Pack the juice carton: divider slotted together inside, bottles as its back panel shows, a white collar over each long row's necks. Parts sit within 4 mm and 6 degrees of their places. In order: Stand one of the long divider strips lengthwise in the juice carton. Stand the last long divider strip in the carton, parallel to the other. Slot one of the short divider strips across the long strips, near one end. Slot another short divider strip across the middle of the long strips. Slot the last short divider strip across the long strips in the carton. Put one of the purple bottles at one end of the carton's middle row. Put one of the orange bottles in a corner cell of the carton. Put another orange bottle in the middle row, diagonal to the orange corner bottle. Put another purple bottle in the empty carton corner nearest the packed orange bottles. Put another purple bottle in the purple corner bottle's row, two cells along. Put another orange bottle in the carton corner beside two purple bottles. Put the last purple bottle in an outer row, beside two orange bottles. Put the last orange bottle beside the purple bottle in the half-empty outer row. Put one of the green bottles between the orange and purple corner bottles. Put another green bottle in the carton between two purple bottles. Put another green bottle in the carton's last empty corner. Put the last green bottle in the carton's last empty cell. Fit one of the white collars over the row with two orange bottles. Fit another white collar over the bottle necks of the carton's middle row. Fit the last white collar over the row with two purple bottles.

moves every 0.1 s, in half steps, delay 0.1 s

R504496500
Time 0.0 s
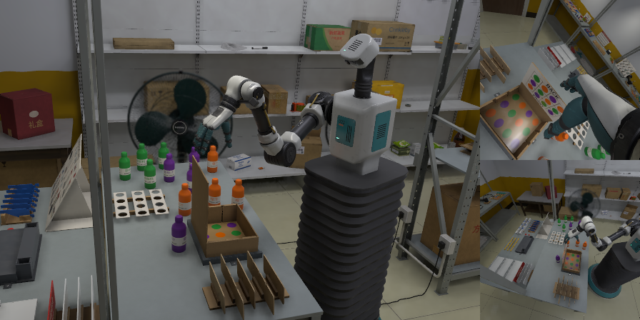C521 R485635615500600500422500438096t515488623i521606624m504606625r487607622l472604602e544649649

R502492499
R498486497498500501500
R491486494497500499500
R486494490494500499500
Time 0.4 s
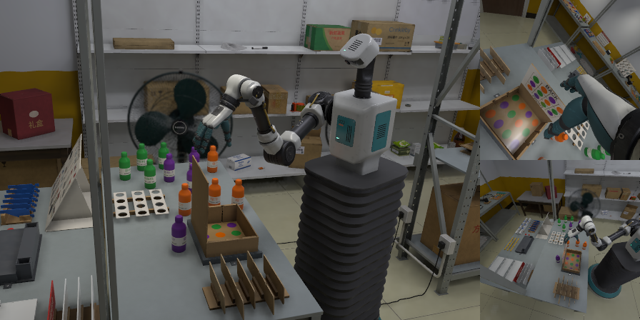C521 R484633614500600499422500438096t515488623i521606624m504606625r487607622l472604602e543648649

R484502489
R486508490496498500500
R492504491496498500500
hold
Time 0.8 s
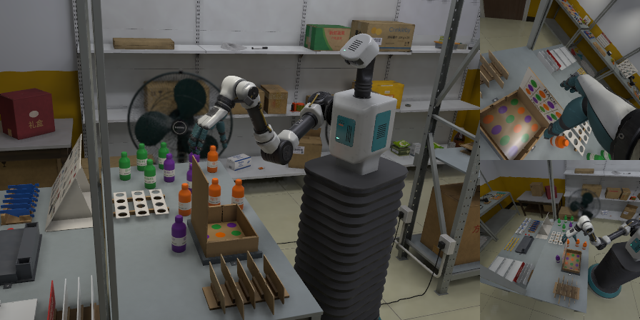C521 R480635612501600496422498437096t515488623i521606624m504606625r487607622l472604602e541648651

hold
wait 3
R506494499
hold
hold
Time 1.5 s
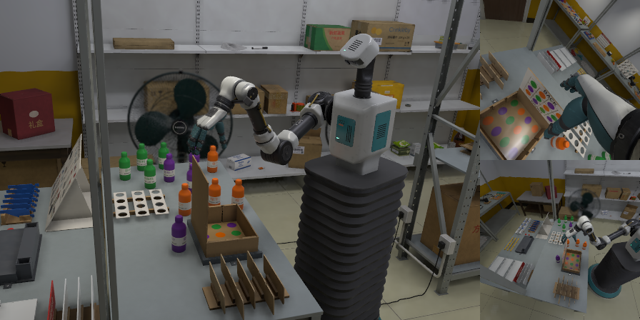C521 R480634611501600495422498437096t515488623i521606624m504606625r487607622l472604602e541648651

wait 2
Rr500499500
Ri501500500m501500500r500482501l500495503
Ri502500500r501452490l503467506
Ri502500500m502500500r502438461l507440489
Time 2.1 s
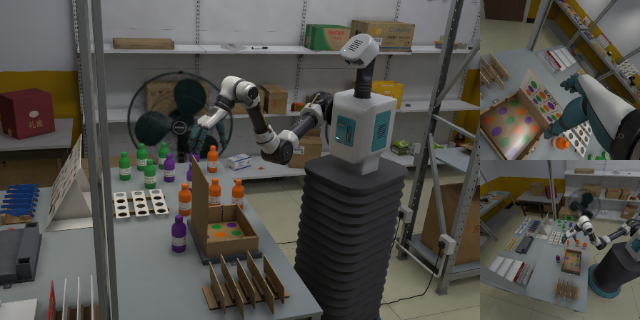C521 R480634611501600495422498437096t515488623i522605624m504606625r488594623l472601604e542648651

Rr502457450l507444460
Rl502472455
Rr501498481
Rl500502491
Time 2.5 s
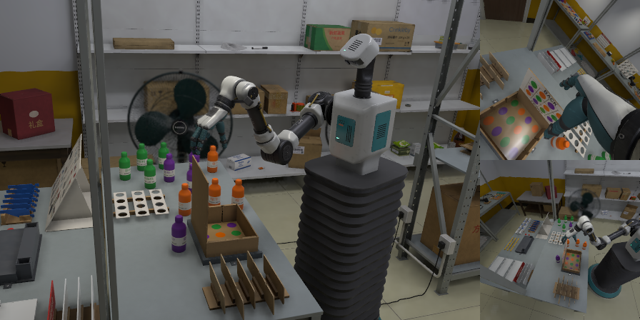C521 R480634611501600495422498437096t515488623i523606624m506606625r490540573l478538566e542648651

Rr500500495l501500496
B501503499
B502510497
B504517494
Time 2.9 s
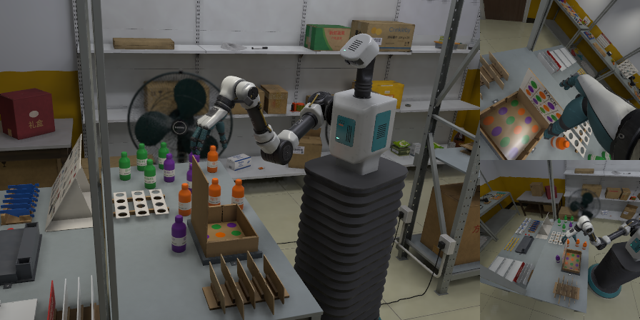C521 R480634611501600495422498437096t515488623i523606624m506606625r490540566l479539561e542648650

B506525491
B508532489
B509538487
B510543485
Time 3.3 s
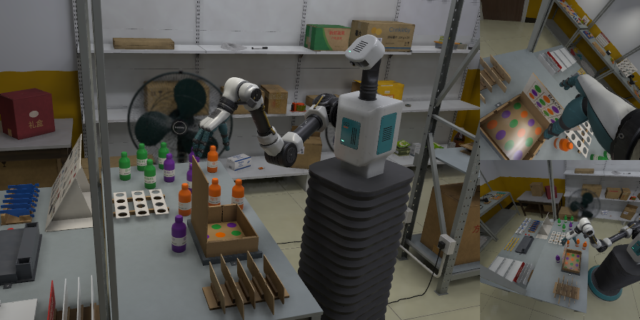C521 R483634605501600495421498439096t515488623i523606624m506606625r490540566l479539560e546647642

B512550483
B514554482
B515559480
B515562479
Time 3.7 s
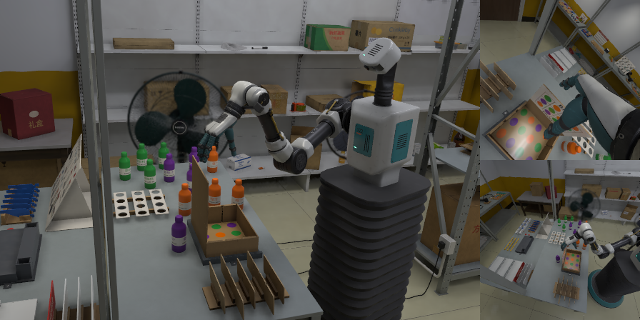C521 R489634593501600495418498443096t515488623i523606624m506606625r490540566l479539560e553647626

B516564478
B517567477
B517568476
B517568476
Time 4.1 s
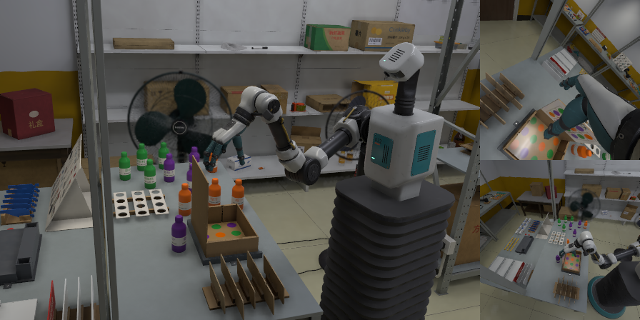C521 R496634572500600495414498450096t515488623i523606624m506606625r490540566l479539560e563648599

B517568476
B516567477
B516566478
B516562479
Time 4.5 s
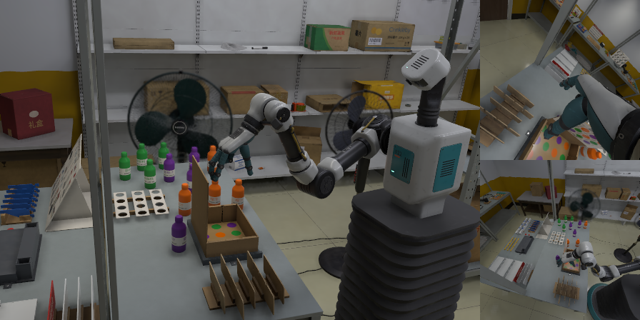C521 R500634556500600495411498455096t515488623i523606624m506606625r490540566l479539560e568648581

B515559480
B513555481
B512549483
B511543485
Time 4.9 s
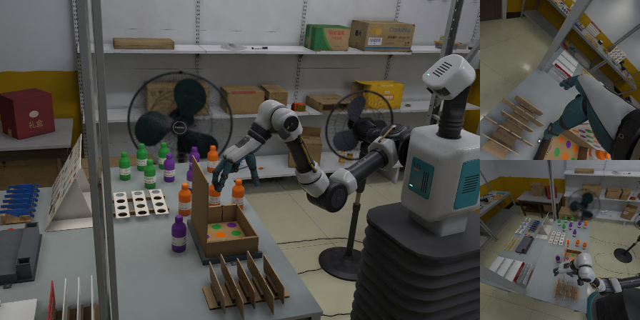C521 R504634537500600495408498462096t515488623i523606624m506606625r490540566l479539560e574648556

B509538487
B507532489
B506525491
B504517494
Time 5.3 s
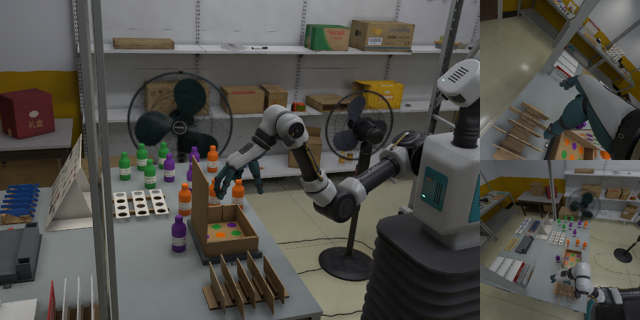C521 R506634527499600495406498465096t515488623i523606624m506606625r490540566l479539560e576648544

B502510497
hold
hold
hold
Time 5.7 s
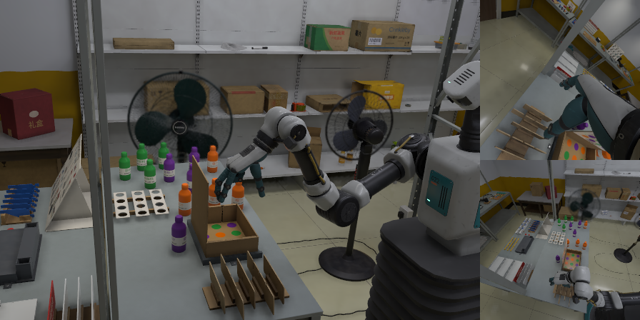C521 R506634524499600495406498466096t515488623i523606624m506606625r490540566l479539560e576648542

hold
hold
R504496495
hold
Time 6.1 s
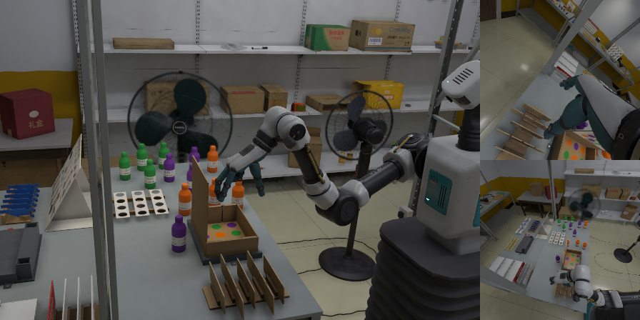C521 R506634525499600495406498466096t515488623i523606624m506606625r490540566l479539560e577648542

hold
hold
R502520503496500498500t500508501i500489501m500492500
R499546506491502496500t500512501i500485501m500488500
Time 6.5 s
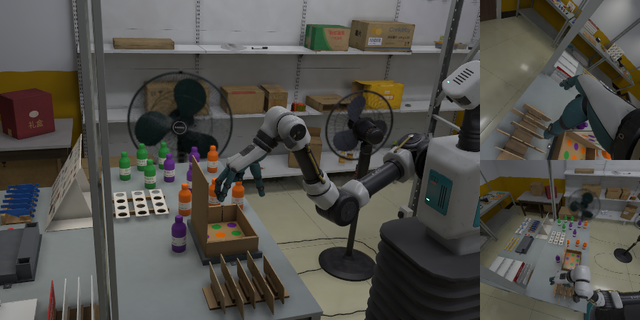C521 R506634525499600495406498466096t515488623i523605624m506606625r490540566l479539560e577649543

R497574511487502494500t500513501i501487500m500488500
R498590515483502492500t500512500i501489500m500488500
R497600518482502490500t500513500i500488500m500488500
R499604517482502490500t500512500i500488500m500488500
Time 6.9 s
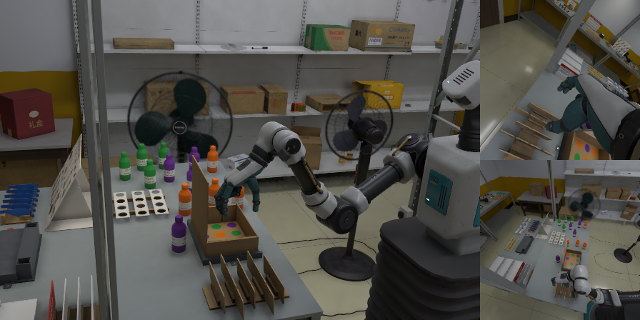C521 R505649527504599486406499467073t515503624i524588625m506592625r490540566l479539560e579659548

R500604514483504492500t500512500i500488500m500488500
R500606514481504493500t500511500i500488500m500488500
R495606515480502494500t500509500i500488500m500488500
R493604516481502495500t500509500i500495500m500488500
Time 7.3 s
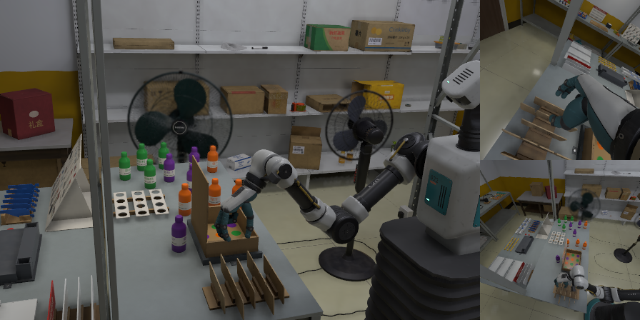C521 R504674530510595472405501469038t515519624i524570626m506574625r490540566l479539560e586676563

R491602512483502496500t500509500i500496500m500495500
R494594509486502497500t500503500m500496500
R498572504490502499500t500504500
R501548502t500504499i500497499m500496499l500500499
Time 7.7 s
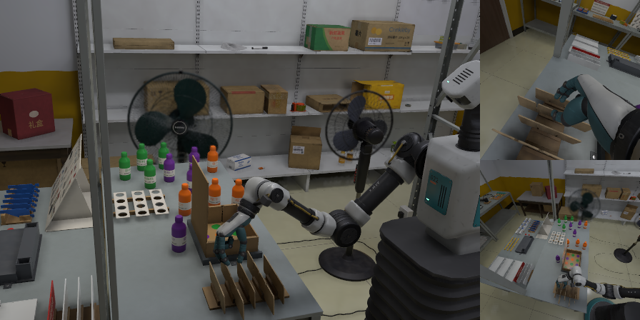C521 R503693533513591462405501470023t515527625i524565626m506566626r490540566l479539560e591682571

R502522499t500501500i500499500m500499500
Rt500501500
hold
hold
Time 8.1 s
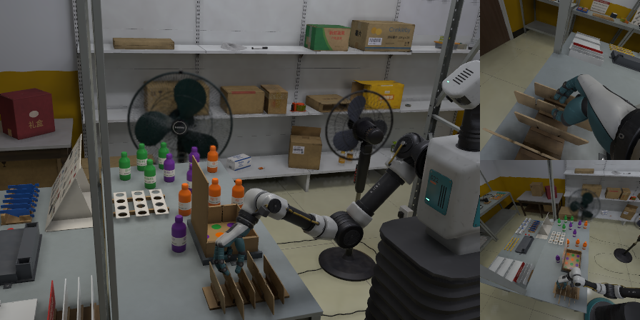C521 R502700533513591459404500471019t515529624i524564625m506564625r490540566l478539559e593684572

R502510499
R502524499501502502500t500505500i500495500m500495500
R503530498
R503524498t500505500i500494500m500494500
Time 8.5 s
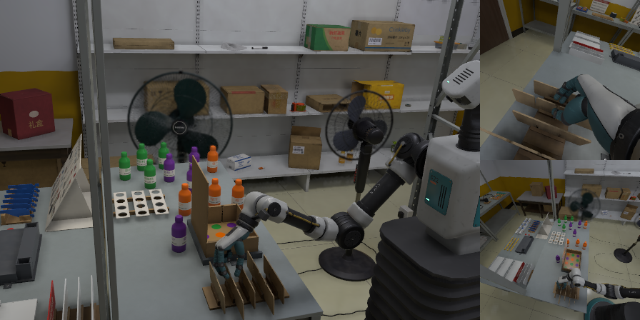C521 R502704533512591460404500471014t515532624i524561626m506561626r490540566l478539559e594685572

R502512499t500504500i500494500m500494500
Rt500504500i500494500m500494500
Rt500504500i500494500m500494500
Rt500505500i500495500m500495500
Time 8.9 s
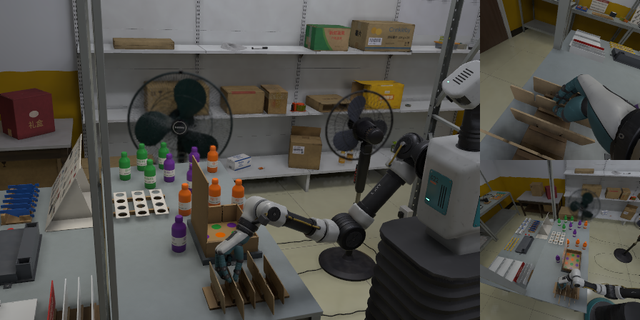C521 R502707533512591460404500471001t515537625i524554626m506554626r490540566l478539559e595686572

Rt500503499i499497499m500498499
Rt501510496i498495497m500496497r500500498l500500499
Rt502516493i498493496m499494495r500500497l501500497
Rt502519492m499494496r500500497
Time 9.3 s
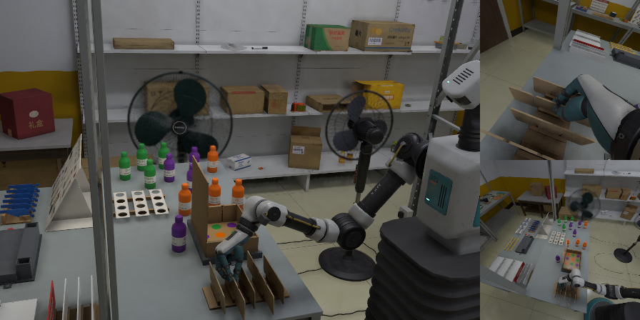C521 R502707533512591460404500472000t515538624i524551626m506551625r490540564l479539558e595686572

Rt502519493i498492496m500493497r500500497l501501497
R503494498m500492497r500500497
R503478498t502517494r500500497l500500498
R503458501i497490496r500500497l500500498
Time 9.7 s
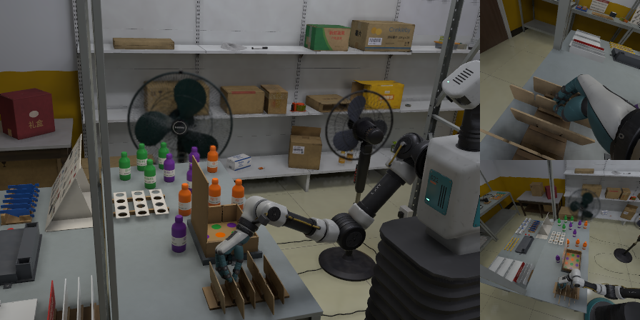C521 R502705533512591460404500472000t515539624i524552626m506552625r490540561l479540555e595686572

R503440508
R502434518r500501497l500501498
R502430541503500501500
R502432567506500501500
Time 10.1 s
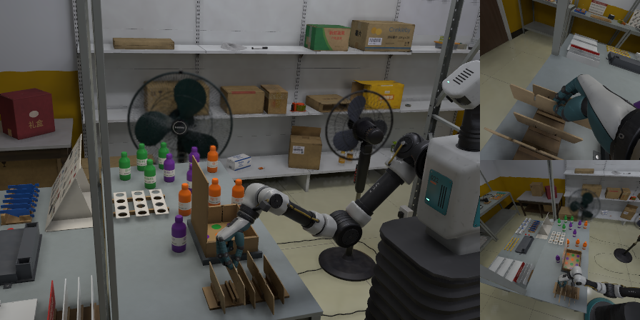C521 R502695536511591460404500472000t515539624i524552626m506552625r490540558l478540553e593684573

R502442586506500501500r500501499l500501498
R500454594
R497468601
R495480602501500502500r500502499
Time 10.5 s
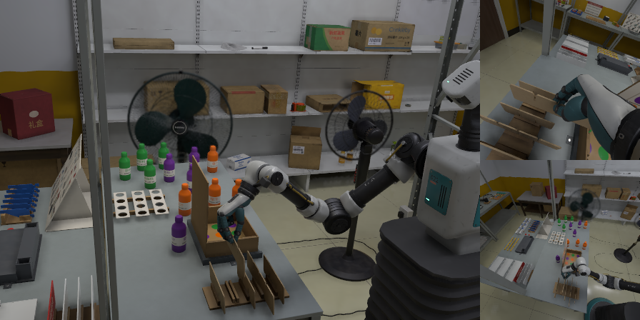C521 R501683557511592463404500472000t515539624i524552626m506552625r490541557l478542551e588680594

R493490603498502501500
R489494603
R483498605497500499500
R478500601497500499500
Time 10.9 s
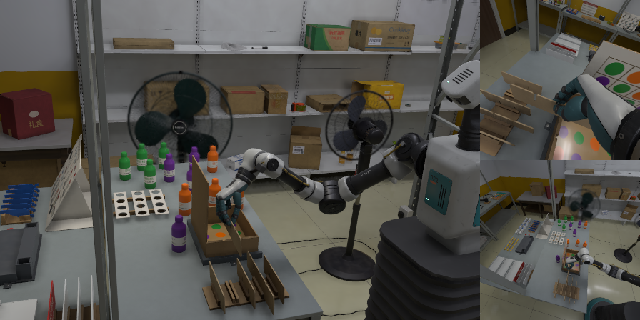C521 R499682577510592462404499472000t515539624i524552626m506552625r490543556l478542551e589675612

R471500601497500499500
R467498598
R465500592499500498500
R465504580
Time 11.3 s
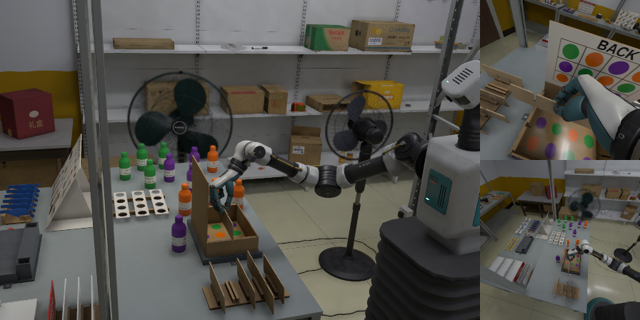C521 R491683600512591460404500472000t515539624i524552626m506552625r490543556l478542551e586663625

R475510558500498500500
R487514532
R496508512
hold
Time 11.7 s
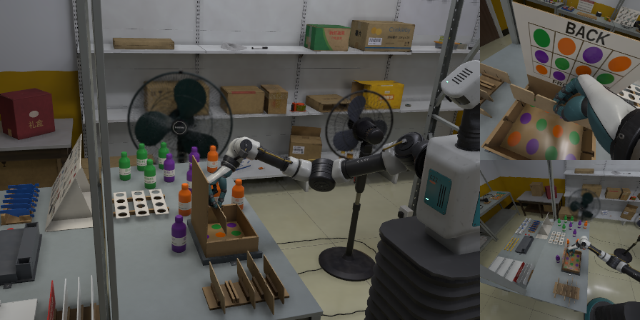C521 R487686609512591460404500471000t515539624i524552626m506552625r490543556l478542551e582659623

hold
hold
R503498498499500506500
R503500498496500509500
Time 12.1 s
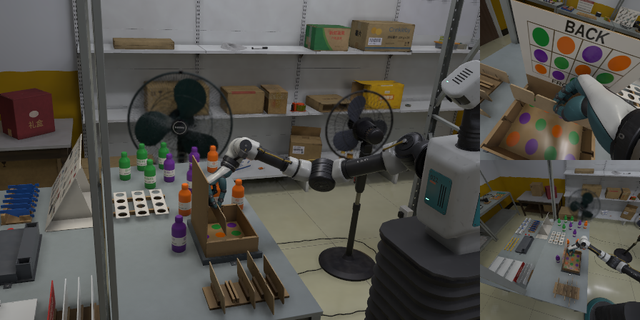C521 R487686609512591460404500471000t515539624i524552626m506552625r490543556l478542551e582659623

R503498498497500511500
R503500498496500509500
R502504496
R503510498499502503500
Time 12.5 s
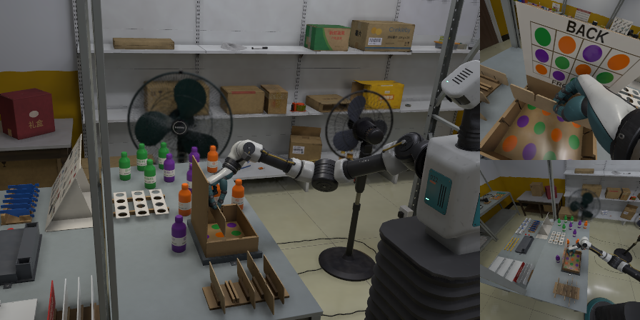C521 R487687609505590458405492471000t515539624i524552626m506552625r490543556l478542551e585660626

R503510501
R502506503
R501504502
R502508499
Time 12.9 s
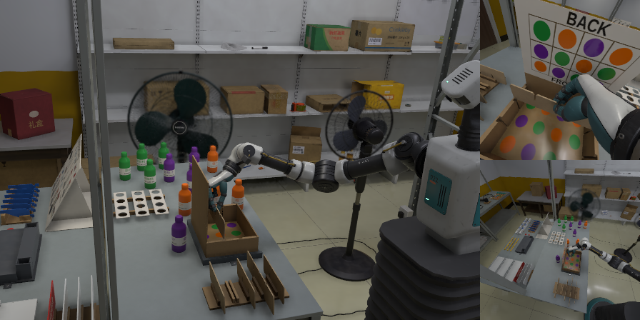C521 R486690609505590457404492472000t515539624i524552626m506552625r490543556l478542551e586661626

R503514498503500501500
R504518495506500501500
R504524495506500501500
R504528495506500501500
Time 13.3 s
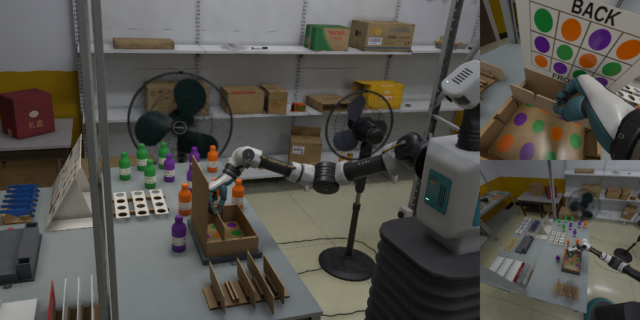C521 R486695609504592460404492472000t515539624i524552626m506552625r490543556l478542551e586663625

R505536497
R504542500
R503538501
R503528498
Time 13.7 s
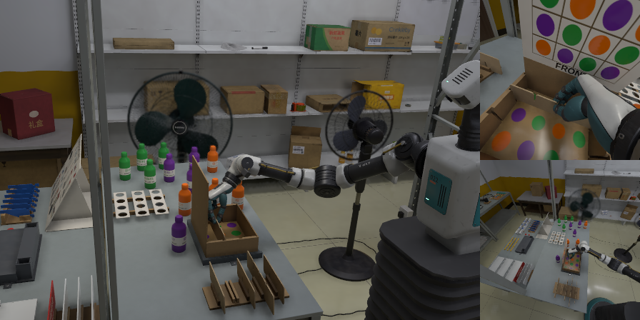C521 R487704609504592461404492472000t515539624i524552626m506552625r490543556l478542551e587665623

R503514498
hold
Ri498491497
hold
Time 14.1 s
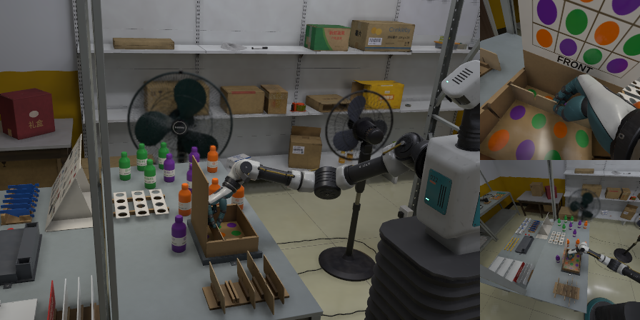C521 R487706609504592461404492471000t515539624i524552626m506552625r490543556l478542551e587666622

hold
hold
R502500499
R502504499t502513496i498493498m499494497
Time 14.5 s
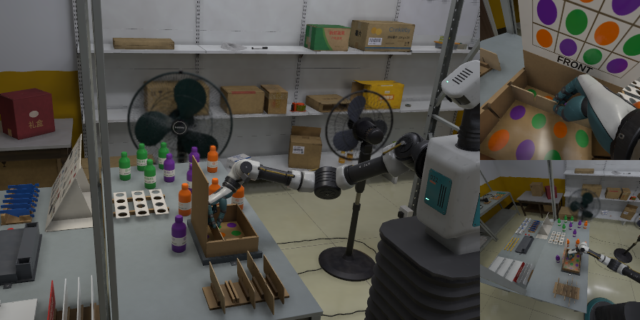C521 R487706609504592461404492472000t515539624i524552626m506552625r490543556l478542551e587666622

R503504498t501504499i499498499m500498499
R503500498t500499500i500501500m500501500
Rt500497500i500504500m500503500
R503498498t500496499i500503499m500505500
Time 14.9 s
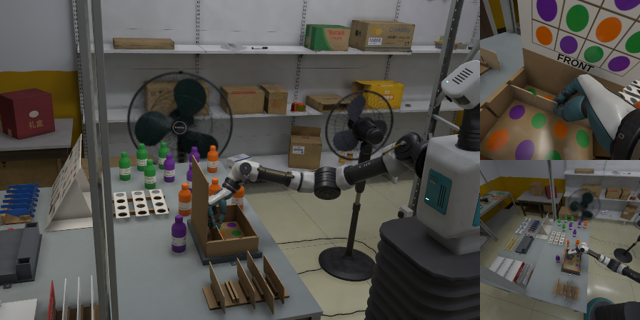C521 R486707609504592461404492472000t515537625i523552626m506553625r490543556l478542551e587666622

Rt500490499i501516500m500512500r500498504l500499504
R503494498t500491500i500511498m500510500r500499504l500499503
R503478498t500496500i500509499m500506500r500498507l501498505
R503460498i500502500l500500503
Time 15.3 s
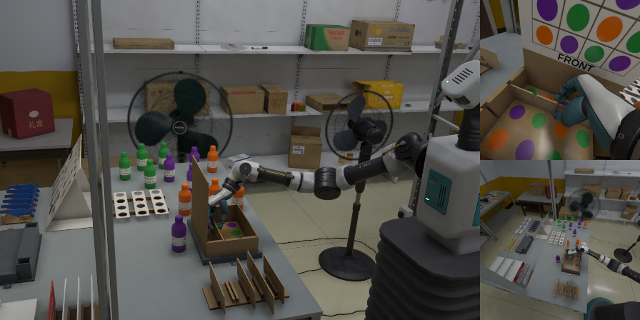C521 R487707609504592461404492472021t515528624i523563625m506564625r490542559l478541554e587666622

R507454493r499500503l500500503
R513458483r500500502l500500503
R524466459r500500502l500500502
R535474436499498498500
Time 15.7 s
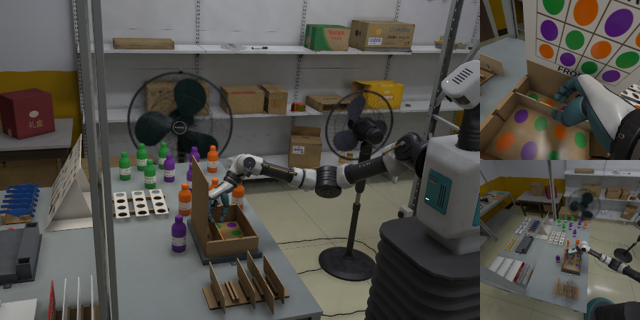C521 R488699606504592461404492472021t515529624i524565626m506564625r490541564l478540558e588666624

R545480418498498497500r500500501l501500501
R550484410500500496500l501499501
R551486405500500496500
R551490407
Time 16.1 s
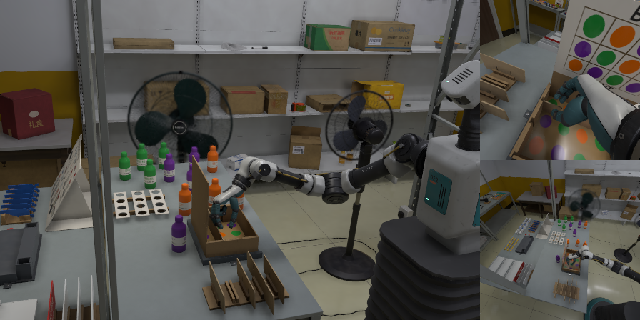C521 R497696589506592461404494471021t515529624i524565626m506564625r490541566l479539559e594672625

R551492405498500497500
R551494405497500495500
R550496406
R551498405500498496500
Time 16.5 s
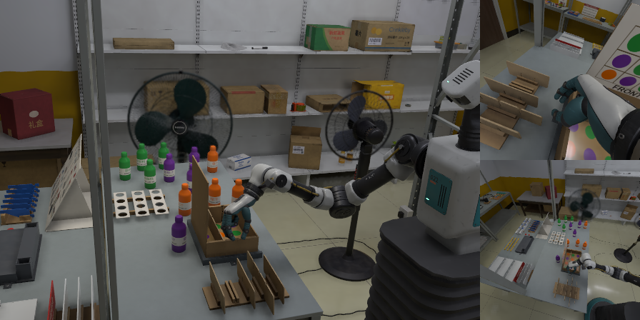C521 R509695567508591460404496472021t515529624i524565626m506564625r490541566l479539559e600684612

R551502407
R549504408500500496500
R548508411
R544510419
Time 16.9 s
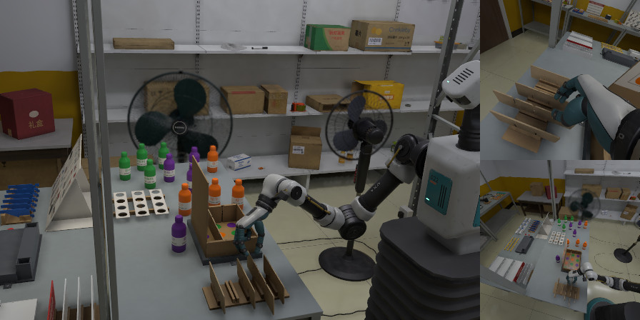C521 R519696548511591460404499472021t515529624i524565626m506564625r490541566l479539559e605692591

R532516442501498497500
R519518467
R509512485
hold
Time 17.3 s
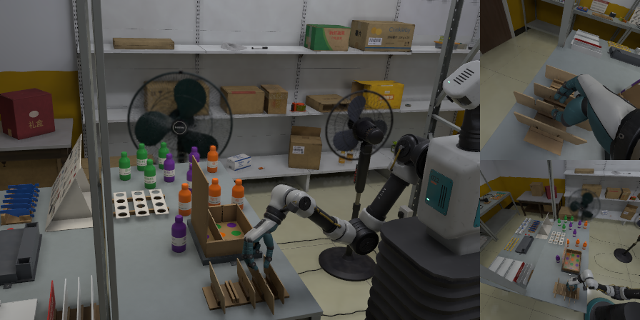C521 R524700539512591460404500471021t515529624i524565626m506564625r490541566l479539559e609694580

hold
hold
R502512499
R500526500498500501500t500504501i500495500m500495500
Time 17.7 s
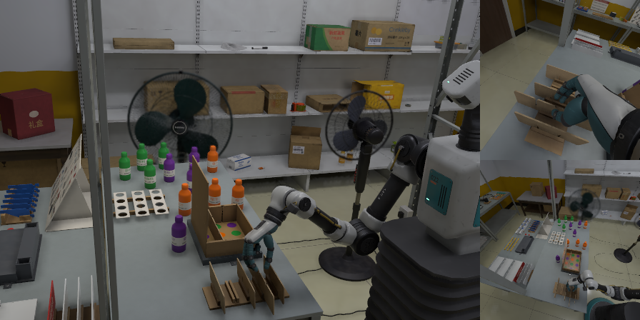C521 R524701539512591460404500471021t515529624i524565626m506564625r490541566l479539559e610695579

R502530499
R503524501t500505500i500494500m500495500
R502512499t500506500i500494500m500495500
Rt500506500i500494500m500495500
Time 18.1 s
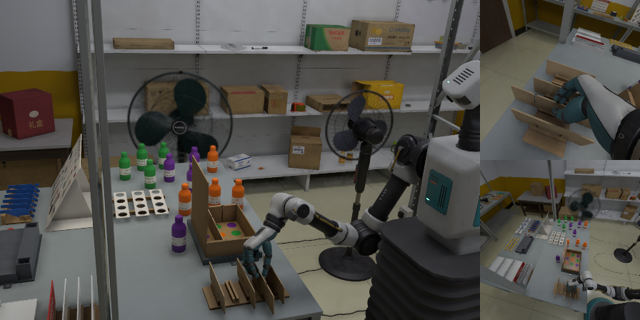C521 R524707539512590459404500471009t515534625i524558626m506558626r490541566l479539559e613696581

R502496499t500505500i500494500m500494500
Rt500506500i500494500m500494500
Rt500504499i500498499m500499499
Rt501508497i499496498m500498498
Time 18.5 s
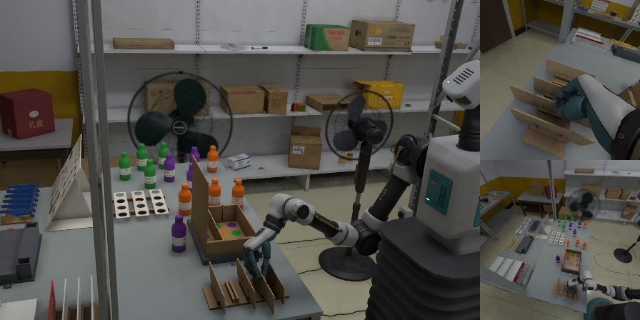C521 R524707539512590459404500471000t515538625i524553627m506553626r490541566l479539559e613696581

Rt501514494i498493496m499495496r500500497l500500497
Rt502519492i498494496m499493496l501500497
Ri498493496r500500497
R503494498t502518493i497491496m500493497r500500497l501501498
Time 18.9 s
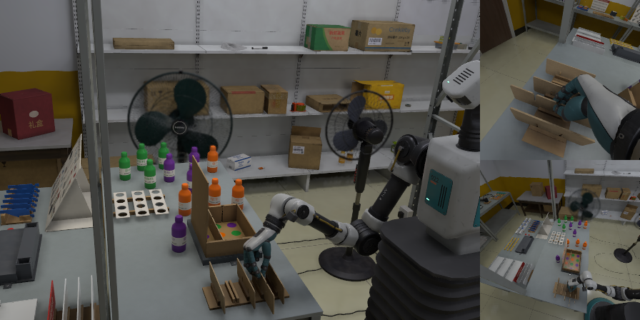C521 R524707539512590459404500471000t515540624i524553625m506553624r490541563l479539557e613696581

R503478498t502517494i497490496m500492497l500500498
R502460499r500500497l500500498
R499444506r500500497l500500498
R496434517503500501500
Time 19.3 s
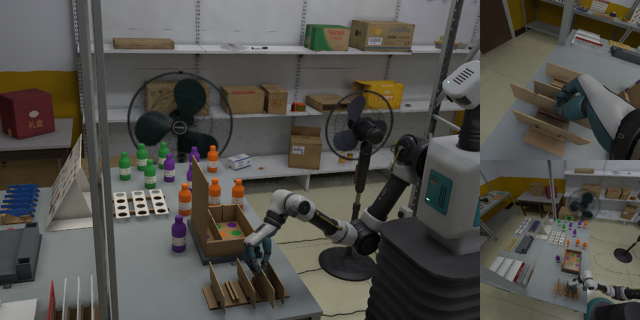C521 R524702539512590459404500471000t515540624i523553625m507552625r490540560l479539554e611695580

R490430541506500501500r500501497l500501498
R482432563508500502500
R477440580508500502500
R475452589507500503500r499501499l500501499
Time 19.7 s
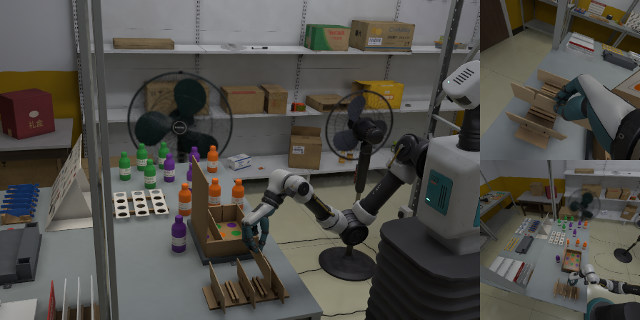C521 R520687552511593464404500471000t515540624i523553625m507552625r491541557l479541552e600689594

R474466594
R474474594503500501500
R473486597500500500500
R472494600497500499500
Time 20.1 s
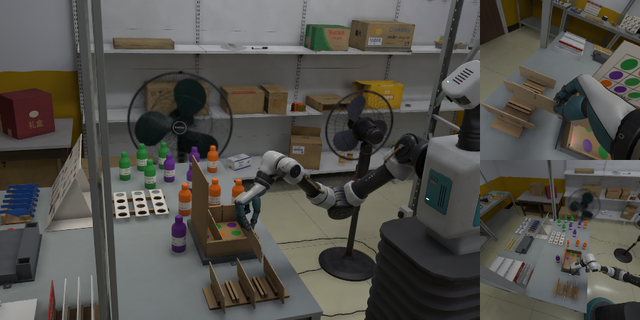C521 R513682572510593466404500471000t515540624i523553625m507552625r490542556l478541551e597678620

R471500601494500499500
R470502599494500499500
R472502600494502499500
R472500600496502500500
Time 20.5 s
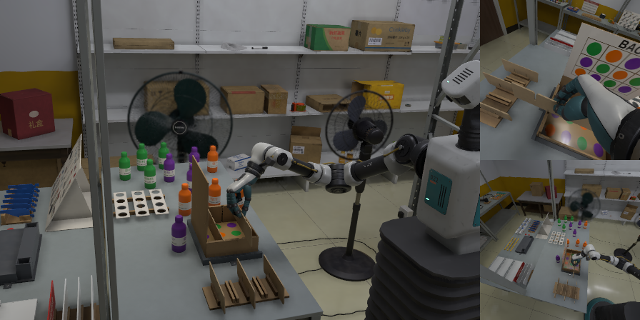C521 R507683594512592462404500471000t515540624i523553625m507552625r490542556l478541551e599663638

R472502595496500500500
R476506583
R482510558497500499500
R492514533
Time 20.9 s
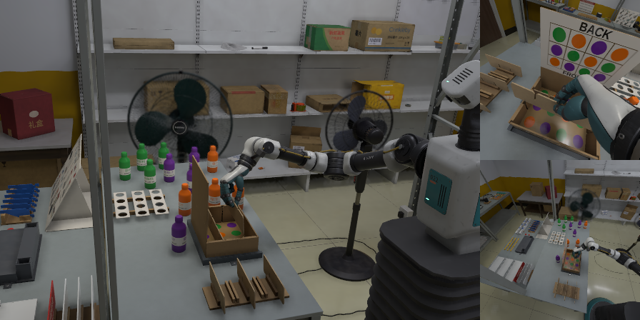C521 R501685612512590459404500471000t515540624i523553625m507552625r490542556l478541551e598657642

R498510513
hold
hold
hold
R502498496501498506500
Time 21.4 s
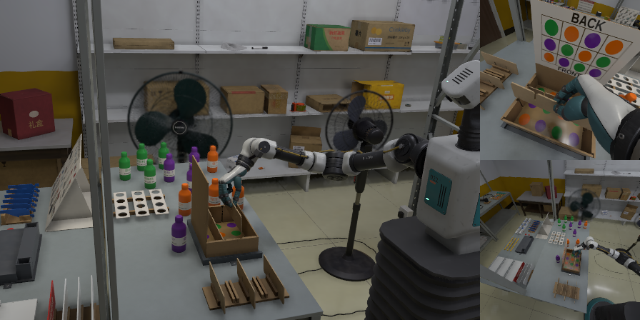C521 R501686613512590459404500471000t515540624i523553625m507552625r490542556l478541551e597657641

R502500496501498509500
R505500497499498510500
R505498497499496510500
R503504498
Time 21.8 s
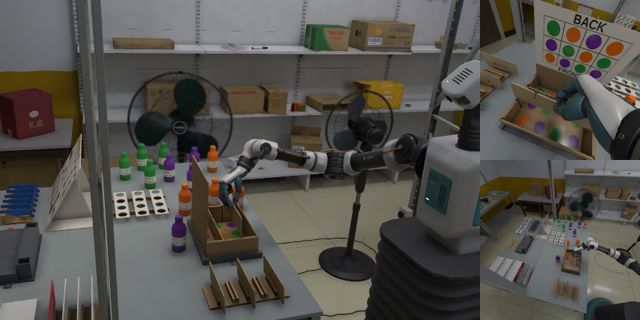C521 R501687613508591459405495470000t515540624i523553625m507552625r490542556l478541551e599656643

R502510499
R501512502
R501508502
R501506502
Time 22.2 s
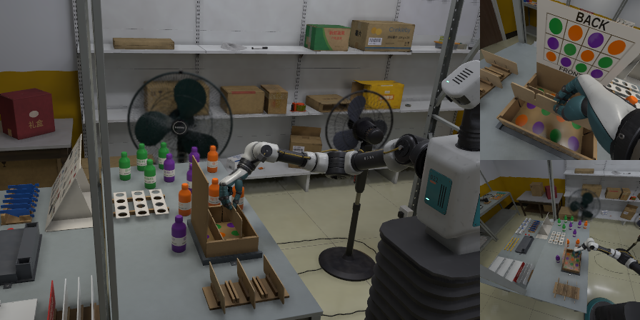C521 R501689613507591459405493468000t515540624i523553625m507552625r490542556l478541551e600657643

R503508501
R503512498504500502500
R504518495507500503500
R503524493i499491497r500501499
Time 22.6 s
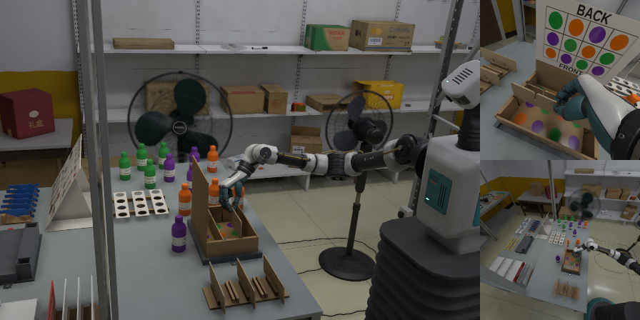C521 R500693614506592461405492468000t515540624i523553625m507552625r490542556l478541551e601659642

R504530495503500501500
R503536498
R502540499
R501538497
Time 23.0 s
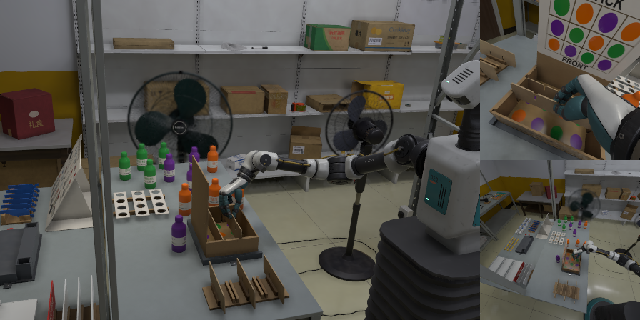C521 R501700613506592462405493468000t515540624i524553626m507552625r490543556l478541551e601663640

R502530499
R503514498
hold
hold
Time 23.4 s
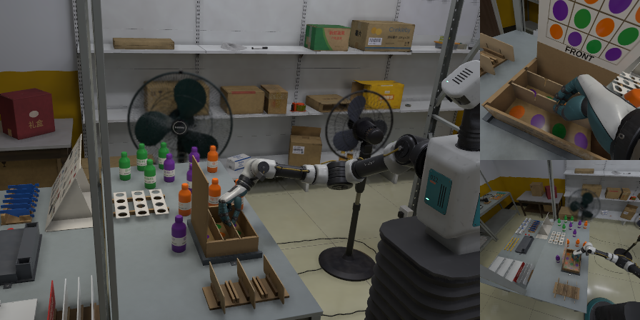C521 R500706613506592462405493468000t515540624i524553626m507552625r490543556l478541551e601665638

hold
R502500499
R502504499t501513495i498493497m499494497
R503504498t500505499i499498499m500498499
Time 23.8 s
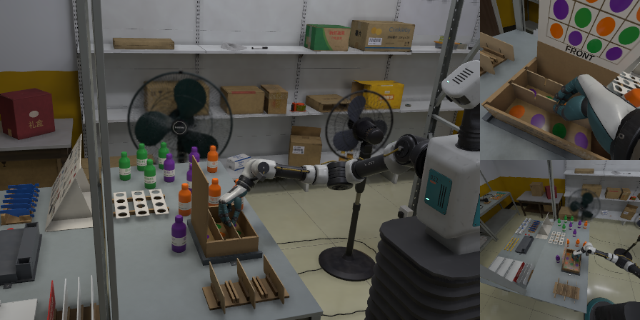C521 R500707613506592462405493468000t515540624i524553626m507552625r490543556l478541551e601665638

R503502498t500499500i500501500m500501500
Rt500497500i500503500m500503500
Rt500495500i500505500m500505500
Rt500489500i500512500m500512500r500500503l500500503
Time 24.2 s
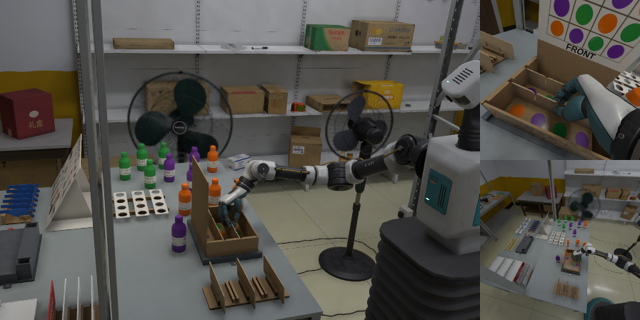C521 R501708613506592462405493468003t515537625i524555626m506554625r490543556l478541551e601665638

R502494499t500492500i500509500m500509500r500499503l500499503
R502478499t500496500r500498507l501498506
R503460498i500501500r500499503
R504454491r500500502l500500503
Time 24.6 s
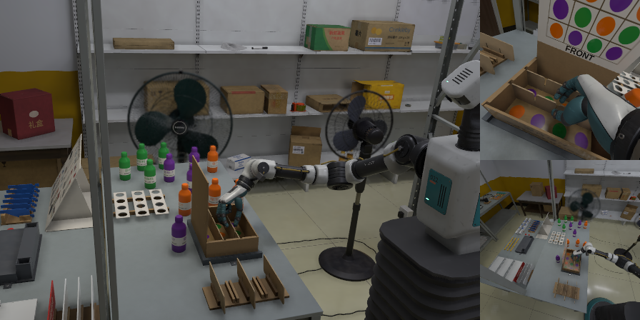C521 R500705613506592462405493468021t515529625i524565626m506564625r490541561l478540556e601665638

R506458480r500500502l500500502
R510466456
R513476431499502498500i500499500r500500502
R515480411r500500502l501500501
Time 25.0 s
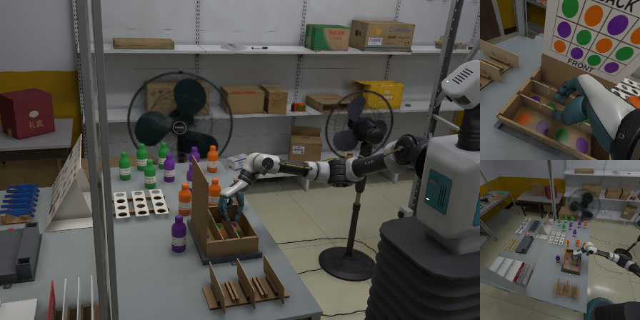C521 R502698604506592462405493469020t515529625i524565626m506564625r490541564l478539559e602665639

R516484401500500496500
R517486395500500496500
R519488394r500499501
R518490397498502497500
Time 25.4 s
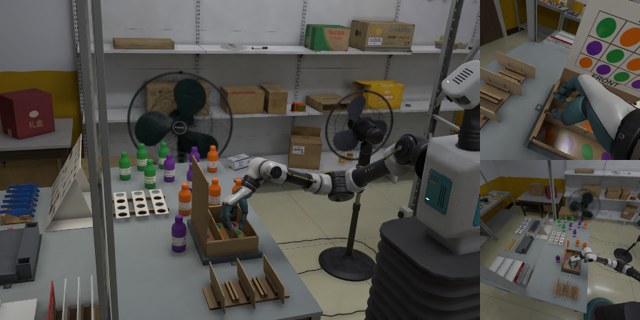C521 R505695586508592462405495469020t515529625i524564626m506564625r490541565l479539559e600672630

R518494397
R517496395498500497500
R517498395500500496500
R518500397500502496500
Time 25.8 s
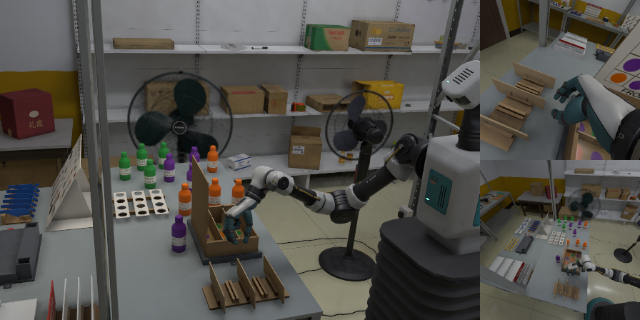C521 R509695561510591461405498470020t515529625i524564626m506564625r490540566l479539559e598685605

R518504397
R517508402499500498500
R516512412499500498500
R512516436499500498500
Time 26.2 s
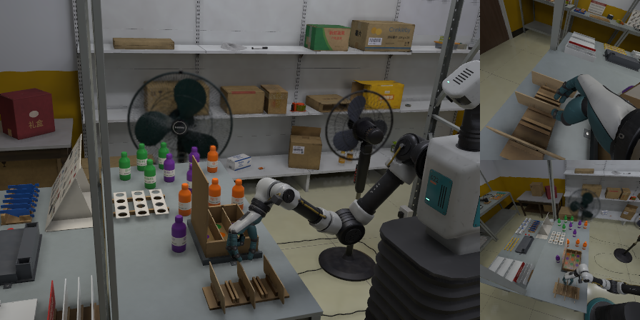C521 R512697541512591460404499471020t515529625i524564626m506564625r490540566l479539559e600690581

R509518461
R505510485
R504502495
hold
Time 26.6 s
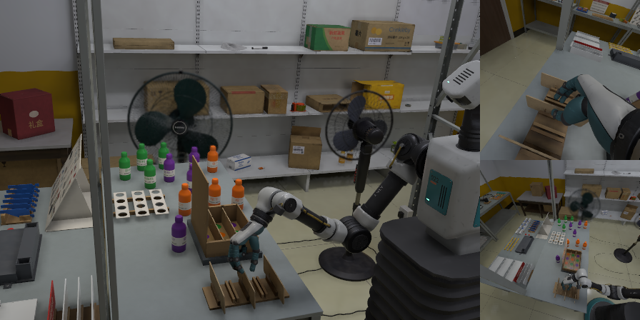C521 R513700536512591460404500471020t515529625i524564626m506564625r490540566l479539559e602690576

hold
R502512499
R502526499t500506500i500494500m500495500
R502530499
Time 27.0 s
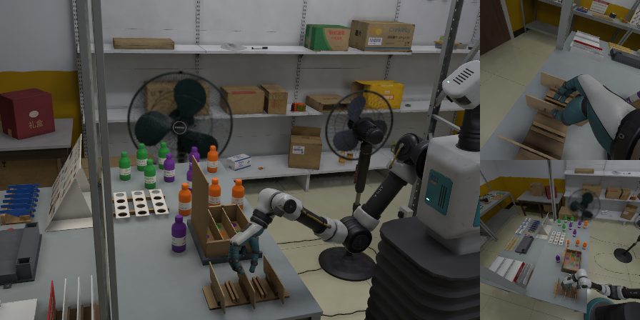C521 R513703536512591460404500471018t515530625i524563626m506563625r490540566l479539559e603691576

R502524499t500506499i500493499m500495500
R502514499t500506499i500493499m500495500
Rt500505500m500495500
Ri499495500m500495500
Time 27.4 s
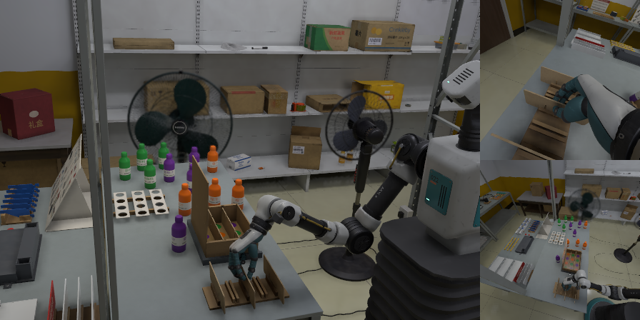C521 R513707536512591459404500471004t515537624i524555625m506557625r490540566l479539559e604692576

Rt500498500i499500500m500495500
Rt500503498i499499499m500499499
Rt501511496i499496498m499497498r500501498l500500499
Rt501517494i499493497m499496497r500500497l500500497
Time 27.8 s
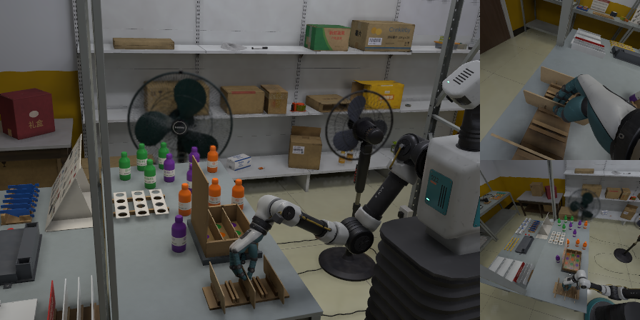C521 R513707536512591460404500471000t515539624i524553625m506553625r490540565l479539559e604692576

Rt502517494i498492497m499494497r500500497
Rt501515495i498491497r500500497l501500497
R502492499r500500497
R502476499r500500497l501501498
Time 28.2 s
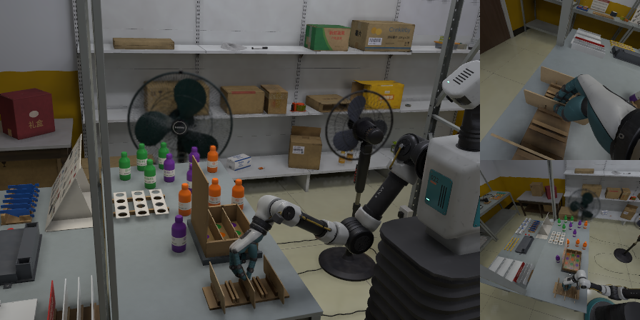C521 R513707536512591460404500471000t515540624i524553625m506553625r490540562l479540556e604692576

R501456502500502500500r500500497l500500498
R501444513500510500500
R502440527502518499500r500501497l500500498
R503442543502528499500
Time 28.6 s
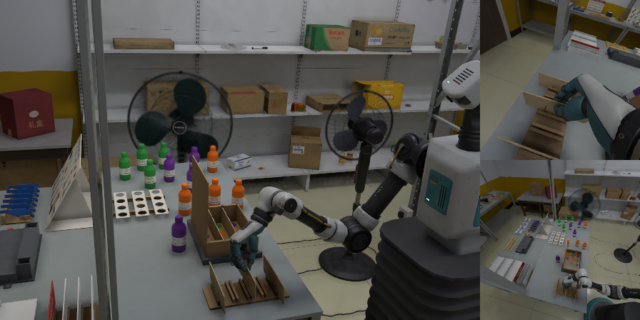C521 R513697539510591459402500478000t515540624i524553625m506553625r490540558l479540553e602690577

R501450556502534499500
R501460566503538501500t502515494r499501499l500501499
R500464568503540501500
R501470570500540500500
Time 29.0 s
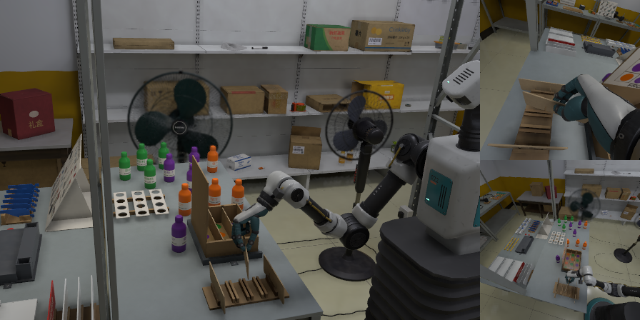C521 R512689550500591459400500501000t515540624i524553625m506553625r490541557l478541552e602691581

R500474573500540500500r500502499l500501499
R499478578502538499500
R498480581502538499500
R498484584500540500500
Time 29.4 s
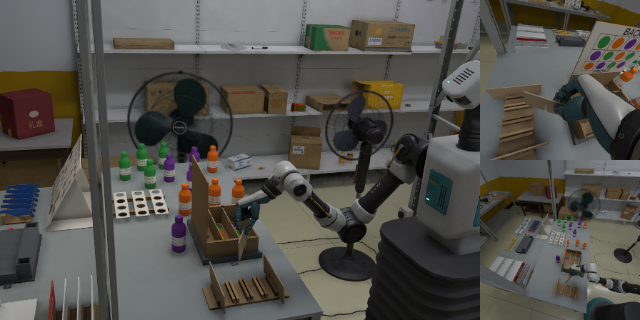C521 R511684569487591461406501533000t515540624i524553625m506553625r490543556l478542551e602690594

R494488586500540500500
R491490588500538500500
R489494589500538500500i497491496
R484496588501540502500
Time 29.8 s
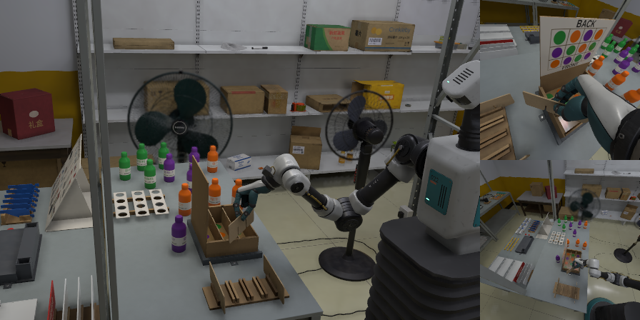C521 R508682588477591466419501558000t515540624i524553625m506553625r490543556l478542551e602686609

R480496585501540502500
R477496580501540502500
R473496578500540500500
R468498574500538500500
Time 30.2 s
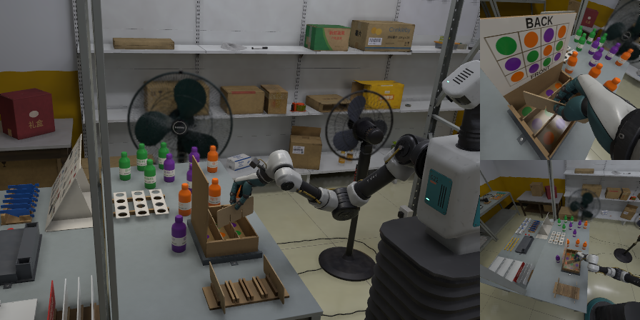C521 R503683606467591474439501579000t515540624i523553625m506553625r490543556l478542551e600682616

R465500573501540502500
R464504567501538502500
R466506559501536502500
R474512545501528502500
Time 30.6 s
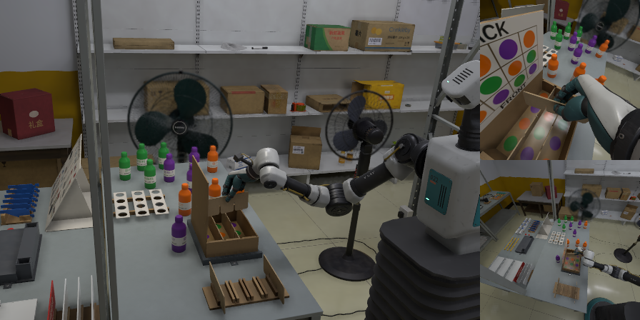C521 R494684622461591484463501593000t515540624i523553625m506553625r490543556l478542551e594678614

R484514527501518502500
R493508511
R499500503
hold
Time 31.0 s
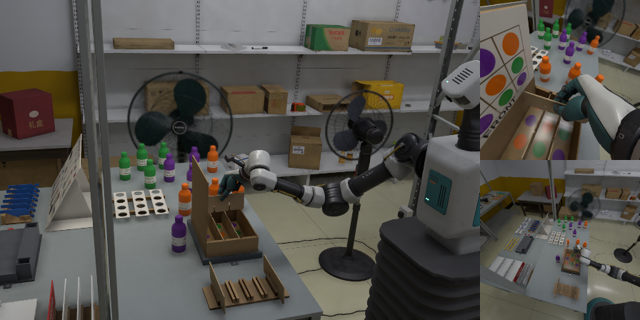C521 R491686626459590487471500596000t515540624i523553625m506553625r490543556l478542551e592677613

hold
R500500496504504500500
R494504494508506502500
R492504491509508504500
R495502492508506502500
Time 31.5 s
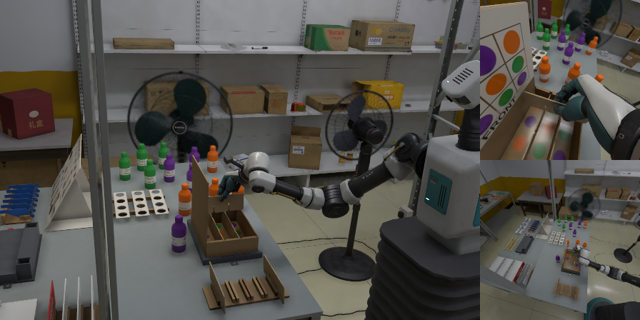C521 R490688625458591492474496596000t515540624i523553625m506553625r490543556l478542551e591679608

R500508496506504501500
R502514499
R503520501
R503520501
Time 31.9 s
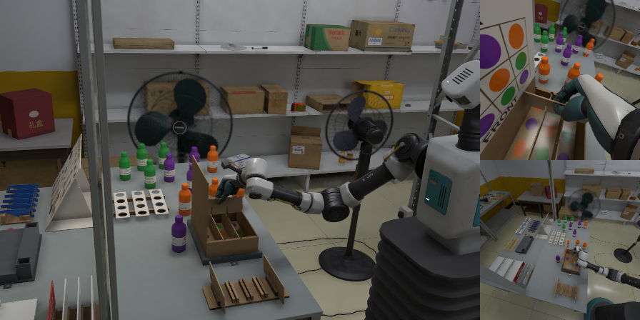C521 R490690625458590496476493597000t515540624i523553625m506553625r490543556l478542551e591679606

R503526498
R503530498
R503540498
R502546499
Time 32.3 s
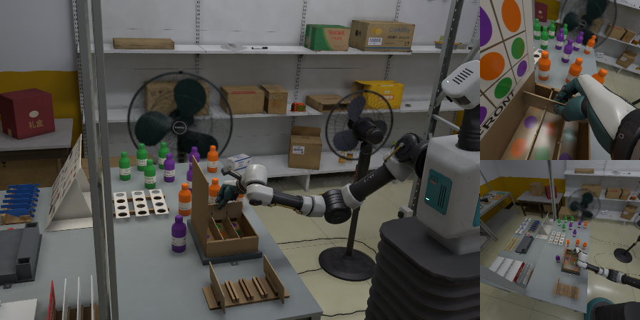C521 R490697625457590496476493597000t515540624i523553625m506553625r490543556l478542551e594682606

R502542499
R503532498
R503516498
hold
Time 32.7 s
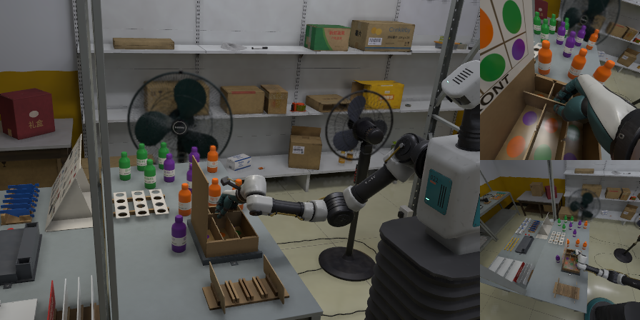C521 R490706625458590496476493597000t515540624i523553625m506553625r490543556l478542551e595683605

hold
Rt501514495i498490496
hold
hold
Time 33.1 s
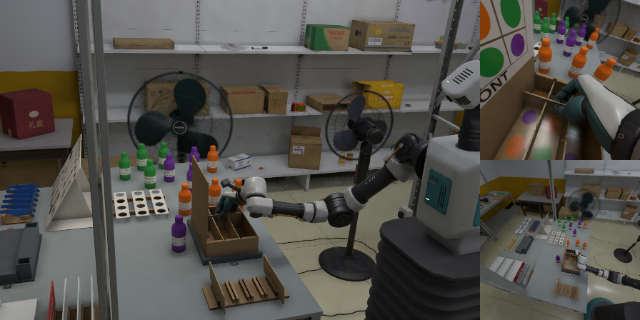C521 R490706625457590496476493597000t515540624i523553625m506553625r490543556l478542551e595683605

R502494499
hold
hold
hold
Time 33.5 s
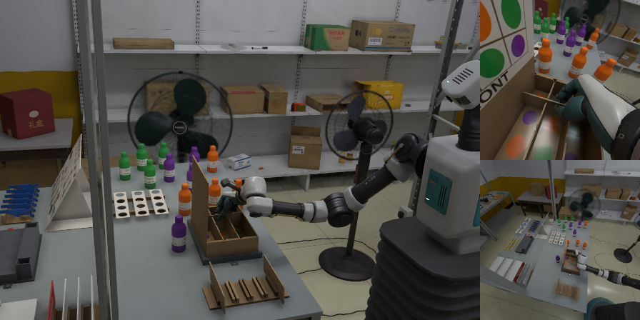C521 R490706625457590496476493597000t514540624i522552625m506553625r490543556l478542551e595683604

R503502501
R503506501t501511496i499493497m500496498
R502506499t500504499i500498499m500499499
Rt500499500i500501500m500501500
Rt500497500i500503500m500503500
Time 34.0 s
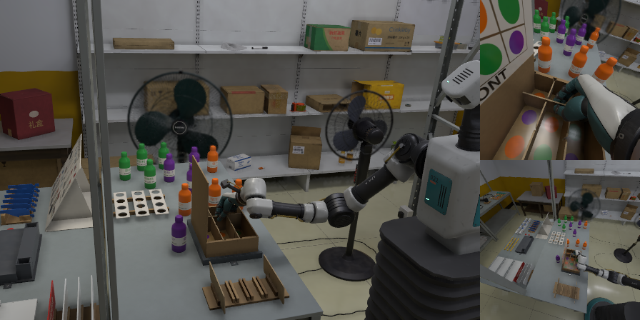C521 R490708625457590496476493597000t514539624i523553625m506554625r490543556l478542551e595684604

R503498498t500495500i500505500m500505500
Rt501490500i500511500m500509500r500498504l500498504
R502494499t501492500i500509500r500499503l500499503
R502476499t501496500i501505500r500498507l501498505
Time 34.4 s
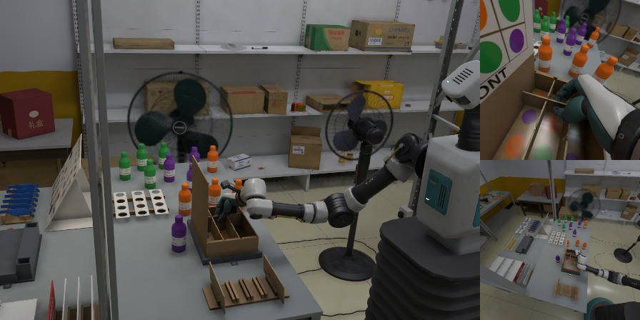C521 R490708625458590496476493597015t515532624i523561625m506562625r490542558l478541553e596684604

R503458498500498500500t500499500m501501500r500500504l501500503
R506452491500494500500r500500504l500500503
R511458484500490500500r500500502l500500502
R522468467498480501500r500500502
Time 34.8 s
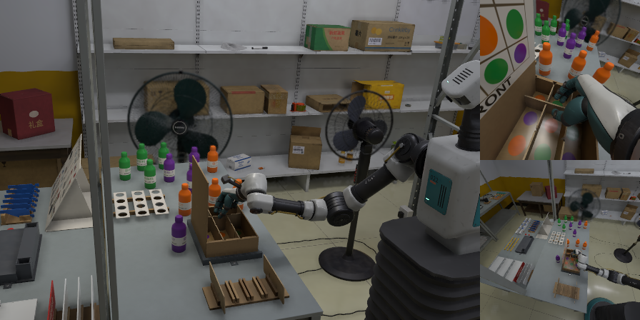C521 R490702624458590495474493596020t515529624i524564625m506564625r490541563l478540557e595683605

R531476451498470501500l501500501
R536482440499464498500r500499501l501500501
R535484438499462498500r500499501
R535484436497462499500r500499501l500499501
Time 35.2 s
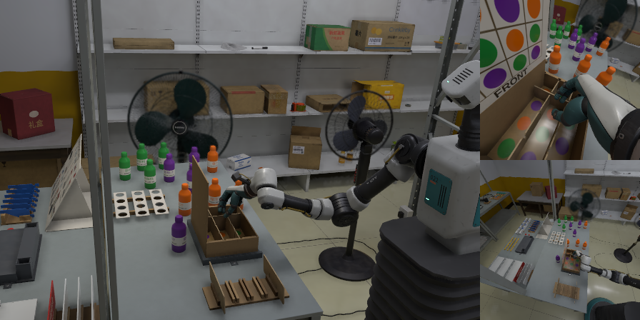C521 R495697615459590486456494590020t515529624i524564625m507564625r490541565l479540558e601685609

R537486435497462499500
R539488434499460498500
R538490432499460498500
R537492430499462498500
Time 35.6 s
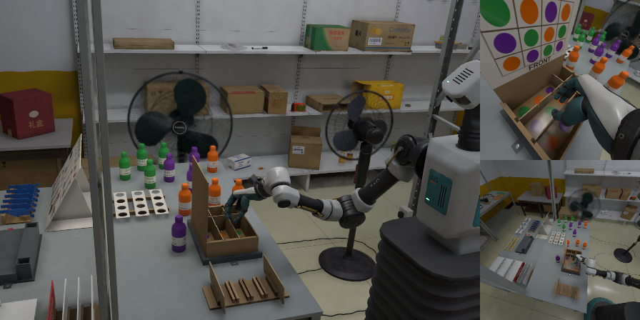C521 R504694599467591474430495571020t515529624i524564625m507564625r490540566l478539559e609689611

R538494429497462499500
R538494429497462499500
R538494429499460498500
R538496429499462498500
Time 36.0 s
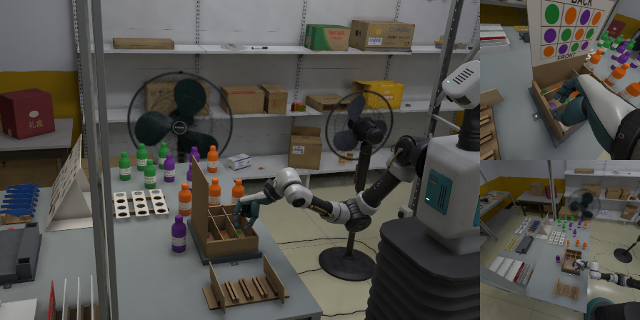C521 R511694586475590466415496553020t515529624i524564625m507564625r490540566l478539559e612691609

R538496429499462498500
R538498429499462498500
R537500427499460498500
R535502431499462498500
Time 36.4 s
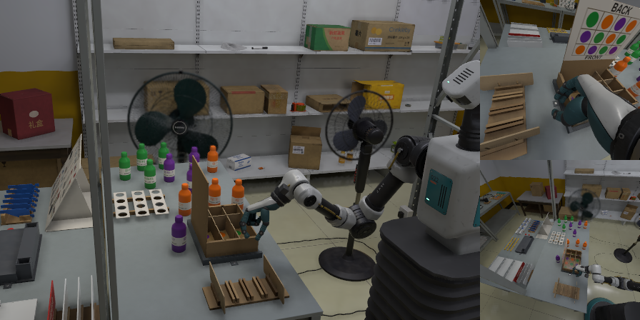C521 R520694569488591459403498523020t515529624i524564625m507564625r490540566l478539559e616695601

R535500431499462498500
R535502431499462498500
R533504432501462497500
R533508435502462499500
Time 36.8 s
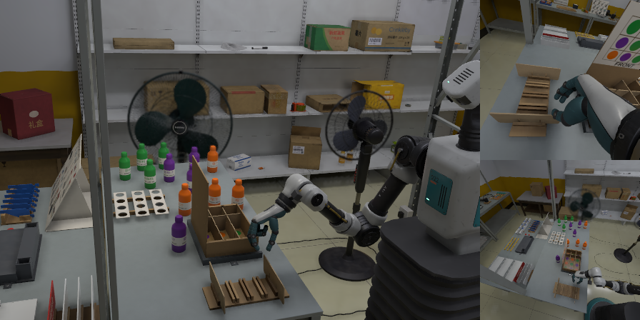C521 R527695556499591458400499499020t515529624i524564625m507564625r490540566l478539559e617697594

R531514441500464500500
R524518455499474498500
R515518472499484498500
R508510486500492500500
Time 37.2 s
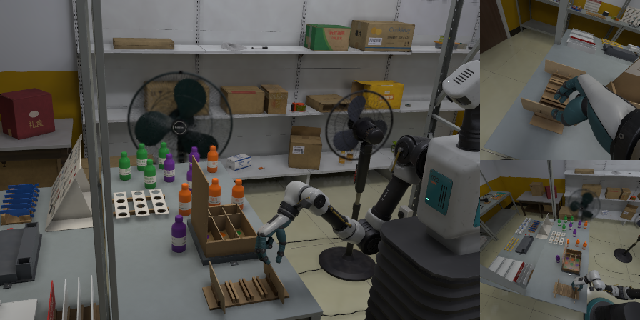C521 R534699543511591459404500473020t515529624i524564625m507564625r490540566l478539559e618698584

hold
hold
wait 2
R503498498
hold
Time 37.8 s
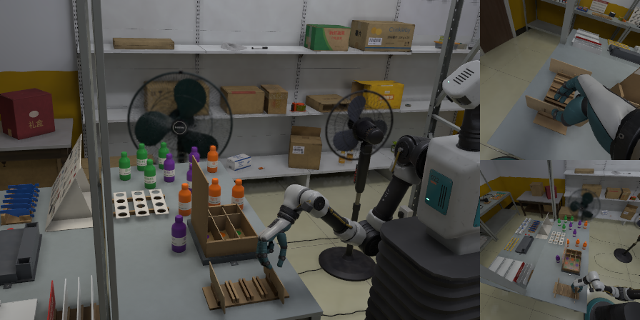C521 R534700543512591460404500471020t515529624i524564625m507564625r490540566l478539559e619698584

R502498499
hold
hold
hold
R502512499
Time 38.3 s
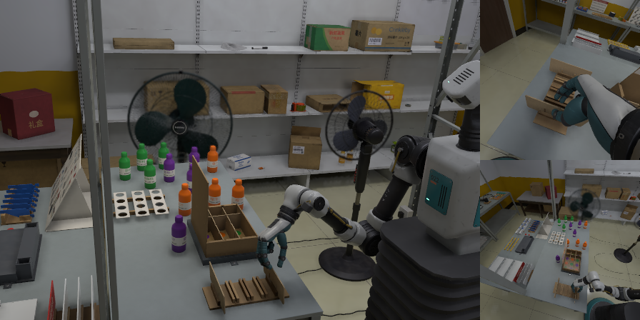C521 R534700543512591460404500471020t515529624i524564625m507564625r490540566l478539559e619698584

R502526499t500505500i500496500m500496500
R503530498
R503524498i500496500m500496500
R502514499500500500500t500504500i500496500m500495500
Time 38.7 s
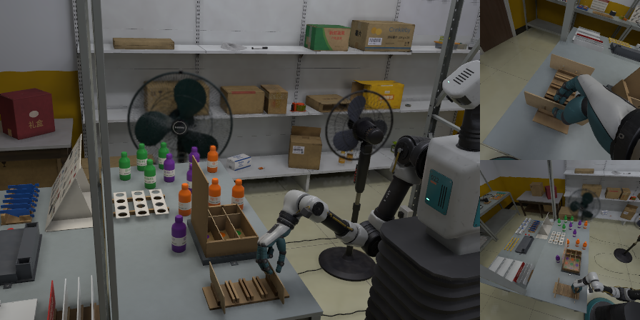C521 R534706543512591460404500471011t515534624i524560625m507560625r490540566l478539559e622699584

R502504499t500504500i500496500
Rt500504500i500495500m500495500
Rt500504500i500495500m500495500
Rt500504500i500495500m500495500
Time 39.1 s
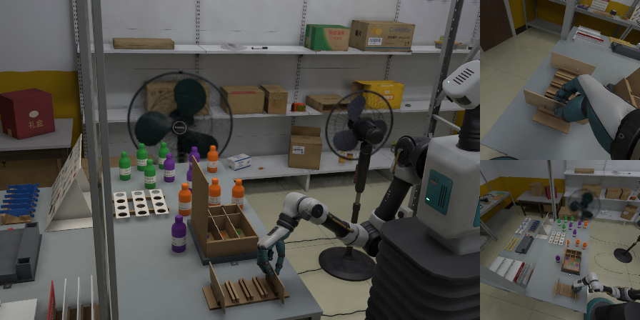C521 R534707543512591460404500471002t515538624i524555625m507554625r490540566l478539559e622699584

Rt500501500i500498500m499500500
Rt501507497i499498498m499498498r500500499
Rt501514495i498495498m499495497r500500497l501500497
Rt502517493i498493497m500493496
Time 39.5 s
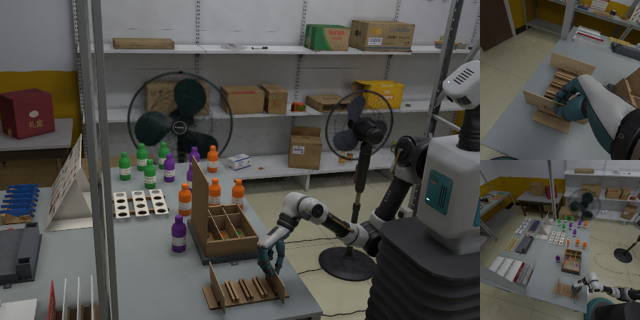C521 R534707543512591460404500471000t515539624i524554625m506554625r490540565l479539559e622699584

R502494499t502515494r500500497
R502476499i498492496m499492496r500500497l501501497
R500458500i498492497
R496448509500508500500r500500497
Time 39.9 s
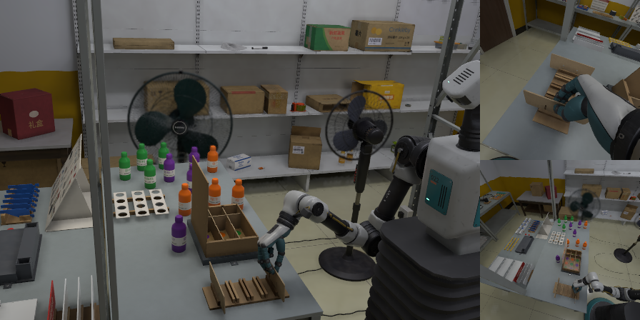C521 R534703543512591459404500471000t515540624i523553625m506553625r490540561l479540555e620698584

R490446522500518500500m500493497r500501497l500500498
R484450538502528499500
R479456546503536501500
R476462552503540501500r499501498l500501498
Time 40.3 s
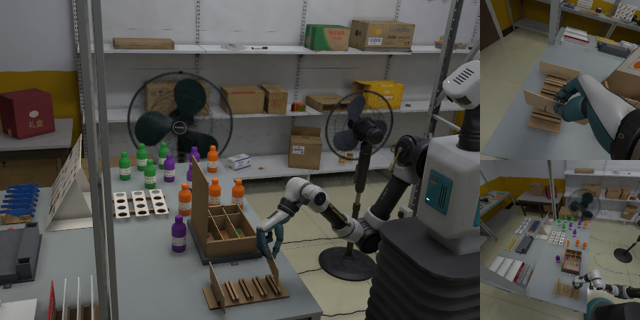C521 R530693550505591459401500490000t515540624i523553625m506553625r491541558l479540553e615697587

R476468552502540499500
R475470555500538500500
R475472558501538502500t501515495r500502499l500501499
R473478559503538501500
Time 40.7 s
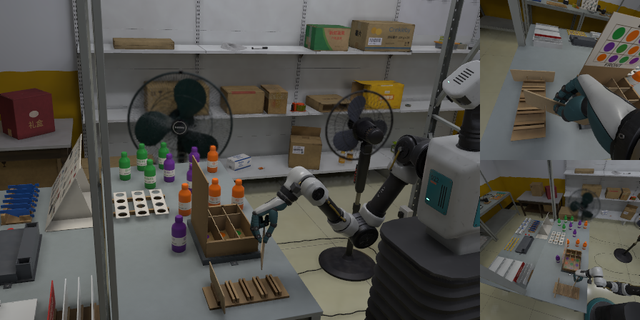C521 R524687562493591459402500519000t515540624i523553625m506553625r490542556l478541551e612695593

R471480560502540499500
R470484561500540500500
R469486564500540500500
R467488565500540500500
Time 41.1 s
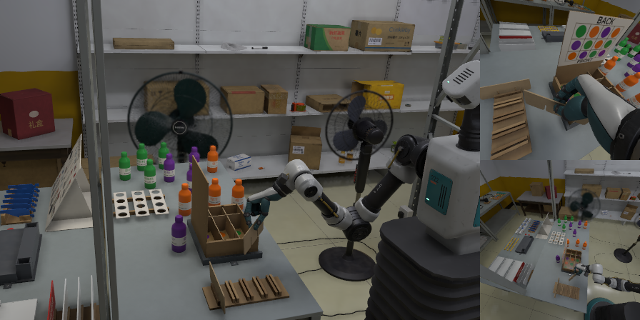C521 R517684576482591463411501546000t515540624i523553625m506553625r490543556l478542551e607692600

R467488565501538502500
R467492565501540502500
R468494562501540502500
R468494558500540500500
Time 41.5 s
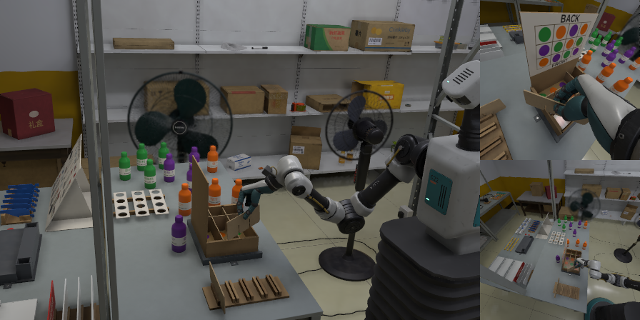C521 R509683590471591470428501570000t515540624i523553625m506553625r490543556l478542551e603688604

R468496558500540500500
R467496556501540502500
R467498553501538502500
R468502551501538502500
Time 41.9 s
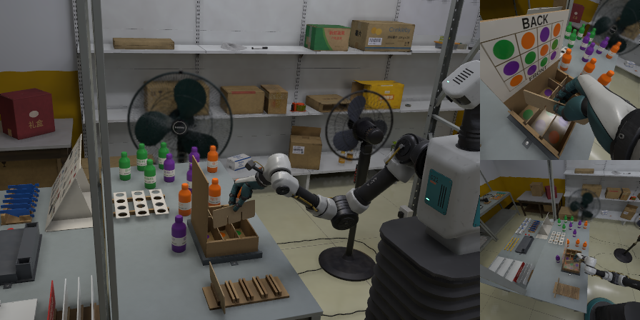C521 R502683601464591478448501586000t515540624i523553625m506553625r490543556l478542551e598686604

R470506547501536502500
R479512534500526500500
R488514522500516500500
R496508509501508502500
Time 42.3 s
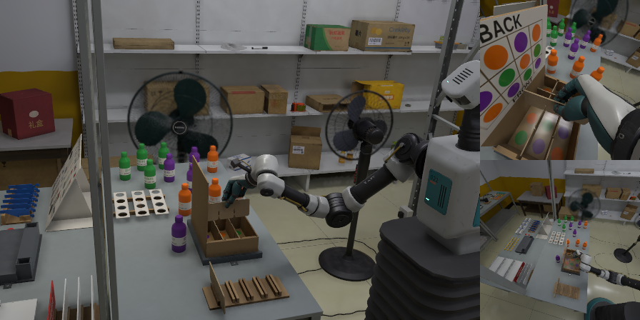C521 R496685611460591486468501595000t515540624i523553625m506553625r490543556l478542551e593682602

R501500502501504502500
hold
hold
R500500496506500501500
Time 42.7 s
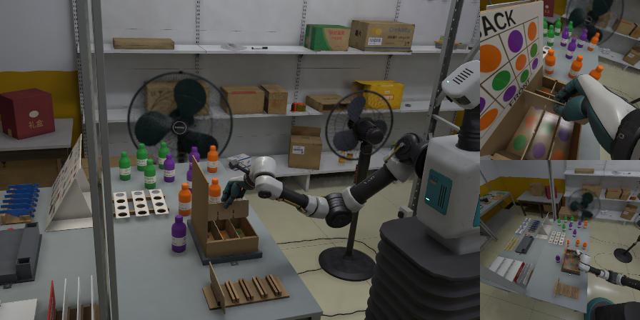C521 R496686612459591487471500596000t515540624i523553625m506553625r490543556l478542551e593682602

R496502493511502503500
R495504492511502503500
R496504493511502503500
R500508496
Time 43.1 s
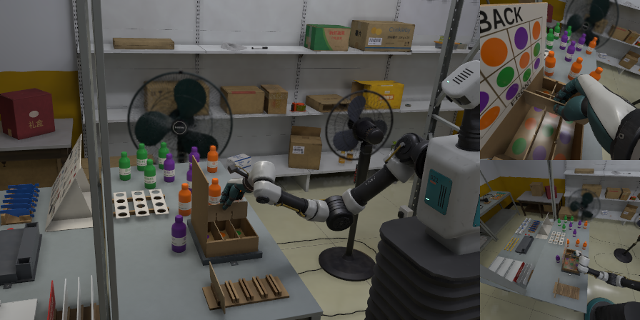C521 R494688611458591495472493596000t515540624i523553625m506553625r490543556l478542551e593683597

R502514499
R503518501
R503520501
R502526499
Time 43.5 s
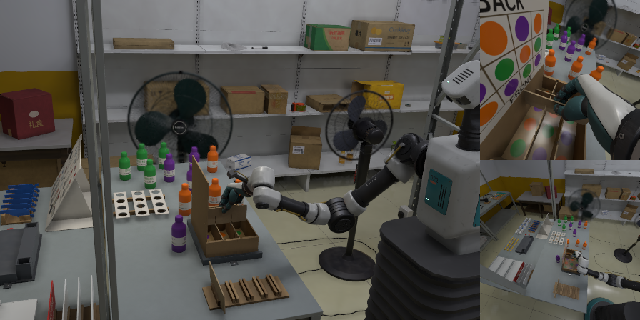C521 R494692611458591496473492596000t515540624i523553625m506553625r490543556l478542551e594684597

R503532498
R503540498
R503546498
R502542499t500515494
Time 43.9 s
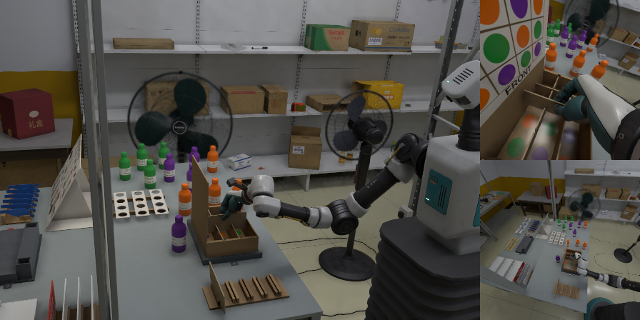C521 R494701611458591496473492596000t515540624i523553625m506553625r490543556l478542551e597687596

R502532499
R502516499
R503504498
hold
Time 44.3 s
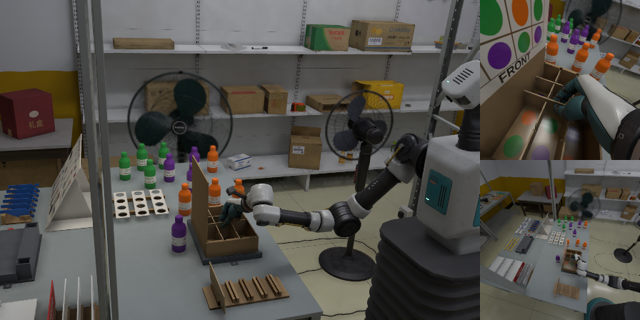C521 R494706611458591496473492596000t514540624i523553625m506553625r490543556l478542551e599688596

hold
R503498501
R502502499t500511496i499494498m500494497
R502504499t500504499i500498499m500498499
Rt500499500i500501500m500501500
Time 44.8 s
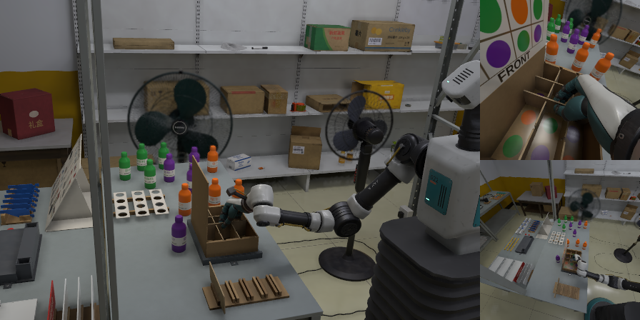C521 R494707611458591496473492596000t514540624i524553625m507553625r490543556l478542551e599688596

Rt500497500i500503500m500503500
Rt500495500i500505500m500505500
Rt500490500i500510500m500511500r500498504l500499504
R502494499t500492500i500508500m500508500r500499503l500499503
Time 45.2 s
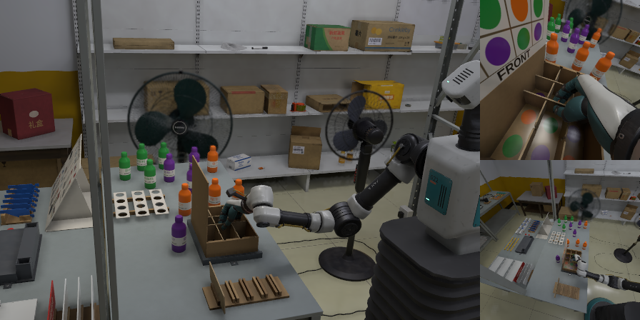C521 R494707611458591496473492596007t514536624i524557625m507558625r490543556l478542551e599688596

R502478499t500496500r500498507l501498505
R503460498r500500504l500500503
R505454492500494500500r500500504l500500503
R504458483500488500500r500500502l500500503
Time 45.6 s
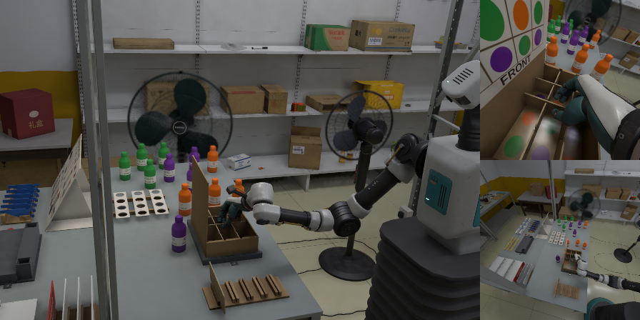C521 R494703611458591495472492596020t515530624i524564625m507564625r490541563l478540556e598687597

R503468467498480501500r500500502l500500502
R503476451498472501500
R504484441497466499500r500499501l501500501
R504484439499462498500r500499501
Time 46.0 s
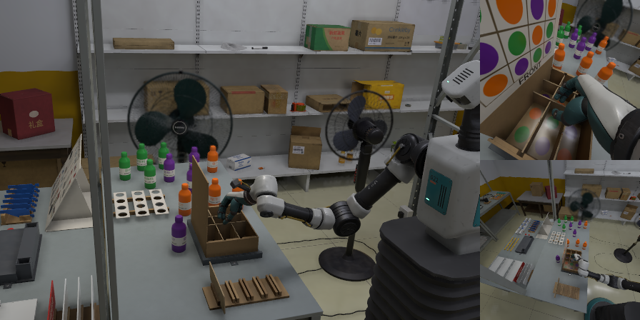C521 R494697603459590488457492590020t515530624i524564625m507564625r490541565l478540558e599688595

R503488437499462498500l501499501
R503488437497462499500
R504490434497462499500
R504490431497462499500
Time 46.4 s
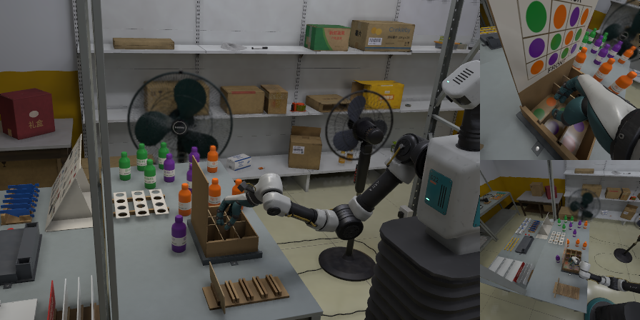C521 R495695589465591476433494574020t515530624i524564625m507564625r490540566l479539560e600689592

R505492429497462499500
R505494429499464498500
R503496425499464498500
R501496426499462498500
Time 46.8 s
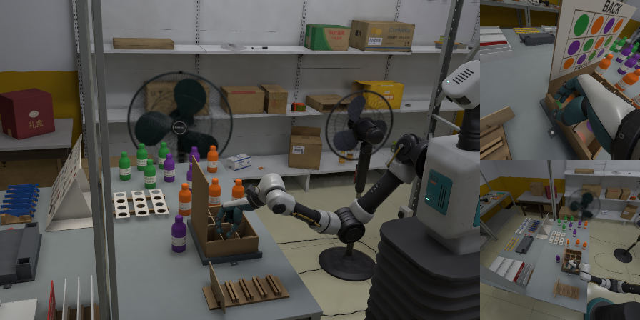C521 R496695576473591468417496556020t515530624i524564625m507564625r490540566l479539560e600690588

R501496426499462498500
R500496427499462498500
R498498428497462499500
R496500432497464499500
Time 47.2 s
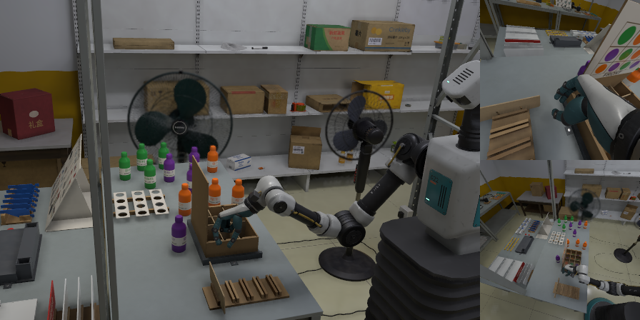C521 R496695558486591461404497528020t515530624i524564625m507564625r490540566l479539560e597688580

R494500433499464498500
R492498434500464500500
R489500434500462500500
R490504438501464497500
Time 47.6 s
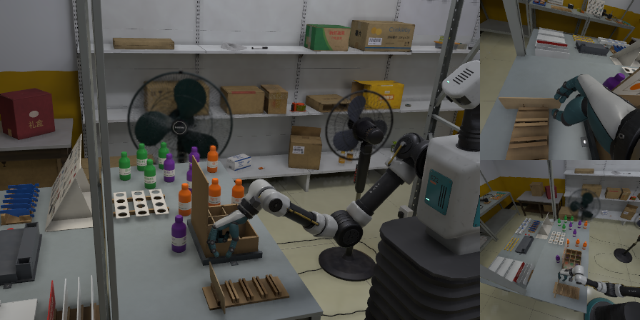C521 R494695543498591458400498501020t515530624i524564625m507564625r490540566l479539560e592684574

R489506441501464497500
R488510446499468498500
R489514460500474500500
R496514474500484500500
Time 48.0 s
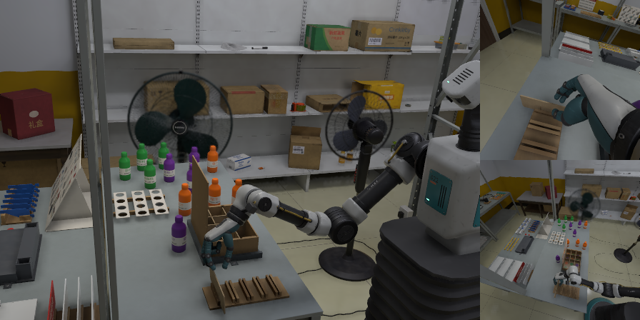C521 R492698532510591459403500476020t515530624i524564625m507564625r490540566l479539560e586677569

R500508488
R501500494498498501500
hold
R503496501
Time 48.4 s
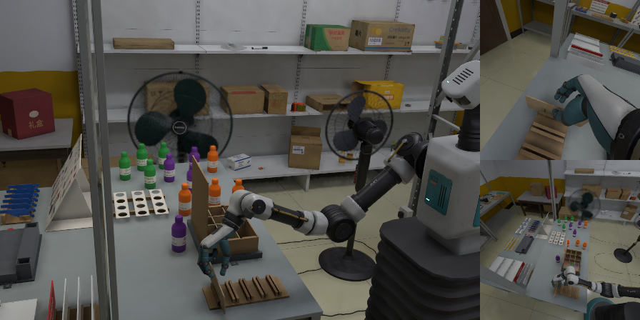C521 R491700529512590459404500471020t515530624i524564625m507564625r490540566l479539560e585677569

hold
hold
R504510500503500501500
R504524500t500505500i500495500m500495500
R503530498
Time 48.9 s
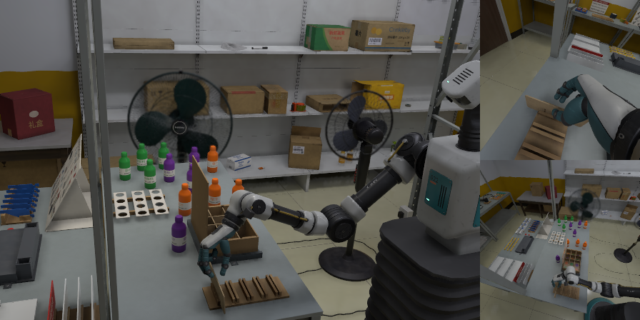C521 R491701530512591460404500471020t515530624i524564625m507564625r490540566l479539560e585677569

R502524499t500505500i500495500m500495500
R503514498t500504500i500495500m500495500
Rt500504500i500495500m500495500
Rt500504500i500495500m500495500
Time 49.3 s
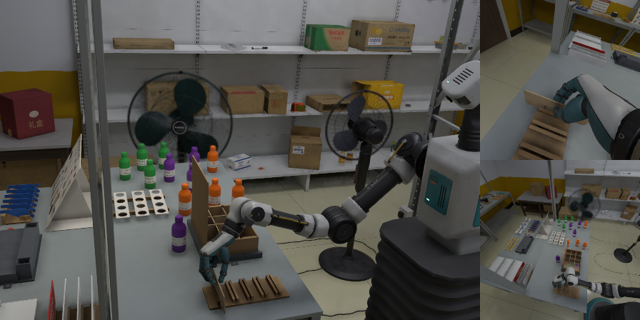C521 R491707529512591460404500471008t515535624i524558625m507558625r490540566l479539560e586678569

R503496501t500504500i500494500m500495500
Rt500505500m500496500
Rt501506498i499497499m499498499
Rt502513495i498496497m499496497r500500497l500500498
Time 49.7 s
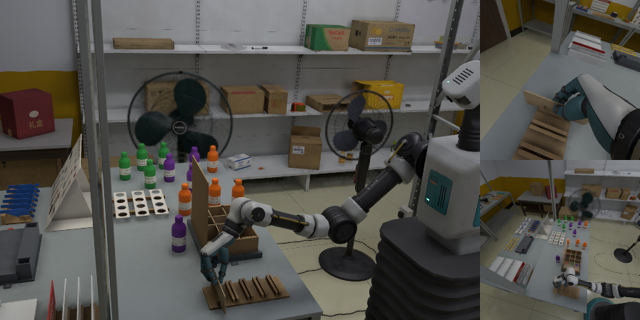C521 R492707530512591460404500471000t515538625i524553626m507553626r490540566l479539560e586678569

Rt502518492i498493496m499493495
Rt502516493r500500497l501500497
R502492499t502516494i498491497m499491496r500500497
R502476499m499492496r500500497l501501497
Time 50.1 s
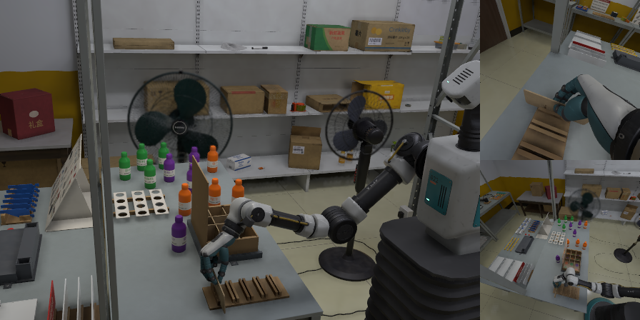C521 R491707530512591460404500471000t515540624i524553625m506553625r490540563l479539557e586678569

R503456501500502500500r500500497
R509448511500510500500
R515448524500520500500r500501497l500500498
R520454540500528500500
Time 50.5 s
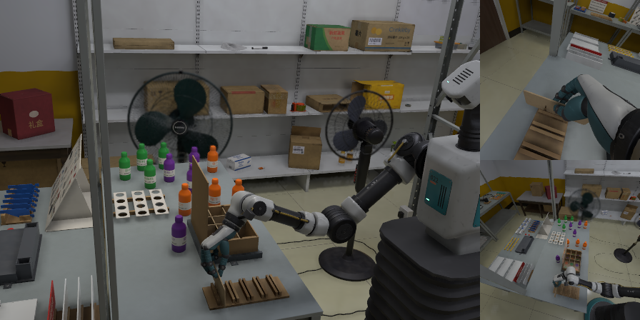C521 R492699531510591460403500476000t515540624i524553626m506553625r490540559l479540554e587679569

R522460547502534499500
R525466552502538499500r499501498l500501498
R527468554502540499500
R530472557502540499500
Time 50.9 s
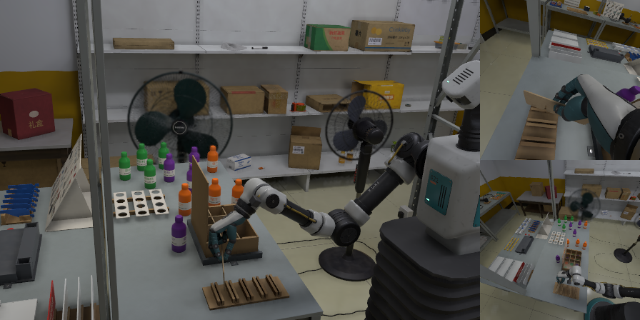C521 R496691542500591459400500501000t515540624i524553626m506553625r490541557l479541552e593684572

R531476558502538499500r500502499l500501499
R531478561500538500500
R531480561500538500500
R532482563502538499500
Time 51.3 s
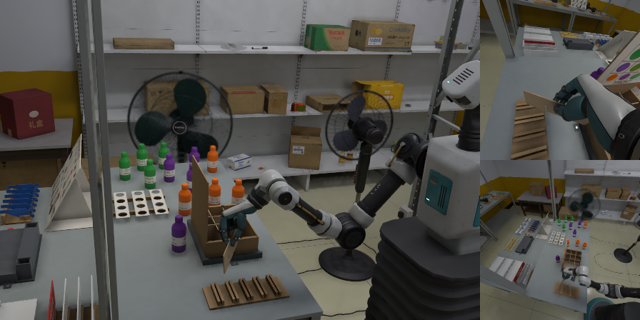C521 R502686555488591460405500530000t515540624i524553626m506553625r490543555l478542551e598688577

R530484564502540499500
R526488564502540499500
R520490563500538500500
R515490562500538500500
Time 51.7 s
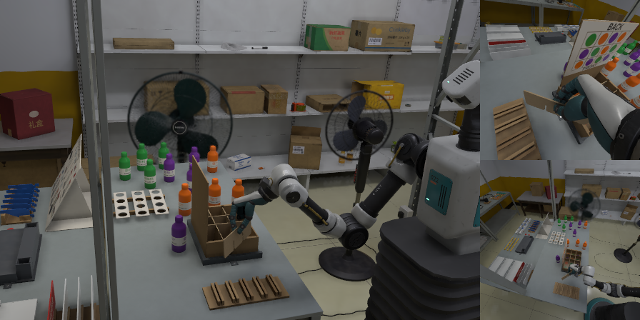C521 R507684569478591466417501556000t515540624i524553626m506553625r490543555l478542551e601690582

R509490560500538500500
R503492557502538499500
R494494555503540501500
R488496552501540502500t501516494i498491496m500493497
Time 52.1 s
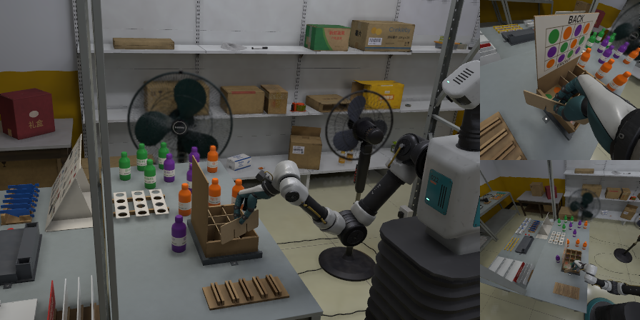C521 R508683582469591473436501577000t515540624i524553626m506553625r490543555l478542551e600690586

R482496551501540502500
R477500547500538500500
R475506544500536500500
R481510533501528502500
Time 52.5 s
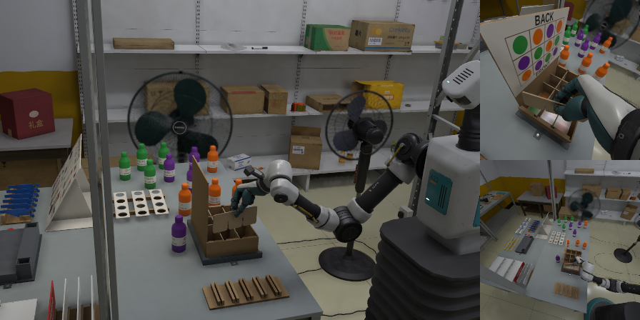C521 R503684593462591483461501592000t514540624i524552625m506553625r490543555l478542551e595686588

R488514519501518502500
R495508508
hold
hold
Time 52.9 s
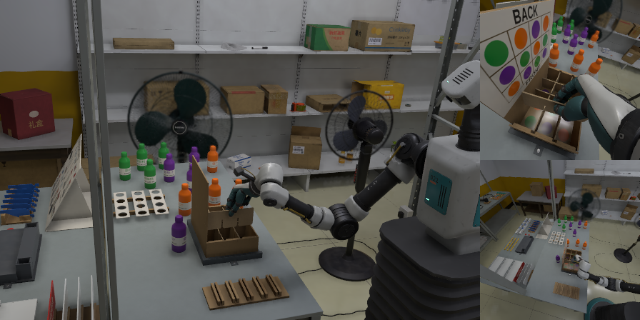C521 R500686597460591488471500596000t514540624i524552625m506553625r490543555l478542551e594686588

hold
R498500497503506498500
R495504496506510499500
R494504494508512497500
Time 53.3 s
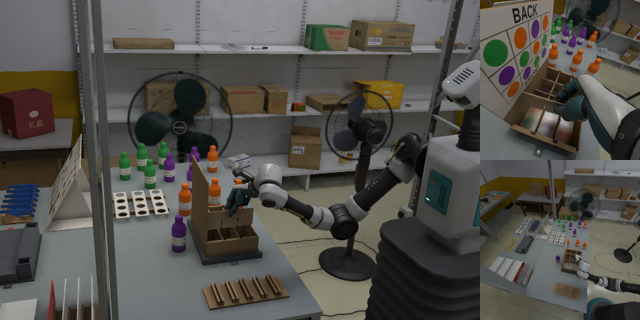C521 R499687597461591491475498597000t514540624i524552625m506553625r490543555l478542551e593685586

R495504496508510497500
R498508497504506500500
R501514497
R502518499m499491496
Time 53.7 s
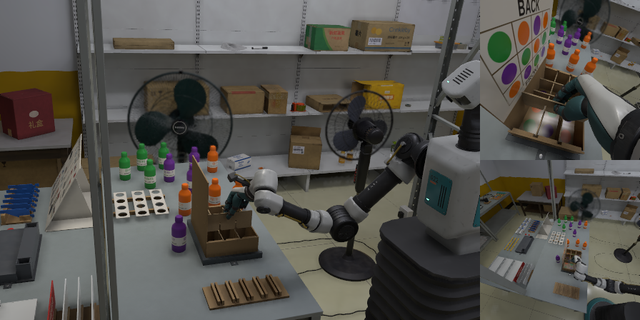C521 R498689597461592496479495598000t514540624i524552625m506553625r490543555l478542551e592685583

R503520501
R503526498
R503532498
R503540498
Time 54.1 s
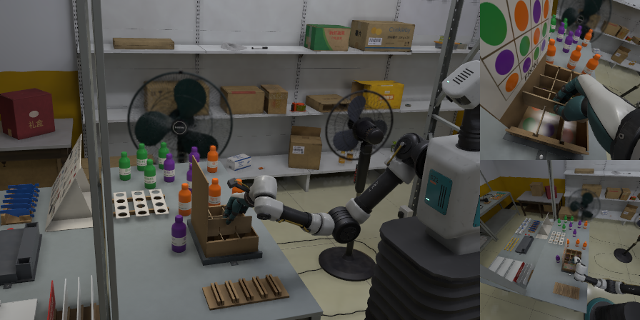C521 R498695597461592496479495598000t514540624i524552625m506553626r490543555l478542551e594686583

R502546499
R502542499
R503532498
R503516498
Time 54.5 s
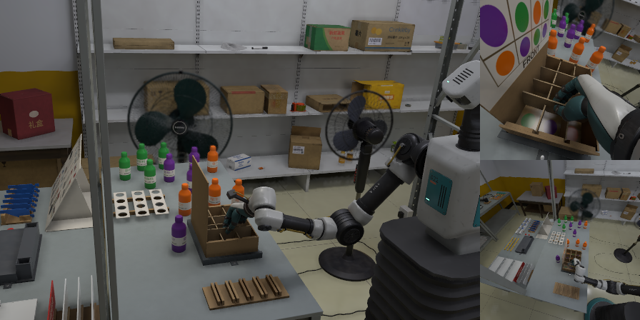C521 R498705597461592496479495598000t514540624i524552625m506553626r490543555l478542551e598689583

hold
hold
R503496501
hold
R502498499
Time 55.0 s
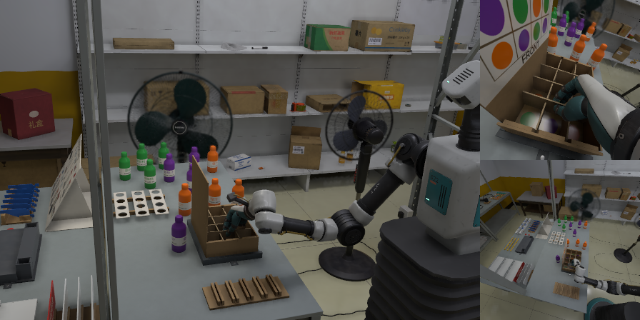C521 R498706597461592496479495598000t514540624i524552625m506553626r490543555l478542551e598689584

R502502499
R502504499t501509497i499496498m500496497
R503504498t500501500i500499500m500499500
Rt500498500i500502500m500502500
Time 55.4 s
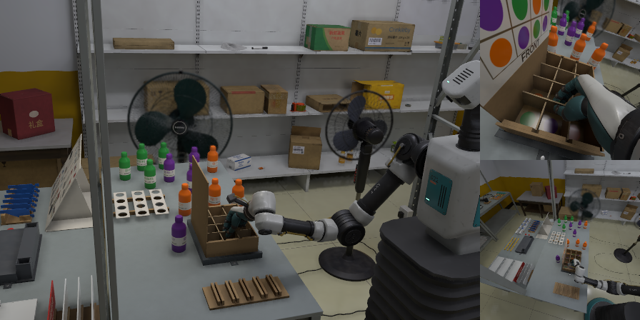C521 R498708597461592496479495598000t514539624i524553625m506553626r490543555l478542551e599689584

Rt500496500i500504500m500504500
Rt500490500i501511500m500511500r500499502l500499501
Rt501490500i500510500m500510500r500498506l501498505
R502486499t501495500r500499504l500499504
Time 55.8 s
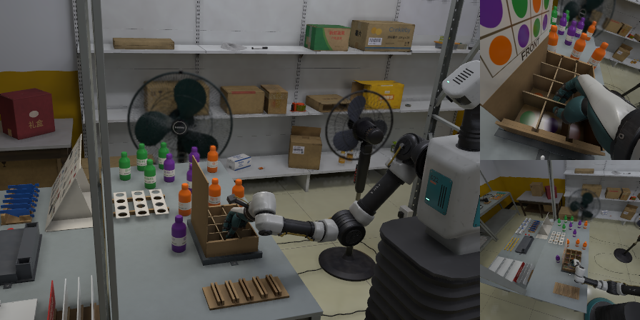C521 R498708597461592496479495598013t514532624i525560625m506561626r490542557l478541551e599689583

R502466499m500502500r500497504l501498504
R504450495502502499500r500499505l500499504
R509446488504504500500l501499504
R519448467509510499500r500501503
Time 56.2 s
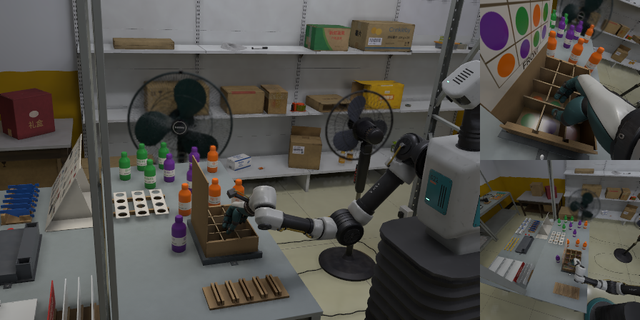C521 R499700596461592498481494598020t515529624i524564625m506565626r490540564l478539558e597688582

R531452441517520497500r500500502
R541456418521524496500l500500501
R546466408523526495500
R544476419520524495500
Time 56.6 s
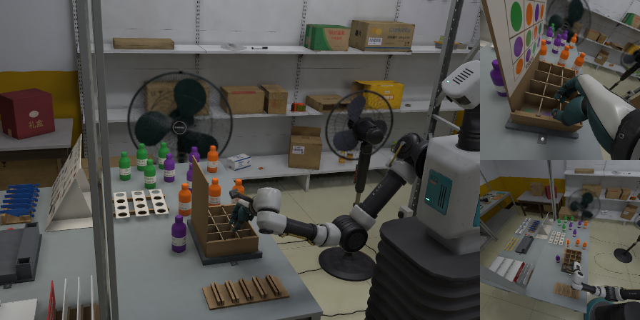C521 R505692584464592514493483598020t515529624i524564625m506565626r490540566l479539559e596686568

R531484441516518495500
R518490468510510496500
R509496488
hold
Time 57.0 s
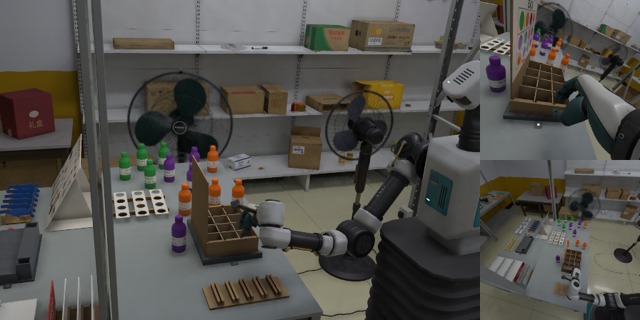C521 R511690574469591527504473596020t515529624i524564625m506565626r490540566l479539560e597682555

hold
B501497504
B503487516
R500498500 B505474533
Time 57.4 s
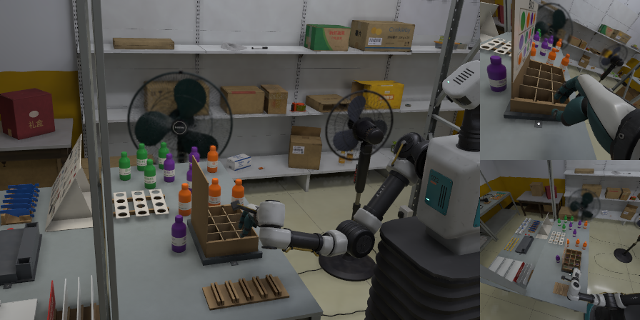C521 R510689572468591526502473596020t515529624i524564625m506565626r490540566l479539560e595682556

R497500507500500500500 B508462548
B511454558
B513449564
R499500498 B513450564
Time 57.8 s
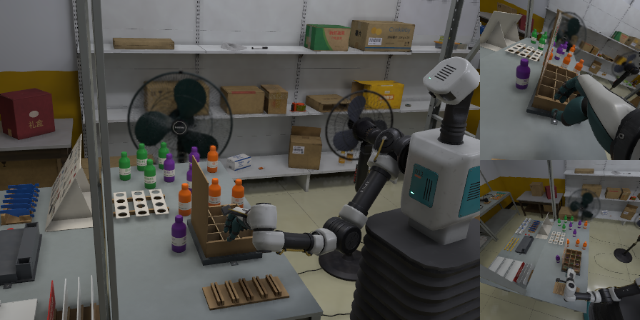C521 R495690563465591521486473595020t515529624i524564625m506565626r490540566l479539560e583682560

B512453560
B509462550
B506473535
B503486518
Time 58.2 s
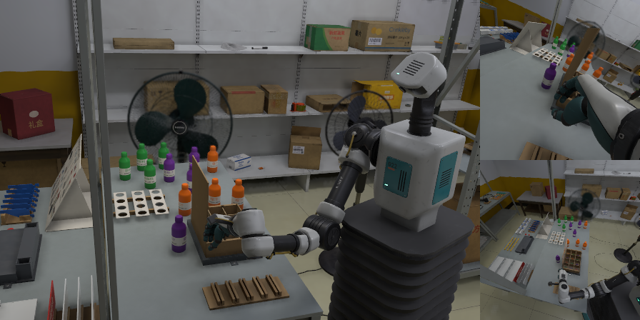C521 R483690551462591515471473592020t515529624i524564625m506565626r490540566l479539560e572682562

hold
hold
hold
hold
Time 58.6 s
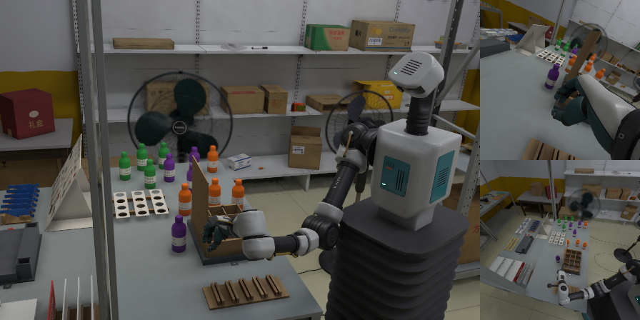C521 R484689550462591515471473592020t515529624i524564625m506565626r490540566l479539560e571682562

hold
hold
hold
hold
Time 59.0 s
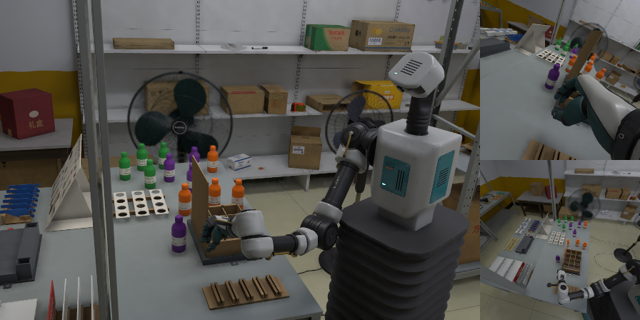C521 R483690551462591515471473592020t515529624i524564625m506565626r490540566l479539560e571682562

hold
hold
R493488504501496494500t500493500i500507500m500507500
R483478511502490487500t500491500i500509500m500508500
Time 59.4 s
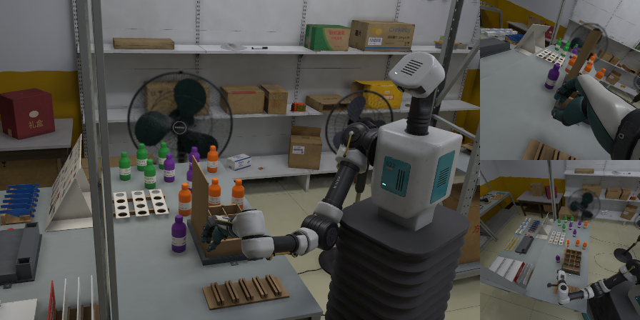C521 R483690550462591515470473592021t515529624i524564625m506565626r490540566l479539560e571682562

R471474518502486480500
R466478521504482476500
R461478524506480472500
R460478527508478471500
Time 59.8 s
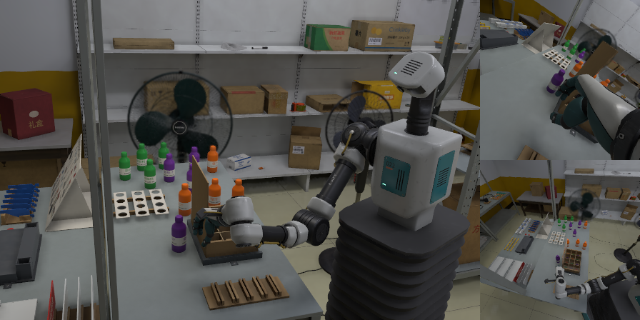C521 R476685555477596514454477586037t515521624i524573625m506573626r490540566l479539560e561677565

R462480533508478471500
R464482537509480473500
R464484541509480473500
R466484544511480472500
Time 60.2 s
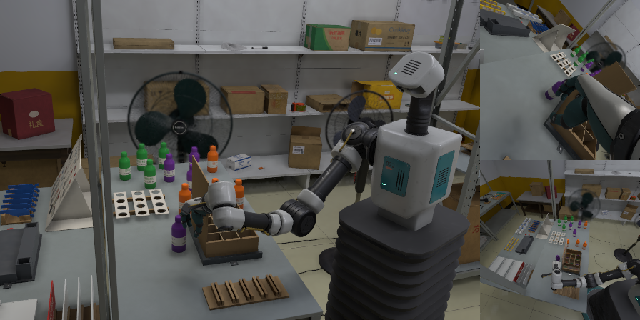C521 R469683561493598517439482577037t515521624i524573625m506573626r490540566l479539560e553673568

R469486549512480474500
R472488553515480474500
R475492555515480474500
R478494556515480474500
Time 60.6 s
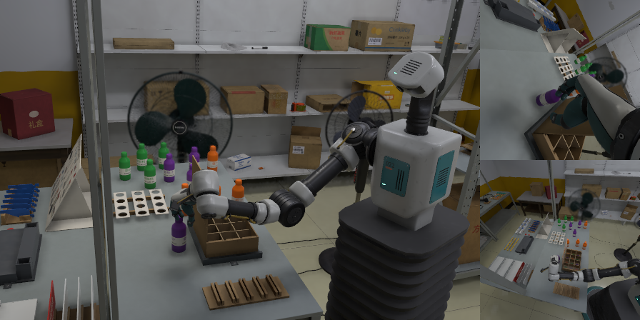C521 R462681574512595528424490564037t515521624i524573625m506573626r490540566l479539560e543666575

R480496555517482475500
R480498555519482477500
R482502551520482478500
R486506546519484481500
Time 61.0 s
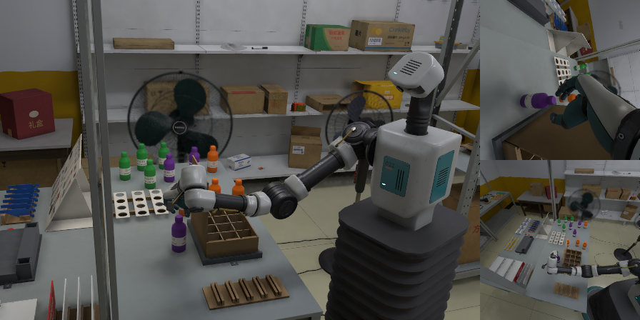C521 R458681586524587543415498553037t515521624i524573625m506573626r490540566l479539560e538663580

R491512534513488487500
R495516522509492492500
R499510510
hold
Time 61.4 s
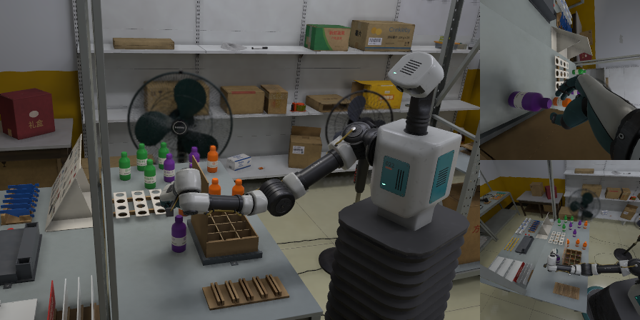C521 R456684592527582551412500547037t515521624i524573625m506573626r490540566l479539560e537663582

hold
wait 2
R504508500
R504520500
R504526500
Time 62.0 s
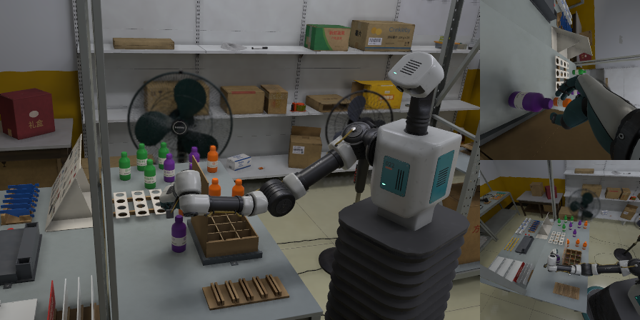C521 R456685592527582551412500547037t515521624i524573625m506573626r490540566l479539560e537663582

R503522501t500506500i500496500m500494499
R503518501
R502516499t500506500i500496500
R503508498t500505500i500496500m500496500
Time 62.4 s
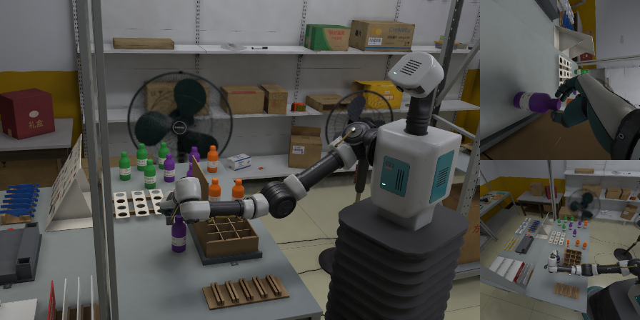C521 R456691592527582551412500547028t515525624i524570625m506568625r490540566l479539560e538665582

R504500500t500504500i500496500m500496500
Rt500504500i500496500m500496500
Rt500499500i500496500m500501500
Ri500495500
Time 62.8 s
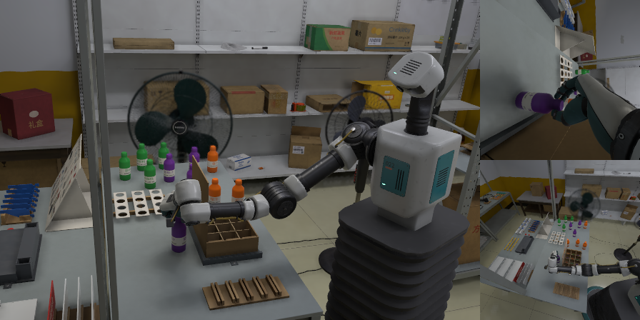C521 R456692592527582551412500547023t515528625i524565625m506566625r490540566l479539560e539665582

Rt500505499i499499500m500497499
Rt501513497i499498499m500494498r500501498l500501498
Rr500500497l501500497
Rt501512496i499495498m500494498r500500497l501501497
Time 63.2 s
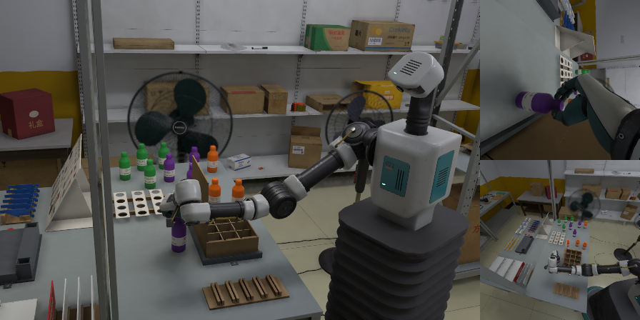C521 R456692592527582551412500547021t515530624i524565625m506566625r490541564l479539558e539665582

Rt501512497i499494498r500500497l501501497
Rm500493498r500500497
R503492498t501512497r500500497l500500498
R504478495500498500500r500500497l500500498
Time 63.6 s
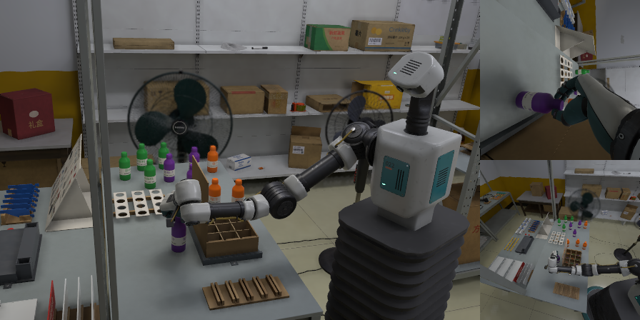C521 R456692592527582551412500547020t515530624i524565625m506565625r490540561l479540555e539665582

R507462484500494500500t501513496l500500498
R512452459500484500500t500515495i499493498m500492497r500501497l500501498
R518454435500472500500l500501498
R522458418500466500500t500516495
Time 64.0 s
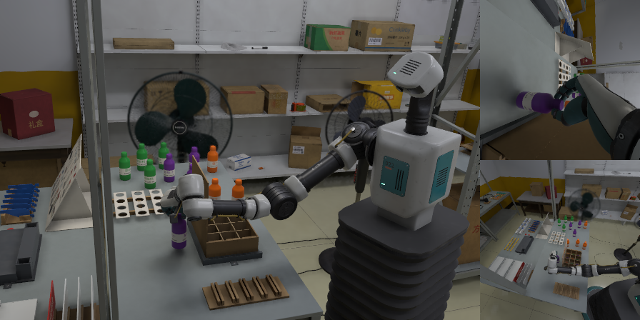C521 R457685586523582553408500540020t516530624i524565625m506565625r490541558l479541552e539665581

R523462413501464502500i499492498m500491497r499501499l500501499
R524464410498462501500
R525468411500462500500r499501499
R524470410500462500500m499491496r500501499
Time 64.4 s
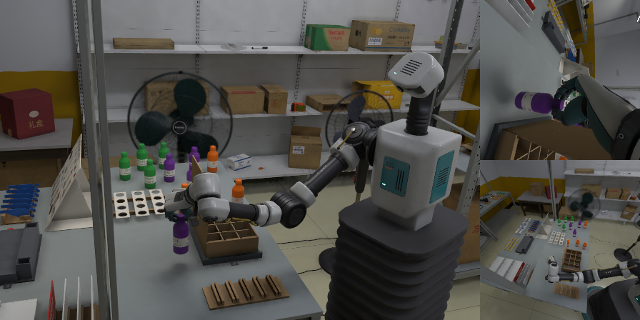C521 R461678568508582556401500513020t515530624i524564625m507565625r490542556l478542551e545668572

R524470410500462500500
R525468407500462500500
R525470407500462500500
R525470407498462501500
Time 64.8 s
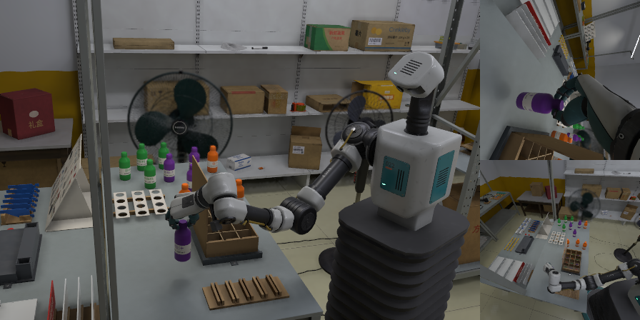C521 R465672546490582557402500482020t515530624i524564625m506565625r490543556l478542551e553667560

R525470407498462501500
R526470409500464500500
R525472407500462500500
R525472407500462500500
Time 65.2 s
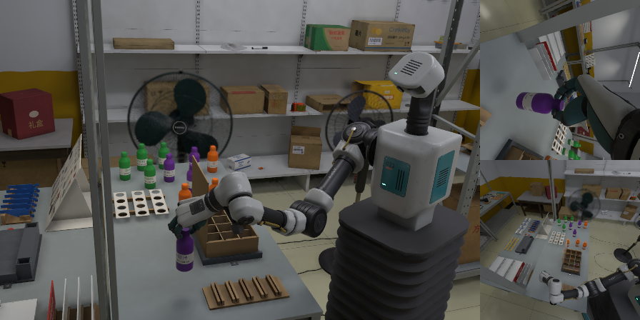C521 R469667526475582552410500456020t515530624i524564625m506565625r490543556l478542551e559664551

R525474407498462501500
R524474410500462500500
R525474411500462500500
R523474413498462501500
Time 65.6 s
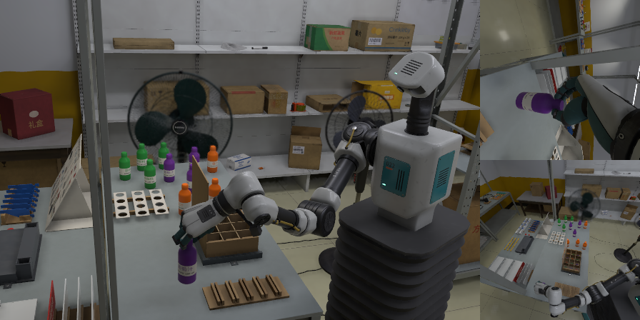C521 R473662506462582543426500433020t515530624i524564625m506565625r490543556l478542551e563659544

R523476413498462501500
R522476418500464500500
R523478422500466500500
R517482440497472499500
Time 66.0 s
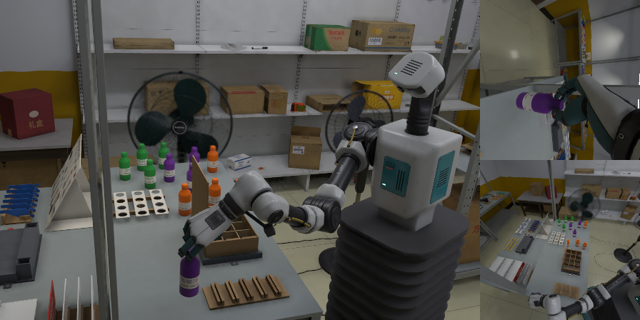C521 R477658488452582531446500416020t515530624i524564625m506565625r490543556l478542551e565652539

R512488459497482499500
R507490481498490501500
hold
hold
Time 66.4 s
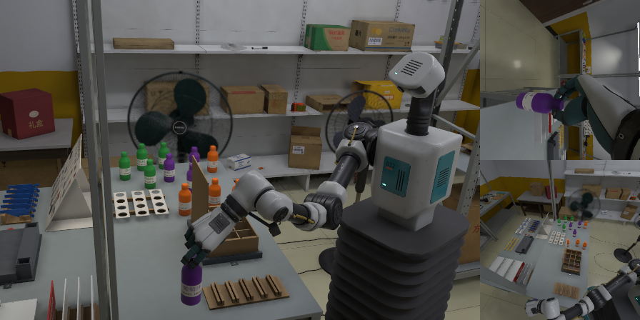C521 R478657482449582526454500411020t515530624i524564625m506565625r490543556l478542551e565650538

hold
hold
hold
B497498500
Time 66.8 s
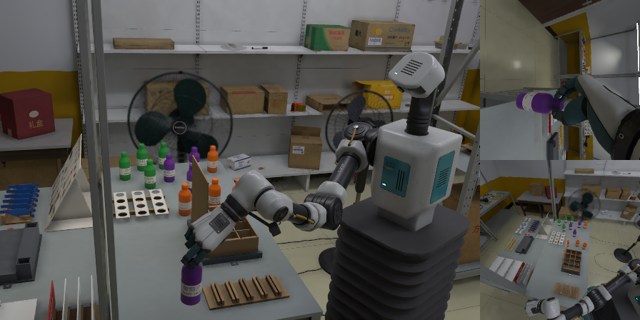C521 R478657482449582526454499411020t515530624i524564625m506565625r490543556l478542551e565650538

B493494500
R504494502 B488490500
R503492505500500500500 B483486500
B478482500
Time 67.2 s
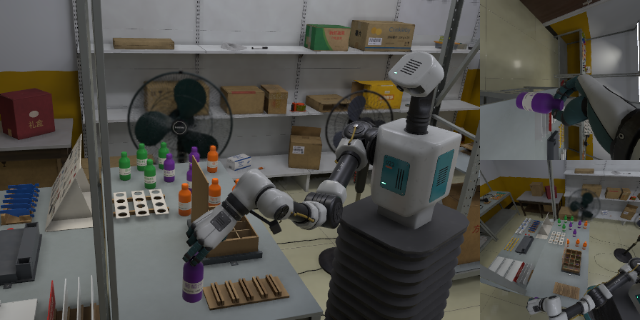C521 R479657488449582526454500411020t515530624i524564625m506565625r490543556l478542551e567650544

B473479500
B469476500
B466473500
B463470499
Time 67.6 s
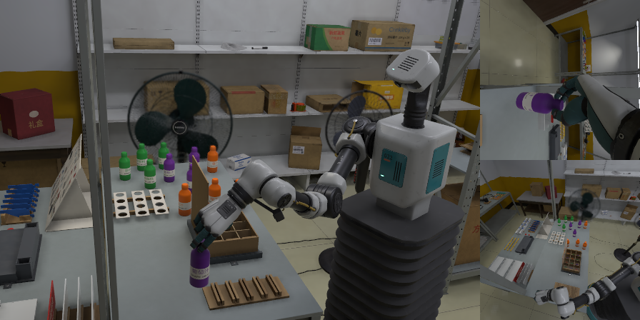C521 R483657505449582526454500411020t515530624i524564625m506565625r490543556l478542551e570650561

B461468499
B459467500
B456465500
B456465500
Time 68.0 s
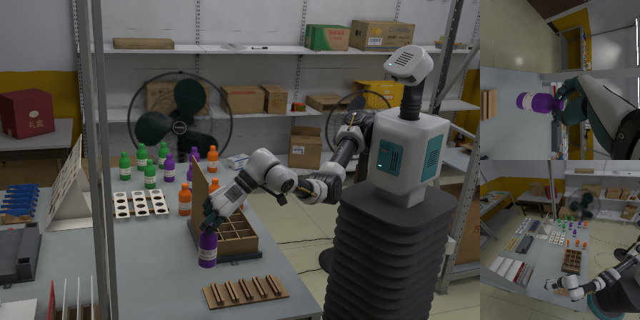C521 R487657528449582526454500411020t515530624i524564625m506565625r490543556l478542551e575650584

B456465500
B456465500
B457465500
B458467499
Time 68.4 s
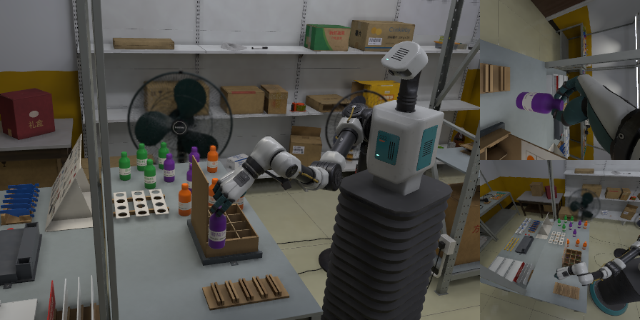C521 R492657549449582526454500411020t515530624i524564625m506565625r490543556l478542551e579650602

B459468499
B463470500
B466472500
B469475500
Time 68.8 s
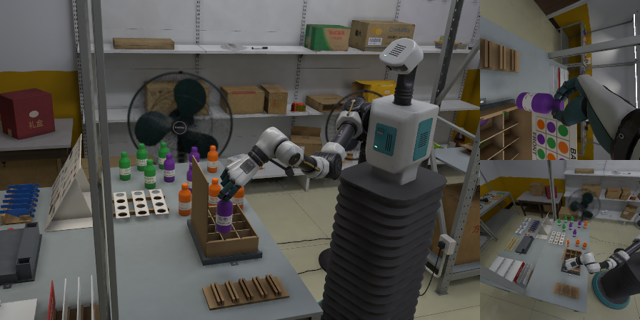C521 R497657574449582526454500411020t515530624i524564625m506565625r490543556l478542551e584650629

B473479500
B478482500
R505496497 B482486500
B487490500
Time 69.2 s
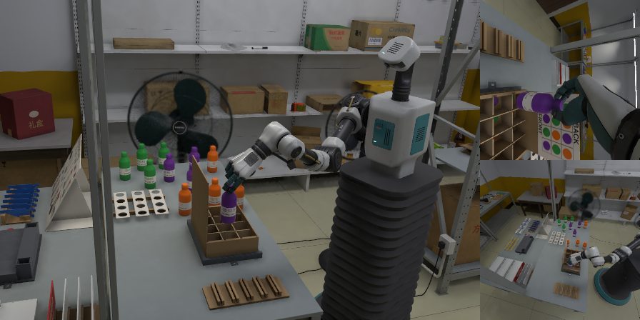C521 R500657587449582526454500411020t515530624i524564625m506565625r490543556l478542551e587650642

B492493500
hold
hold
hold
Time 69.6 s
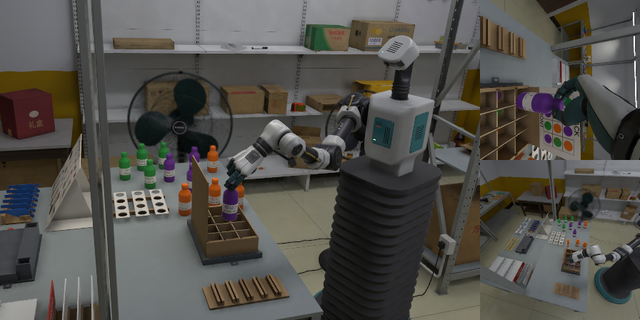C521 R500657589449582526454500411020t515530624i524564625m506565625r490543556l478542551e587650644

hold
hold
hold
hold
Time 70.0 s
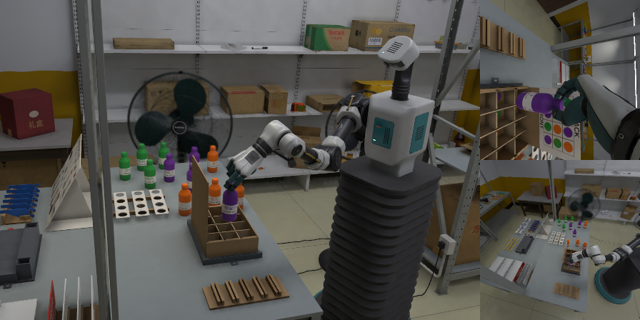C521 R500657589449582526454500411020t515530624i524564625m506565625r490543556l478542551e588650644

hold
Rt499515496
hold
hold
R506496501500492500500
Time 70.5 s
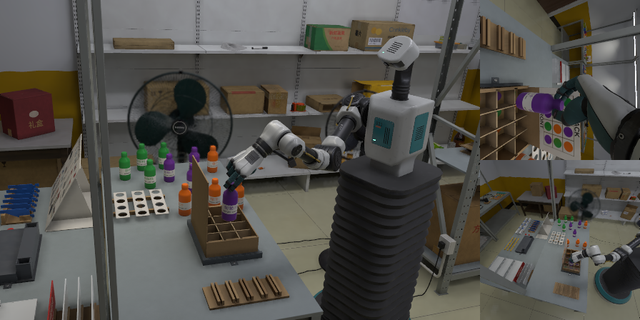C521 R500657589449582526454500411020t514529624i524564625m506565625r490543556l478542551e588650644

R507498503500484500500t501516495i499494498
R506500506500474500500
R506500506500468500500
R506504506500464500500
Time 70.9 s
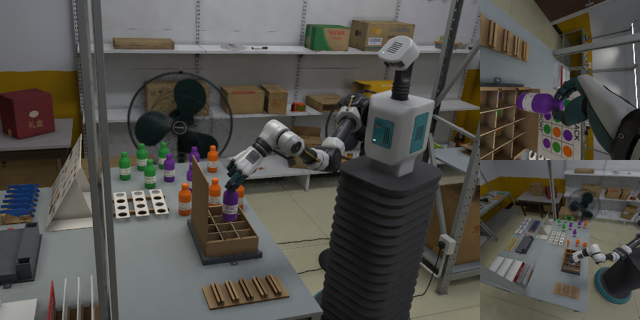C521 R501657589447582521464500407020t514530624i524564625m506565625r490543556l478542551e587652646

R506508506500462500500
R506510506500462500500
R508512505500464500500
R506514506500464500500
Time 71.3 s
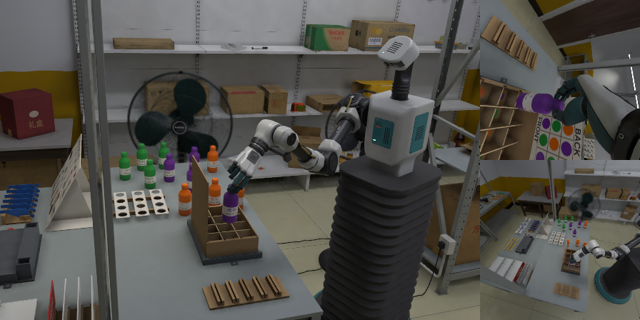C521 R501660590443582506490500400020t514530624i524564625m506565625r490543556l478542551e585657650

R506514506500464500500
R504516507500464500500
R503518505500466500500t502516495m500491496
R504522502500476500500
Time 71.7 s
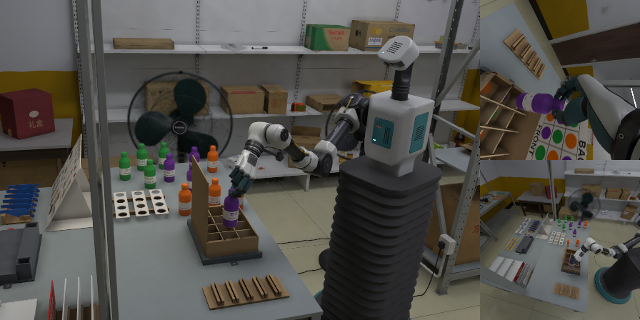C521 R502664591443582491517500401020t514530624i524564625m506565625r490543556l478542551e581660655

R506524501500486500500
R504514500500492500500
hold
R503494501
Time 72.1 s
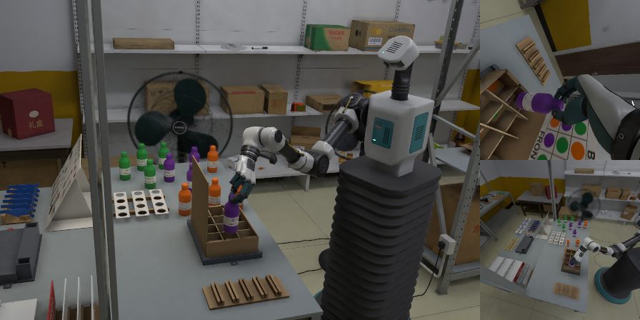C521 R502669591445582483529500404020t515530624i524564625m506565625r490543556l478542551e579662658

hold
hold
hold
R502506499502502499500
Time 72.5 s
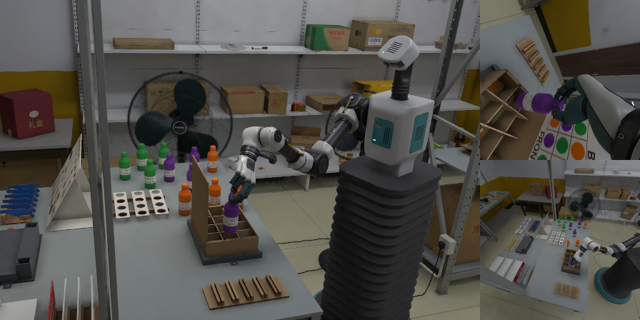C521 R502669591445582483530500404020t515530624i524564625m506565625r490543556l478542551e578661658

R499518498505502497500
R501532497
R502542499
R503558501
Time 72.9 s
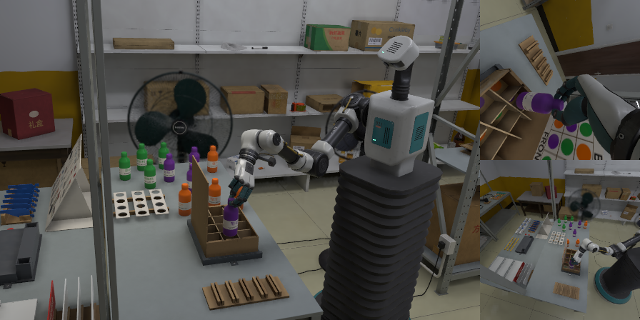C521 R501675590446583486529502404020t515530624i524564625m506565625r490543556l478542551e579663659

R503562501
R504556502
R503538501
R504518500
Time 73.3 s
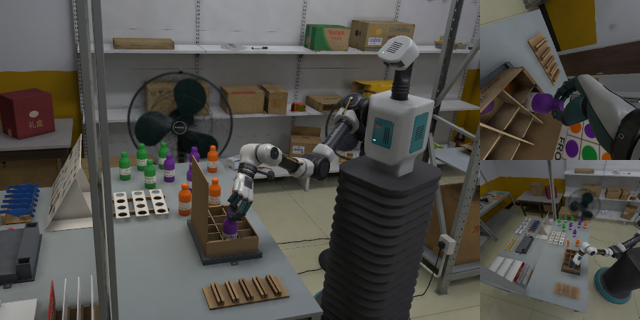C521 R501688591447583486529502404020t515530624i524564625m506565625r490543556l478542551e581667661

R504502500
hold
hold
hold
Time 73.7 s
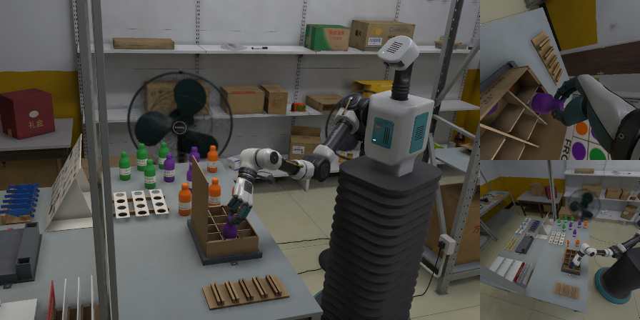C521 R501689591446583486529502404020t515530624i524564625m506565625r490543556l478542551e581668661

R502500499501498497500
R502504499501498494500t501512497i499495499m500493498
R502504499t500504499i500498499m500498499
R502500499t500499500i500501500m500501500
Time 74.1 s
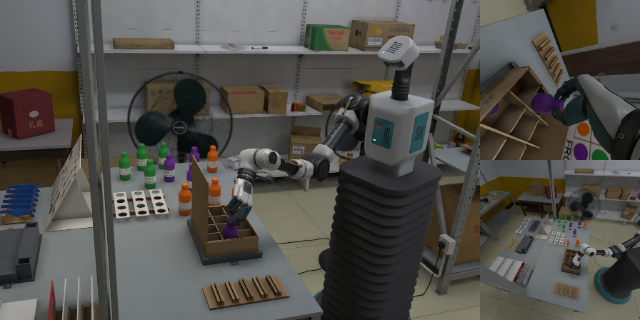C521 R501690590448584486530502405020t515529624i524564625m506565625r490543556l478542551e580667661

Rt500497500i500503500m500503500
Rt500495500i500505500m500505500
R503498501t500491500i500509500m500508500r500500503l501498502
R503494501t500494500i500506500m500505500r500499504l500499503
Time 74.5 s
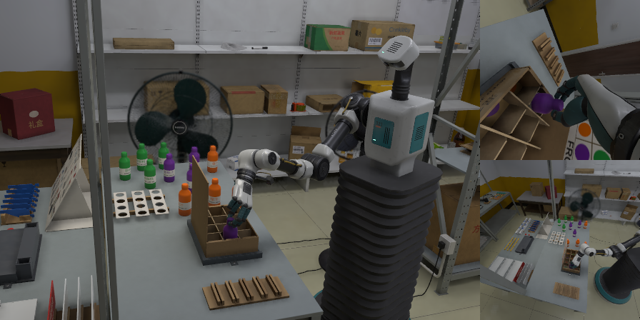C521 R501691590449585486530502405029t515525625i524568625m506569625r490543556l478542551e580666661

R503478501r500498507l501498505
R502462503r500499504l500499503
R498456513r500500504
R491460527500502500500r500500502l500500502
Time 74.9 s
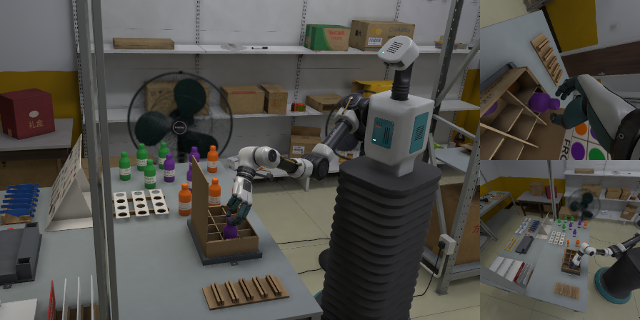C521 R501686591449585485530502405038t515520625i524573625m506573625r490541562l478540556e579665661

R478468551498504501500r500500502
R469476576498506501500r500500502
R463488591498508501500l500500502
R459490596498508501500r500499501
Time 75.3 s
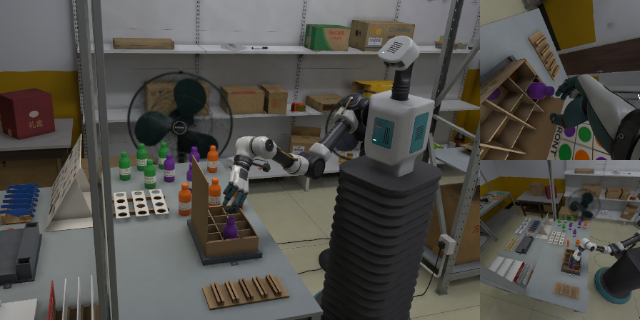C521 R495681603448584486526501404038t515520625i524573625m506573625r490541565l478540558e574669670

R460496595498508501500
R460496598499508503500l501500501
R459498596499508503500
R455498594497508502500
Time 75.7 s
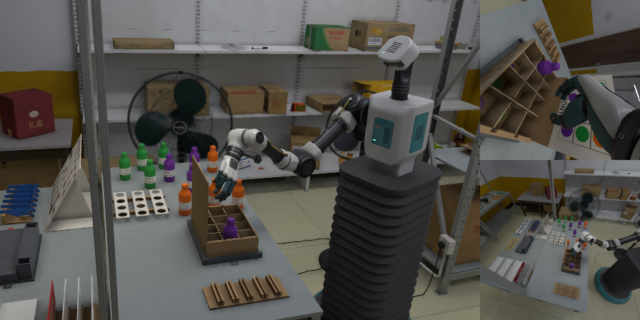C521 R487681622446583488521500402038t515520625i524573625m506573625r490540566l478539559e569672682

R450498590498510501500
R442498585499512503500
R434496579499512503500
R429496572501512502500
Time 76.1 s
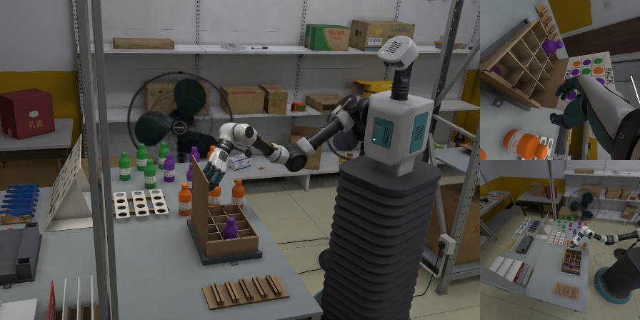C521 R474681643444582492513499401038t515520625i524573625m506573625r490540566l479539560e561669700

R426498562501512502500
R429502553501512502500
R449508536501508502500
R470512521501506502500
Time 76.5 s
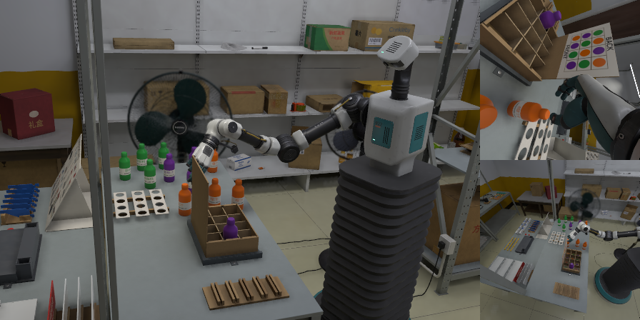C521 R458682656443582497505499400038t515520625i524573625m506573625r490540566l479539560e555660702

hold
R499500503
R504496500501500502500
R504496500
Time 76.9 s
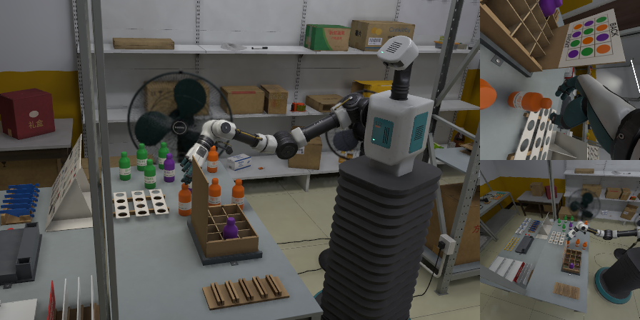C521 R455684658443582498503500400038t515520625i524573625m506573625r490540566l479539560e555660702

R503498498
R503508498
R503518498
R503524498
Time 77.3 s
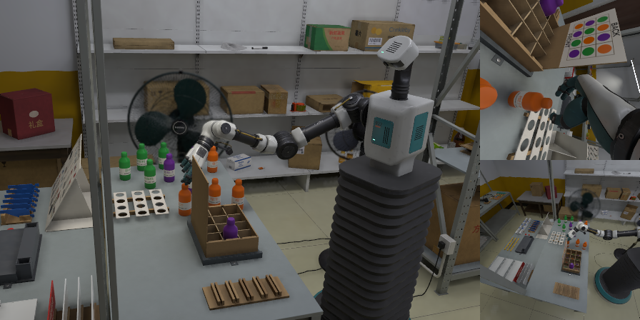C521 R455685658442582498503500400038t515520625i524573625m506573625r490540566l479539560e555660701

R503522498t500506500i500496501m500496501
R504520500
R504516500t500505500i499495500m500495500
R503508501t500505500i499493500m500494500
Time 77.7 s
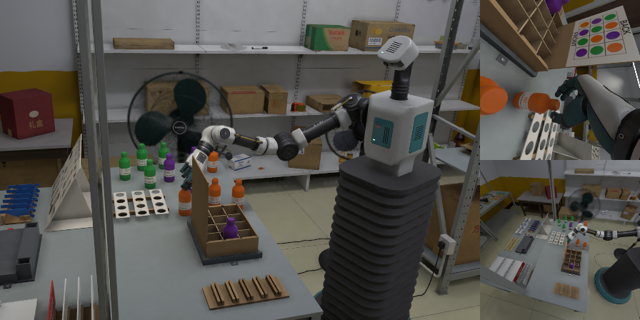C521 R455691658443582498503500400030t515525625i524570626m506570626r490540566l479539560e556661701

Rt500504500i500494500m500494500
Rt500505500i500494500m500494500
Rt500499500i500499500m500494500
Rt500505499i499496499m500498499
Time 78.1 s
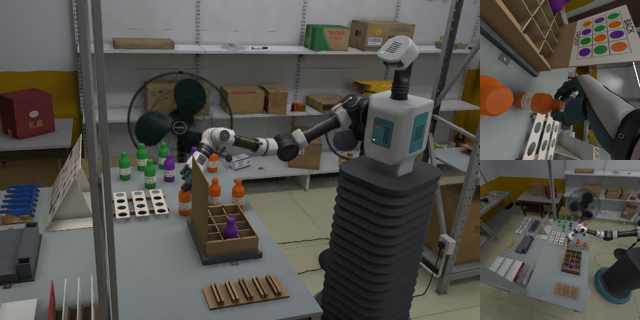C521 R455692658443582498503500400022t515527625i524565626m506564626r490540566l479539560e556662701

Rt501512497i499494498m500496498r500501498l500500498
Rt502520494i499491497m500494496r500500497
Ri499491497m500492496r500500497l501500497
Rt501519494i499490497m500491496r500500497
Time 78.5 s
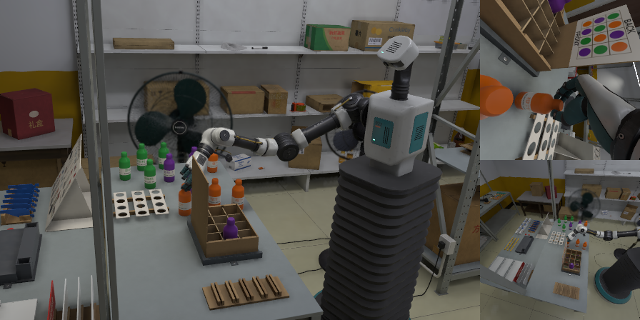C521 R455692658443582498503500400020t515529624i524564626m506563625r490540564l479540558e556662701

Rt501518495r500500497l501500498
Rr500500497l500500498
R504492500r500500497l500500498
R508472497
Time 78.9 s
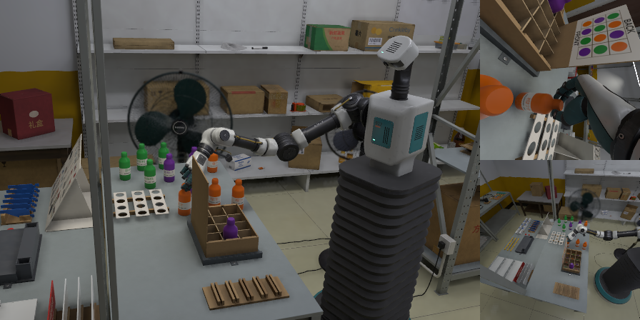C521 R455692658443582498503500400019t515529624i525563626m507563625r490540560l479540555e556662701

R512448493r500501497l500501498
R528424480
R548414468
R564416456t502518494i498490497r499501499l500501498
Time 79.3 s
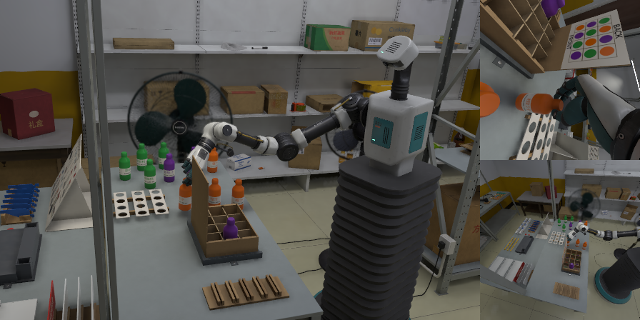C521 R459681655442582498503500400019t515529624i525563626m507563625r490541557l479541553e557663701

R570426450
R566442440
R556458430r500501499
R538476417
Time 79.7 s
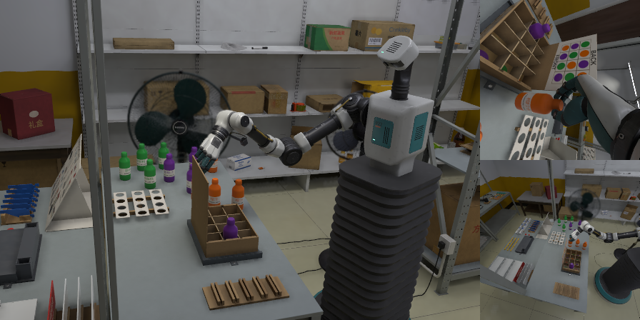C521 R471669646442582498503500400019t515529624i524563626m507563625r490541557l478541551e559665696

R521490416
R511506434
R505514462
R503510486
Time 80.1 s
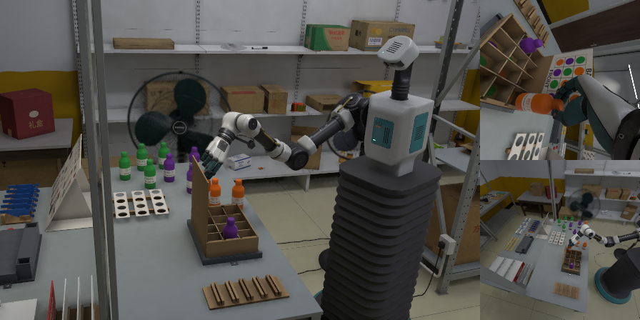C521 R476668628443582499503500400019t515529624i524563626m507563625r490542556l478541551e564664681

hold
hold
hold
hold
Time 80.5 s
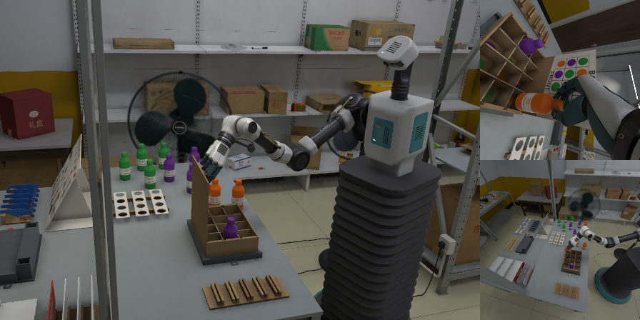C521 R476669628443582498503500400019t515529624i524563626m507563625r490542556l478541551e564664680

hold
R500504500498498497500
R498514501497498495500
R498530501497500495500
R503542501
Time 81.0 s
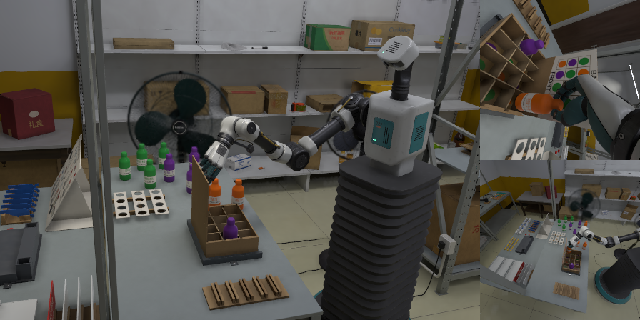C521 R475672628445583497504499400019t515529624i524563626m507563625r490542556l478541551e563665682

R504558500500500500500
R504564500
R504556500
R503538501
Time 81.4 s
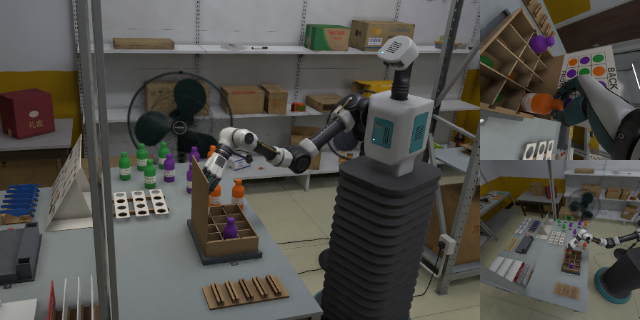C521 R475683628445584497504499400019t515529624i524563626m507563625r490542556l478541551e566668683

R503518501
hold
Rt503518495r500501500
R504494500
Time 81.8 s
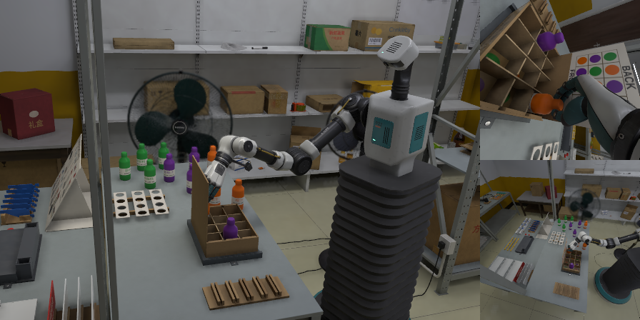C521 R475689628445584497504498400019t515529624i524563626m507563625r490542556l478541551e567670684

hold
hold
hold
R502498499502500499500
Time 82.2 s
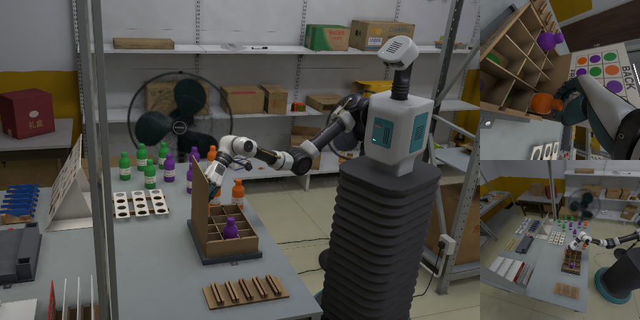C521 R475689628445584497504498400019t516528624i524563626m507562625r490543556l478541551e567670684

R502504499503500498500t501514496i498492498m499494498
R502504499503500498500t500505499i499497499m500498499
R502500499t500499500i500501500m500501500
R502496499t500497500i500503500m500503500
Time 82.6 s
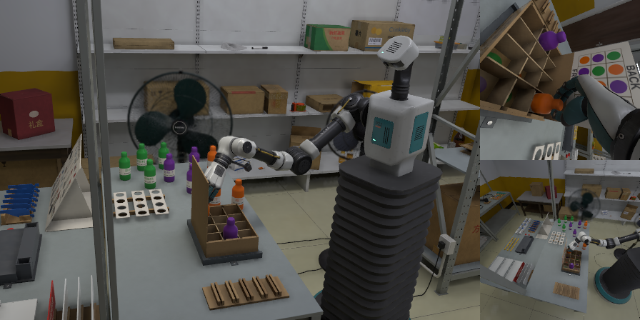C521 R475690627446584498504500400021t516528625i524564626m506563626r490543556l478541551e567670683

Rt500495500i500505500m500505500
Rt499491499i500510499m500511499r500498503l500500503
R504494500t499495500i500507500m500508500r500497504l500499503
R504478500m500504500r500498506l501498506
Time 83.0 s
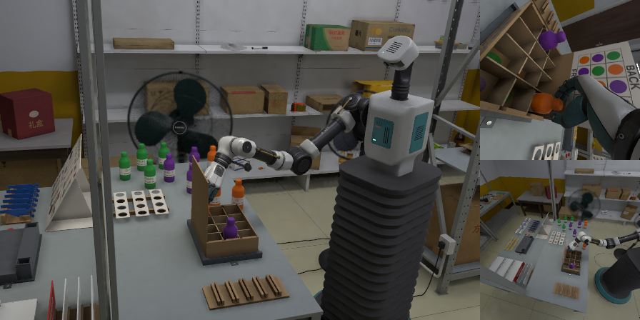C521 R475690627446584498504500400038t516520624i524573625m506573625r490541559l478541553e567669683

R504460502500502500500l500499503
R504454514500508500500i499499500l500500503
R503460528499514498500r500500502l500500502
R503470547501524497500r500500502
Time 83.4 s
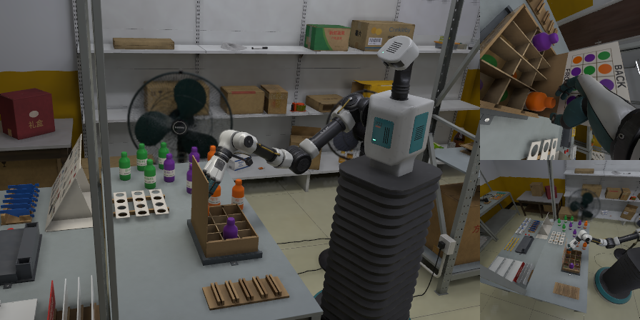C521 R475684629447584500500500400039t515520625i524574626m506573625r490540563l478540557e566668683

R504476563501532497500r500500502
R507482571500538496500r500500502l500500501
R505484572500538496500
R503486573500538496500
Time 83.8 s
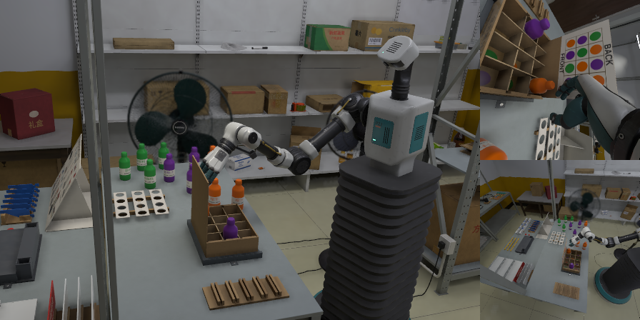C521 R475679643450586512476500403038t515520625i523573626m506573625r490540565l478540559e567672689

R504488575498540497500l501499501
R504490575498540497500
R504490578499538498500
R504492578501538497500
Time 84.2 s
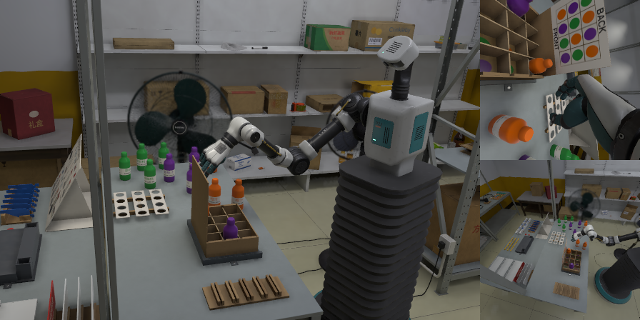C521 R476678662459588525447499415038t515520625i523573626m506573625r490540566l479539560e567676700

R502494576498538497500
R501494577498538497500
R501496582498538497500
R501496582498538497500
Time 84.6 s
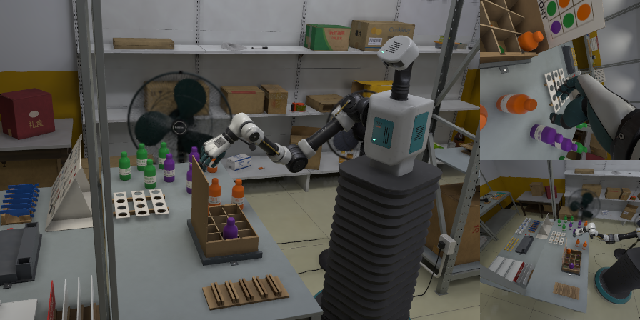C521 R476677679470589534425500433038t515520625i523573626m506573625r490540566l479539560e567676710

R501496582498538497500
R501496582497538499500
R502498583497538499500
R501498582496538498500
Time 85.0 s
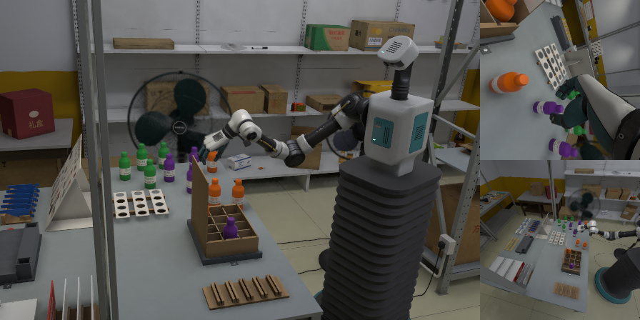C521 R476678697481590538410500457038t515520625i523573626m506573625r490540566l479539560e566675722

R501498582496538498500
R499500583497538499500
R499500583497538499500
R499500583497538499500
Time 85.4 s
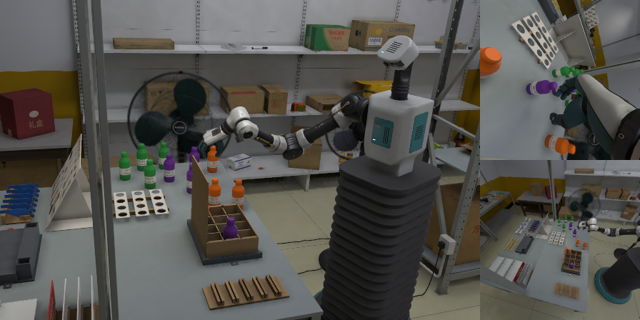C521 R476679715493592539401500484038t515520625i523573626m506573625r490540566l479539560e565670734

R501498582497538499500
R501498582497538499500
R500498580496538500500
R500498580497538502500
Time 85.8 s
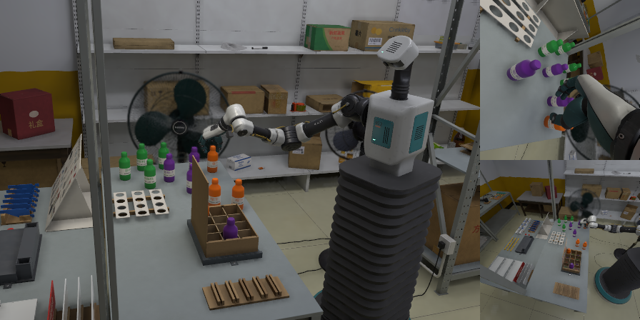C521 R476679732505593537401500512038t515520625i523573626m506573625r490540566l479539560e565664744

R502498579497538502500
R502498579497538502500
R502498579497538502500
R502498579497538502500
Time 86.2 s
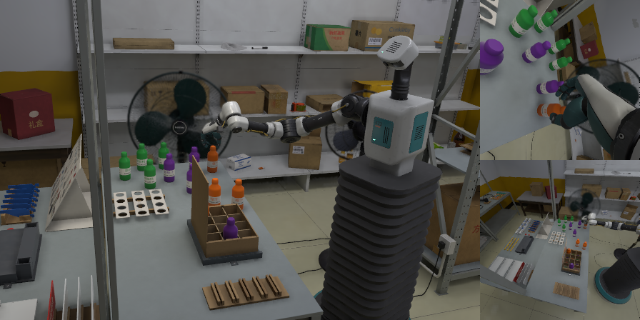C521 R476680749513594531408500539038t515520625i523573626m506573625r490540566l479539560e565658751

R501500577497538502500
R501504574498538501500
R503506569498534501500
R503510550499526503500
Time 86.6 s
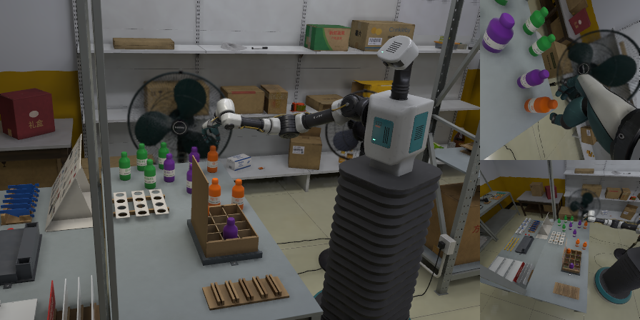C521 R476681765520595525422500562038t515520625i523573626m506573625r490540566l479539560e564654752

R502512534499518503500
R504508514
hold
hold
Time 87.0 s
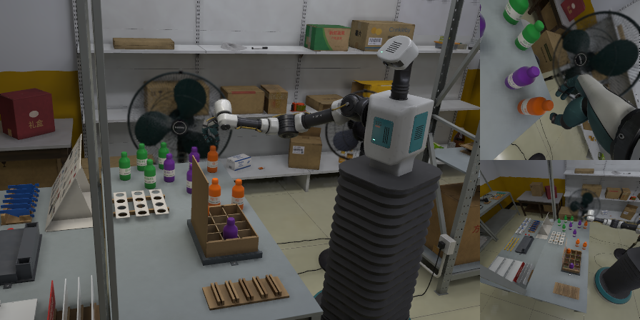C521 R476684769521595522427500568038t515520625i523573626m506573625r490540566l479539560e563654751

hold
hold
R502508499
R502520499
R503526498
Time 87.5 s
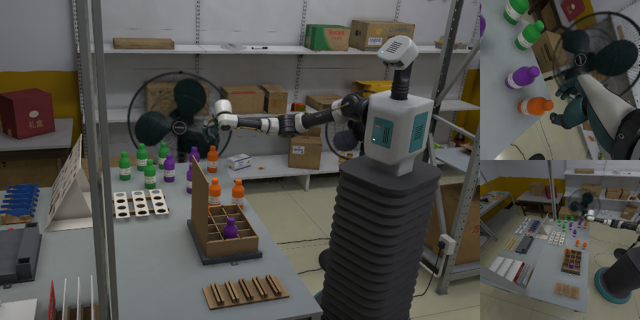C521 R476684769521595523427500568038t515520625i523573626m506573625r490540566l479539560e563655751

R503524498t500505500i500494500m500495500
R503520498
R504516500t500505500i500494500m500495500
R503508501t499505500i500494500m500495500
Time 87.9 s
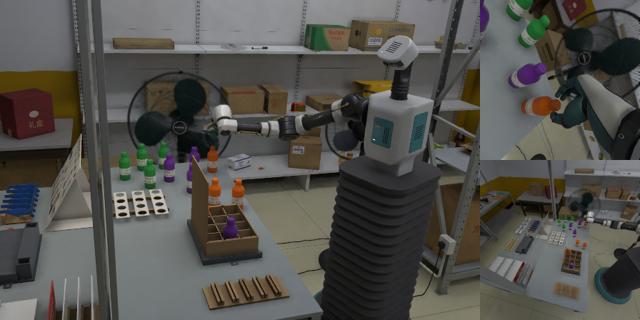C521 R476691769521595523427500568029t516524625i523568626m506569625r490540566l479539560e564658750

R503500501t499504500i500494500m500495500
Rt500505500i500493500m500495500
Rt500500499i500498500m500495500
Ri500499499m500494500
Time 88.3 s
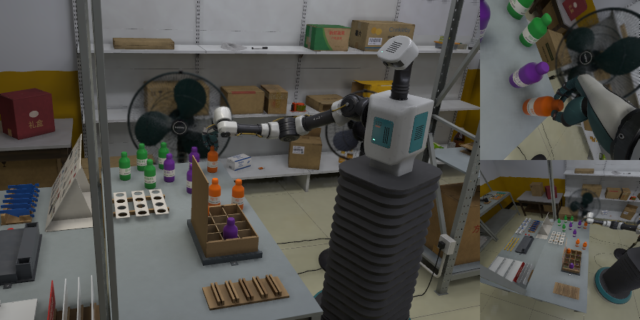C521 R476692769521595523427500568022t515527625i524563626m506564626r490540566l479539560e564658750

Rt501509498i499494498m500498499l500500499
Rt501516497i499491498m500497498r500500497l500500497
Rt501517496i499492498m500497497l501500497
Rt501514497m499495498r500500497
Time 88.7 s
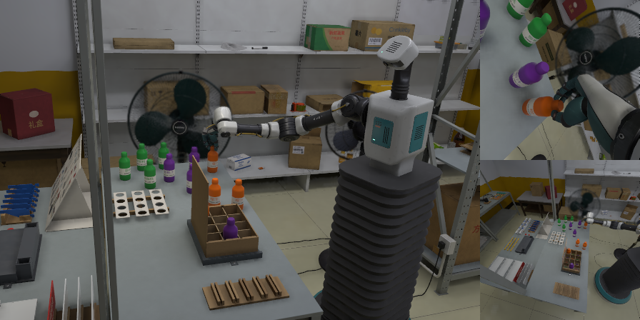C521 R476692769521595523427500568020t515527624i524562626m507562626r490540565l479539559e564658750

Ri499491497m499494497r500500497l501501497
hold
R503492498r500500497l500500498
R503474493i498493498m500495498r500500497l500500498
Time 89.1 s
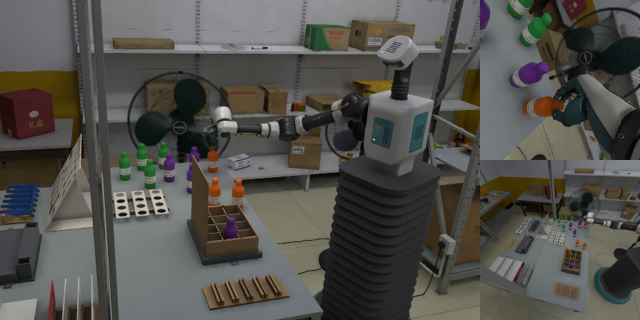C521 R476692769521595523427500568019t514527625i525561626m506562625r490540561l479540555e564658750

R504452483500498500500
R504434457500492500500t502516496i498492498m500494498r500501498l500501498
R505428429501486502500t502515496r500501498
R507432409501482502500t502516496i498490497
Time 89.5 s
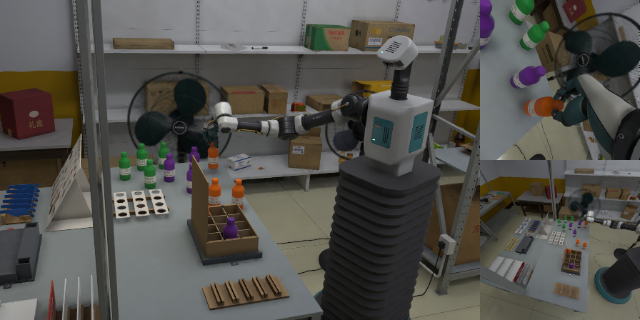C521 R476684765521595523425500567019t515528625i524562626m506563625r491540558l479540553e563656749

R508438399500480500500t502517495i498489496m500492497r499501499l500501499
R508446396500478500500t502518494m500492496
R507450394501478502500r499501499l500501499
R509454393501478502500r500502499
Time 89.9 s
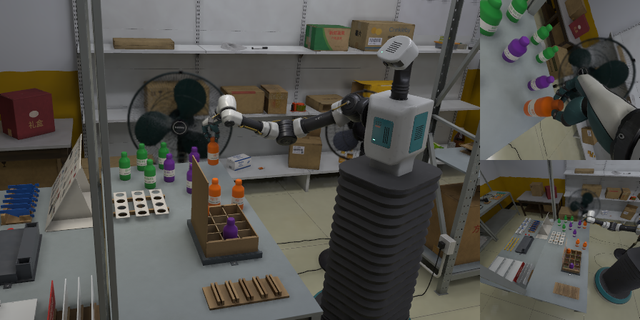C521 R477671742515595527415499553019t515528624i524561626m506562625r490541557l478541551e559661735

R511456392500478500500
R512458391500478500500
R511458389500480500500
R511462389500480500500
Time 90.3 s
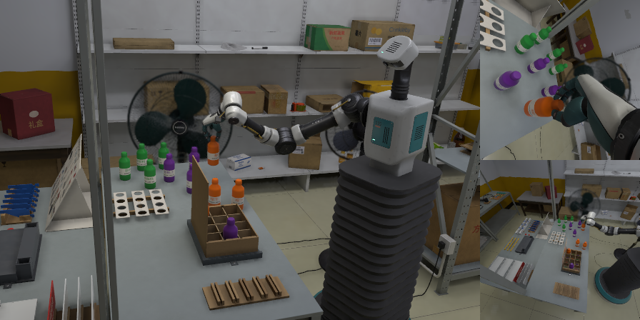C521 R478663722511595529409498541019t515528624i524561626m506562625r490543556l478542551e557663721

R514464390500478500500
R516470389500478500500
R518472388500478500500
R518478388499478498500
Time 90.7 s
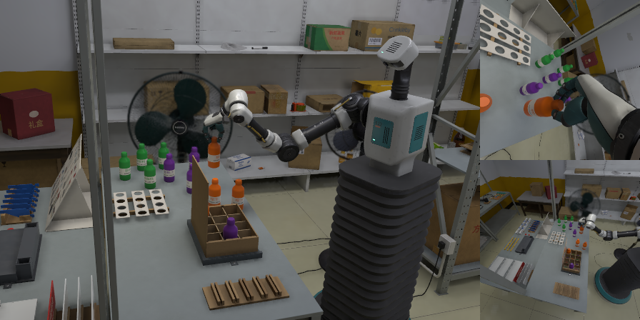C521 R480656695506595531403498524019t515528624i524561626m506562625r490543556l478542551e557662694

R519484387499478498500
R519490387499478498500
R520494384500476500500
R521498386500478500500
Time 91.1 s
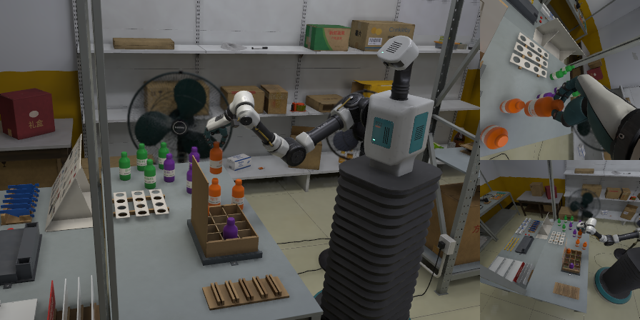C521 R483654671502595531400499508019t515528624i524561626m506562625r490543556l478542551e562659677

R522506388500478500500
R522512388500478500500
R520516389500478500500
R521520390499478498500
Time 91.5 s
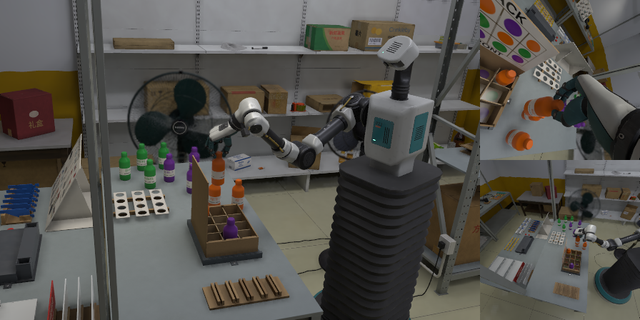C521 R487656647497595531400500492019t515528624i524561626m506562625r490543556l478542551e570656663

R521524390499478498500
R520530396498480501500
R519536406498482501500
R514538432500486500500
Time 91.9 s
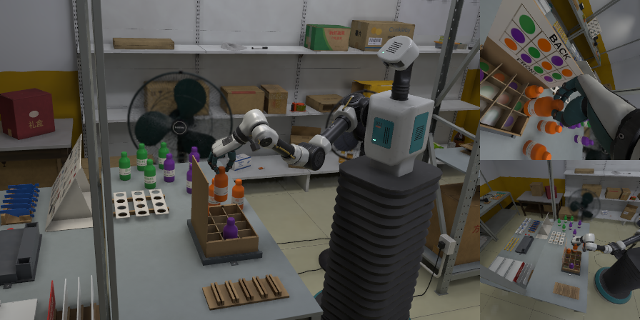C521 R490662627493595531402500478019t515528624i524561626m506562625r490543556l478542551e575654656

R509530461500492500500
R505516485498496501500
R504502495
hold
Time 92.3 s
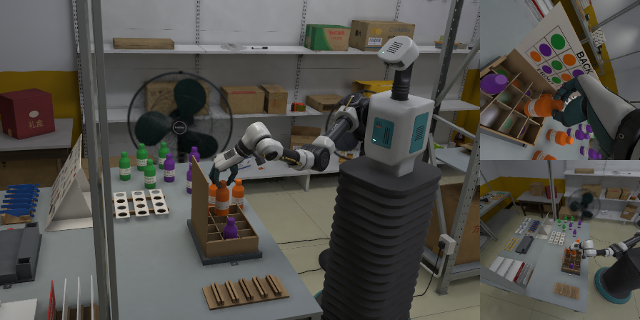C521 R492669617491595530404500471019t515528624i524561626m506562625r490543556l478542551e578654653

hold
hold
hold
R504502502496500500500
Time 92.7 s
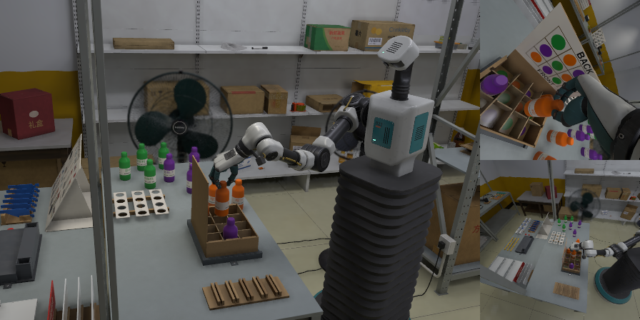C521 R492669617491595530404500471019t515528624i524561626m506562625r490543556l478542551e578654653

R504512502492500503500
R504530502
R503542501
R503556501500500500500
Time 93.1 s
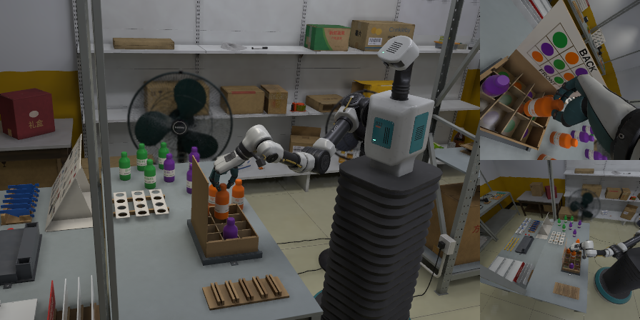C521 R492673617490596526404498471019t515528624i524561626m506562625r490543556l478542551e579657655

R503562501
R504556500
R504540500
R504518500
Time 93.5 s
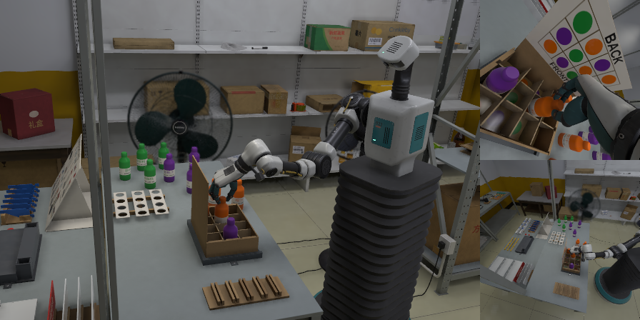C521 R492687617490596526404498471019t515528624i524561626m506562625r490543556l478542551e582663657

R503504501
Rt502518495i497488496m500493497
hold
hold
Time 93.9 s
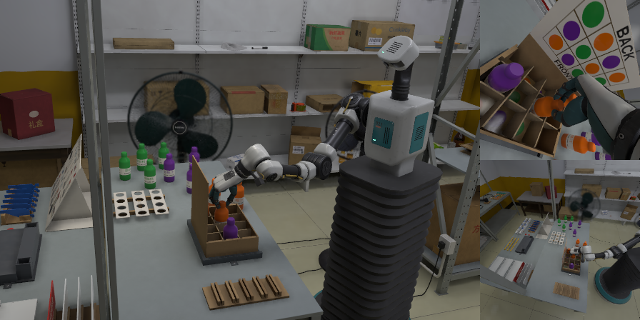C521 R492689617490596526404498471019t515528624i524561626m506562625r490543556l478542551e582664657

hold
R503498498497500499500
R503502498495498496500t502514496i499491497m500495498
R503504498t500505499i500497499m500498499
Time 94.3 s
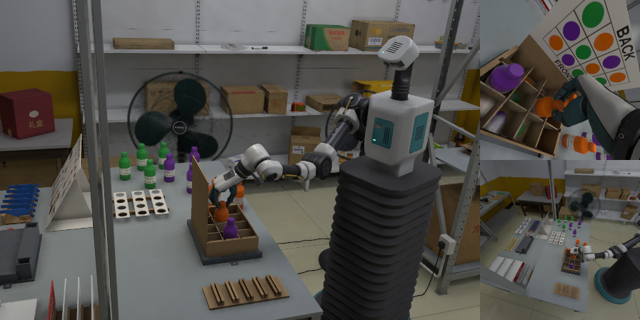C521 R492689617491596525404498471019t515528624i524561626m506562625r490543556l478542551e582664657

R502500499t500499500i500501500m500501500
Rt500497500i499503500m500503500
R503496501t500495500i499505500m500505500
Rt500491500i499512500m500510500r500498504l500498504
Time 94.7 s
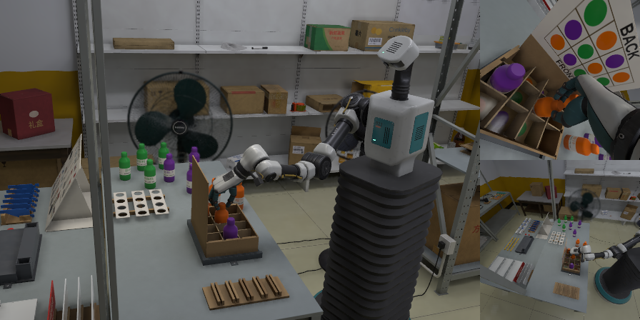C521 R492690617492597524405499470026t515524624i523565626m506566625r490543556l478542551e581664658

R504494500t500494500i500509500m500508500r500499503l500499503
R503476501t500498500r500498506l501498506
R502460503m500501500r500500504
R499462517500504500500r500500504l500500503
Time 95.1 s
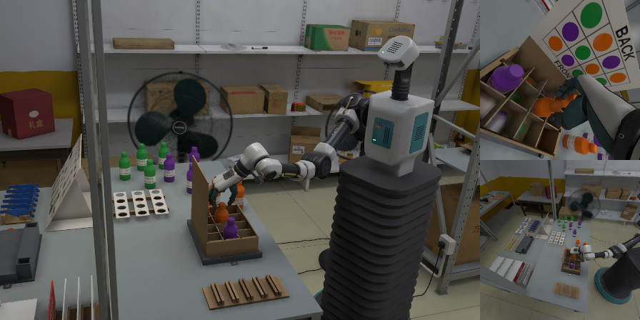C521 R492687617492597524404499470039t515519625i523574626m506573625r490541561l479539556e581663658

R494472536497506499500t500501500r500500502l500500502
R484480566497510499500r500500502l500500502
R477486592496514498500
R474490606494516499500r500500502
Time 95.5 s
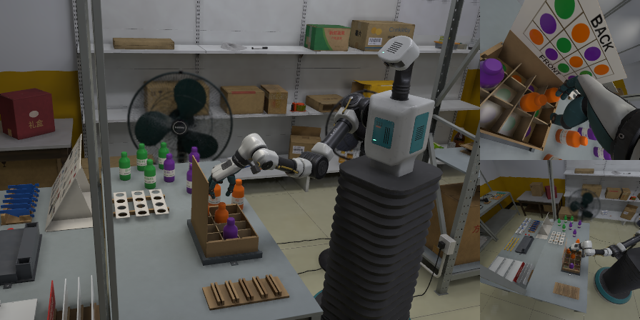C521 R489682630494597522403500477038t515520625i523574626m506573625r490541565l478539559e577666663

R474492610494516499500r500499501
R476494609496518500500r500499501
R475492607496518500500
R475494607494518499500
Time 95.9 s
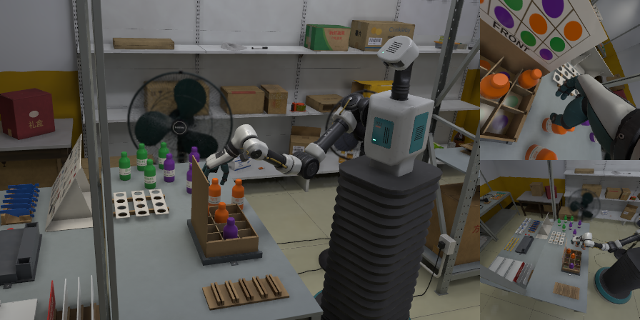C521 R483682650497598519401499488038t515520625i523574626m506573625r490540566l478539559e573670674

R473494608494516499500
R474494610496518500500
R476494609496518500500
R476494609496518500500
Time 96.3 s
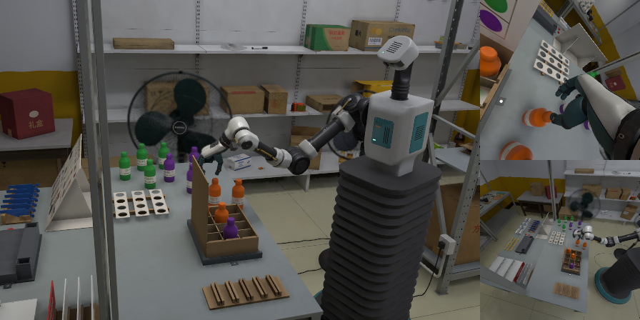C521 R477681676500599515400499503038t515520625i523574626m506573625r490540566l478539559e565673696

R476494609496516500500
R474494610496518500500
R474494610494518501500
R474492610494518501500
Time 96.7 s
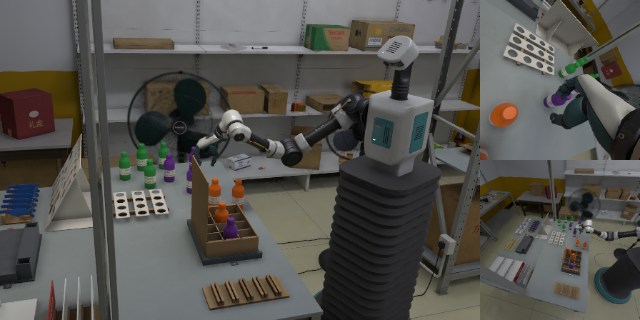C521 R471681696501599511401500514038t515520625i523574626m506573625r490540566l478539559e562671711

R476494609494516501500
R476494609496516500500
R476492609497518502500
R476492609495518503500
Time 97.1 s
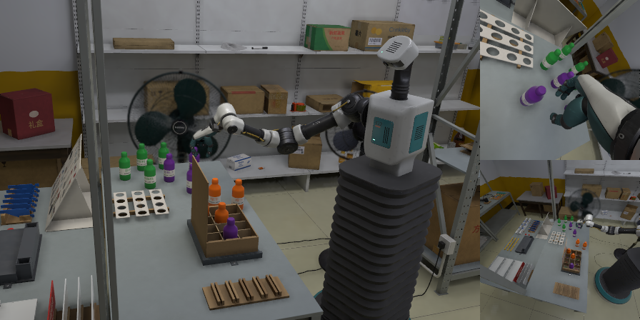C521 R465681720502600507403500526038t515520625i523574626m506573625r490540566l478539559e560665729

R475494607495516503500
R476494609495516503500
R476496606495518503500
R476500606497518502500
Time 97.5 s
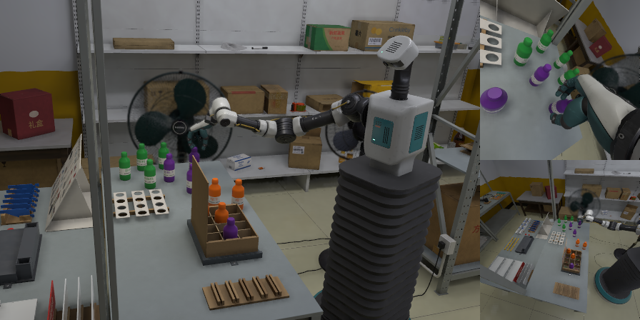C521 R459680746501600502408500539038t515520625i523574626m506573625r490540566l478539559e559655743

R479504595497514502500
R486508572498510504500
R494510544499506503500
R498506520501504502500
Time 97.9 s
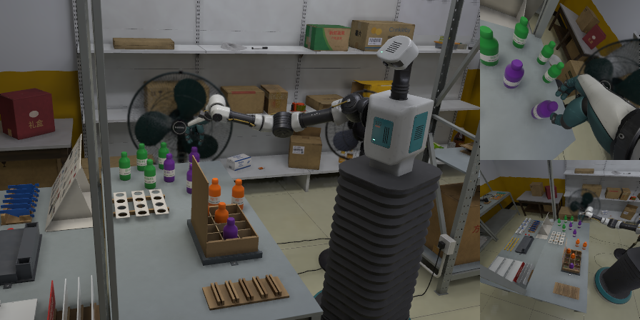C521 R455683762500600500411500547038t515520625i523574626m506573625r490540566l478539559e556650743

R503500505
hold
hold
hold
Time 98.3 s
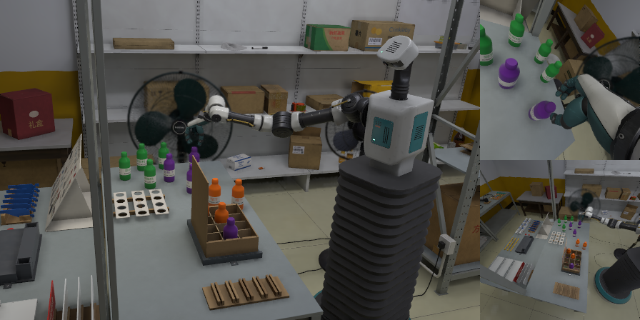C521 R454683762500600500412500547038t515520625i523574626m506573625r490540566l478539559e556650743

hold
hold
R506494499
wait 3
R504508500
R503522498
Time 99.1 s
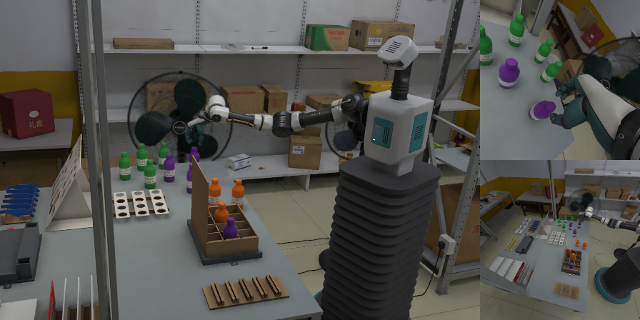C521 R454683762500600500412500547038t515520625i523574626m506573625r490540566l478539559e556650743

R503528498499500498500
R503524498t500505500i500493499m500495500
R505520497
R506518499t500505500i500494500m500495500
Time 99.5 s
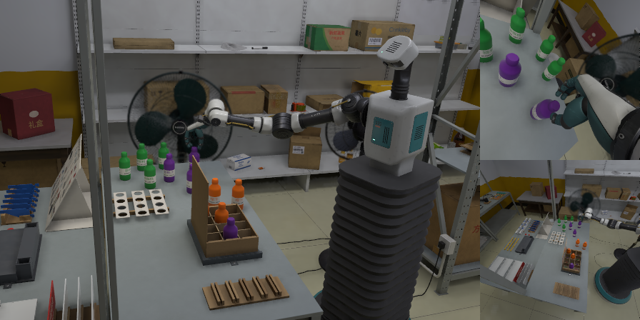C521 R454689762501600500412501547033t515523625i523570625m506571625r490540566l478539559e556652741

R506508501t500505500i500496500m500495500
Rt500504500i500496500m500495500
Rt500505500i500495500m500495500
Rt500500499i501500500m500495500
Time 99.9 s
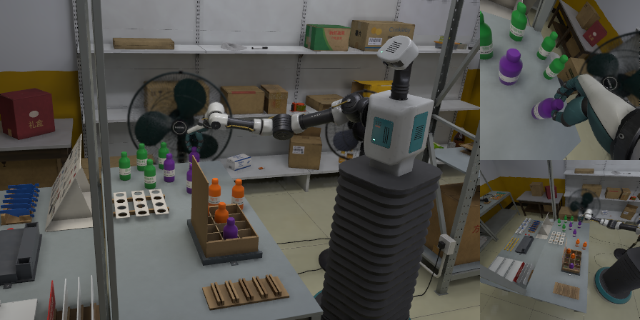C521 R454692762500600500412501547023t515527625i524565626m506565625r490540566l478539559e556652741

R506496499t500502500i500499500m500499500
Rt501509498i499496499m500498499r500500499
Rt501516496i499493498m500495497r500500497l501500497
Rt501513497
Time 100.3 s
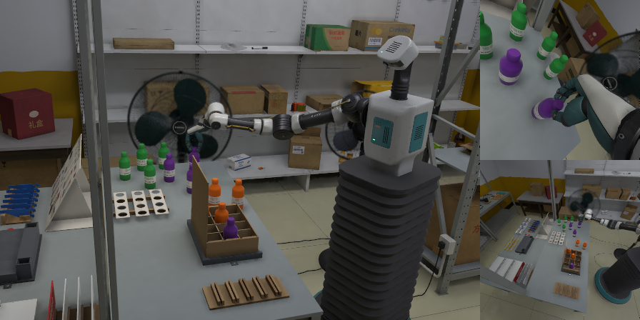C521 R454692762500600500412500547021t515528625i524564626m506564625r490540566l478539559e557652741

Rt501513497i499492498m500494498r500500497
Rr500500497l501500498
Rt501514496r500500497l501500498
R504492500m499493498r500500497l500500498
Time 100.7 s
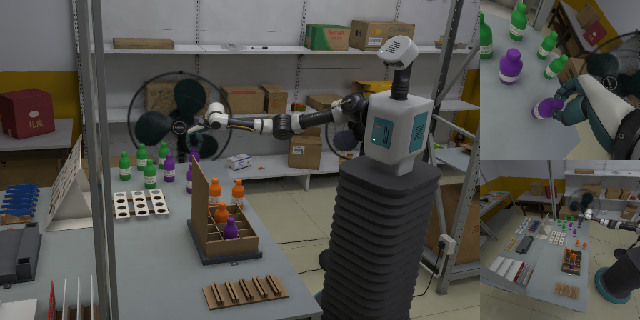C521 R454692762500600500412500547020t515529625i524564626m507563625r490540562l479539556e557652741

R506474494r500500497l500500498
R509452485501498502500t501514496i499492497m499493497l500500498
R517434463501492502500t501516495i498491497m500492496r500501498l500501498
R528428438498488501500t501517495i498490497
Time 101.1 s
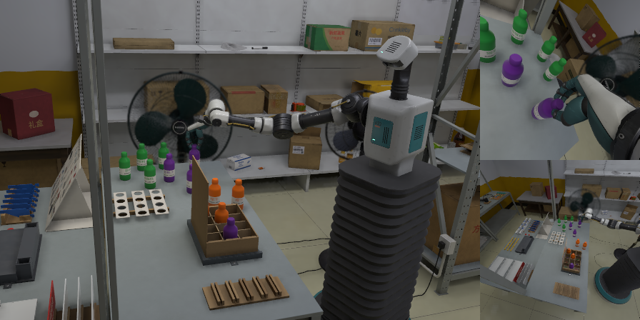C521 R455684758500600500411500545019t515529624i524563625m506563625r491540558l479540553e558652744

R535432420498486501500r499501498l500501499
R538440410500484500500r499501499l500501499
R540446405500482500500i499491497
R538448401498482501500
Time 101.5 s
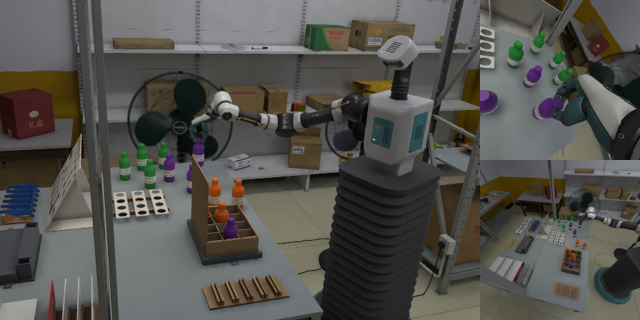C521 R462672740499600500406499535019t515529624i524563625m506563625r490541557l478541551e561652749

R538452401497482499500r500502499l500501499
R538454399499482498500
R538456399500482500500
R537456397498482501500
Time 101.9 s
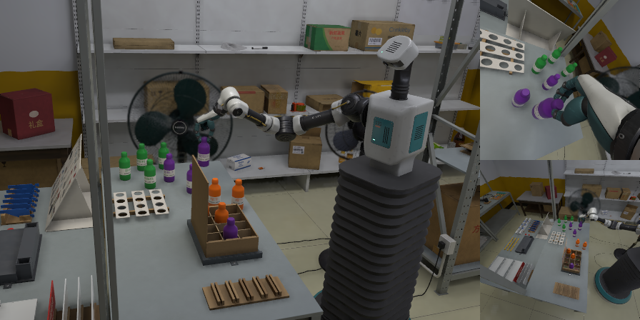C521 R470663719499600500403499522019t515529624i524563625m506563625r490543556l478542551e559657741

R538460399498482501500
R538464399500482500500
R539468396500480500500
R539472396500480500500
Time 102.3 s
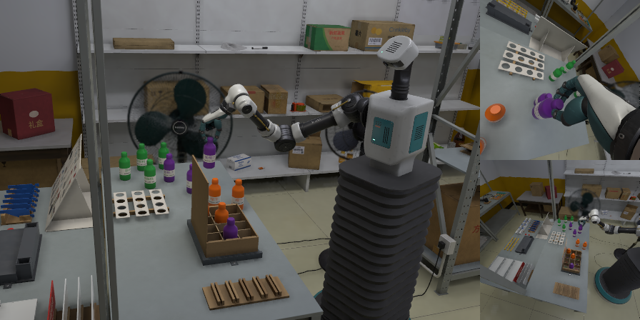C521 R478657697498600499400498509019t515529624i524563625m506563625r490543556l478542551e556662722

R542478396500482500500
R542482396500482500500
R543488395500480500500
R542496394500480500500
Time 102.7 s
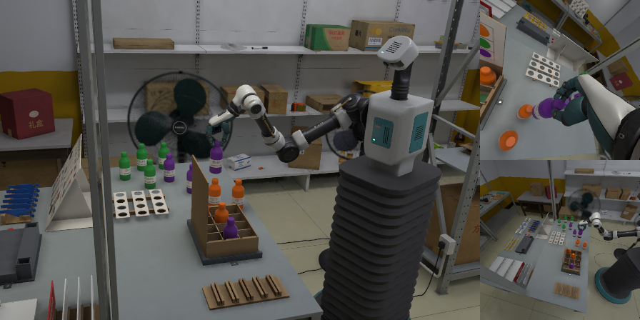C521 R486654675498600499400498495019t515529624i524563625m506563625r490543556l478542551e558665700

R542504396500482500500
R543510395501482497500
R544516397501482497500
R543524403502482499500
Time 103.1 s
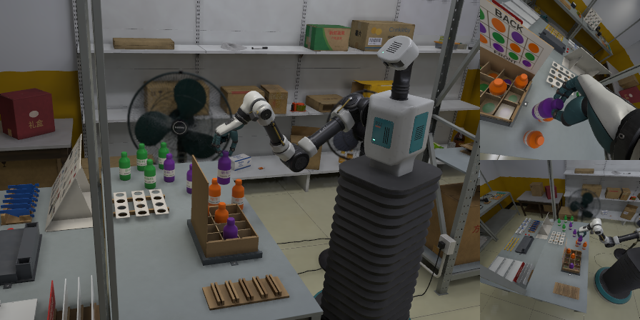C521 R493656656500600499401499483019t515529624i524563625m506563625r490543556l478542551e564667684

R542536408500484500500
R537546419500486500500
R524544448500490500500
R514536473
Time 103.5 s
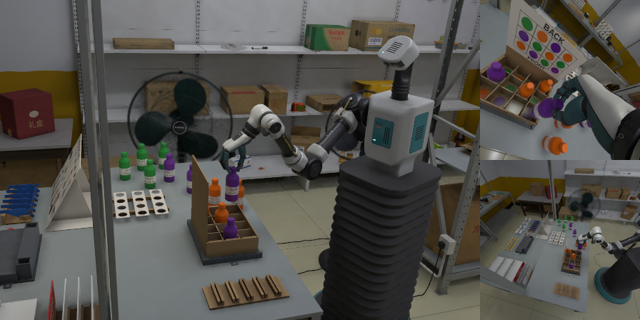C521 R501666637500600500404500472019t515529624i524563625m506563625r490543556l478542551e577671670

R506520491499498498500
hold
hold
hold
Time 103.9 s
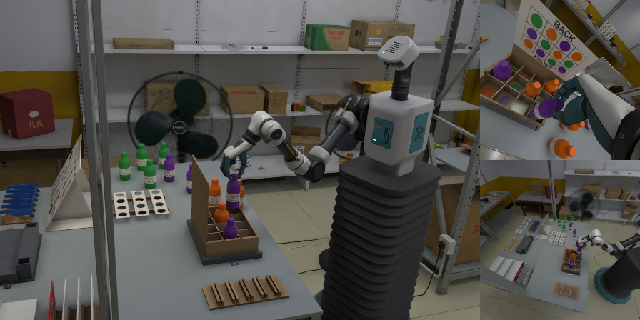C521 R502669636501600500404501471019t515529624i524563625m506563625r490543556l478542551e578672670

R503502501
R501512502498500501500
R502528503
R503542501
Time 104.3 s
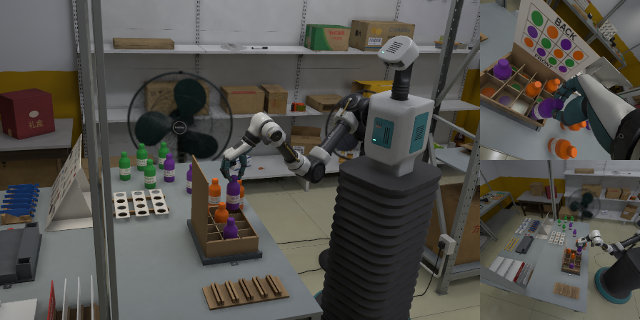C521 R502671636500600499404500471019t515529624i524563625m506563625r490543556l478542550e578673671

R503558501
R503564501
R503556501
R504538500
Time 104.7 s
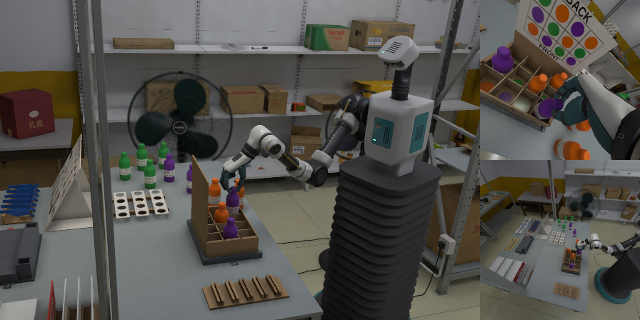C521 R502686636501600499404500471019t515529624i524563625m506563625r490543556l478542551e583680675

R503518498
R502502499
hold
hold
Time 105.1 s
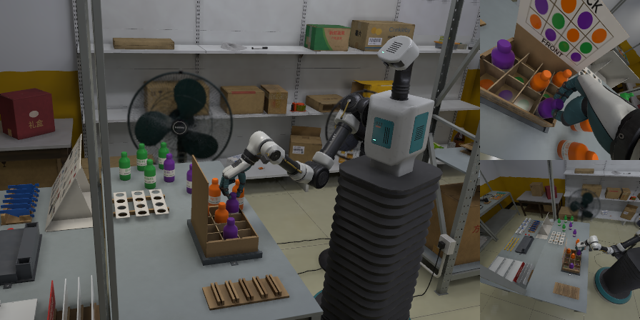C521 R502689636500600499404500471019t515529624i524563625m506563625r490543556l478542551e584681676

hold
hold
hold
hold
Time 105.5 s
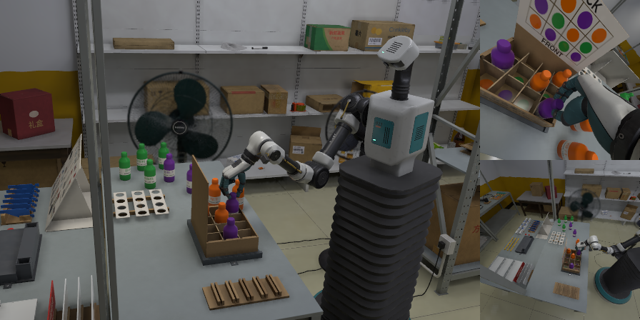C521 R502689636500600499404500471019t515529624i524563625m506563625r490543556l478542551e584681676

R501500502499500498500
R501506502498500497500t500513496i498493498m500494498
R501508502t500505499i499498499m500498499
Rt500499500i500501500m500501500
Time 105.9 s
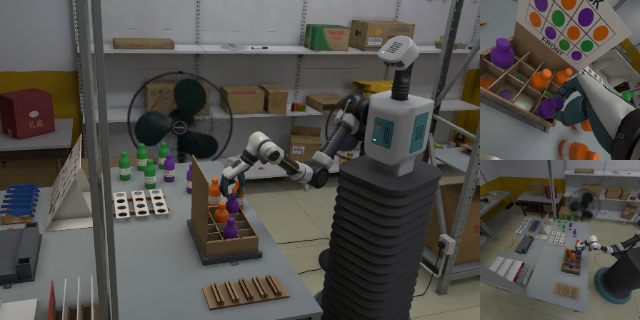C521 R501690636502600498404502471020t515528625i524563625m506563625r490543556l478542551e584681677

R503498498t500497500i501503500m500503500
Rt500495500i500505500m500505500
R503498501t500491500i500509500m500510500r500498503l500498504
R503494501t500494500i499507500m500508500r500497504l500499503
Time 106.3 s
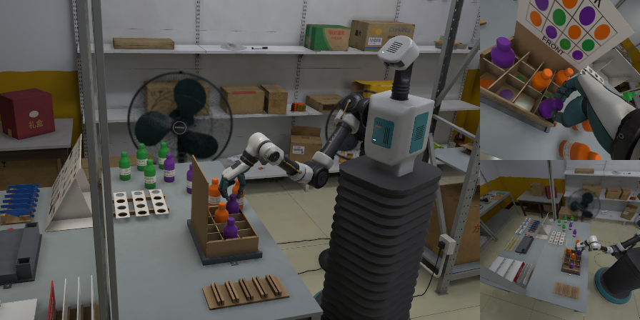C521 R501690636502600498404501471028t515524625i525568625m506567625r490543556l478542551e584681677

R503478501t500497500m500504500r500499505l501498505
R501460502r500499503l501499502
R496460512500498500500l500500502
R486468527500494500500r500500502l500500502
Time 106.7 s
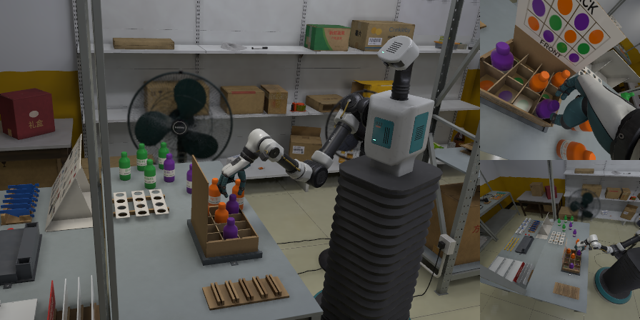C521 R501685637502600498404501470039t515520625i524573625m506573625r490540561l478540556e582680677

R470480554500490500500r500500502
R458486576501486502500r500500502
R450490587501482502500r500500502l500500502
R448492591500480500500r500500502
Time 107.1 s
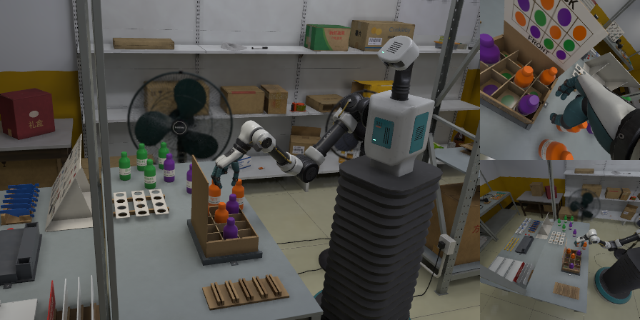C521 R492682652502600499408501461039t515520625i524573625m506573625r490540564l478540558e572678692

R449492593500482500500r500500502l501500501
R447492594501482502500l501500501
R448492591499480503500
R448492591499480503500l500499501
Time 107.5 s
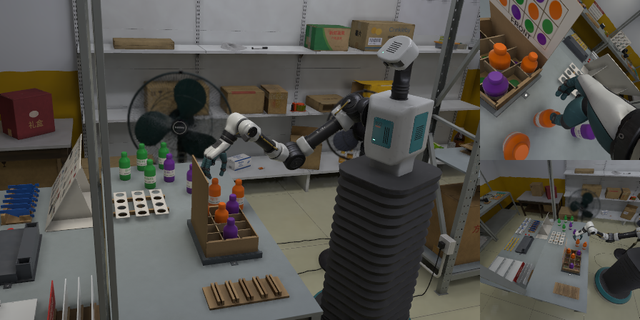C521 R482682669502600500413501450039t515520625i524573625m506573625r490540566l479540559e565674709

R446492592500480500500
R448492591500482500500
R446490592499482503500
R448490591499482503500
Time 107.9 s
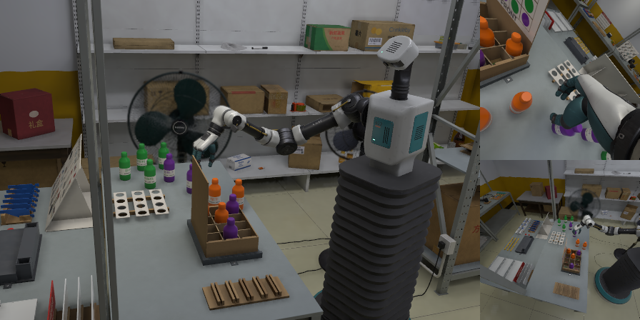C521 R468681691501600500423501437038t515520625i524573625m506573625r490540566l478539560e557661728

R450494587501482502500
R456500577501484502500
R468508558501488502500
R483512534501492502500
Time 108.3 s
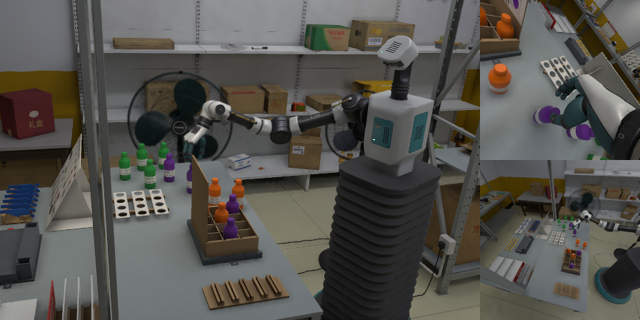C521 R458682707501600500430500428038t515520625i524573625m506573625r490540566l478539560e551650728

R497508514501496502500
hold
hold
hold
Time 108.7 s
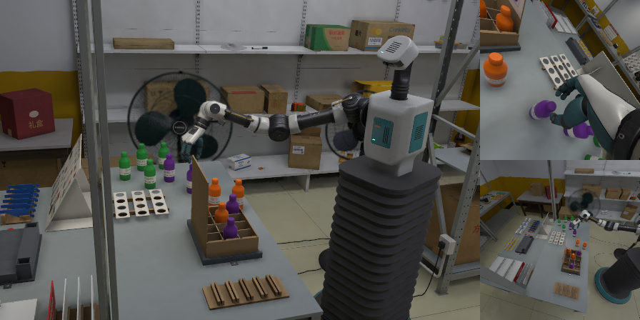C521 R457683709500600500432500427038t515520625i524573625m506573625r490540566l478539560e550649727

R503508498
R503522498
R503526498
R503522498t500506500i500495500m500495500
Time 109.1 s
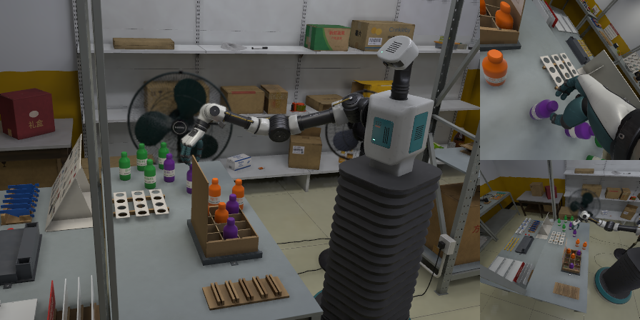C521 R457687709500600500432500427038t515520625i524573625m506573625r490540566l478539560e551650726

R504520500
R504516500t500506500i500495500m500495500
R504508500t500505500i500495500m500495500
Rt500505500i500495500m500495500
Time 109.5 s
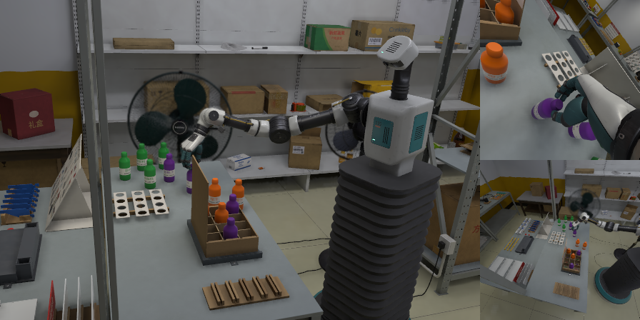C521 R457692709500600500432500427025t515527625i524567625m506567625r490540566l478539560e551651726

Rt500502500i500495500m500495500
Rt500499500i500497500m500495500
Rt500503499i500499500m500499500
Rt501511497i499497499m500498499r500500499l501501499
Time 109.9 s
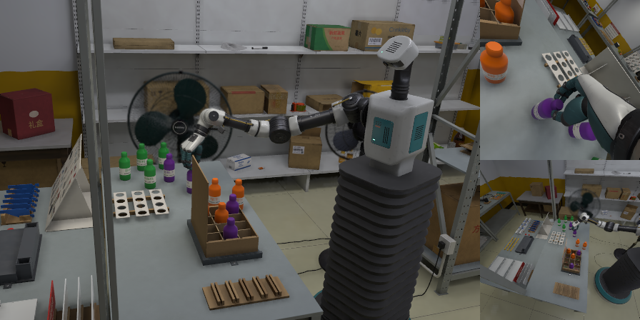C521 R457692709500600500432500427022t515526625i524564626m506563626r490540566l478539560e551651726

Rt501518495i499494498m500496497r500500497l501500497
Rt502519494i499491497m500493496l501500497
Rm499492497r500500497l501500497
Rr500500497l501500497
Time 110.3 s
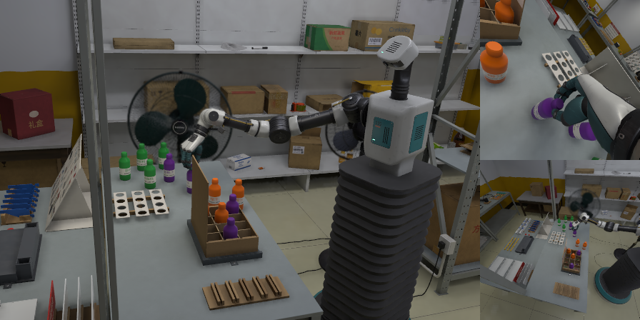C521 R457692709500600500432500427019t515530624i524564625m506563625r490540563l479539557e551651726

Rt501517495
R504492500m500492497r500500497l500500498
R507474496499500503500
R509450488r500501497l500500498
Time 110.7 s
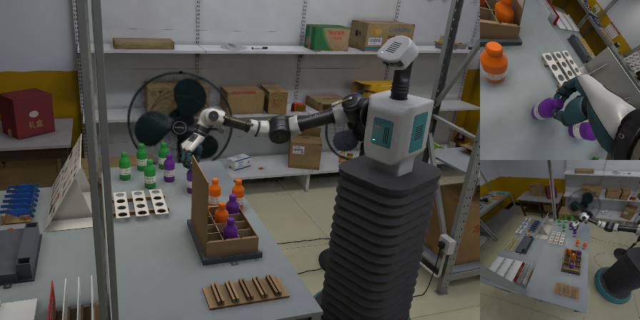C521 R457690708500600500432500427019t515530624i524564625m506563625r490540559l479539554e551651726

R515434467499498506500
R521430442499496506500
R529434421498494508500t502517495r499501498l500501499
R534436411496494509500
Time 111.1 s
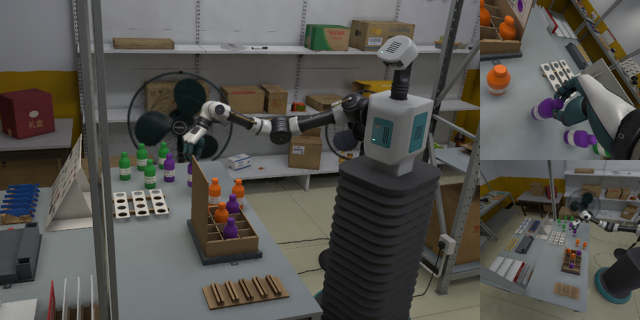C521 R460677697495600499434496425019t515530624i524564625m506563625r490541557l479539552e552653726

R538444410497494507500
R540446409496494505500i498491497r500502499l500501499
R545448409498494504500
R550450410498492504500
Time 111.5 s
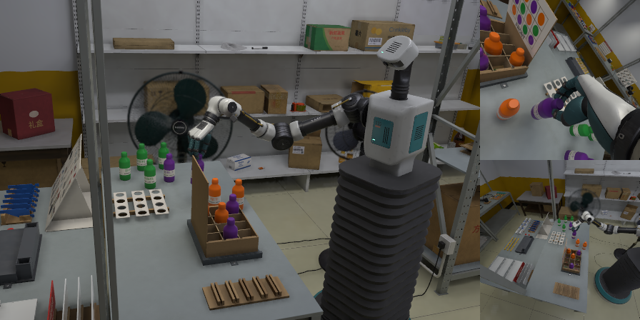C521 R468667678491600497437492423019t515530624i524564625m506563625r490543556l478541551e553658719

R556450411498492501500
R558454415499492498500
R559454414500492496500
R561458415500494496500
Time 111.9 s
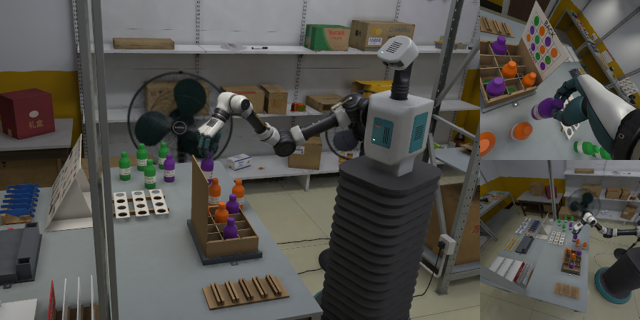C521 R478659662491599496441491420019t515530624i524564625m506563625r490543556l478541551e554660709

R564464413501494494500
R564470413501492494500
R563476412501492494500
R562482407503492493500
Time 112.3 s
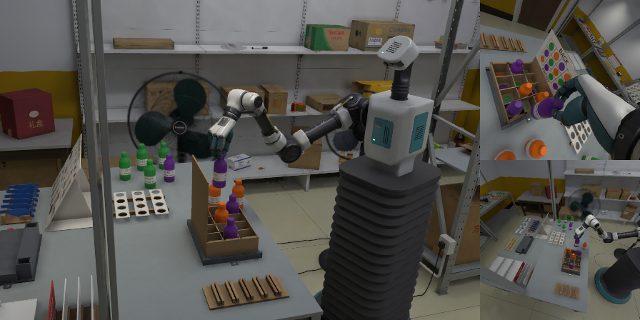C521 R492652641495600496445494417019t515530624i524564625m506563625r490543556l478541551e558660687

R559494405504492495500
R556504404502492496500
R553520406503492498500
R547532409503494498500
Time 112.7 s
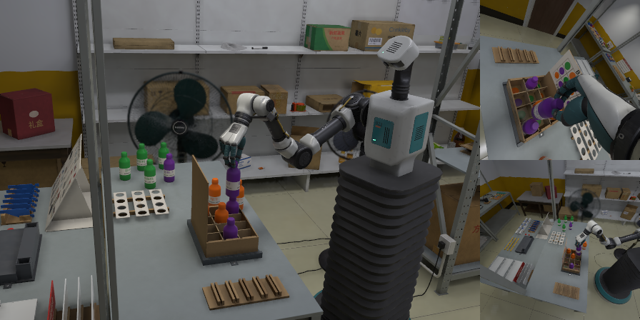C521 R502653624499600498449498414019t515530624i524564625m506563625r490543556l478541551e564659673

R540548424503496498500
R530560442502496499500
R519556467
R510542486
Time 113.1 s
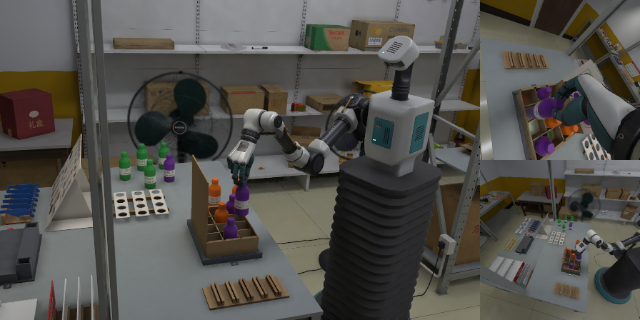C521 R510664609500600500452500412019t515530624i524564625m506563625r490543556l478541551e574661662

R505520497
R502504499
hold
hold
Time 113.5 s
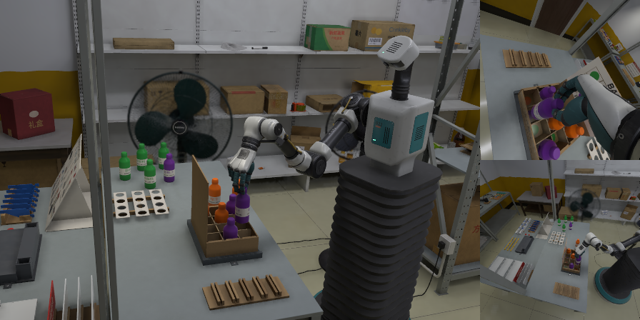C521 R510669608500600500452500412019t515530624i524564625m506563625r490543556l478541551e577664662

R504504502499498503500
R505514504
R505530504499498503500
R503540501
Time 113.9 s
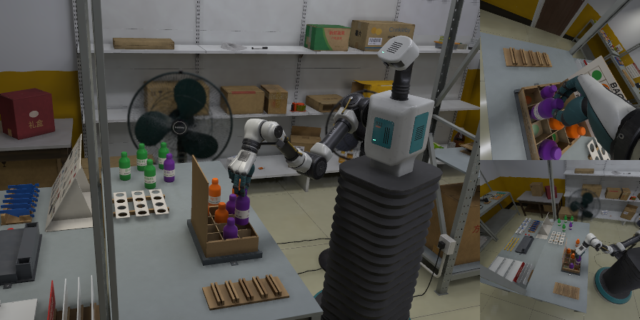C521 R510672608499600499453499412019t515530624i524564625m506563625r490543556l478541551e578666663

R503556501
R502564499
R503556501
R503540501
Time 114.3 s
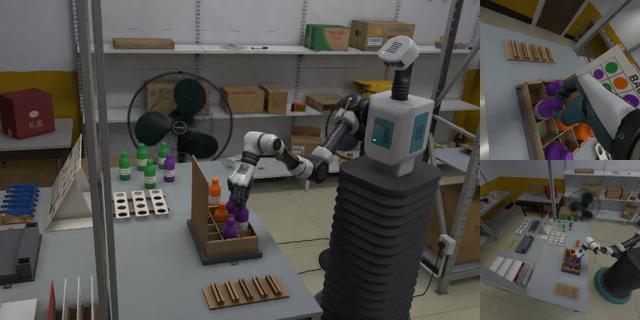C521 R510686608498600499454499411019t515530624i524564625m506563625r490543556l478541551e582672666

R503518501
hold
hold
hold
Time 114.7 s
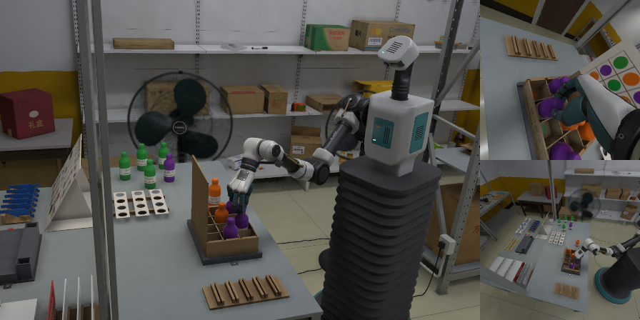C521 R510689609498600499454499411019t515530624i524564625m506563625r490543556l478541551e582674667

R503500498500502500500
R503504498499502498500t501512497i499493498m500493497l500501500
R503504498t500504499i500498499m500498499l500501500
R503502501t500499500i500501500m500501500l500499500
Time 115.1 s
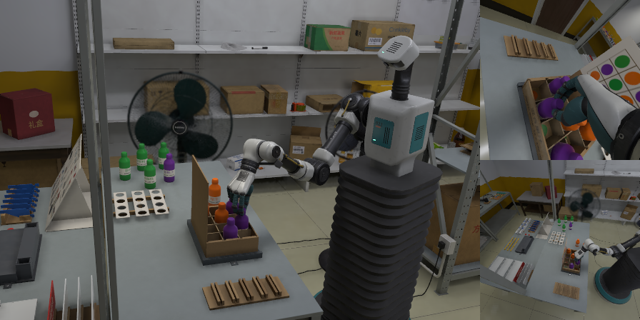C521 R510690608499600499453499412019t515529624i524564625m506563625r490543556l478542551e582674667

Rt500497500i500503500m500503500l500499500
Rt500496500i500505500m500505500
Rt500492500i499509500m500510500r500498504l501499503
R503494501t500494500i499507500m500507500r500499504
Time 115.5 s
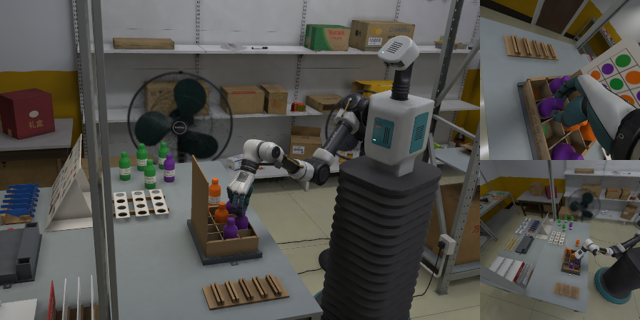C521 R510690608499600499453499412028t515525624i524568625m506568625r490543556l478541551e583674667

R502476499i500503500r500498507l501499506
R502458503r500499504
R502456518498496501500r500500503l500500502
R503466538500492500500r500500502l500500502
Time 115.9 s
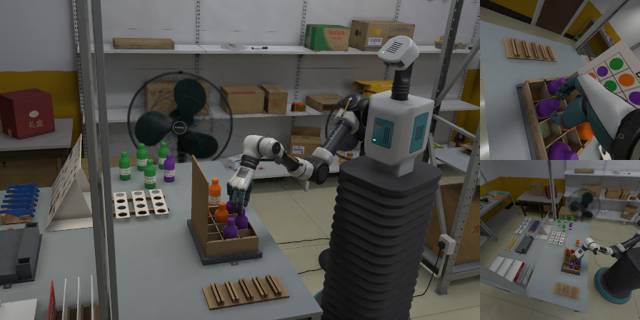C521 R510685609499600499453498412038t515521624i524573625m506574625r490541563l478539557e582673666

R500476568500484500500r500500502
R498482595502478499500r500500502
R497488610502476499500r500500502l501500501
R500490613502474499500r500499501
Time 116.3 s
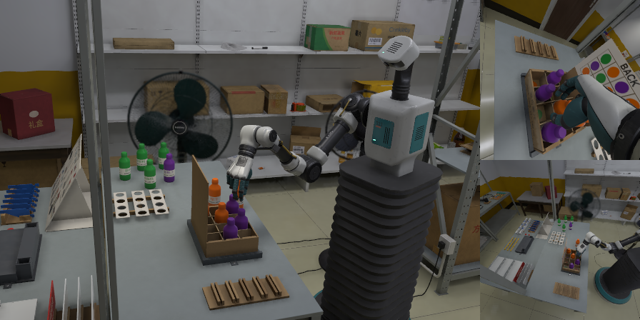C521 R509681625499600499464499407038t515520624i524573625m506574625r490541565l478539559e576675677

R500494613502474499500
R498496614502474499500
R498496614502472499500
R500496613499472498500
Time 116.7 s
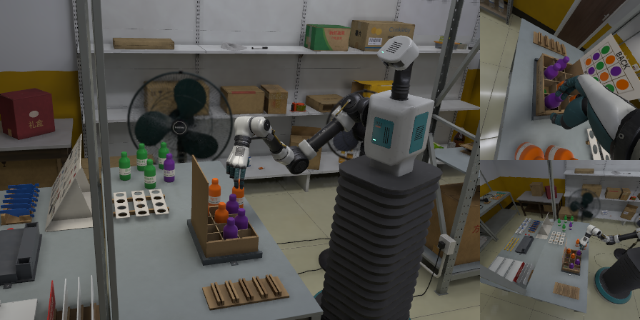C521 R508681649499600500483500402038t515520624i524573625m506574625r490540566l479539559e568677703

R499498609499476498500
R499502597502478499500
R499508571502484499500
R500514542500490500500
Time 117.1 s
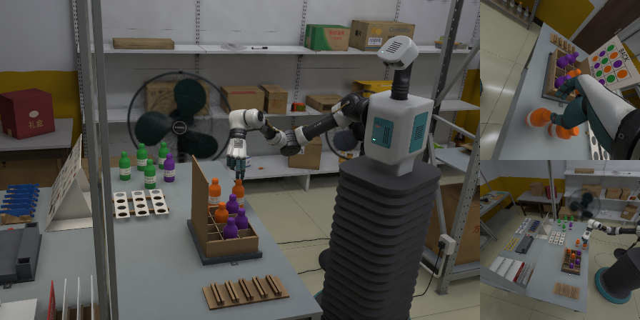C521 R508682672499600500501500400038t515520624i524573625m506574625r490540566l479539559e564666737

R501510516
R502502503
hold
hold
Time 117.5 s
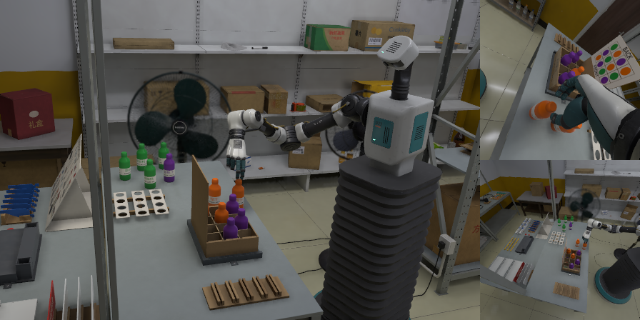C521 R508683674499600500503500400038t515520624i524573625m506574625r490540566l479539559e564665740

R502510499499500498500
R502522499
R501526497
R502522499t500505500i500495500m500495500
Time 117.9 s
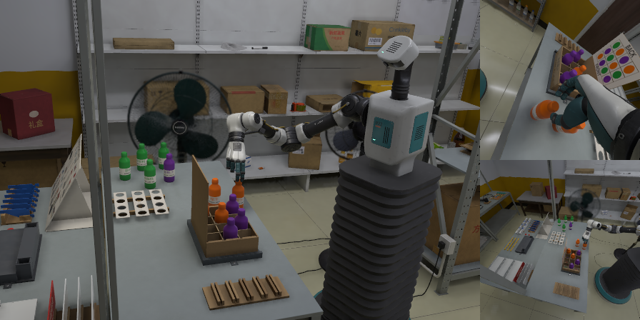C521 R507687674500600500503500400038t515520624i524573625m506574625r490540566l479539559e565666740

R502520499
R503518501t500505500i500495500m500495500
Rt500504500i500495500m500495500
R502500499t500504500i500495500m500495500
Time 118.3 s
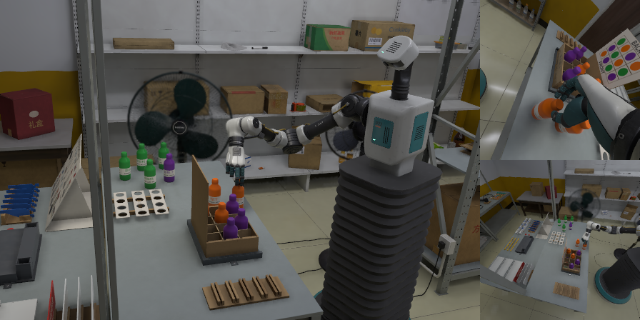C521 R507692674500600500503500400026t515526624i524567625m506567625r490540566l479539559e566669739

Rt500504500i500495500m500495500
Rt500504500i500495500m500495500
Rt500501500i499499500m500499500
Rt501508498i499497499m500497498r500500499
Rt501514496i498494498m500495497r500500497l500500497
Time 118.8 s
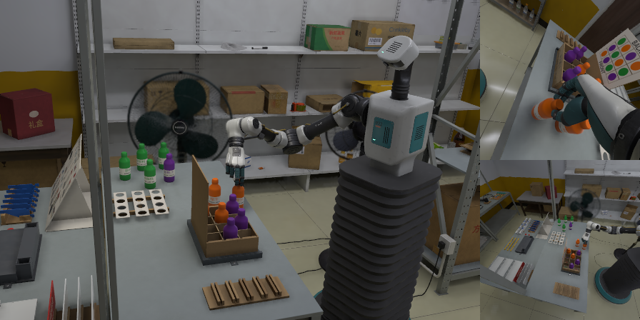C521 R507692674500600500503500400021t515527625i524563626m506563626r490540566l479539559e566669739

Rt502518494i499491497m500492496
Rr500500497
Rt501517495i499490497m500491497r500500497l501501498
Rl501501498
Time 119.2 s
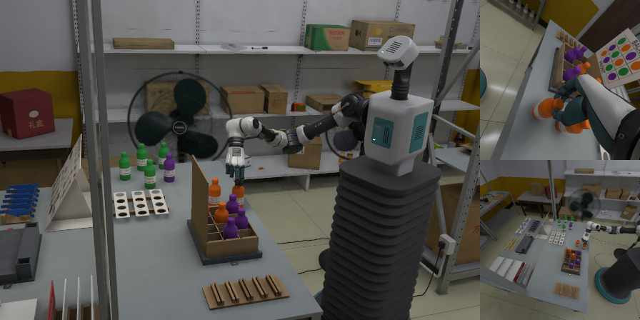C521 R507692674500600500503500400019t515529624i524563625m506563625r490540562l479539556e566669739

R504492500r500500497l501501498
R503472498l500500498
R504446495m499492497r500501497l500500498
R507420481496500500500
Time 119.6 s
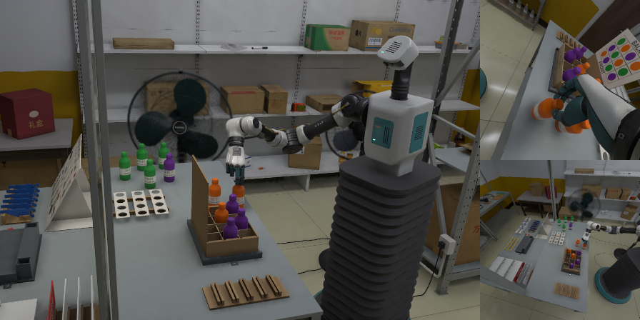C521 R507688674500600500503500400019t515529624i525563625m507563625r490540559l479540553e565667739

R511402465493500500500l500501498
R512398450491500501500
R513404438489500502500t502517495r499501499
R517414428489500502500
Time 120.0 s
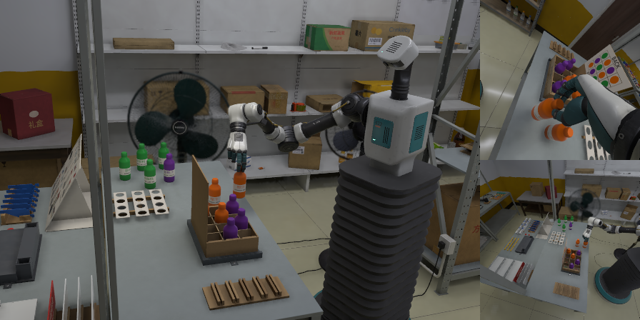C521 R509670665500600494503494400018t515529624i525563625m506563625r490541557l478541551e559664730

R516420419488502500500
R515428411488502500500r500501499
R514438404491500501500
R512450398494500501500
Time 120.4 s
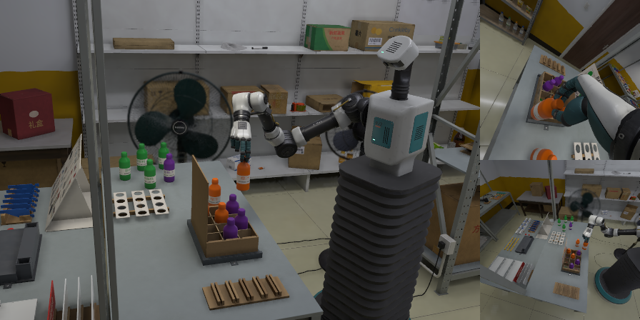C521 R511654648500599486502486401018t515529624i525563625m506563625r490542556l478541551e556663707

R511462397496500500500
R511474392
R510484388503500501500
R509496386507500500500
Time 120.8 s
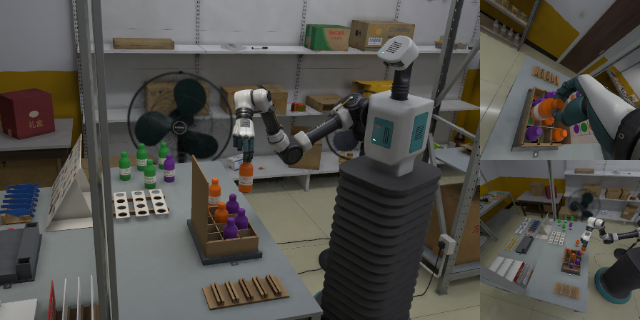C521 R513648625500599484502484401018t515529624i525562625m506563625r490542556l478541551e560658679

R510508388510500501500
R510526395514498500500
R510544407517498501500
R508564429513500502500
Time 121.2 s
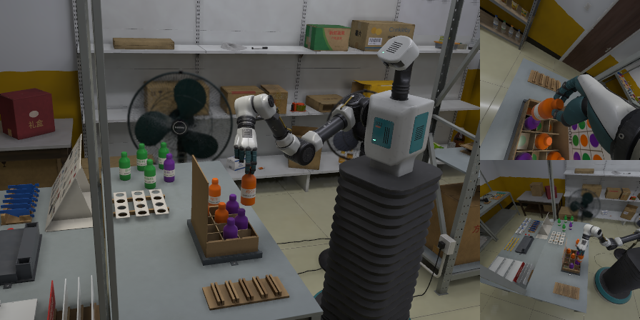C521 R514651605501600492503492400018t515529624i525563625m506563625r490542556l478541551e566651663

R505576452510500501500
R504568476506500501500
R502550492
R502524499
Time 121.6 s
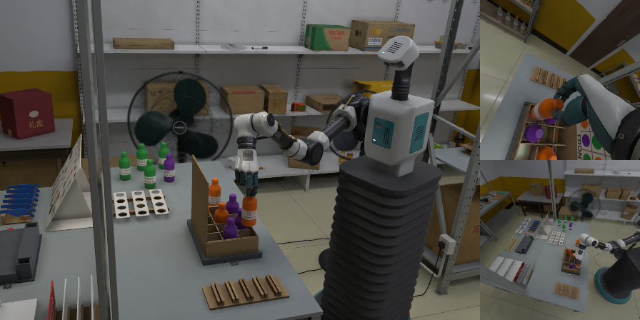C521 R515666593501600500504500400018t515529624i525563625m506563625r490542556l478541551e572651657

R503506501
hold
R504496500501500502500
hold
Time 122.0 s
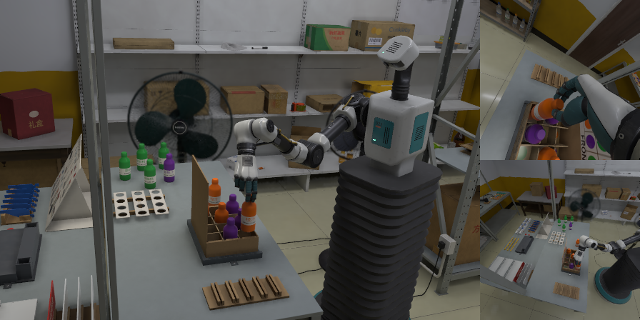C521 R515669593501600500503500400018t515529624i525563625m506563625r490542556l478541551e572651657

hold
R497504507498500501500
R494516509497502502500
R495532508
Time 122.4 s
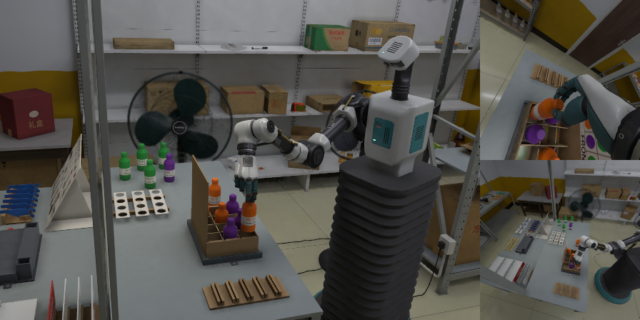C521 R515670594500600499503499400018t515529624i525563625m506563625r490542556l478541551e572653658

R499544503498500501500
R503556501
R504564500
R503556501
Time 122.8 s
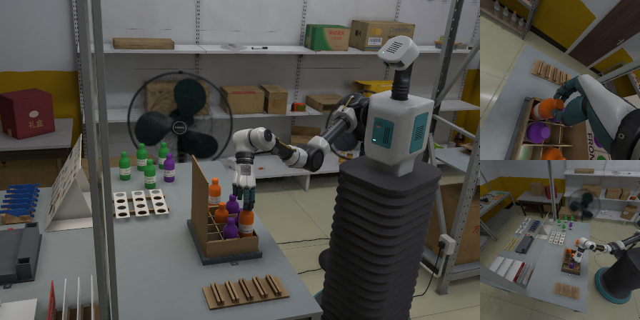C521 R514679594499600498503498400018t515529624i525563625m506563625r490542556l478541551e573657659

R503538501
R503518501
hold
hold
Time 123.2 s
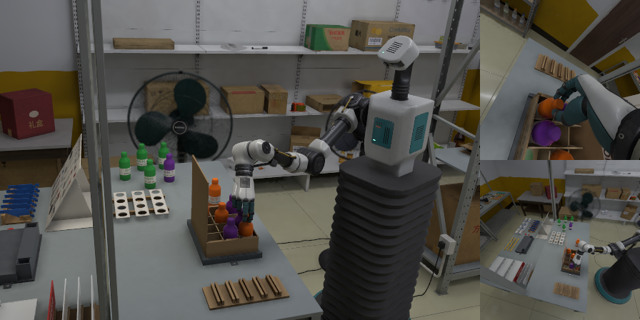C521 R514689595499600498503498400018t515529624i525563625m506563625r490542556l478541551e575661661

hold
R503498498
R503502498t502513497i498493498m500494498r500501500
R503502498t501504499i499498499m500498499
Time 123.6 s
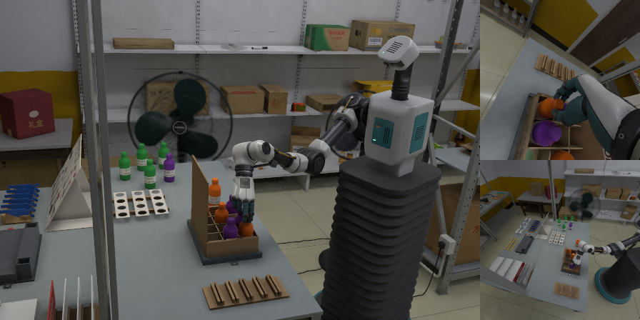C521 R514690594499600498503498400018t515529624i524563625m506563625r490542556l478541551e575661661

R504500500t500499500i500501500m500501500r500499500
Rt500497500i501503500m500503500r500499500
Rt500495500i500505500m500505500
R503498501t500491500i500510500m500510500r500499502l500500503
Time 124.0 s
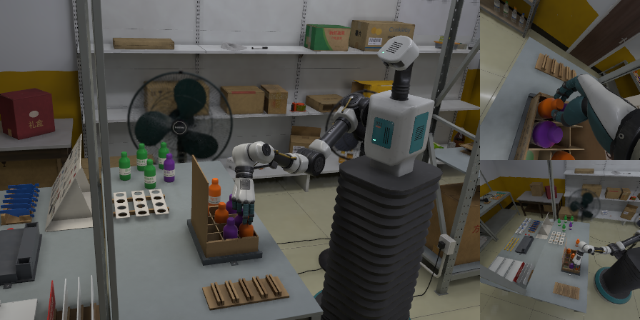C521 R514690594499600498503498400024t515526624i525565626m506565626r490542556l478541551e575661661

R503494501t500494500i499508500m500508500r500499506l500499503
R503478501t500497500i499504500m500504500l500499504
R502460503l501499504
R497458518501504502500r500500502l500500503
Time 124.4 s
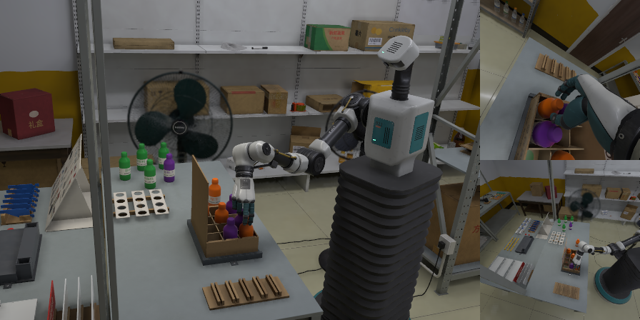C521 R514688594499600498503498400039t515520624i524574626m506574626r490541562l478540555e575660661

R492466540500512504500r500500502l500500502
R484474569500520507500r500500502l500500502
R479478591501526509500r500500502
R475482605502530511500r500500502
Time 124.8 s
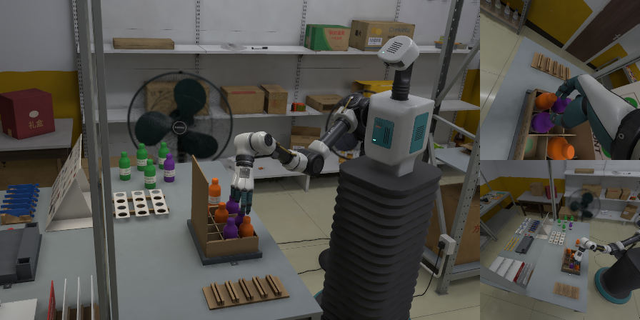C521 R511681605495600498493498400038t515520624i523573626m506573626r490541564l478540558e575667667

R474486610502530511500l500499501
R474488610504530510500
R473490608504530510500l501499501
R472492607505530511500
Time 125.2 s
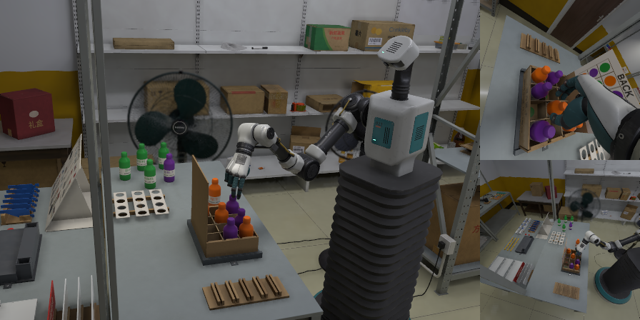C521 R505679628488599502471498404038t515520624i523573626m506573626r490541566l478539560e573676683

R473492608505530511500
R474494606506530510500
R473498608506530510500
R472502607508528509500
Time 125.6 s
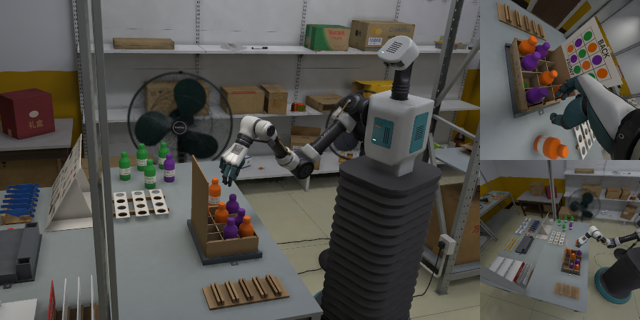C521 R498678651481598508450498413038t515520624i523573625m506573626r490541566l479539560e571680703

R472504607508530509500
R471506605508530509500
R471508605508530509500
R470514603510532508500
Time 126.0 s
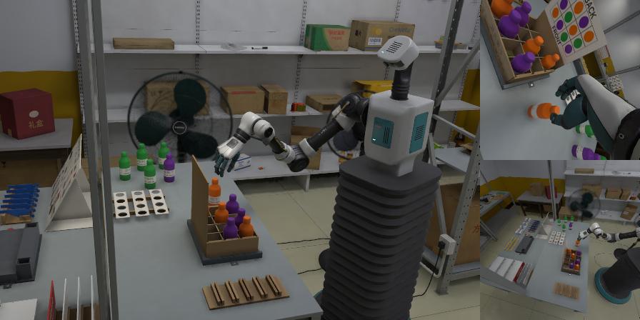C521 R492680672478596517435498424038t515520624i523573626m506573626r490541566l479539560e570679719

R470518603510532508500
R470524599511530507500
R471530591510528505500
R480532566508522505500
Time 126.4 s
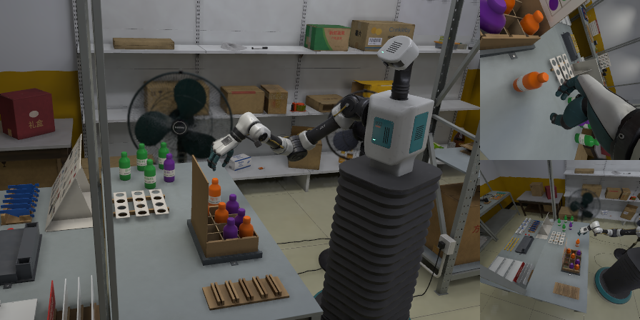C521 R484685697478593530418499442038t515520624i523573626m506573626r490541566l479539560e572674740

R490528537505512504500
R498516515
hold
R502496499500500500500
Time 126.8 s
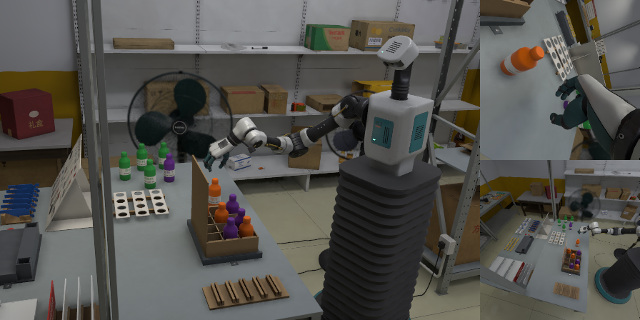C521 R482690704479592534414499449038t515520624i523573625m506573626r490541566l479539560e573674743

hold
hold
B499497502
B497491507
B496484511
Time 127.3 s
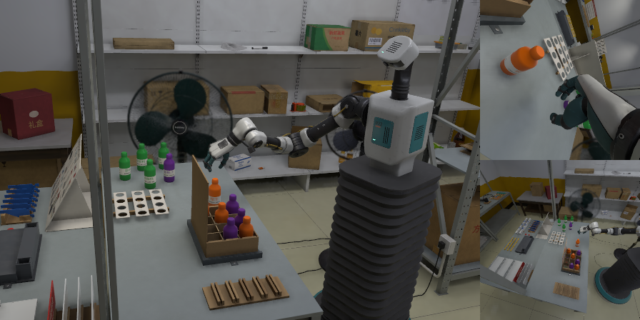C521 R482690704479592534414499449038t515520624i523573625m506573626r490541566l479539560e573674743

B494478515
B493472519
R503496501 B492467523
B491464526
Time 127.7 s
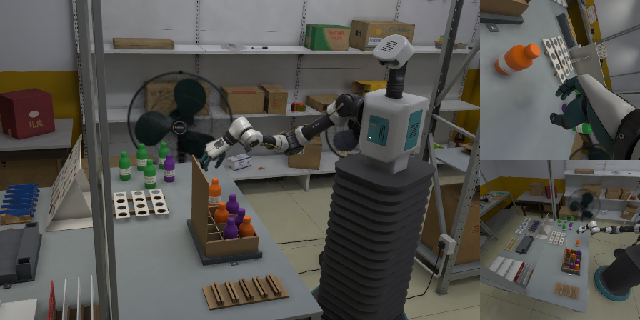C521 R475690705477592533417499445038t515520624i523573625m506573626r490541566l479539560e563674750

B490461528
B489459529
B489458529
B489458529
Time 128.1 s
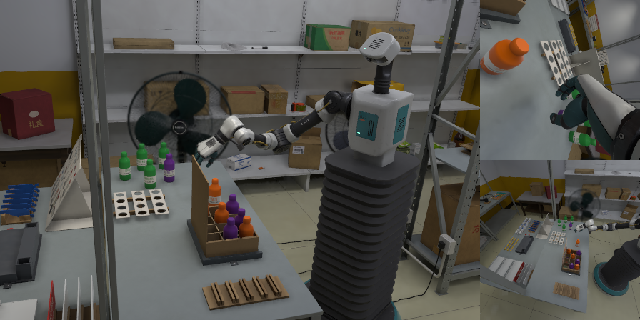C521 R466690705475592531422499438038t515520624i523573626m506573626r490541566l479539560e549674758

B490458529
B490460528
B491464526
B491468523
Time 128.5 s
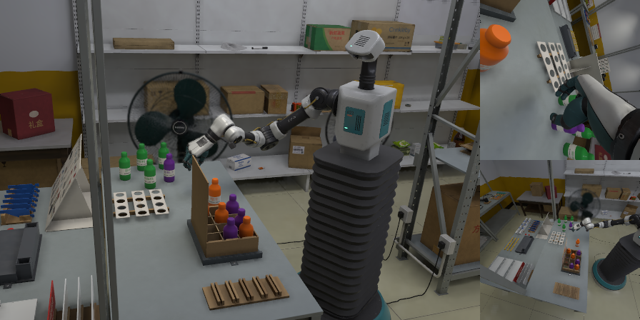C521 R457690705472592529427499432038t515520624i523573626m506573626r490541566l479539560e538674763

B493472519
B494478516
B496484512
B497490507
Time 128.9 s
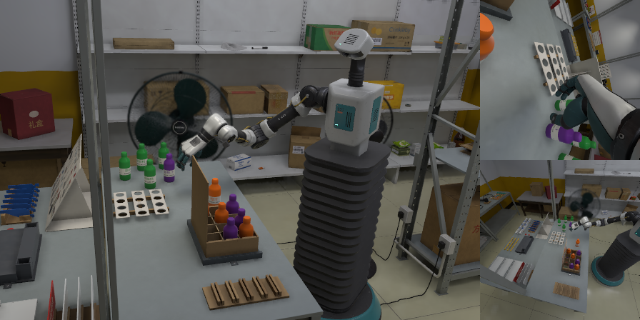C521 R450690704471592527432499427038t515520624i523573626m506573626r490541566l479539560e527674767

hold
hold
hold
hold
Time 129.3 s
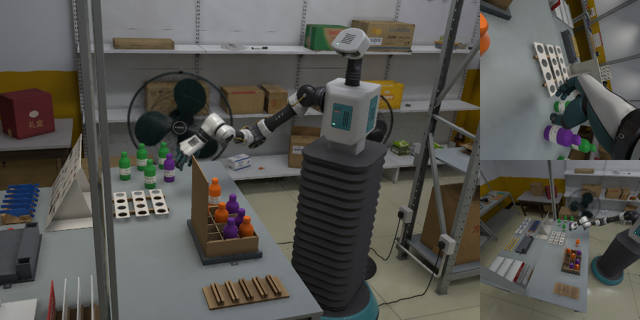C521 R450690704470592527432499426038t515520624i523573625m506573626r490541566l479539560e526674768

hold
hold
hold
hold
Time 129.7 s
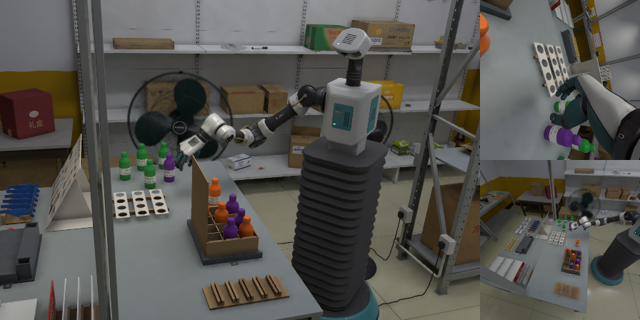C521 R449690704470592527432499426038t515520624i523573626m506573626r490541566l479539560e526674768

R503494501
R495488510501506502500
R486480523504514502500
R473476540506522506500
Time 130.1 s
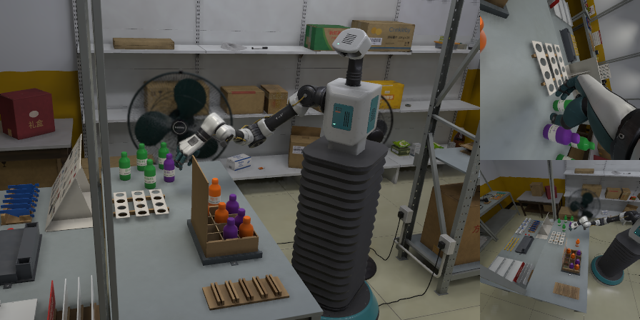C521 R448689706470591528430499428038t515520624i523573626m506573626r490541566l479539560e525673768

R464476553509528506500
R458476561510532508500
R456478565511532507500
R455480568511532507500
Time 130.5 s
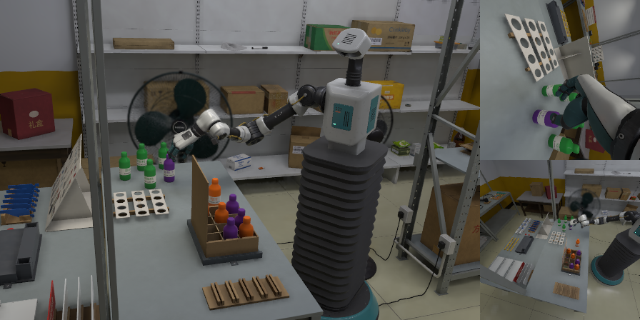C521 R439684719474588541415500447038t515520624i523573625m506573626r490541566l479539560e522669768

R454480566511532507500
R459484559510530505500
R467492549509526504500
R478504533508516502500
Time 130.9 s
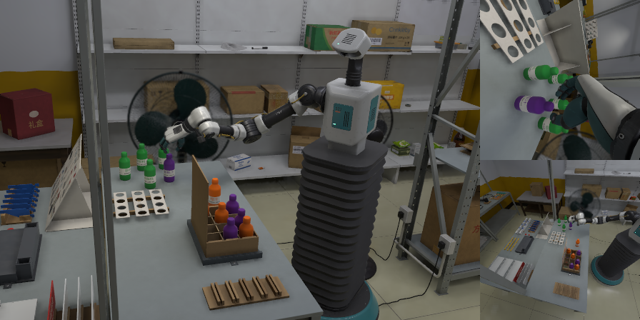C521 R430682731481584551406500465038t515520624i523573625m506573626r490541566l479539560e520667765

R488510519507510503500
R498506508
hold
hold
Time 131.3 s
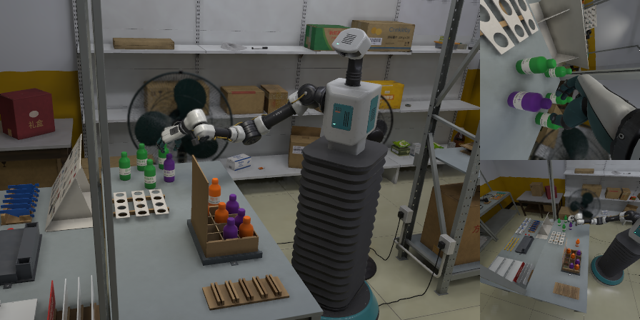C521 R428684735483582555404500471038t515520624i523573625m506573626r490541566l479539560e520668762

R503496501
R502498499
R502510499
R503520501
R504524502
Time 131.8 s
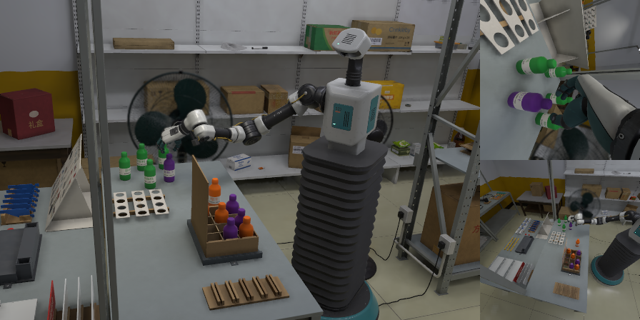C521 R428685735483582555404500471038t515520624i523573625m506573626r490541566l479539560e520668762

R501522502t500505500i500495500m501495500
R503520501
R503516501t500505500i500495500m500494500
R503508501t500504500i500495500m500494500
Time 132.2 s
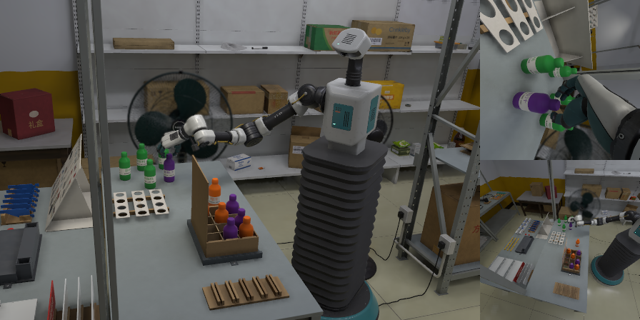C521 R428691735483582555404500471030t515524624i523569626m507569626r490541566l479539560e522670762

Rt500504500i500495500m500494500
Rt500504500i500494500m500494500
Rt500499500i500494500m500499500
Rt500505499i500498499m500497499l500500499
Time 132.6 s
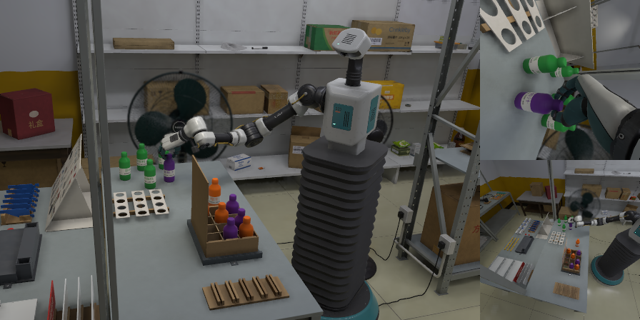C521 R428692735483582555404500471022t515526625i524564626m507563626r490541566l479539560e522670762

Rt501513497i499496498m500495497r500500498l500500498
Rt502518495i499495498m499493497r500500497l500500497
Rt502516496i499493498r500500497l501500497
Rt502516496i499492498m499492497r500500497
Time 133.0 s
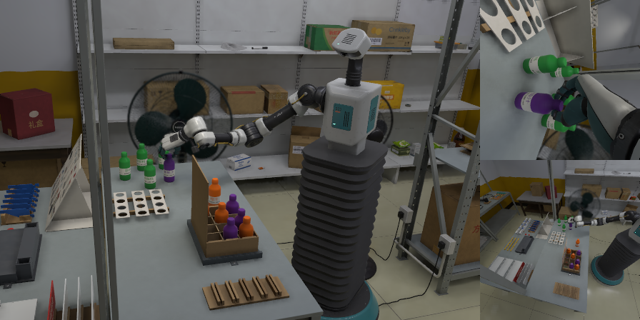C521 R428692735483582555404500471020t515528624i524564625m506563625r490541564l479539558e522670762

Rr500500497l501501497
Rr500500497
R503494498t502516495i499491497r500500497l500500498
R506478494500498500500m500491497r500501497l500500498
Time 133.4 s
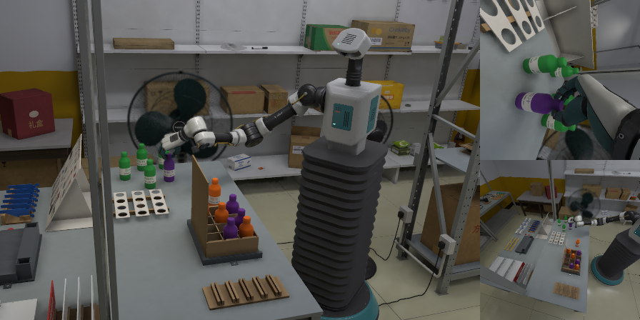C521 R428692735483582555404500471020t515528624i524563626m506563625r490540560l479540554e522670762

R512458485500496500500t501517495
R523444462500488500500i498491497r499501498l500501498
R537444435500478500500
R548448414500472500500
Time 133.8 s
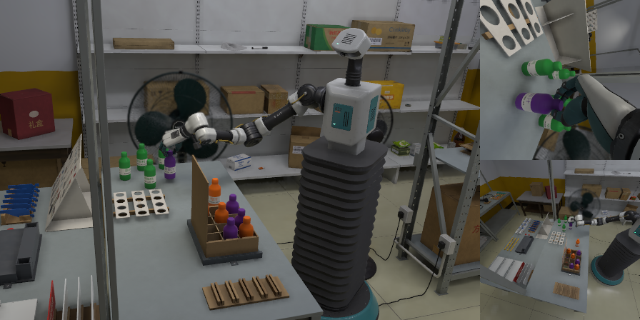C521 R430686731481582554406500467019t515528624i524563625m506562626r490541558l479540552e521670761

R554454408499472498500r500501499l500501499
R556456404499470498500
R555460407500470500500
R558462408500470500500
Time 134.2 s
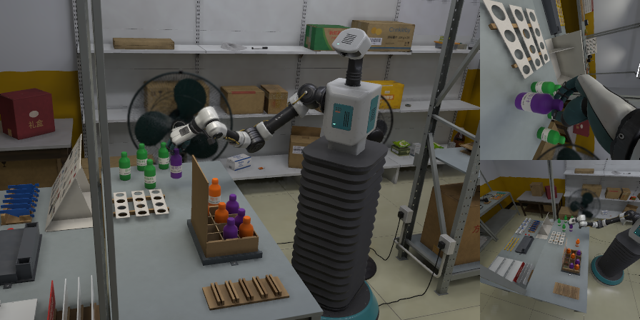C521 R440676712471582549415501448019t515528624i524563625m506562626r490542556l478541551e524674750

R560462407499470498500
R559460409499472498500
R561458408499472498500
R561458408499470498500
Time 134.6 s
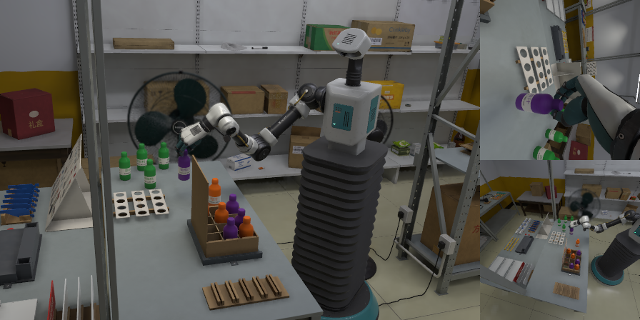C521 R451669692461582541428501431019t515528624i524563625m506562626r490542556l478541551e529676733

R561458408498470501500
R561460408498472501500
R558462408499472498500
R554462405499470498500
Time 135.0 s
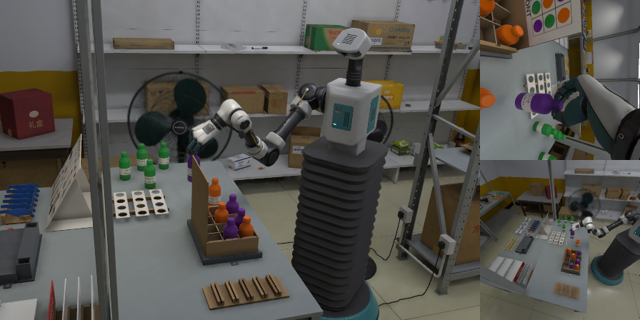C521 R465661669453583530447500415019t515528624i524563625m506562626r490542556l478541551e540674711

R550466403500470500500
R545468402500468500500
R542470396500468500500
R533476395498468501500
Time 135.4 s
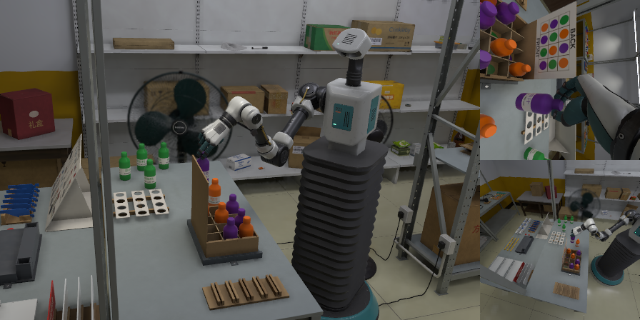C521 R474654648448583519467501406019t515528624i524563625m506562626r490542556l478541551e547666696

R530482392499466503500
R524496394499466503500
R518510397498466501500
R512534417498472501500
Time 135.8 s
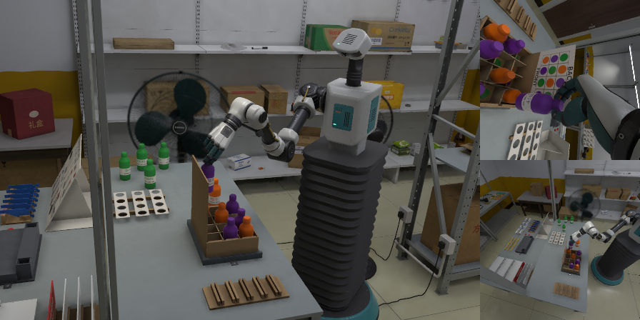C521 R479652627444582508488501401019t515528624i524563625m506562626r490542556l478541551e550660689

R506548442497480502500
R505554466
R503544486498496501500
R502524496
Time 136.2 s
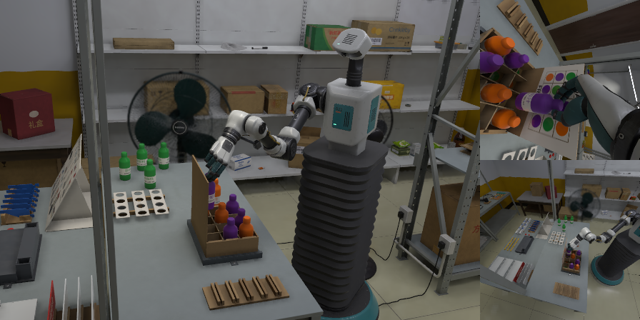C521 R480663613443582499503500400019t515528624i524563625m506562626r490542556l478541551e552659688

hold
R504496502
hold
R504498502
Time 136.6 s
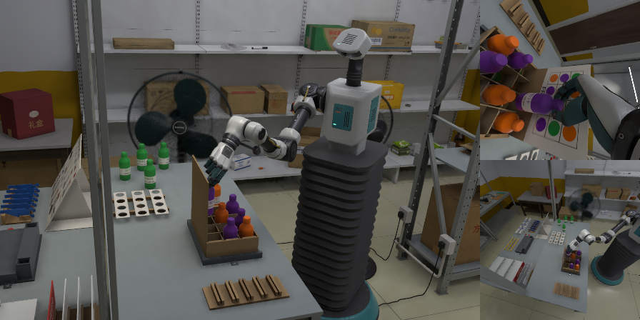C521 R480665613443582498503500400019t515528624i524563625m506562626r490542556l478541551e552660688

R500508504499500498500
R499518506498500497500
R498522508498500497500
R500522507498500497500
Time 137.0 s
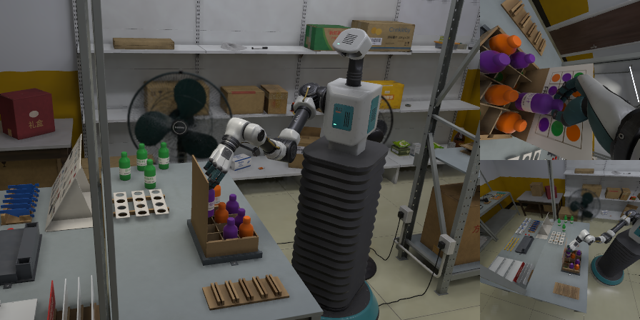C521 R480668613444583498503500400019t515528624i524563625m506562626r490542556l478541551e552661690

R500532504
R501544502
R503558501
R506564501t500517495r500501499l500501500
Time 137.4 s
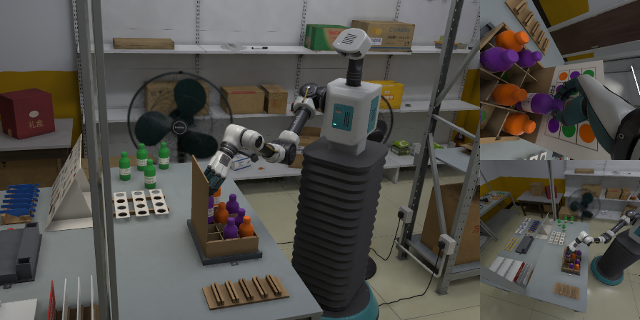C521 R479677614445584497503499400019t515528624i524563625m506562626r490542556l478541551e553666693

R504556502
R503540501
R503518501
hold
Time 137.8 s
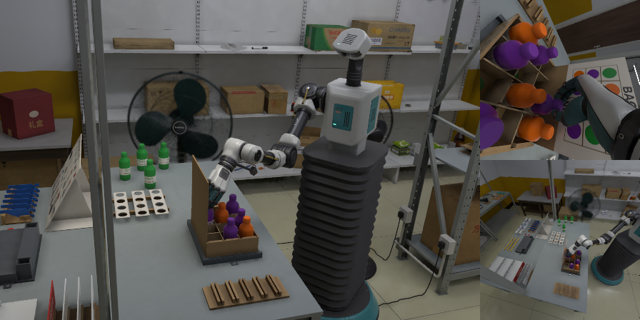C521 R479689614445584497503499400019t515528624i524563625m506562626r490543556l478542551e554669695

hold
R504498500
R502504499t500513497i499493498m500493497
R503504501t500504499i499498499m500498499
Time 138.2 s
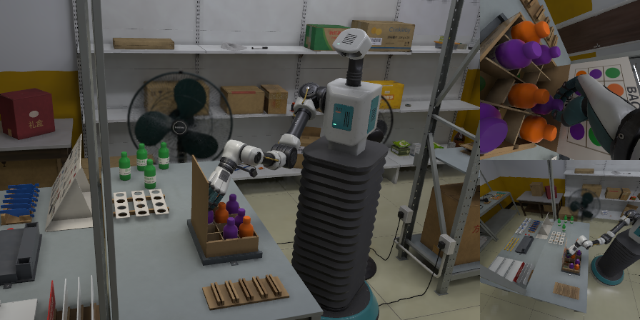C521 R479689614445584497503499400019t515528624i524563625m506562626r490543556l478542551e554669695

R503500501t500499500i500501500m500501500
Rt500497500i500503500m500503500
Rt500496500i500505500m500505500
Rt500491500i500509500m500512499r500498504l501498503
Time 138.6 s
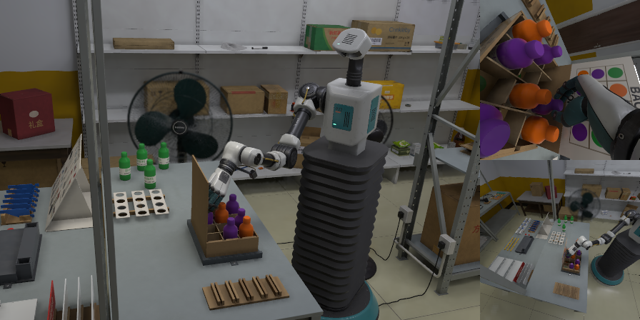C521 R479690614445583497503499400025t515525625i524565625m506565626r490543556l478542551e554670695

R503494501t500495500i500507500m500508499l500499503
R503480501r500498507l500499504
R502462503l500499502
R505456516500498500500r500500504l501498504
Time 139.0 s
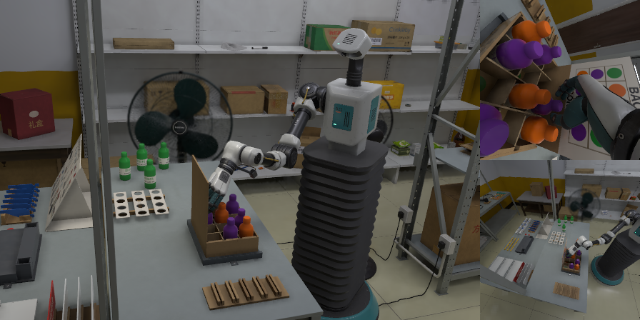C521 R479688614445583497503499400039t514520624i524573625m506574625r490540562l478541555e554669694

R507462534500496500500r500500502
R510472562501492502500r500500502l501499503
R510476585501490502500r500500502
R513480600501488502500l500500502
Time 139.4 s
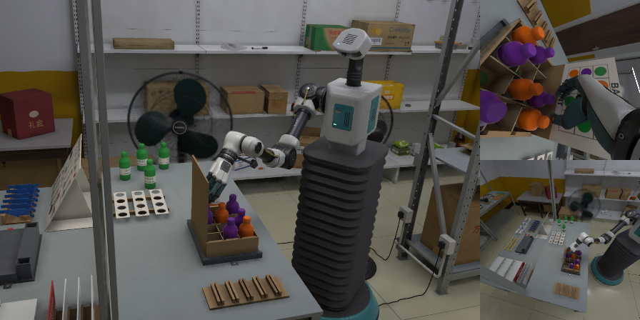C521 R480682621445583495507499400039t514520624i524573625m506574625r490540565l479539558e553672698

R514484606501488502500
R514490609503488501500
R514494609503486501500
R512498610500486500500
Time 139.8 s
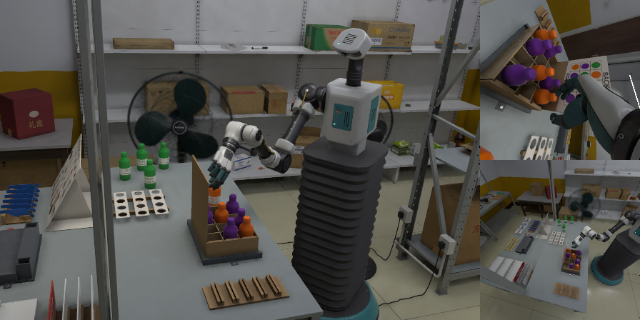C521 R483679645444582490516499401039t514520624i524573625m506574625r490540566l479539560e547685720

R509502610500486500500
R506508605501488502500
R505512591503488501500
R505518565502492499500
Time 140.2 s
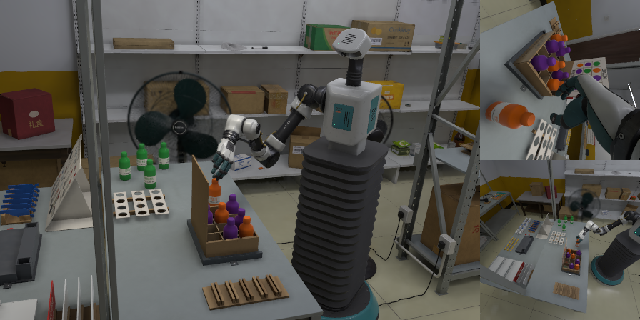C521 R484680664444582485525500403039t514520624i524573625m506574625r490540566l479539560e539686745

R504520537
R504514514499498498500
R503502501500498500500
hold
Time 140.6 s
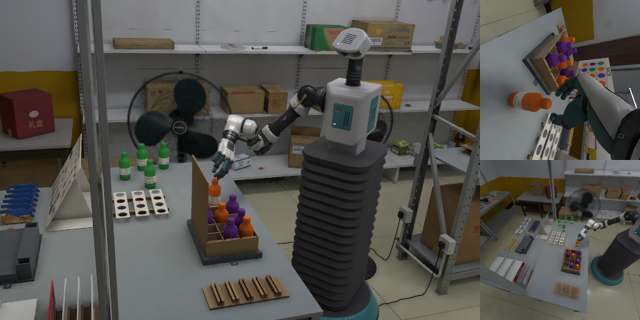C521 R484684674445582483529500404039t514520624i524573625m506574625r490540566l479539560e533681766

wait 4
R502498499
hold
hold
hold
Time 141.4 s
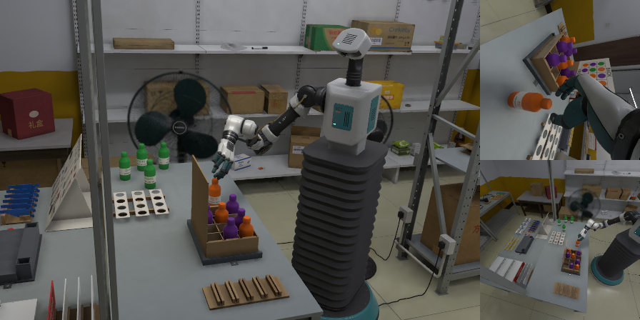C521 R484684674445582483529500404039t514520624i524573625m506574625r490540566l479539560e533681765

R503508501
R503520501
R501526502
R503524501t501506500i500495500m500496500
R503520501
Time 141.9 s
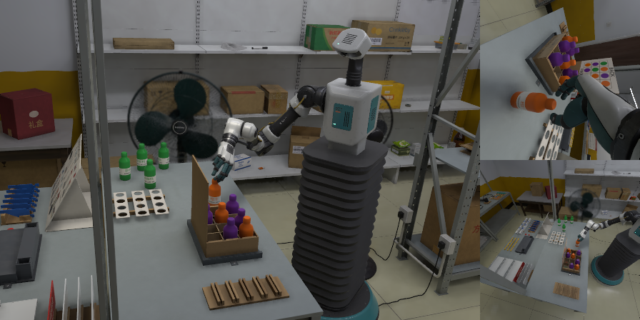C521 R484688674445582483529500404038t514520625i524573625m506574625r490540566l479539560e535683766

R502516499t500505500i500495500m500496500
R502508499t500505500i500495500m500496500
Rt500504500i500495500m500496500
Rt500505500i500495500m500496500
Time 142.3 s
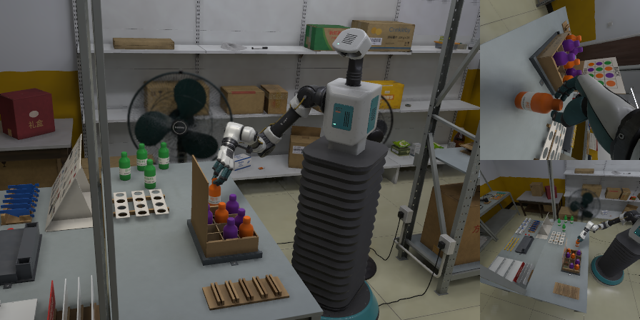C521 R484692674445582483529500404025t515527625i524566625m506568625r490540566l479539560e537684767

Rt500499500i499500500m500496500
Ri500501500m500496501
Rt500503499i500498499m501500500
Rt501511498i500494499m500498499r500500499l500500499
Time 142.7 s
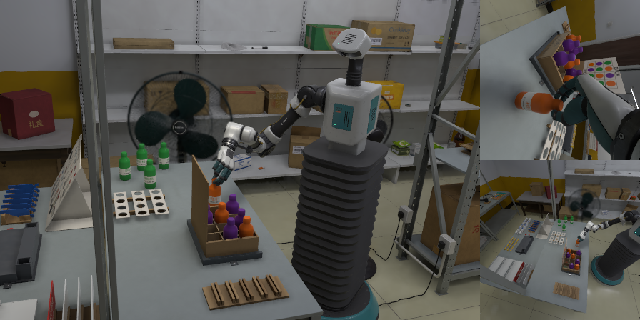C521 R484692674445582483529500404024t515526625i524566626m506564626r490540566l479539560e537684767

Rt501516496i499492498m500496497r500500497l501500497
Rt501514496
Rm500495498r500500497l501501497
Ri499492498m500494498r500500497l501501497
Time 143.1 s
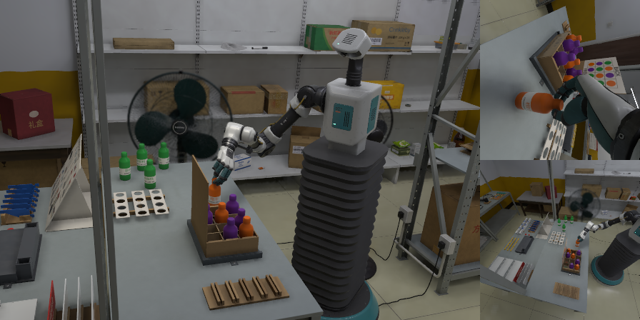C521 R484692674445582483529500404020t515530624i524565625m506565625r490540563l479539557e537684767

R503494498r500500497
R504474495r500500497l500500498
R504450488t502514497i498492498r500500497l500500498
R507430465500502500500t502515496i498491497m499493497l500500498
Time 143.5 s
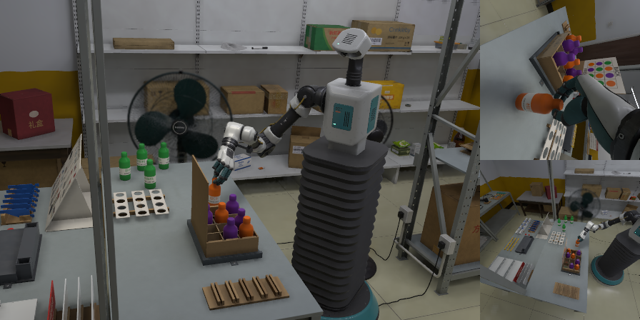C521 R484689674445582484529500404020t515529624i525564626m506565625r490540560l479540554e535683764

R509422443503502501500t502517495i498490497m499492497r500501498l500501498
R510422421504502500500
R512426410504502500500r499501498
R513430407503502501500r499501499l500501499
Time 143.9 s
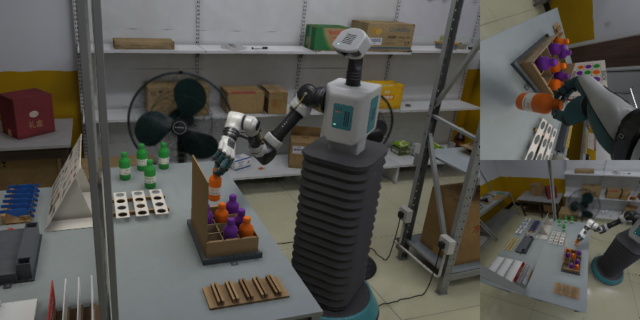C521 R485676663445582485528501404019t515530624i524564625m506564625r491541558l479540552e537685741

R512432410503502501500
R511432411501502502500
R509432408r500501499
R507438404499500503500
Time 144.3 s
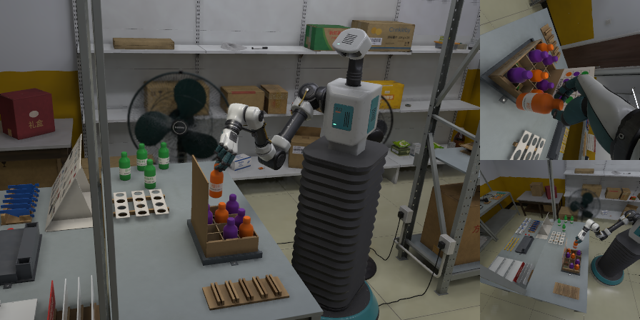C521 R487661641445583488526503404019t515530624i524564625m506564625r490542557l478541551e545672703

R504446401
R501460396497498502500
R497478396
R493504401494498501500
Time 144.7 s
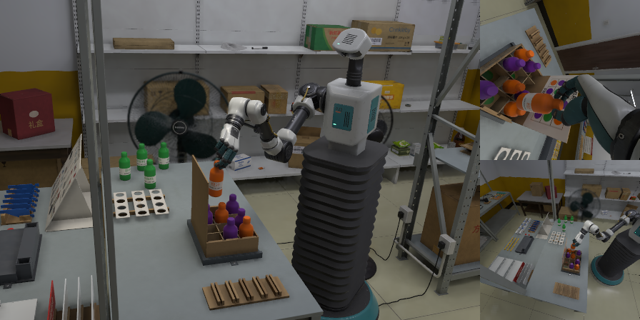C521 R487652622445582487527503404019t515530624i524564625m506564625r490542556l478541551e548660691

R491528409
R491556428496498500500
R493570450496498500500
R498566473
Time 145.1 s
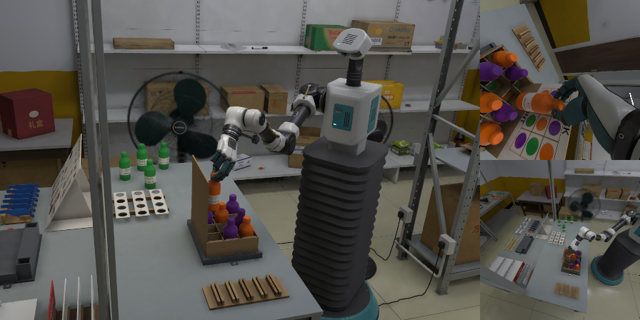C521 R485660601445582485529502404019t515530624i524564625m506564625r490542556l478541551e550651685

R501550490
R502524499
hold
hold
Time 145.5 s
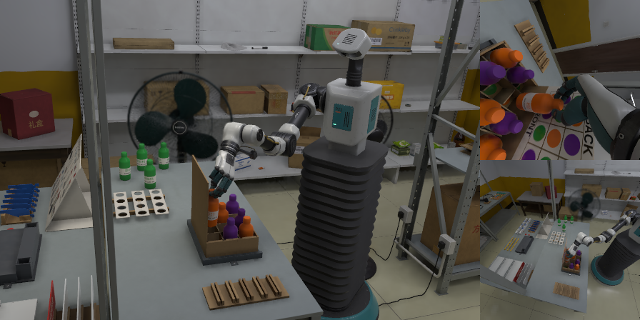C521 R484669599445582484529500404019t515530624i524564625m506564625r490542556l478541551e551653685

R502496503
hold
hold
R500502507500500496500
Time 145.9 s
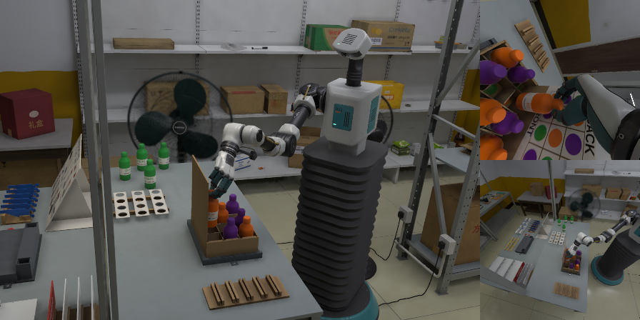C521 R484669599445582483529500404019t515530624i524564625m506564625r490542556l478541551e550653686

R496514512500500493500
R496530509
R500542504
R506558501
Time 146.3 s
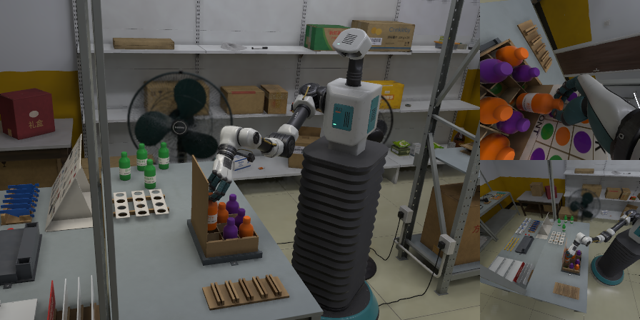C521 R483676601448584484529499404019t515530624i524564625m506564625r490542556l478541551e549655687

R506564501
R503556501
R503538501500500500500
R504518502
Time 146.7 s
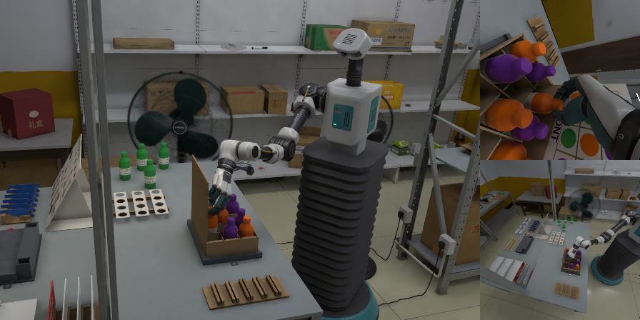C521 R483687600448584484529499404019t515530624i524564625m506564625r490542556l478541551e550659689

R504502502
R503494501
hold
R503496501
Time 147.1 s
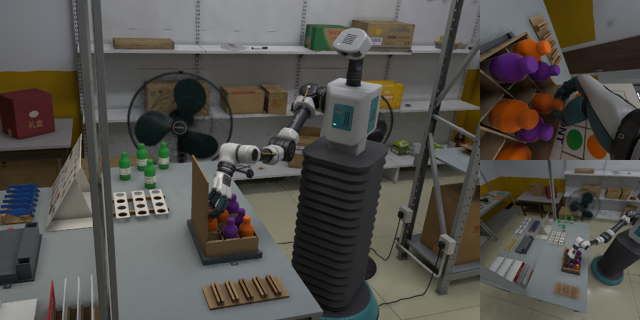C521 R483689601448584484529499404019t515530624i524564625m506564625r490542556l478541551e551660689

R503498501501500497500
R502502499501498494500t501513497i498492498m500495498
R502502499t500504499i499497499m500498499
R503502501502500499500t500499500i500501500m500501500
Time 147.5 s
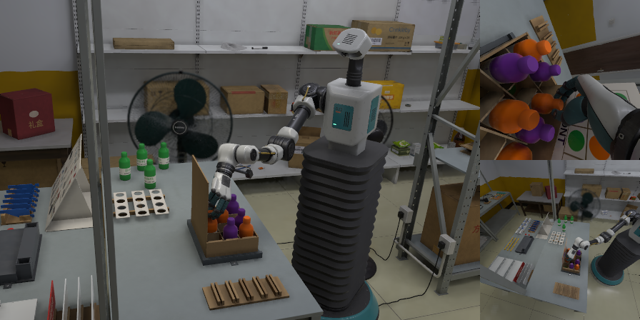C521 R483690600450585484530499405020t515529625i524564626m506564625r490542556l478541551e549658689

Rt500497500i500503500m500503500
Rt500496500i500505500m500505500
Rt500492500i500509500m500510500r500500503l500500503
R503494501t500494500i500506500m500508500r500499504l500499503
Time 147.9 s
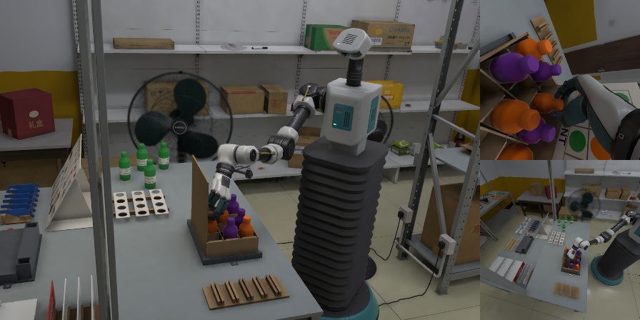C521 R483690600450585485529500404028t515525625i524569626m506569625r490542556l478541551e549658689

R503476501m501504500r500498507l501498506
R502460503m501499500r500500504l500499504
R502456518500506500500r500500503l500500503
R500464538499514498500r500500502l500500502
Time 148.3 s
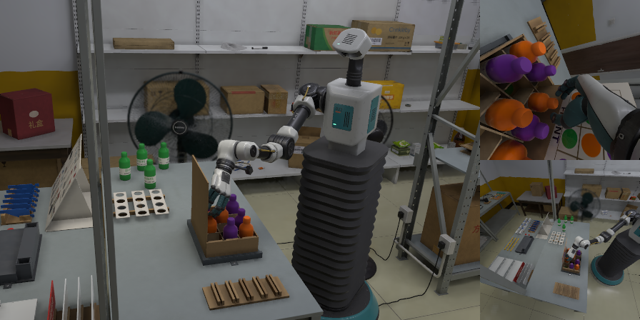C521 R483684602450585485528500404038t515520625i524573626m507573625r490541563l478540557e549658689

R496472561499524498500r500500502
R491478583501532497500r500500502
R486484596501538497500l501500501
R484486599501540497500r500499501
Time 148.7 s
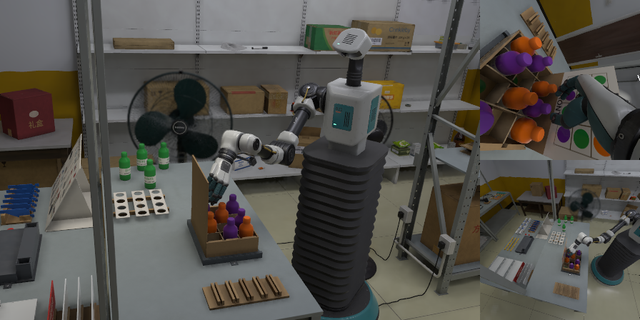C521 R481680618450586495507499400038t515520625i524573626m507573625r490541565l478540559e551668696

R482488600501540497500r500499501l500499501
R481490599501540497500
R477492599501540497500
R476494597501540497500
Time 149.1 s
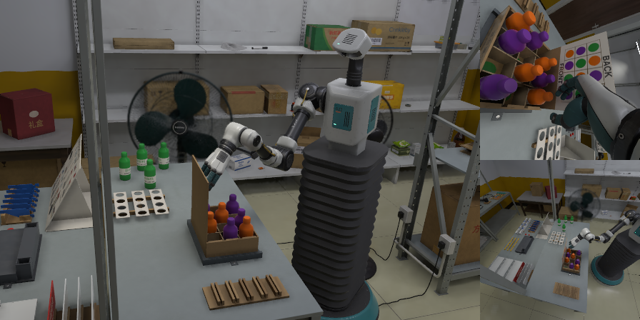C521 R476679639452587509478498402038t515520625i524573626m507573625r490540566l478539560e551677705

R474494598501540497500
R470494596501538497500
R467494595501538497500
R465494595501538497500
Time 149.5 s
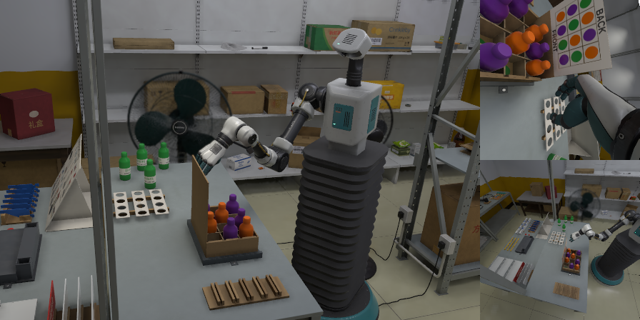C521 R470678660459589521452499412038t515520625i524573626m507573625r490540566l478539560e545681715

R461496597498540497500
R459496596498540497500
R457498595498538497500
R454498592498538497500
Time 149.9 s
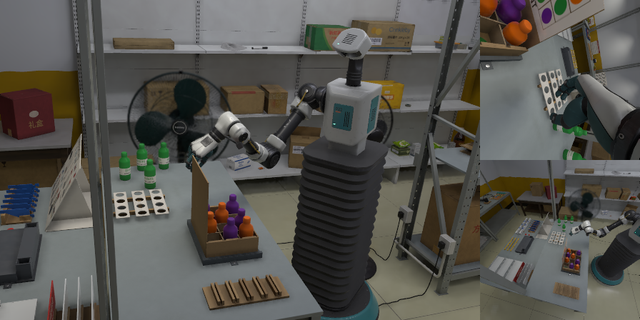C521 R461678681469590530429499430038t515520625i524573626m507573625r490540566l478539560e536681729

R452498593498538497500
R450498594498538497500
R452498593497538499500
R450496594497540499500
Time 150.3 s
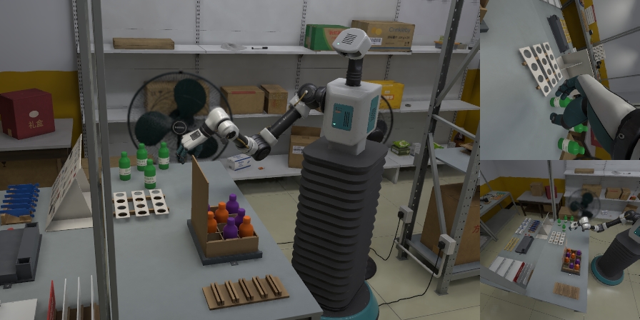C521 R452679698479591535414500449038t515520625i524573626m507573625r490540566l478539560e529678740

R450498597497538499500
R450498594496538498500
R452498593494538499500
R451496596496538500500
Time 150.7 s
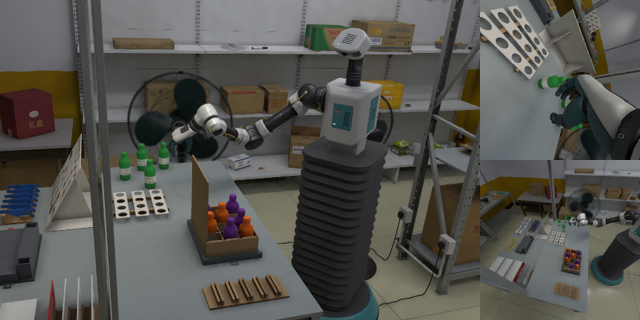C521 R440680721492593537402500479038t515520625i524573626m507573625r490540566l478539560e520669758

R453498595497538499500
R454498597497538499500
R454498597497538502500
R454498597497538502500
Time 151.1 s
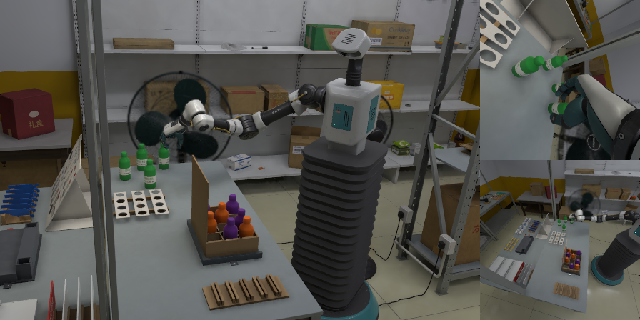C521 R429680742503594535400500507038t515520625i524573626m507573625r490540566l478539560e516661767

R457498597497538502500
R459498596497538502500
R459502594497536502500
R464506586497534502500
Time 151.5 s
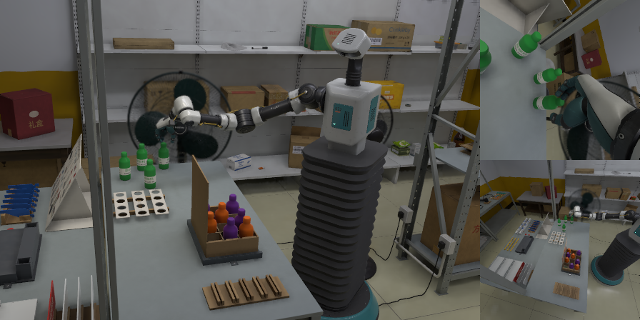C521 R421681760510595531405500531038t515520625i524573626m507573625r490540566l478539560e513656767

R475510565499526503500
R486512542501516502500
R496508517501506502500
R502500503501502502500
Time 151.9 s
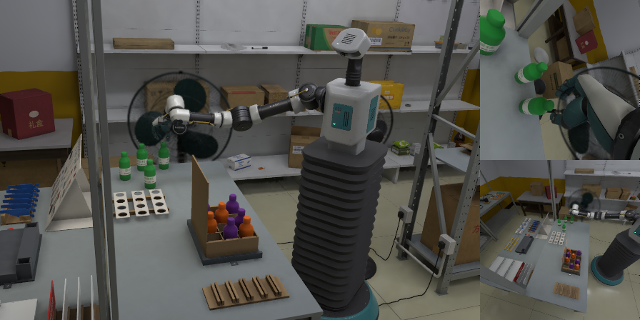C521 R415684772515595527412501547038t515520625i524573626m507573625r490540566l478539560e510651761

hold
R506496501
R506498501
R506508501
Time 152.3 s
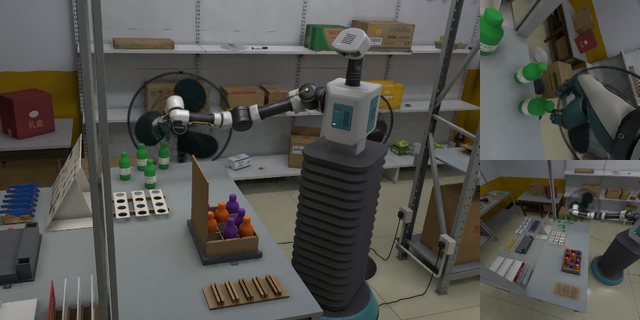C521 R415684772514595527412500547038t515520625i524573626m507573625r490540566l478539560e509651761

R507518503
R507524503
R506522501t500506500i500494500m500495500
R507520500
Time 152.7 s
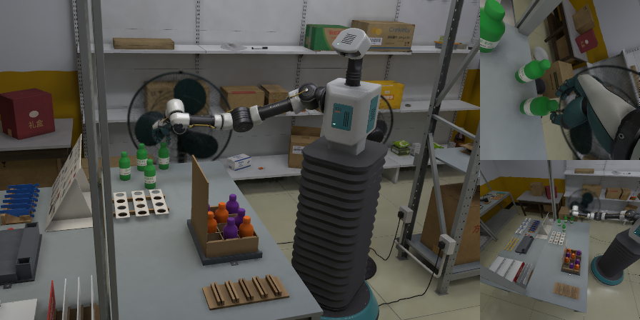C521 R415688772514595527412500547038t515520625i524573626m507573625r490540566l478539560e510652761

R507514500t500506500i500494500m500495500
R504506500t500505500i500494500m500495500
R504500500500500500500t500505500i500494500m500495500
Rt500500499i500494500m500495500
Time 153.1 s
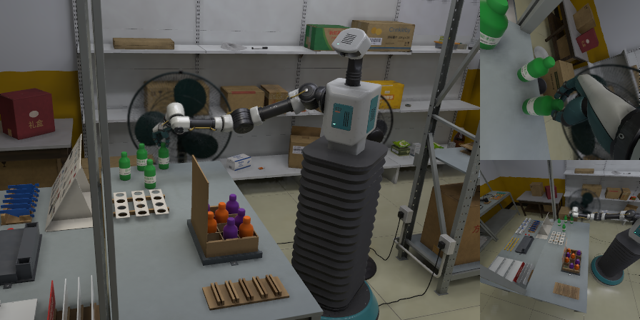C521 R415692772514595527412500547022t515527625i524564626m507565625r490540566l478539560e511653760

R506496501i500499499m500495500
Rt501507499i499497499m500499500
Rt502515497i499495498m500498498r500500497l501501498
Rt502519495i499492498m499496497
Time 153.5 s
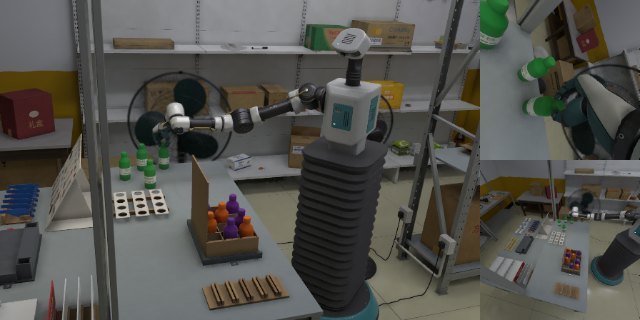C521 R415692772515595527412500547021t515527625i524563626m507563626r490540566l478539560e511653760

Rm499494497r500500497l501501497
Ri498491497r500500497
Ri498490497m500493498r500500497l501500498
Rr500500497l500500498
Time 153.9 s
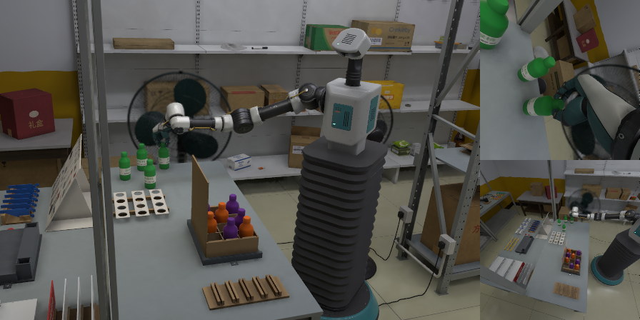C521 R415692772515595527412500547019t515530624i524564626m506564625r490540562l479540556e511653760

R504494500m500493497r500500497l500500498
R507482493500498500500t502516495l500500498
R514468484500494500500t502517495i498489497r500501497l500501498
R527460460500486500500m500493497l500501498
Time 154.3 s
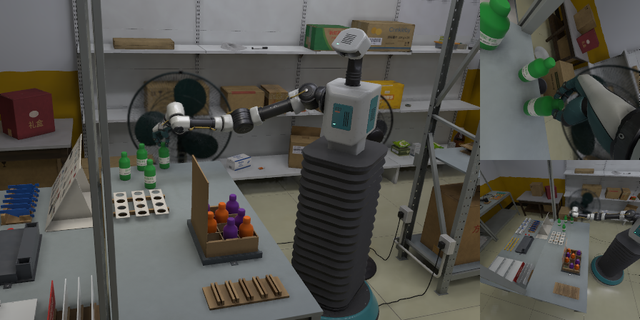C521 R416689771514595528411500545019t515529624i524563626m506563625r490540558l479540553e511653762

R542462434500478500500
R553468415500472500500
R558472403500468500500r499501499l500501499
R557474401499468498500
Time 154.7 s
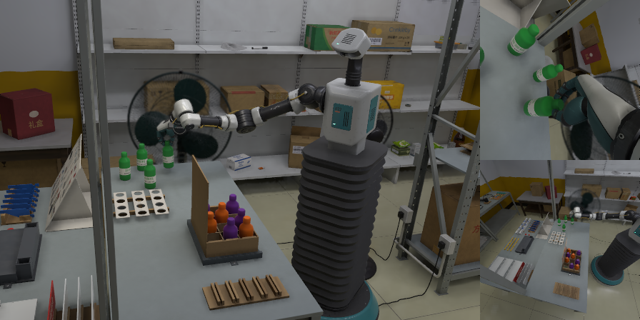C521 R424684757509595530405499530019t515529624i524563626m506563625r490541557l478541552e514656769

R555474400499468498500
R557476399499466498500r500502499
R557476401499466498500
R557476401499468498500
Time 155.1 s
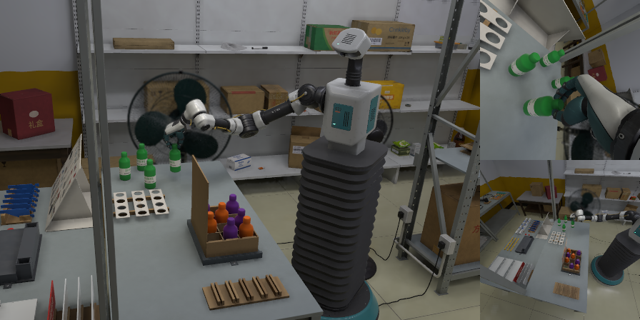C521 R436679733501595531400500504019t515529624i524563626m506563625r490543556l478542551e517663766

R558476400499468498500
R558476400499468498500
R557476401500468500500
R555476402500468500500
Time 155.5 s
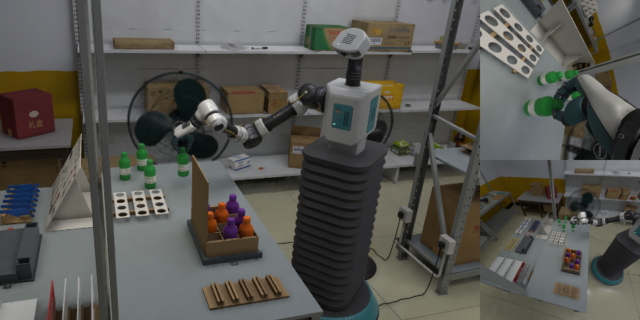C521 R447676714495595531401501483019t515529624i524563626m506563625r490543556l478542551e520669755

R556478404500468500500
R558476403499468498500
R557476401499468498500
R555476400500468500500
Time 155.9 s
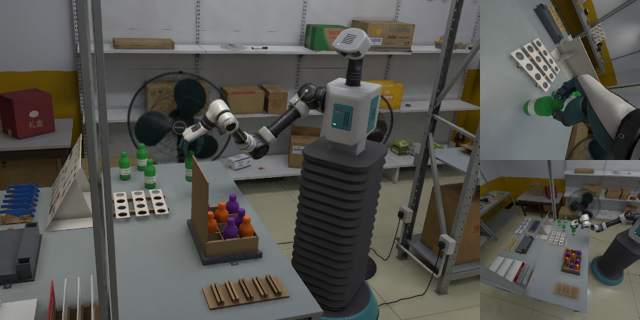C521 R458672694489595529408501460019t515529624i524563626m506563625r490543556l478542551e527675736

R555478402500468500500
R555478402498468501500
R553478404498470501500
R554478401500468500500
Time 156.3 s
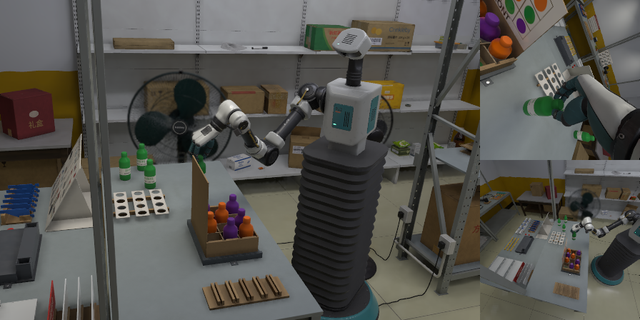C521 R468668673482595525420501440019t515529624i524563626m506563625r490543556l478542551e536675717

R553478399500468500500
R551480400498468501500
R549484401498468501500
R549486404498468501500
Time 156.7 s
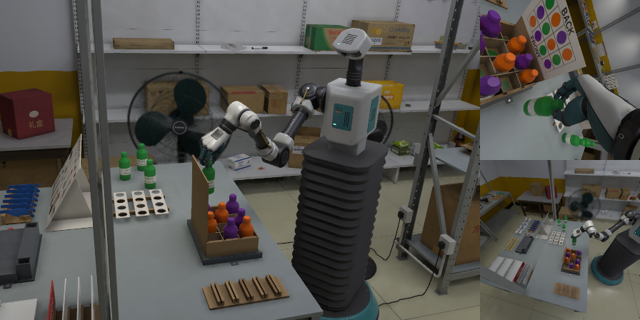C521 R480664648476595520439501421019t515529624i524563626m506563625r490543556l478542551e548669698

R546490410498472501500
R534498434498478501500
R523506457500486500500
R513506483500494500500
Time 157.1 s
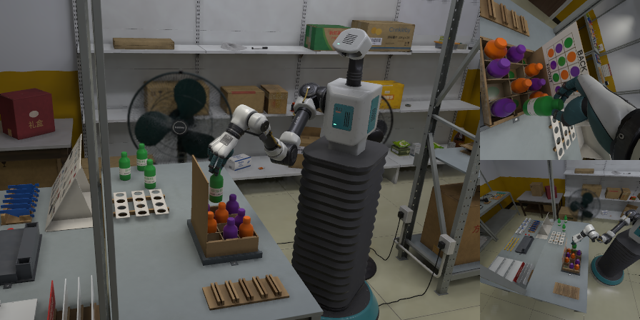C521 R487664634473595515452500413019t515529624i524563626m506563625r490543556l478542551e553666692

hold
hold
R503494501
R503496501
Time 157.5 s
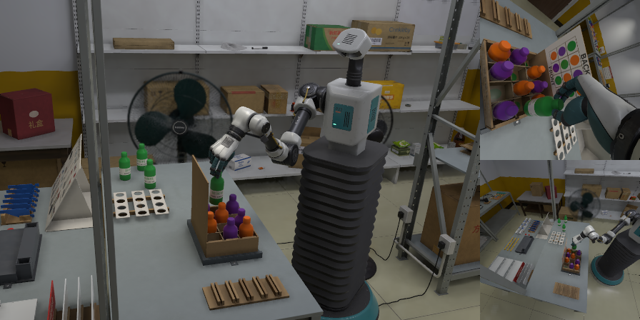C521 R487665633473595515453500412019t515529624i524563626m506563625r490543556l478542551e554665691

R504506500497500499500
R506518499493500497500
R506524499493500497500
R506524499494500499500
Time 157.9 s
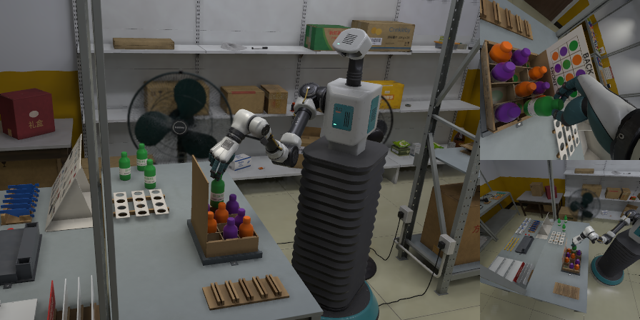C521 R488669632474596512453498412019t515529624i524563626m506563625r490543556l478542551e555668693

R506532499497500499500
R504544500499500498500
R503556501
R503564501
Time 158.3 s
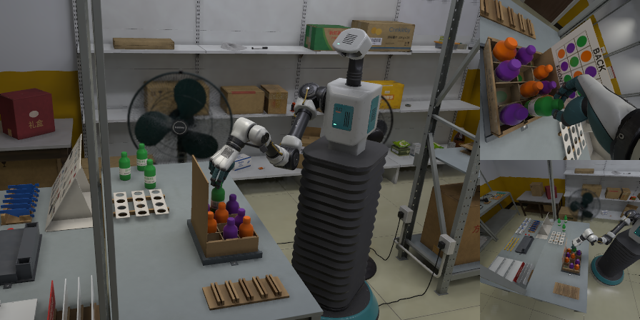C521 R488679632475596511453498412019t515529624i524563626m506563625r490543556l478542551e557673697

R503556501
R503540501
R503516501
R503504501
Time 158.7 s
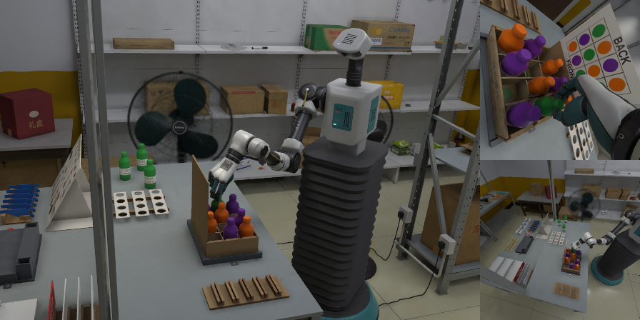C521 R488689632475596511453498412019t515529624i524563626m506563625r490543556l478542551e559677700

hold
R503494501
hold
hold
hold
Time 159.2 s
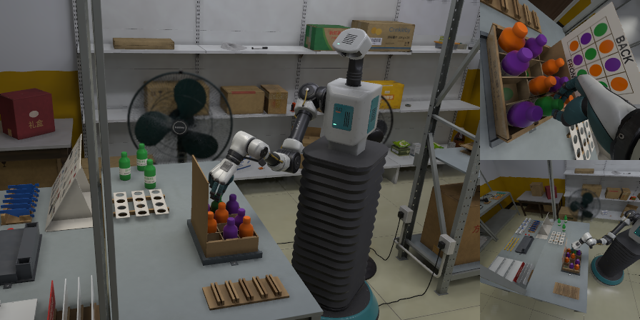C521 R488689632475596511453498412019t515529624i524563626m506563625r490543556l478542551e559677700

R503492501
hold
hold
hold
R503502501
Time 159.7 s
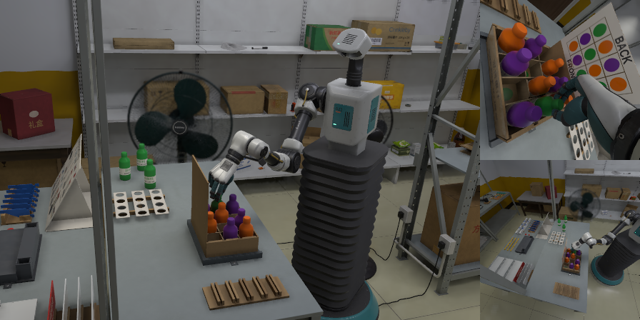C521 R488688632475596511453497412019t515529624i524563626m506563625r490543556l478542551e559677700

R501508502501500497500t501513497i498491497m500495498
R502508503t500504499i499497499m500498499
R503502501t500499500i500501500m500501500
Rt500497500i500504500m500503500
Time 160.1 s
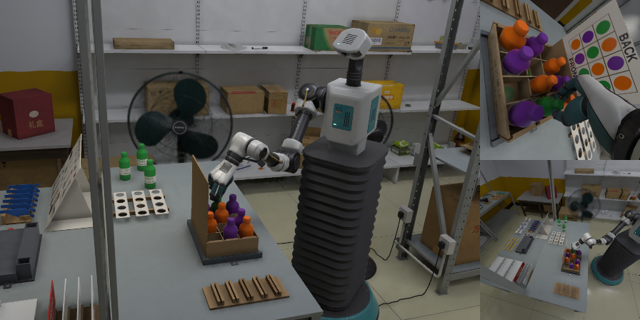C521 R488690632476597511453499412020t514528625i524563626m506563625r490543556l478542551e558677700

Rt500496500i500505500m500505500
Rt501491500i500511500m500510500r500498504l501498502
R503494501t501494500i500507500l500499503
R503476501m500504501r500498507l501498505
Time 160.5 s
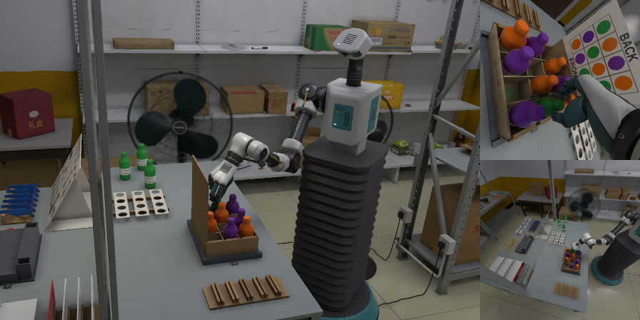C521 R488691632476597511453498412035t515521625i524572626m506572625r490542558l478541552e558677700

R500460504499500498500r500500504l500499504
R492458517498504497500m500499500r500500502l500500502
R479468534497512495500r500500502l500500502
R460476558495520492500t500501500r500500502
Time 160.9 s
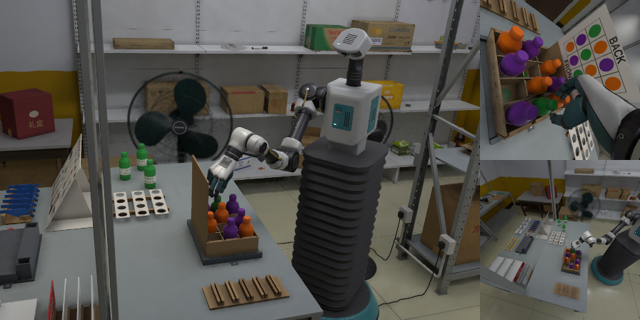C521 R487685633478597510452498412039t515520624i524574626m506574626r490541562l478540557e556675699

R444480580491526489500r500500502
R434484590490528487500r500500502l501500501
R432488592490530487500l501500501
R428490589488530489500r500499501
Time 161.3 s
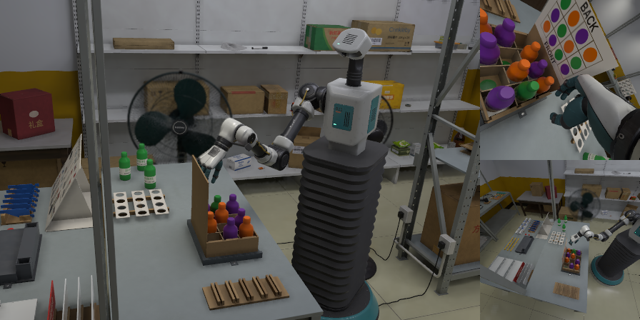C521 R474681650488599507435498424038t515520624i524574626m506573625r490541565l479539558e541677713

R429492586489530490500l500500501
R425494584489530490500
R422494583489528490500
R420496583488528491500
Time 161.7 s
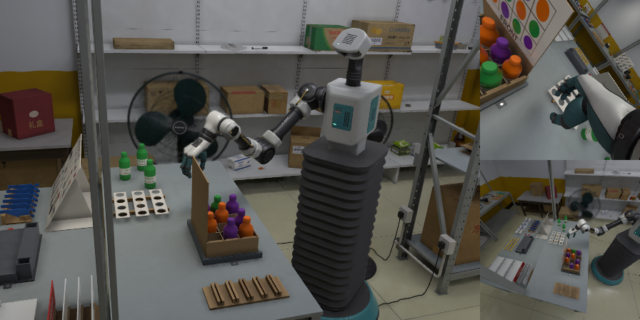C521 R460680666496600502422498438038t515520624i524574626m506573625r490540566l479539559e531675726

R420496583486528492500
R420496580486528492500
R418496581486530492500
R420496580486530492500
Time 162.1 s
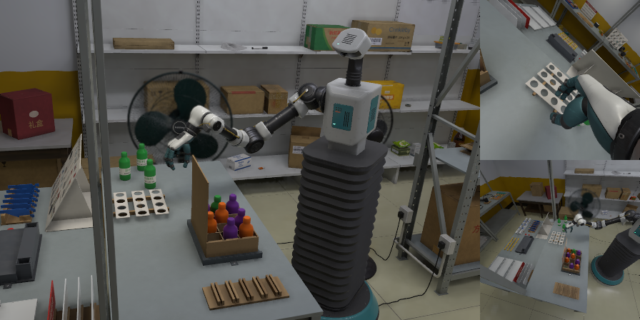C521 R443680683502600492411498455038t515520624i524574626m506573625r490540566l479539560e520669743

R423496581487528494500
R421496582486528497500
R424496582485530498500
R427498580485530498500
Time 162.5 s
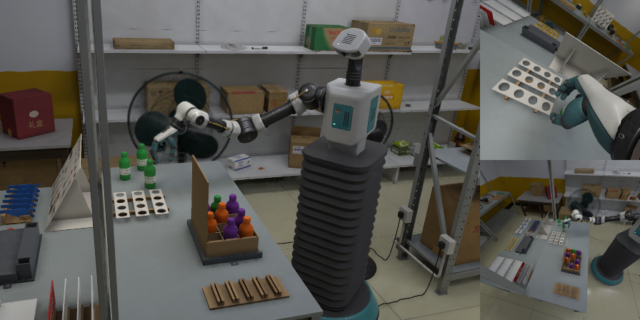C521 R425681700505598481403500475038t515520624i524574626m506573625r490540566l479539560e514660752

R433502574486526500500
R451510554490520499500
R472514534494514501500
R490508514
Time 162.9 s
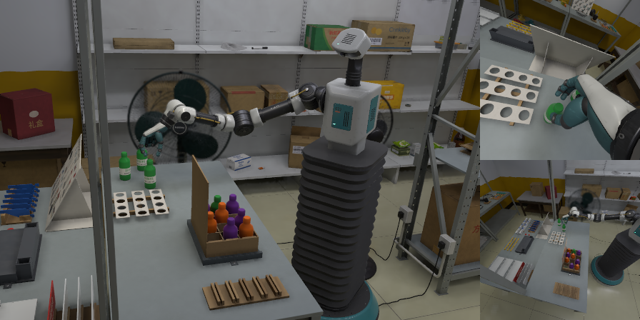C521 R411682714502595470400500494038t515521624i524574626m506573625r490540566l479539560e510653754

R500500504
R504496500500500500500
hold
hold
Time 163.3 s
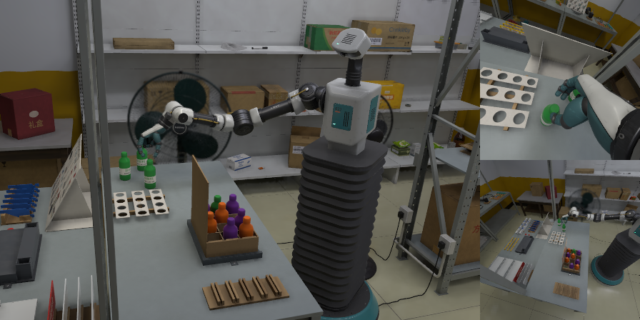C521 R409684716501595469400500497038t515521624i524574626m506573625r490540566l479539560e510653754

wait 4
R506496501
hold
hold
hold
R506506501
R507518503
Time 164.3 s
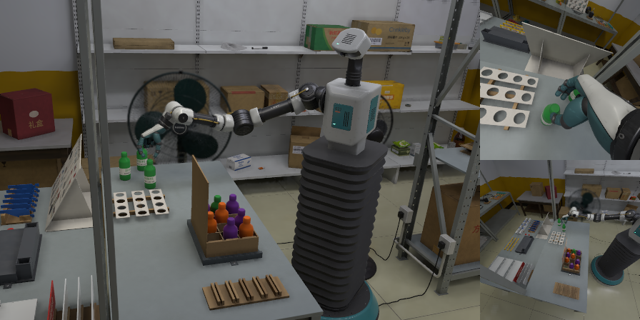C521 R409684716501595469400500497038t515521624i524574626m506573625r490540566l479539560e510653754

R507524503
R504522502t500505500i500493500m500495500
R503518501
R504516500t500505500i500493500m500495500
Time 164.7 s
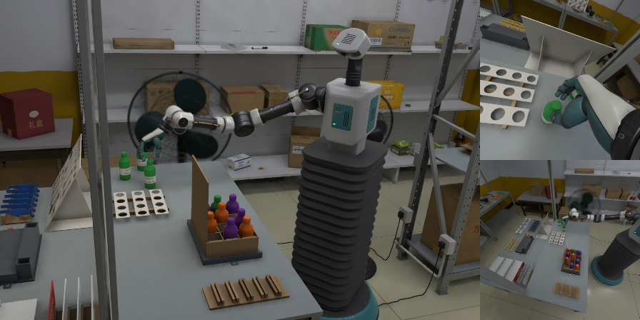C521 R409690716501595469400500497030t515524624i524568626m506569625r490540566l479539560e511655754

R506508501t500505500i500493500m500495500
Rt500504500i500493500m500495500
Rt500504500i500493499m500495500
Rt499500500i499499499m500495500
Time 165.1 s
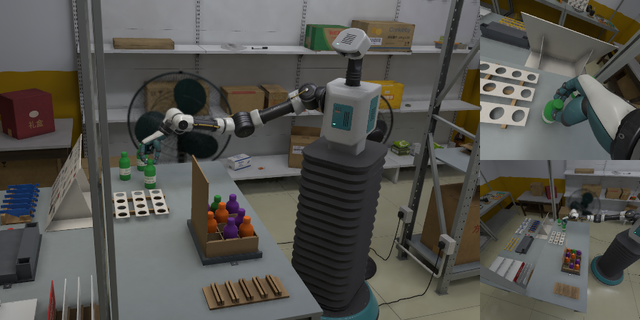C521 R409692716501595469400500497022t515527625i524563626m506565625r490540566l479539560e511656754

Rt500505499i499496499m500499500
Rt501512497i499493498m500497498r500500498l500500498
Rt501515496i499492498m500496498r500500497
Rm500495498r500500497l501500497
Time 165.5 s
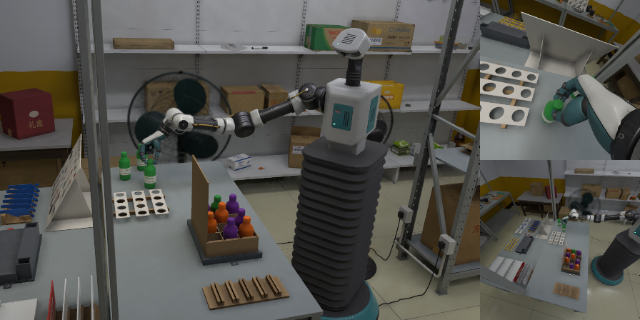C521 R409692716501595469400500497020t515528624i525562626m507564625r490540564l478539558e511656754

Ri498491498m499494498r500500497
Rr500500497l501501498
Rr500500497l501501498
R504492500
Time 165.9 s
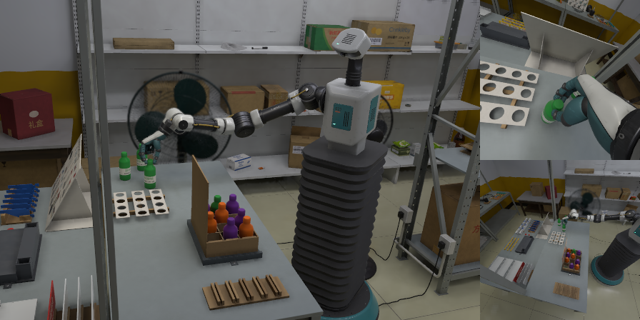C521 R409692716501595469400500497019t515528624i524561626m506563625r490540561l479540555e511656754

R508478497501498502500t502513497r500501497l500500498
R514460492501496502500
R531446474500492500500t503515496i498491497r500501497l500500498
R551444454500486500500t503517495i498490496m500493497l500501498
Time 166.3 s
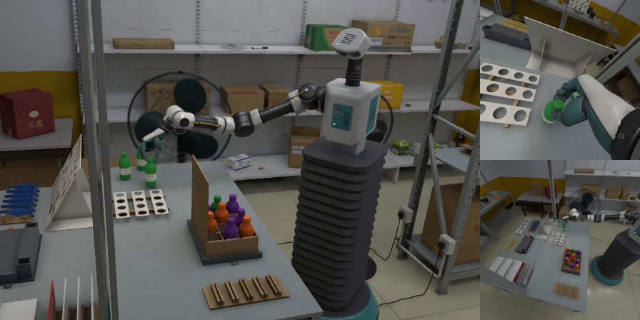C521 R412686714502595470400500494019t515528625i524561626m506563625r490541558l479540553e511656756

R566448440500480500500t503519494i498489496r499501498
R573454431497478499500l500501499
R575458428497478499500r500502499
R575462428499476498500
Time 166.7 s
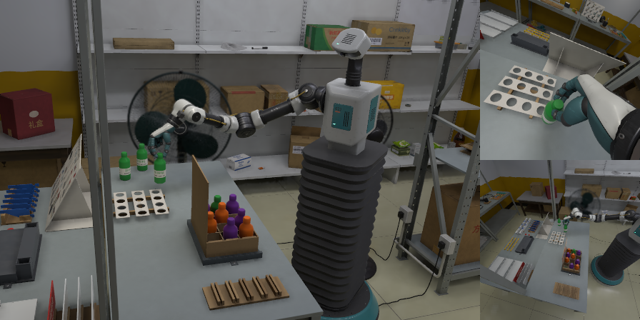C521 R426677700506595470402499479018t515528624i524561626m506563625r490542556l478542551e513659759

R575462428499476498500
R575462428500476500500
R575462428498478501500
R577462427497478499500
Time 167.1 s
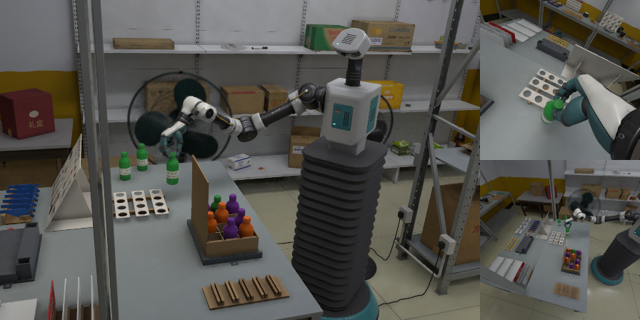C521 R442670684511595471407499463018t515528624i524561626m506563625r490543556l478542551e515662753

R575462428499478498500
R572462427499478498500
R574462426499476498500
R575462428500476500500
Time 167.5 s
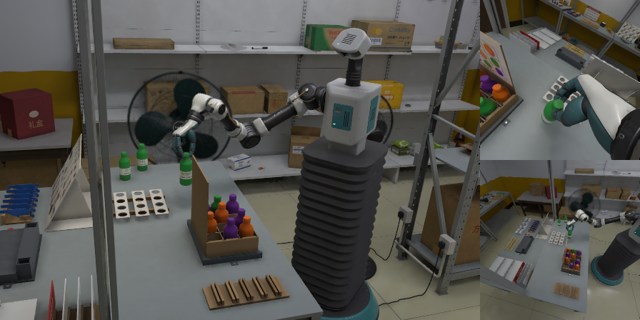C521 R457663669516595472414500448018t515528624i524561626m506563625r490543556l478542551e518665739

R575462428500478500500
R577464427498478501500
R577466427500478500500
R578466428500476500500
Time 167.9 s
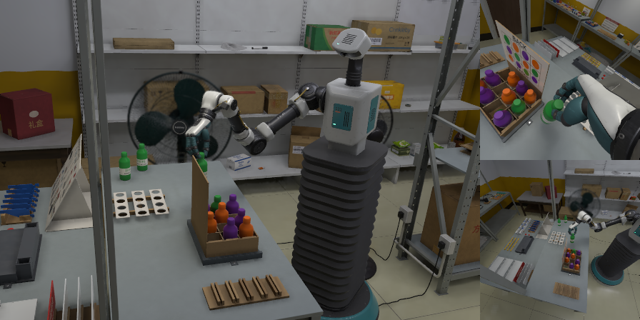C521 R473656653520595475424499435018t515528624i524561626m506563625r490543556l478542551e525665721

R578468428500476500500
R578472428500476500500
R580478427500474500500
R580486427500474500500
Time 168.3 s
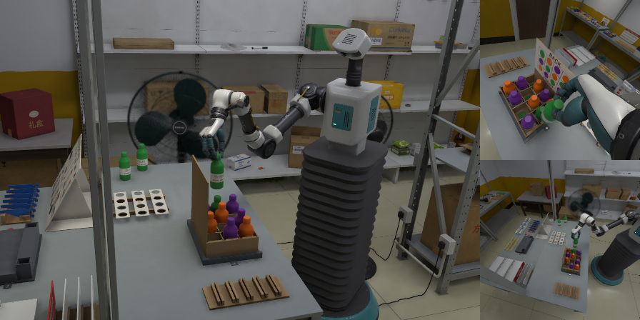C521 R489651638525595480437500422018t515528624i524561626m506563625r490543556l478542551e534662705

R577500431501476502500
R570516438501478502500
R556538454500482500500
R539554469500488500500
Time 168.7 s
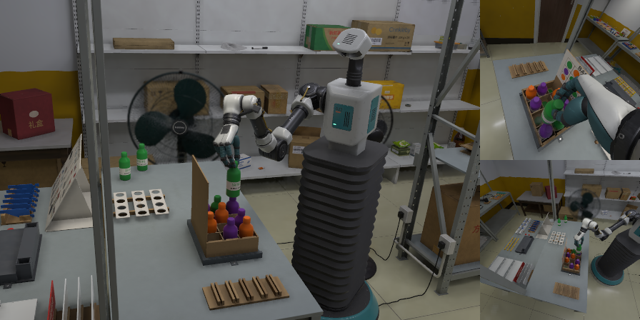C521 R504655625527595484450500413018t515528624i524561626m506563625r490543556l478542551e545662695

R523552484500494500500
R512540493
R506520499
R503504501
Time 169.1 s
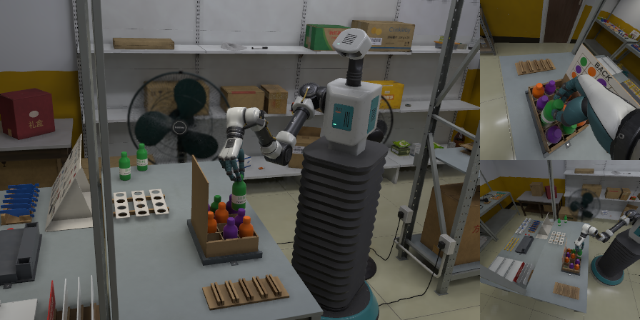C521 R506665622527595485453500412018t515528624i524561626m506563625r490543556l478542551e548666696

hold
hold
hold
hold
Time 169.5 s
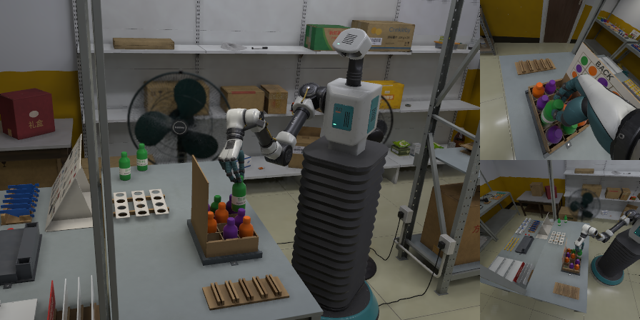C521 R506665622527595485453500412018t515528624i524561626m506563625r490543556l478542551e549667696

hold
hold
R501496502
hold
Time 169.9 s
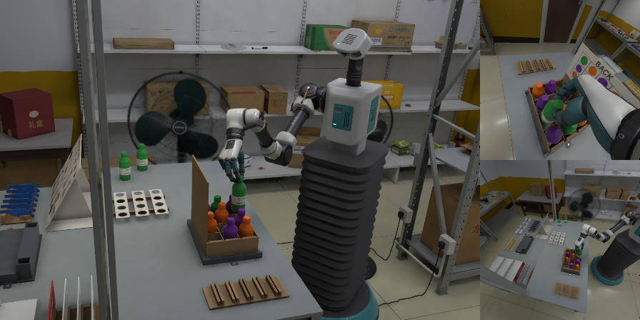C521 R506665622527595485453500412018t515528624i524561626m506563625r490543556l478542551e548667696

R503496501
hold
R504502500501500502500
R502514499
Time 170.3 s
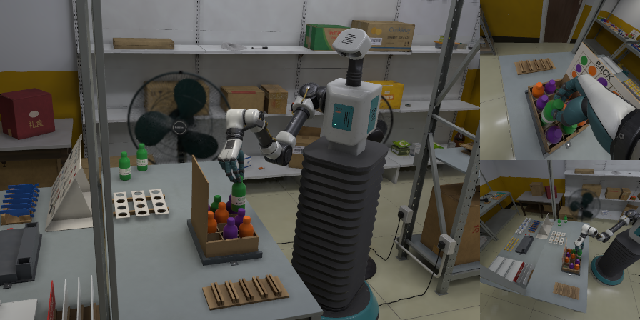C521 R506665622527595485453500412018t515528624i524561626m506563625r490543556l478542551e548667696

R499522498502500503500
R499524498502500503500
R502530499
R503540501
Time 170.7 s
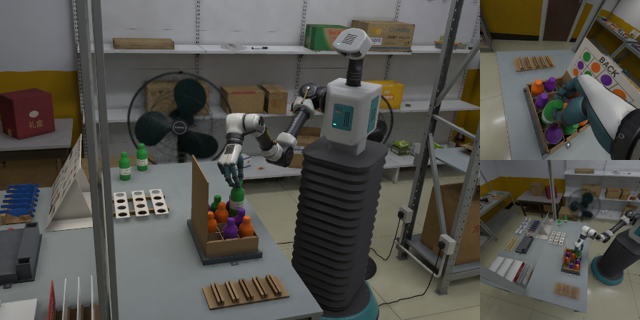C521 R505672622526596487453500412018t515528624i524561626m506563625r490543556l478542551e550669697

R503550501
R501562502
R503560501
R503548501
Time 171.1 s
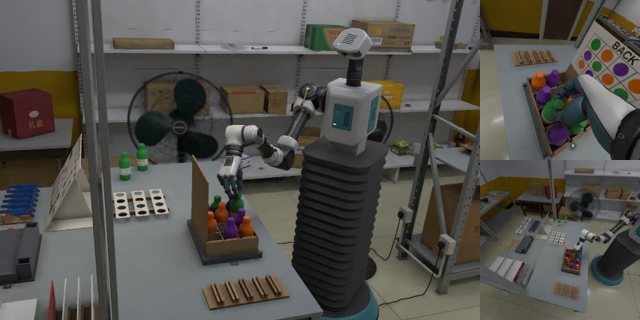C521 R505683622526596487453501412018t515528624i524561626m506563625r490543556l478542551e552673700

R503528501
R503510501
hold
hold
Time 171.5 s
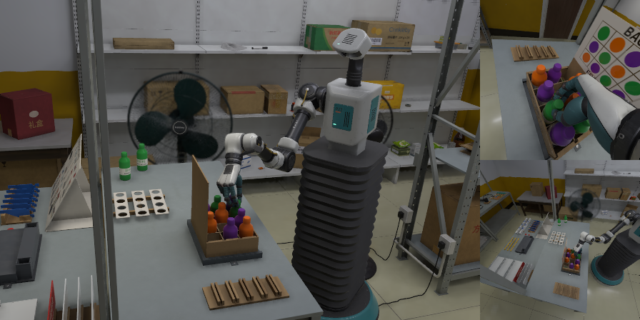C521 R505689622526596487453500412018t515528624i524561626m506563625r490543556l478542551e553676702

R503498501
R503504501t502514496i498491497m500495498
R504506502t501505499i499497499m500498499
Rt500499500i500501500m500501500
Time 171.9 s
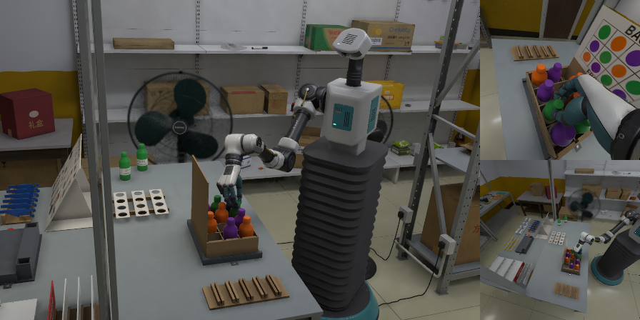C521 R505690622526596487453500412019t515528624i524562626m506563625r490543556l478542551e554677703

R503496501t500497500i500503500m500503500
Rt500495500i500505500m500505500
Rt500490500i500513499m500511500r500498504l500499501
R503494501t500495500i500510499m500508500l501498505
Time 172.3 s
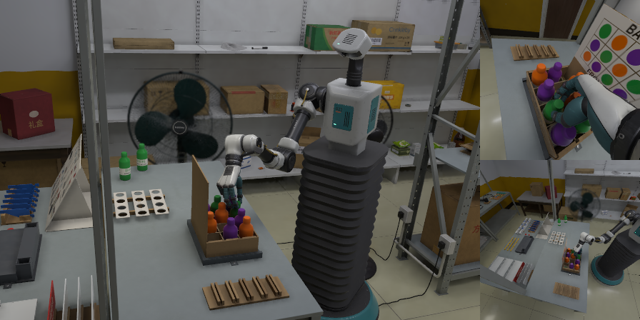C521 R505690622526596487453500412032t515522625i524568626m506569625r490542557l478541551e554677703

R503480501i500505500m500504500r500498507l500499504
R502462503503500501500l500499502
R498458513502502503500r500500504l500500502
R494462528503508505500r500500502
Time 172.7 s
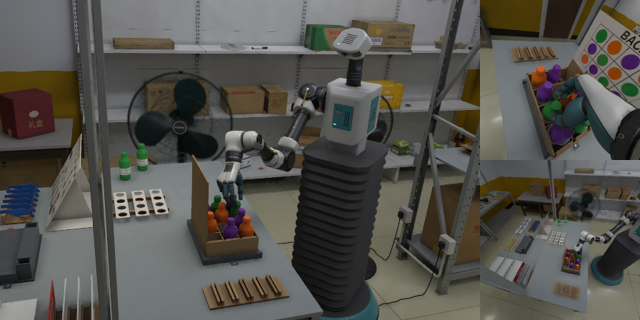C521 R505685623525596487452501412039t515520624i524574626m506574625r490540563l478540556e553675702

R483472553505516508500r500500502
R474478572507524512500l500500502
R467492587510528513500
R463502591511530514500r500500501
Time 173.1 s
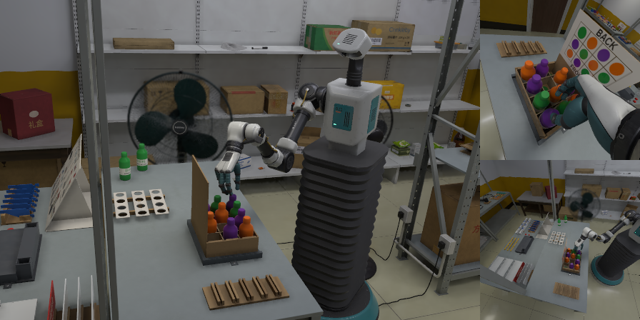C521 R499681637516598489439501421039t515520624i524573626m506574625r490540565l478540558e552679707

R459512589513530513500l500500501
R458520585513530513500l501499501
R458524580515528512500
R464526574514526510500
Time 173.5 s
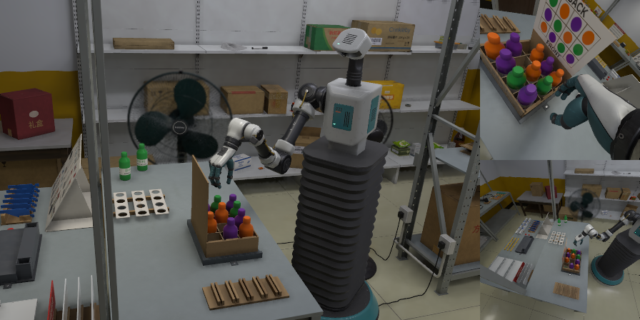C521 R491685653506600494425501434039t515520624i524573626m506574625r491540566l479539559e550684716

R474524554510518508500
R483522534508512505500
R495510515
R500500504
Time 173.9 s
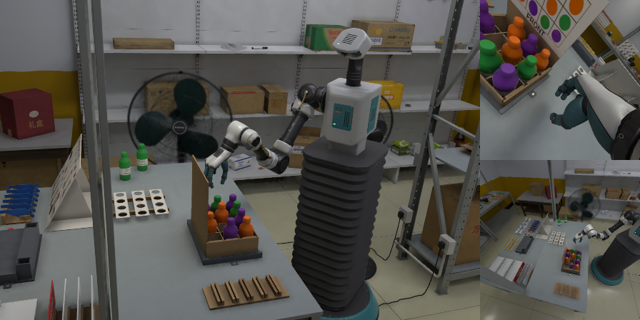C521 R485690664501600501417501444039t515520624i524573626m506574625r491540566l479539559e549687724

R503496501501500502500
hold
hold
B500499501
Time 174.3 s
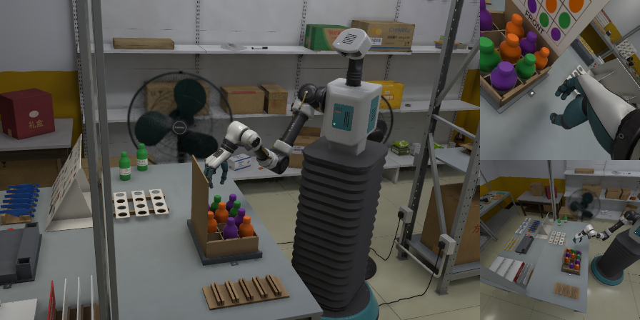C521 R485690664500600501417501444039t515520624i524573626m506574625r491540566l479539559e549688724

B501492508
B504479520
B507466531
B509457539
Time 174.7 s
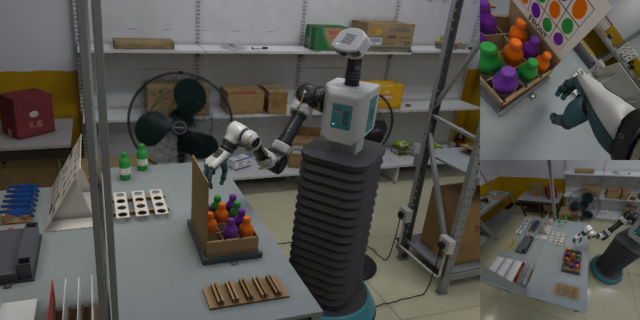C521 R482690659499600501420500440039t515520624i524573626m506574625r491540566l479539559e542688723

B509456540
B508461536
B505473526
B502487513
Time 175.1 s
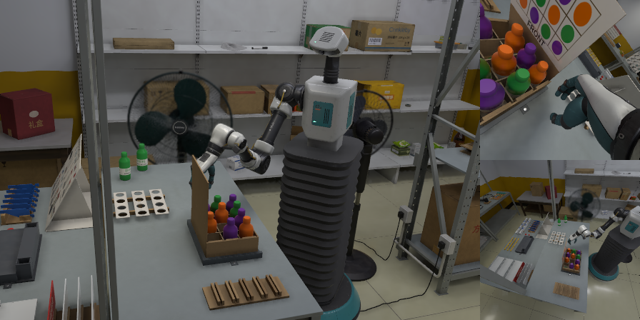C521 R472691651501600501427501432039t515520624i524573626m506574625r491540566l479539559e528688720

hold
hold
hold
hold
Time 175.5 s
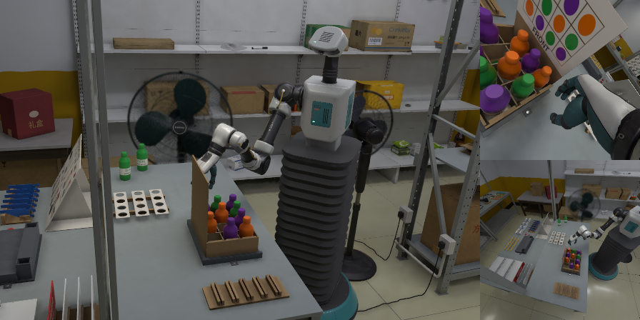C521 R475690650500600501428500431039t515520624i524573626m506574625r491540566l479539559e528688720

R492502503
hold
hold
hold
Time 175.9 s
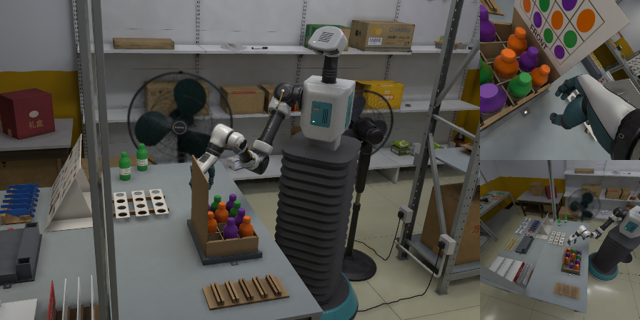C521 R473691650500600501427501431039t515520624i524573626m506574625r491540566l479539559e527688720

R490492518502504503500
R472488538505510504500
R454486562508516505500
R442486578510520508500
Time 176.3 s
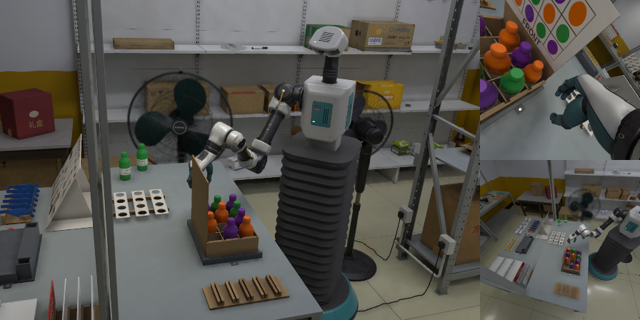C521 R467689657498600504423501436039t515520624i524573626m506574625r491540566l479539559e522687725

R436488587511522510500
R434488588512524509500
R435488585511524507500
R434490588511524507500
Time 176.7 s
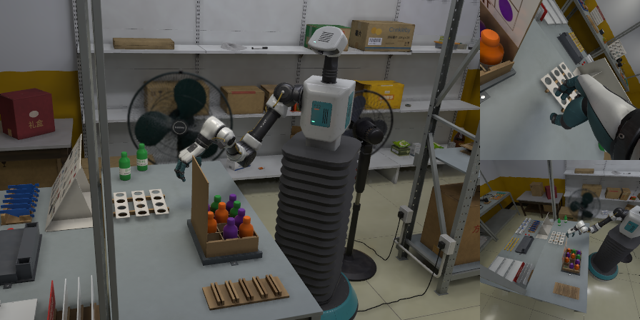C521 R453687676493599513413501450039t515520624i524573626m506574625r491540566l479539559e509684740

R434490588514524508500
R433490589516524507500
R433490589515524505500
R434488588513524506500
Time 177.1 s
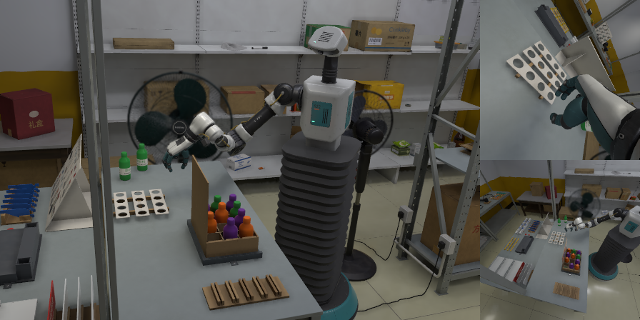C521 R438686695493597525406501466039t515520624i524573626m506574625r491540566l479539559e498675755

R433488589515524505500
R435490589515522505500
R435490589514522503500
R436490591514524503500
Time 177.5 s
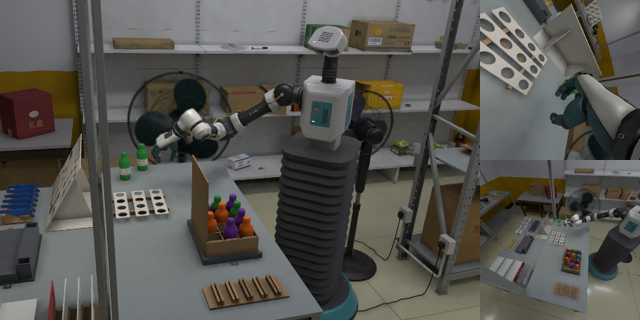C521 R424685714495593536402501482039t515520624i524573626m506574625r491540566l479539559e489662769

R436488591514524503500
R436488591514522503500
R438488593515522502500
R440490593514522500500
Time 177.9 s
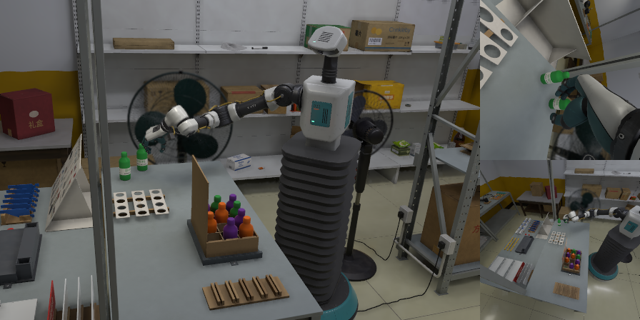C521 R410683734501589545400501500039t515520624i524573626m506574625r491540566l479539559e485652775

R440490593513522502500
R439490595513522502500
R442494592513520502500
R448500584512518500500
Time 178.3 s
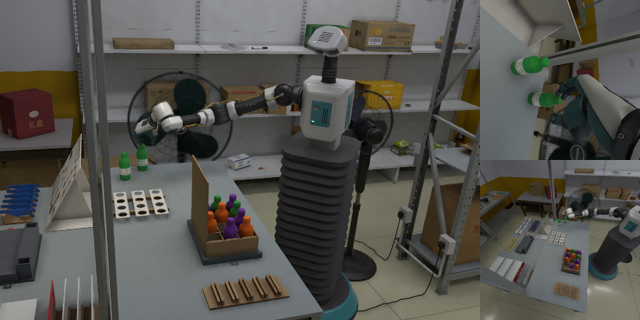C521 R397681754509585552401500516039t515520624i524573626m506574625r491540566l479539559e484651770

R464506563509512499500
R480512536507508500500
R493508516
hold
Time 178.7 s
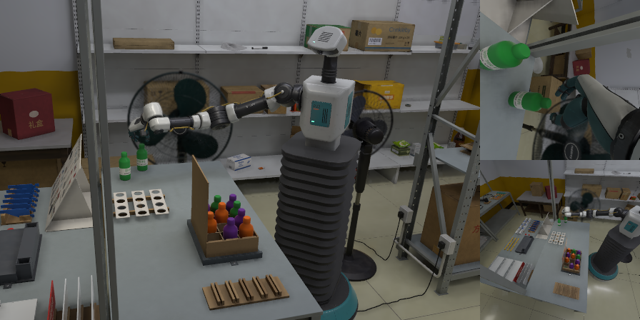C521 R391683764513582555403500523039t515520624i524573626m506574625r491540566l479539559e483652763

hold
hold
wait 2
R507498500
hold
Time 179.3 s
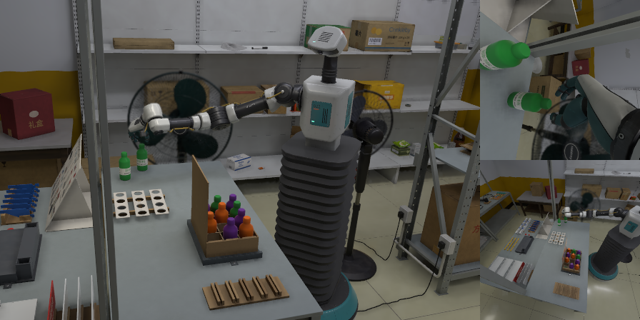C521 R391684764513582556403500523039t515520624i524573626m506574625r491540566l479539559e483652763

hold
hold
R504508500
R503520501502500499500
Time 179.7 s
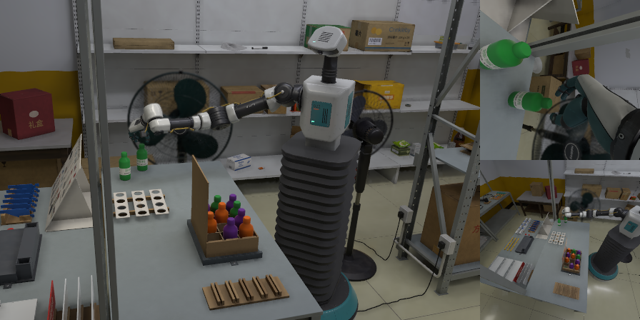C521 R391685764513582556403500523039t515520624i524573626m506574625r491540566l479539559e483653763

R503524501
R503522501t500505500i500493499m501495500
R506520501
R506516501t500505500i499494500m500495500
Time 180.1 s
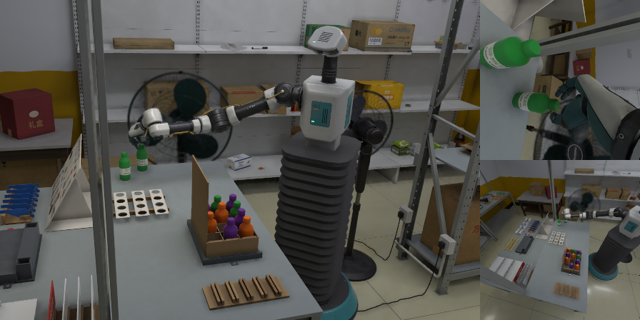C521 R390690764513582556403500523033t515522625i524570625m506571625r491540566l479539559e484654760

Rt500505500i500495500m500495500
Rt500504500i500495500m500495500
R506496501t500505500i500494500m500495500
Rt500500499i499500500m500495500
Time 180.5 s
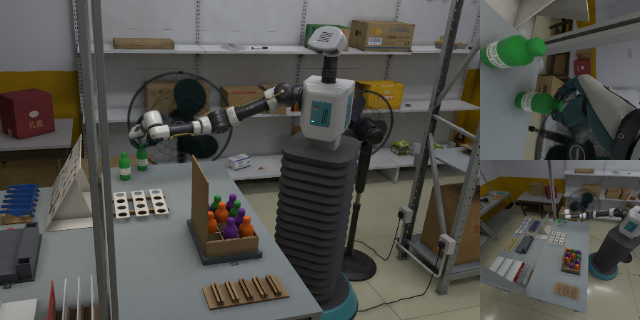C521 R391692764513582556403500523023t515527625i524564626m506565626r491540566l479539559e484655760

Rt501507498i499497499m500498499r500500499
Rt502514496i499494498m500496498r500500497l500500498
Rt502520494i499491497m499494496
Rt501518495m499493497r500500497l501500497
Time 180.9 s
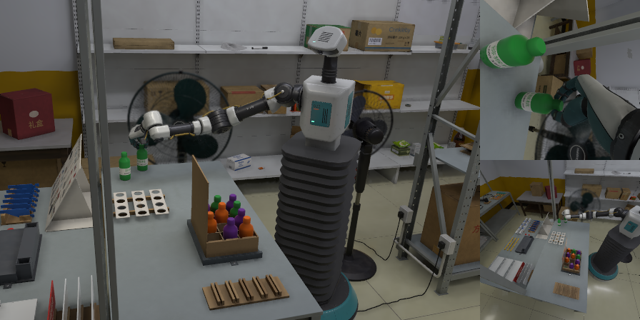C521 R391692764513582556403500523021t515528624i524564626m507564625r491540564l479539558e484655760

Rm499492497r499500497
Rl501501497
Rr500500497
R504492500
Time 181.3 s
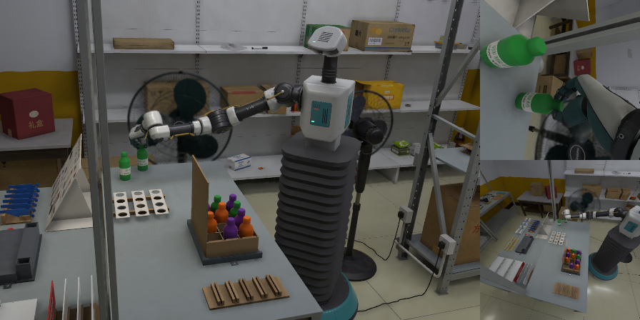C521 R391692764513582556403500523020t514528624i524563625m506564625r490540561l479540555e484655760

R508478495r500501497l500500498
R515460486500496500500
R529450463498486501500
R545448439498478501500r500501498l500501499
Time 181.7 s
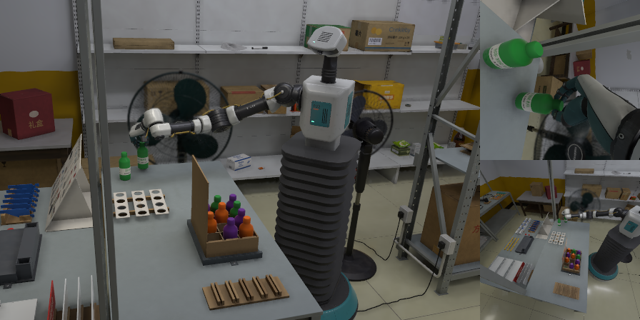C521 R392687761512582556402500520020t515529624i524563625m506564625r490541558l479540553e484655762

R559454421500472500500
R565460411500470500500
R567466407499468498500r499501499l500501499
R565468408499468498500
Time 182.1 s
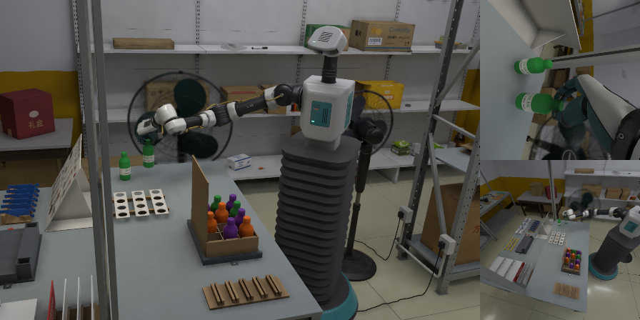C521 R403679744499582558400499500020t515529624i524563625m506564625r490542557l479541552e485652773

R566468410499468498500
R568470408499470498500
R568470408499470498500
R570472407499470498500
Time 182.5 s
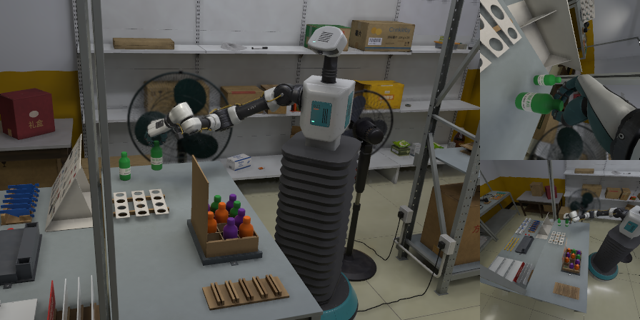C521 R418673723485582555403500474020t515529624i524563625m506564625r490542556l478542551e488660767

R571472409500468500500
R572472411498468501500
R571470414497470499500
R572472415499472498500
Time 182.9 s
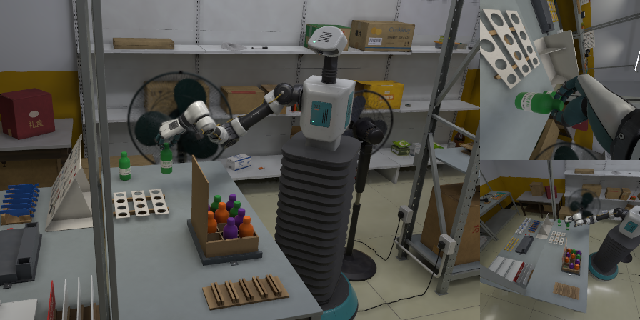C521 R432668703473583550412500452020t515529624i524563625m506564625r490542556l478542551e495672749

R572472415499470498500
R572472415500470500500
R572472415500470500500
R574474414499470498500
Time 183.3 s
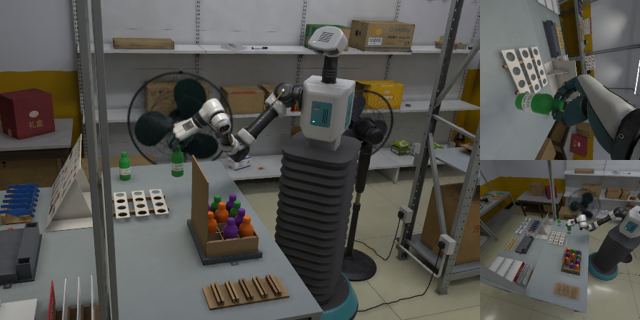C521 R447663685463583542425500434020t515529624i524563625m506564625r490542556l478542551e508679727

R572472415499470498500
R571472414499470498500
R570474412500470500500
R567476411500470500500
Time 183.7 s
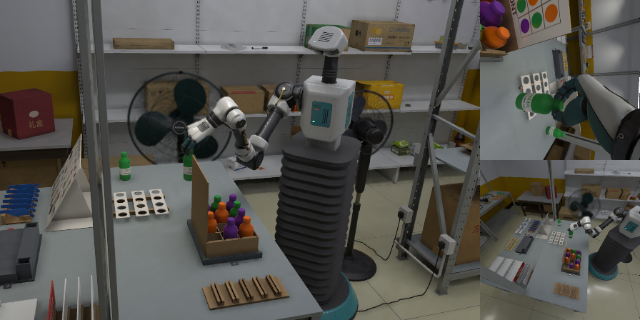C521 R461658666456583533441501420020t515529624i524563625m506564625r490542556l478542551e524678707

R565474411500468500500
R562476410499468498500
R557478406497468499500
R553478404498468501500
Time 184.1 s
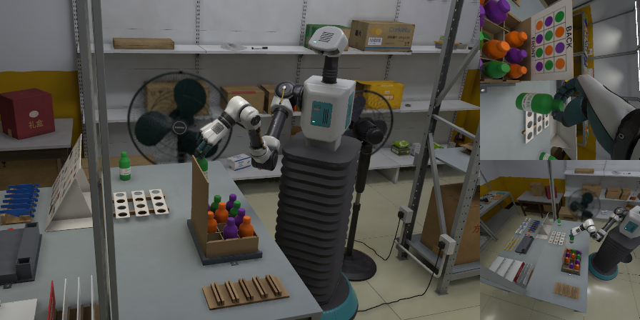C521 R474654646450584522461501408020t515529624i524563625m506564625r490542556l478542551e537672694

R549478401500466500500
R545480402500464500500
R540484398498464501500
R535488396498464501500
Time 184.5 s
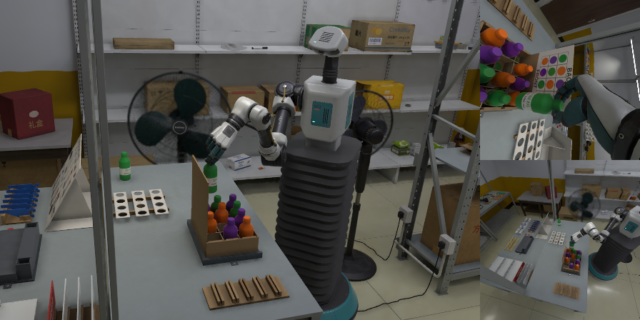C521 R483651623445583509485501401020t515529624i524563625m506564625r490542556l478542551e544664686

R530492397499464503500
R526498394498464504500
R522510395497464502500
R518522400498466501500
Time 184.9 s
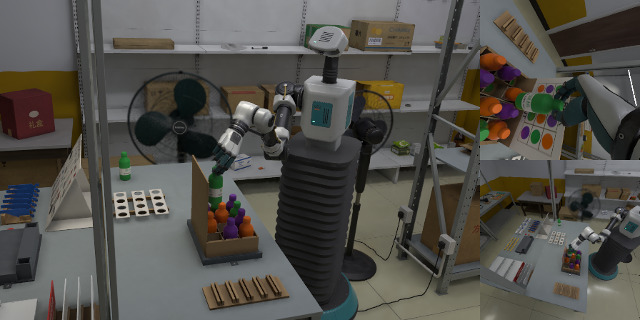C521 R488651600444582494512501401020t515529624i524563625m506564625r490542556l478542551e544654681

R512538417498470501500
R508552436497478502500
R503554463497486502500
R500544486t501516495i498491497r500501500
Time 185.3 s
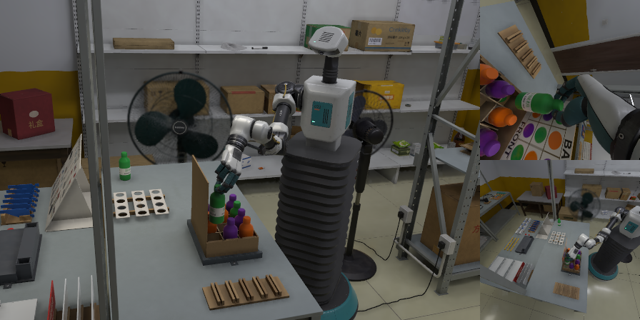C521 R490661585444582484528501404020t515529624i524563625m506564625r490542556l478542551e542650679

R500524500
hold
hold
R503496501
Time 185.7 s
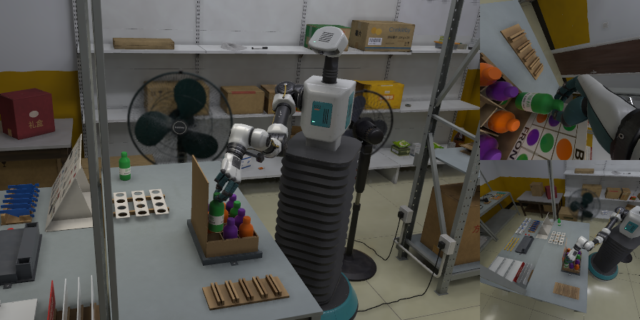C521 R489665585444581484529500404020t514528624i523563625m506564625r490543556l478542551e542652680

hold
hold
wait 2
R502494503
hold
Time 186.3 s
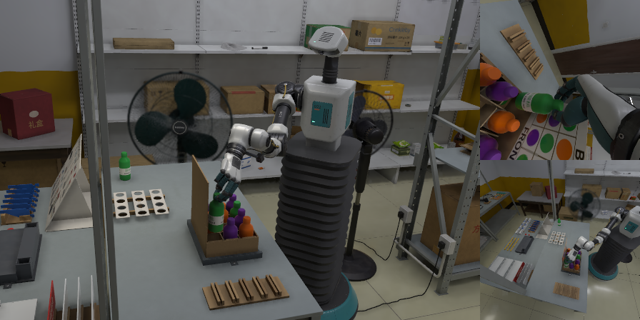C521 R489665585444581484528500404020t514528624i523563625m506564625r490543556l478542551e542652680

hold
hold
R499508506502498499500
R496522509
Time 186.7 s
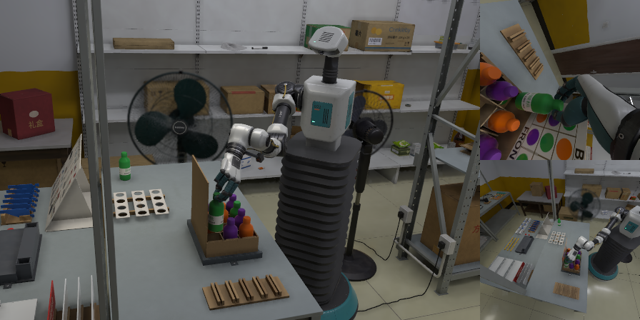C521 R489665585444581484528500404020t514528624i523563625m506564625r490543556l478542551e542652680

R495528510
R495526508499500498500
R499532506t500516496
R502544503
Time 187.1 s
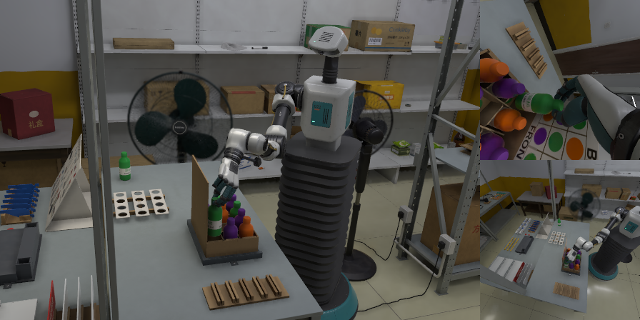C521 R487672586446582484529500404020t514528624i523563625m506564625r490543556l478542551e541656682

R504558500
R503564501
R503556501
R504540502
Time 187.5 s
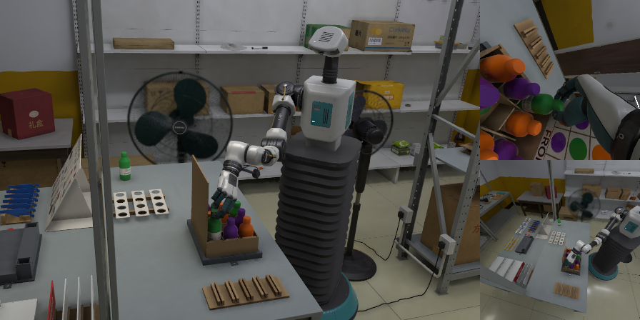C521 R488683586446582484529500404020t513528624i523563625m506564625r490543556l478542551e541659684

R504516502
R504502502
hold
hold
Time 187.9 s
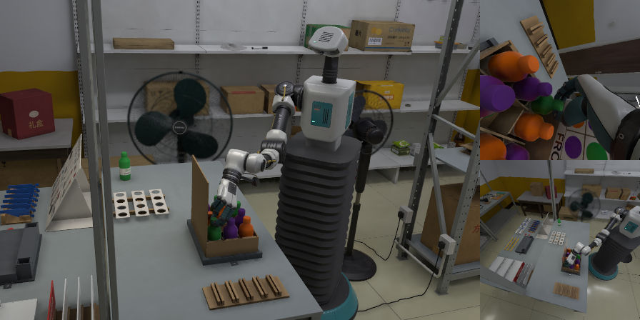C521 R488689586446582483529500404020t513528624i523563625m506564625r490543556l478542551e542661685

R503500501
R504504500499500498500t501513497i500494499m500494498
R506504501t500504499i500498499m500498499
R504500502t500499500i500501500m500501500
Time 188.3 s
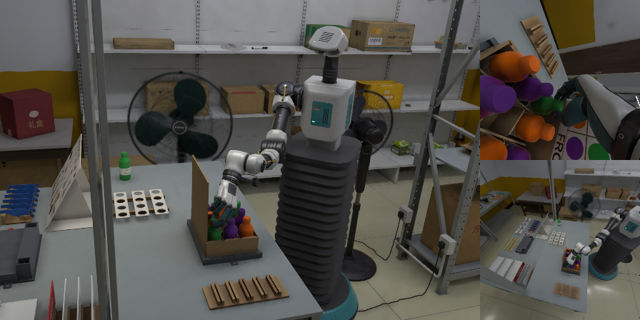C521 R488690586446583483529500404020t513528624i523563625m506564625r490543556l478542551e542661685

Rt500497500i499503500m500503500
Rt500495500i499505500m500505500
R503498501t501492500i500509500m500508500r500498503l500499501
R503494501t501495500i501507500r500499503l501498505
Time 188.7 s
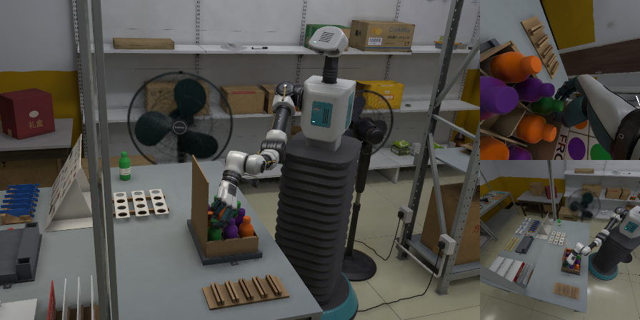C521 R488691586447583483529499404029t513524624i523567625m506568625r490543556l478542551e542662685

R503478501t501498500r500498507l500499504
R503460505t501500500m501501500l500499503
R502454518500504500500r500500504l500500502
R500460538499508498500r500500502
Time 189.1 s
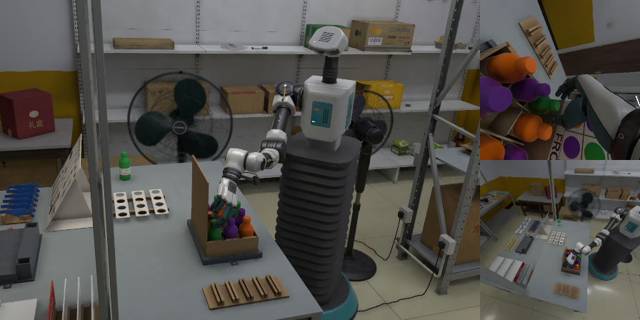C521 R488686587446583483529499404038t514520624i524573625m506573625r490540563l478540556e542661685

R498470565500514496500r500500502l501500502
R493476587500520493500
R489482603500526493500l500500502
R485486608500528493500r500500501
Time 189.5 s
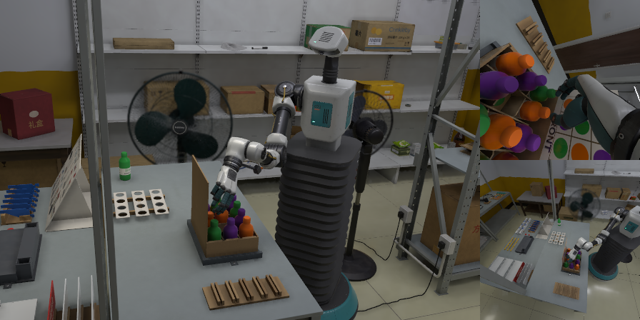C521 R486680601448585489518498402038t515520624i524573625m507573625r490541565l479540558e544672692

R481490610502528492500l500500501
R476492609501528490500
R473494608499530491500
R469496606500530493500
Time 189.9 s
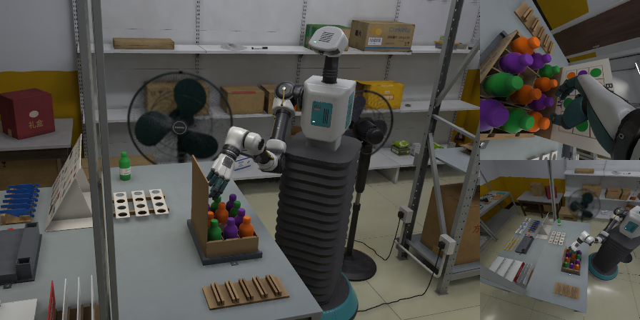C521 R482679625452588498498497400038t515520624i524573625m507573625r490541566l478540559e541681703

R464496602500530493500
R458496599499530491500
R450496597499532491500
R442498597499532491500
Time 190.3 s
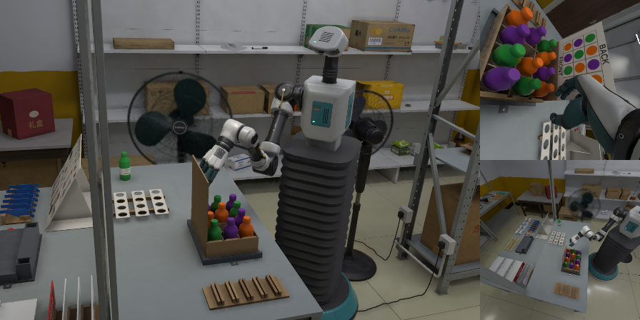C521 R474679646458591507476496403038t515520624i524573625m507573625r490541566l478540559e531687716

R436498591499532491500
R432498584499532491500
R426496579498534489500
R421496575496532490500
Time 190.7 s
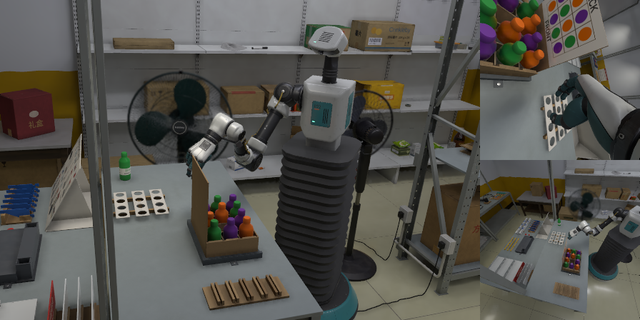C521 R460680665467593515453498412038t515520624i524573625m507573625r490541566l478540559e512685734

R418498572496532493500
R416498569496532493500
R415496567495532492500
R412496566495532492500
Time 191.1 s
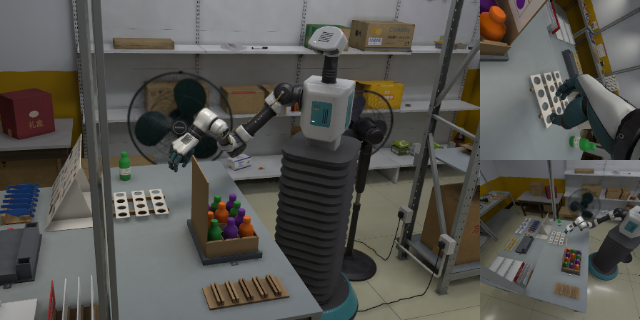C521 R442680681477596519434499425038t515520624i524573625m507573625r490541566l478540559e496673754

R413498565493530493500
R412496566493530493500
R413494568492530495500
R415496567492530495500
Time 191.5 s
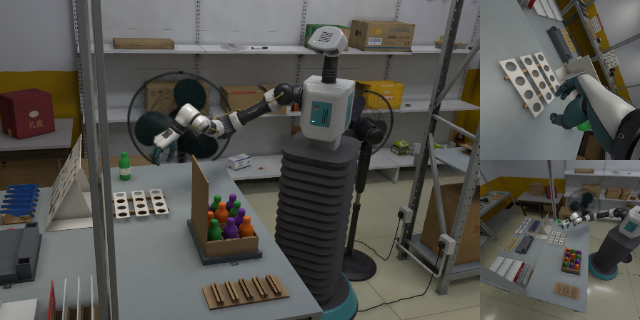C521 R423680695488598518419501442038t515520624i524573625m507573625r490541566l478540559e487658767

R414496570490532495500
R417496570490530495500
R419494574491530496500
R418496577490532499500
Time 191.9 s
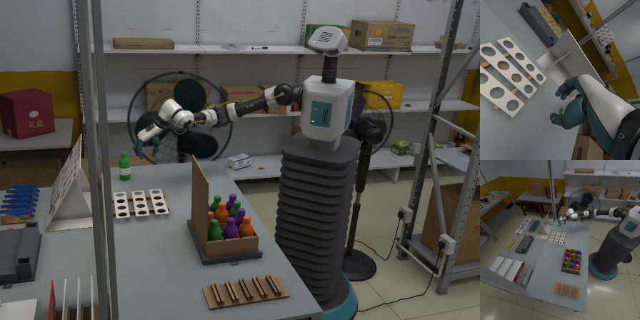C521 R404680709496599513408501462038t515520624i524573625m507573625r490541566l478540559e483650770

R421496577488530500500
R423498576488530500500
R427500576488530500500
R434506569490526499500
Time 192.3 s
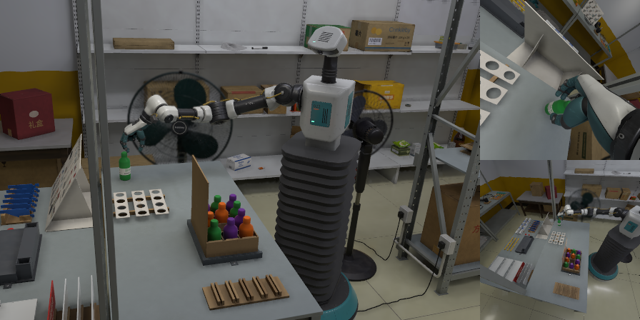C521 R389680724499600506402500481038t515520624i524573625m507573625r490541566l478540559e482647767

R453510553494520501500
R472514531497512502500
R492508514499506503500
R502500503
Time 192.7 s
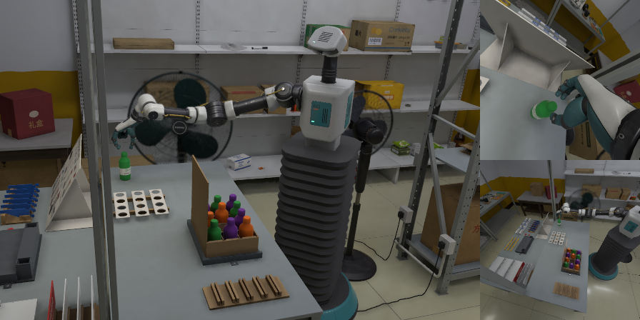C521 R377683735500600499400500497038t515520624i524573625m507573625r490541566l478540559e480645756

hold
hold
hold
hold
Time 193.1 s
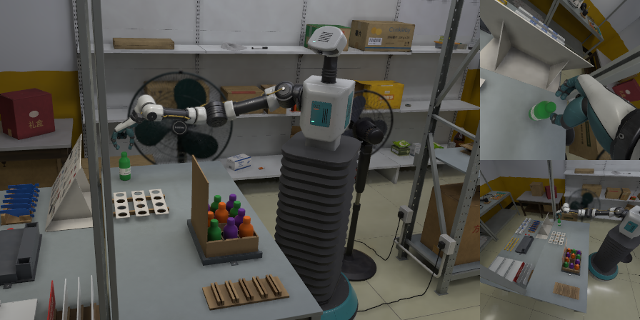C521 R376683735500600500400500497038t515520624i524573625m507573625r490541566l478540559e480645756

R507496500
R510496501
hold
hold
hold
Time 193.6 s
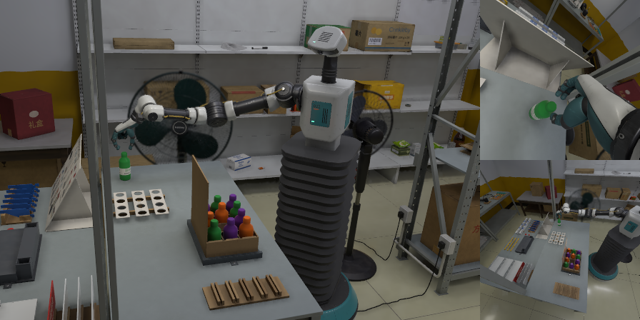C521 R377683735500600500400500497038t515520624i524573625m507573625r490541566l478540559e480646757

R504508500
R504520500499500498500
R504524500
R504522502t500506500i500495500m500495500
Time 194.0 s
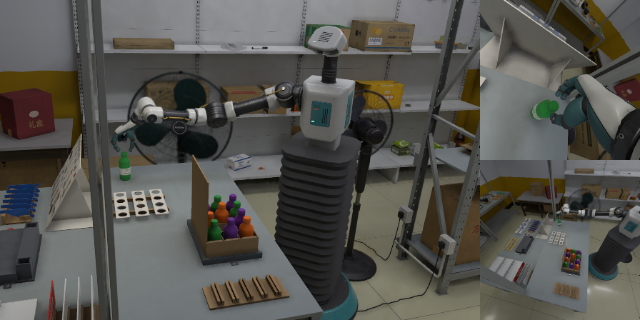C521 R377687735501600499400501497038t515520624i524573625m507573625r490541566l478540559e480646755

R507520503
R507516503t500505500i500495500m500495500
R507508500t500505500i500495500m500495500
Rt500504500i500495500m500495500
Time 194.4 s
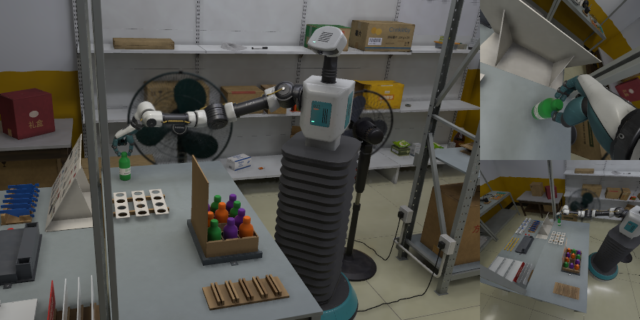C521 R377692735501600500400501497027t515526624i524568625m507568625r490541566l478540559e480647754

Rt500505500i500495500m500495500
R507494503t500499500i500495500m500499500
Rt500502500i500499500m500498500
Rt501509498i499497499m499496498r500500499
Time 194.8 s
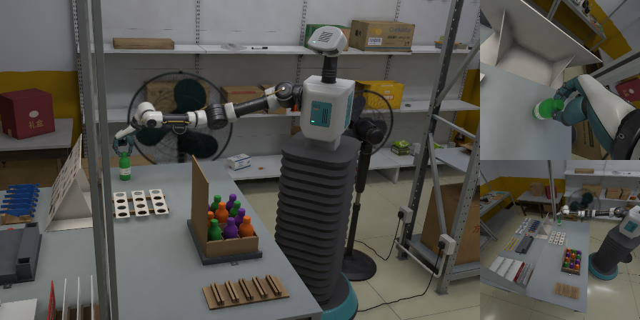C521 R377692735500600500400500497022t515527625i524563626m507565626r490541566l478540559e480647754

Rt502516496i499495498m499493497r500500497l501500498
Rt501514496
Ri499493498m500493498r500500497l501501497
Rr500500497
Rl501500498
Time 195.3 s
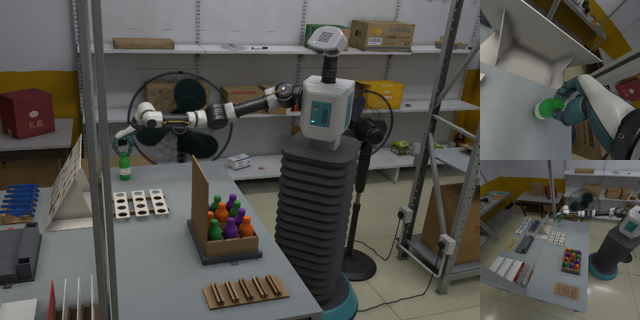C521 R377692735501600500400501497019t515529624i524563625m506564626r490541563l479540556e481647754

R507492500r500500497l500500498
R510476496500498500500
R517460489501496502500r500501497l500500498
R534450472501492502500t501514496m500493497r500501497l500501498
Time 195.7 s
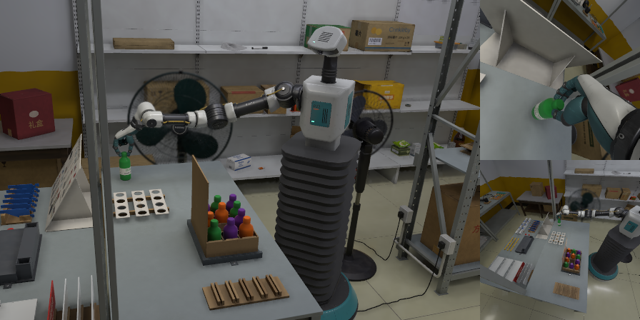C521 R377689734501600500400501496019t515529624i524563625m506564626r490541560l479540554e481647756

R555452452503486501500t501517495i499492497m500491496l500501498
R569454436503482501500t501518494i498491497r500501498l500501498
R577460427503480501500
R581464422503478501500r500501499
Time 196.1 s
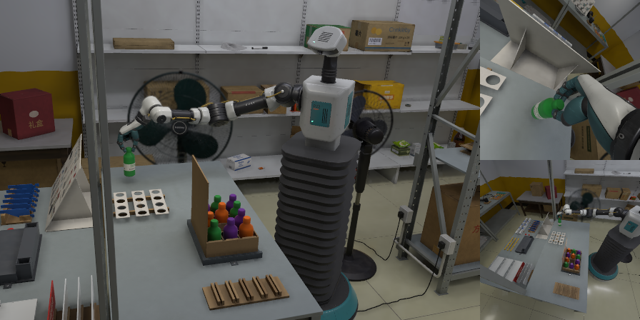C521 R388681723499600502401499486019t515529624i524562625m506564625r490542557l478541551e482648768

R581466422502478499500t502518495r499501499
R584466422501478502500
R585466421501476502500
R586468426501476502500
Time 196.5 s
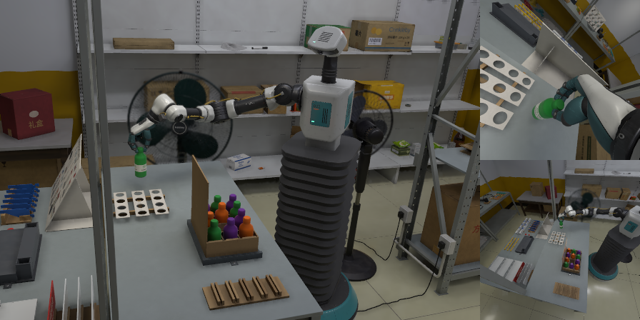C521 R402675709498600504404499472019t515529624i523562625m506564625r490543556l478542551e482647771

R586466426499478503500
R585466428499478503500
R585466428499478503500
R584466431499478503500
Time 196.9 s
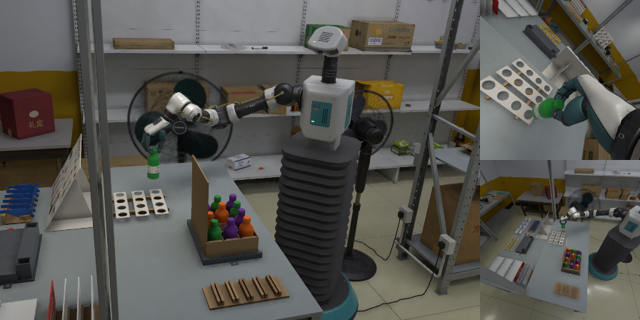C521 R420669693495600503410497456019t515529624i523563625m506564625r489543556l478542551e484654766

R586466430498476504500
R587466432498476504500
R588466434497478502500
R588466434497478502500
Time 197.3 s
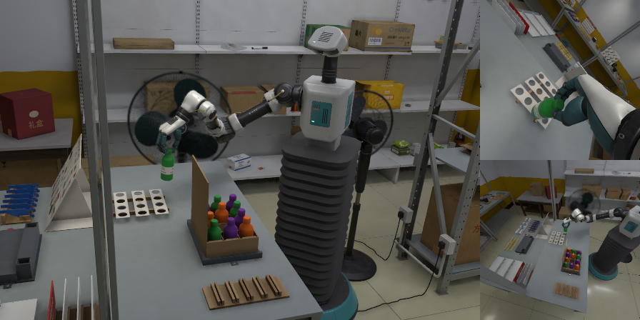C521 R440663676491600501420493440019t515529624i523562625m506564625r489543556l478542551e492667745

R587466432497478502500
R586466430497476502500
R585466428496476500500
R581468426496476500500
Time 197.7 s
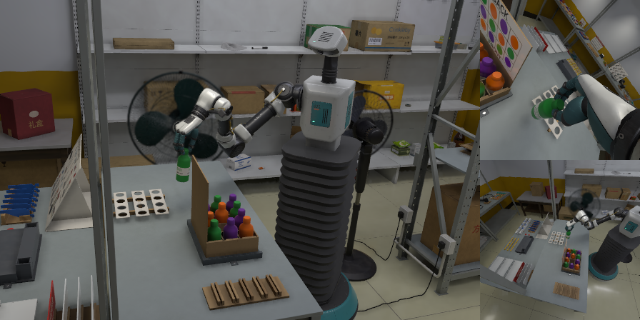C521 R458656661490599496431490428019t515529624i523562625m506564625r489543556l478542551e504672722

R580470424497476499500
R577472419499476498500
R572474415501476497500
R566478412501476497500
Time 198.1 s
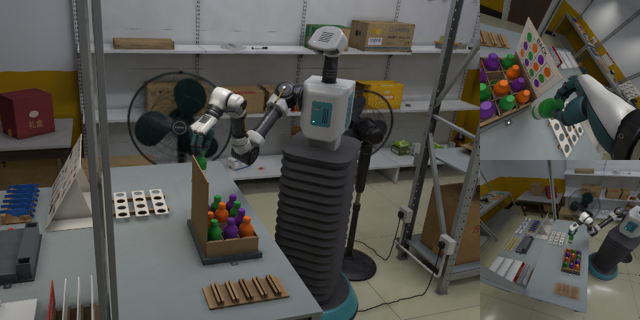C521 R472652647492599493443490418019t515529624i523562625m506564625r489543556l478542551e516671705

R564482409502476496500
R560488407504476495500
R556494404504476495500
R550508403505476497500
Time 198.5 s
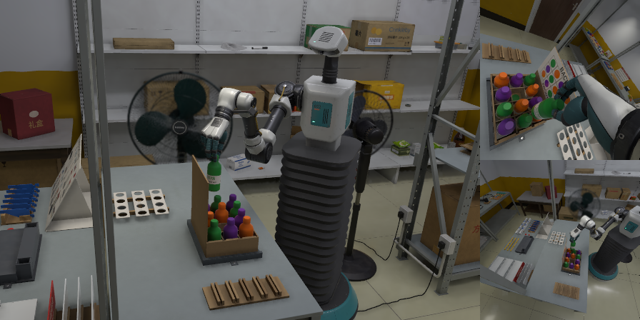C521 R486649627496600495458494409019t515529624i523562625m506564625r489543556l478542551e529662690

R547524405505476497500
R537544423505482497500
R526558444503486498500
R513558468502492499500
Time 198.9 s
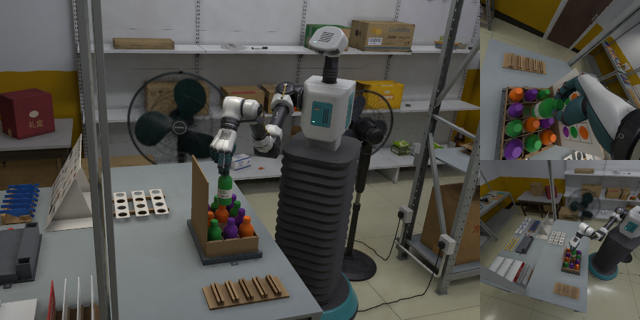C521 R495654608499600499474499404019t515529624i523563625m506564625r489543556l478542551e535654683

R506548487
R503526498
hold
R504496502500500500500
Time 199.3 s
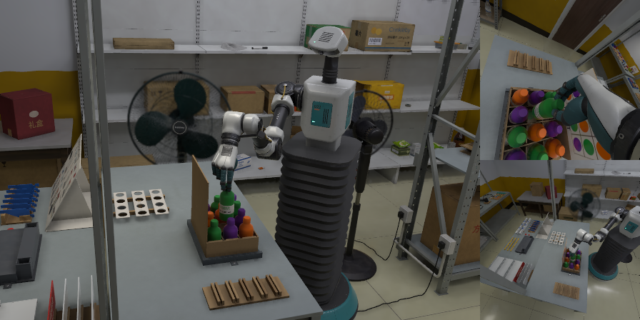C521 R497665603500600500477500403019t515529624i523562625m506564625r489543556l478542551e537657684

hold
R501496502
R499506503
R500518504
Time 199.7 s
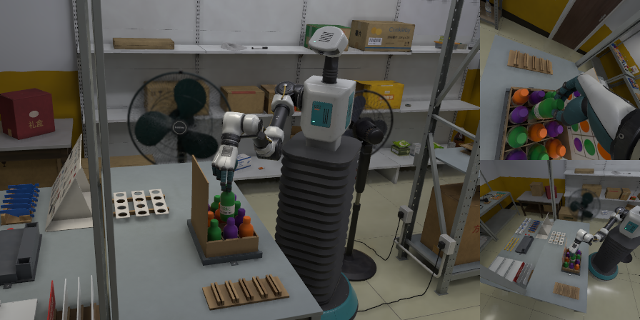C521 R497665603500600500477500403019t515529624i523562625m506564625r489543556l478542551e537657684

R501524506
R503522505
R502532503
R504542502
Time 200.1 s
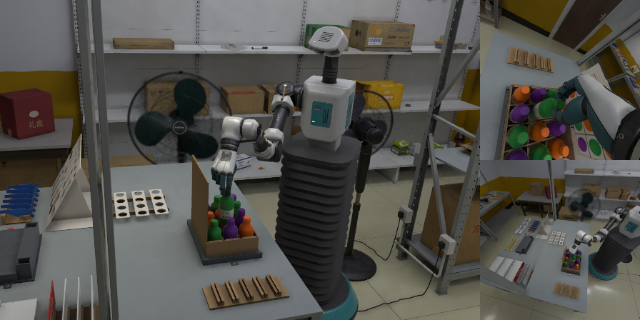C521 R496670604500600500477500403019t515529624i523562625m506564625r489543556l478542551e538660685

R501556502501500502500
R503564501
R503558501
R504542502
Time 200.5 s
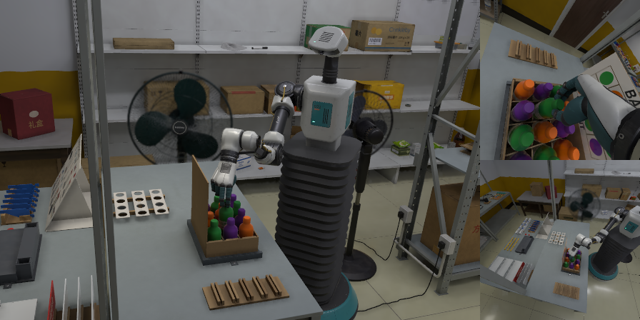C521 R496682604499600501477501403019t515529624i523563625m506564625r489543556l478542551e539666689

R504520502
hold
hold
hold
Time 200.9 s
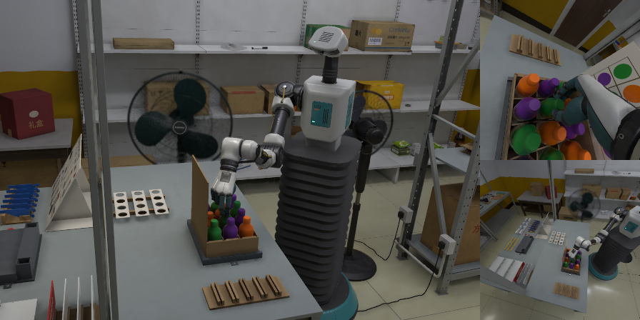C521 R496689604499600501477501403019t515529624i523562625m506564625r489543556l478542551e540668690

hold
R500494500
R498494501
hold
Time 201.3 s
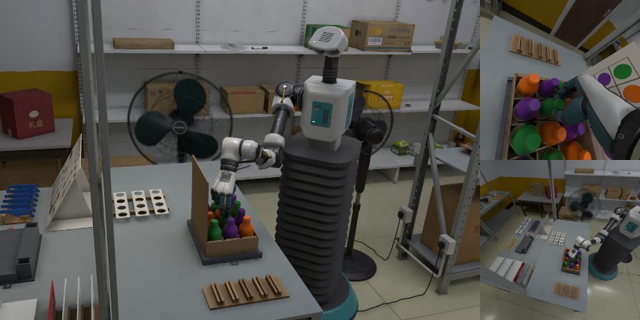C521 R496689604499600501477501403019t515529624i523562625m506564625r489543556l478542551e540668690

hold
Rt501518495i499492498
hold
R503498501
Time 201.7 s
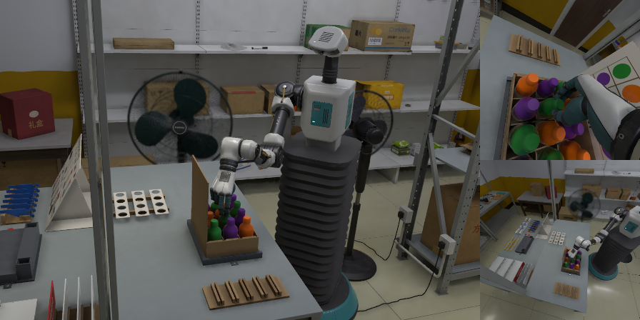C521 R496689604499600501477501403019t514529625i524563625m506564625r489543556l478542551e539668690

R504504500
R504508500t500510497i499495498m500495498
R504506500t500501500i500499500m500499500
R503500501t500498500i500502500m500502500
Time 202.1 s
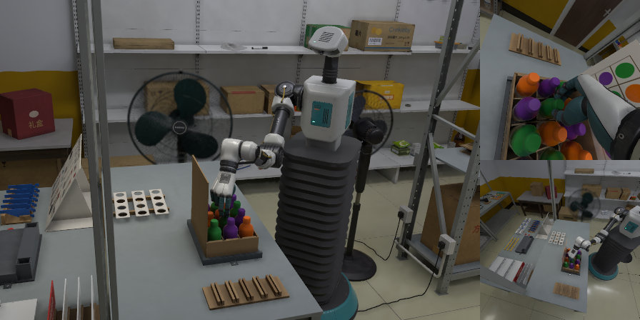C521 R496690604499600501477501403019t514529625i524563625m506564626r489543556l478542551e540668691

Rt500497500i500504500m500504500
Rt501492500i500510500m500509500r500499502l500499501
Rt501491500i500509500m500509500r500499504l500499504
Rt501495500m500505500l500499503
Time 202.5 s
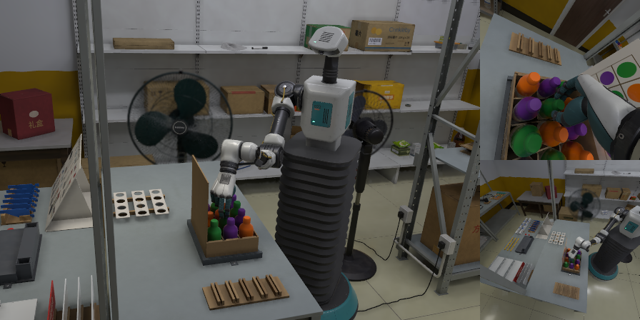C521 R496691604499600501477501403028t514525625i524567625m506569626r490542556l478541551e540669691

Rr500499506l501499505
Rt500501500r500500504l501500503
Rr500500503l500500503
Rr500500502l500500502
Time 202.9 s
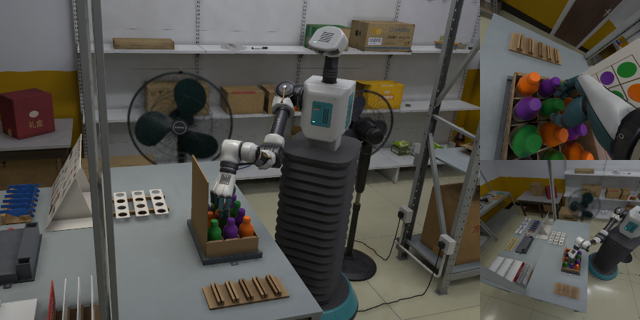C521 R496691604499600501477501403039t515520625i524573625m506574626r490541563l478540557e540669691

R503488501r500500502
R503468501
R501456509r500499501l501500501
R500458526498504501500
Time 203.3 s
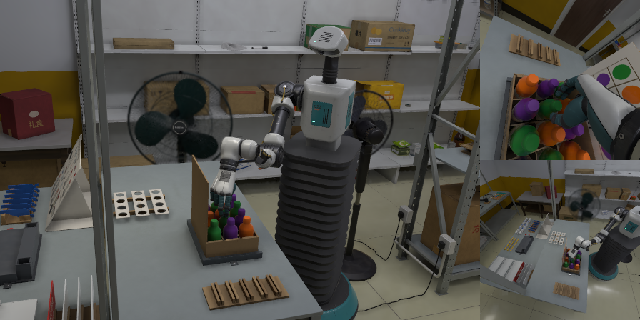C521 R496686604499600501477501403038t515520625i524573625m506574626r490541565l478540559e539667690

R493468549497510499500r500499501l501499501
R485476578496516498500
R476482597494520499500
R470488608494522499500
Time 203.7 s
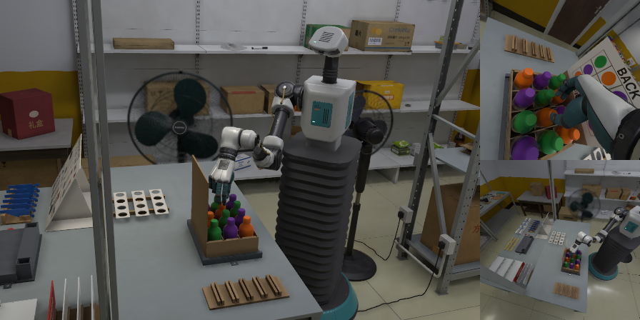C521 R492681619500600497467497406038t515520625i524573625m506574626r490540566l479539560e538676697

R464492605494522499500
R457498602494524499500
R447502596496524498500
R436504591497524499500
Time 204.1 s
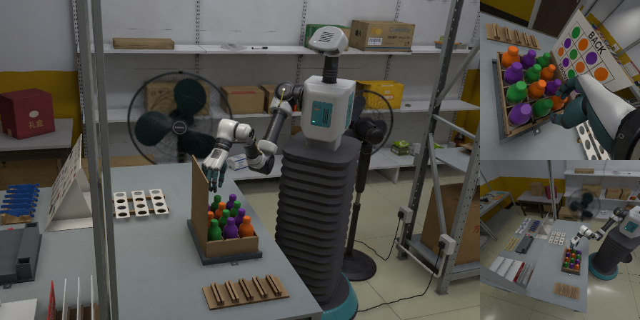C521 R485681638500600493453494412038t515520625i524573625m506574626r490540566l479539560e532683710

R427506580497524499500
R419510571498526497500
R411510562498524497500
R405510556498524497500
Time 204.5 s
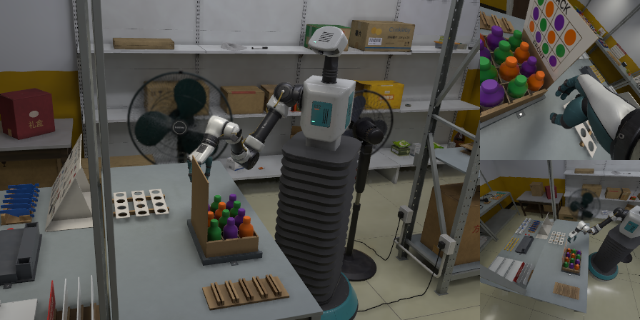C521 R465683656500600491436493423038t515520625i524573625m506574626r490540566l479539560e511684735

R403510548496524498500
R403510544497524499500
R402510539497522499500
R399510539497522499500
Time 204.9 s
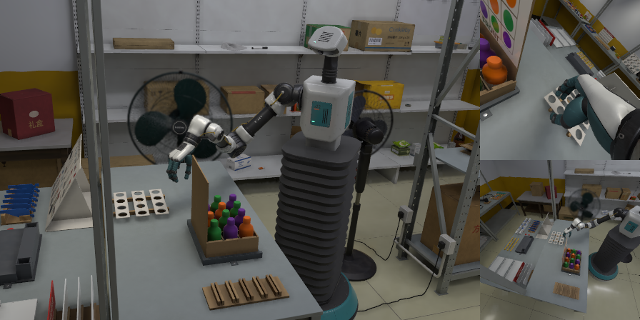C521 R444686665500599489424493435038t515520625i524573625m506574626r490540566l479539560e499676748

R400508536497522499500
R402508535499522498500
R416510528499520498500
R442510520497514499500
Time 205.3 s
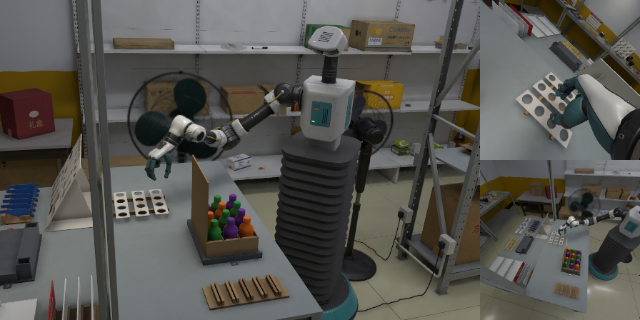C521 R425689671501599488416494447038t515520625i524573625m506574626r490540566l479539560e494671750

R467508511498508501500
hold
R501496502
hold
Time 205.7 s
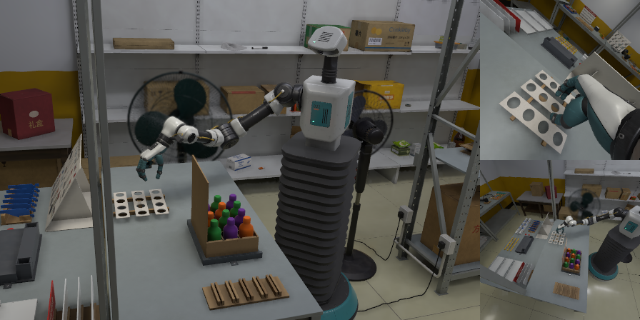C521 R418691673501599487413494451038t515520625i524573625m506574626r490540566l479539560e493669748

R503496501
Rt500499500i500501500m500499499
Rt500493501i499508502m499492497
Rt500482501i496520501m499476479
Rt500474499i493526499m499474463
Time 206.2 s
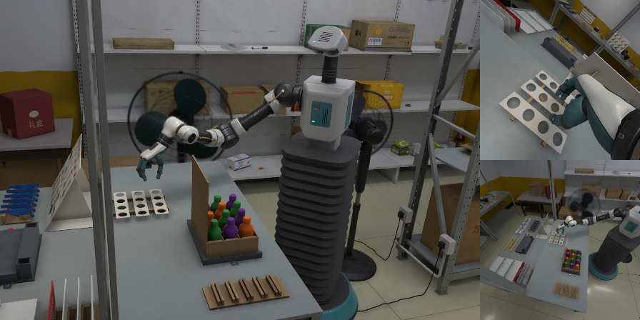C521 R418691673500599487413494451045t515513626i522583627m506562619r490540566l479539560e493669748

Rt500475497i494522496m500482459
Rm500495475
Ri497504498m501497490
Rm501499494
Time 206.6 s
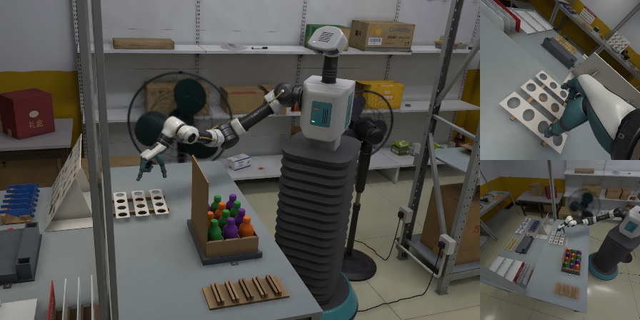C521 R418691673500599487413494451069t515489623i517601625m506545579r490540566l479539560e493669748

hold
hold
Rm500500499 B498500505
B492500519
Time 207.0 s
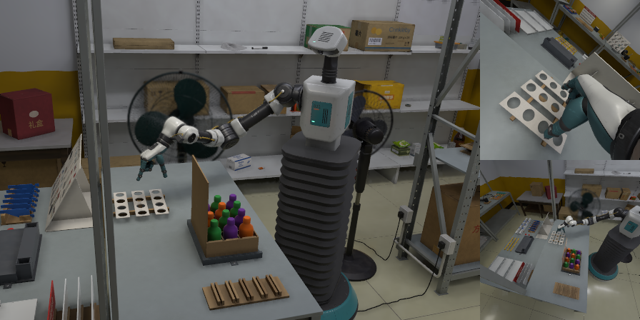C521 R419691672500599487413494451070t515488623i515601625m507544574r490540566l479539560e493669748

B485501537
B480501549
B479501551
B481500544
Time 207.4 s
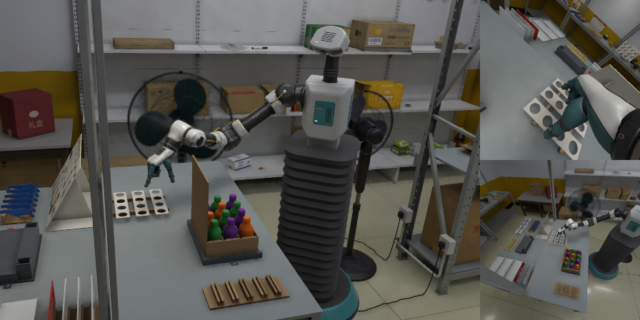C521 R433690656502599487421494439070t515488623i515601625m506544574r490540566l479539560e496669741

B488500528
hold
hold
hold
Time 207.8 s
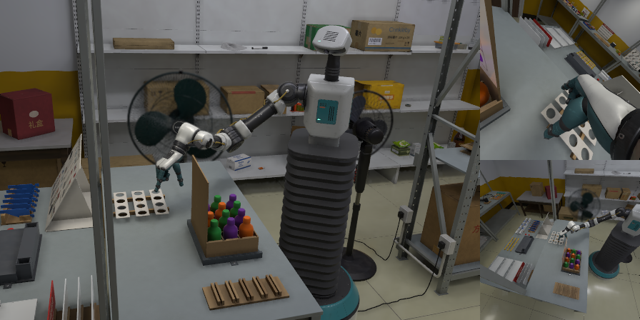C521 R438691651503599487424494436070t515488623i515601625m506544574r490540566l479539560e498669738

hold
hold
hold
hold
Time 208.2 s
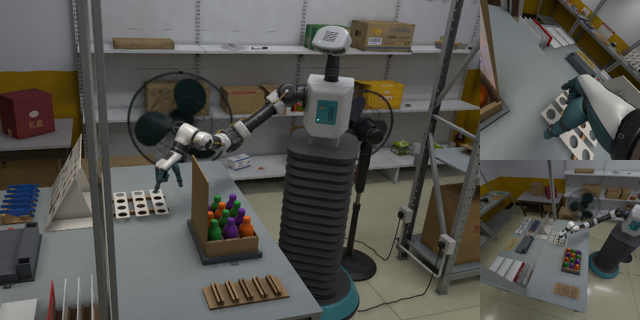C521 R438691650503599487424494436070t515488623i515601625m506544574r490540566l479539560e497669738

hold
hold
hold
hold
hold
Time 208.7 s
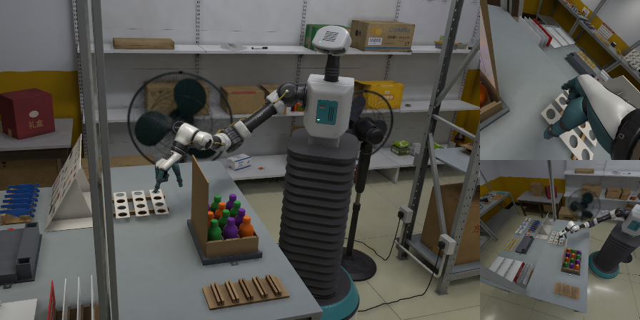C521 R438691650503599487424494436070t515488623i515601625m506544574r490540566l479539560e498669738

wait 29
R485504514498506501500t500516501i500490500
R466514526497514499500t500517501i500489500
R447526540497522499500t500514501i500489500
R432536547496528500500t500511500i500490500
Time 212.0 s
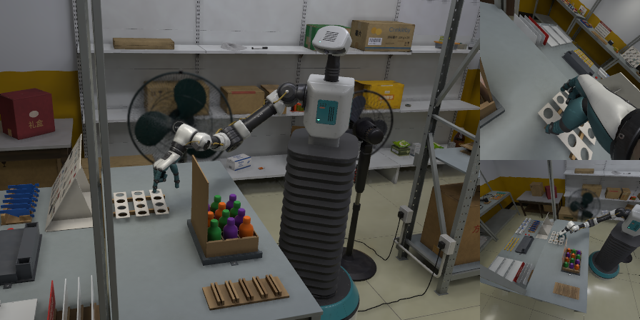C521 R435692653502599486421493439053t515500624i515592626m506544574r490540566l479539560e497668739

R426542551496532500500t500505500i500496500
R427544550494532499500t501510500i501491500m500500498r500501498l500500498
R430544546494530501500t500502500i500499500m499500500r500501500l500501500
R435540543495528503500t500508500i500492500m500500499r500500499l500500499
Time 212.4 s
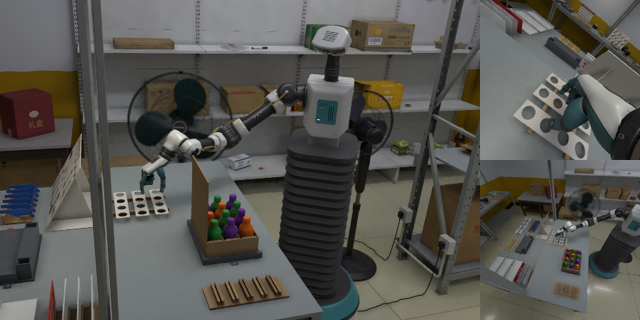C521 R419702662500599483409493458038t515510624i515584626m506544574r490540566l479539559e495667742

R455536530497520502500t500499500i499500500m500500501r500500501l500500501
R477528516498512501500i500501500
R494514506t500497500i500503500r500500501
R502502503
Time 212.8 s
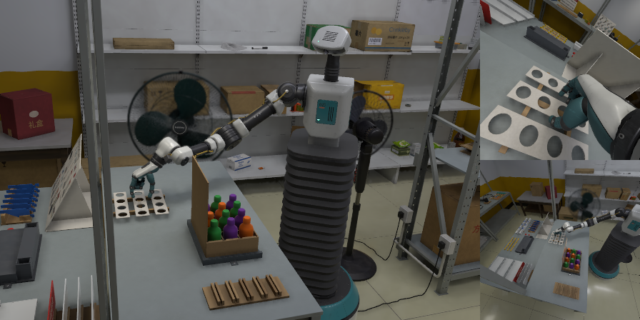C521 R408710669497598480404491472034t515513625i515581626m506544574r490540566l478539559e496667738

hold
hold
R503506501
R504518500501500502500
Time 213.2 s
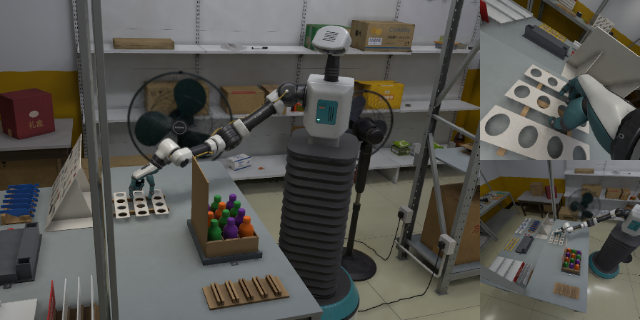C521 R408711669496598481404491473036t515512624i515582626m506544574r490540566l478539560e496667738

R504522500
R503518501
hold
R504500502
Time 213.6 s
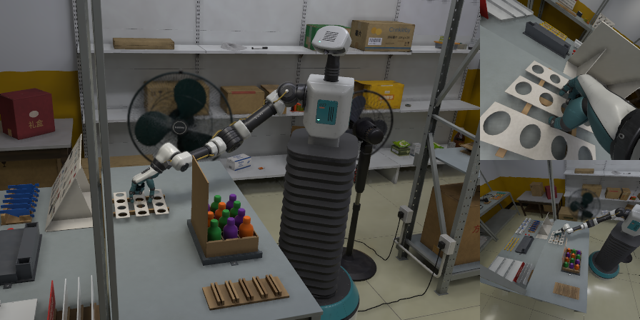C521 R408716669496598481404490473036t515512624i515582626m506544574r490540566l478539560e497668736

R504496502
Rt500505500i500495500
hold
Rt500505500i500495500
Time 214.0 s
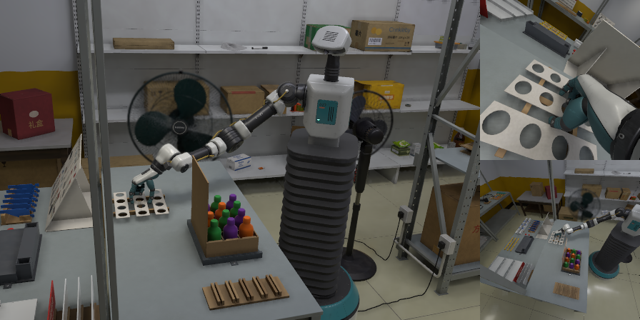C521 R408717669495598481404490473032t515514625i515580626m506544574r490540566l478539560e497668736

Rt500501500i500498500
Rt500505499i501494499m500500499r500500499l501500499
Rt500507499i501492499m500500497r500500497l501500497
R504484502t500508499i501492499
R508466502m500500497r500500497l501500497
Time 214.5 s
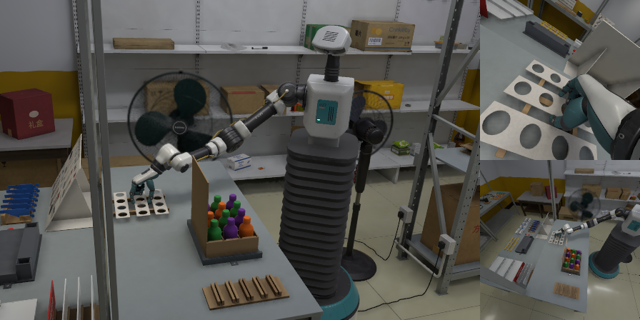C521 R408716669495598481404490473028t515517624i515576625m506544572r490540564l479539558e497668736

R523452507499498503500t500507499i500494499m500500497r500500497l501500498
R546444514496498505500i500493499m500500497l500500498
R573442519494498506500m500500497r500500497l500500498
R589444518495498508500m500500497l500501498
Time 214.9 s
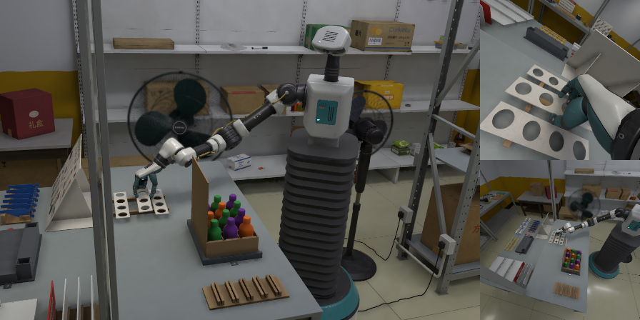C521 R414707670493598479405487472025t515519624i515575625m506544569r490540561l479539555e495668752

R601448515494496509500
R604452513494496509500m500501498r500501498l500501499
R606456507494496509500
R606458500494496509500
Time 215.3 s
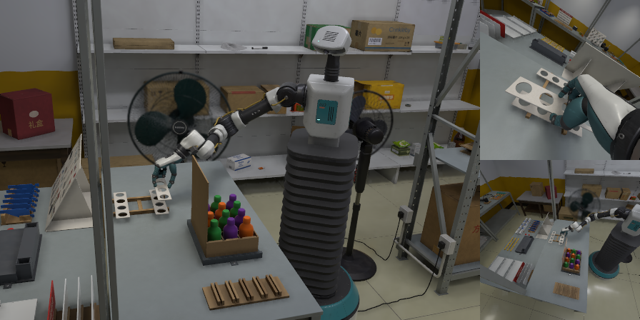C521 R432698673487596476406480471026t515519624i515575625m506544566r490540559l479540553e491662768

R608458492495498510500m500500499r500501499l500501499
R604456482495498510500
R595460472495500510500
R582464461495500510500
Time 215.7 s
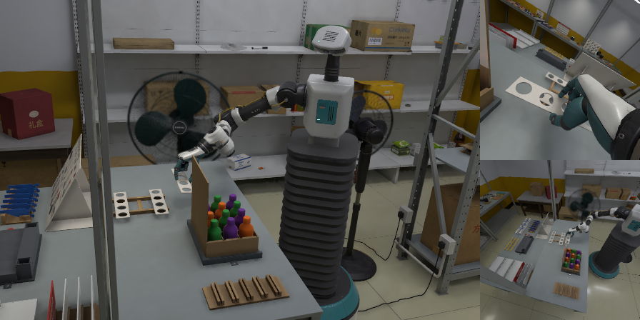C521 R456688671479593471409470471026t515519624i515575625m506545564r490542557l478541552e498670770

R573468455496500509500
R565472446496500509500
R560474434496500509500
R554478420498502508500
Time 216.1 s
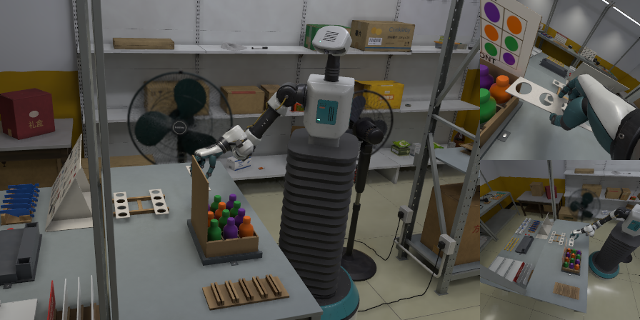C521 R469683663474591468411464472026t515519624i515575625m506545564r490542557l478541552e516688754

R549480408498502508500
R541484399500502507500
R532486396500504507500
R525490395500504507500t499506499r499501500
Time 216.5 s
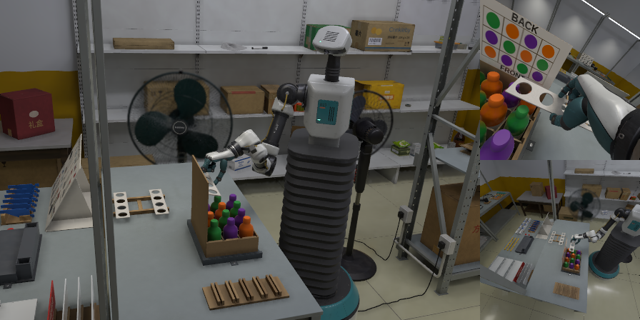C521 R479679644468589468413459473026t515519624i515575625m506545564r490542557l478541552e539693726

R522494395
R517500398500502504500
R513504400500502504500
R509508419500502504500
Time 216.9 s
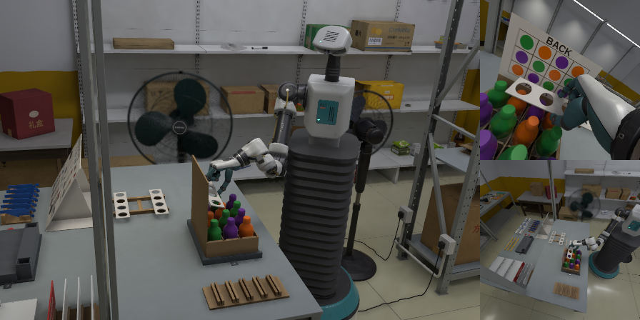C521 R483679618463588470414456475026t515519624i515575625m506545564r489542557l478541552e549682704

R504512446
R502512473
hold
hold
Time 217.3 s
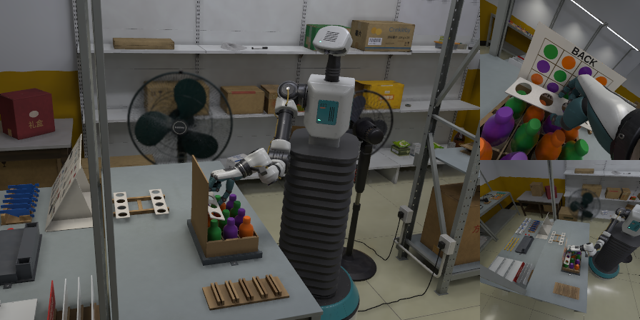C521 R484681608462588471414454475026t515519624i515575625m506545564r489542557l478541552e549678699

hold
hold
hold
R501498502
hold
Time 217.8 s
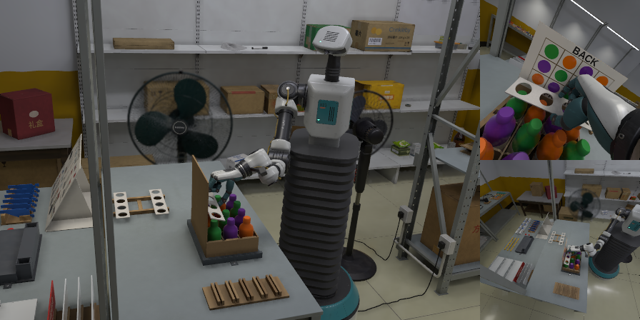C521 R484681608462588470414454475026t515519624i515575625m506545564r489542557l478541552e549678699

hold
R501496502
R497500502496498500500
R494506501494498501500
R494508501492496503500
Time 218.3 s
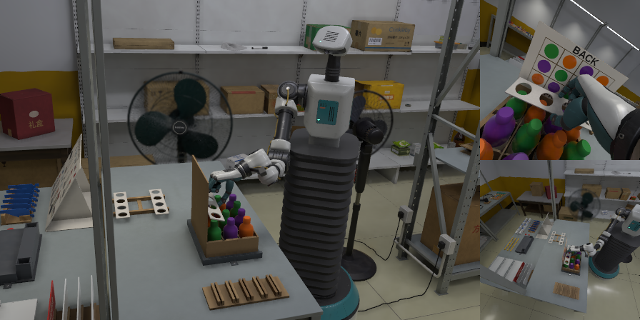C521 R483682608462587469415454476026t515519624i515575625m506545564r489542557l478541552e548679700

R496508500494496501500
R498512501496498500500
R501520502
R503522501
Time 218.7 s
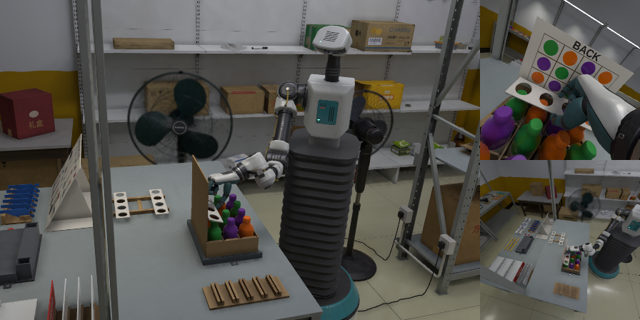C521 R482685607462586465415453476026t515519624i515575625m506545564r489542557l478541552e548680702

R503520501
R501516502
R501512502501500497500
R501508502501500494500
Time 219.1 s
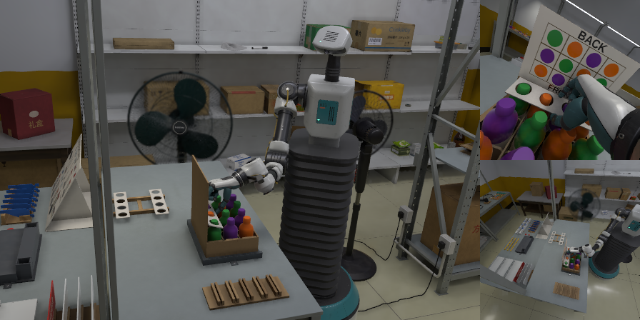C521 R482690607462586465415453476026t515519624i515575625m506545564r489542557l478541552e548681703

R501506502502500492500
R503504501502500492500
R503502501501500494500
R501498502501500497500
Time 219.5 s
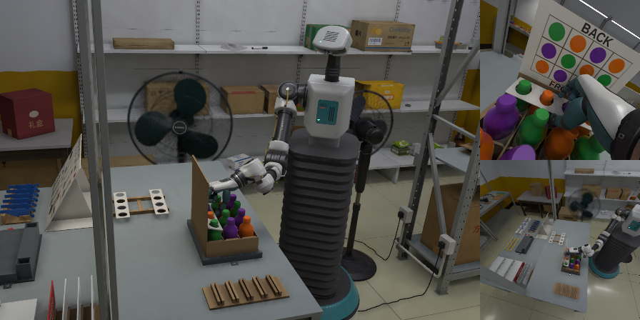C521 R482692607467588466413458475026t515519624i515575625m506545564r489542557l478541552e547681703

R501496502
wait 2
R504496502t500503500i501496500
Rt500501500i500501500
R505496504t500498500i500502500
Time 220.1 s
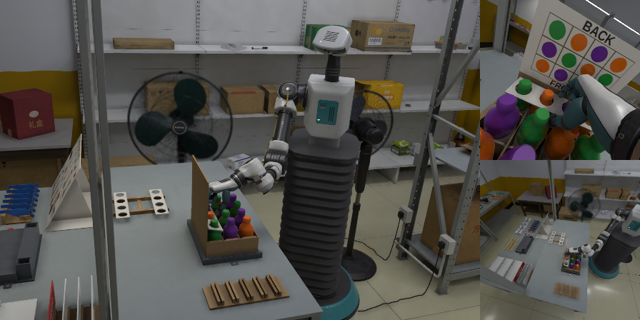C521 R482692607468588466412459475026t515519624i515575625m506545564r489542557l478541552e547681703

Rt500497500i500503500
R506490501
R506484501
R506476501
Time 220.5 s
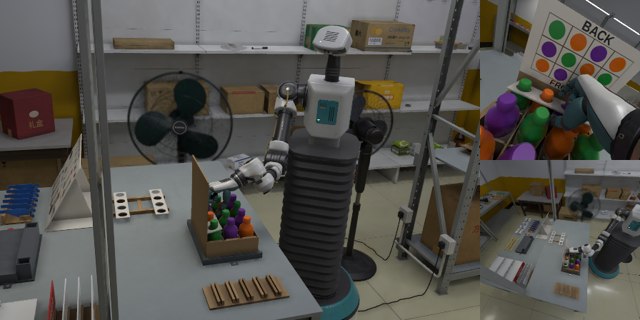C521 R482692608468588466412459475030t515516624i515578625m506545564r489542557l478541552e547681703

R506470501t500499500i500501500m500499504r500500502l501498502
R506468501m500500506r500500504l500499503
R507470503t500499500m500500506r501498506l500500504
R505480504m500500505l500499503
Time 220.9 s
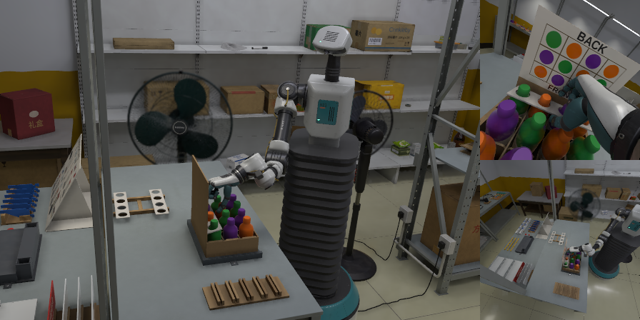C521 R483687608468588466412459475031t515515624i515579625m506544569r490542560l478540554e548680701

R504490502m500499504r500498503l500500502
Rr500500502l500500502
Rr500500502
R503496501502500499500t500505500i500495500l501499502
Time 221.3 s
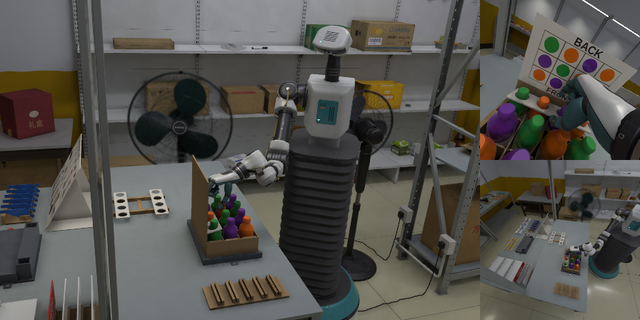C521 R483685608468588466412459475031t515515624i515579625m506543574r490540565l478540558e548680701

R504494500506496499500l501499502
R506492499513490499500i500495500
R507492496521484499500t500504500i500496500
R508492495527480498500i500496500
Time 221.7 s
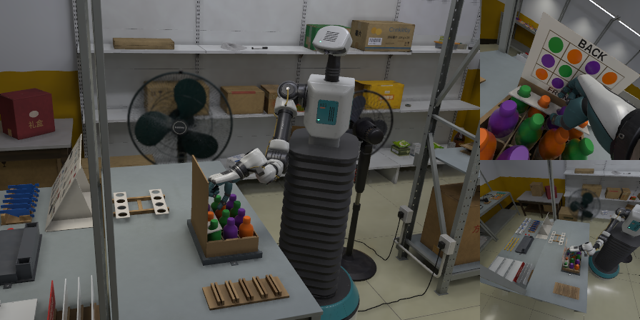C521 R484685608470591471413461468024t515519624i515574625m506543574r490540566l479539560e548679700

R508494495532480499500i500498500
R506492494532480499500t501504500i501494499l500500499
R501494494532480502500t500501500i500501500l501500500
R496494498532480502500l501500500
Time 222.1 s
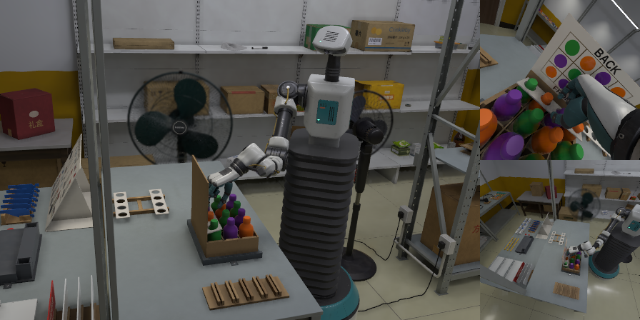C521 R485684606474596490420473446017t515524624i516569625m506543574r490540566l479539559e546672694

R493496497533480503500t500498500i499503500l500500501
R491496496531480504500t500499500
R491498496532482506500
R492498498531484509500
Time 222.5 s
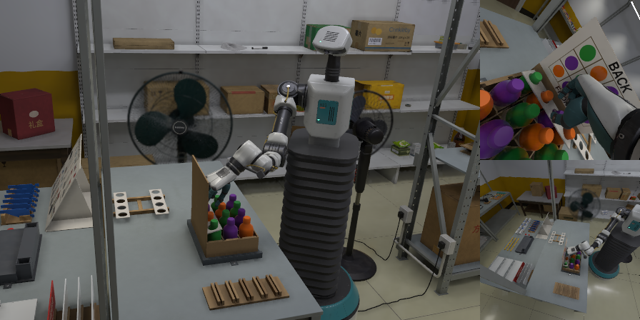C521 R482685606471595509430486430020t515522624i515572625m506543574r490540566l479539560e543665689

R493498497530484510500
R496500498530486510500
R499502498521490508500
R499504498513494506500
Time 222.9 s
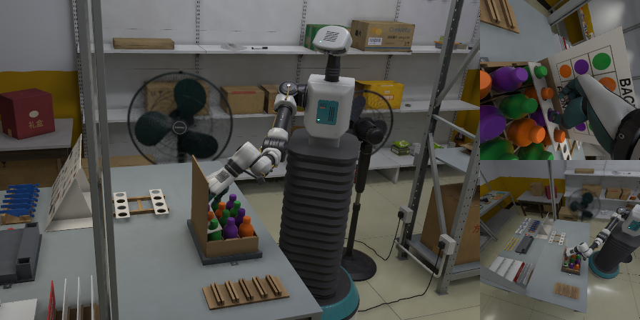C521 R481685606463590525438496422020t515522624i515572625m506543574r490540565l479539560e543658685

R497502499507496503500r499501501
hold
Rr499501502
R500498500
R500500500
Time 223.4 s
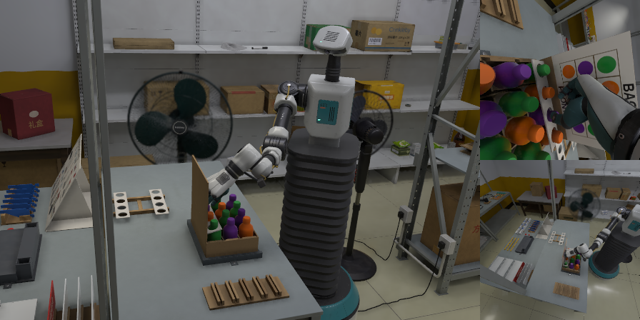C521 R481686606461588527439497421020t515522624i515572625m506543574r490539565l479539560e543658685

R500508500r500502503
R500518500502500499500l500500499
R498524501
R497520502
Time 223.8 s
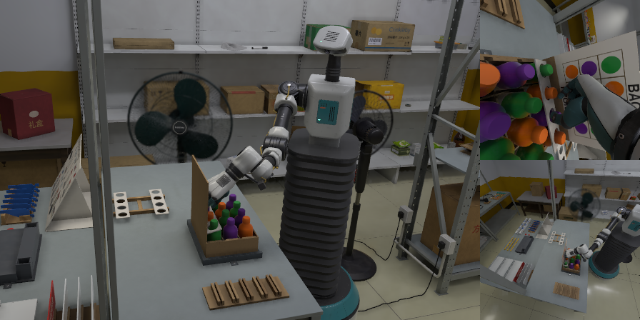C521 R481689606461588527439498420020t515522624i515572625m506543574r490540566l478539560e543658685

R498514504
R498508504
R500504504
R502504503501502497500
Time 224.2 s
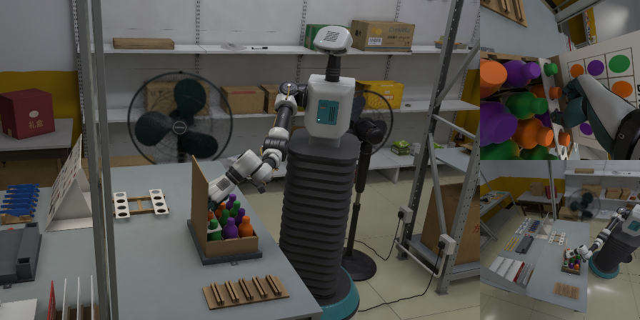C521 R481691606461588527440497420020t515522624i515572625m506543574r490540567l478539559e543659685

R505504504
R505504504t500501500r500501500
Rt501506499i501494499m500500499r500500498l501500499
R502500503t501507499m500500497r500500497l501500498
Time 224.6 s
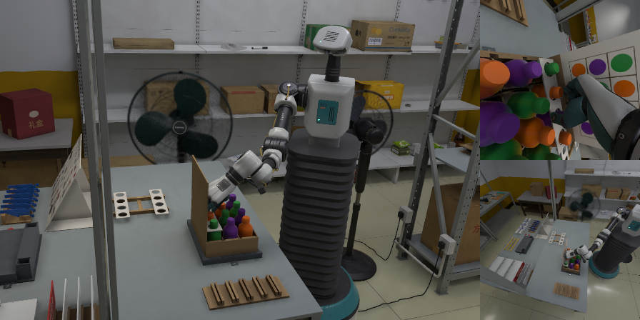C521 R481692606461588528439498421020t515522624i515571625m506543574r490541567l478539559e543659685

R502488503r500500497l501500497
R504474502m500500497r500500497
R503466501t500506499i500496500m500500497r500500497l500501498
R504468502t499495501i499505501m500500502r500500502l500500502
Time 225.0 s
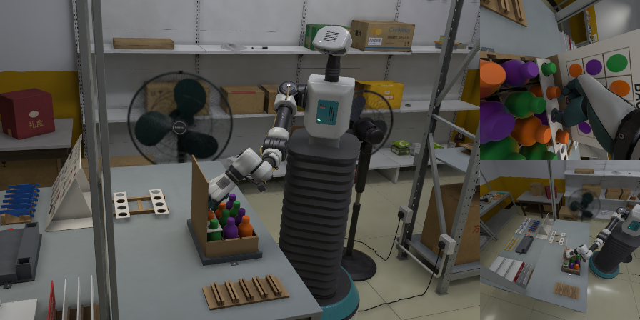C521 R481689606462588528439499421012t516528623i516567624m506543570r490541563l479539556e543658685

R504478502m500500502r500500502l500499504
Rl500499503
Rm500500502r500500501
hold
R504494502m500500502
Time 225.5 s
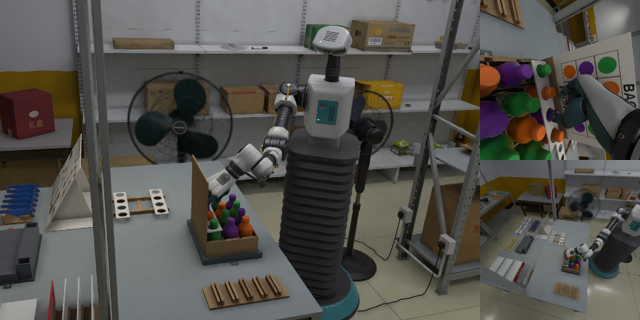C521 R481686606462588528439499421020t515523624i515572625m506543573r490541565l478539559e543658685

R511484503
R524476504501500502500m500501501
R543470504502498503500
R557472505502498503500
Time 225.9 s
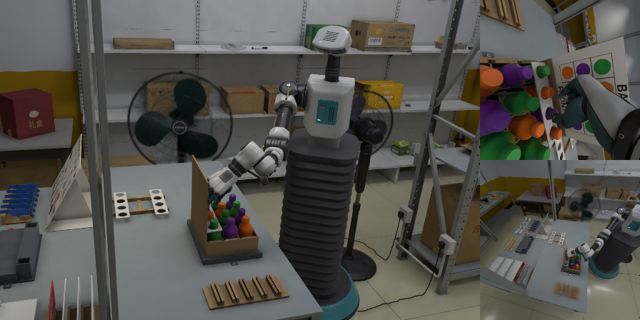C521 R484683606461588528439499421020t515523624i515572625m506543574r490541566l478539559e545658685

R554474504502498503500
R540482504
R523490502
R508494502501500502500
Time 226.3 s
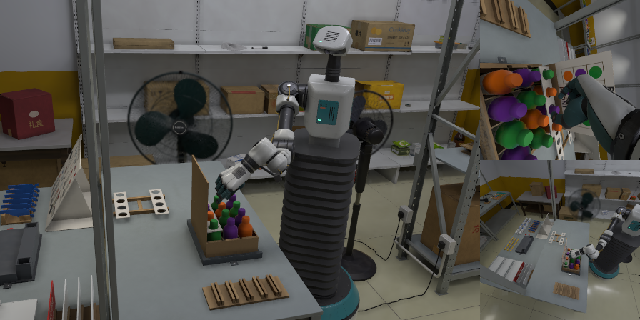C521 R494679607460587529440498420020t515523624i515572625m506544574r490541566l478539559e551660685

R501496502
hold
hold
Rt500496501i501505501m499500504
Rt500486502i500515502m499504521
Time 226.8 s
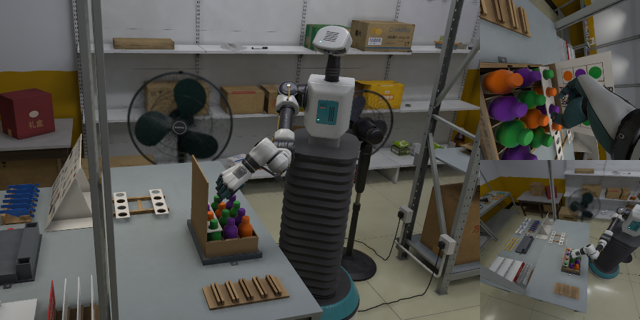C521 R494679607459586529440498420020t515523624i515572625m506544574r490541566l478539559e551660684

Rt500474500i506526500m498525542
Rt501472498i507525498m498548543
Rt501480497i506514498m500557527
Rt500489498i504506499m502533509
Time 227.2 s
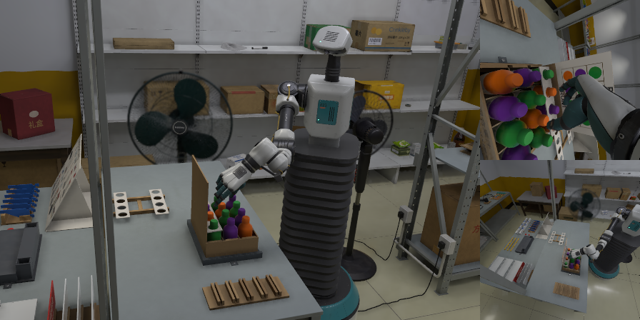C521 R494679607459586529440498420068t515499625i520597626m504567617r490541566l478539559e551660684

Ri502503499m502517500
Ri501503499m501507499
Rt500505502i500494501m501495500
R506500499503496501500t500516501i500485501m500488500
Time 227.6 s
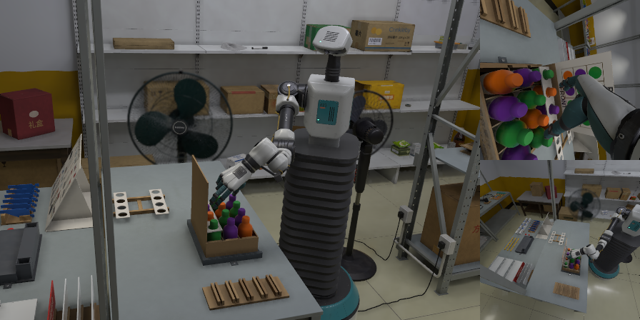C521 R494679607459586529440498420096t515488623i524604624m506604625r490541566l478539559e551660684

R508502495505490504500t500515501m500488500
R514508492507484507500i500489500m500488500
R514512492507482507500i500489500m500488500
R512514493504484507500t500503498i500489500m500488500
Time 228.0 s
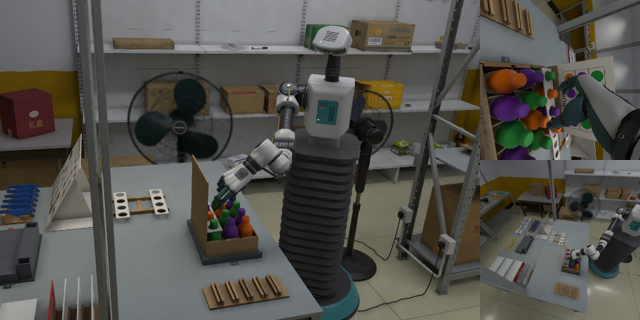C521 R495681605454584529447500415068t515505625i523587626m506588625r490541566l478539559e553661685

R505510497503490505500t500509500i500489500m500488500
Rt500511500i500495500m500495500
R503498501t500511500i500495500m500495500
Rt500499500i500498500m500498500
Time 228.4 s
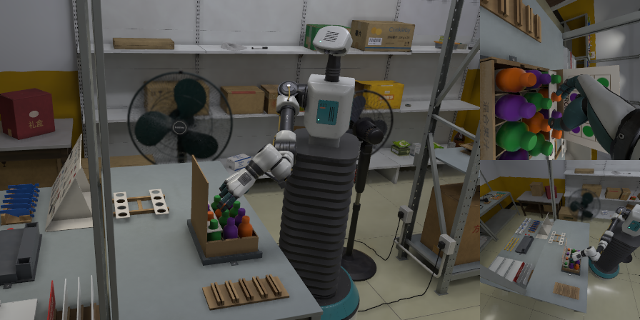C521 R496683604450582528452500412049t515512625i523576626m506576625r490541566l478539559e554662685

Rt500504499i500494499m500494499r500500499
Rt500504500i500499500m500499500r500500501
hold
R501502502t500504500i500499500m500499500r500500501
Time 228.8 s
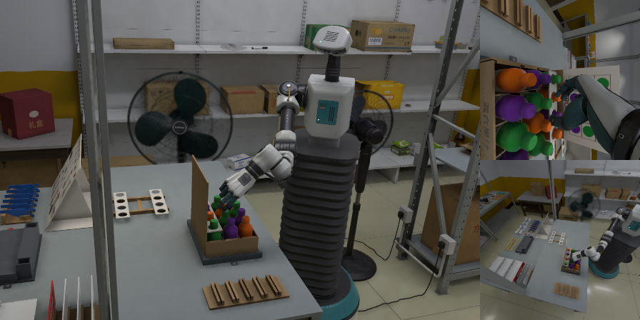C521 R496683604450582528452500412039t515518624i523572625m506572625r490541566l478539559e554662685

R502512503498498501500t500501500i500501500m500501500
R502520503
R504522502m500501500
R503522501t500505500i500495500m500495500
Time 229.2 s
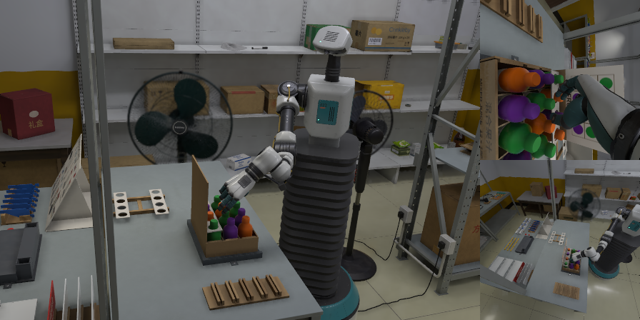C521 R496686604449582527453500412038t515520624i523573625m506573625r490541566l478539559e554664687

R504522502501500502500m500495500
R502512503t500505500i500495500m500495500
R502504503t500504500i500495500m500495500
Rt500504500i500495500m500495500
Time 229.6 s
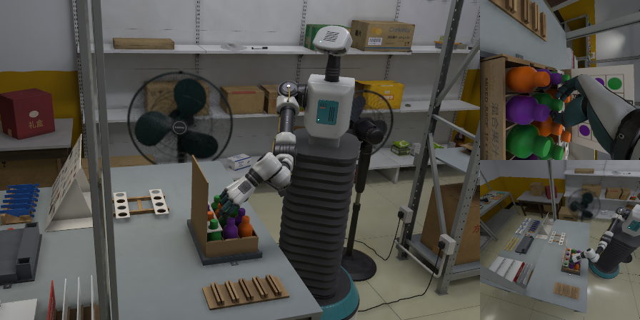C521 R496691604449582527453500412027t515525624i523567625m506568625r490541566l478539559e554665687

R503496501t500504500i500495500m500495500
Rt500499500i500499500m500495500
Rt500505499i500497499m500499499
Rt501512497i499495498m500497498r500500497l501501498
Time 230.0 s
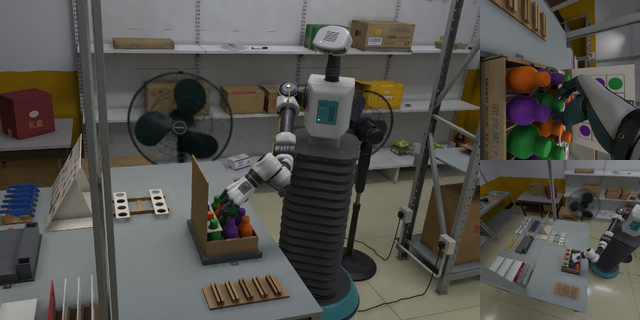C521 R496691604449582527453500412023t515526625i524564626m506563626r490541566l478539559e554665687

Rt502519495i499492498m500494497
Ri499491498m500493497r500500497l501501497
Ri499490497m500492497r500500497
Rr500500497l500500498
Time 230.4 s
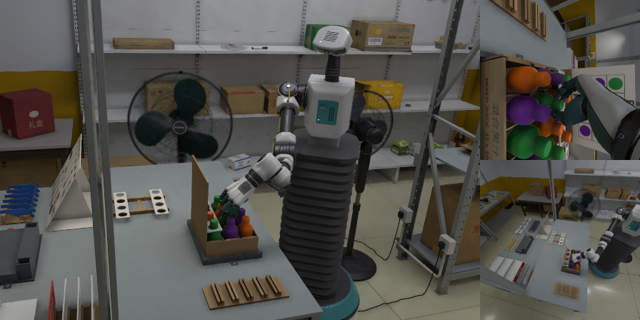C521 R496691604449582527453500412020t515529624i524564626m506564625r490541563l479540556e554665687

Rt501517495r500500497l500500498
R501494502r500500497l500500498
R501490502
R501488502r500501497l500501498
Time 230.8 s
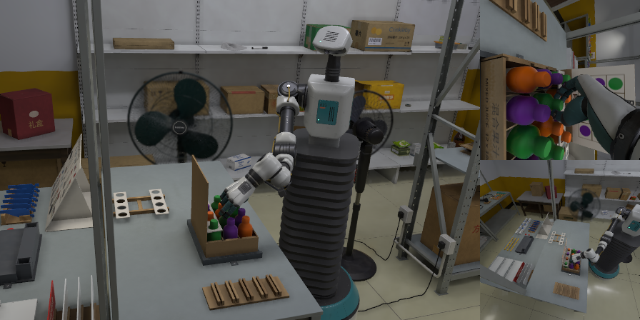C521 R496691604449582527453500412020t515528624i524564625m507563625r490541559l479540554e554665687

R503486501
R504488502
Rt502517495r500501499l500501499
hold
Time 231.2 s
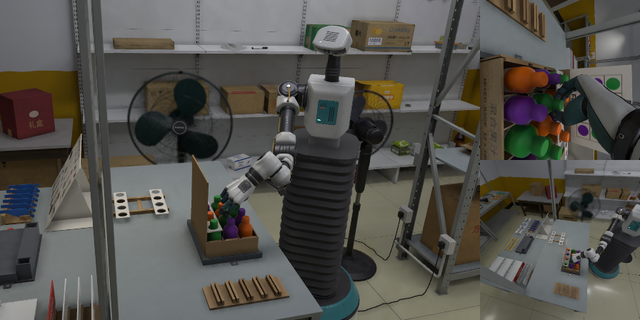C521 R496689604449582527453500412020t515528624i524564625m507563625r490542557l478541552e554664687

hold
R502498499499500498500r499501499l500500499
R502502496498500497500t501513496i499493498m499494498
R502504496498500497500t500505499i499498499m500498499r500500499l501500500
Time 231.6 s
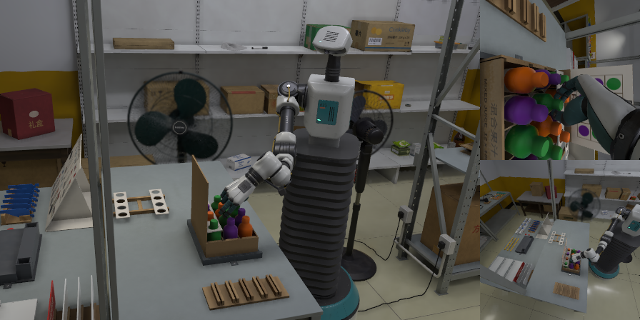C521 R496690604450582527453500412020t516528624i524564625m507563625r490543556l478542551e554664687

R503502501t500499500i500501500m500501500r501499501l500500501
Rt500497500i500503500m500503500
Rt500495500i500505500m500505500
Rt500492500i500509500m500509500r499500503l501499503
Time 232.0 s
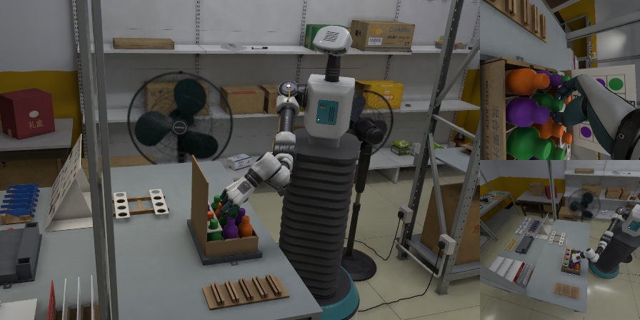C521 R496691603451583526453500412025t515526624i524566625m506566625r491542557l478542552e554664687

Rt500495500i500507500m500507500r499499503l500499503
Ri500503500l501498505
Rr500497504l500500503
Rl500500503
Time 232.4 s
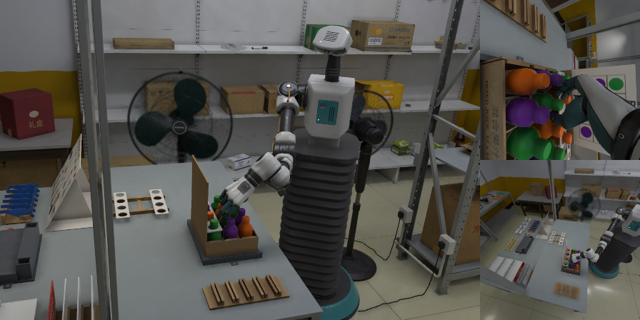C521 R496691603451583526453500412038t515520624i524573626m506574625r490541560l478540556e554664687

Rr500499503l500500502
R503494501
R503478501r500501501
R502460503r500501501l501500501
R500456519499502498500r500501501
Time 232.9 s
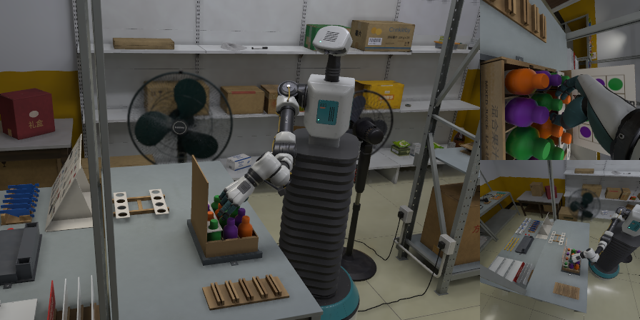C521 R496688603451583526453500412039t515520624i524573625m506574625r490539564l478540558e554663686

R496462535497506495500r500501502l501499501
R490470563493510493500
R483472586489514490500
R475480600487518487500
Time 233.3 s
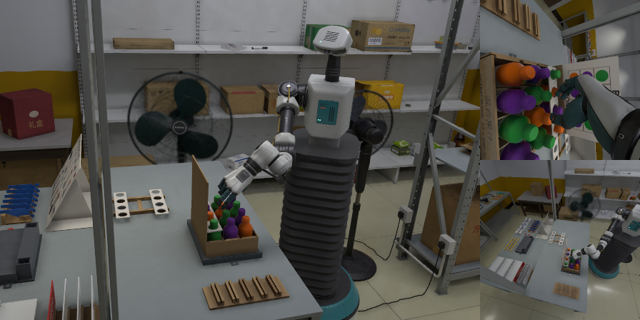C521 R494682613455586525449498414039t515520624i524573625m506574625r490540566l479539560e552671692

R468484604486518485500
R460490602488518484500
R452492598487520487500
R441496591485522488500
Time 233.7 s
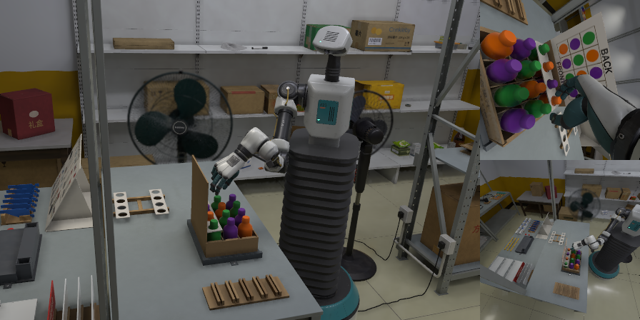C521 R487679634468592521438496422039t515520624i524573625m506574625r490540566l479539560e542680704

R431502583485520488500
R417506570485520488500
R410510556485520488500
R404514543485520488500
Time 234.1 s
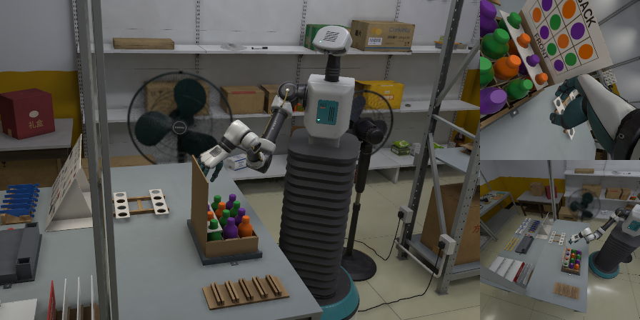C521 R474681648477596515428494431039t515520624i524573625m506574625r490540566l479539560e527683716

R403518534486518490500
R404522524485516491500
R413524516486514492500
R436526511490512495500
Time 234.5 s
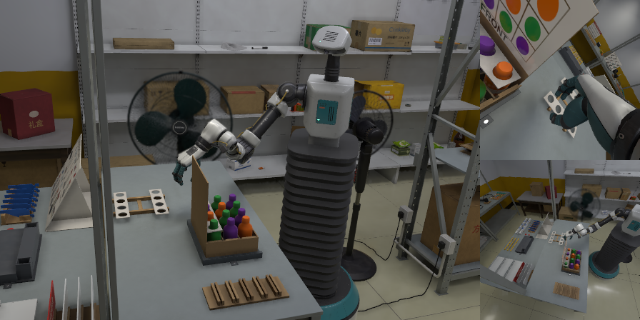C521 R453685655487599507419494442039t515520624i524573625m506574625r490540566l479539560e508677730

R464522506
R488512503498502501500
hold
R501496502
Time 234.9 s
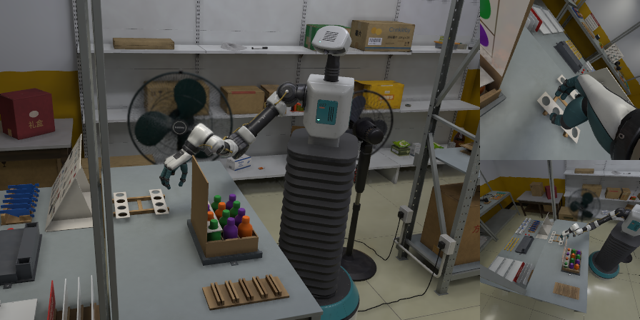C521 R444691657491599504416494447039t515520624i524573625m506574625r490540566l479539560e504675734

hold
hold
Rt500497501i499505501m499496498
Rt500487502i497516502m499483488
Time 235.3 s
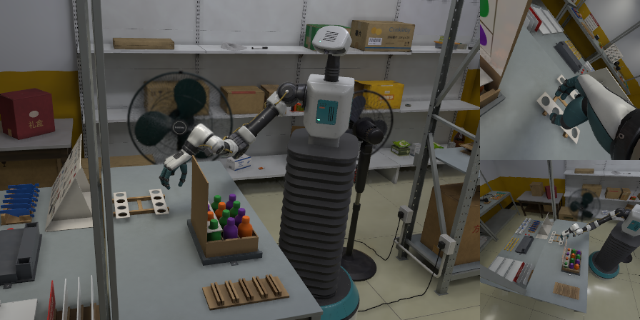C521 R443691657490599503416493447039t515519625i524574626m506573625r490540566l479539560e504675734

Rt499477500i494525500m499471468
Rt500474498i493524498m500477459
Rt500481497i494516496m501489465
Rm501497485
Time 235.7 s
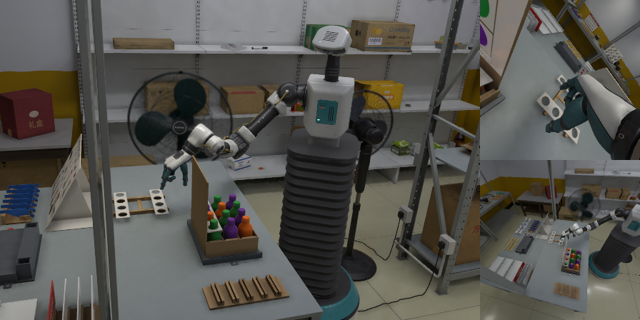C521 R443691657490599503416493447064t515494625i517602625m505544587r490540566l479539560e504675734

Rm501499494
Rm500500497
R502498503499502498500t500505501i500495500m500501497
R491508515493506497500t500511501i500489500
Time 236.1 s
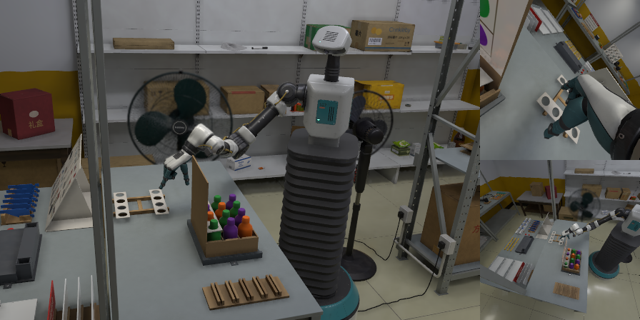C521 R443691657490599503415494447068t515489623i515601625m506543575r490540566l479539560e504675734

R475522532488512496500t500515501
R458540550482520494500t500512500i500495498
R445552560479524492500t500511500i500492499
R441558565477526493500t500505500i500495500
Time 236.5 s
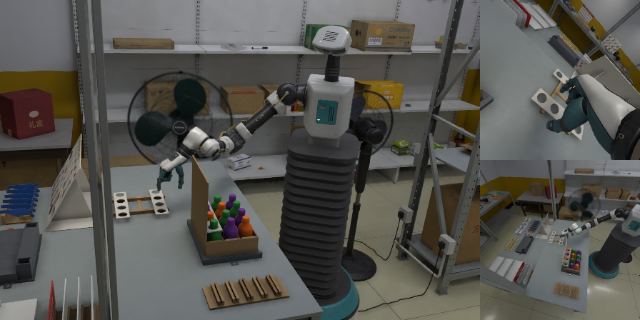C521 R435699665495600493409492459045t515506624i515588625m506544574r490540566l479539560e498672749

R446556561478524495500t500505500i500494500
R462548545483516496500t500499500i500499500
R481534523490508499500t500504500i500494500m500500499r500500499l500500499
R494518509496504500500t500502500i500499500m500500499r500500499l499500500
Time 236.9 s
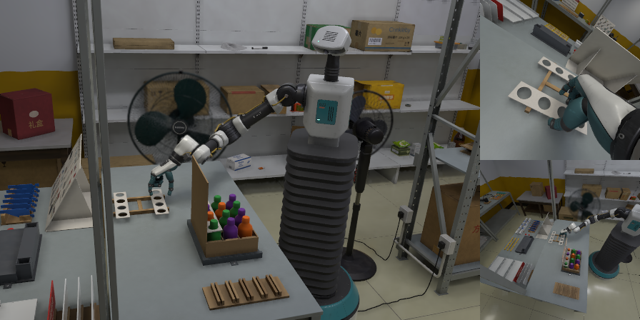C521 R426710674496598481404491472039t515509625i515582625m506544574r490540566l479539559e495669760

Rt500505500i500494500l500500499
R503498501t500501500i500502500m500500501r500500501l500500501
hold
hold
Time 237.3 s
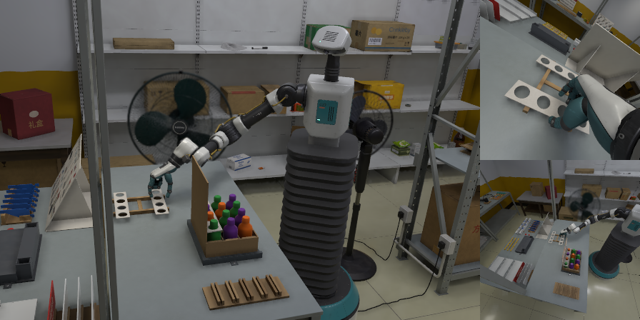C521 R426711674496598481404491473034t515513625i515580625m506544574r490540566l478539560e495669760

hold
hold
R503494498
hold
R503496501
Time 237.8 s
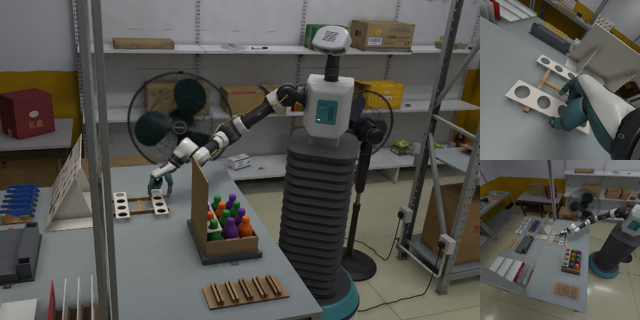C521 R426711674496598481404491473036t515512625i515582625m506544575r490540566l478539560e495670760

hold
hold
R503508501
R503520501
R503524501
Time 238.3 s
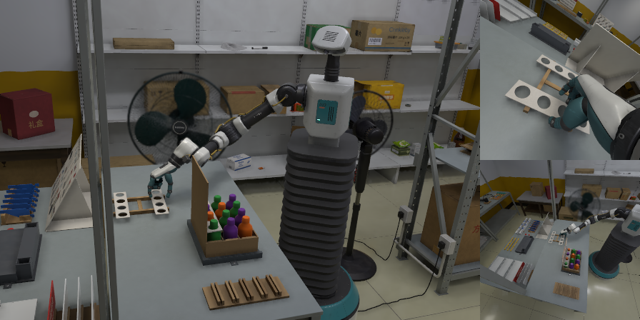C521 R426713674496598481404491473036t515512625i515582625m506544575r490540566l478539560e497671759

R501520502
hold
R503500501
R503496501
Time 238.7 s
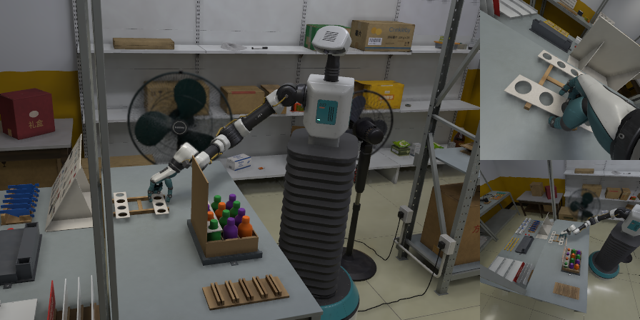C521 R426717674496598481404491473036t515512625i515582625m506544575r490540566l478539560e498672758

Rt500505500i500495500
hold
Ri500495500
Rt500501500i500499500
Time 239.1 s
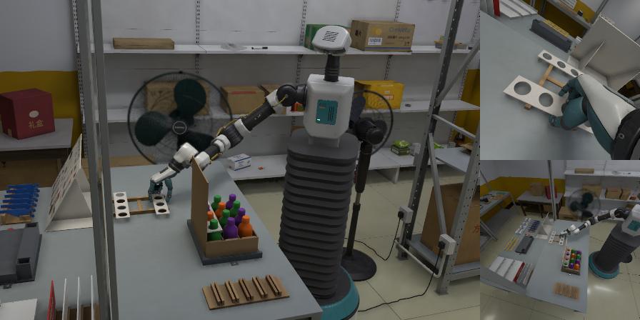C521 R426717674496598481404491473031t515515625i515579625m506544575r490540566l478539560e498672758

Rt500505499i500495499m500500498r500500498l501500498
Rt500507499i500493499m500500497r500500497l501500497
R503486501t500508499i500492499m500500497r500500497
R506466501m500500497r500500497l501500497
R520448502498500501500t501507500i501494500m500500497r500500497
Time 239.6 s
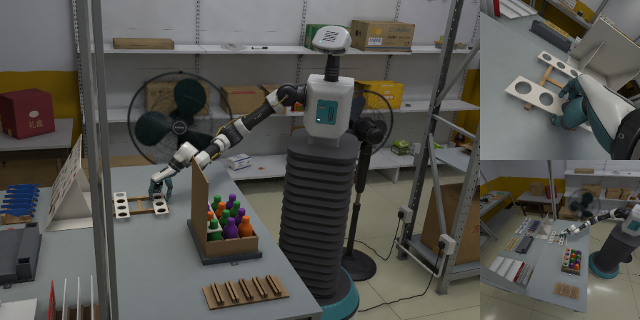C521 R426714674496598481404491473026t515519624i515575625m506544571r490540563l479539557e497671759

R540434504i501493500m500500497r500500497l500500498
R562430502497500502500t500506499m500500497r500500497l500500498
R580430500495500503500t500507499i501491499m500500497l500501498
R589438496494500501500
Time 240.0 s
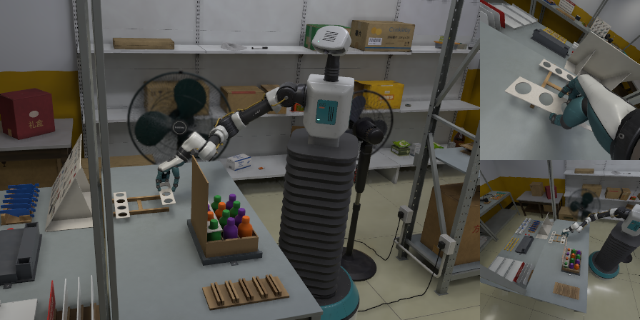C521 R436702674494597478404488473025t516519624i515575626m506544568r490540560l479539554e493664766

R595444490494500501500t499507499m500501497r500501499l500501499
R597448482495500503500
R595452474496500505500
R588458464498502504500t500507499i500492499r499501499l500501499
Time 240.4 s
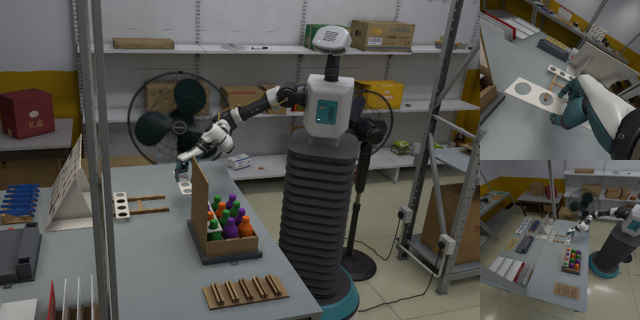C521 R457690671491596474405484474026t515519624i515575626m506545564r490541559l479540553e493665769

R577466457498502504500
R569470452498502504500
R565474446499502506500
R565478434500504504500
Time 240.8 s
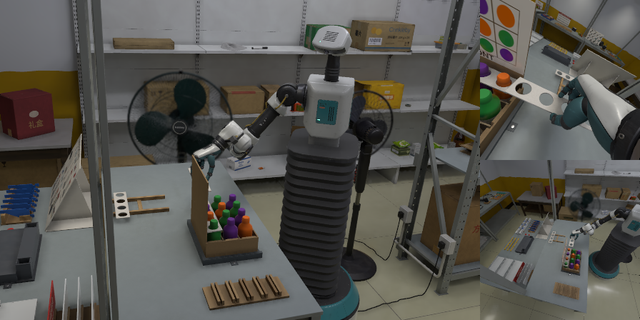C521 R472683661488595473405481476026t515519624i515575626m506545564r490541558l478541552e516688746

R563482423500504504500
R561484413502502503500
R555486407504500502500
R548486402
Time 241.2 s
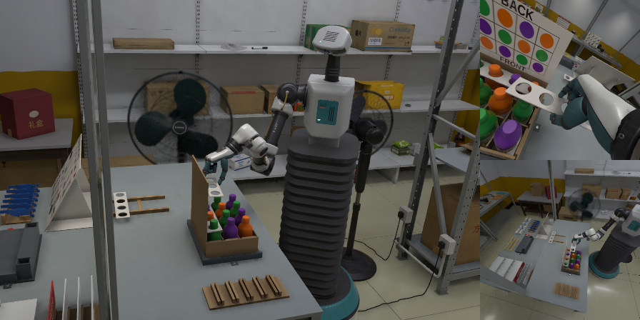C521 R484680643485596475405479477026t515519624i515575626m506545564r490541558l478541552e540690719

R540490405504500500500
R536492402503498498500
R533496405502496496500
R527502408504496495500
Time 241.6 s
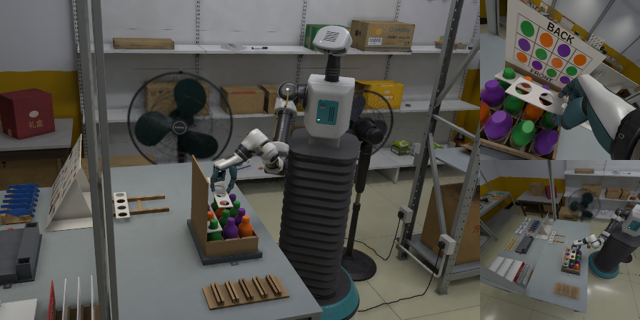C521 R491679625486596477405481476026t515519624i515575626m506545564r490541558l478541552e548683705

R520508429502498496500
R513512457501498497500
R507510481
R504502495
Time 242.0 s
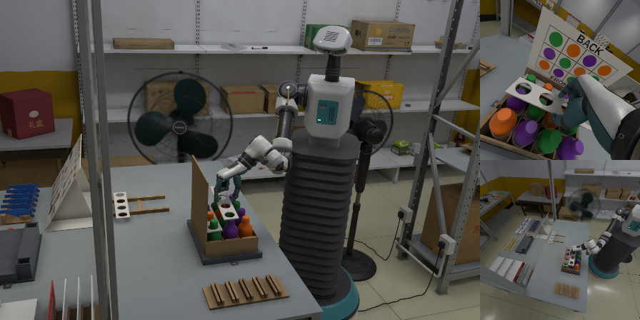C521 R495682612489597480405484473026t515519624i515575626m506545564r490541558l478541552e551675696

hold
hold
hold
R503502501496498500500
R502506503490496499500
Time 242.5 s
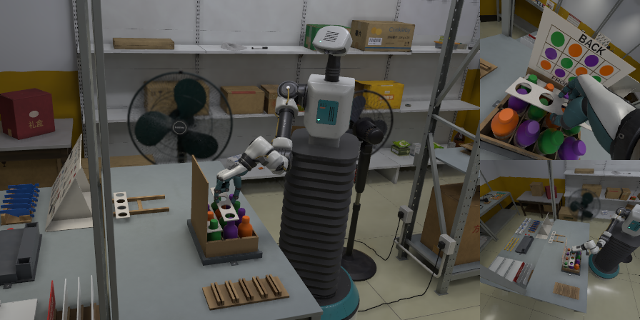C521 R495682611489597479405484473026t515519624i515575626m506545564r490541558l478541552e551675696

R503508505490496499500
R503506505491496501500
R504512502
R502520503
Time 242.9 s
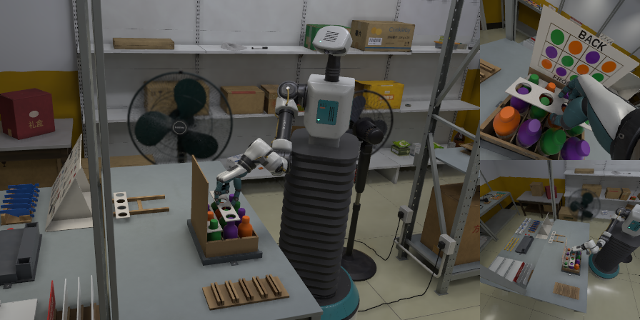C521 R495685611490596473406482472026t515519624i515575626m506545564r490541558l478541552e551678699

R501524502
R501524502
R503518501
R504514502
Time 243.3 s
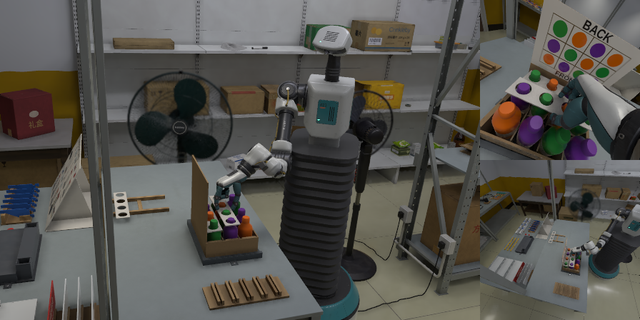C521 R495690611490596472406482472026t515519624i515575626m506545564r490541558l478541552e551680701

R504508502
R503506501
R503502501
hold
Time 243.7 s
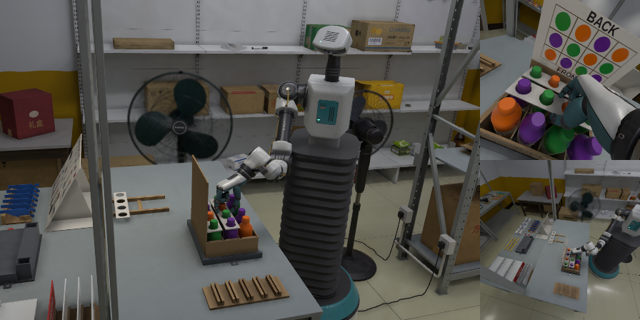C521 R495693612490596472406482472026t515519624i515575626m506545564r490541558l478541552e552681702

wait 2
Rt500503499i501495499
R504496502t499500500i500501500
R506496501t500498500i500502500
R506494501t500497500i500503500
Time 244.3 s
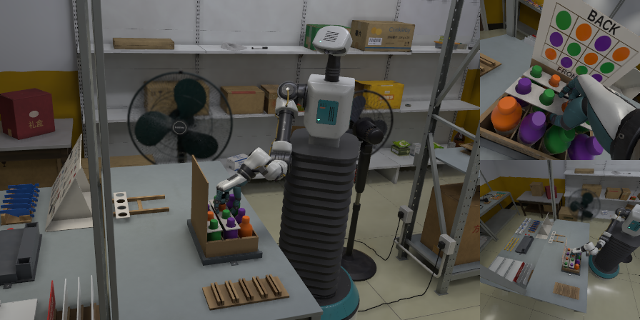C521 R495693612490596472406482472027t515519624i515576626m506545564r490541558l478541552e552681702

R504490502
R504484502m500500502r500500501l500499501
R504476502m500499505r500500503l500500503
R504470502m500500506r500500504l501498505
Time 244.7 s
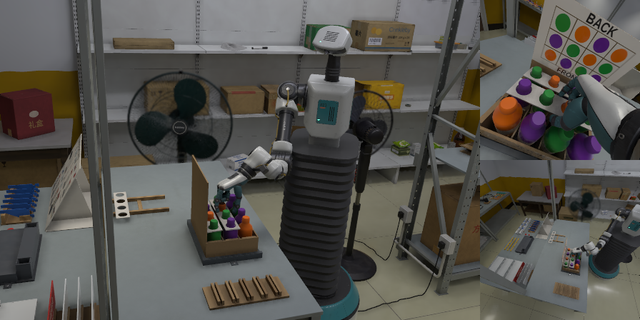C521 R496691612490595472406482472030t515516624i515578626m506544566r490541559l478541554e552680701

R503468501m500500506l501499504
R503470501i500499500m500499505r500500502l500500502
R501480502r500500502l500500502
Rr500500502
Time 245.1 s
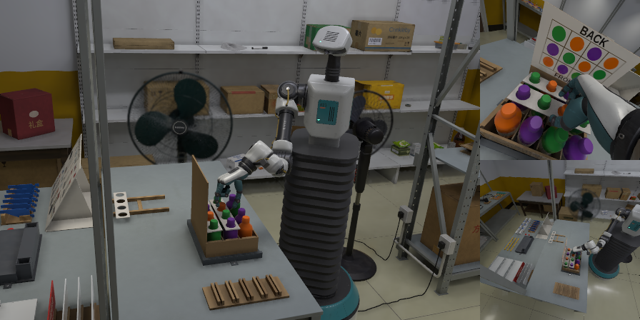C521 R496686612490596472406482472030t515516624i515578626m506544573r490541563l478540557e552679700

Rm500500501r500500502
Rl501500501
R502494503r500499501
R498482513r500499501
R491468527500502500500
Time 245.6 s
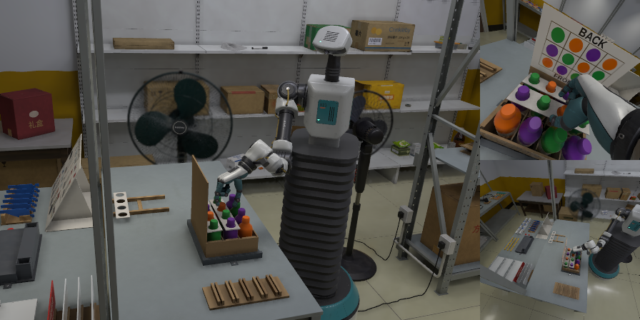C521 R496685612490596472406482472029t515516624i515578626m506543574r490541565l479540559e552679700

R475466551500504500500r500500501
R461472574500504500500
R450482587500504500500l500499500
R443486590502506499500
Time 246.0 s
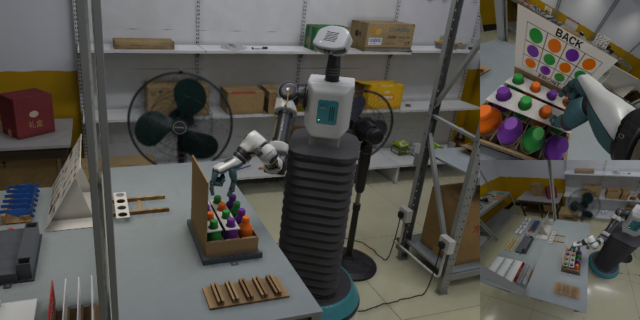C521 R488679626490595472405482474029t515516624i515578626m506543574r490540566l479539559e544683707

R439492587502506499500
R435494585502506499500
R429498579
R424500575502504499500
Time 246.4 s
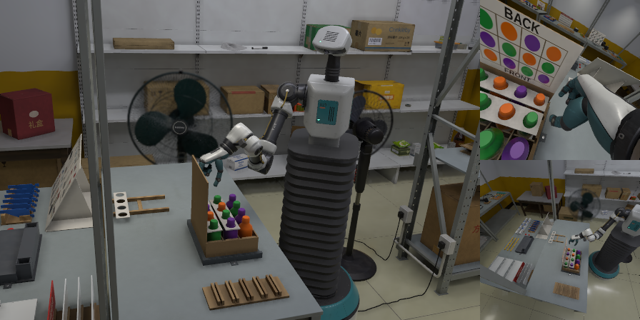C521 R475679642489596473404483478029t515516624i515578626m506543574r490540566l479539559e532686717

R420502568501504497500
R417502563501504497500
R413502561502504499500
R413504556502504499500
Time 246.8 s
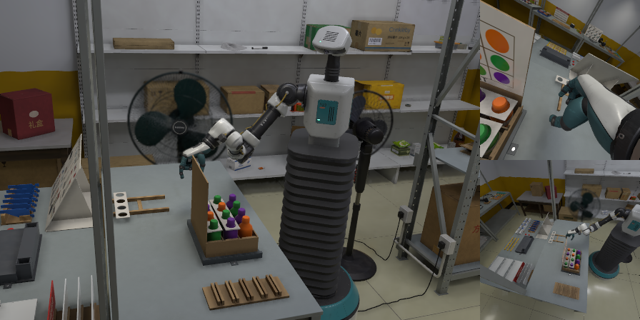C521 R455681658490596474403485480029t515516624i515578626m506543574r490540566l479539559e505678742

R410504556502504499500
R409502554502504499500
R408502552503504498500
R410504549503504498500
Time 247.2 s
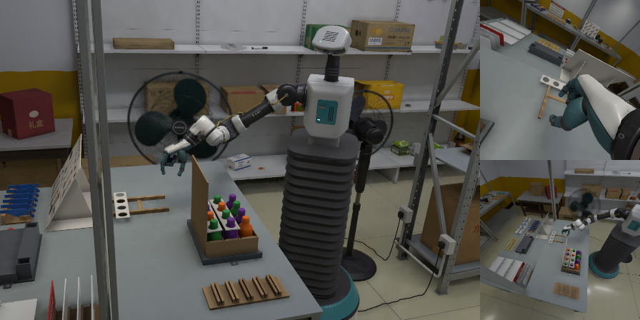C521 R435682669491597476402487483029t515516624i515578626m506543574r490540566l479539559e490662759

R411506546503504501500
R416506543503504501500
R437508535
R462508521
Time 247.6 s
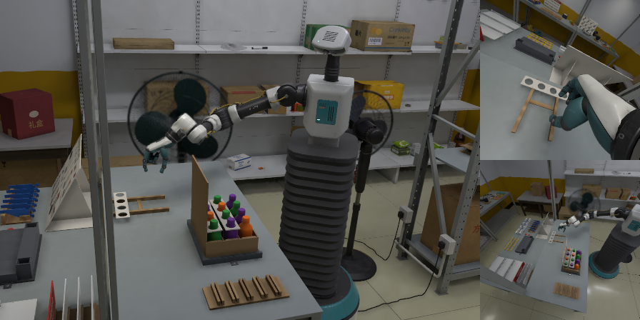C521 R419684677492597478402488485029t515516624i515578626m506543574r490540566l479539559e486653763

R483504511
hold
R503496501
hold
B500499501
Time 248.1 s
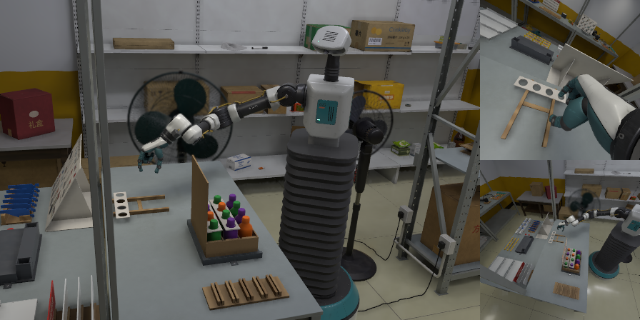C521 R415685679491597478402488485029t515516624i515578626m506543574r490540566l479539559e485652763

B499495511
B498488528
B498482544
B497478552
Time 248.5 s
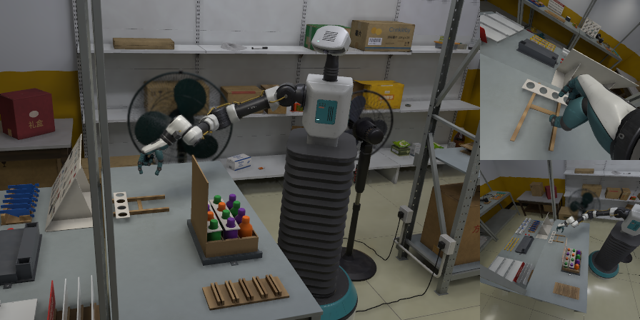C521 R417685666493597478403487477029t515516624i515578626m506543574r490540566l479539559e480652756

B497478552
B498482542
B499490524
hold
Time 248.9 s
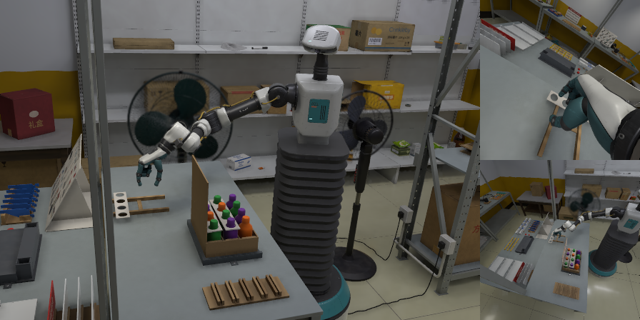C521 R421686646496597477407488466029t515516624i515578626m506543574r490540566l479539559e473652743

hold
hold
hold
hold
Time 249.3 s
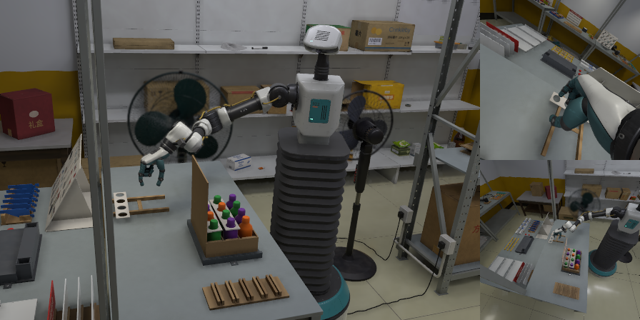C521 R422685646495597477407487466029t515516624i515578626m506543574r490540566l479539559e473652743

hold
hold
hold
hold
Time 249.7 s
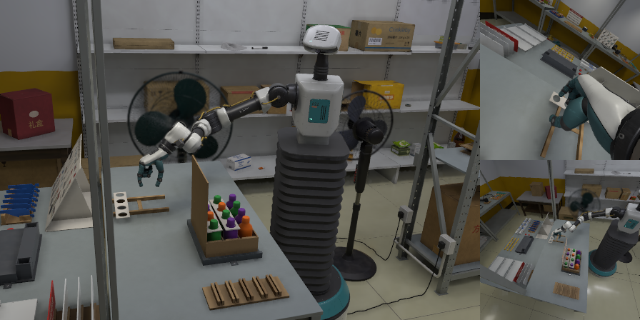C521 R421686646496597477407488466029t515516624i515578626m506543574r490540566l479539559e474652743

hold
R484508512t500496500i500504500
R464524522502502499500
R441540534503504498500
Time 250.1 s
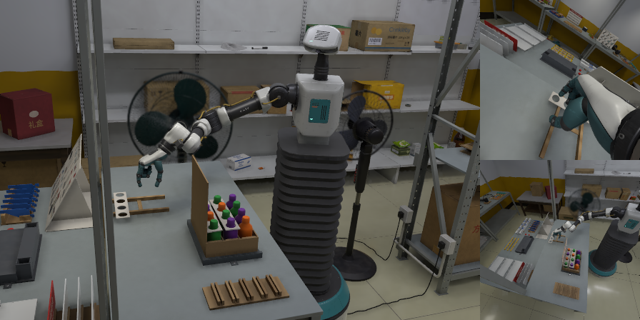C521 R419687647496597477407488466032t515514624i515579626m506543574r490540566l479539559e473651743

R431548540505506497500
R422552546503506498500
R422554546502506499500
R425554546500508500500
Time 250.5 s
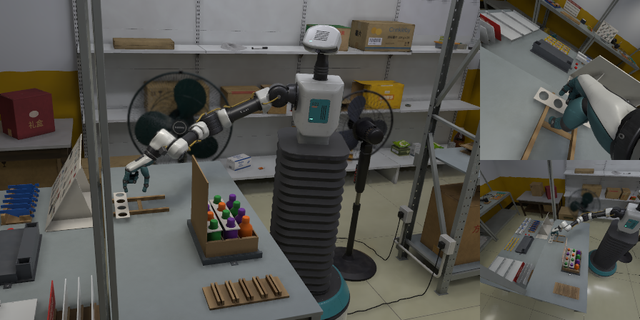C521 R401700657497598480405491470035t515512624i515581626m506543574r490540566l479539559e475655740

R435552543501506502500
R455546533501504502500
R478536518
R494516509499502503500
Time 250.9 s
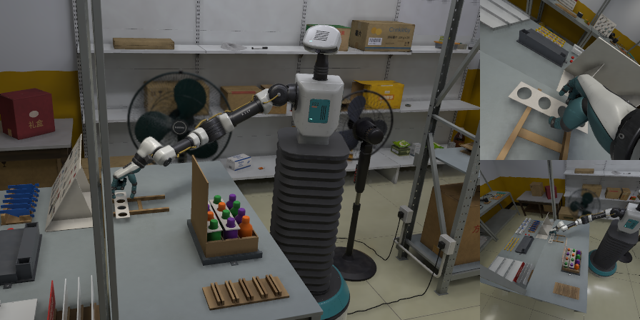C521 R391709663497598481404492472035t515512624i515581626m506543574r490540566l479539559e478657734

R500502504
hold
R506494501
R506496501
R506506501
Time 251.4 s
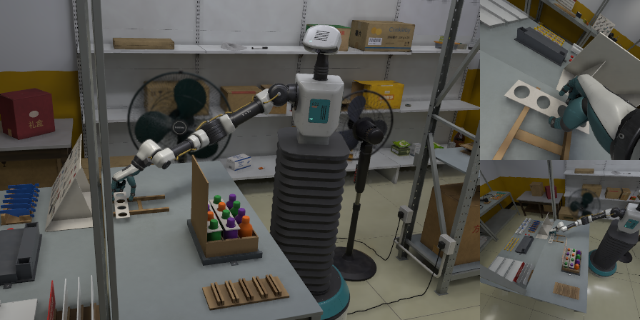C521 R390711663496598481404491473035t515512624i515581626m506543574r490540566l479539559e479659731

R506516501
R506520501
R506518501
R506508501
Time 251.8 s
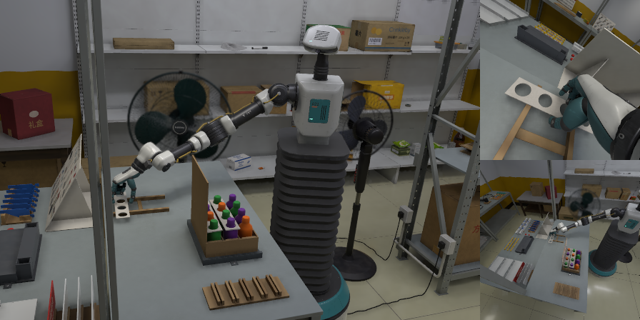C521 R390715663496598481404491473035t515512624i515581626m506543574r490540566l479539559e481660728

hold
R505494504
Rt500506500i500495500
hold
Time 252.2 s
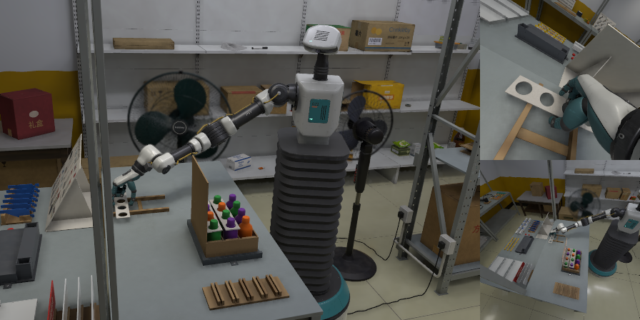C521 R390717663496598481404491473035t515512624i515582626m506543574r490540566l479539559e481660728

Ri500495500
Rt500501500i500498500
Rt501505499i501493499m500500498r500500498l500501499
Rt501507499i501492499m500500497r500500497l501500497
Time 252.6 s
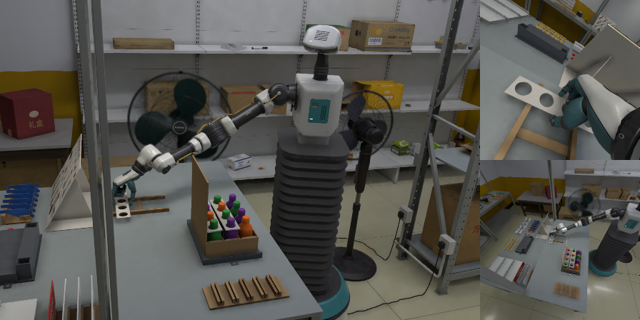C521 R390716663496598481404491473030t515516624i515578626m506543574r490540566l478539559e481660728

R504492502t501508499i501492499m500500497l501501497
R507476503i500493499m500500497r500500497
R507452500t500507499m500500497r500500497l500500498
R517422494i501493499m500500497l500500498
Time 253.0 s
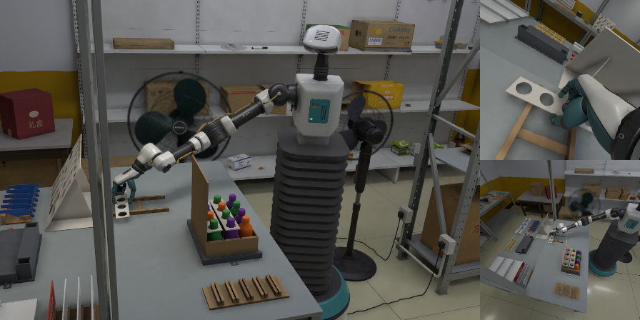C521 R391712663496598481404490473025t516519624i515575625m506543570r490540562l479540556e479659731

R533406484m500500497r500500497l500500498
R548400475502502499500t500506500m500500497l501501498
R557404470
R561410465502502499500m500501498r500501498l500501499
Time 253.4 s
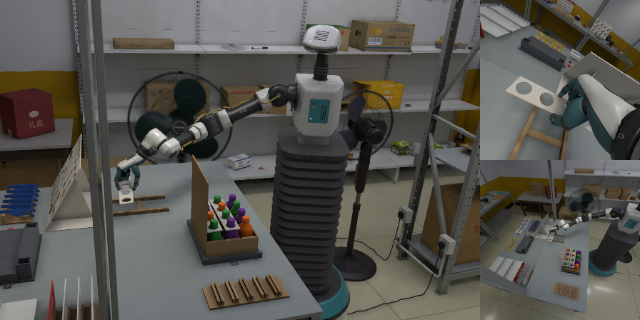C521 R399693658495598481404491474025t516519624i515575625m506543566r490540559l479540553e474652739

R566414462
R569416460501502502500
R570418461
R573420462r500501499l500500499
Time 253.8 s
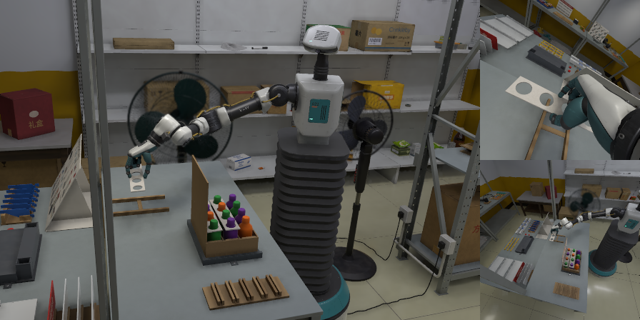C521 R411678650494598482404490475026t516519624i515575625m506544565r490541558l478541553e473650738

R573422462500500500500
R574422464501502502500
R575422465499500503500
R578422466498500504500
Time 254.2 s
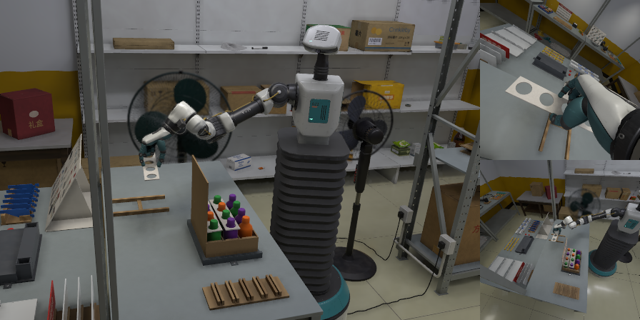C521 R428660641493598482404489476026t516519624i515575625m506544565r490542557l478541552e480655722

R580424469499500506500
R584430469499500506500
R589436469
R593448468498498504500
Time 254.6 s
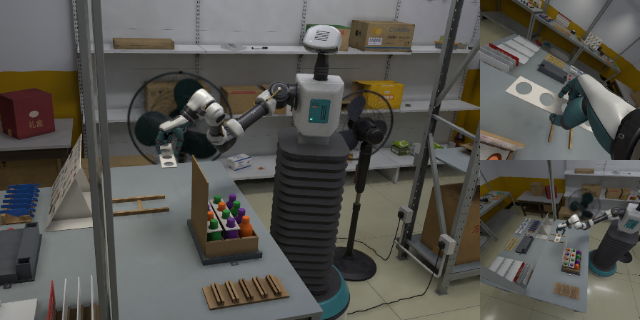C521 R443647635490598481404485476026t516519624i515575625m506544565r490542557l478541552e489658709

R599460469498498504500
R601478470498498504500
R606494470
R604516471
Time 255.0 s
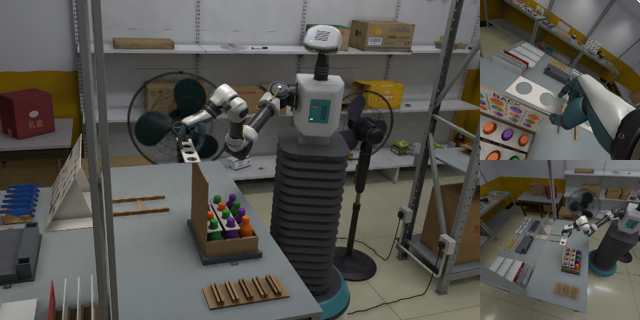C521 R466641627487597479405482475026t516519624i515575625m506544565r490542557l478541552e511661690

R603530472
R597544475500498500500
R593552475
R587560477499498498500
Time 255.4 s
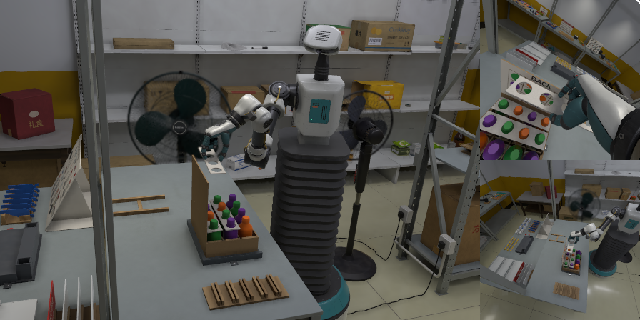C521 R487650621487597479405482475026t516519624i515575625m506544565r490542557l478541552e531668687

R581566478
R576576481501498497500
R568582484
R557586486501500497500
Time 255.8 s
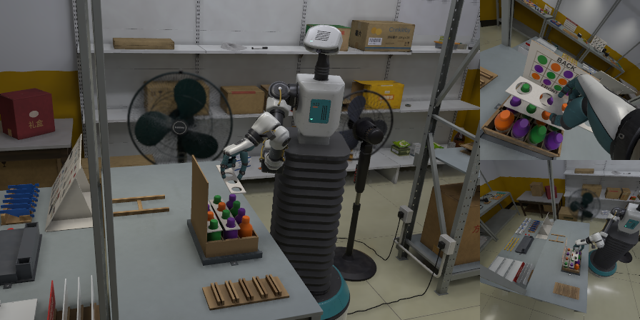C521 R503666617489597479405483474026t516519624i515575625m506544565r490542557l478541552e546677691

R543584490
R526570496
R512548500
R506522501
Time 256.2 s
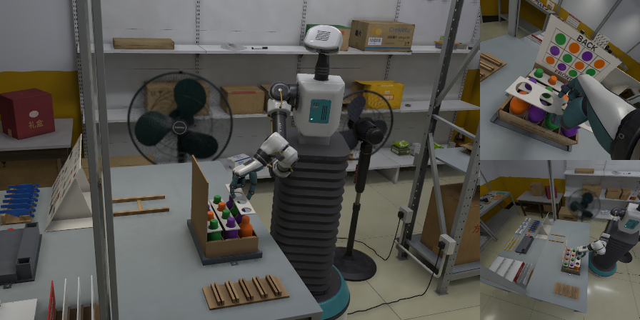C521 R509680615490597479405484474026t516519624i515575625m506544565r490542557l478541552e551681696

hold
hold
hold
R499504503497498499500
R497512507494498499500
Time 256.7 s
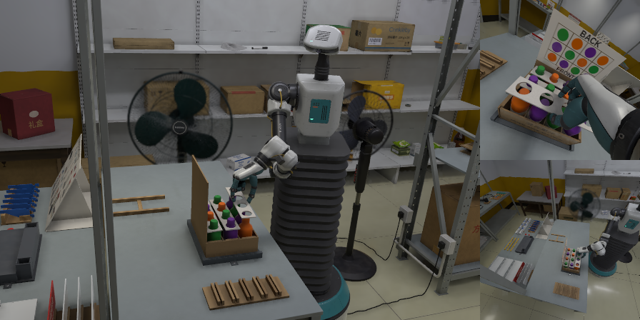C521 R509683615490597478405484473026t516519624i515575625m506544565r490542557l478541552e552683698

R497520507496498498500
R500520504
R501522502
R503524501
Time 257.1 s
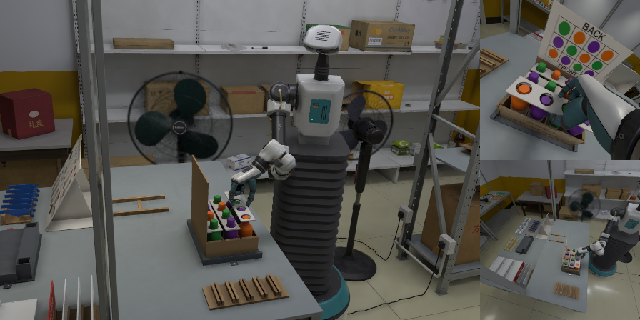C521 R508687616491597477405485473026t516519624i515575625m506544565r490542557l478541552e551685701

R503518501
R502512503
R502510503
R502508503
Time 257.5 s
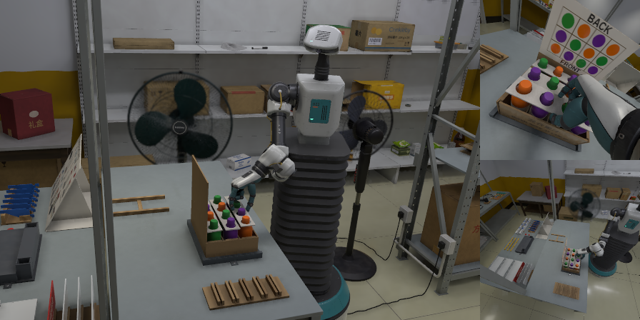C521 R508692615491597477405485473026t516519624i515575625m506544565r490542557l478541552e551686703

R503502501
hold
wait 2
R502496503t499505499i500495499
R504496502t500502500i500498500
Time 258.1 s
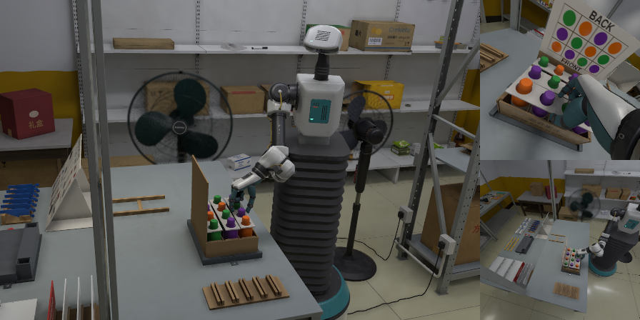C521 R509693615491597477405485473026t515519624i515575625m506544565r490542557l478541552e551687703

R505496504t500499500i500501500
Rt500496500i500503500
R504490502
R504484502m500500502r500499502l500500501
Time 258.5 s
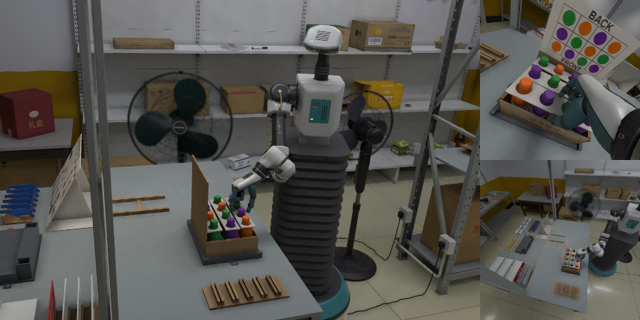C521 R509692616491597477405485473030t515516624i515578625m506544565r490542557l478541552e551687703

R504476502m500499505r500499504l501498503
R504472502m500499507l501498505
R503468501i500501500m500500506l500500504
R501470502m500500504r500500502l500500502
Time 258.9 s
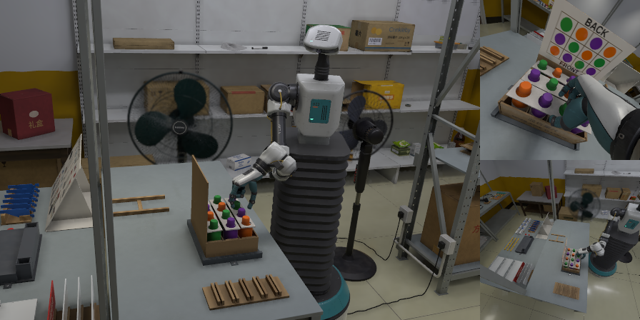C521 R509687616491597477405485473031t515515624i515578625m506543572r490541561l479539556e552685701

R501480502r500500502l500500502
R501490502m500500501
Rm500500501r500500502l500500502
Rr500500502
R503494505t500494500i500506500r500500502l501500501
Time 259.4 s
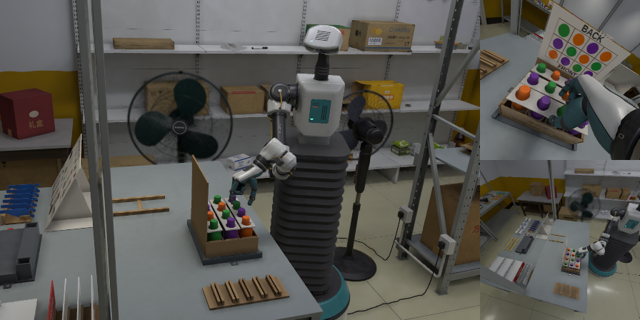C521 R509685616491597477405485473031t515515624i515579625m506543574r490541564l478539559e551685700

R507478512t500489500i500510500r500500502
R512460523i500509500
R518442541r500499501
R526432557
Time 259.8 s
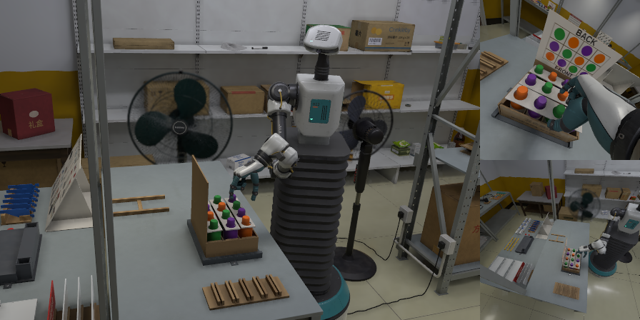C521 R510680619491597476405485473046t515505624i515588625m506543574r490541566l479539559e553684700

R529426562
R527428559
R521444546
R515464531
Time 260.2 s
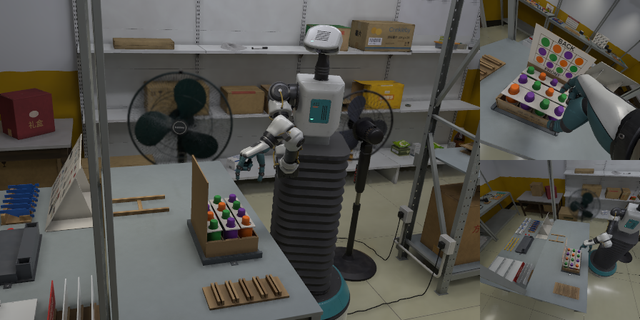C521 R516665632491597476405485473047t515504624i515589625m506543574r490540566l479539559e560682699

R508482516
R504490507
hold
hold
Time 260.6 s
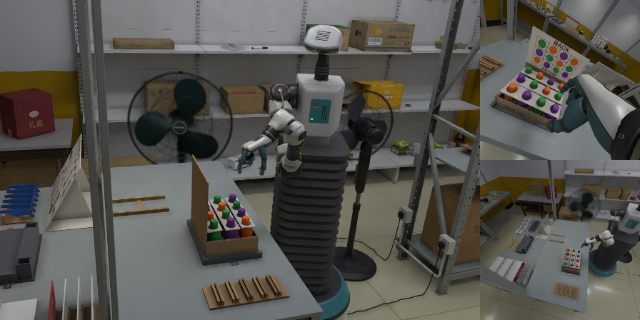C521 R517663634491597477405485473047t515504624i515589625m506543574r490540566l479539559e561682698

hold
hold
hold
hold
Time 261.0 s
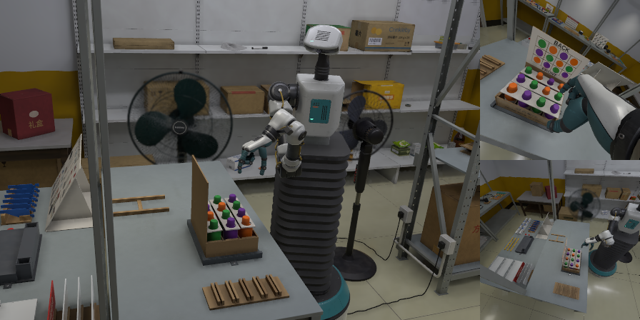C521 R517663634491597477405485473047t515504624i515589625m506543574r490540566l479539559e561682698

hold
hold
hold
hold
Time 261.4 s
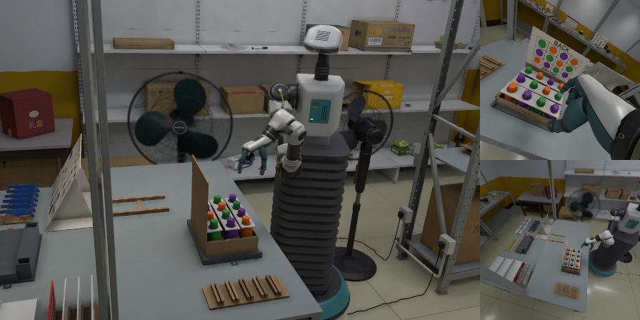C521 R517663634491597477405485473047t515504624i515589625m506543574r490540566l479539559e561682698

done
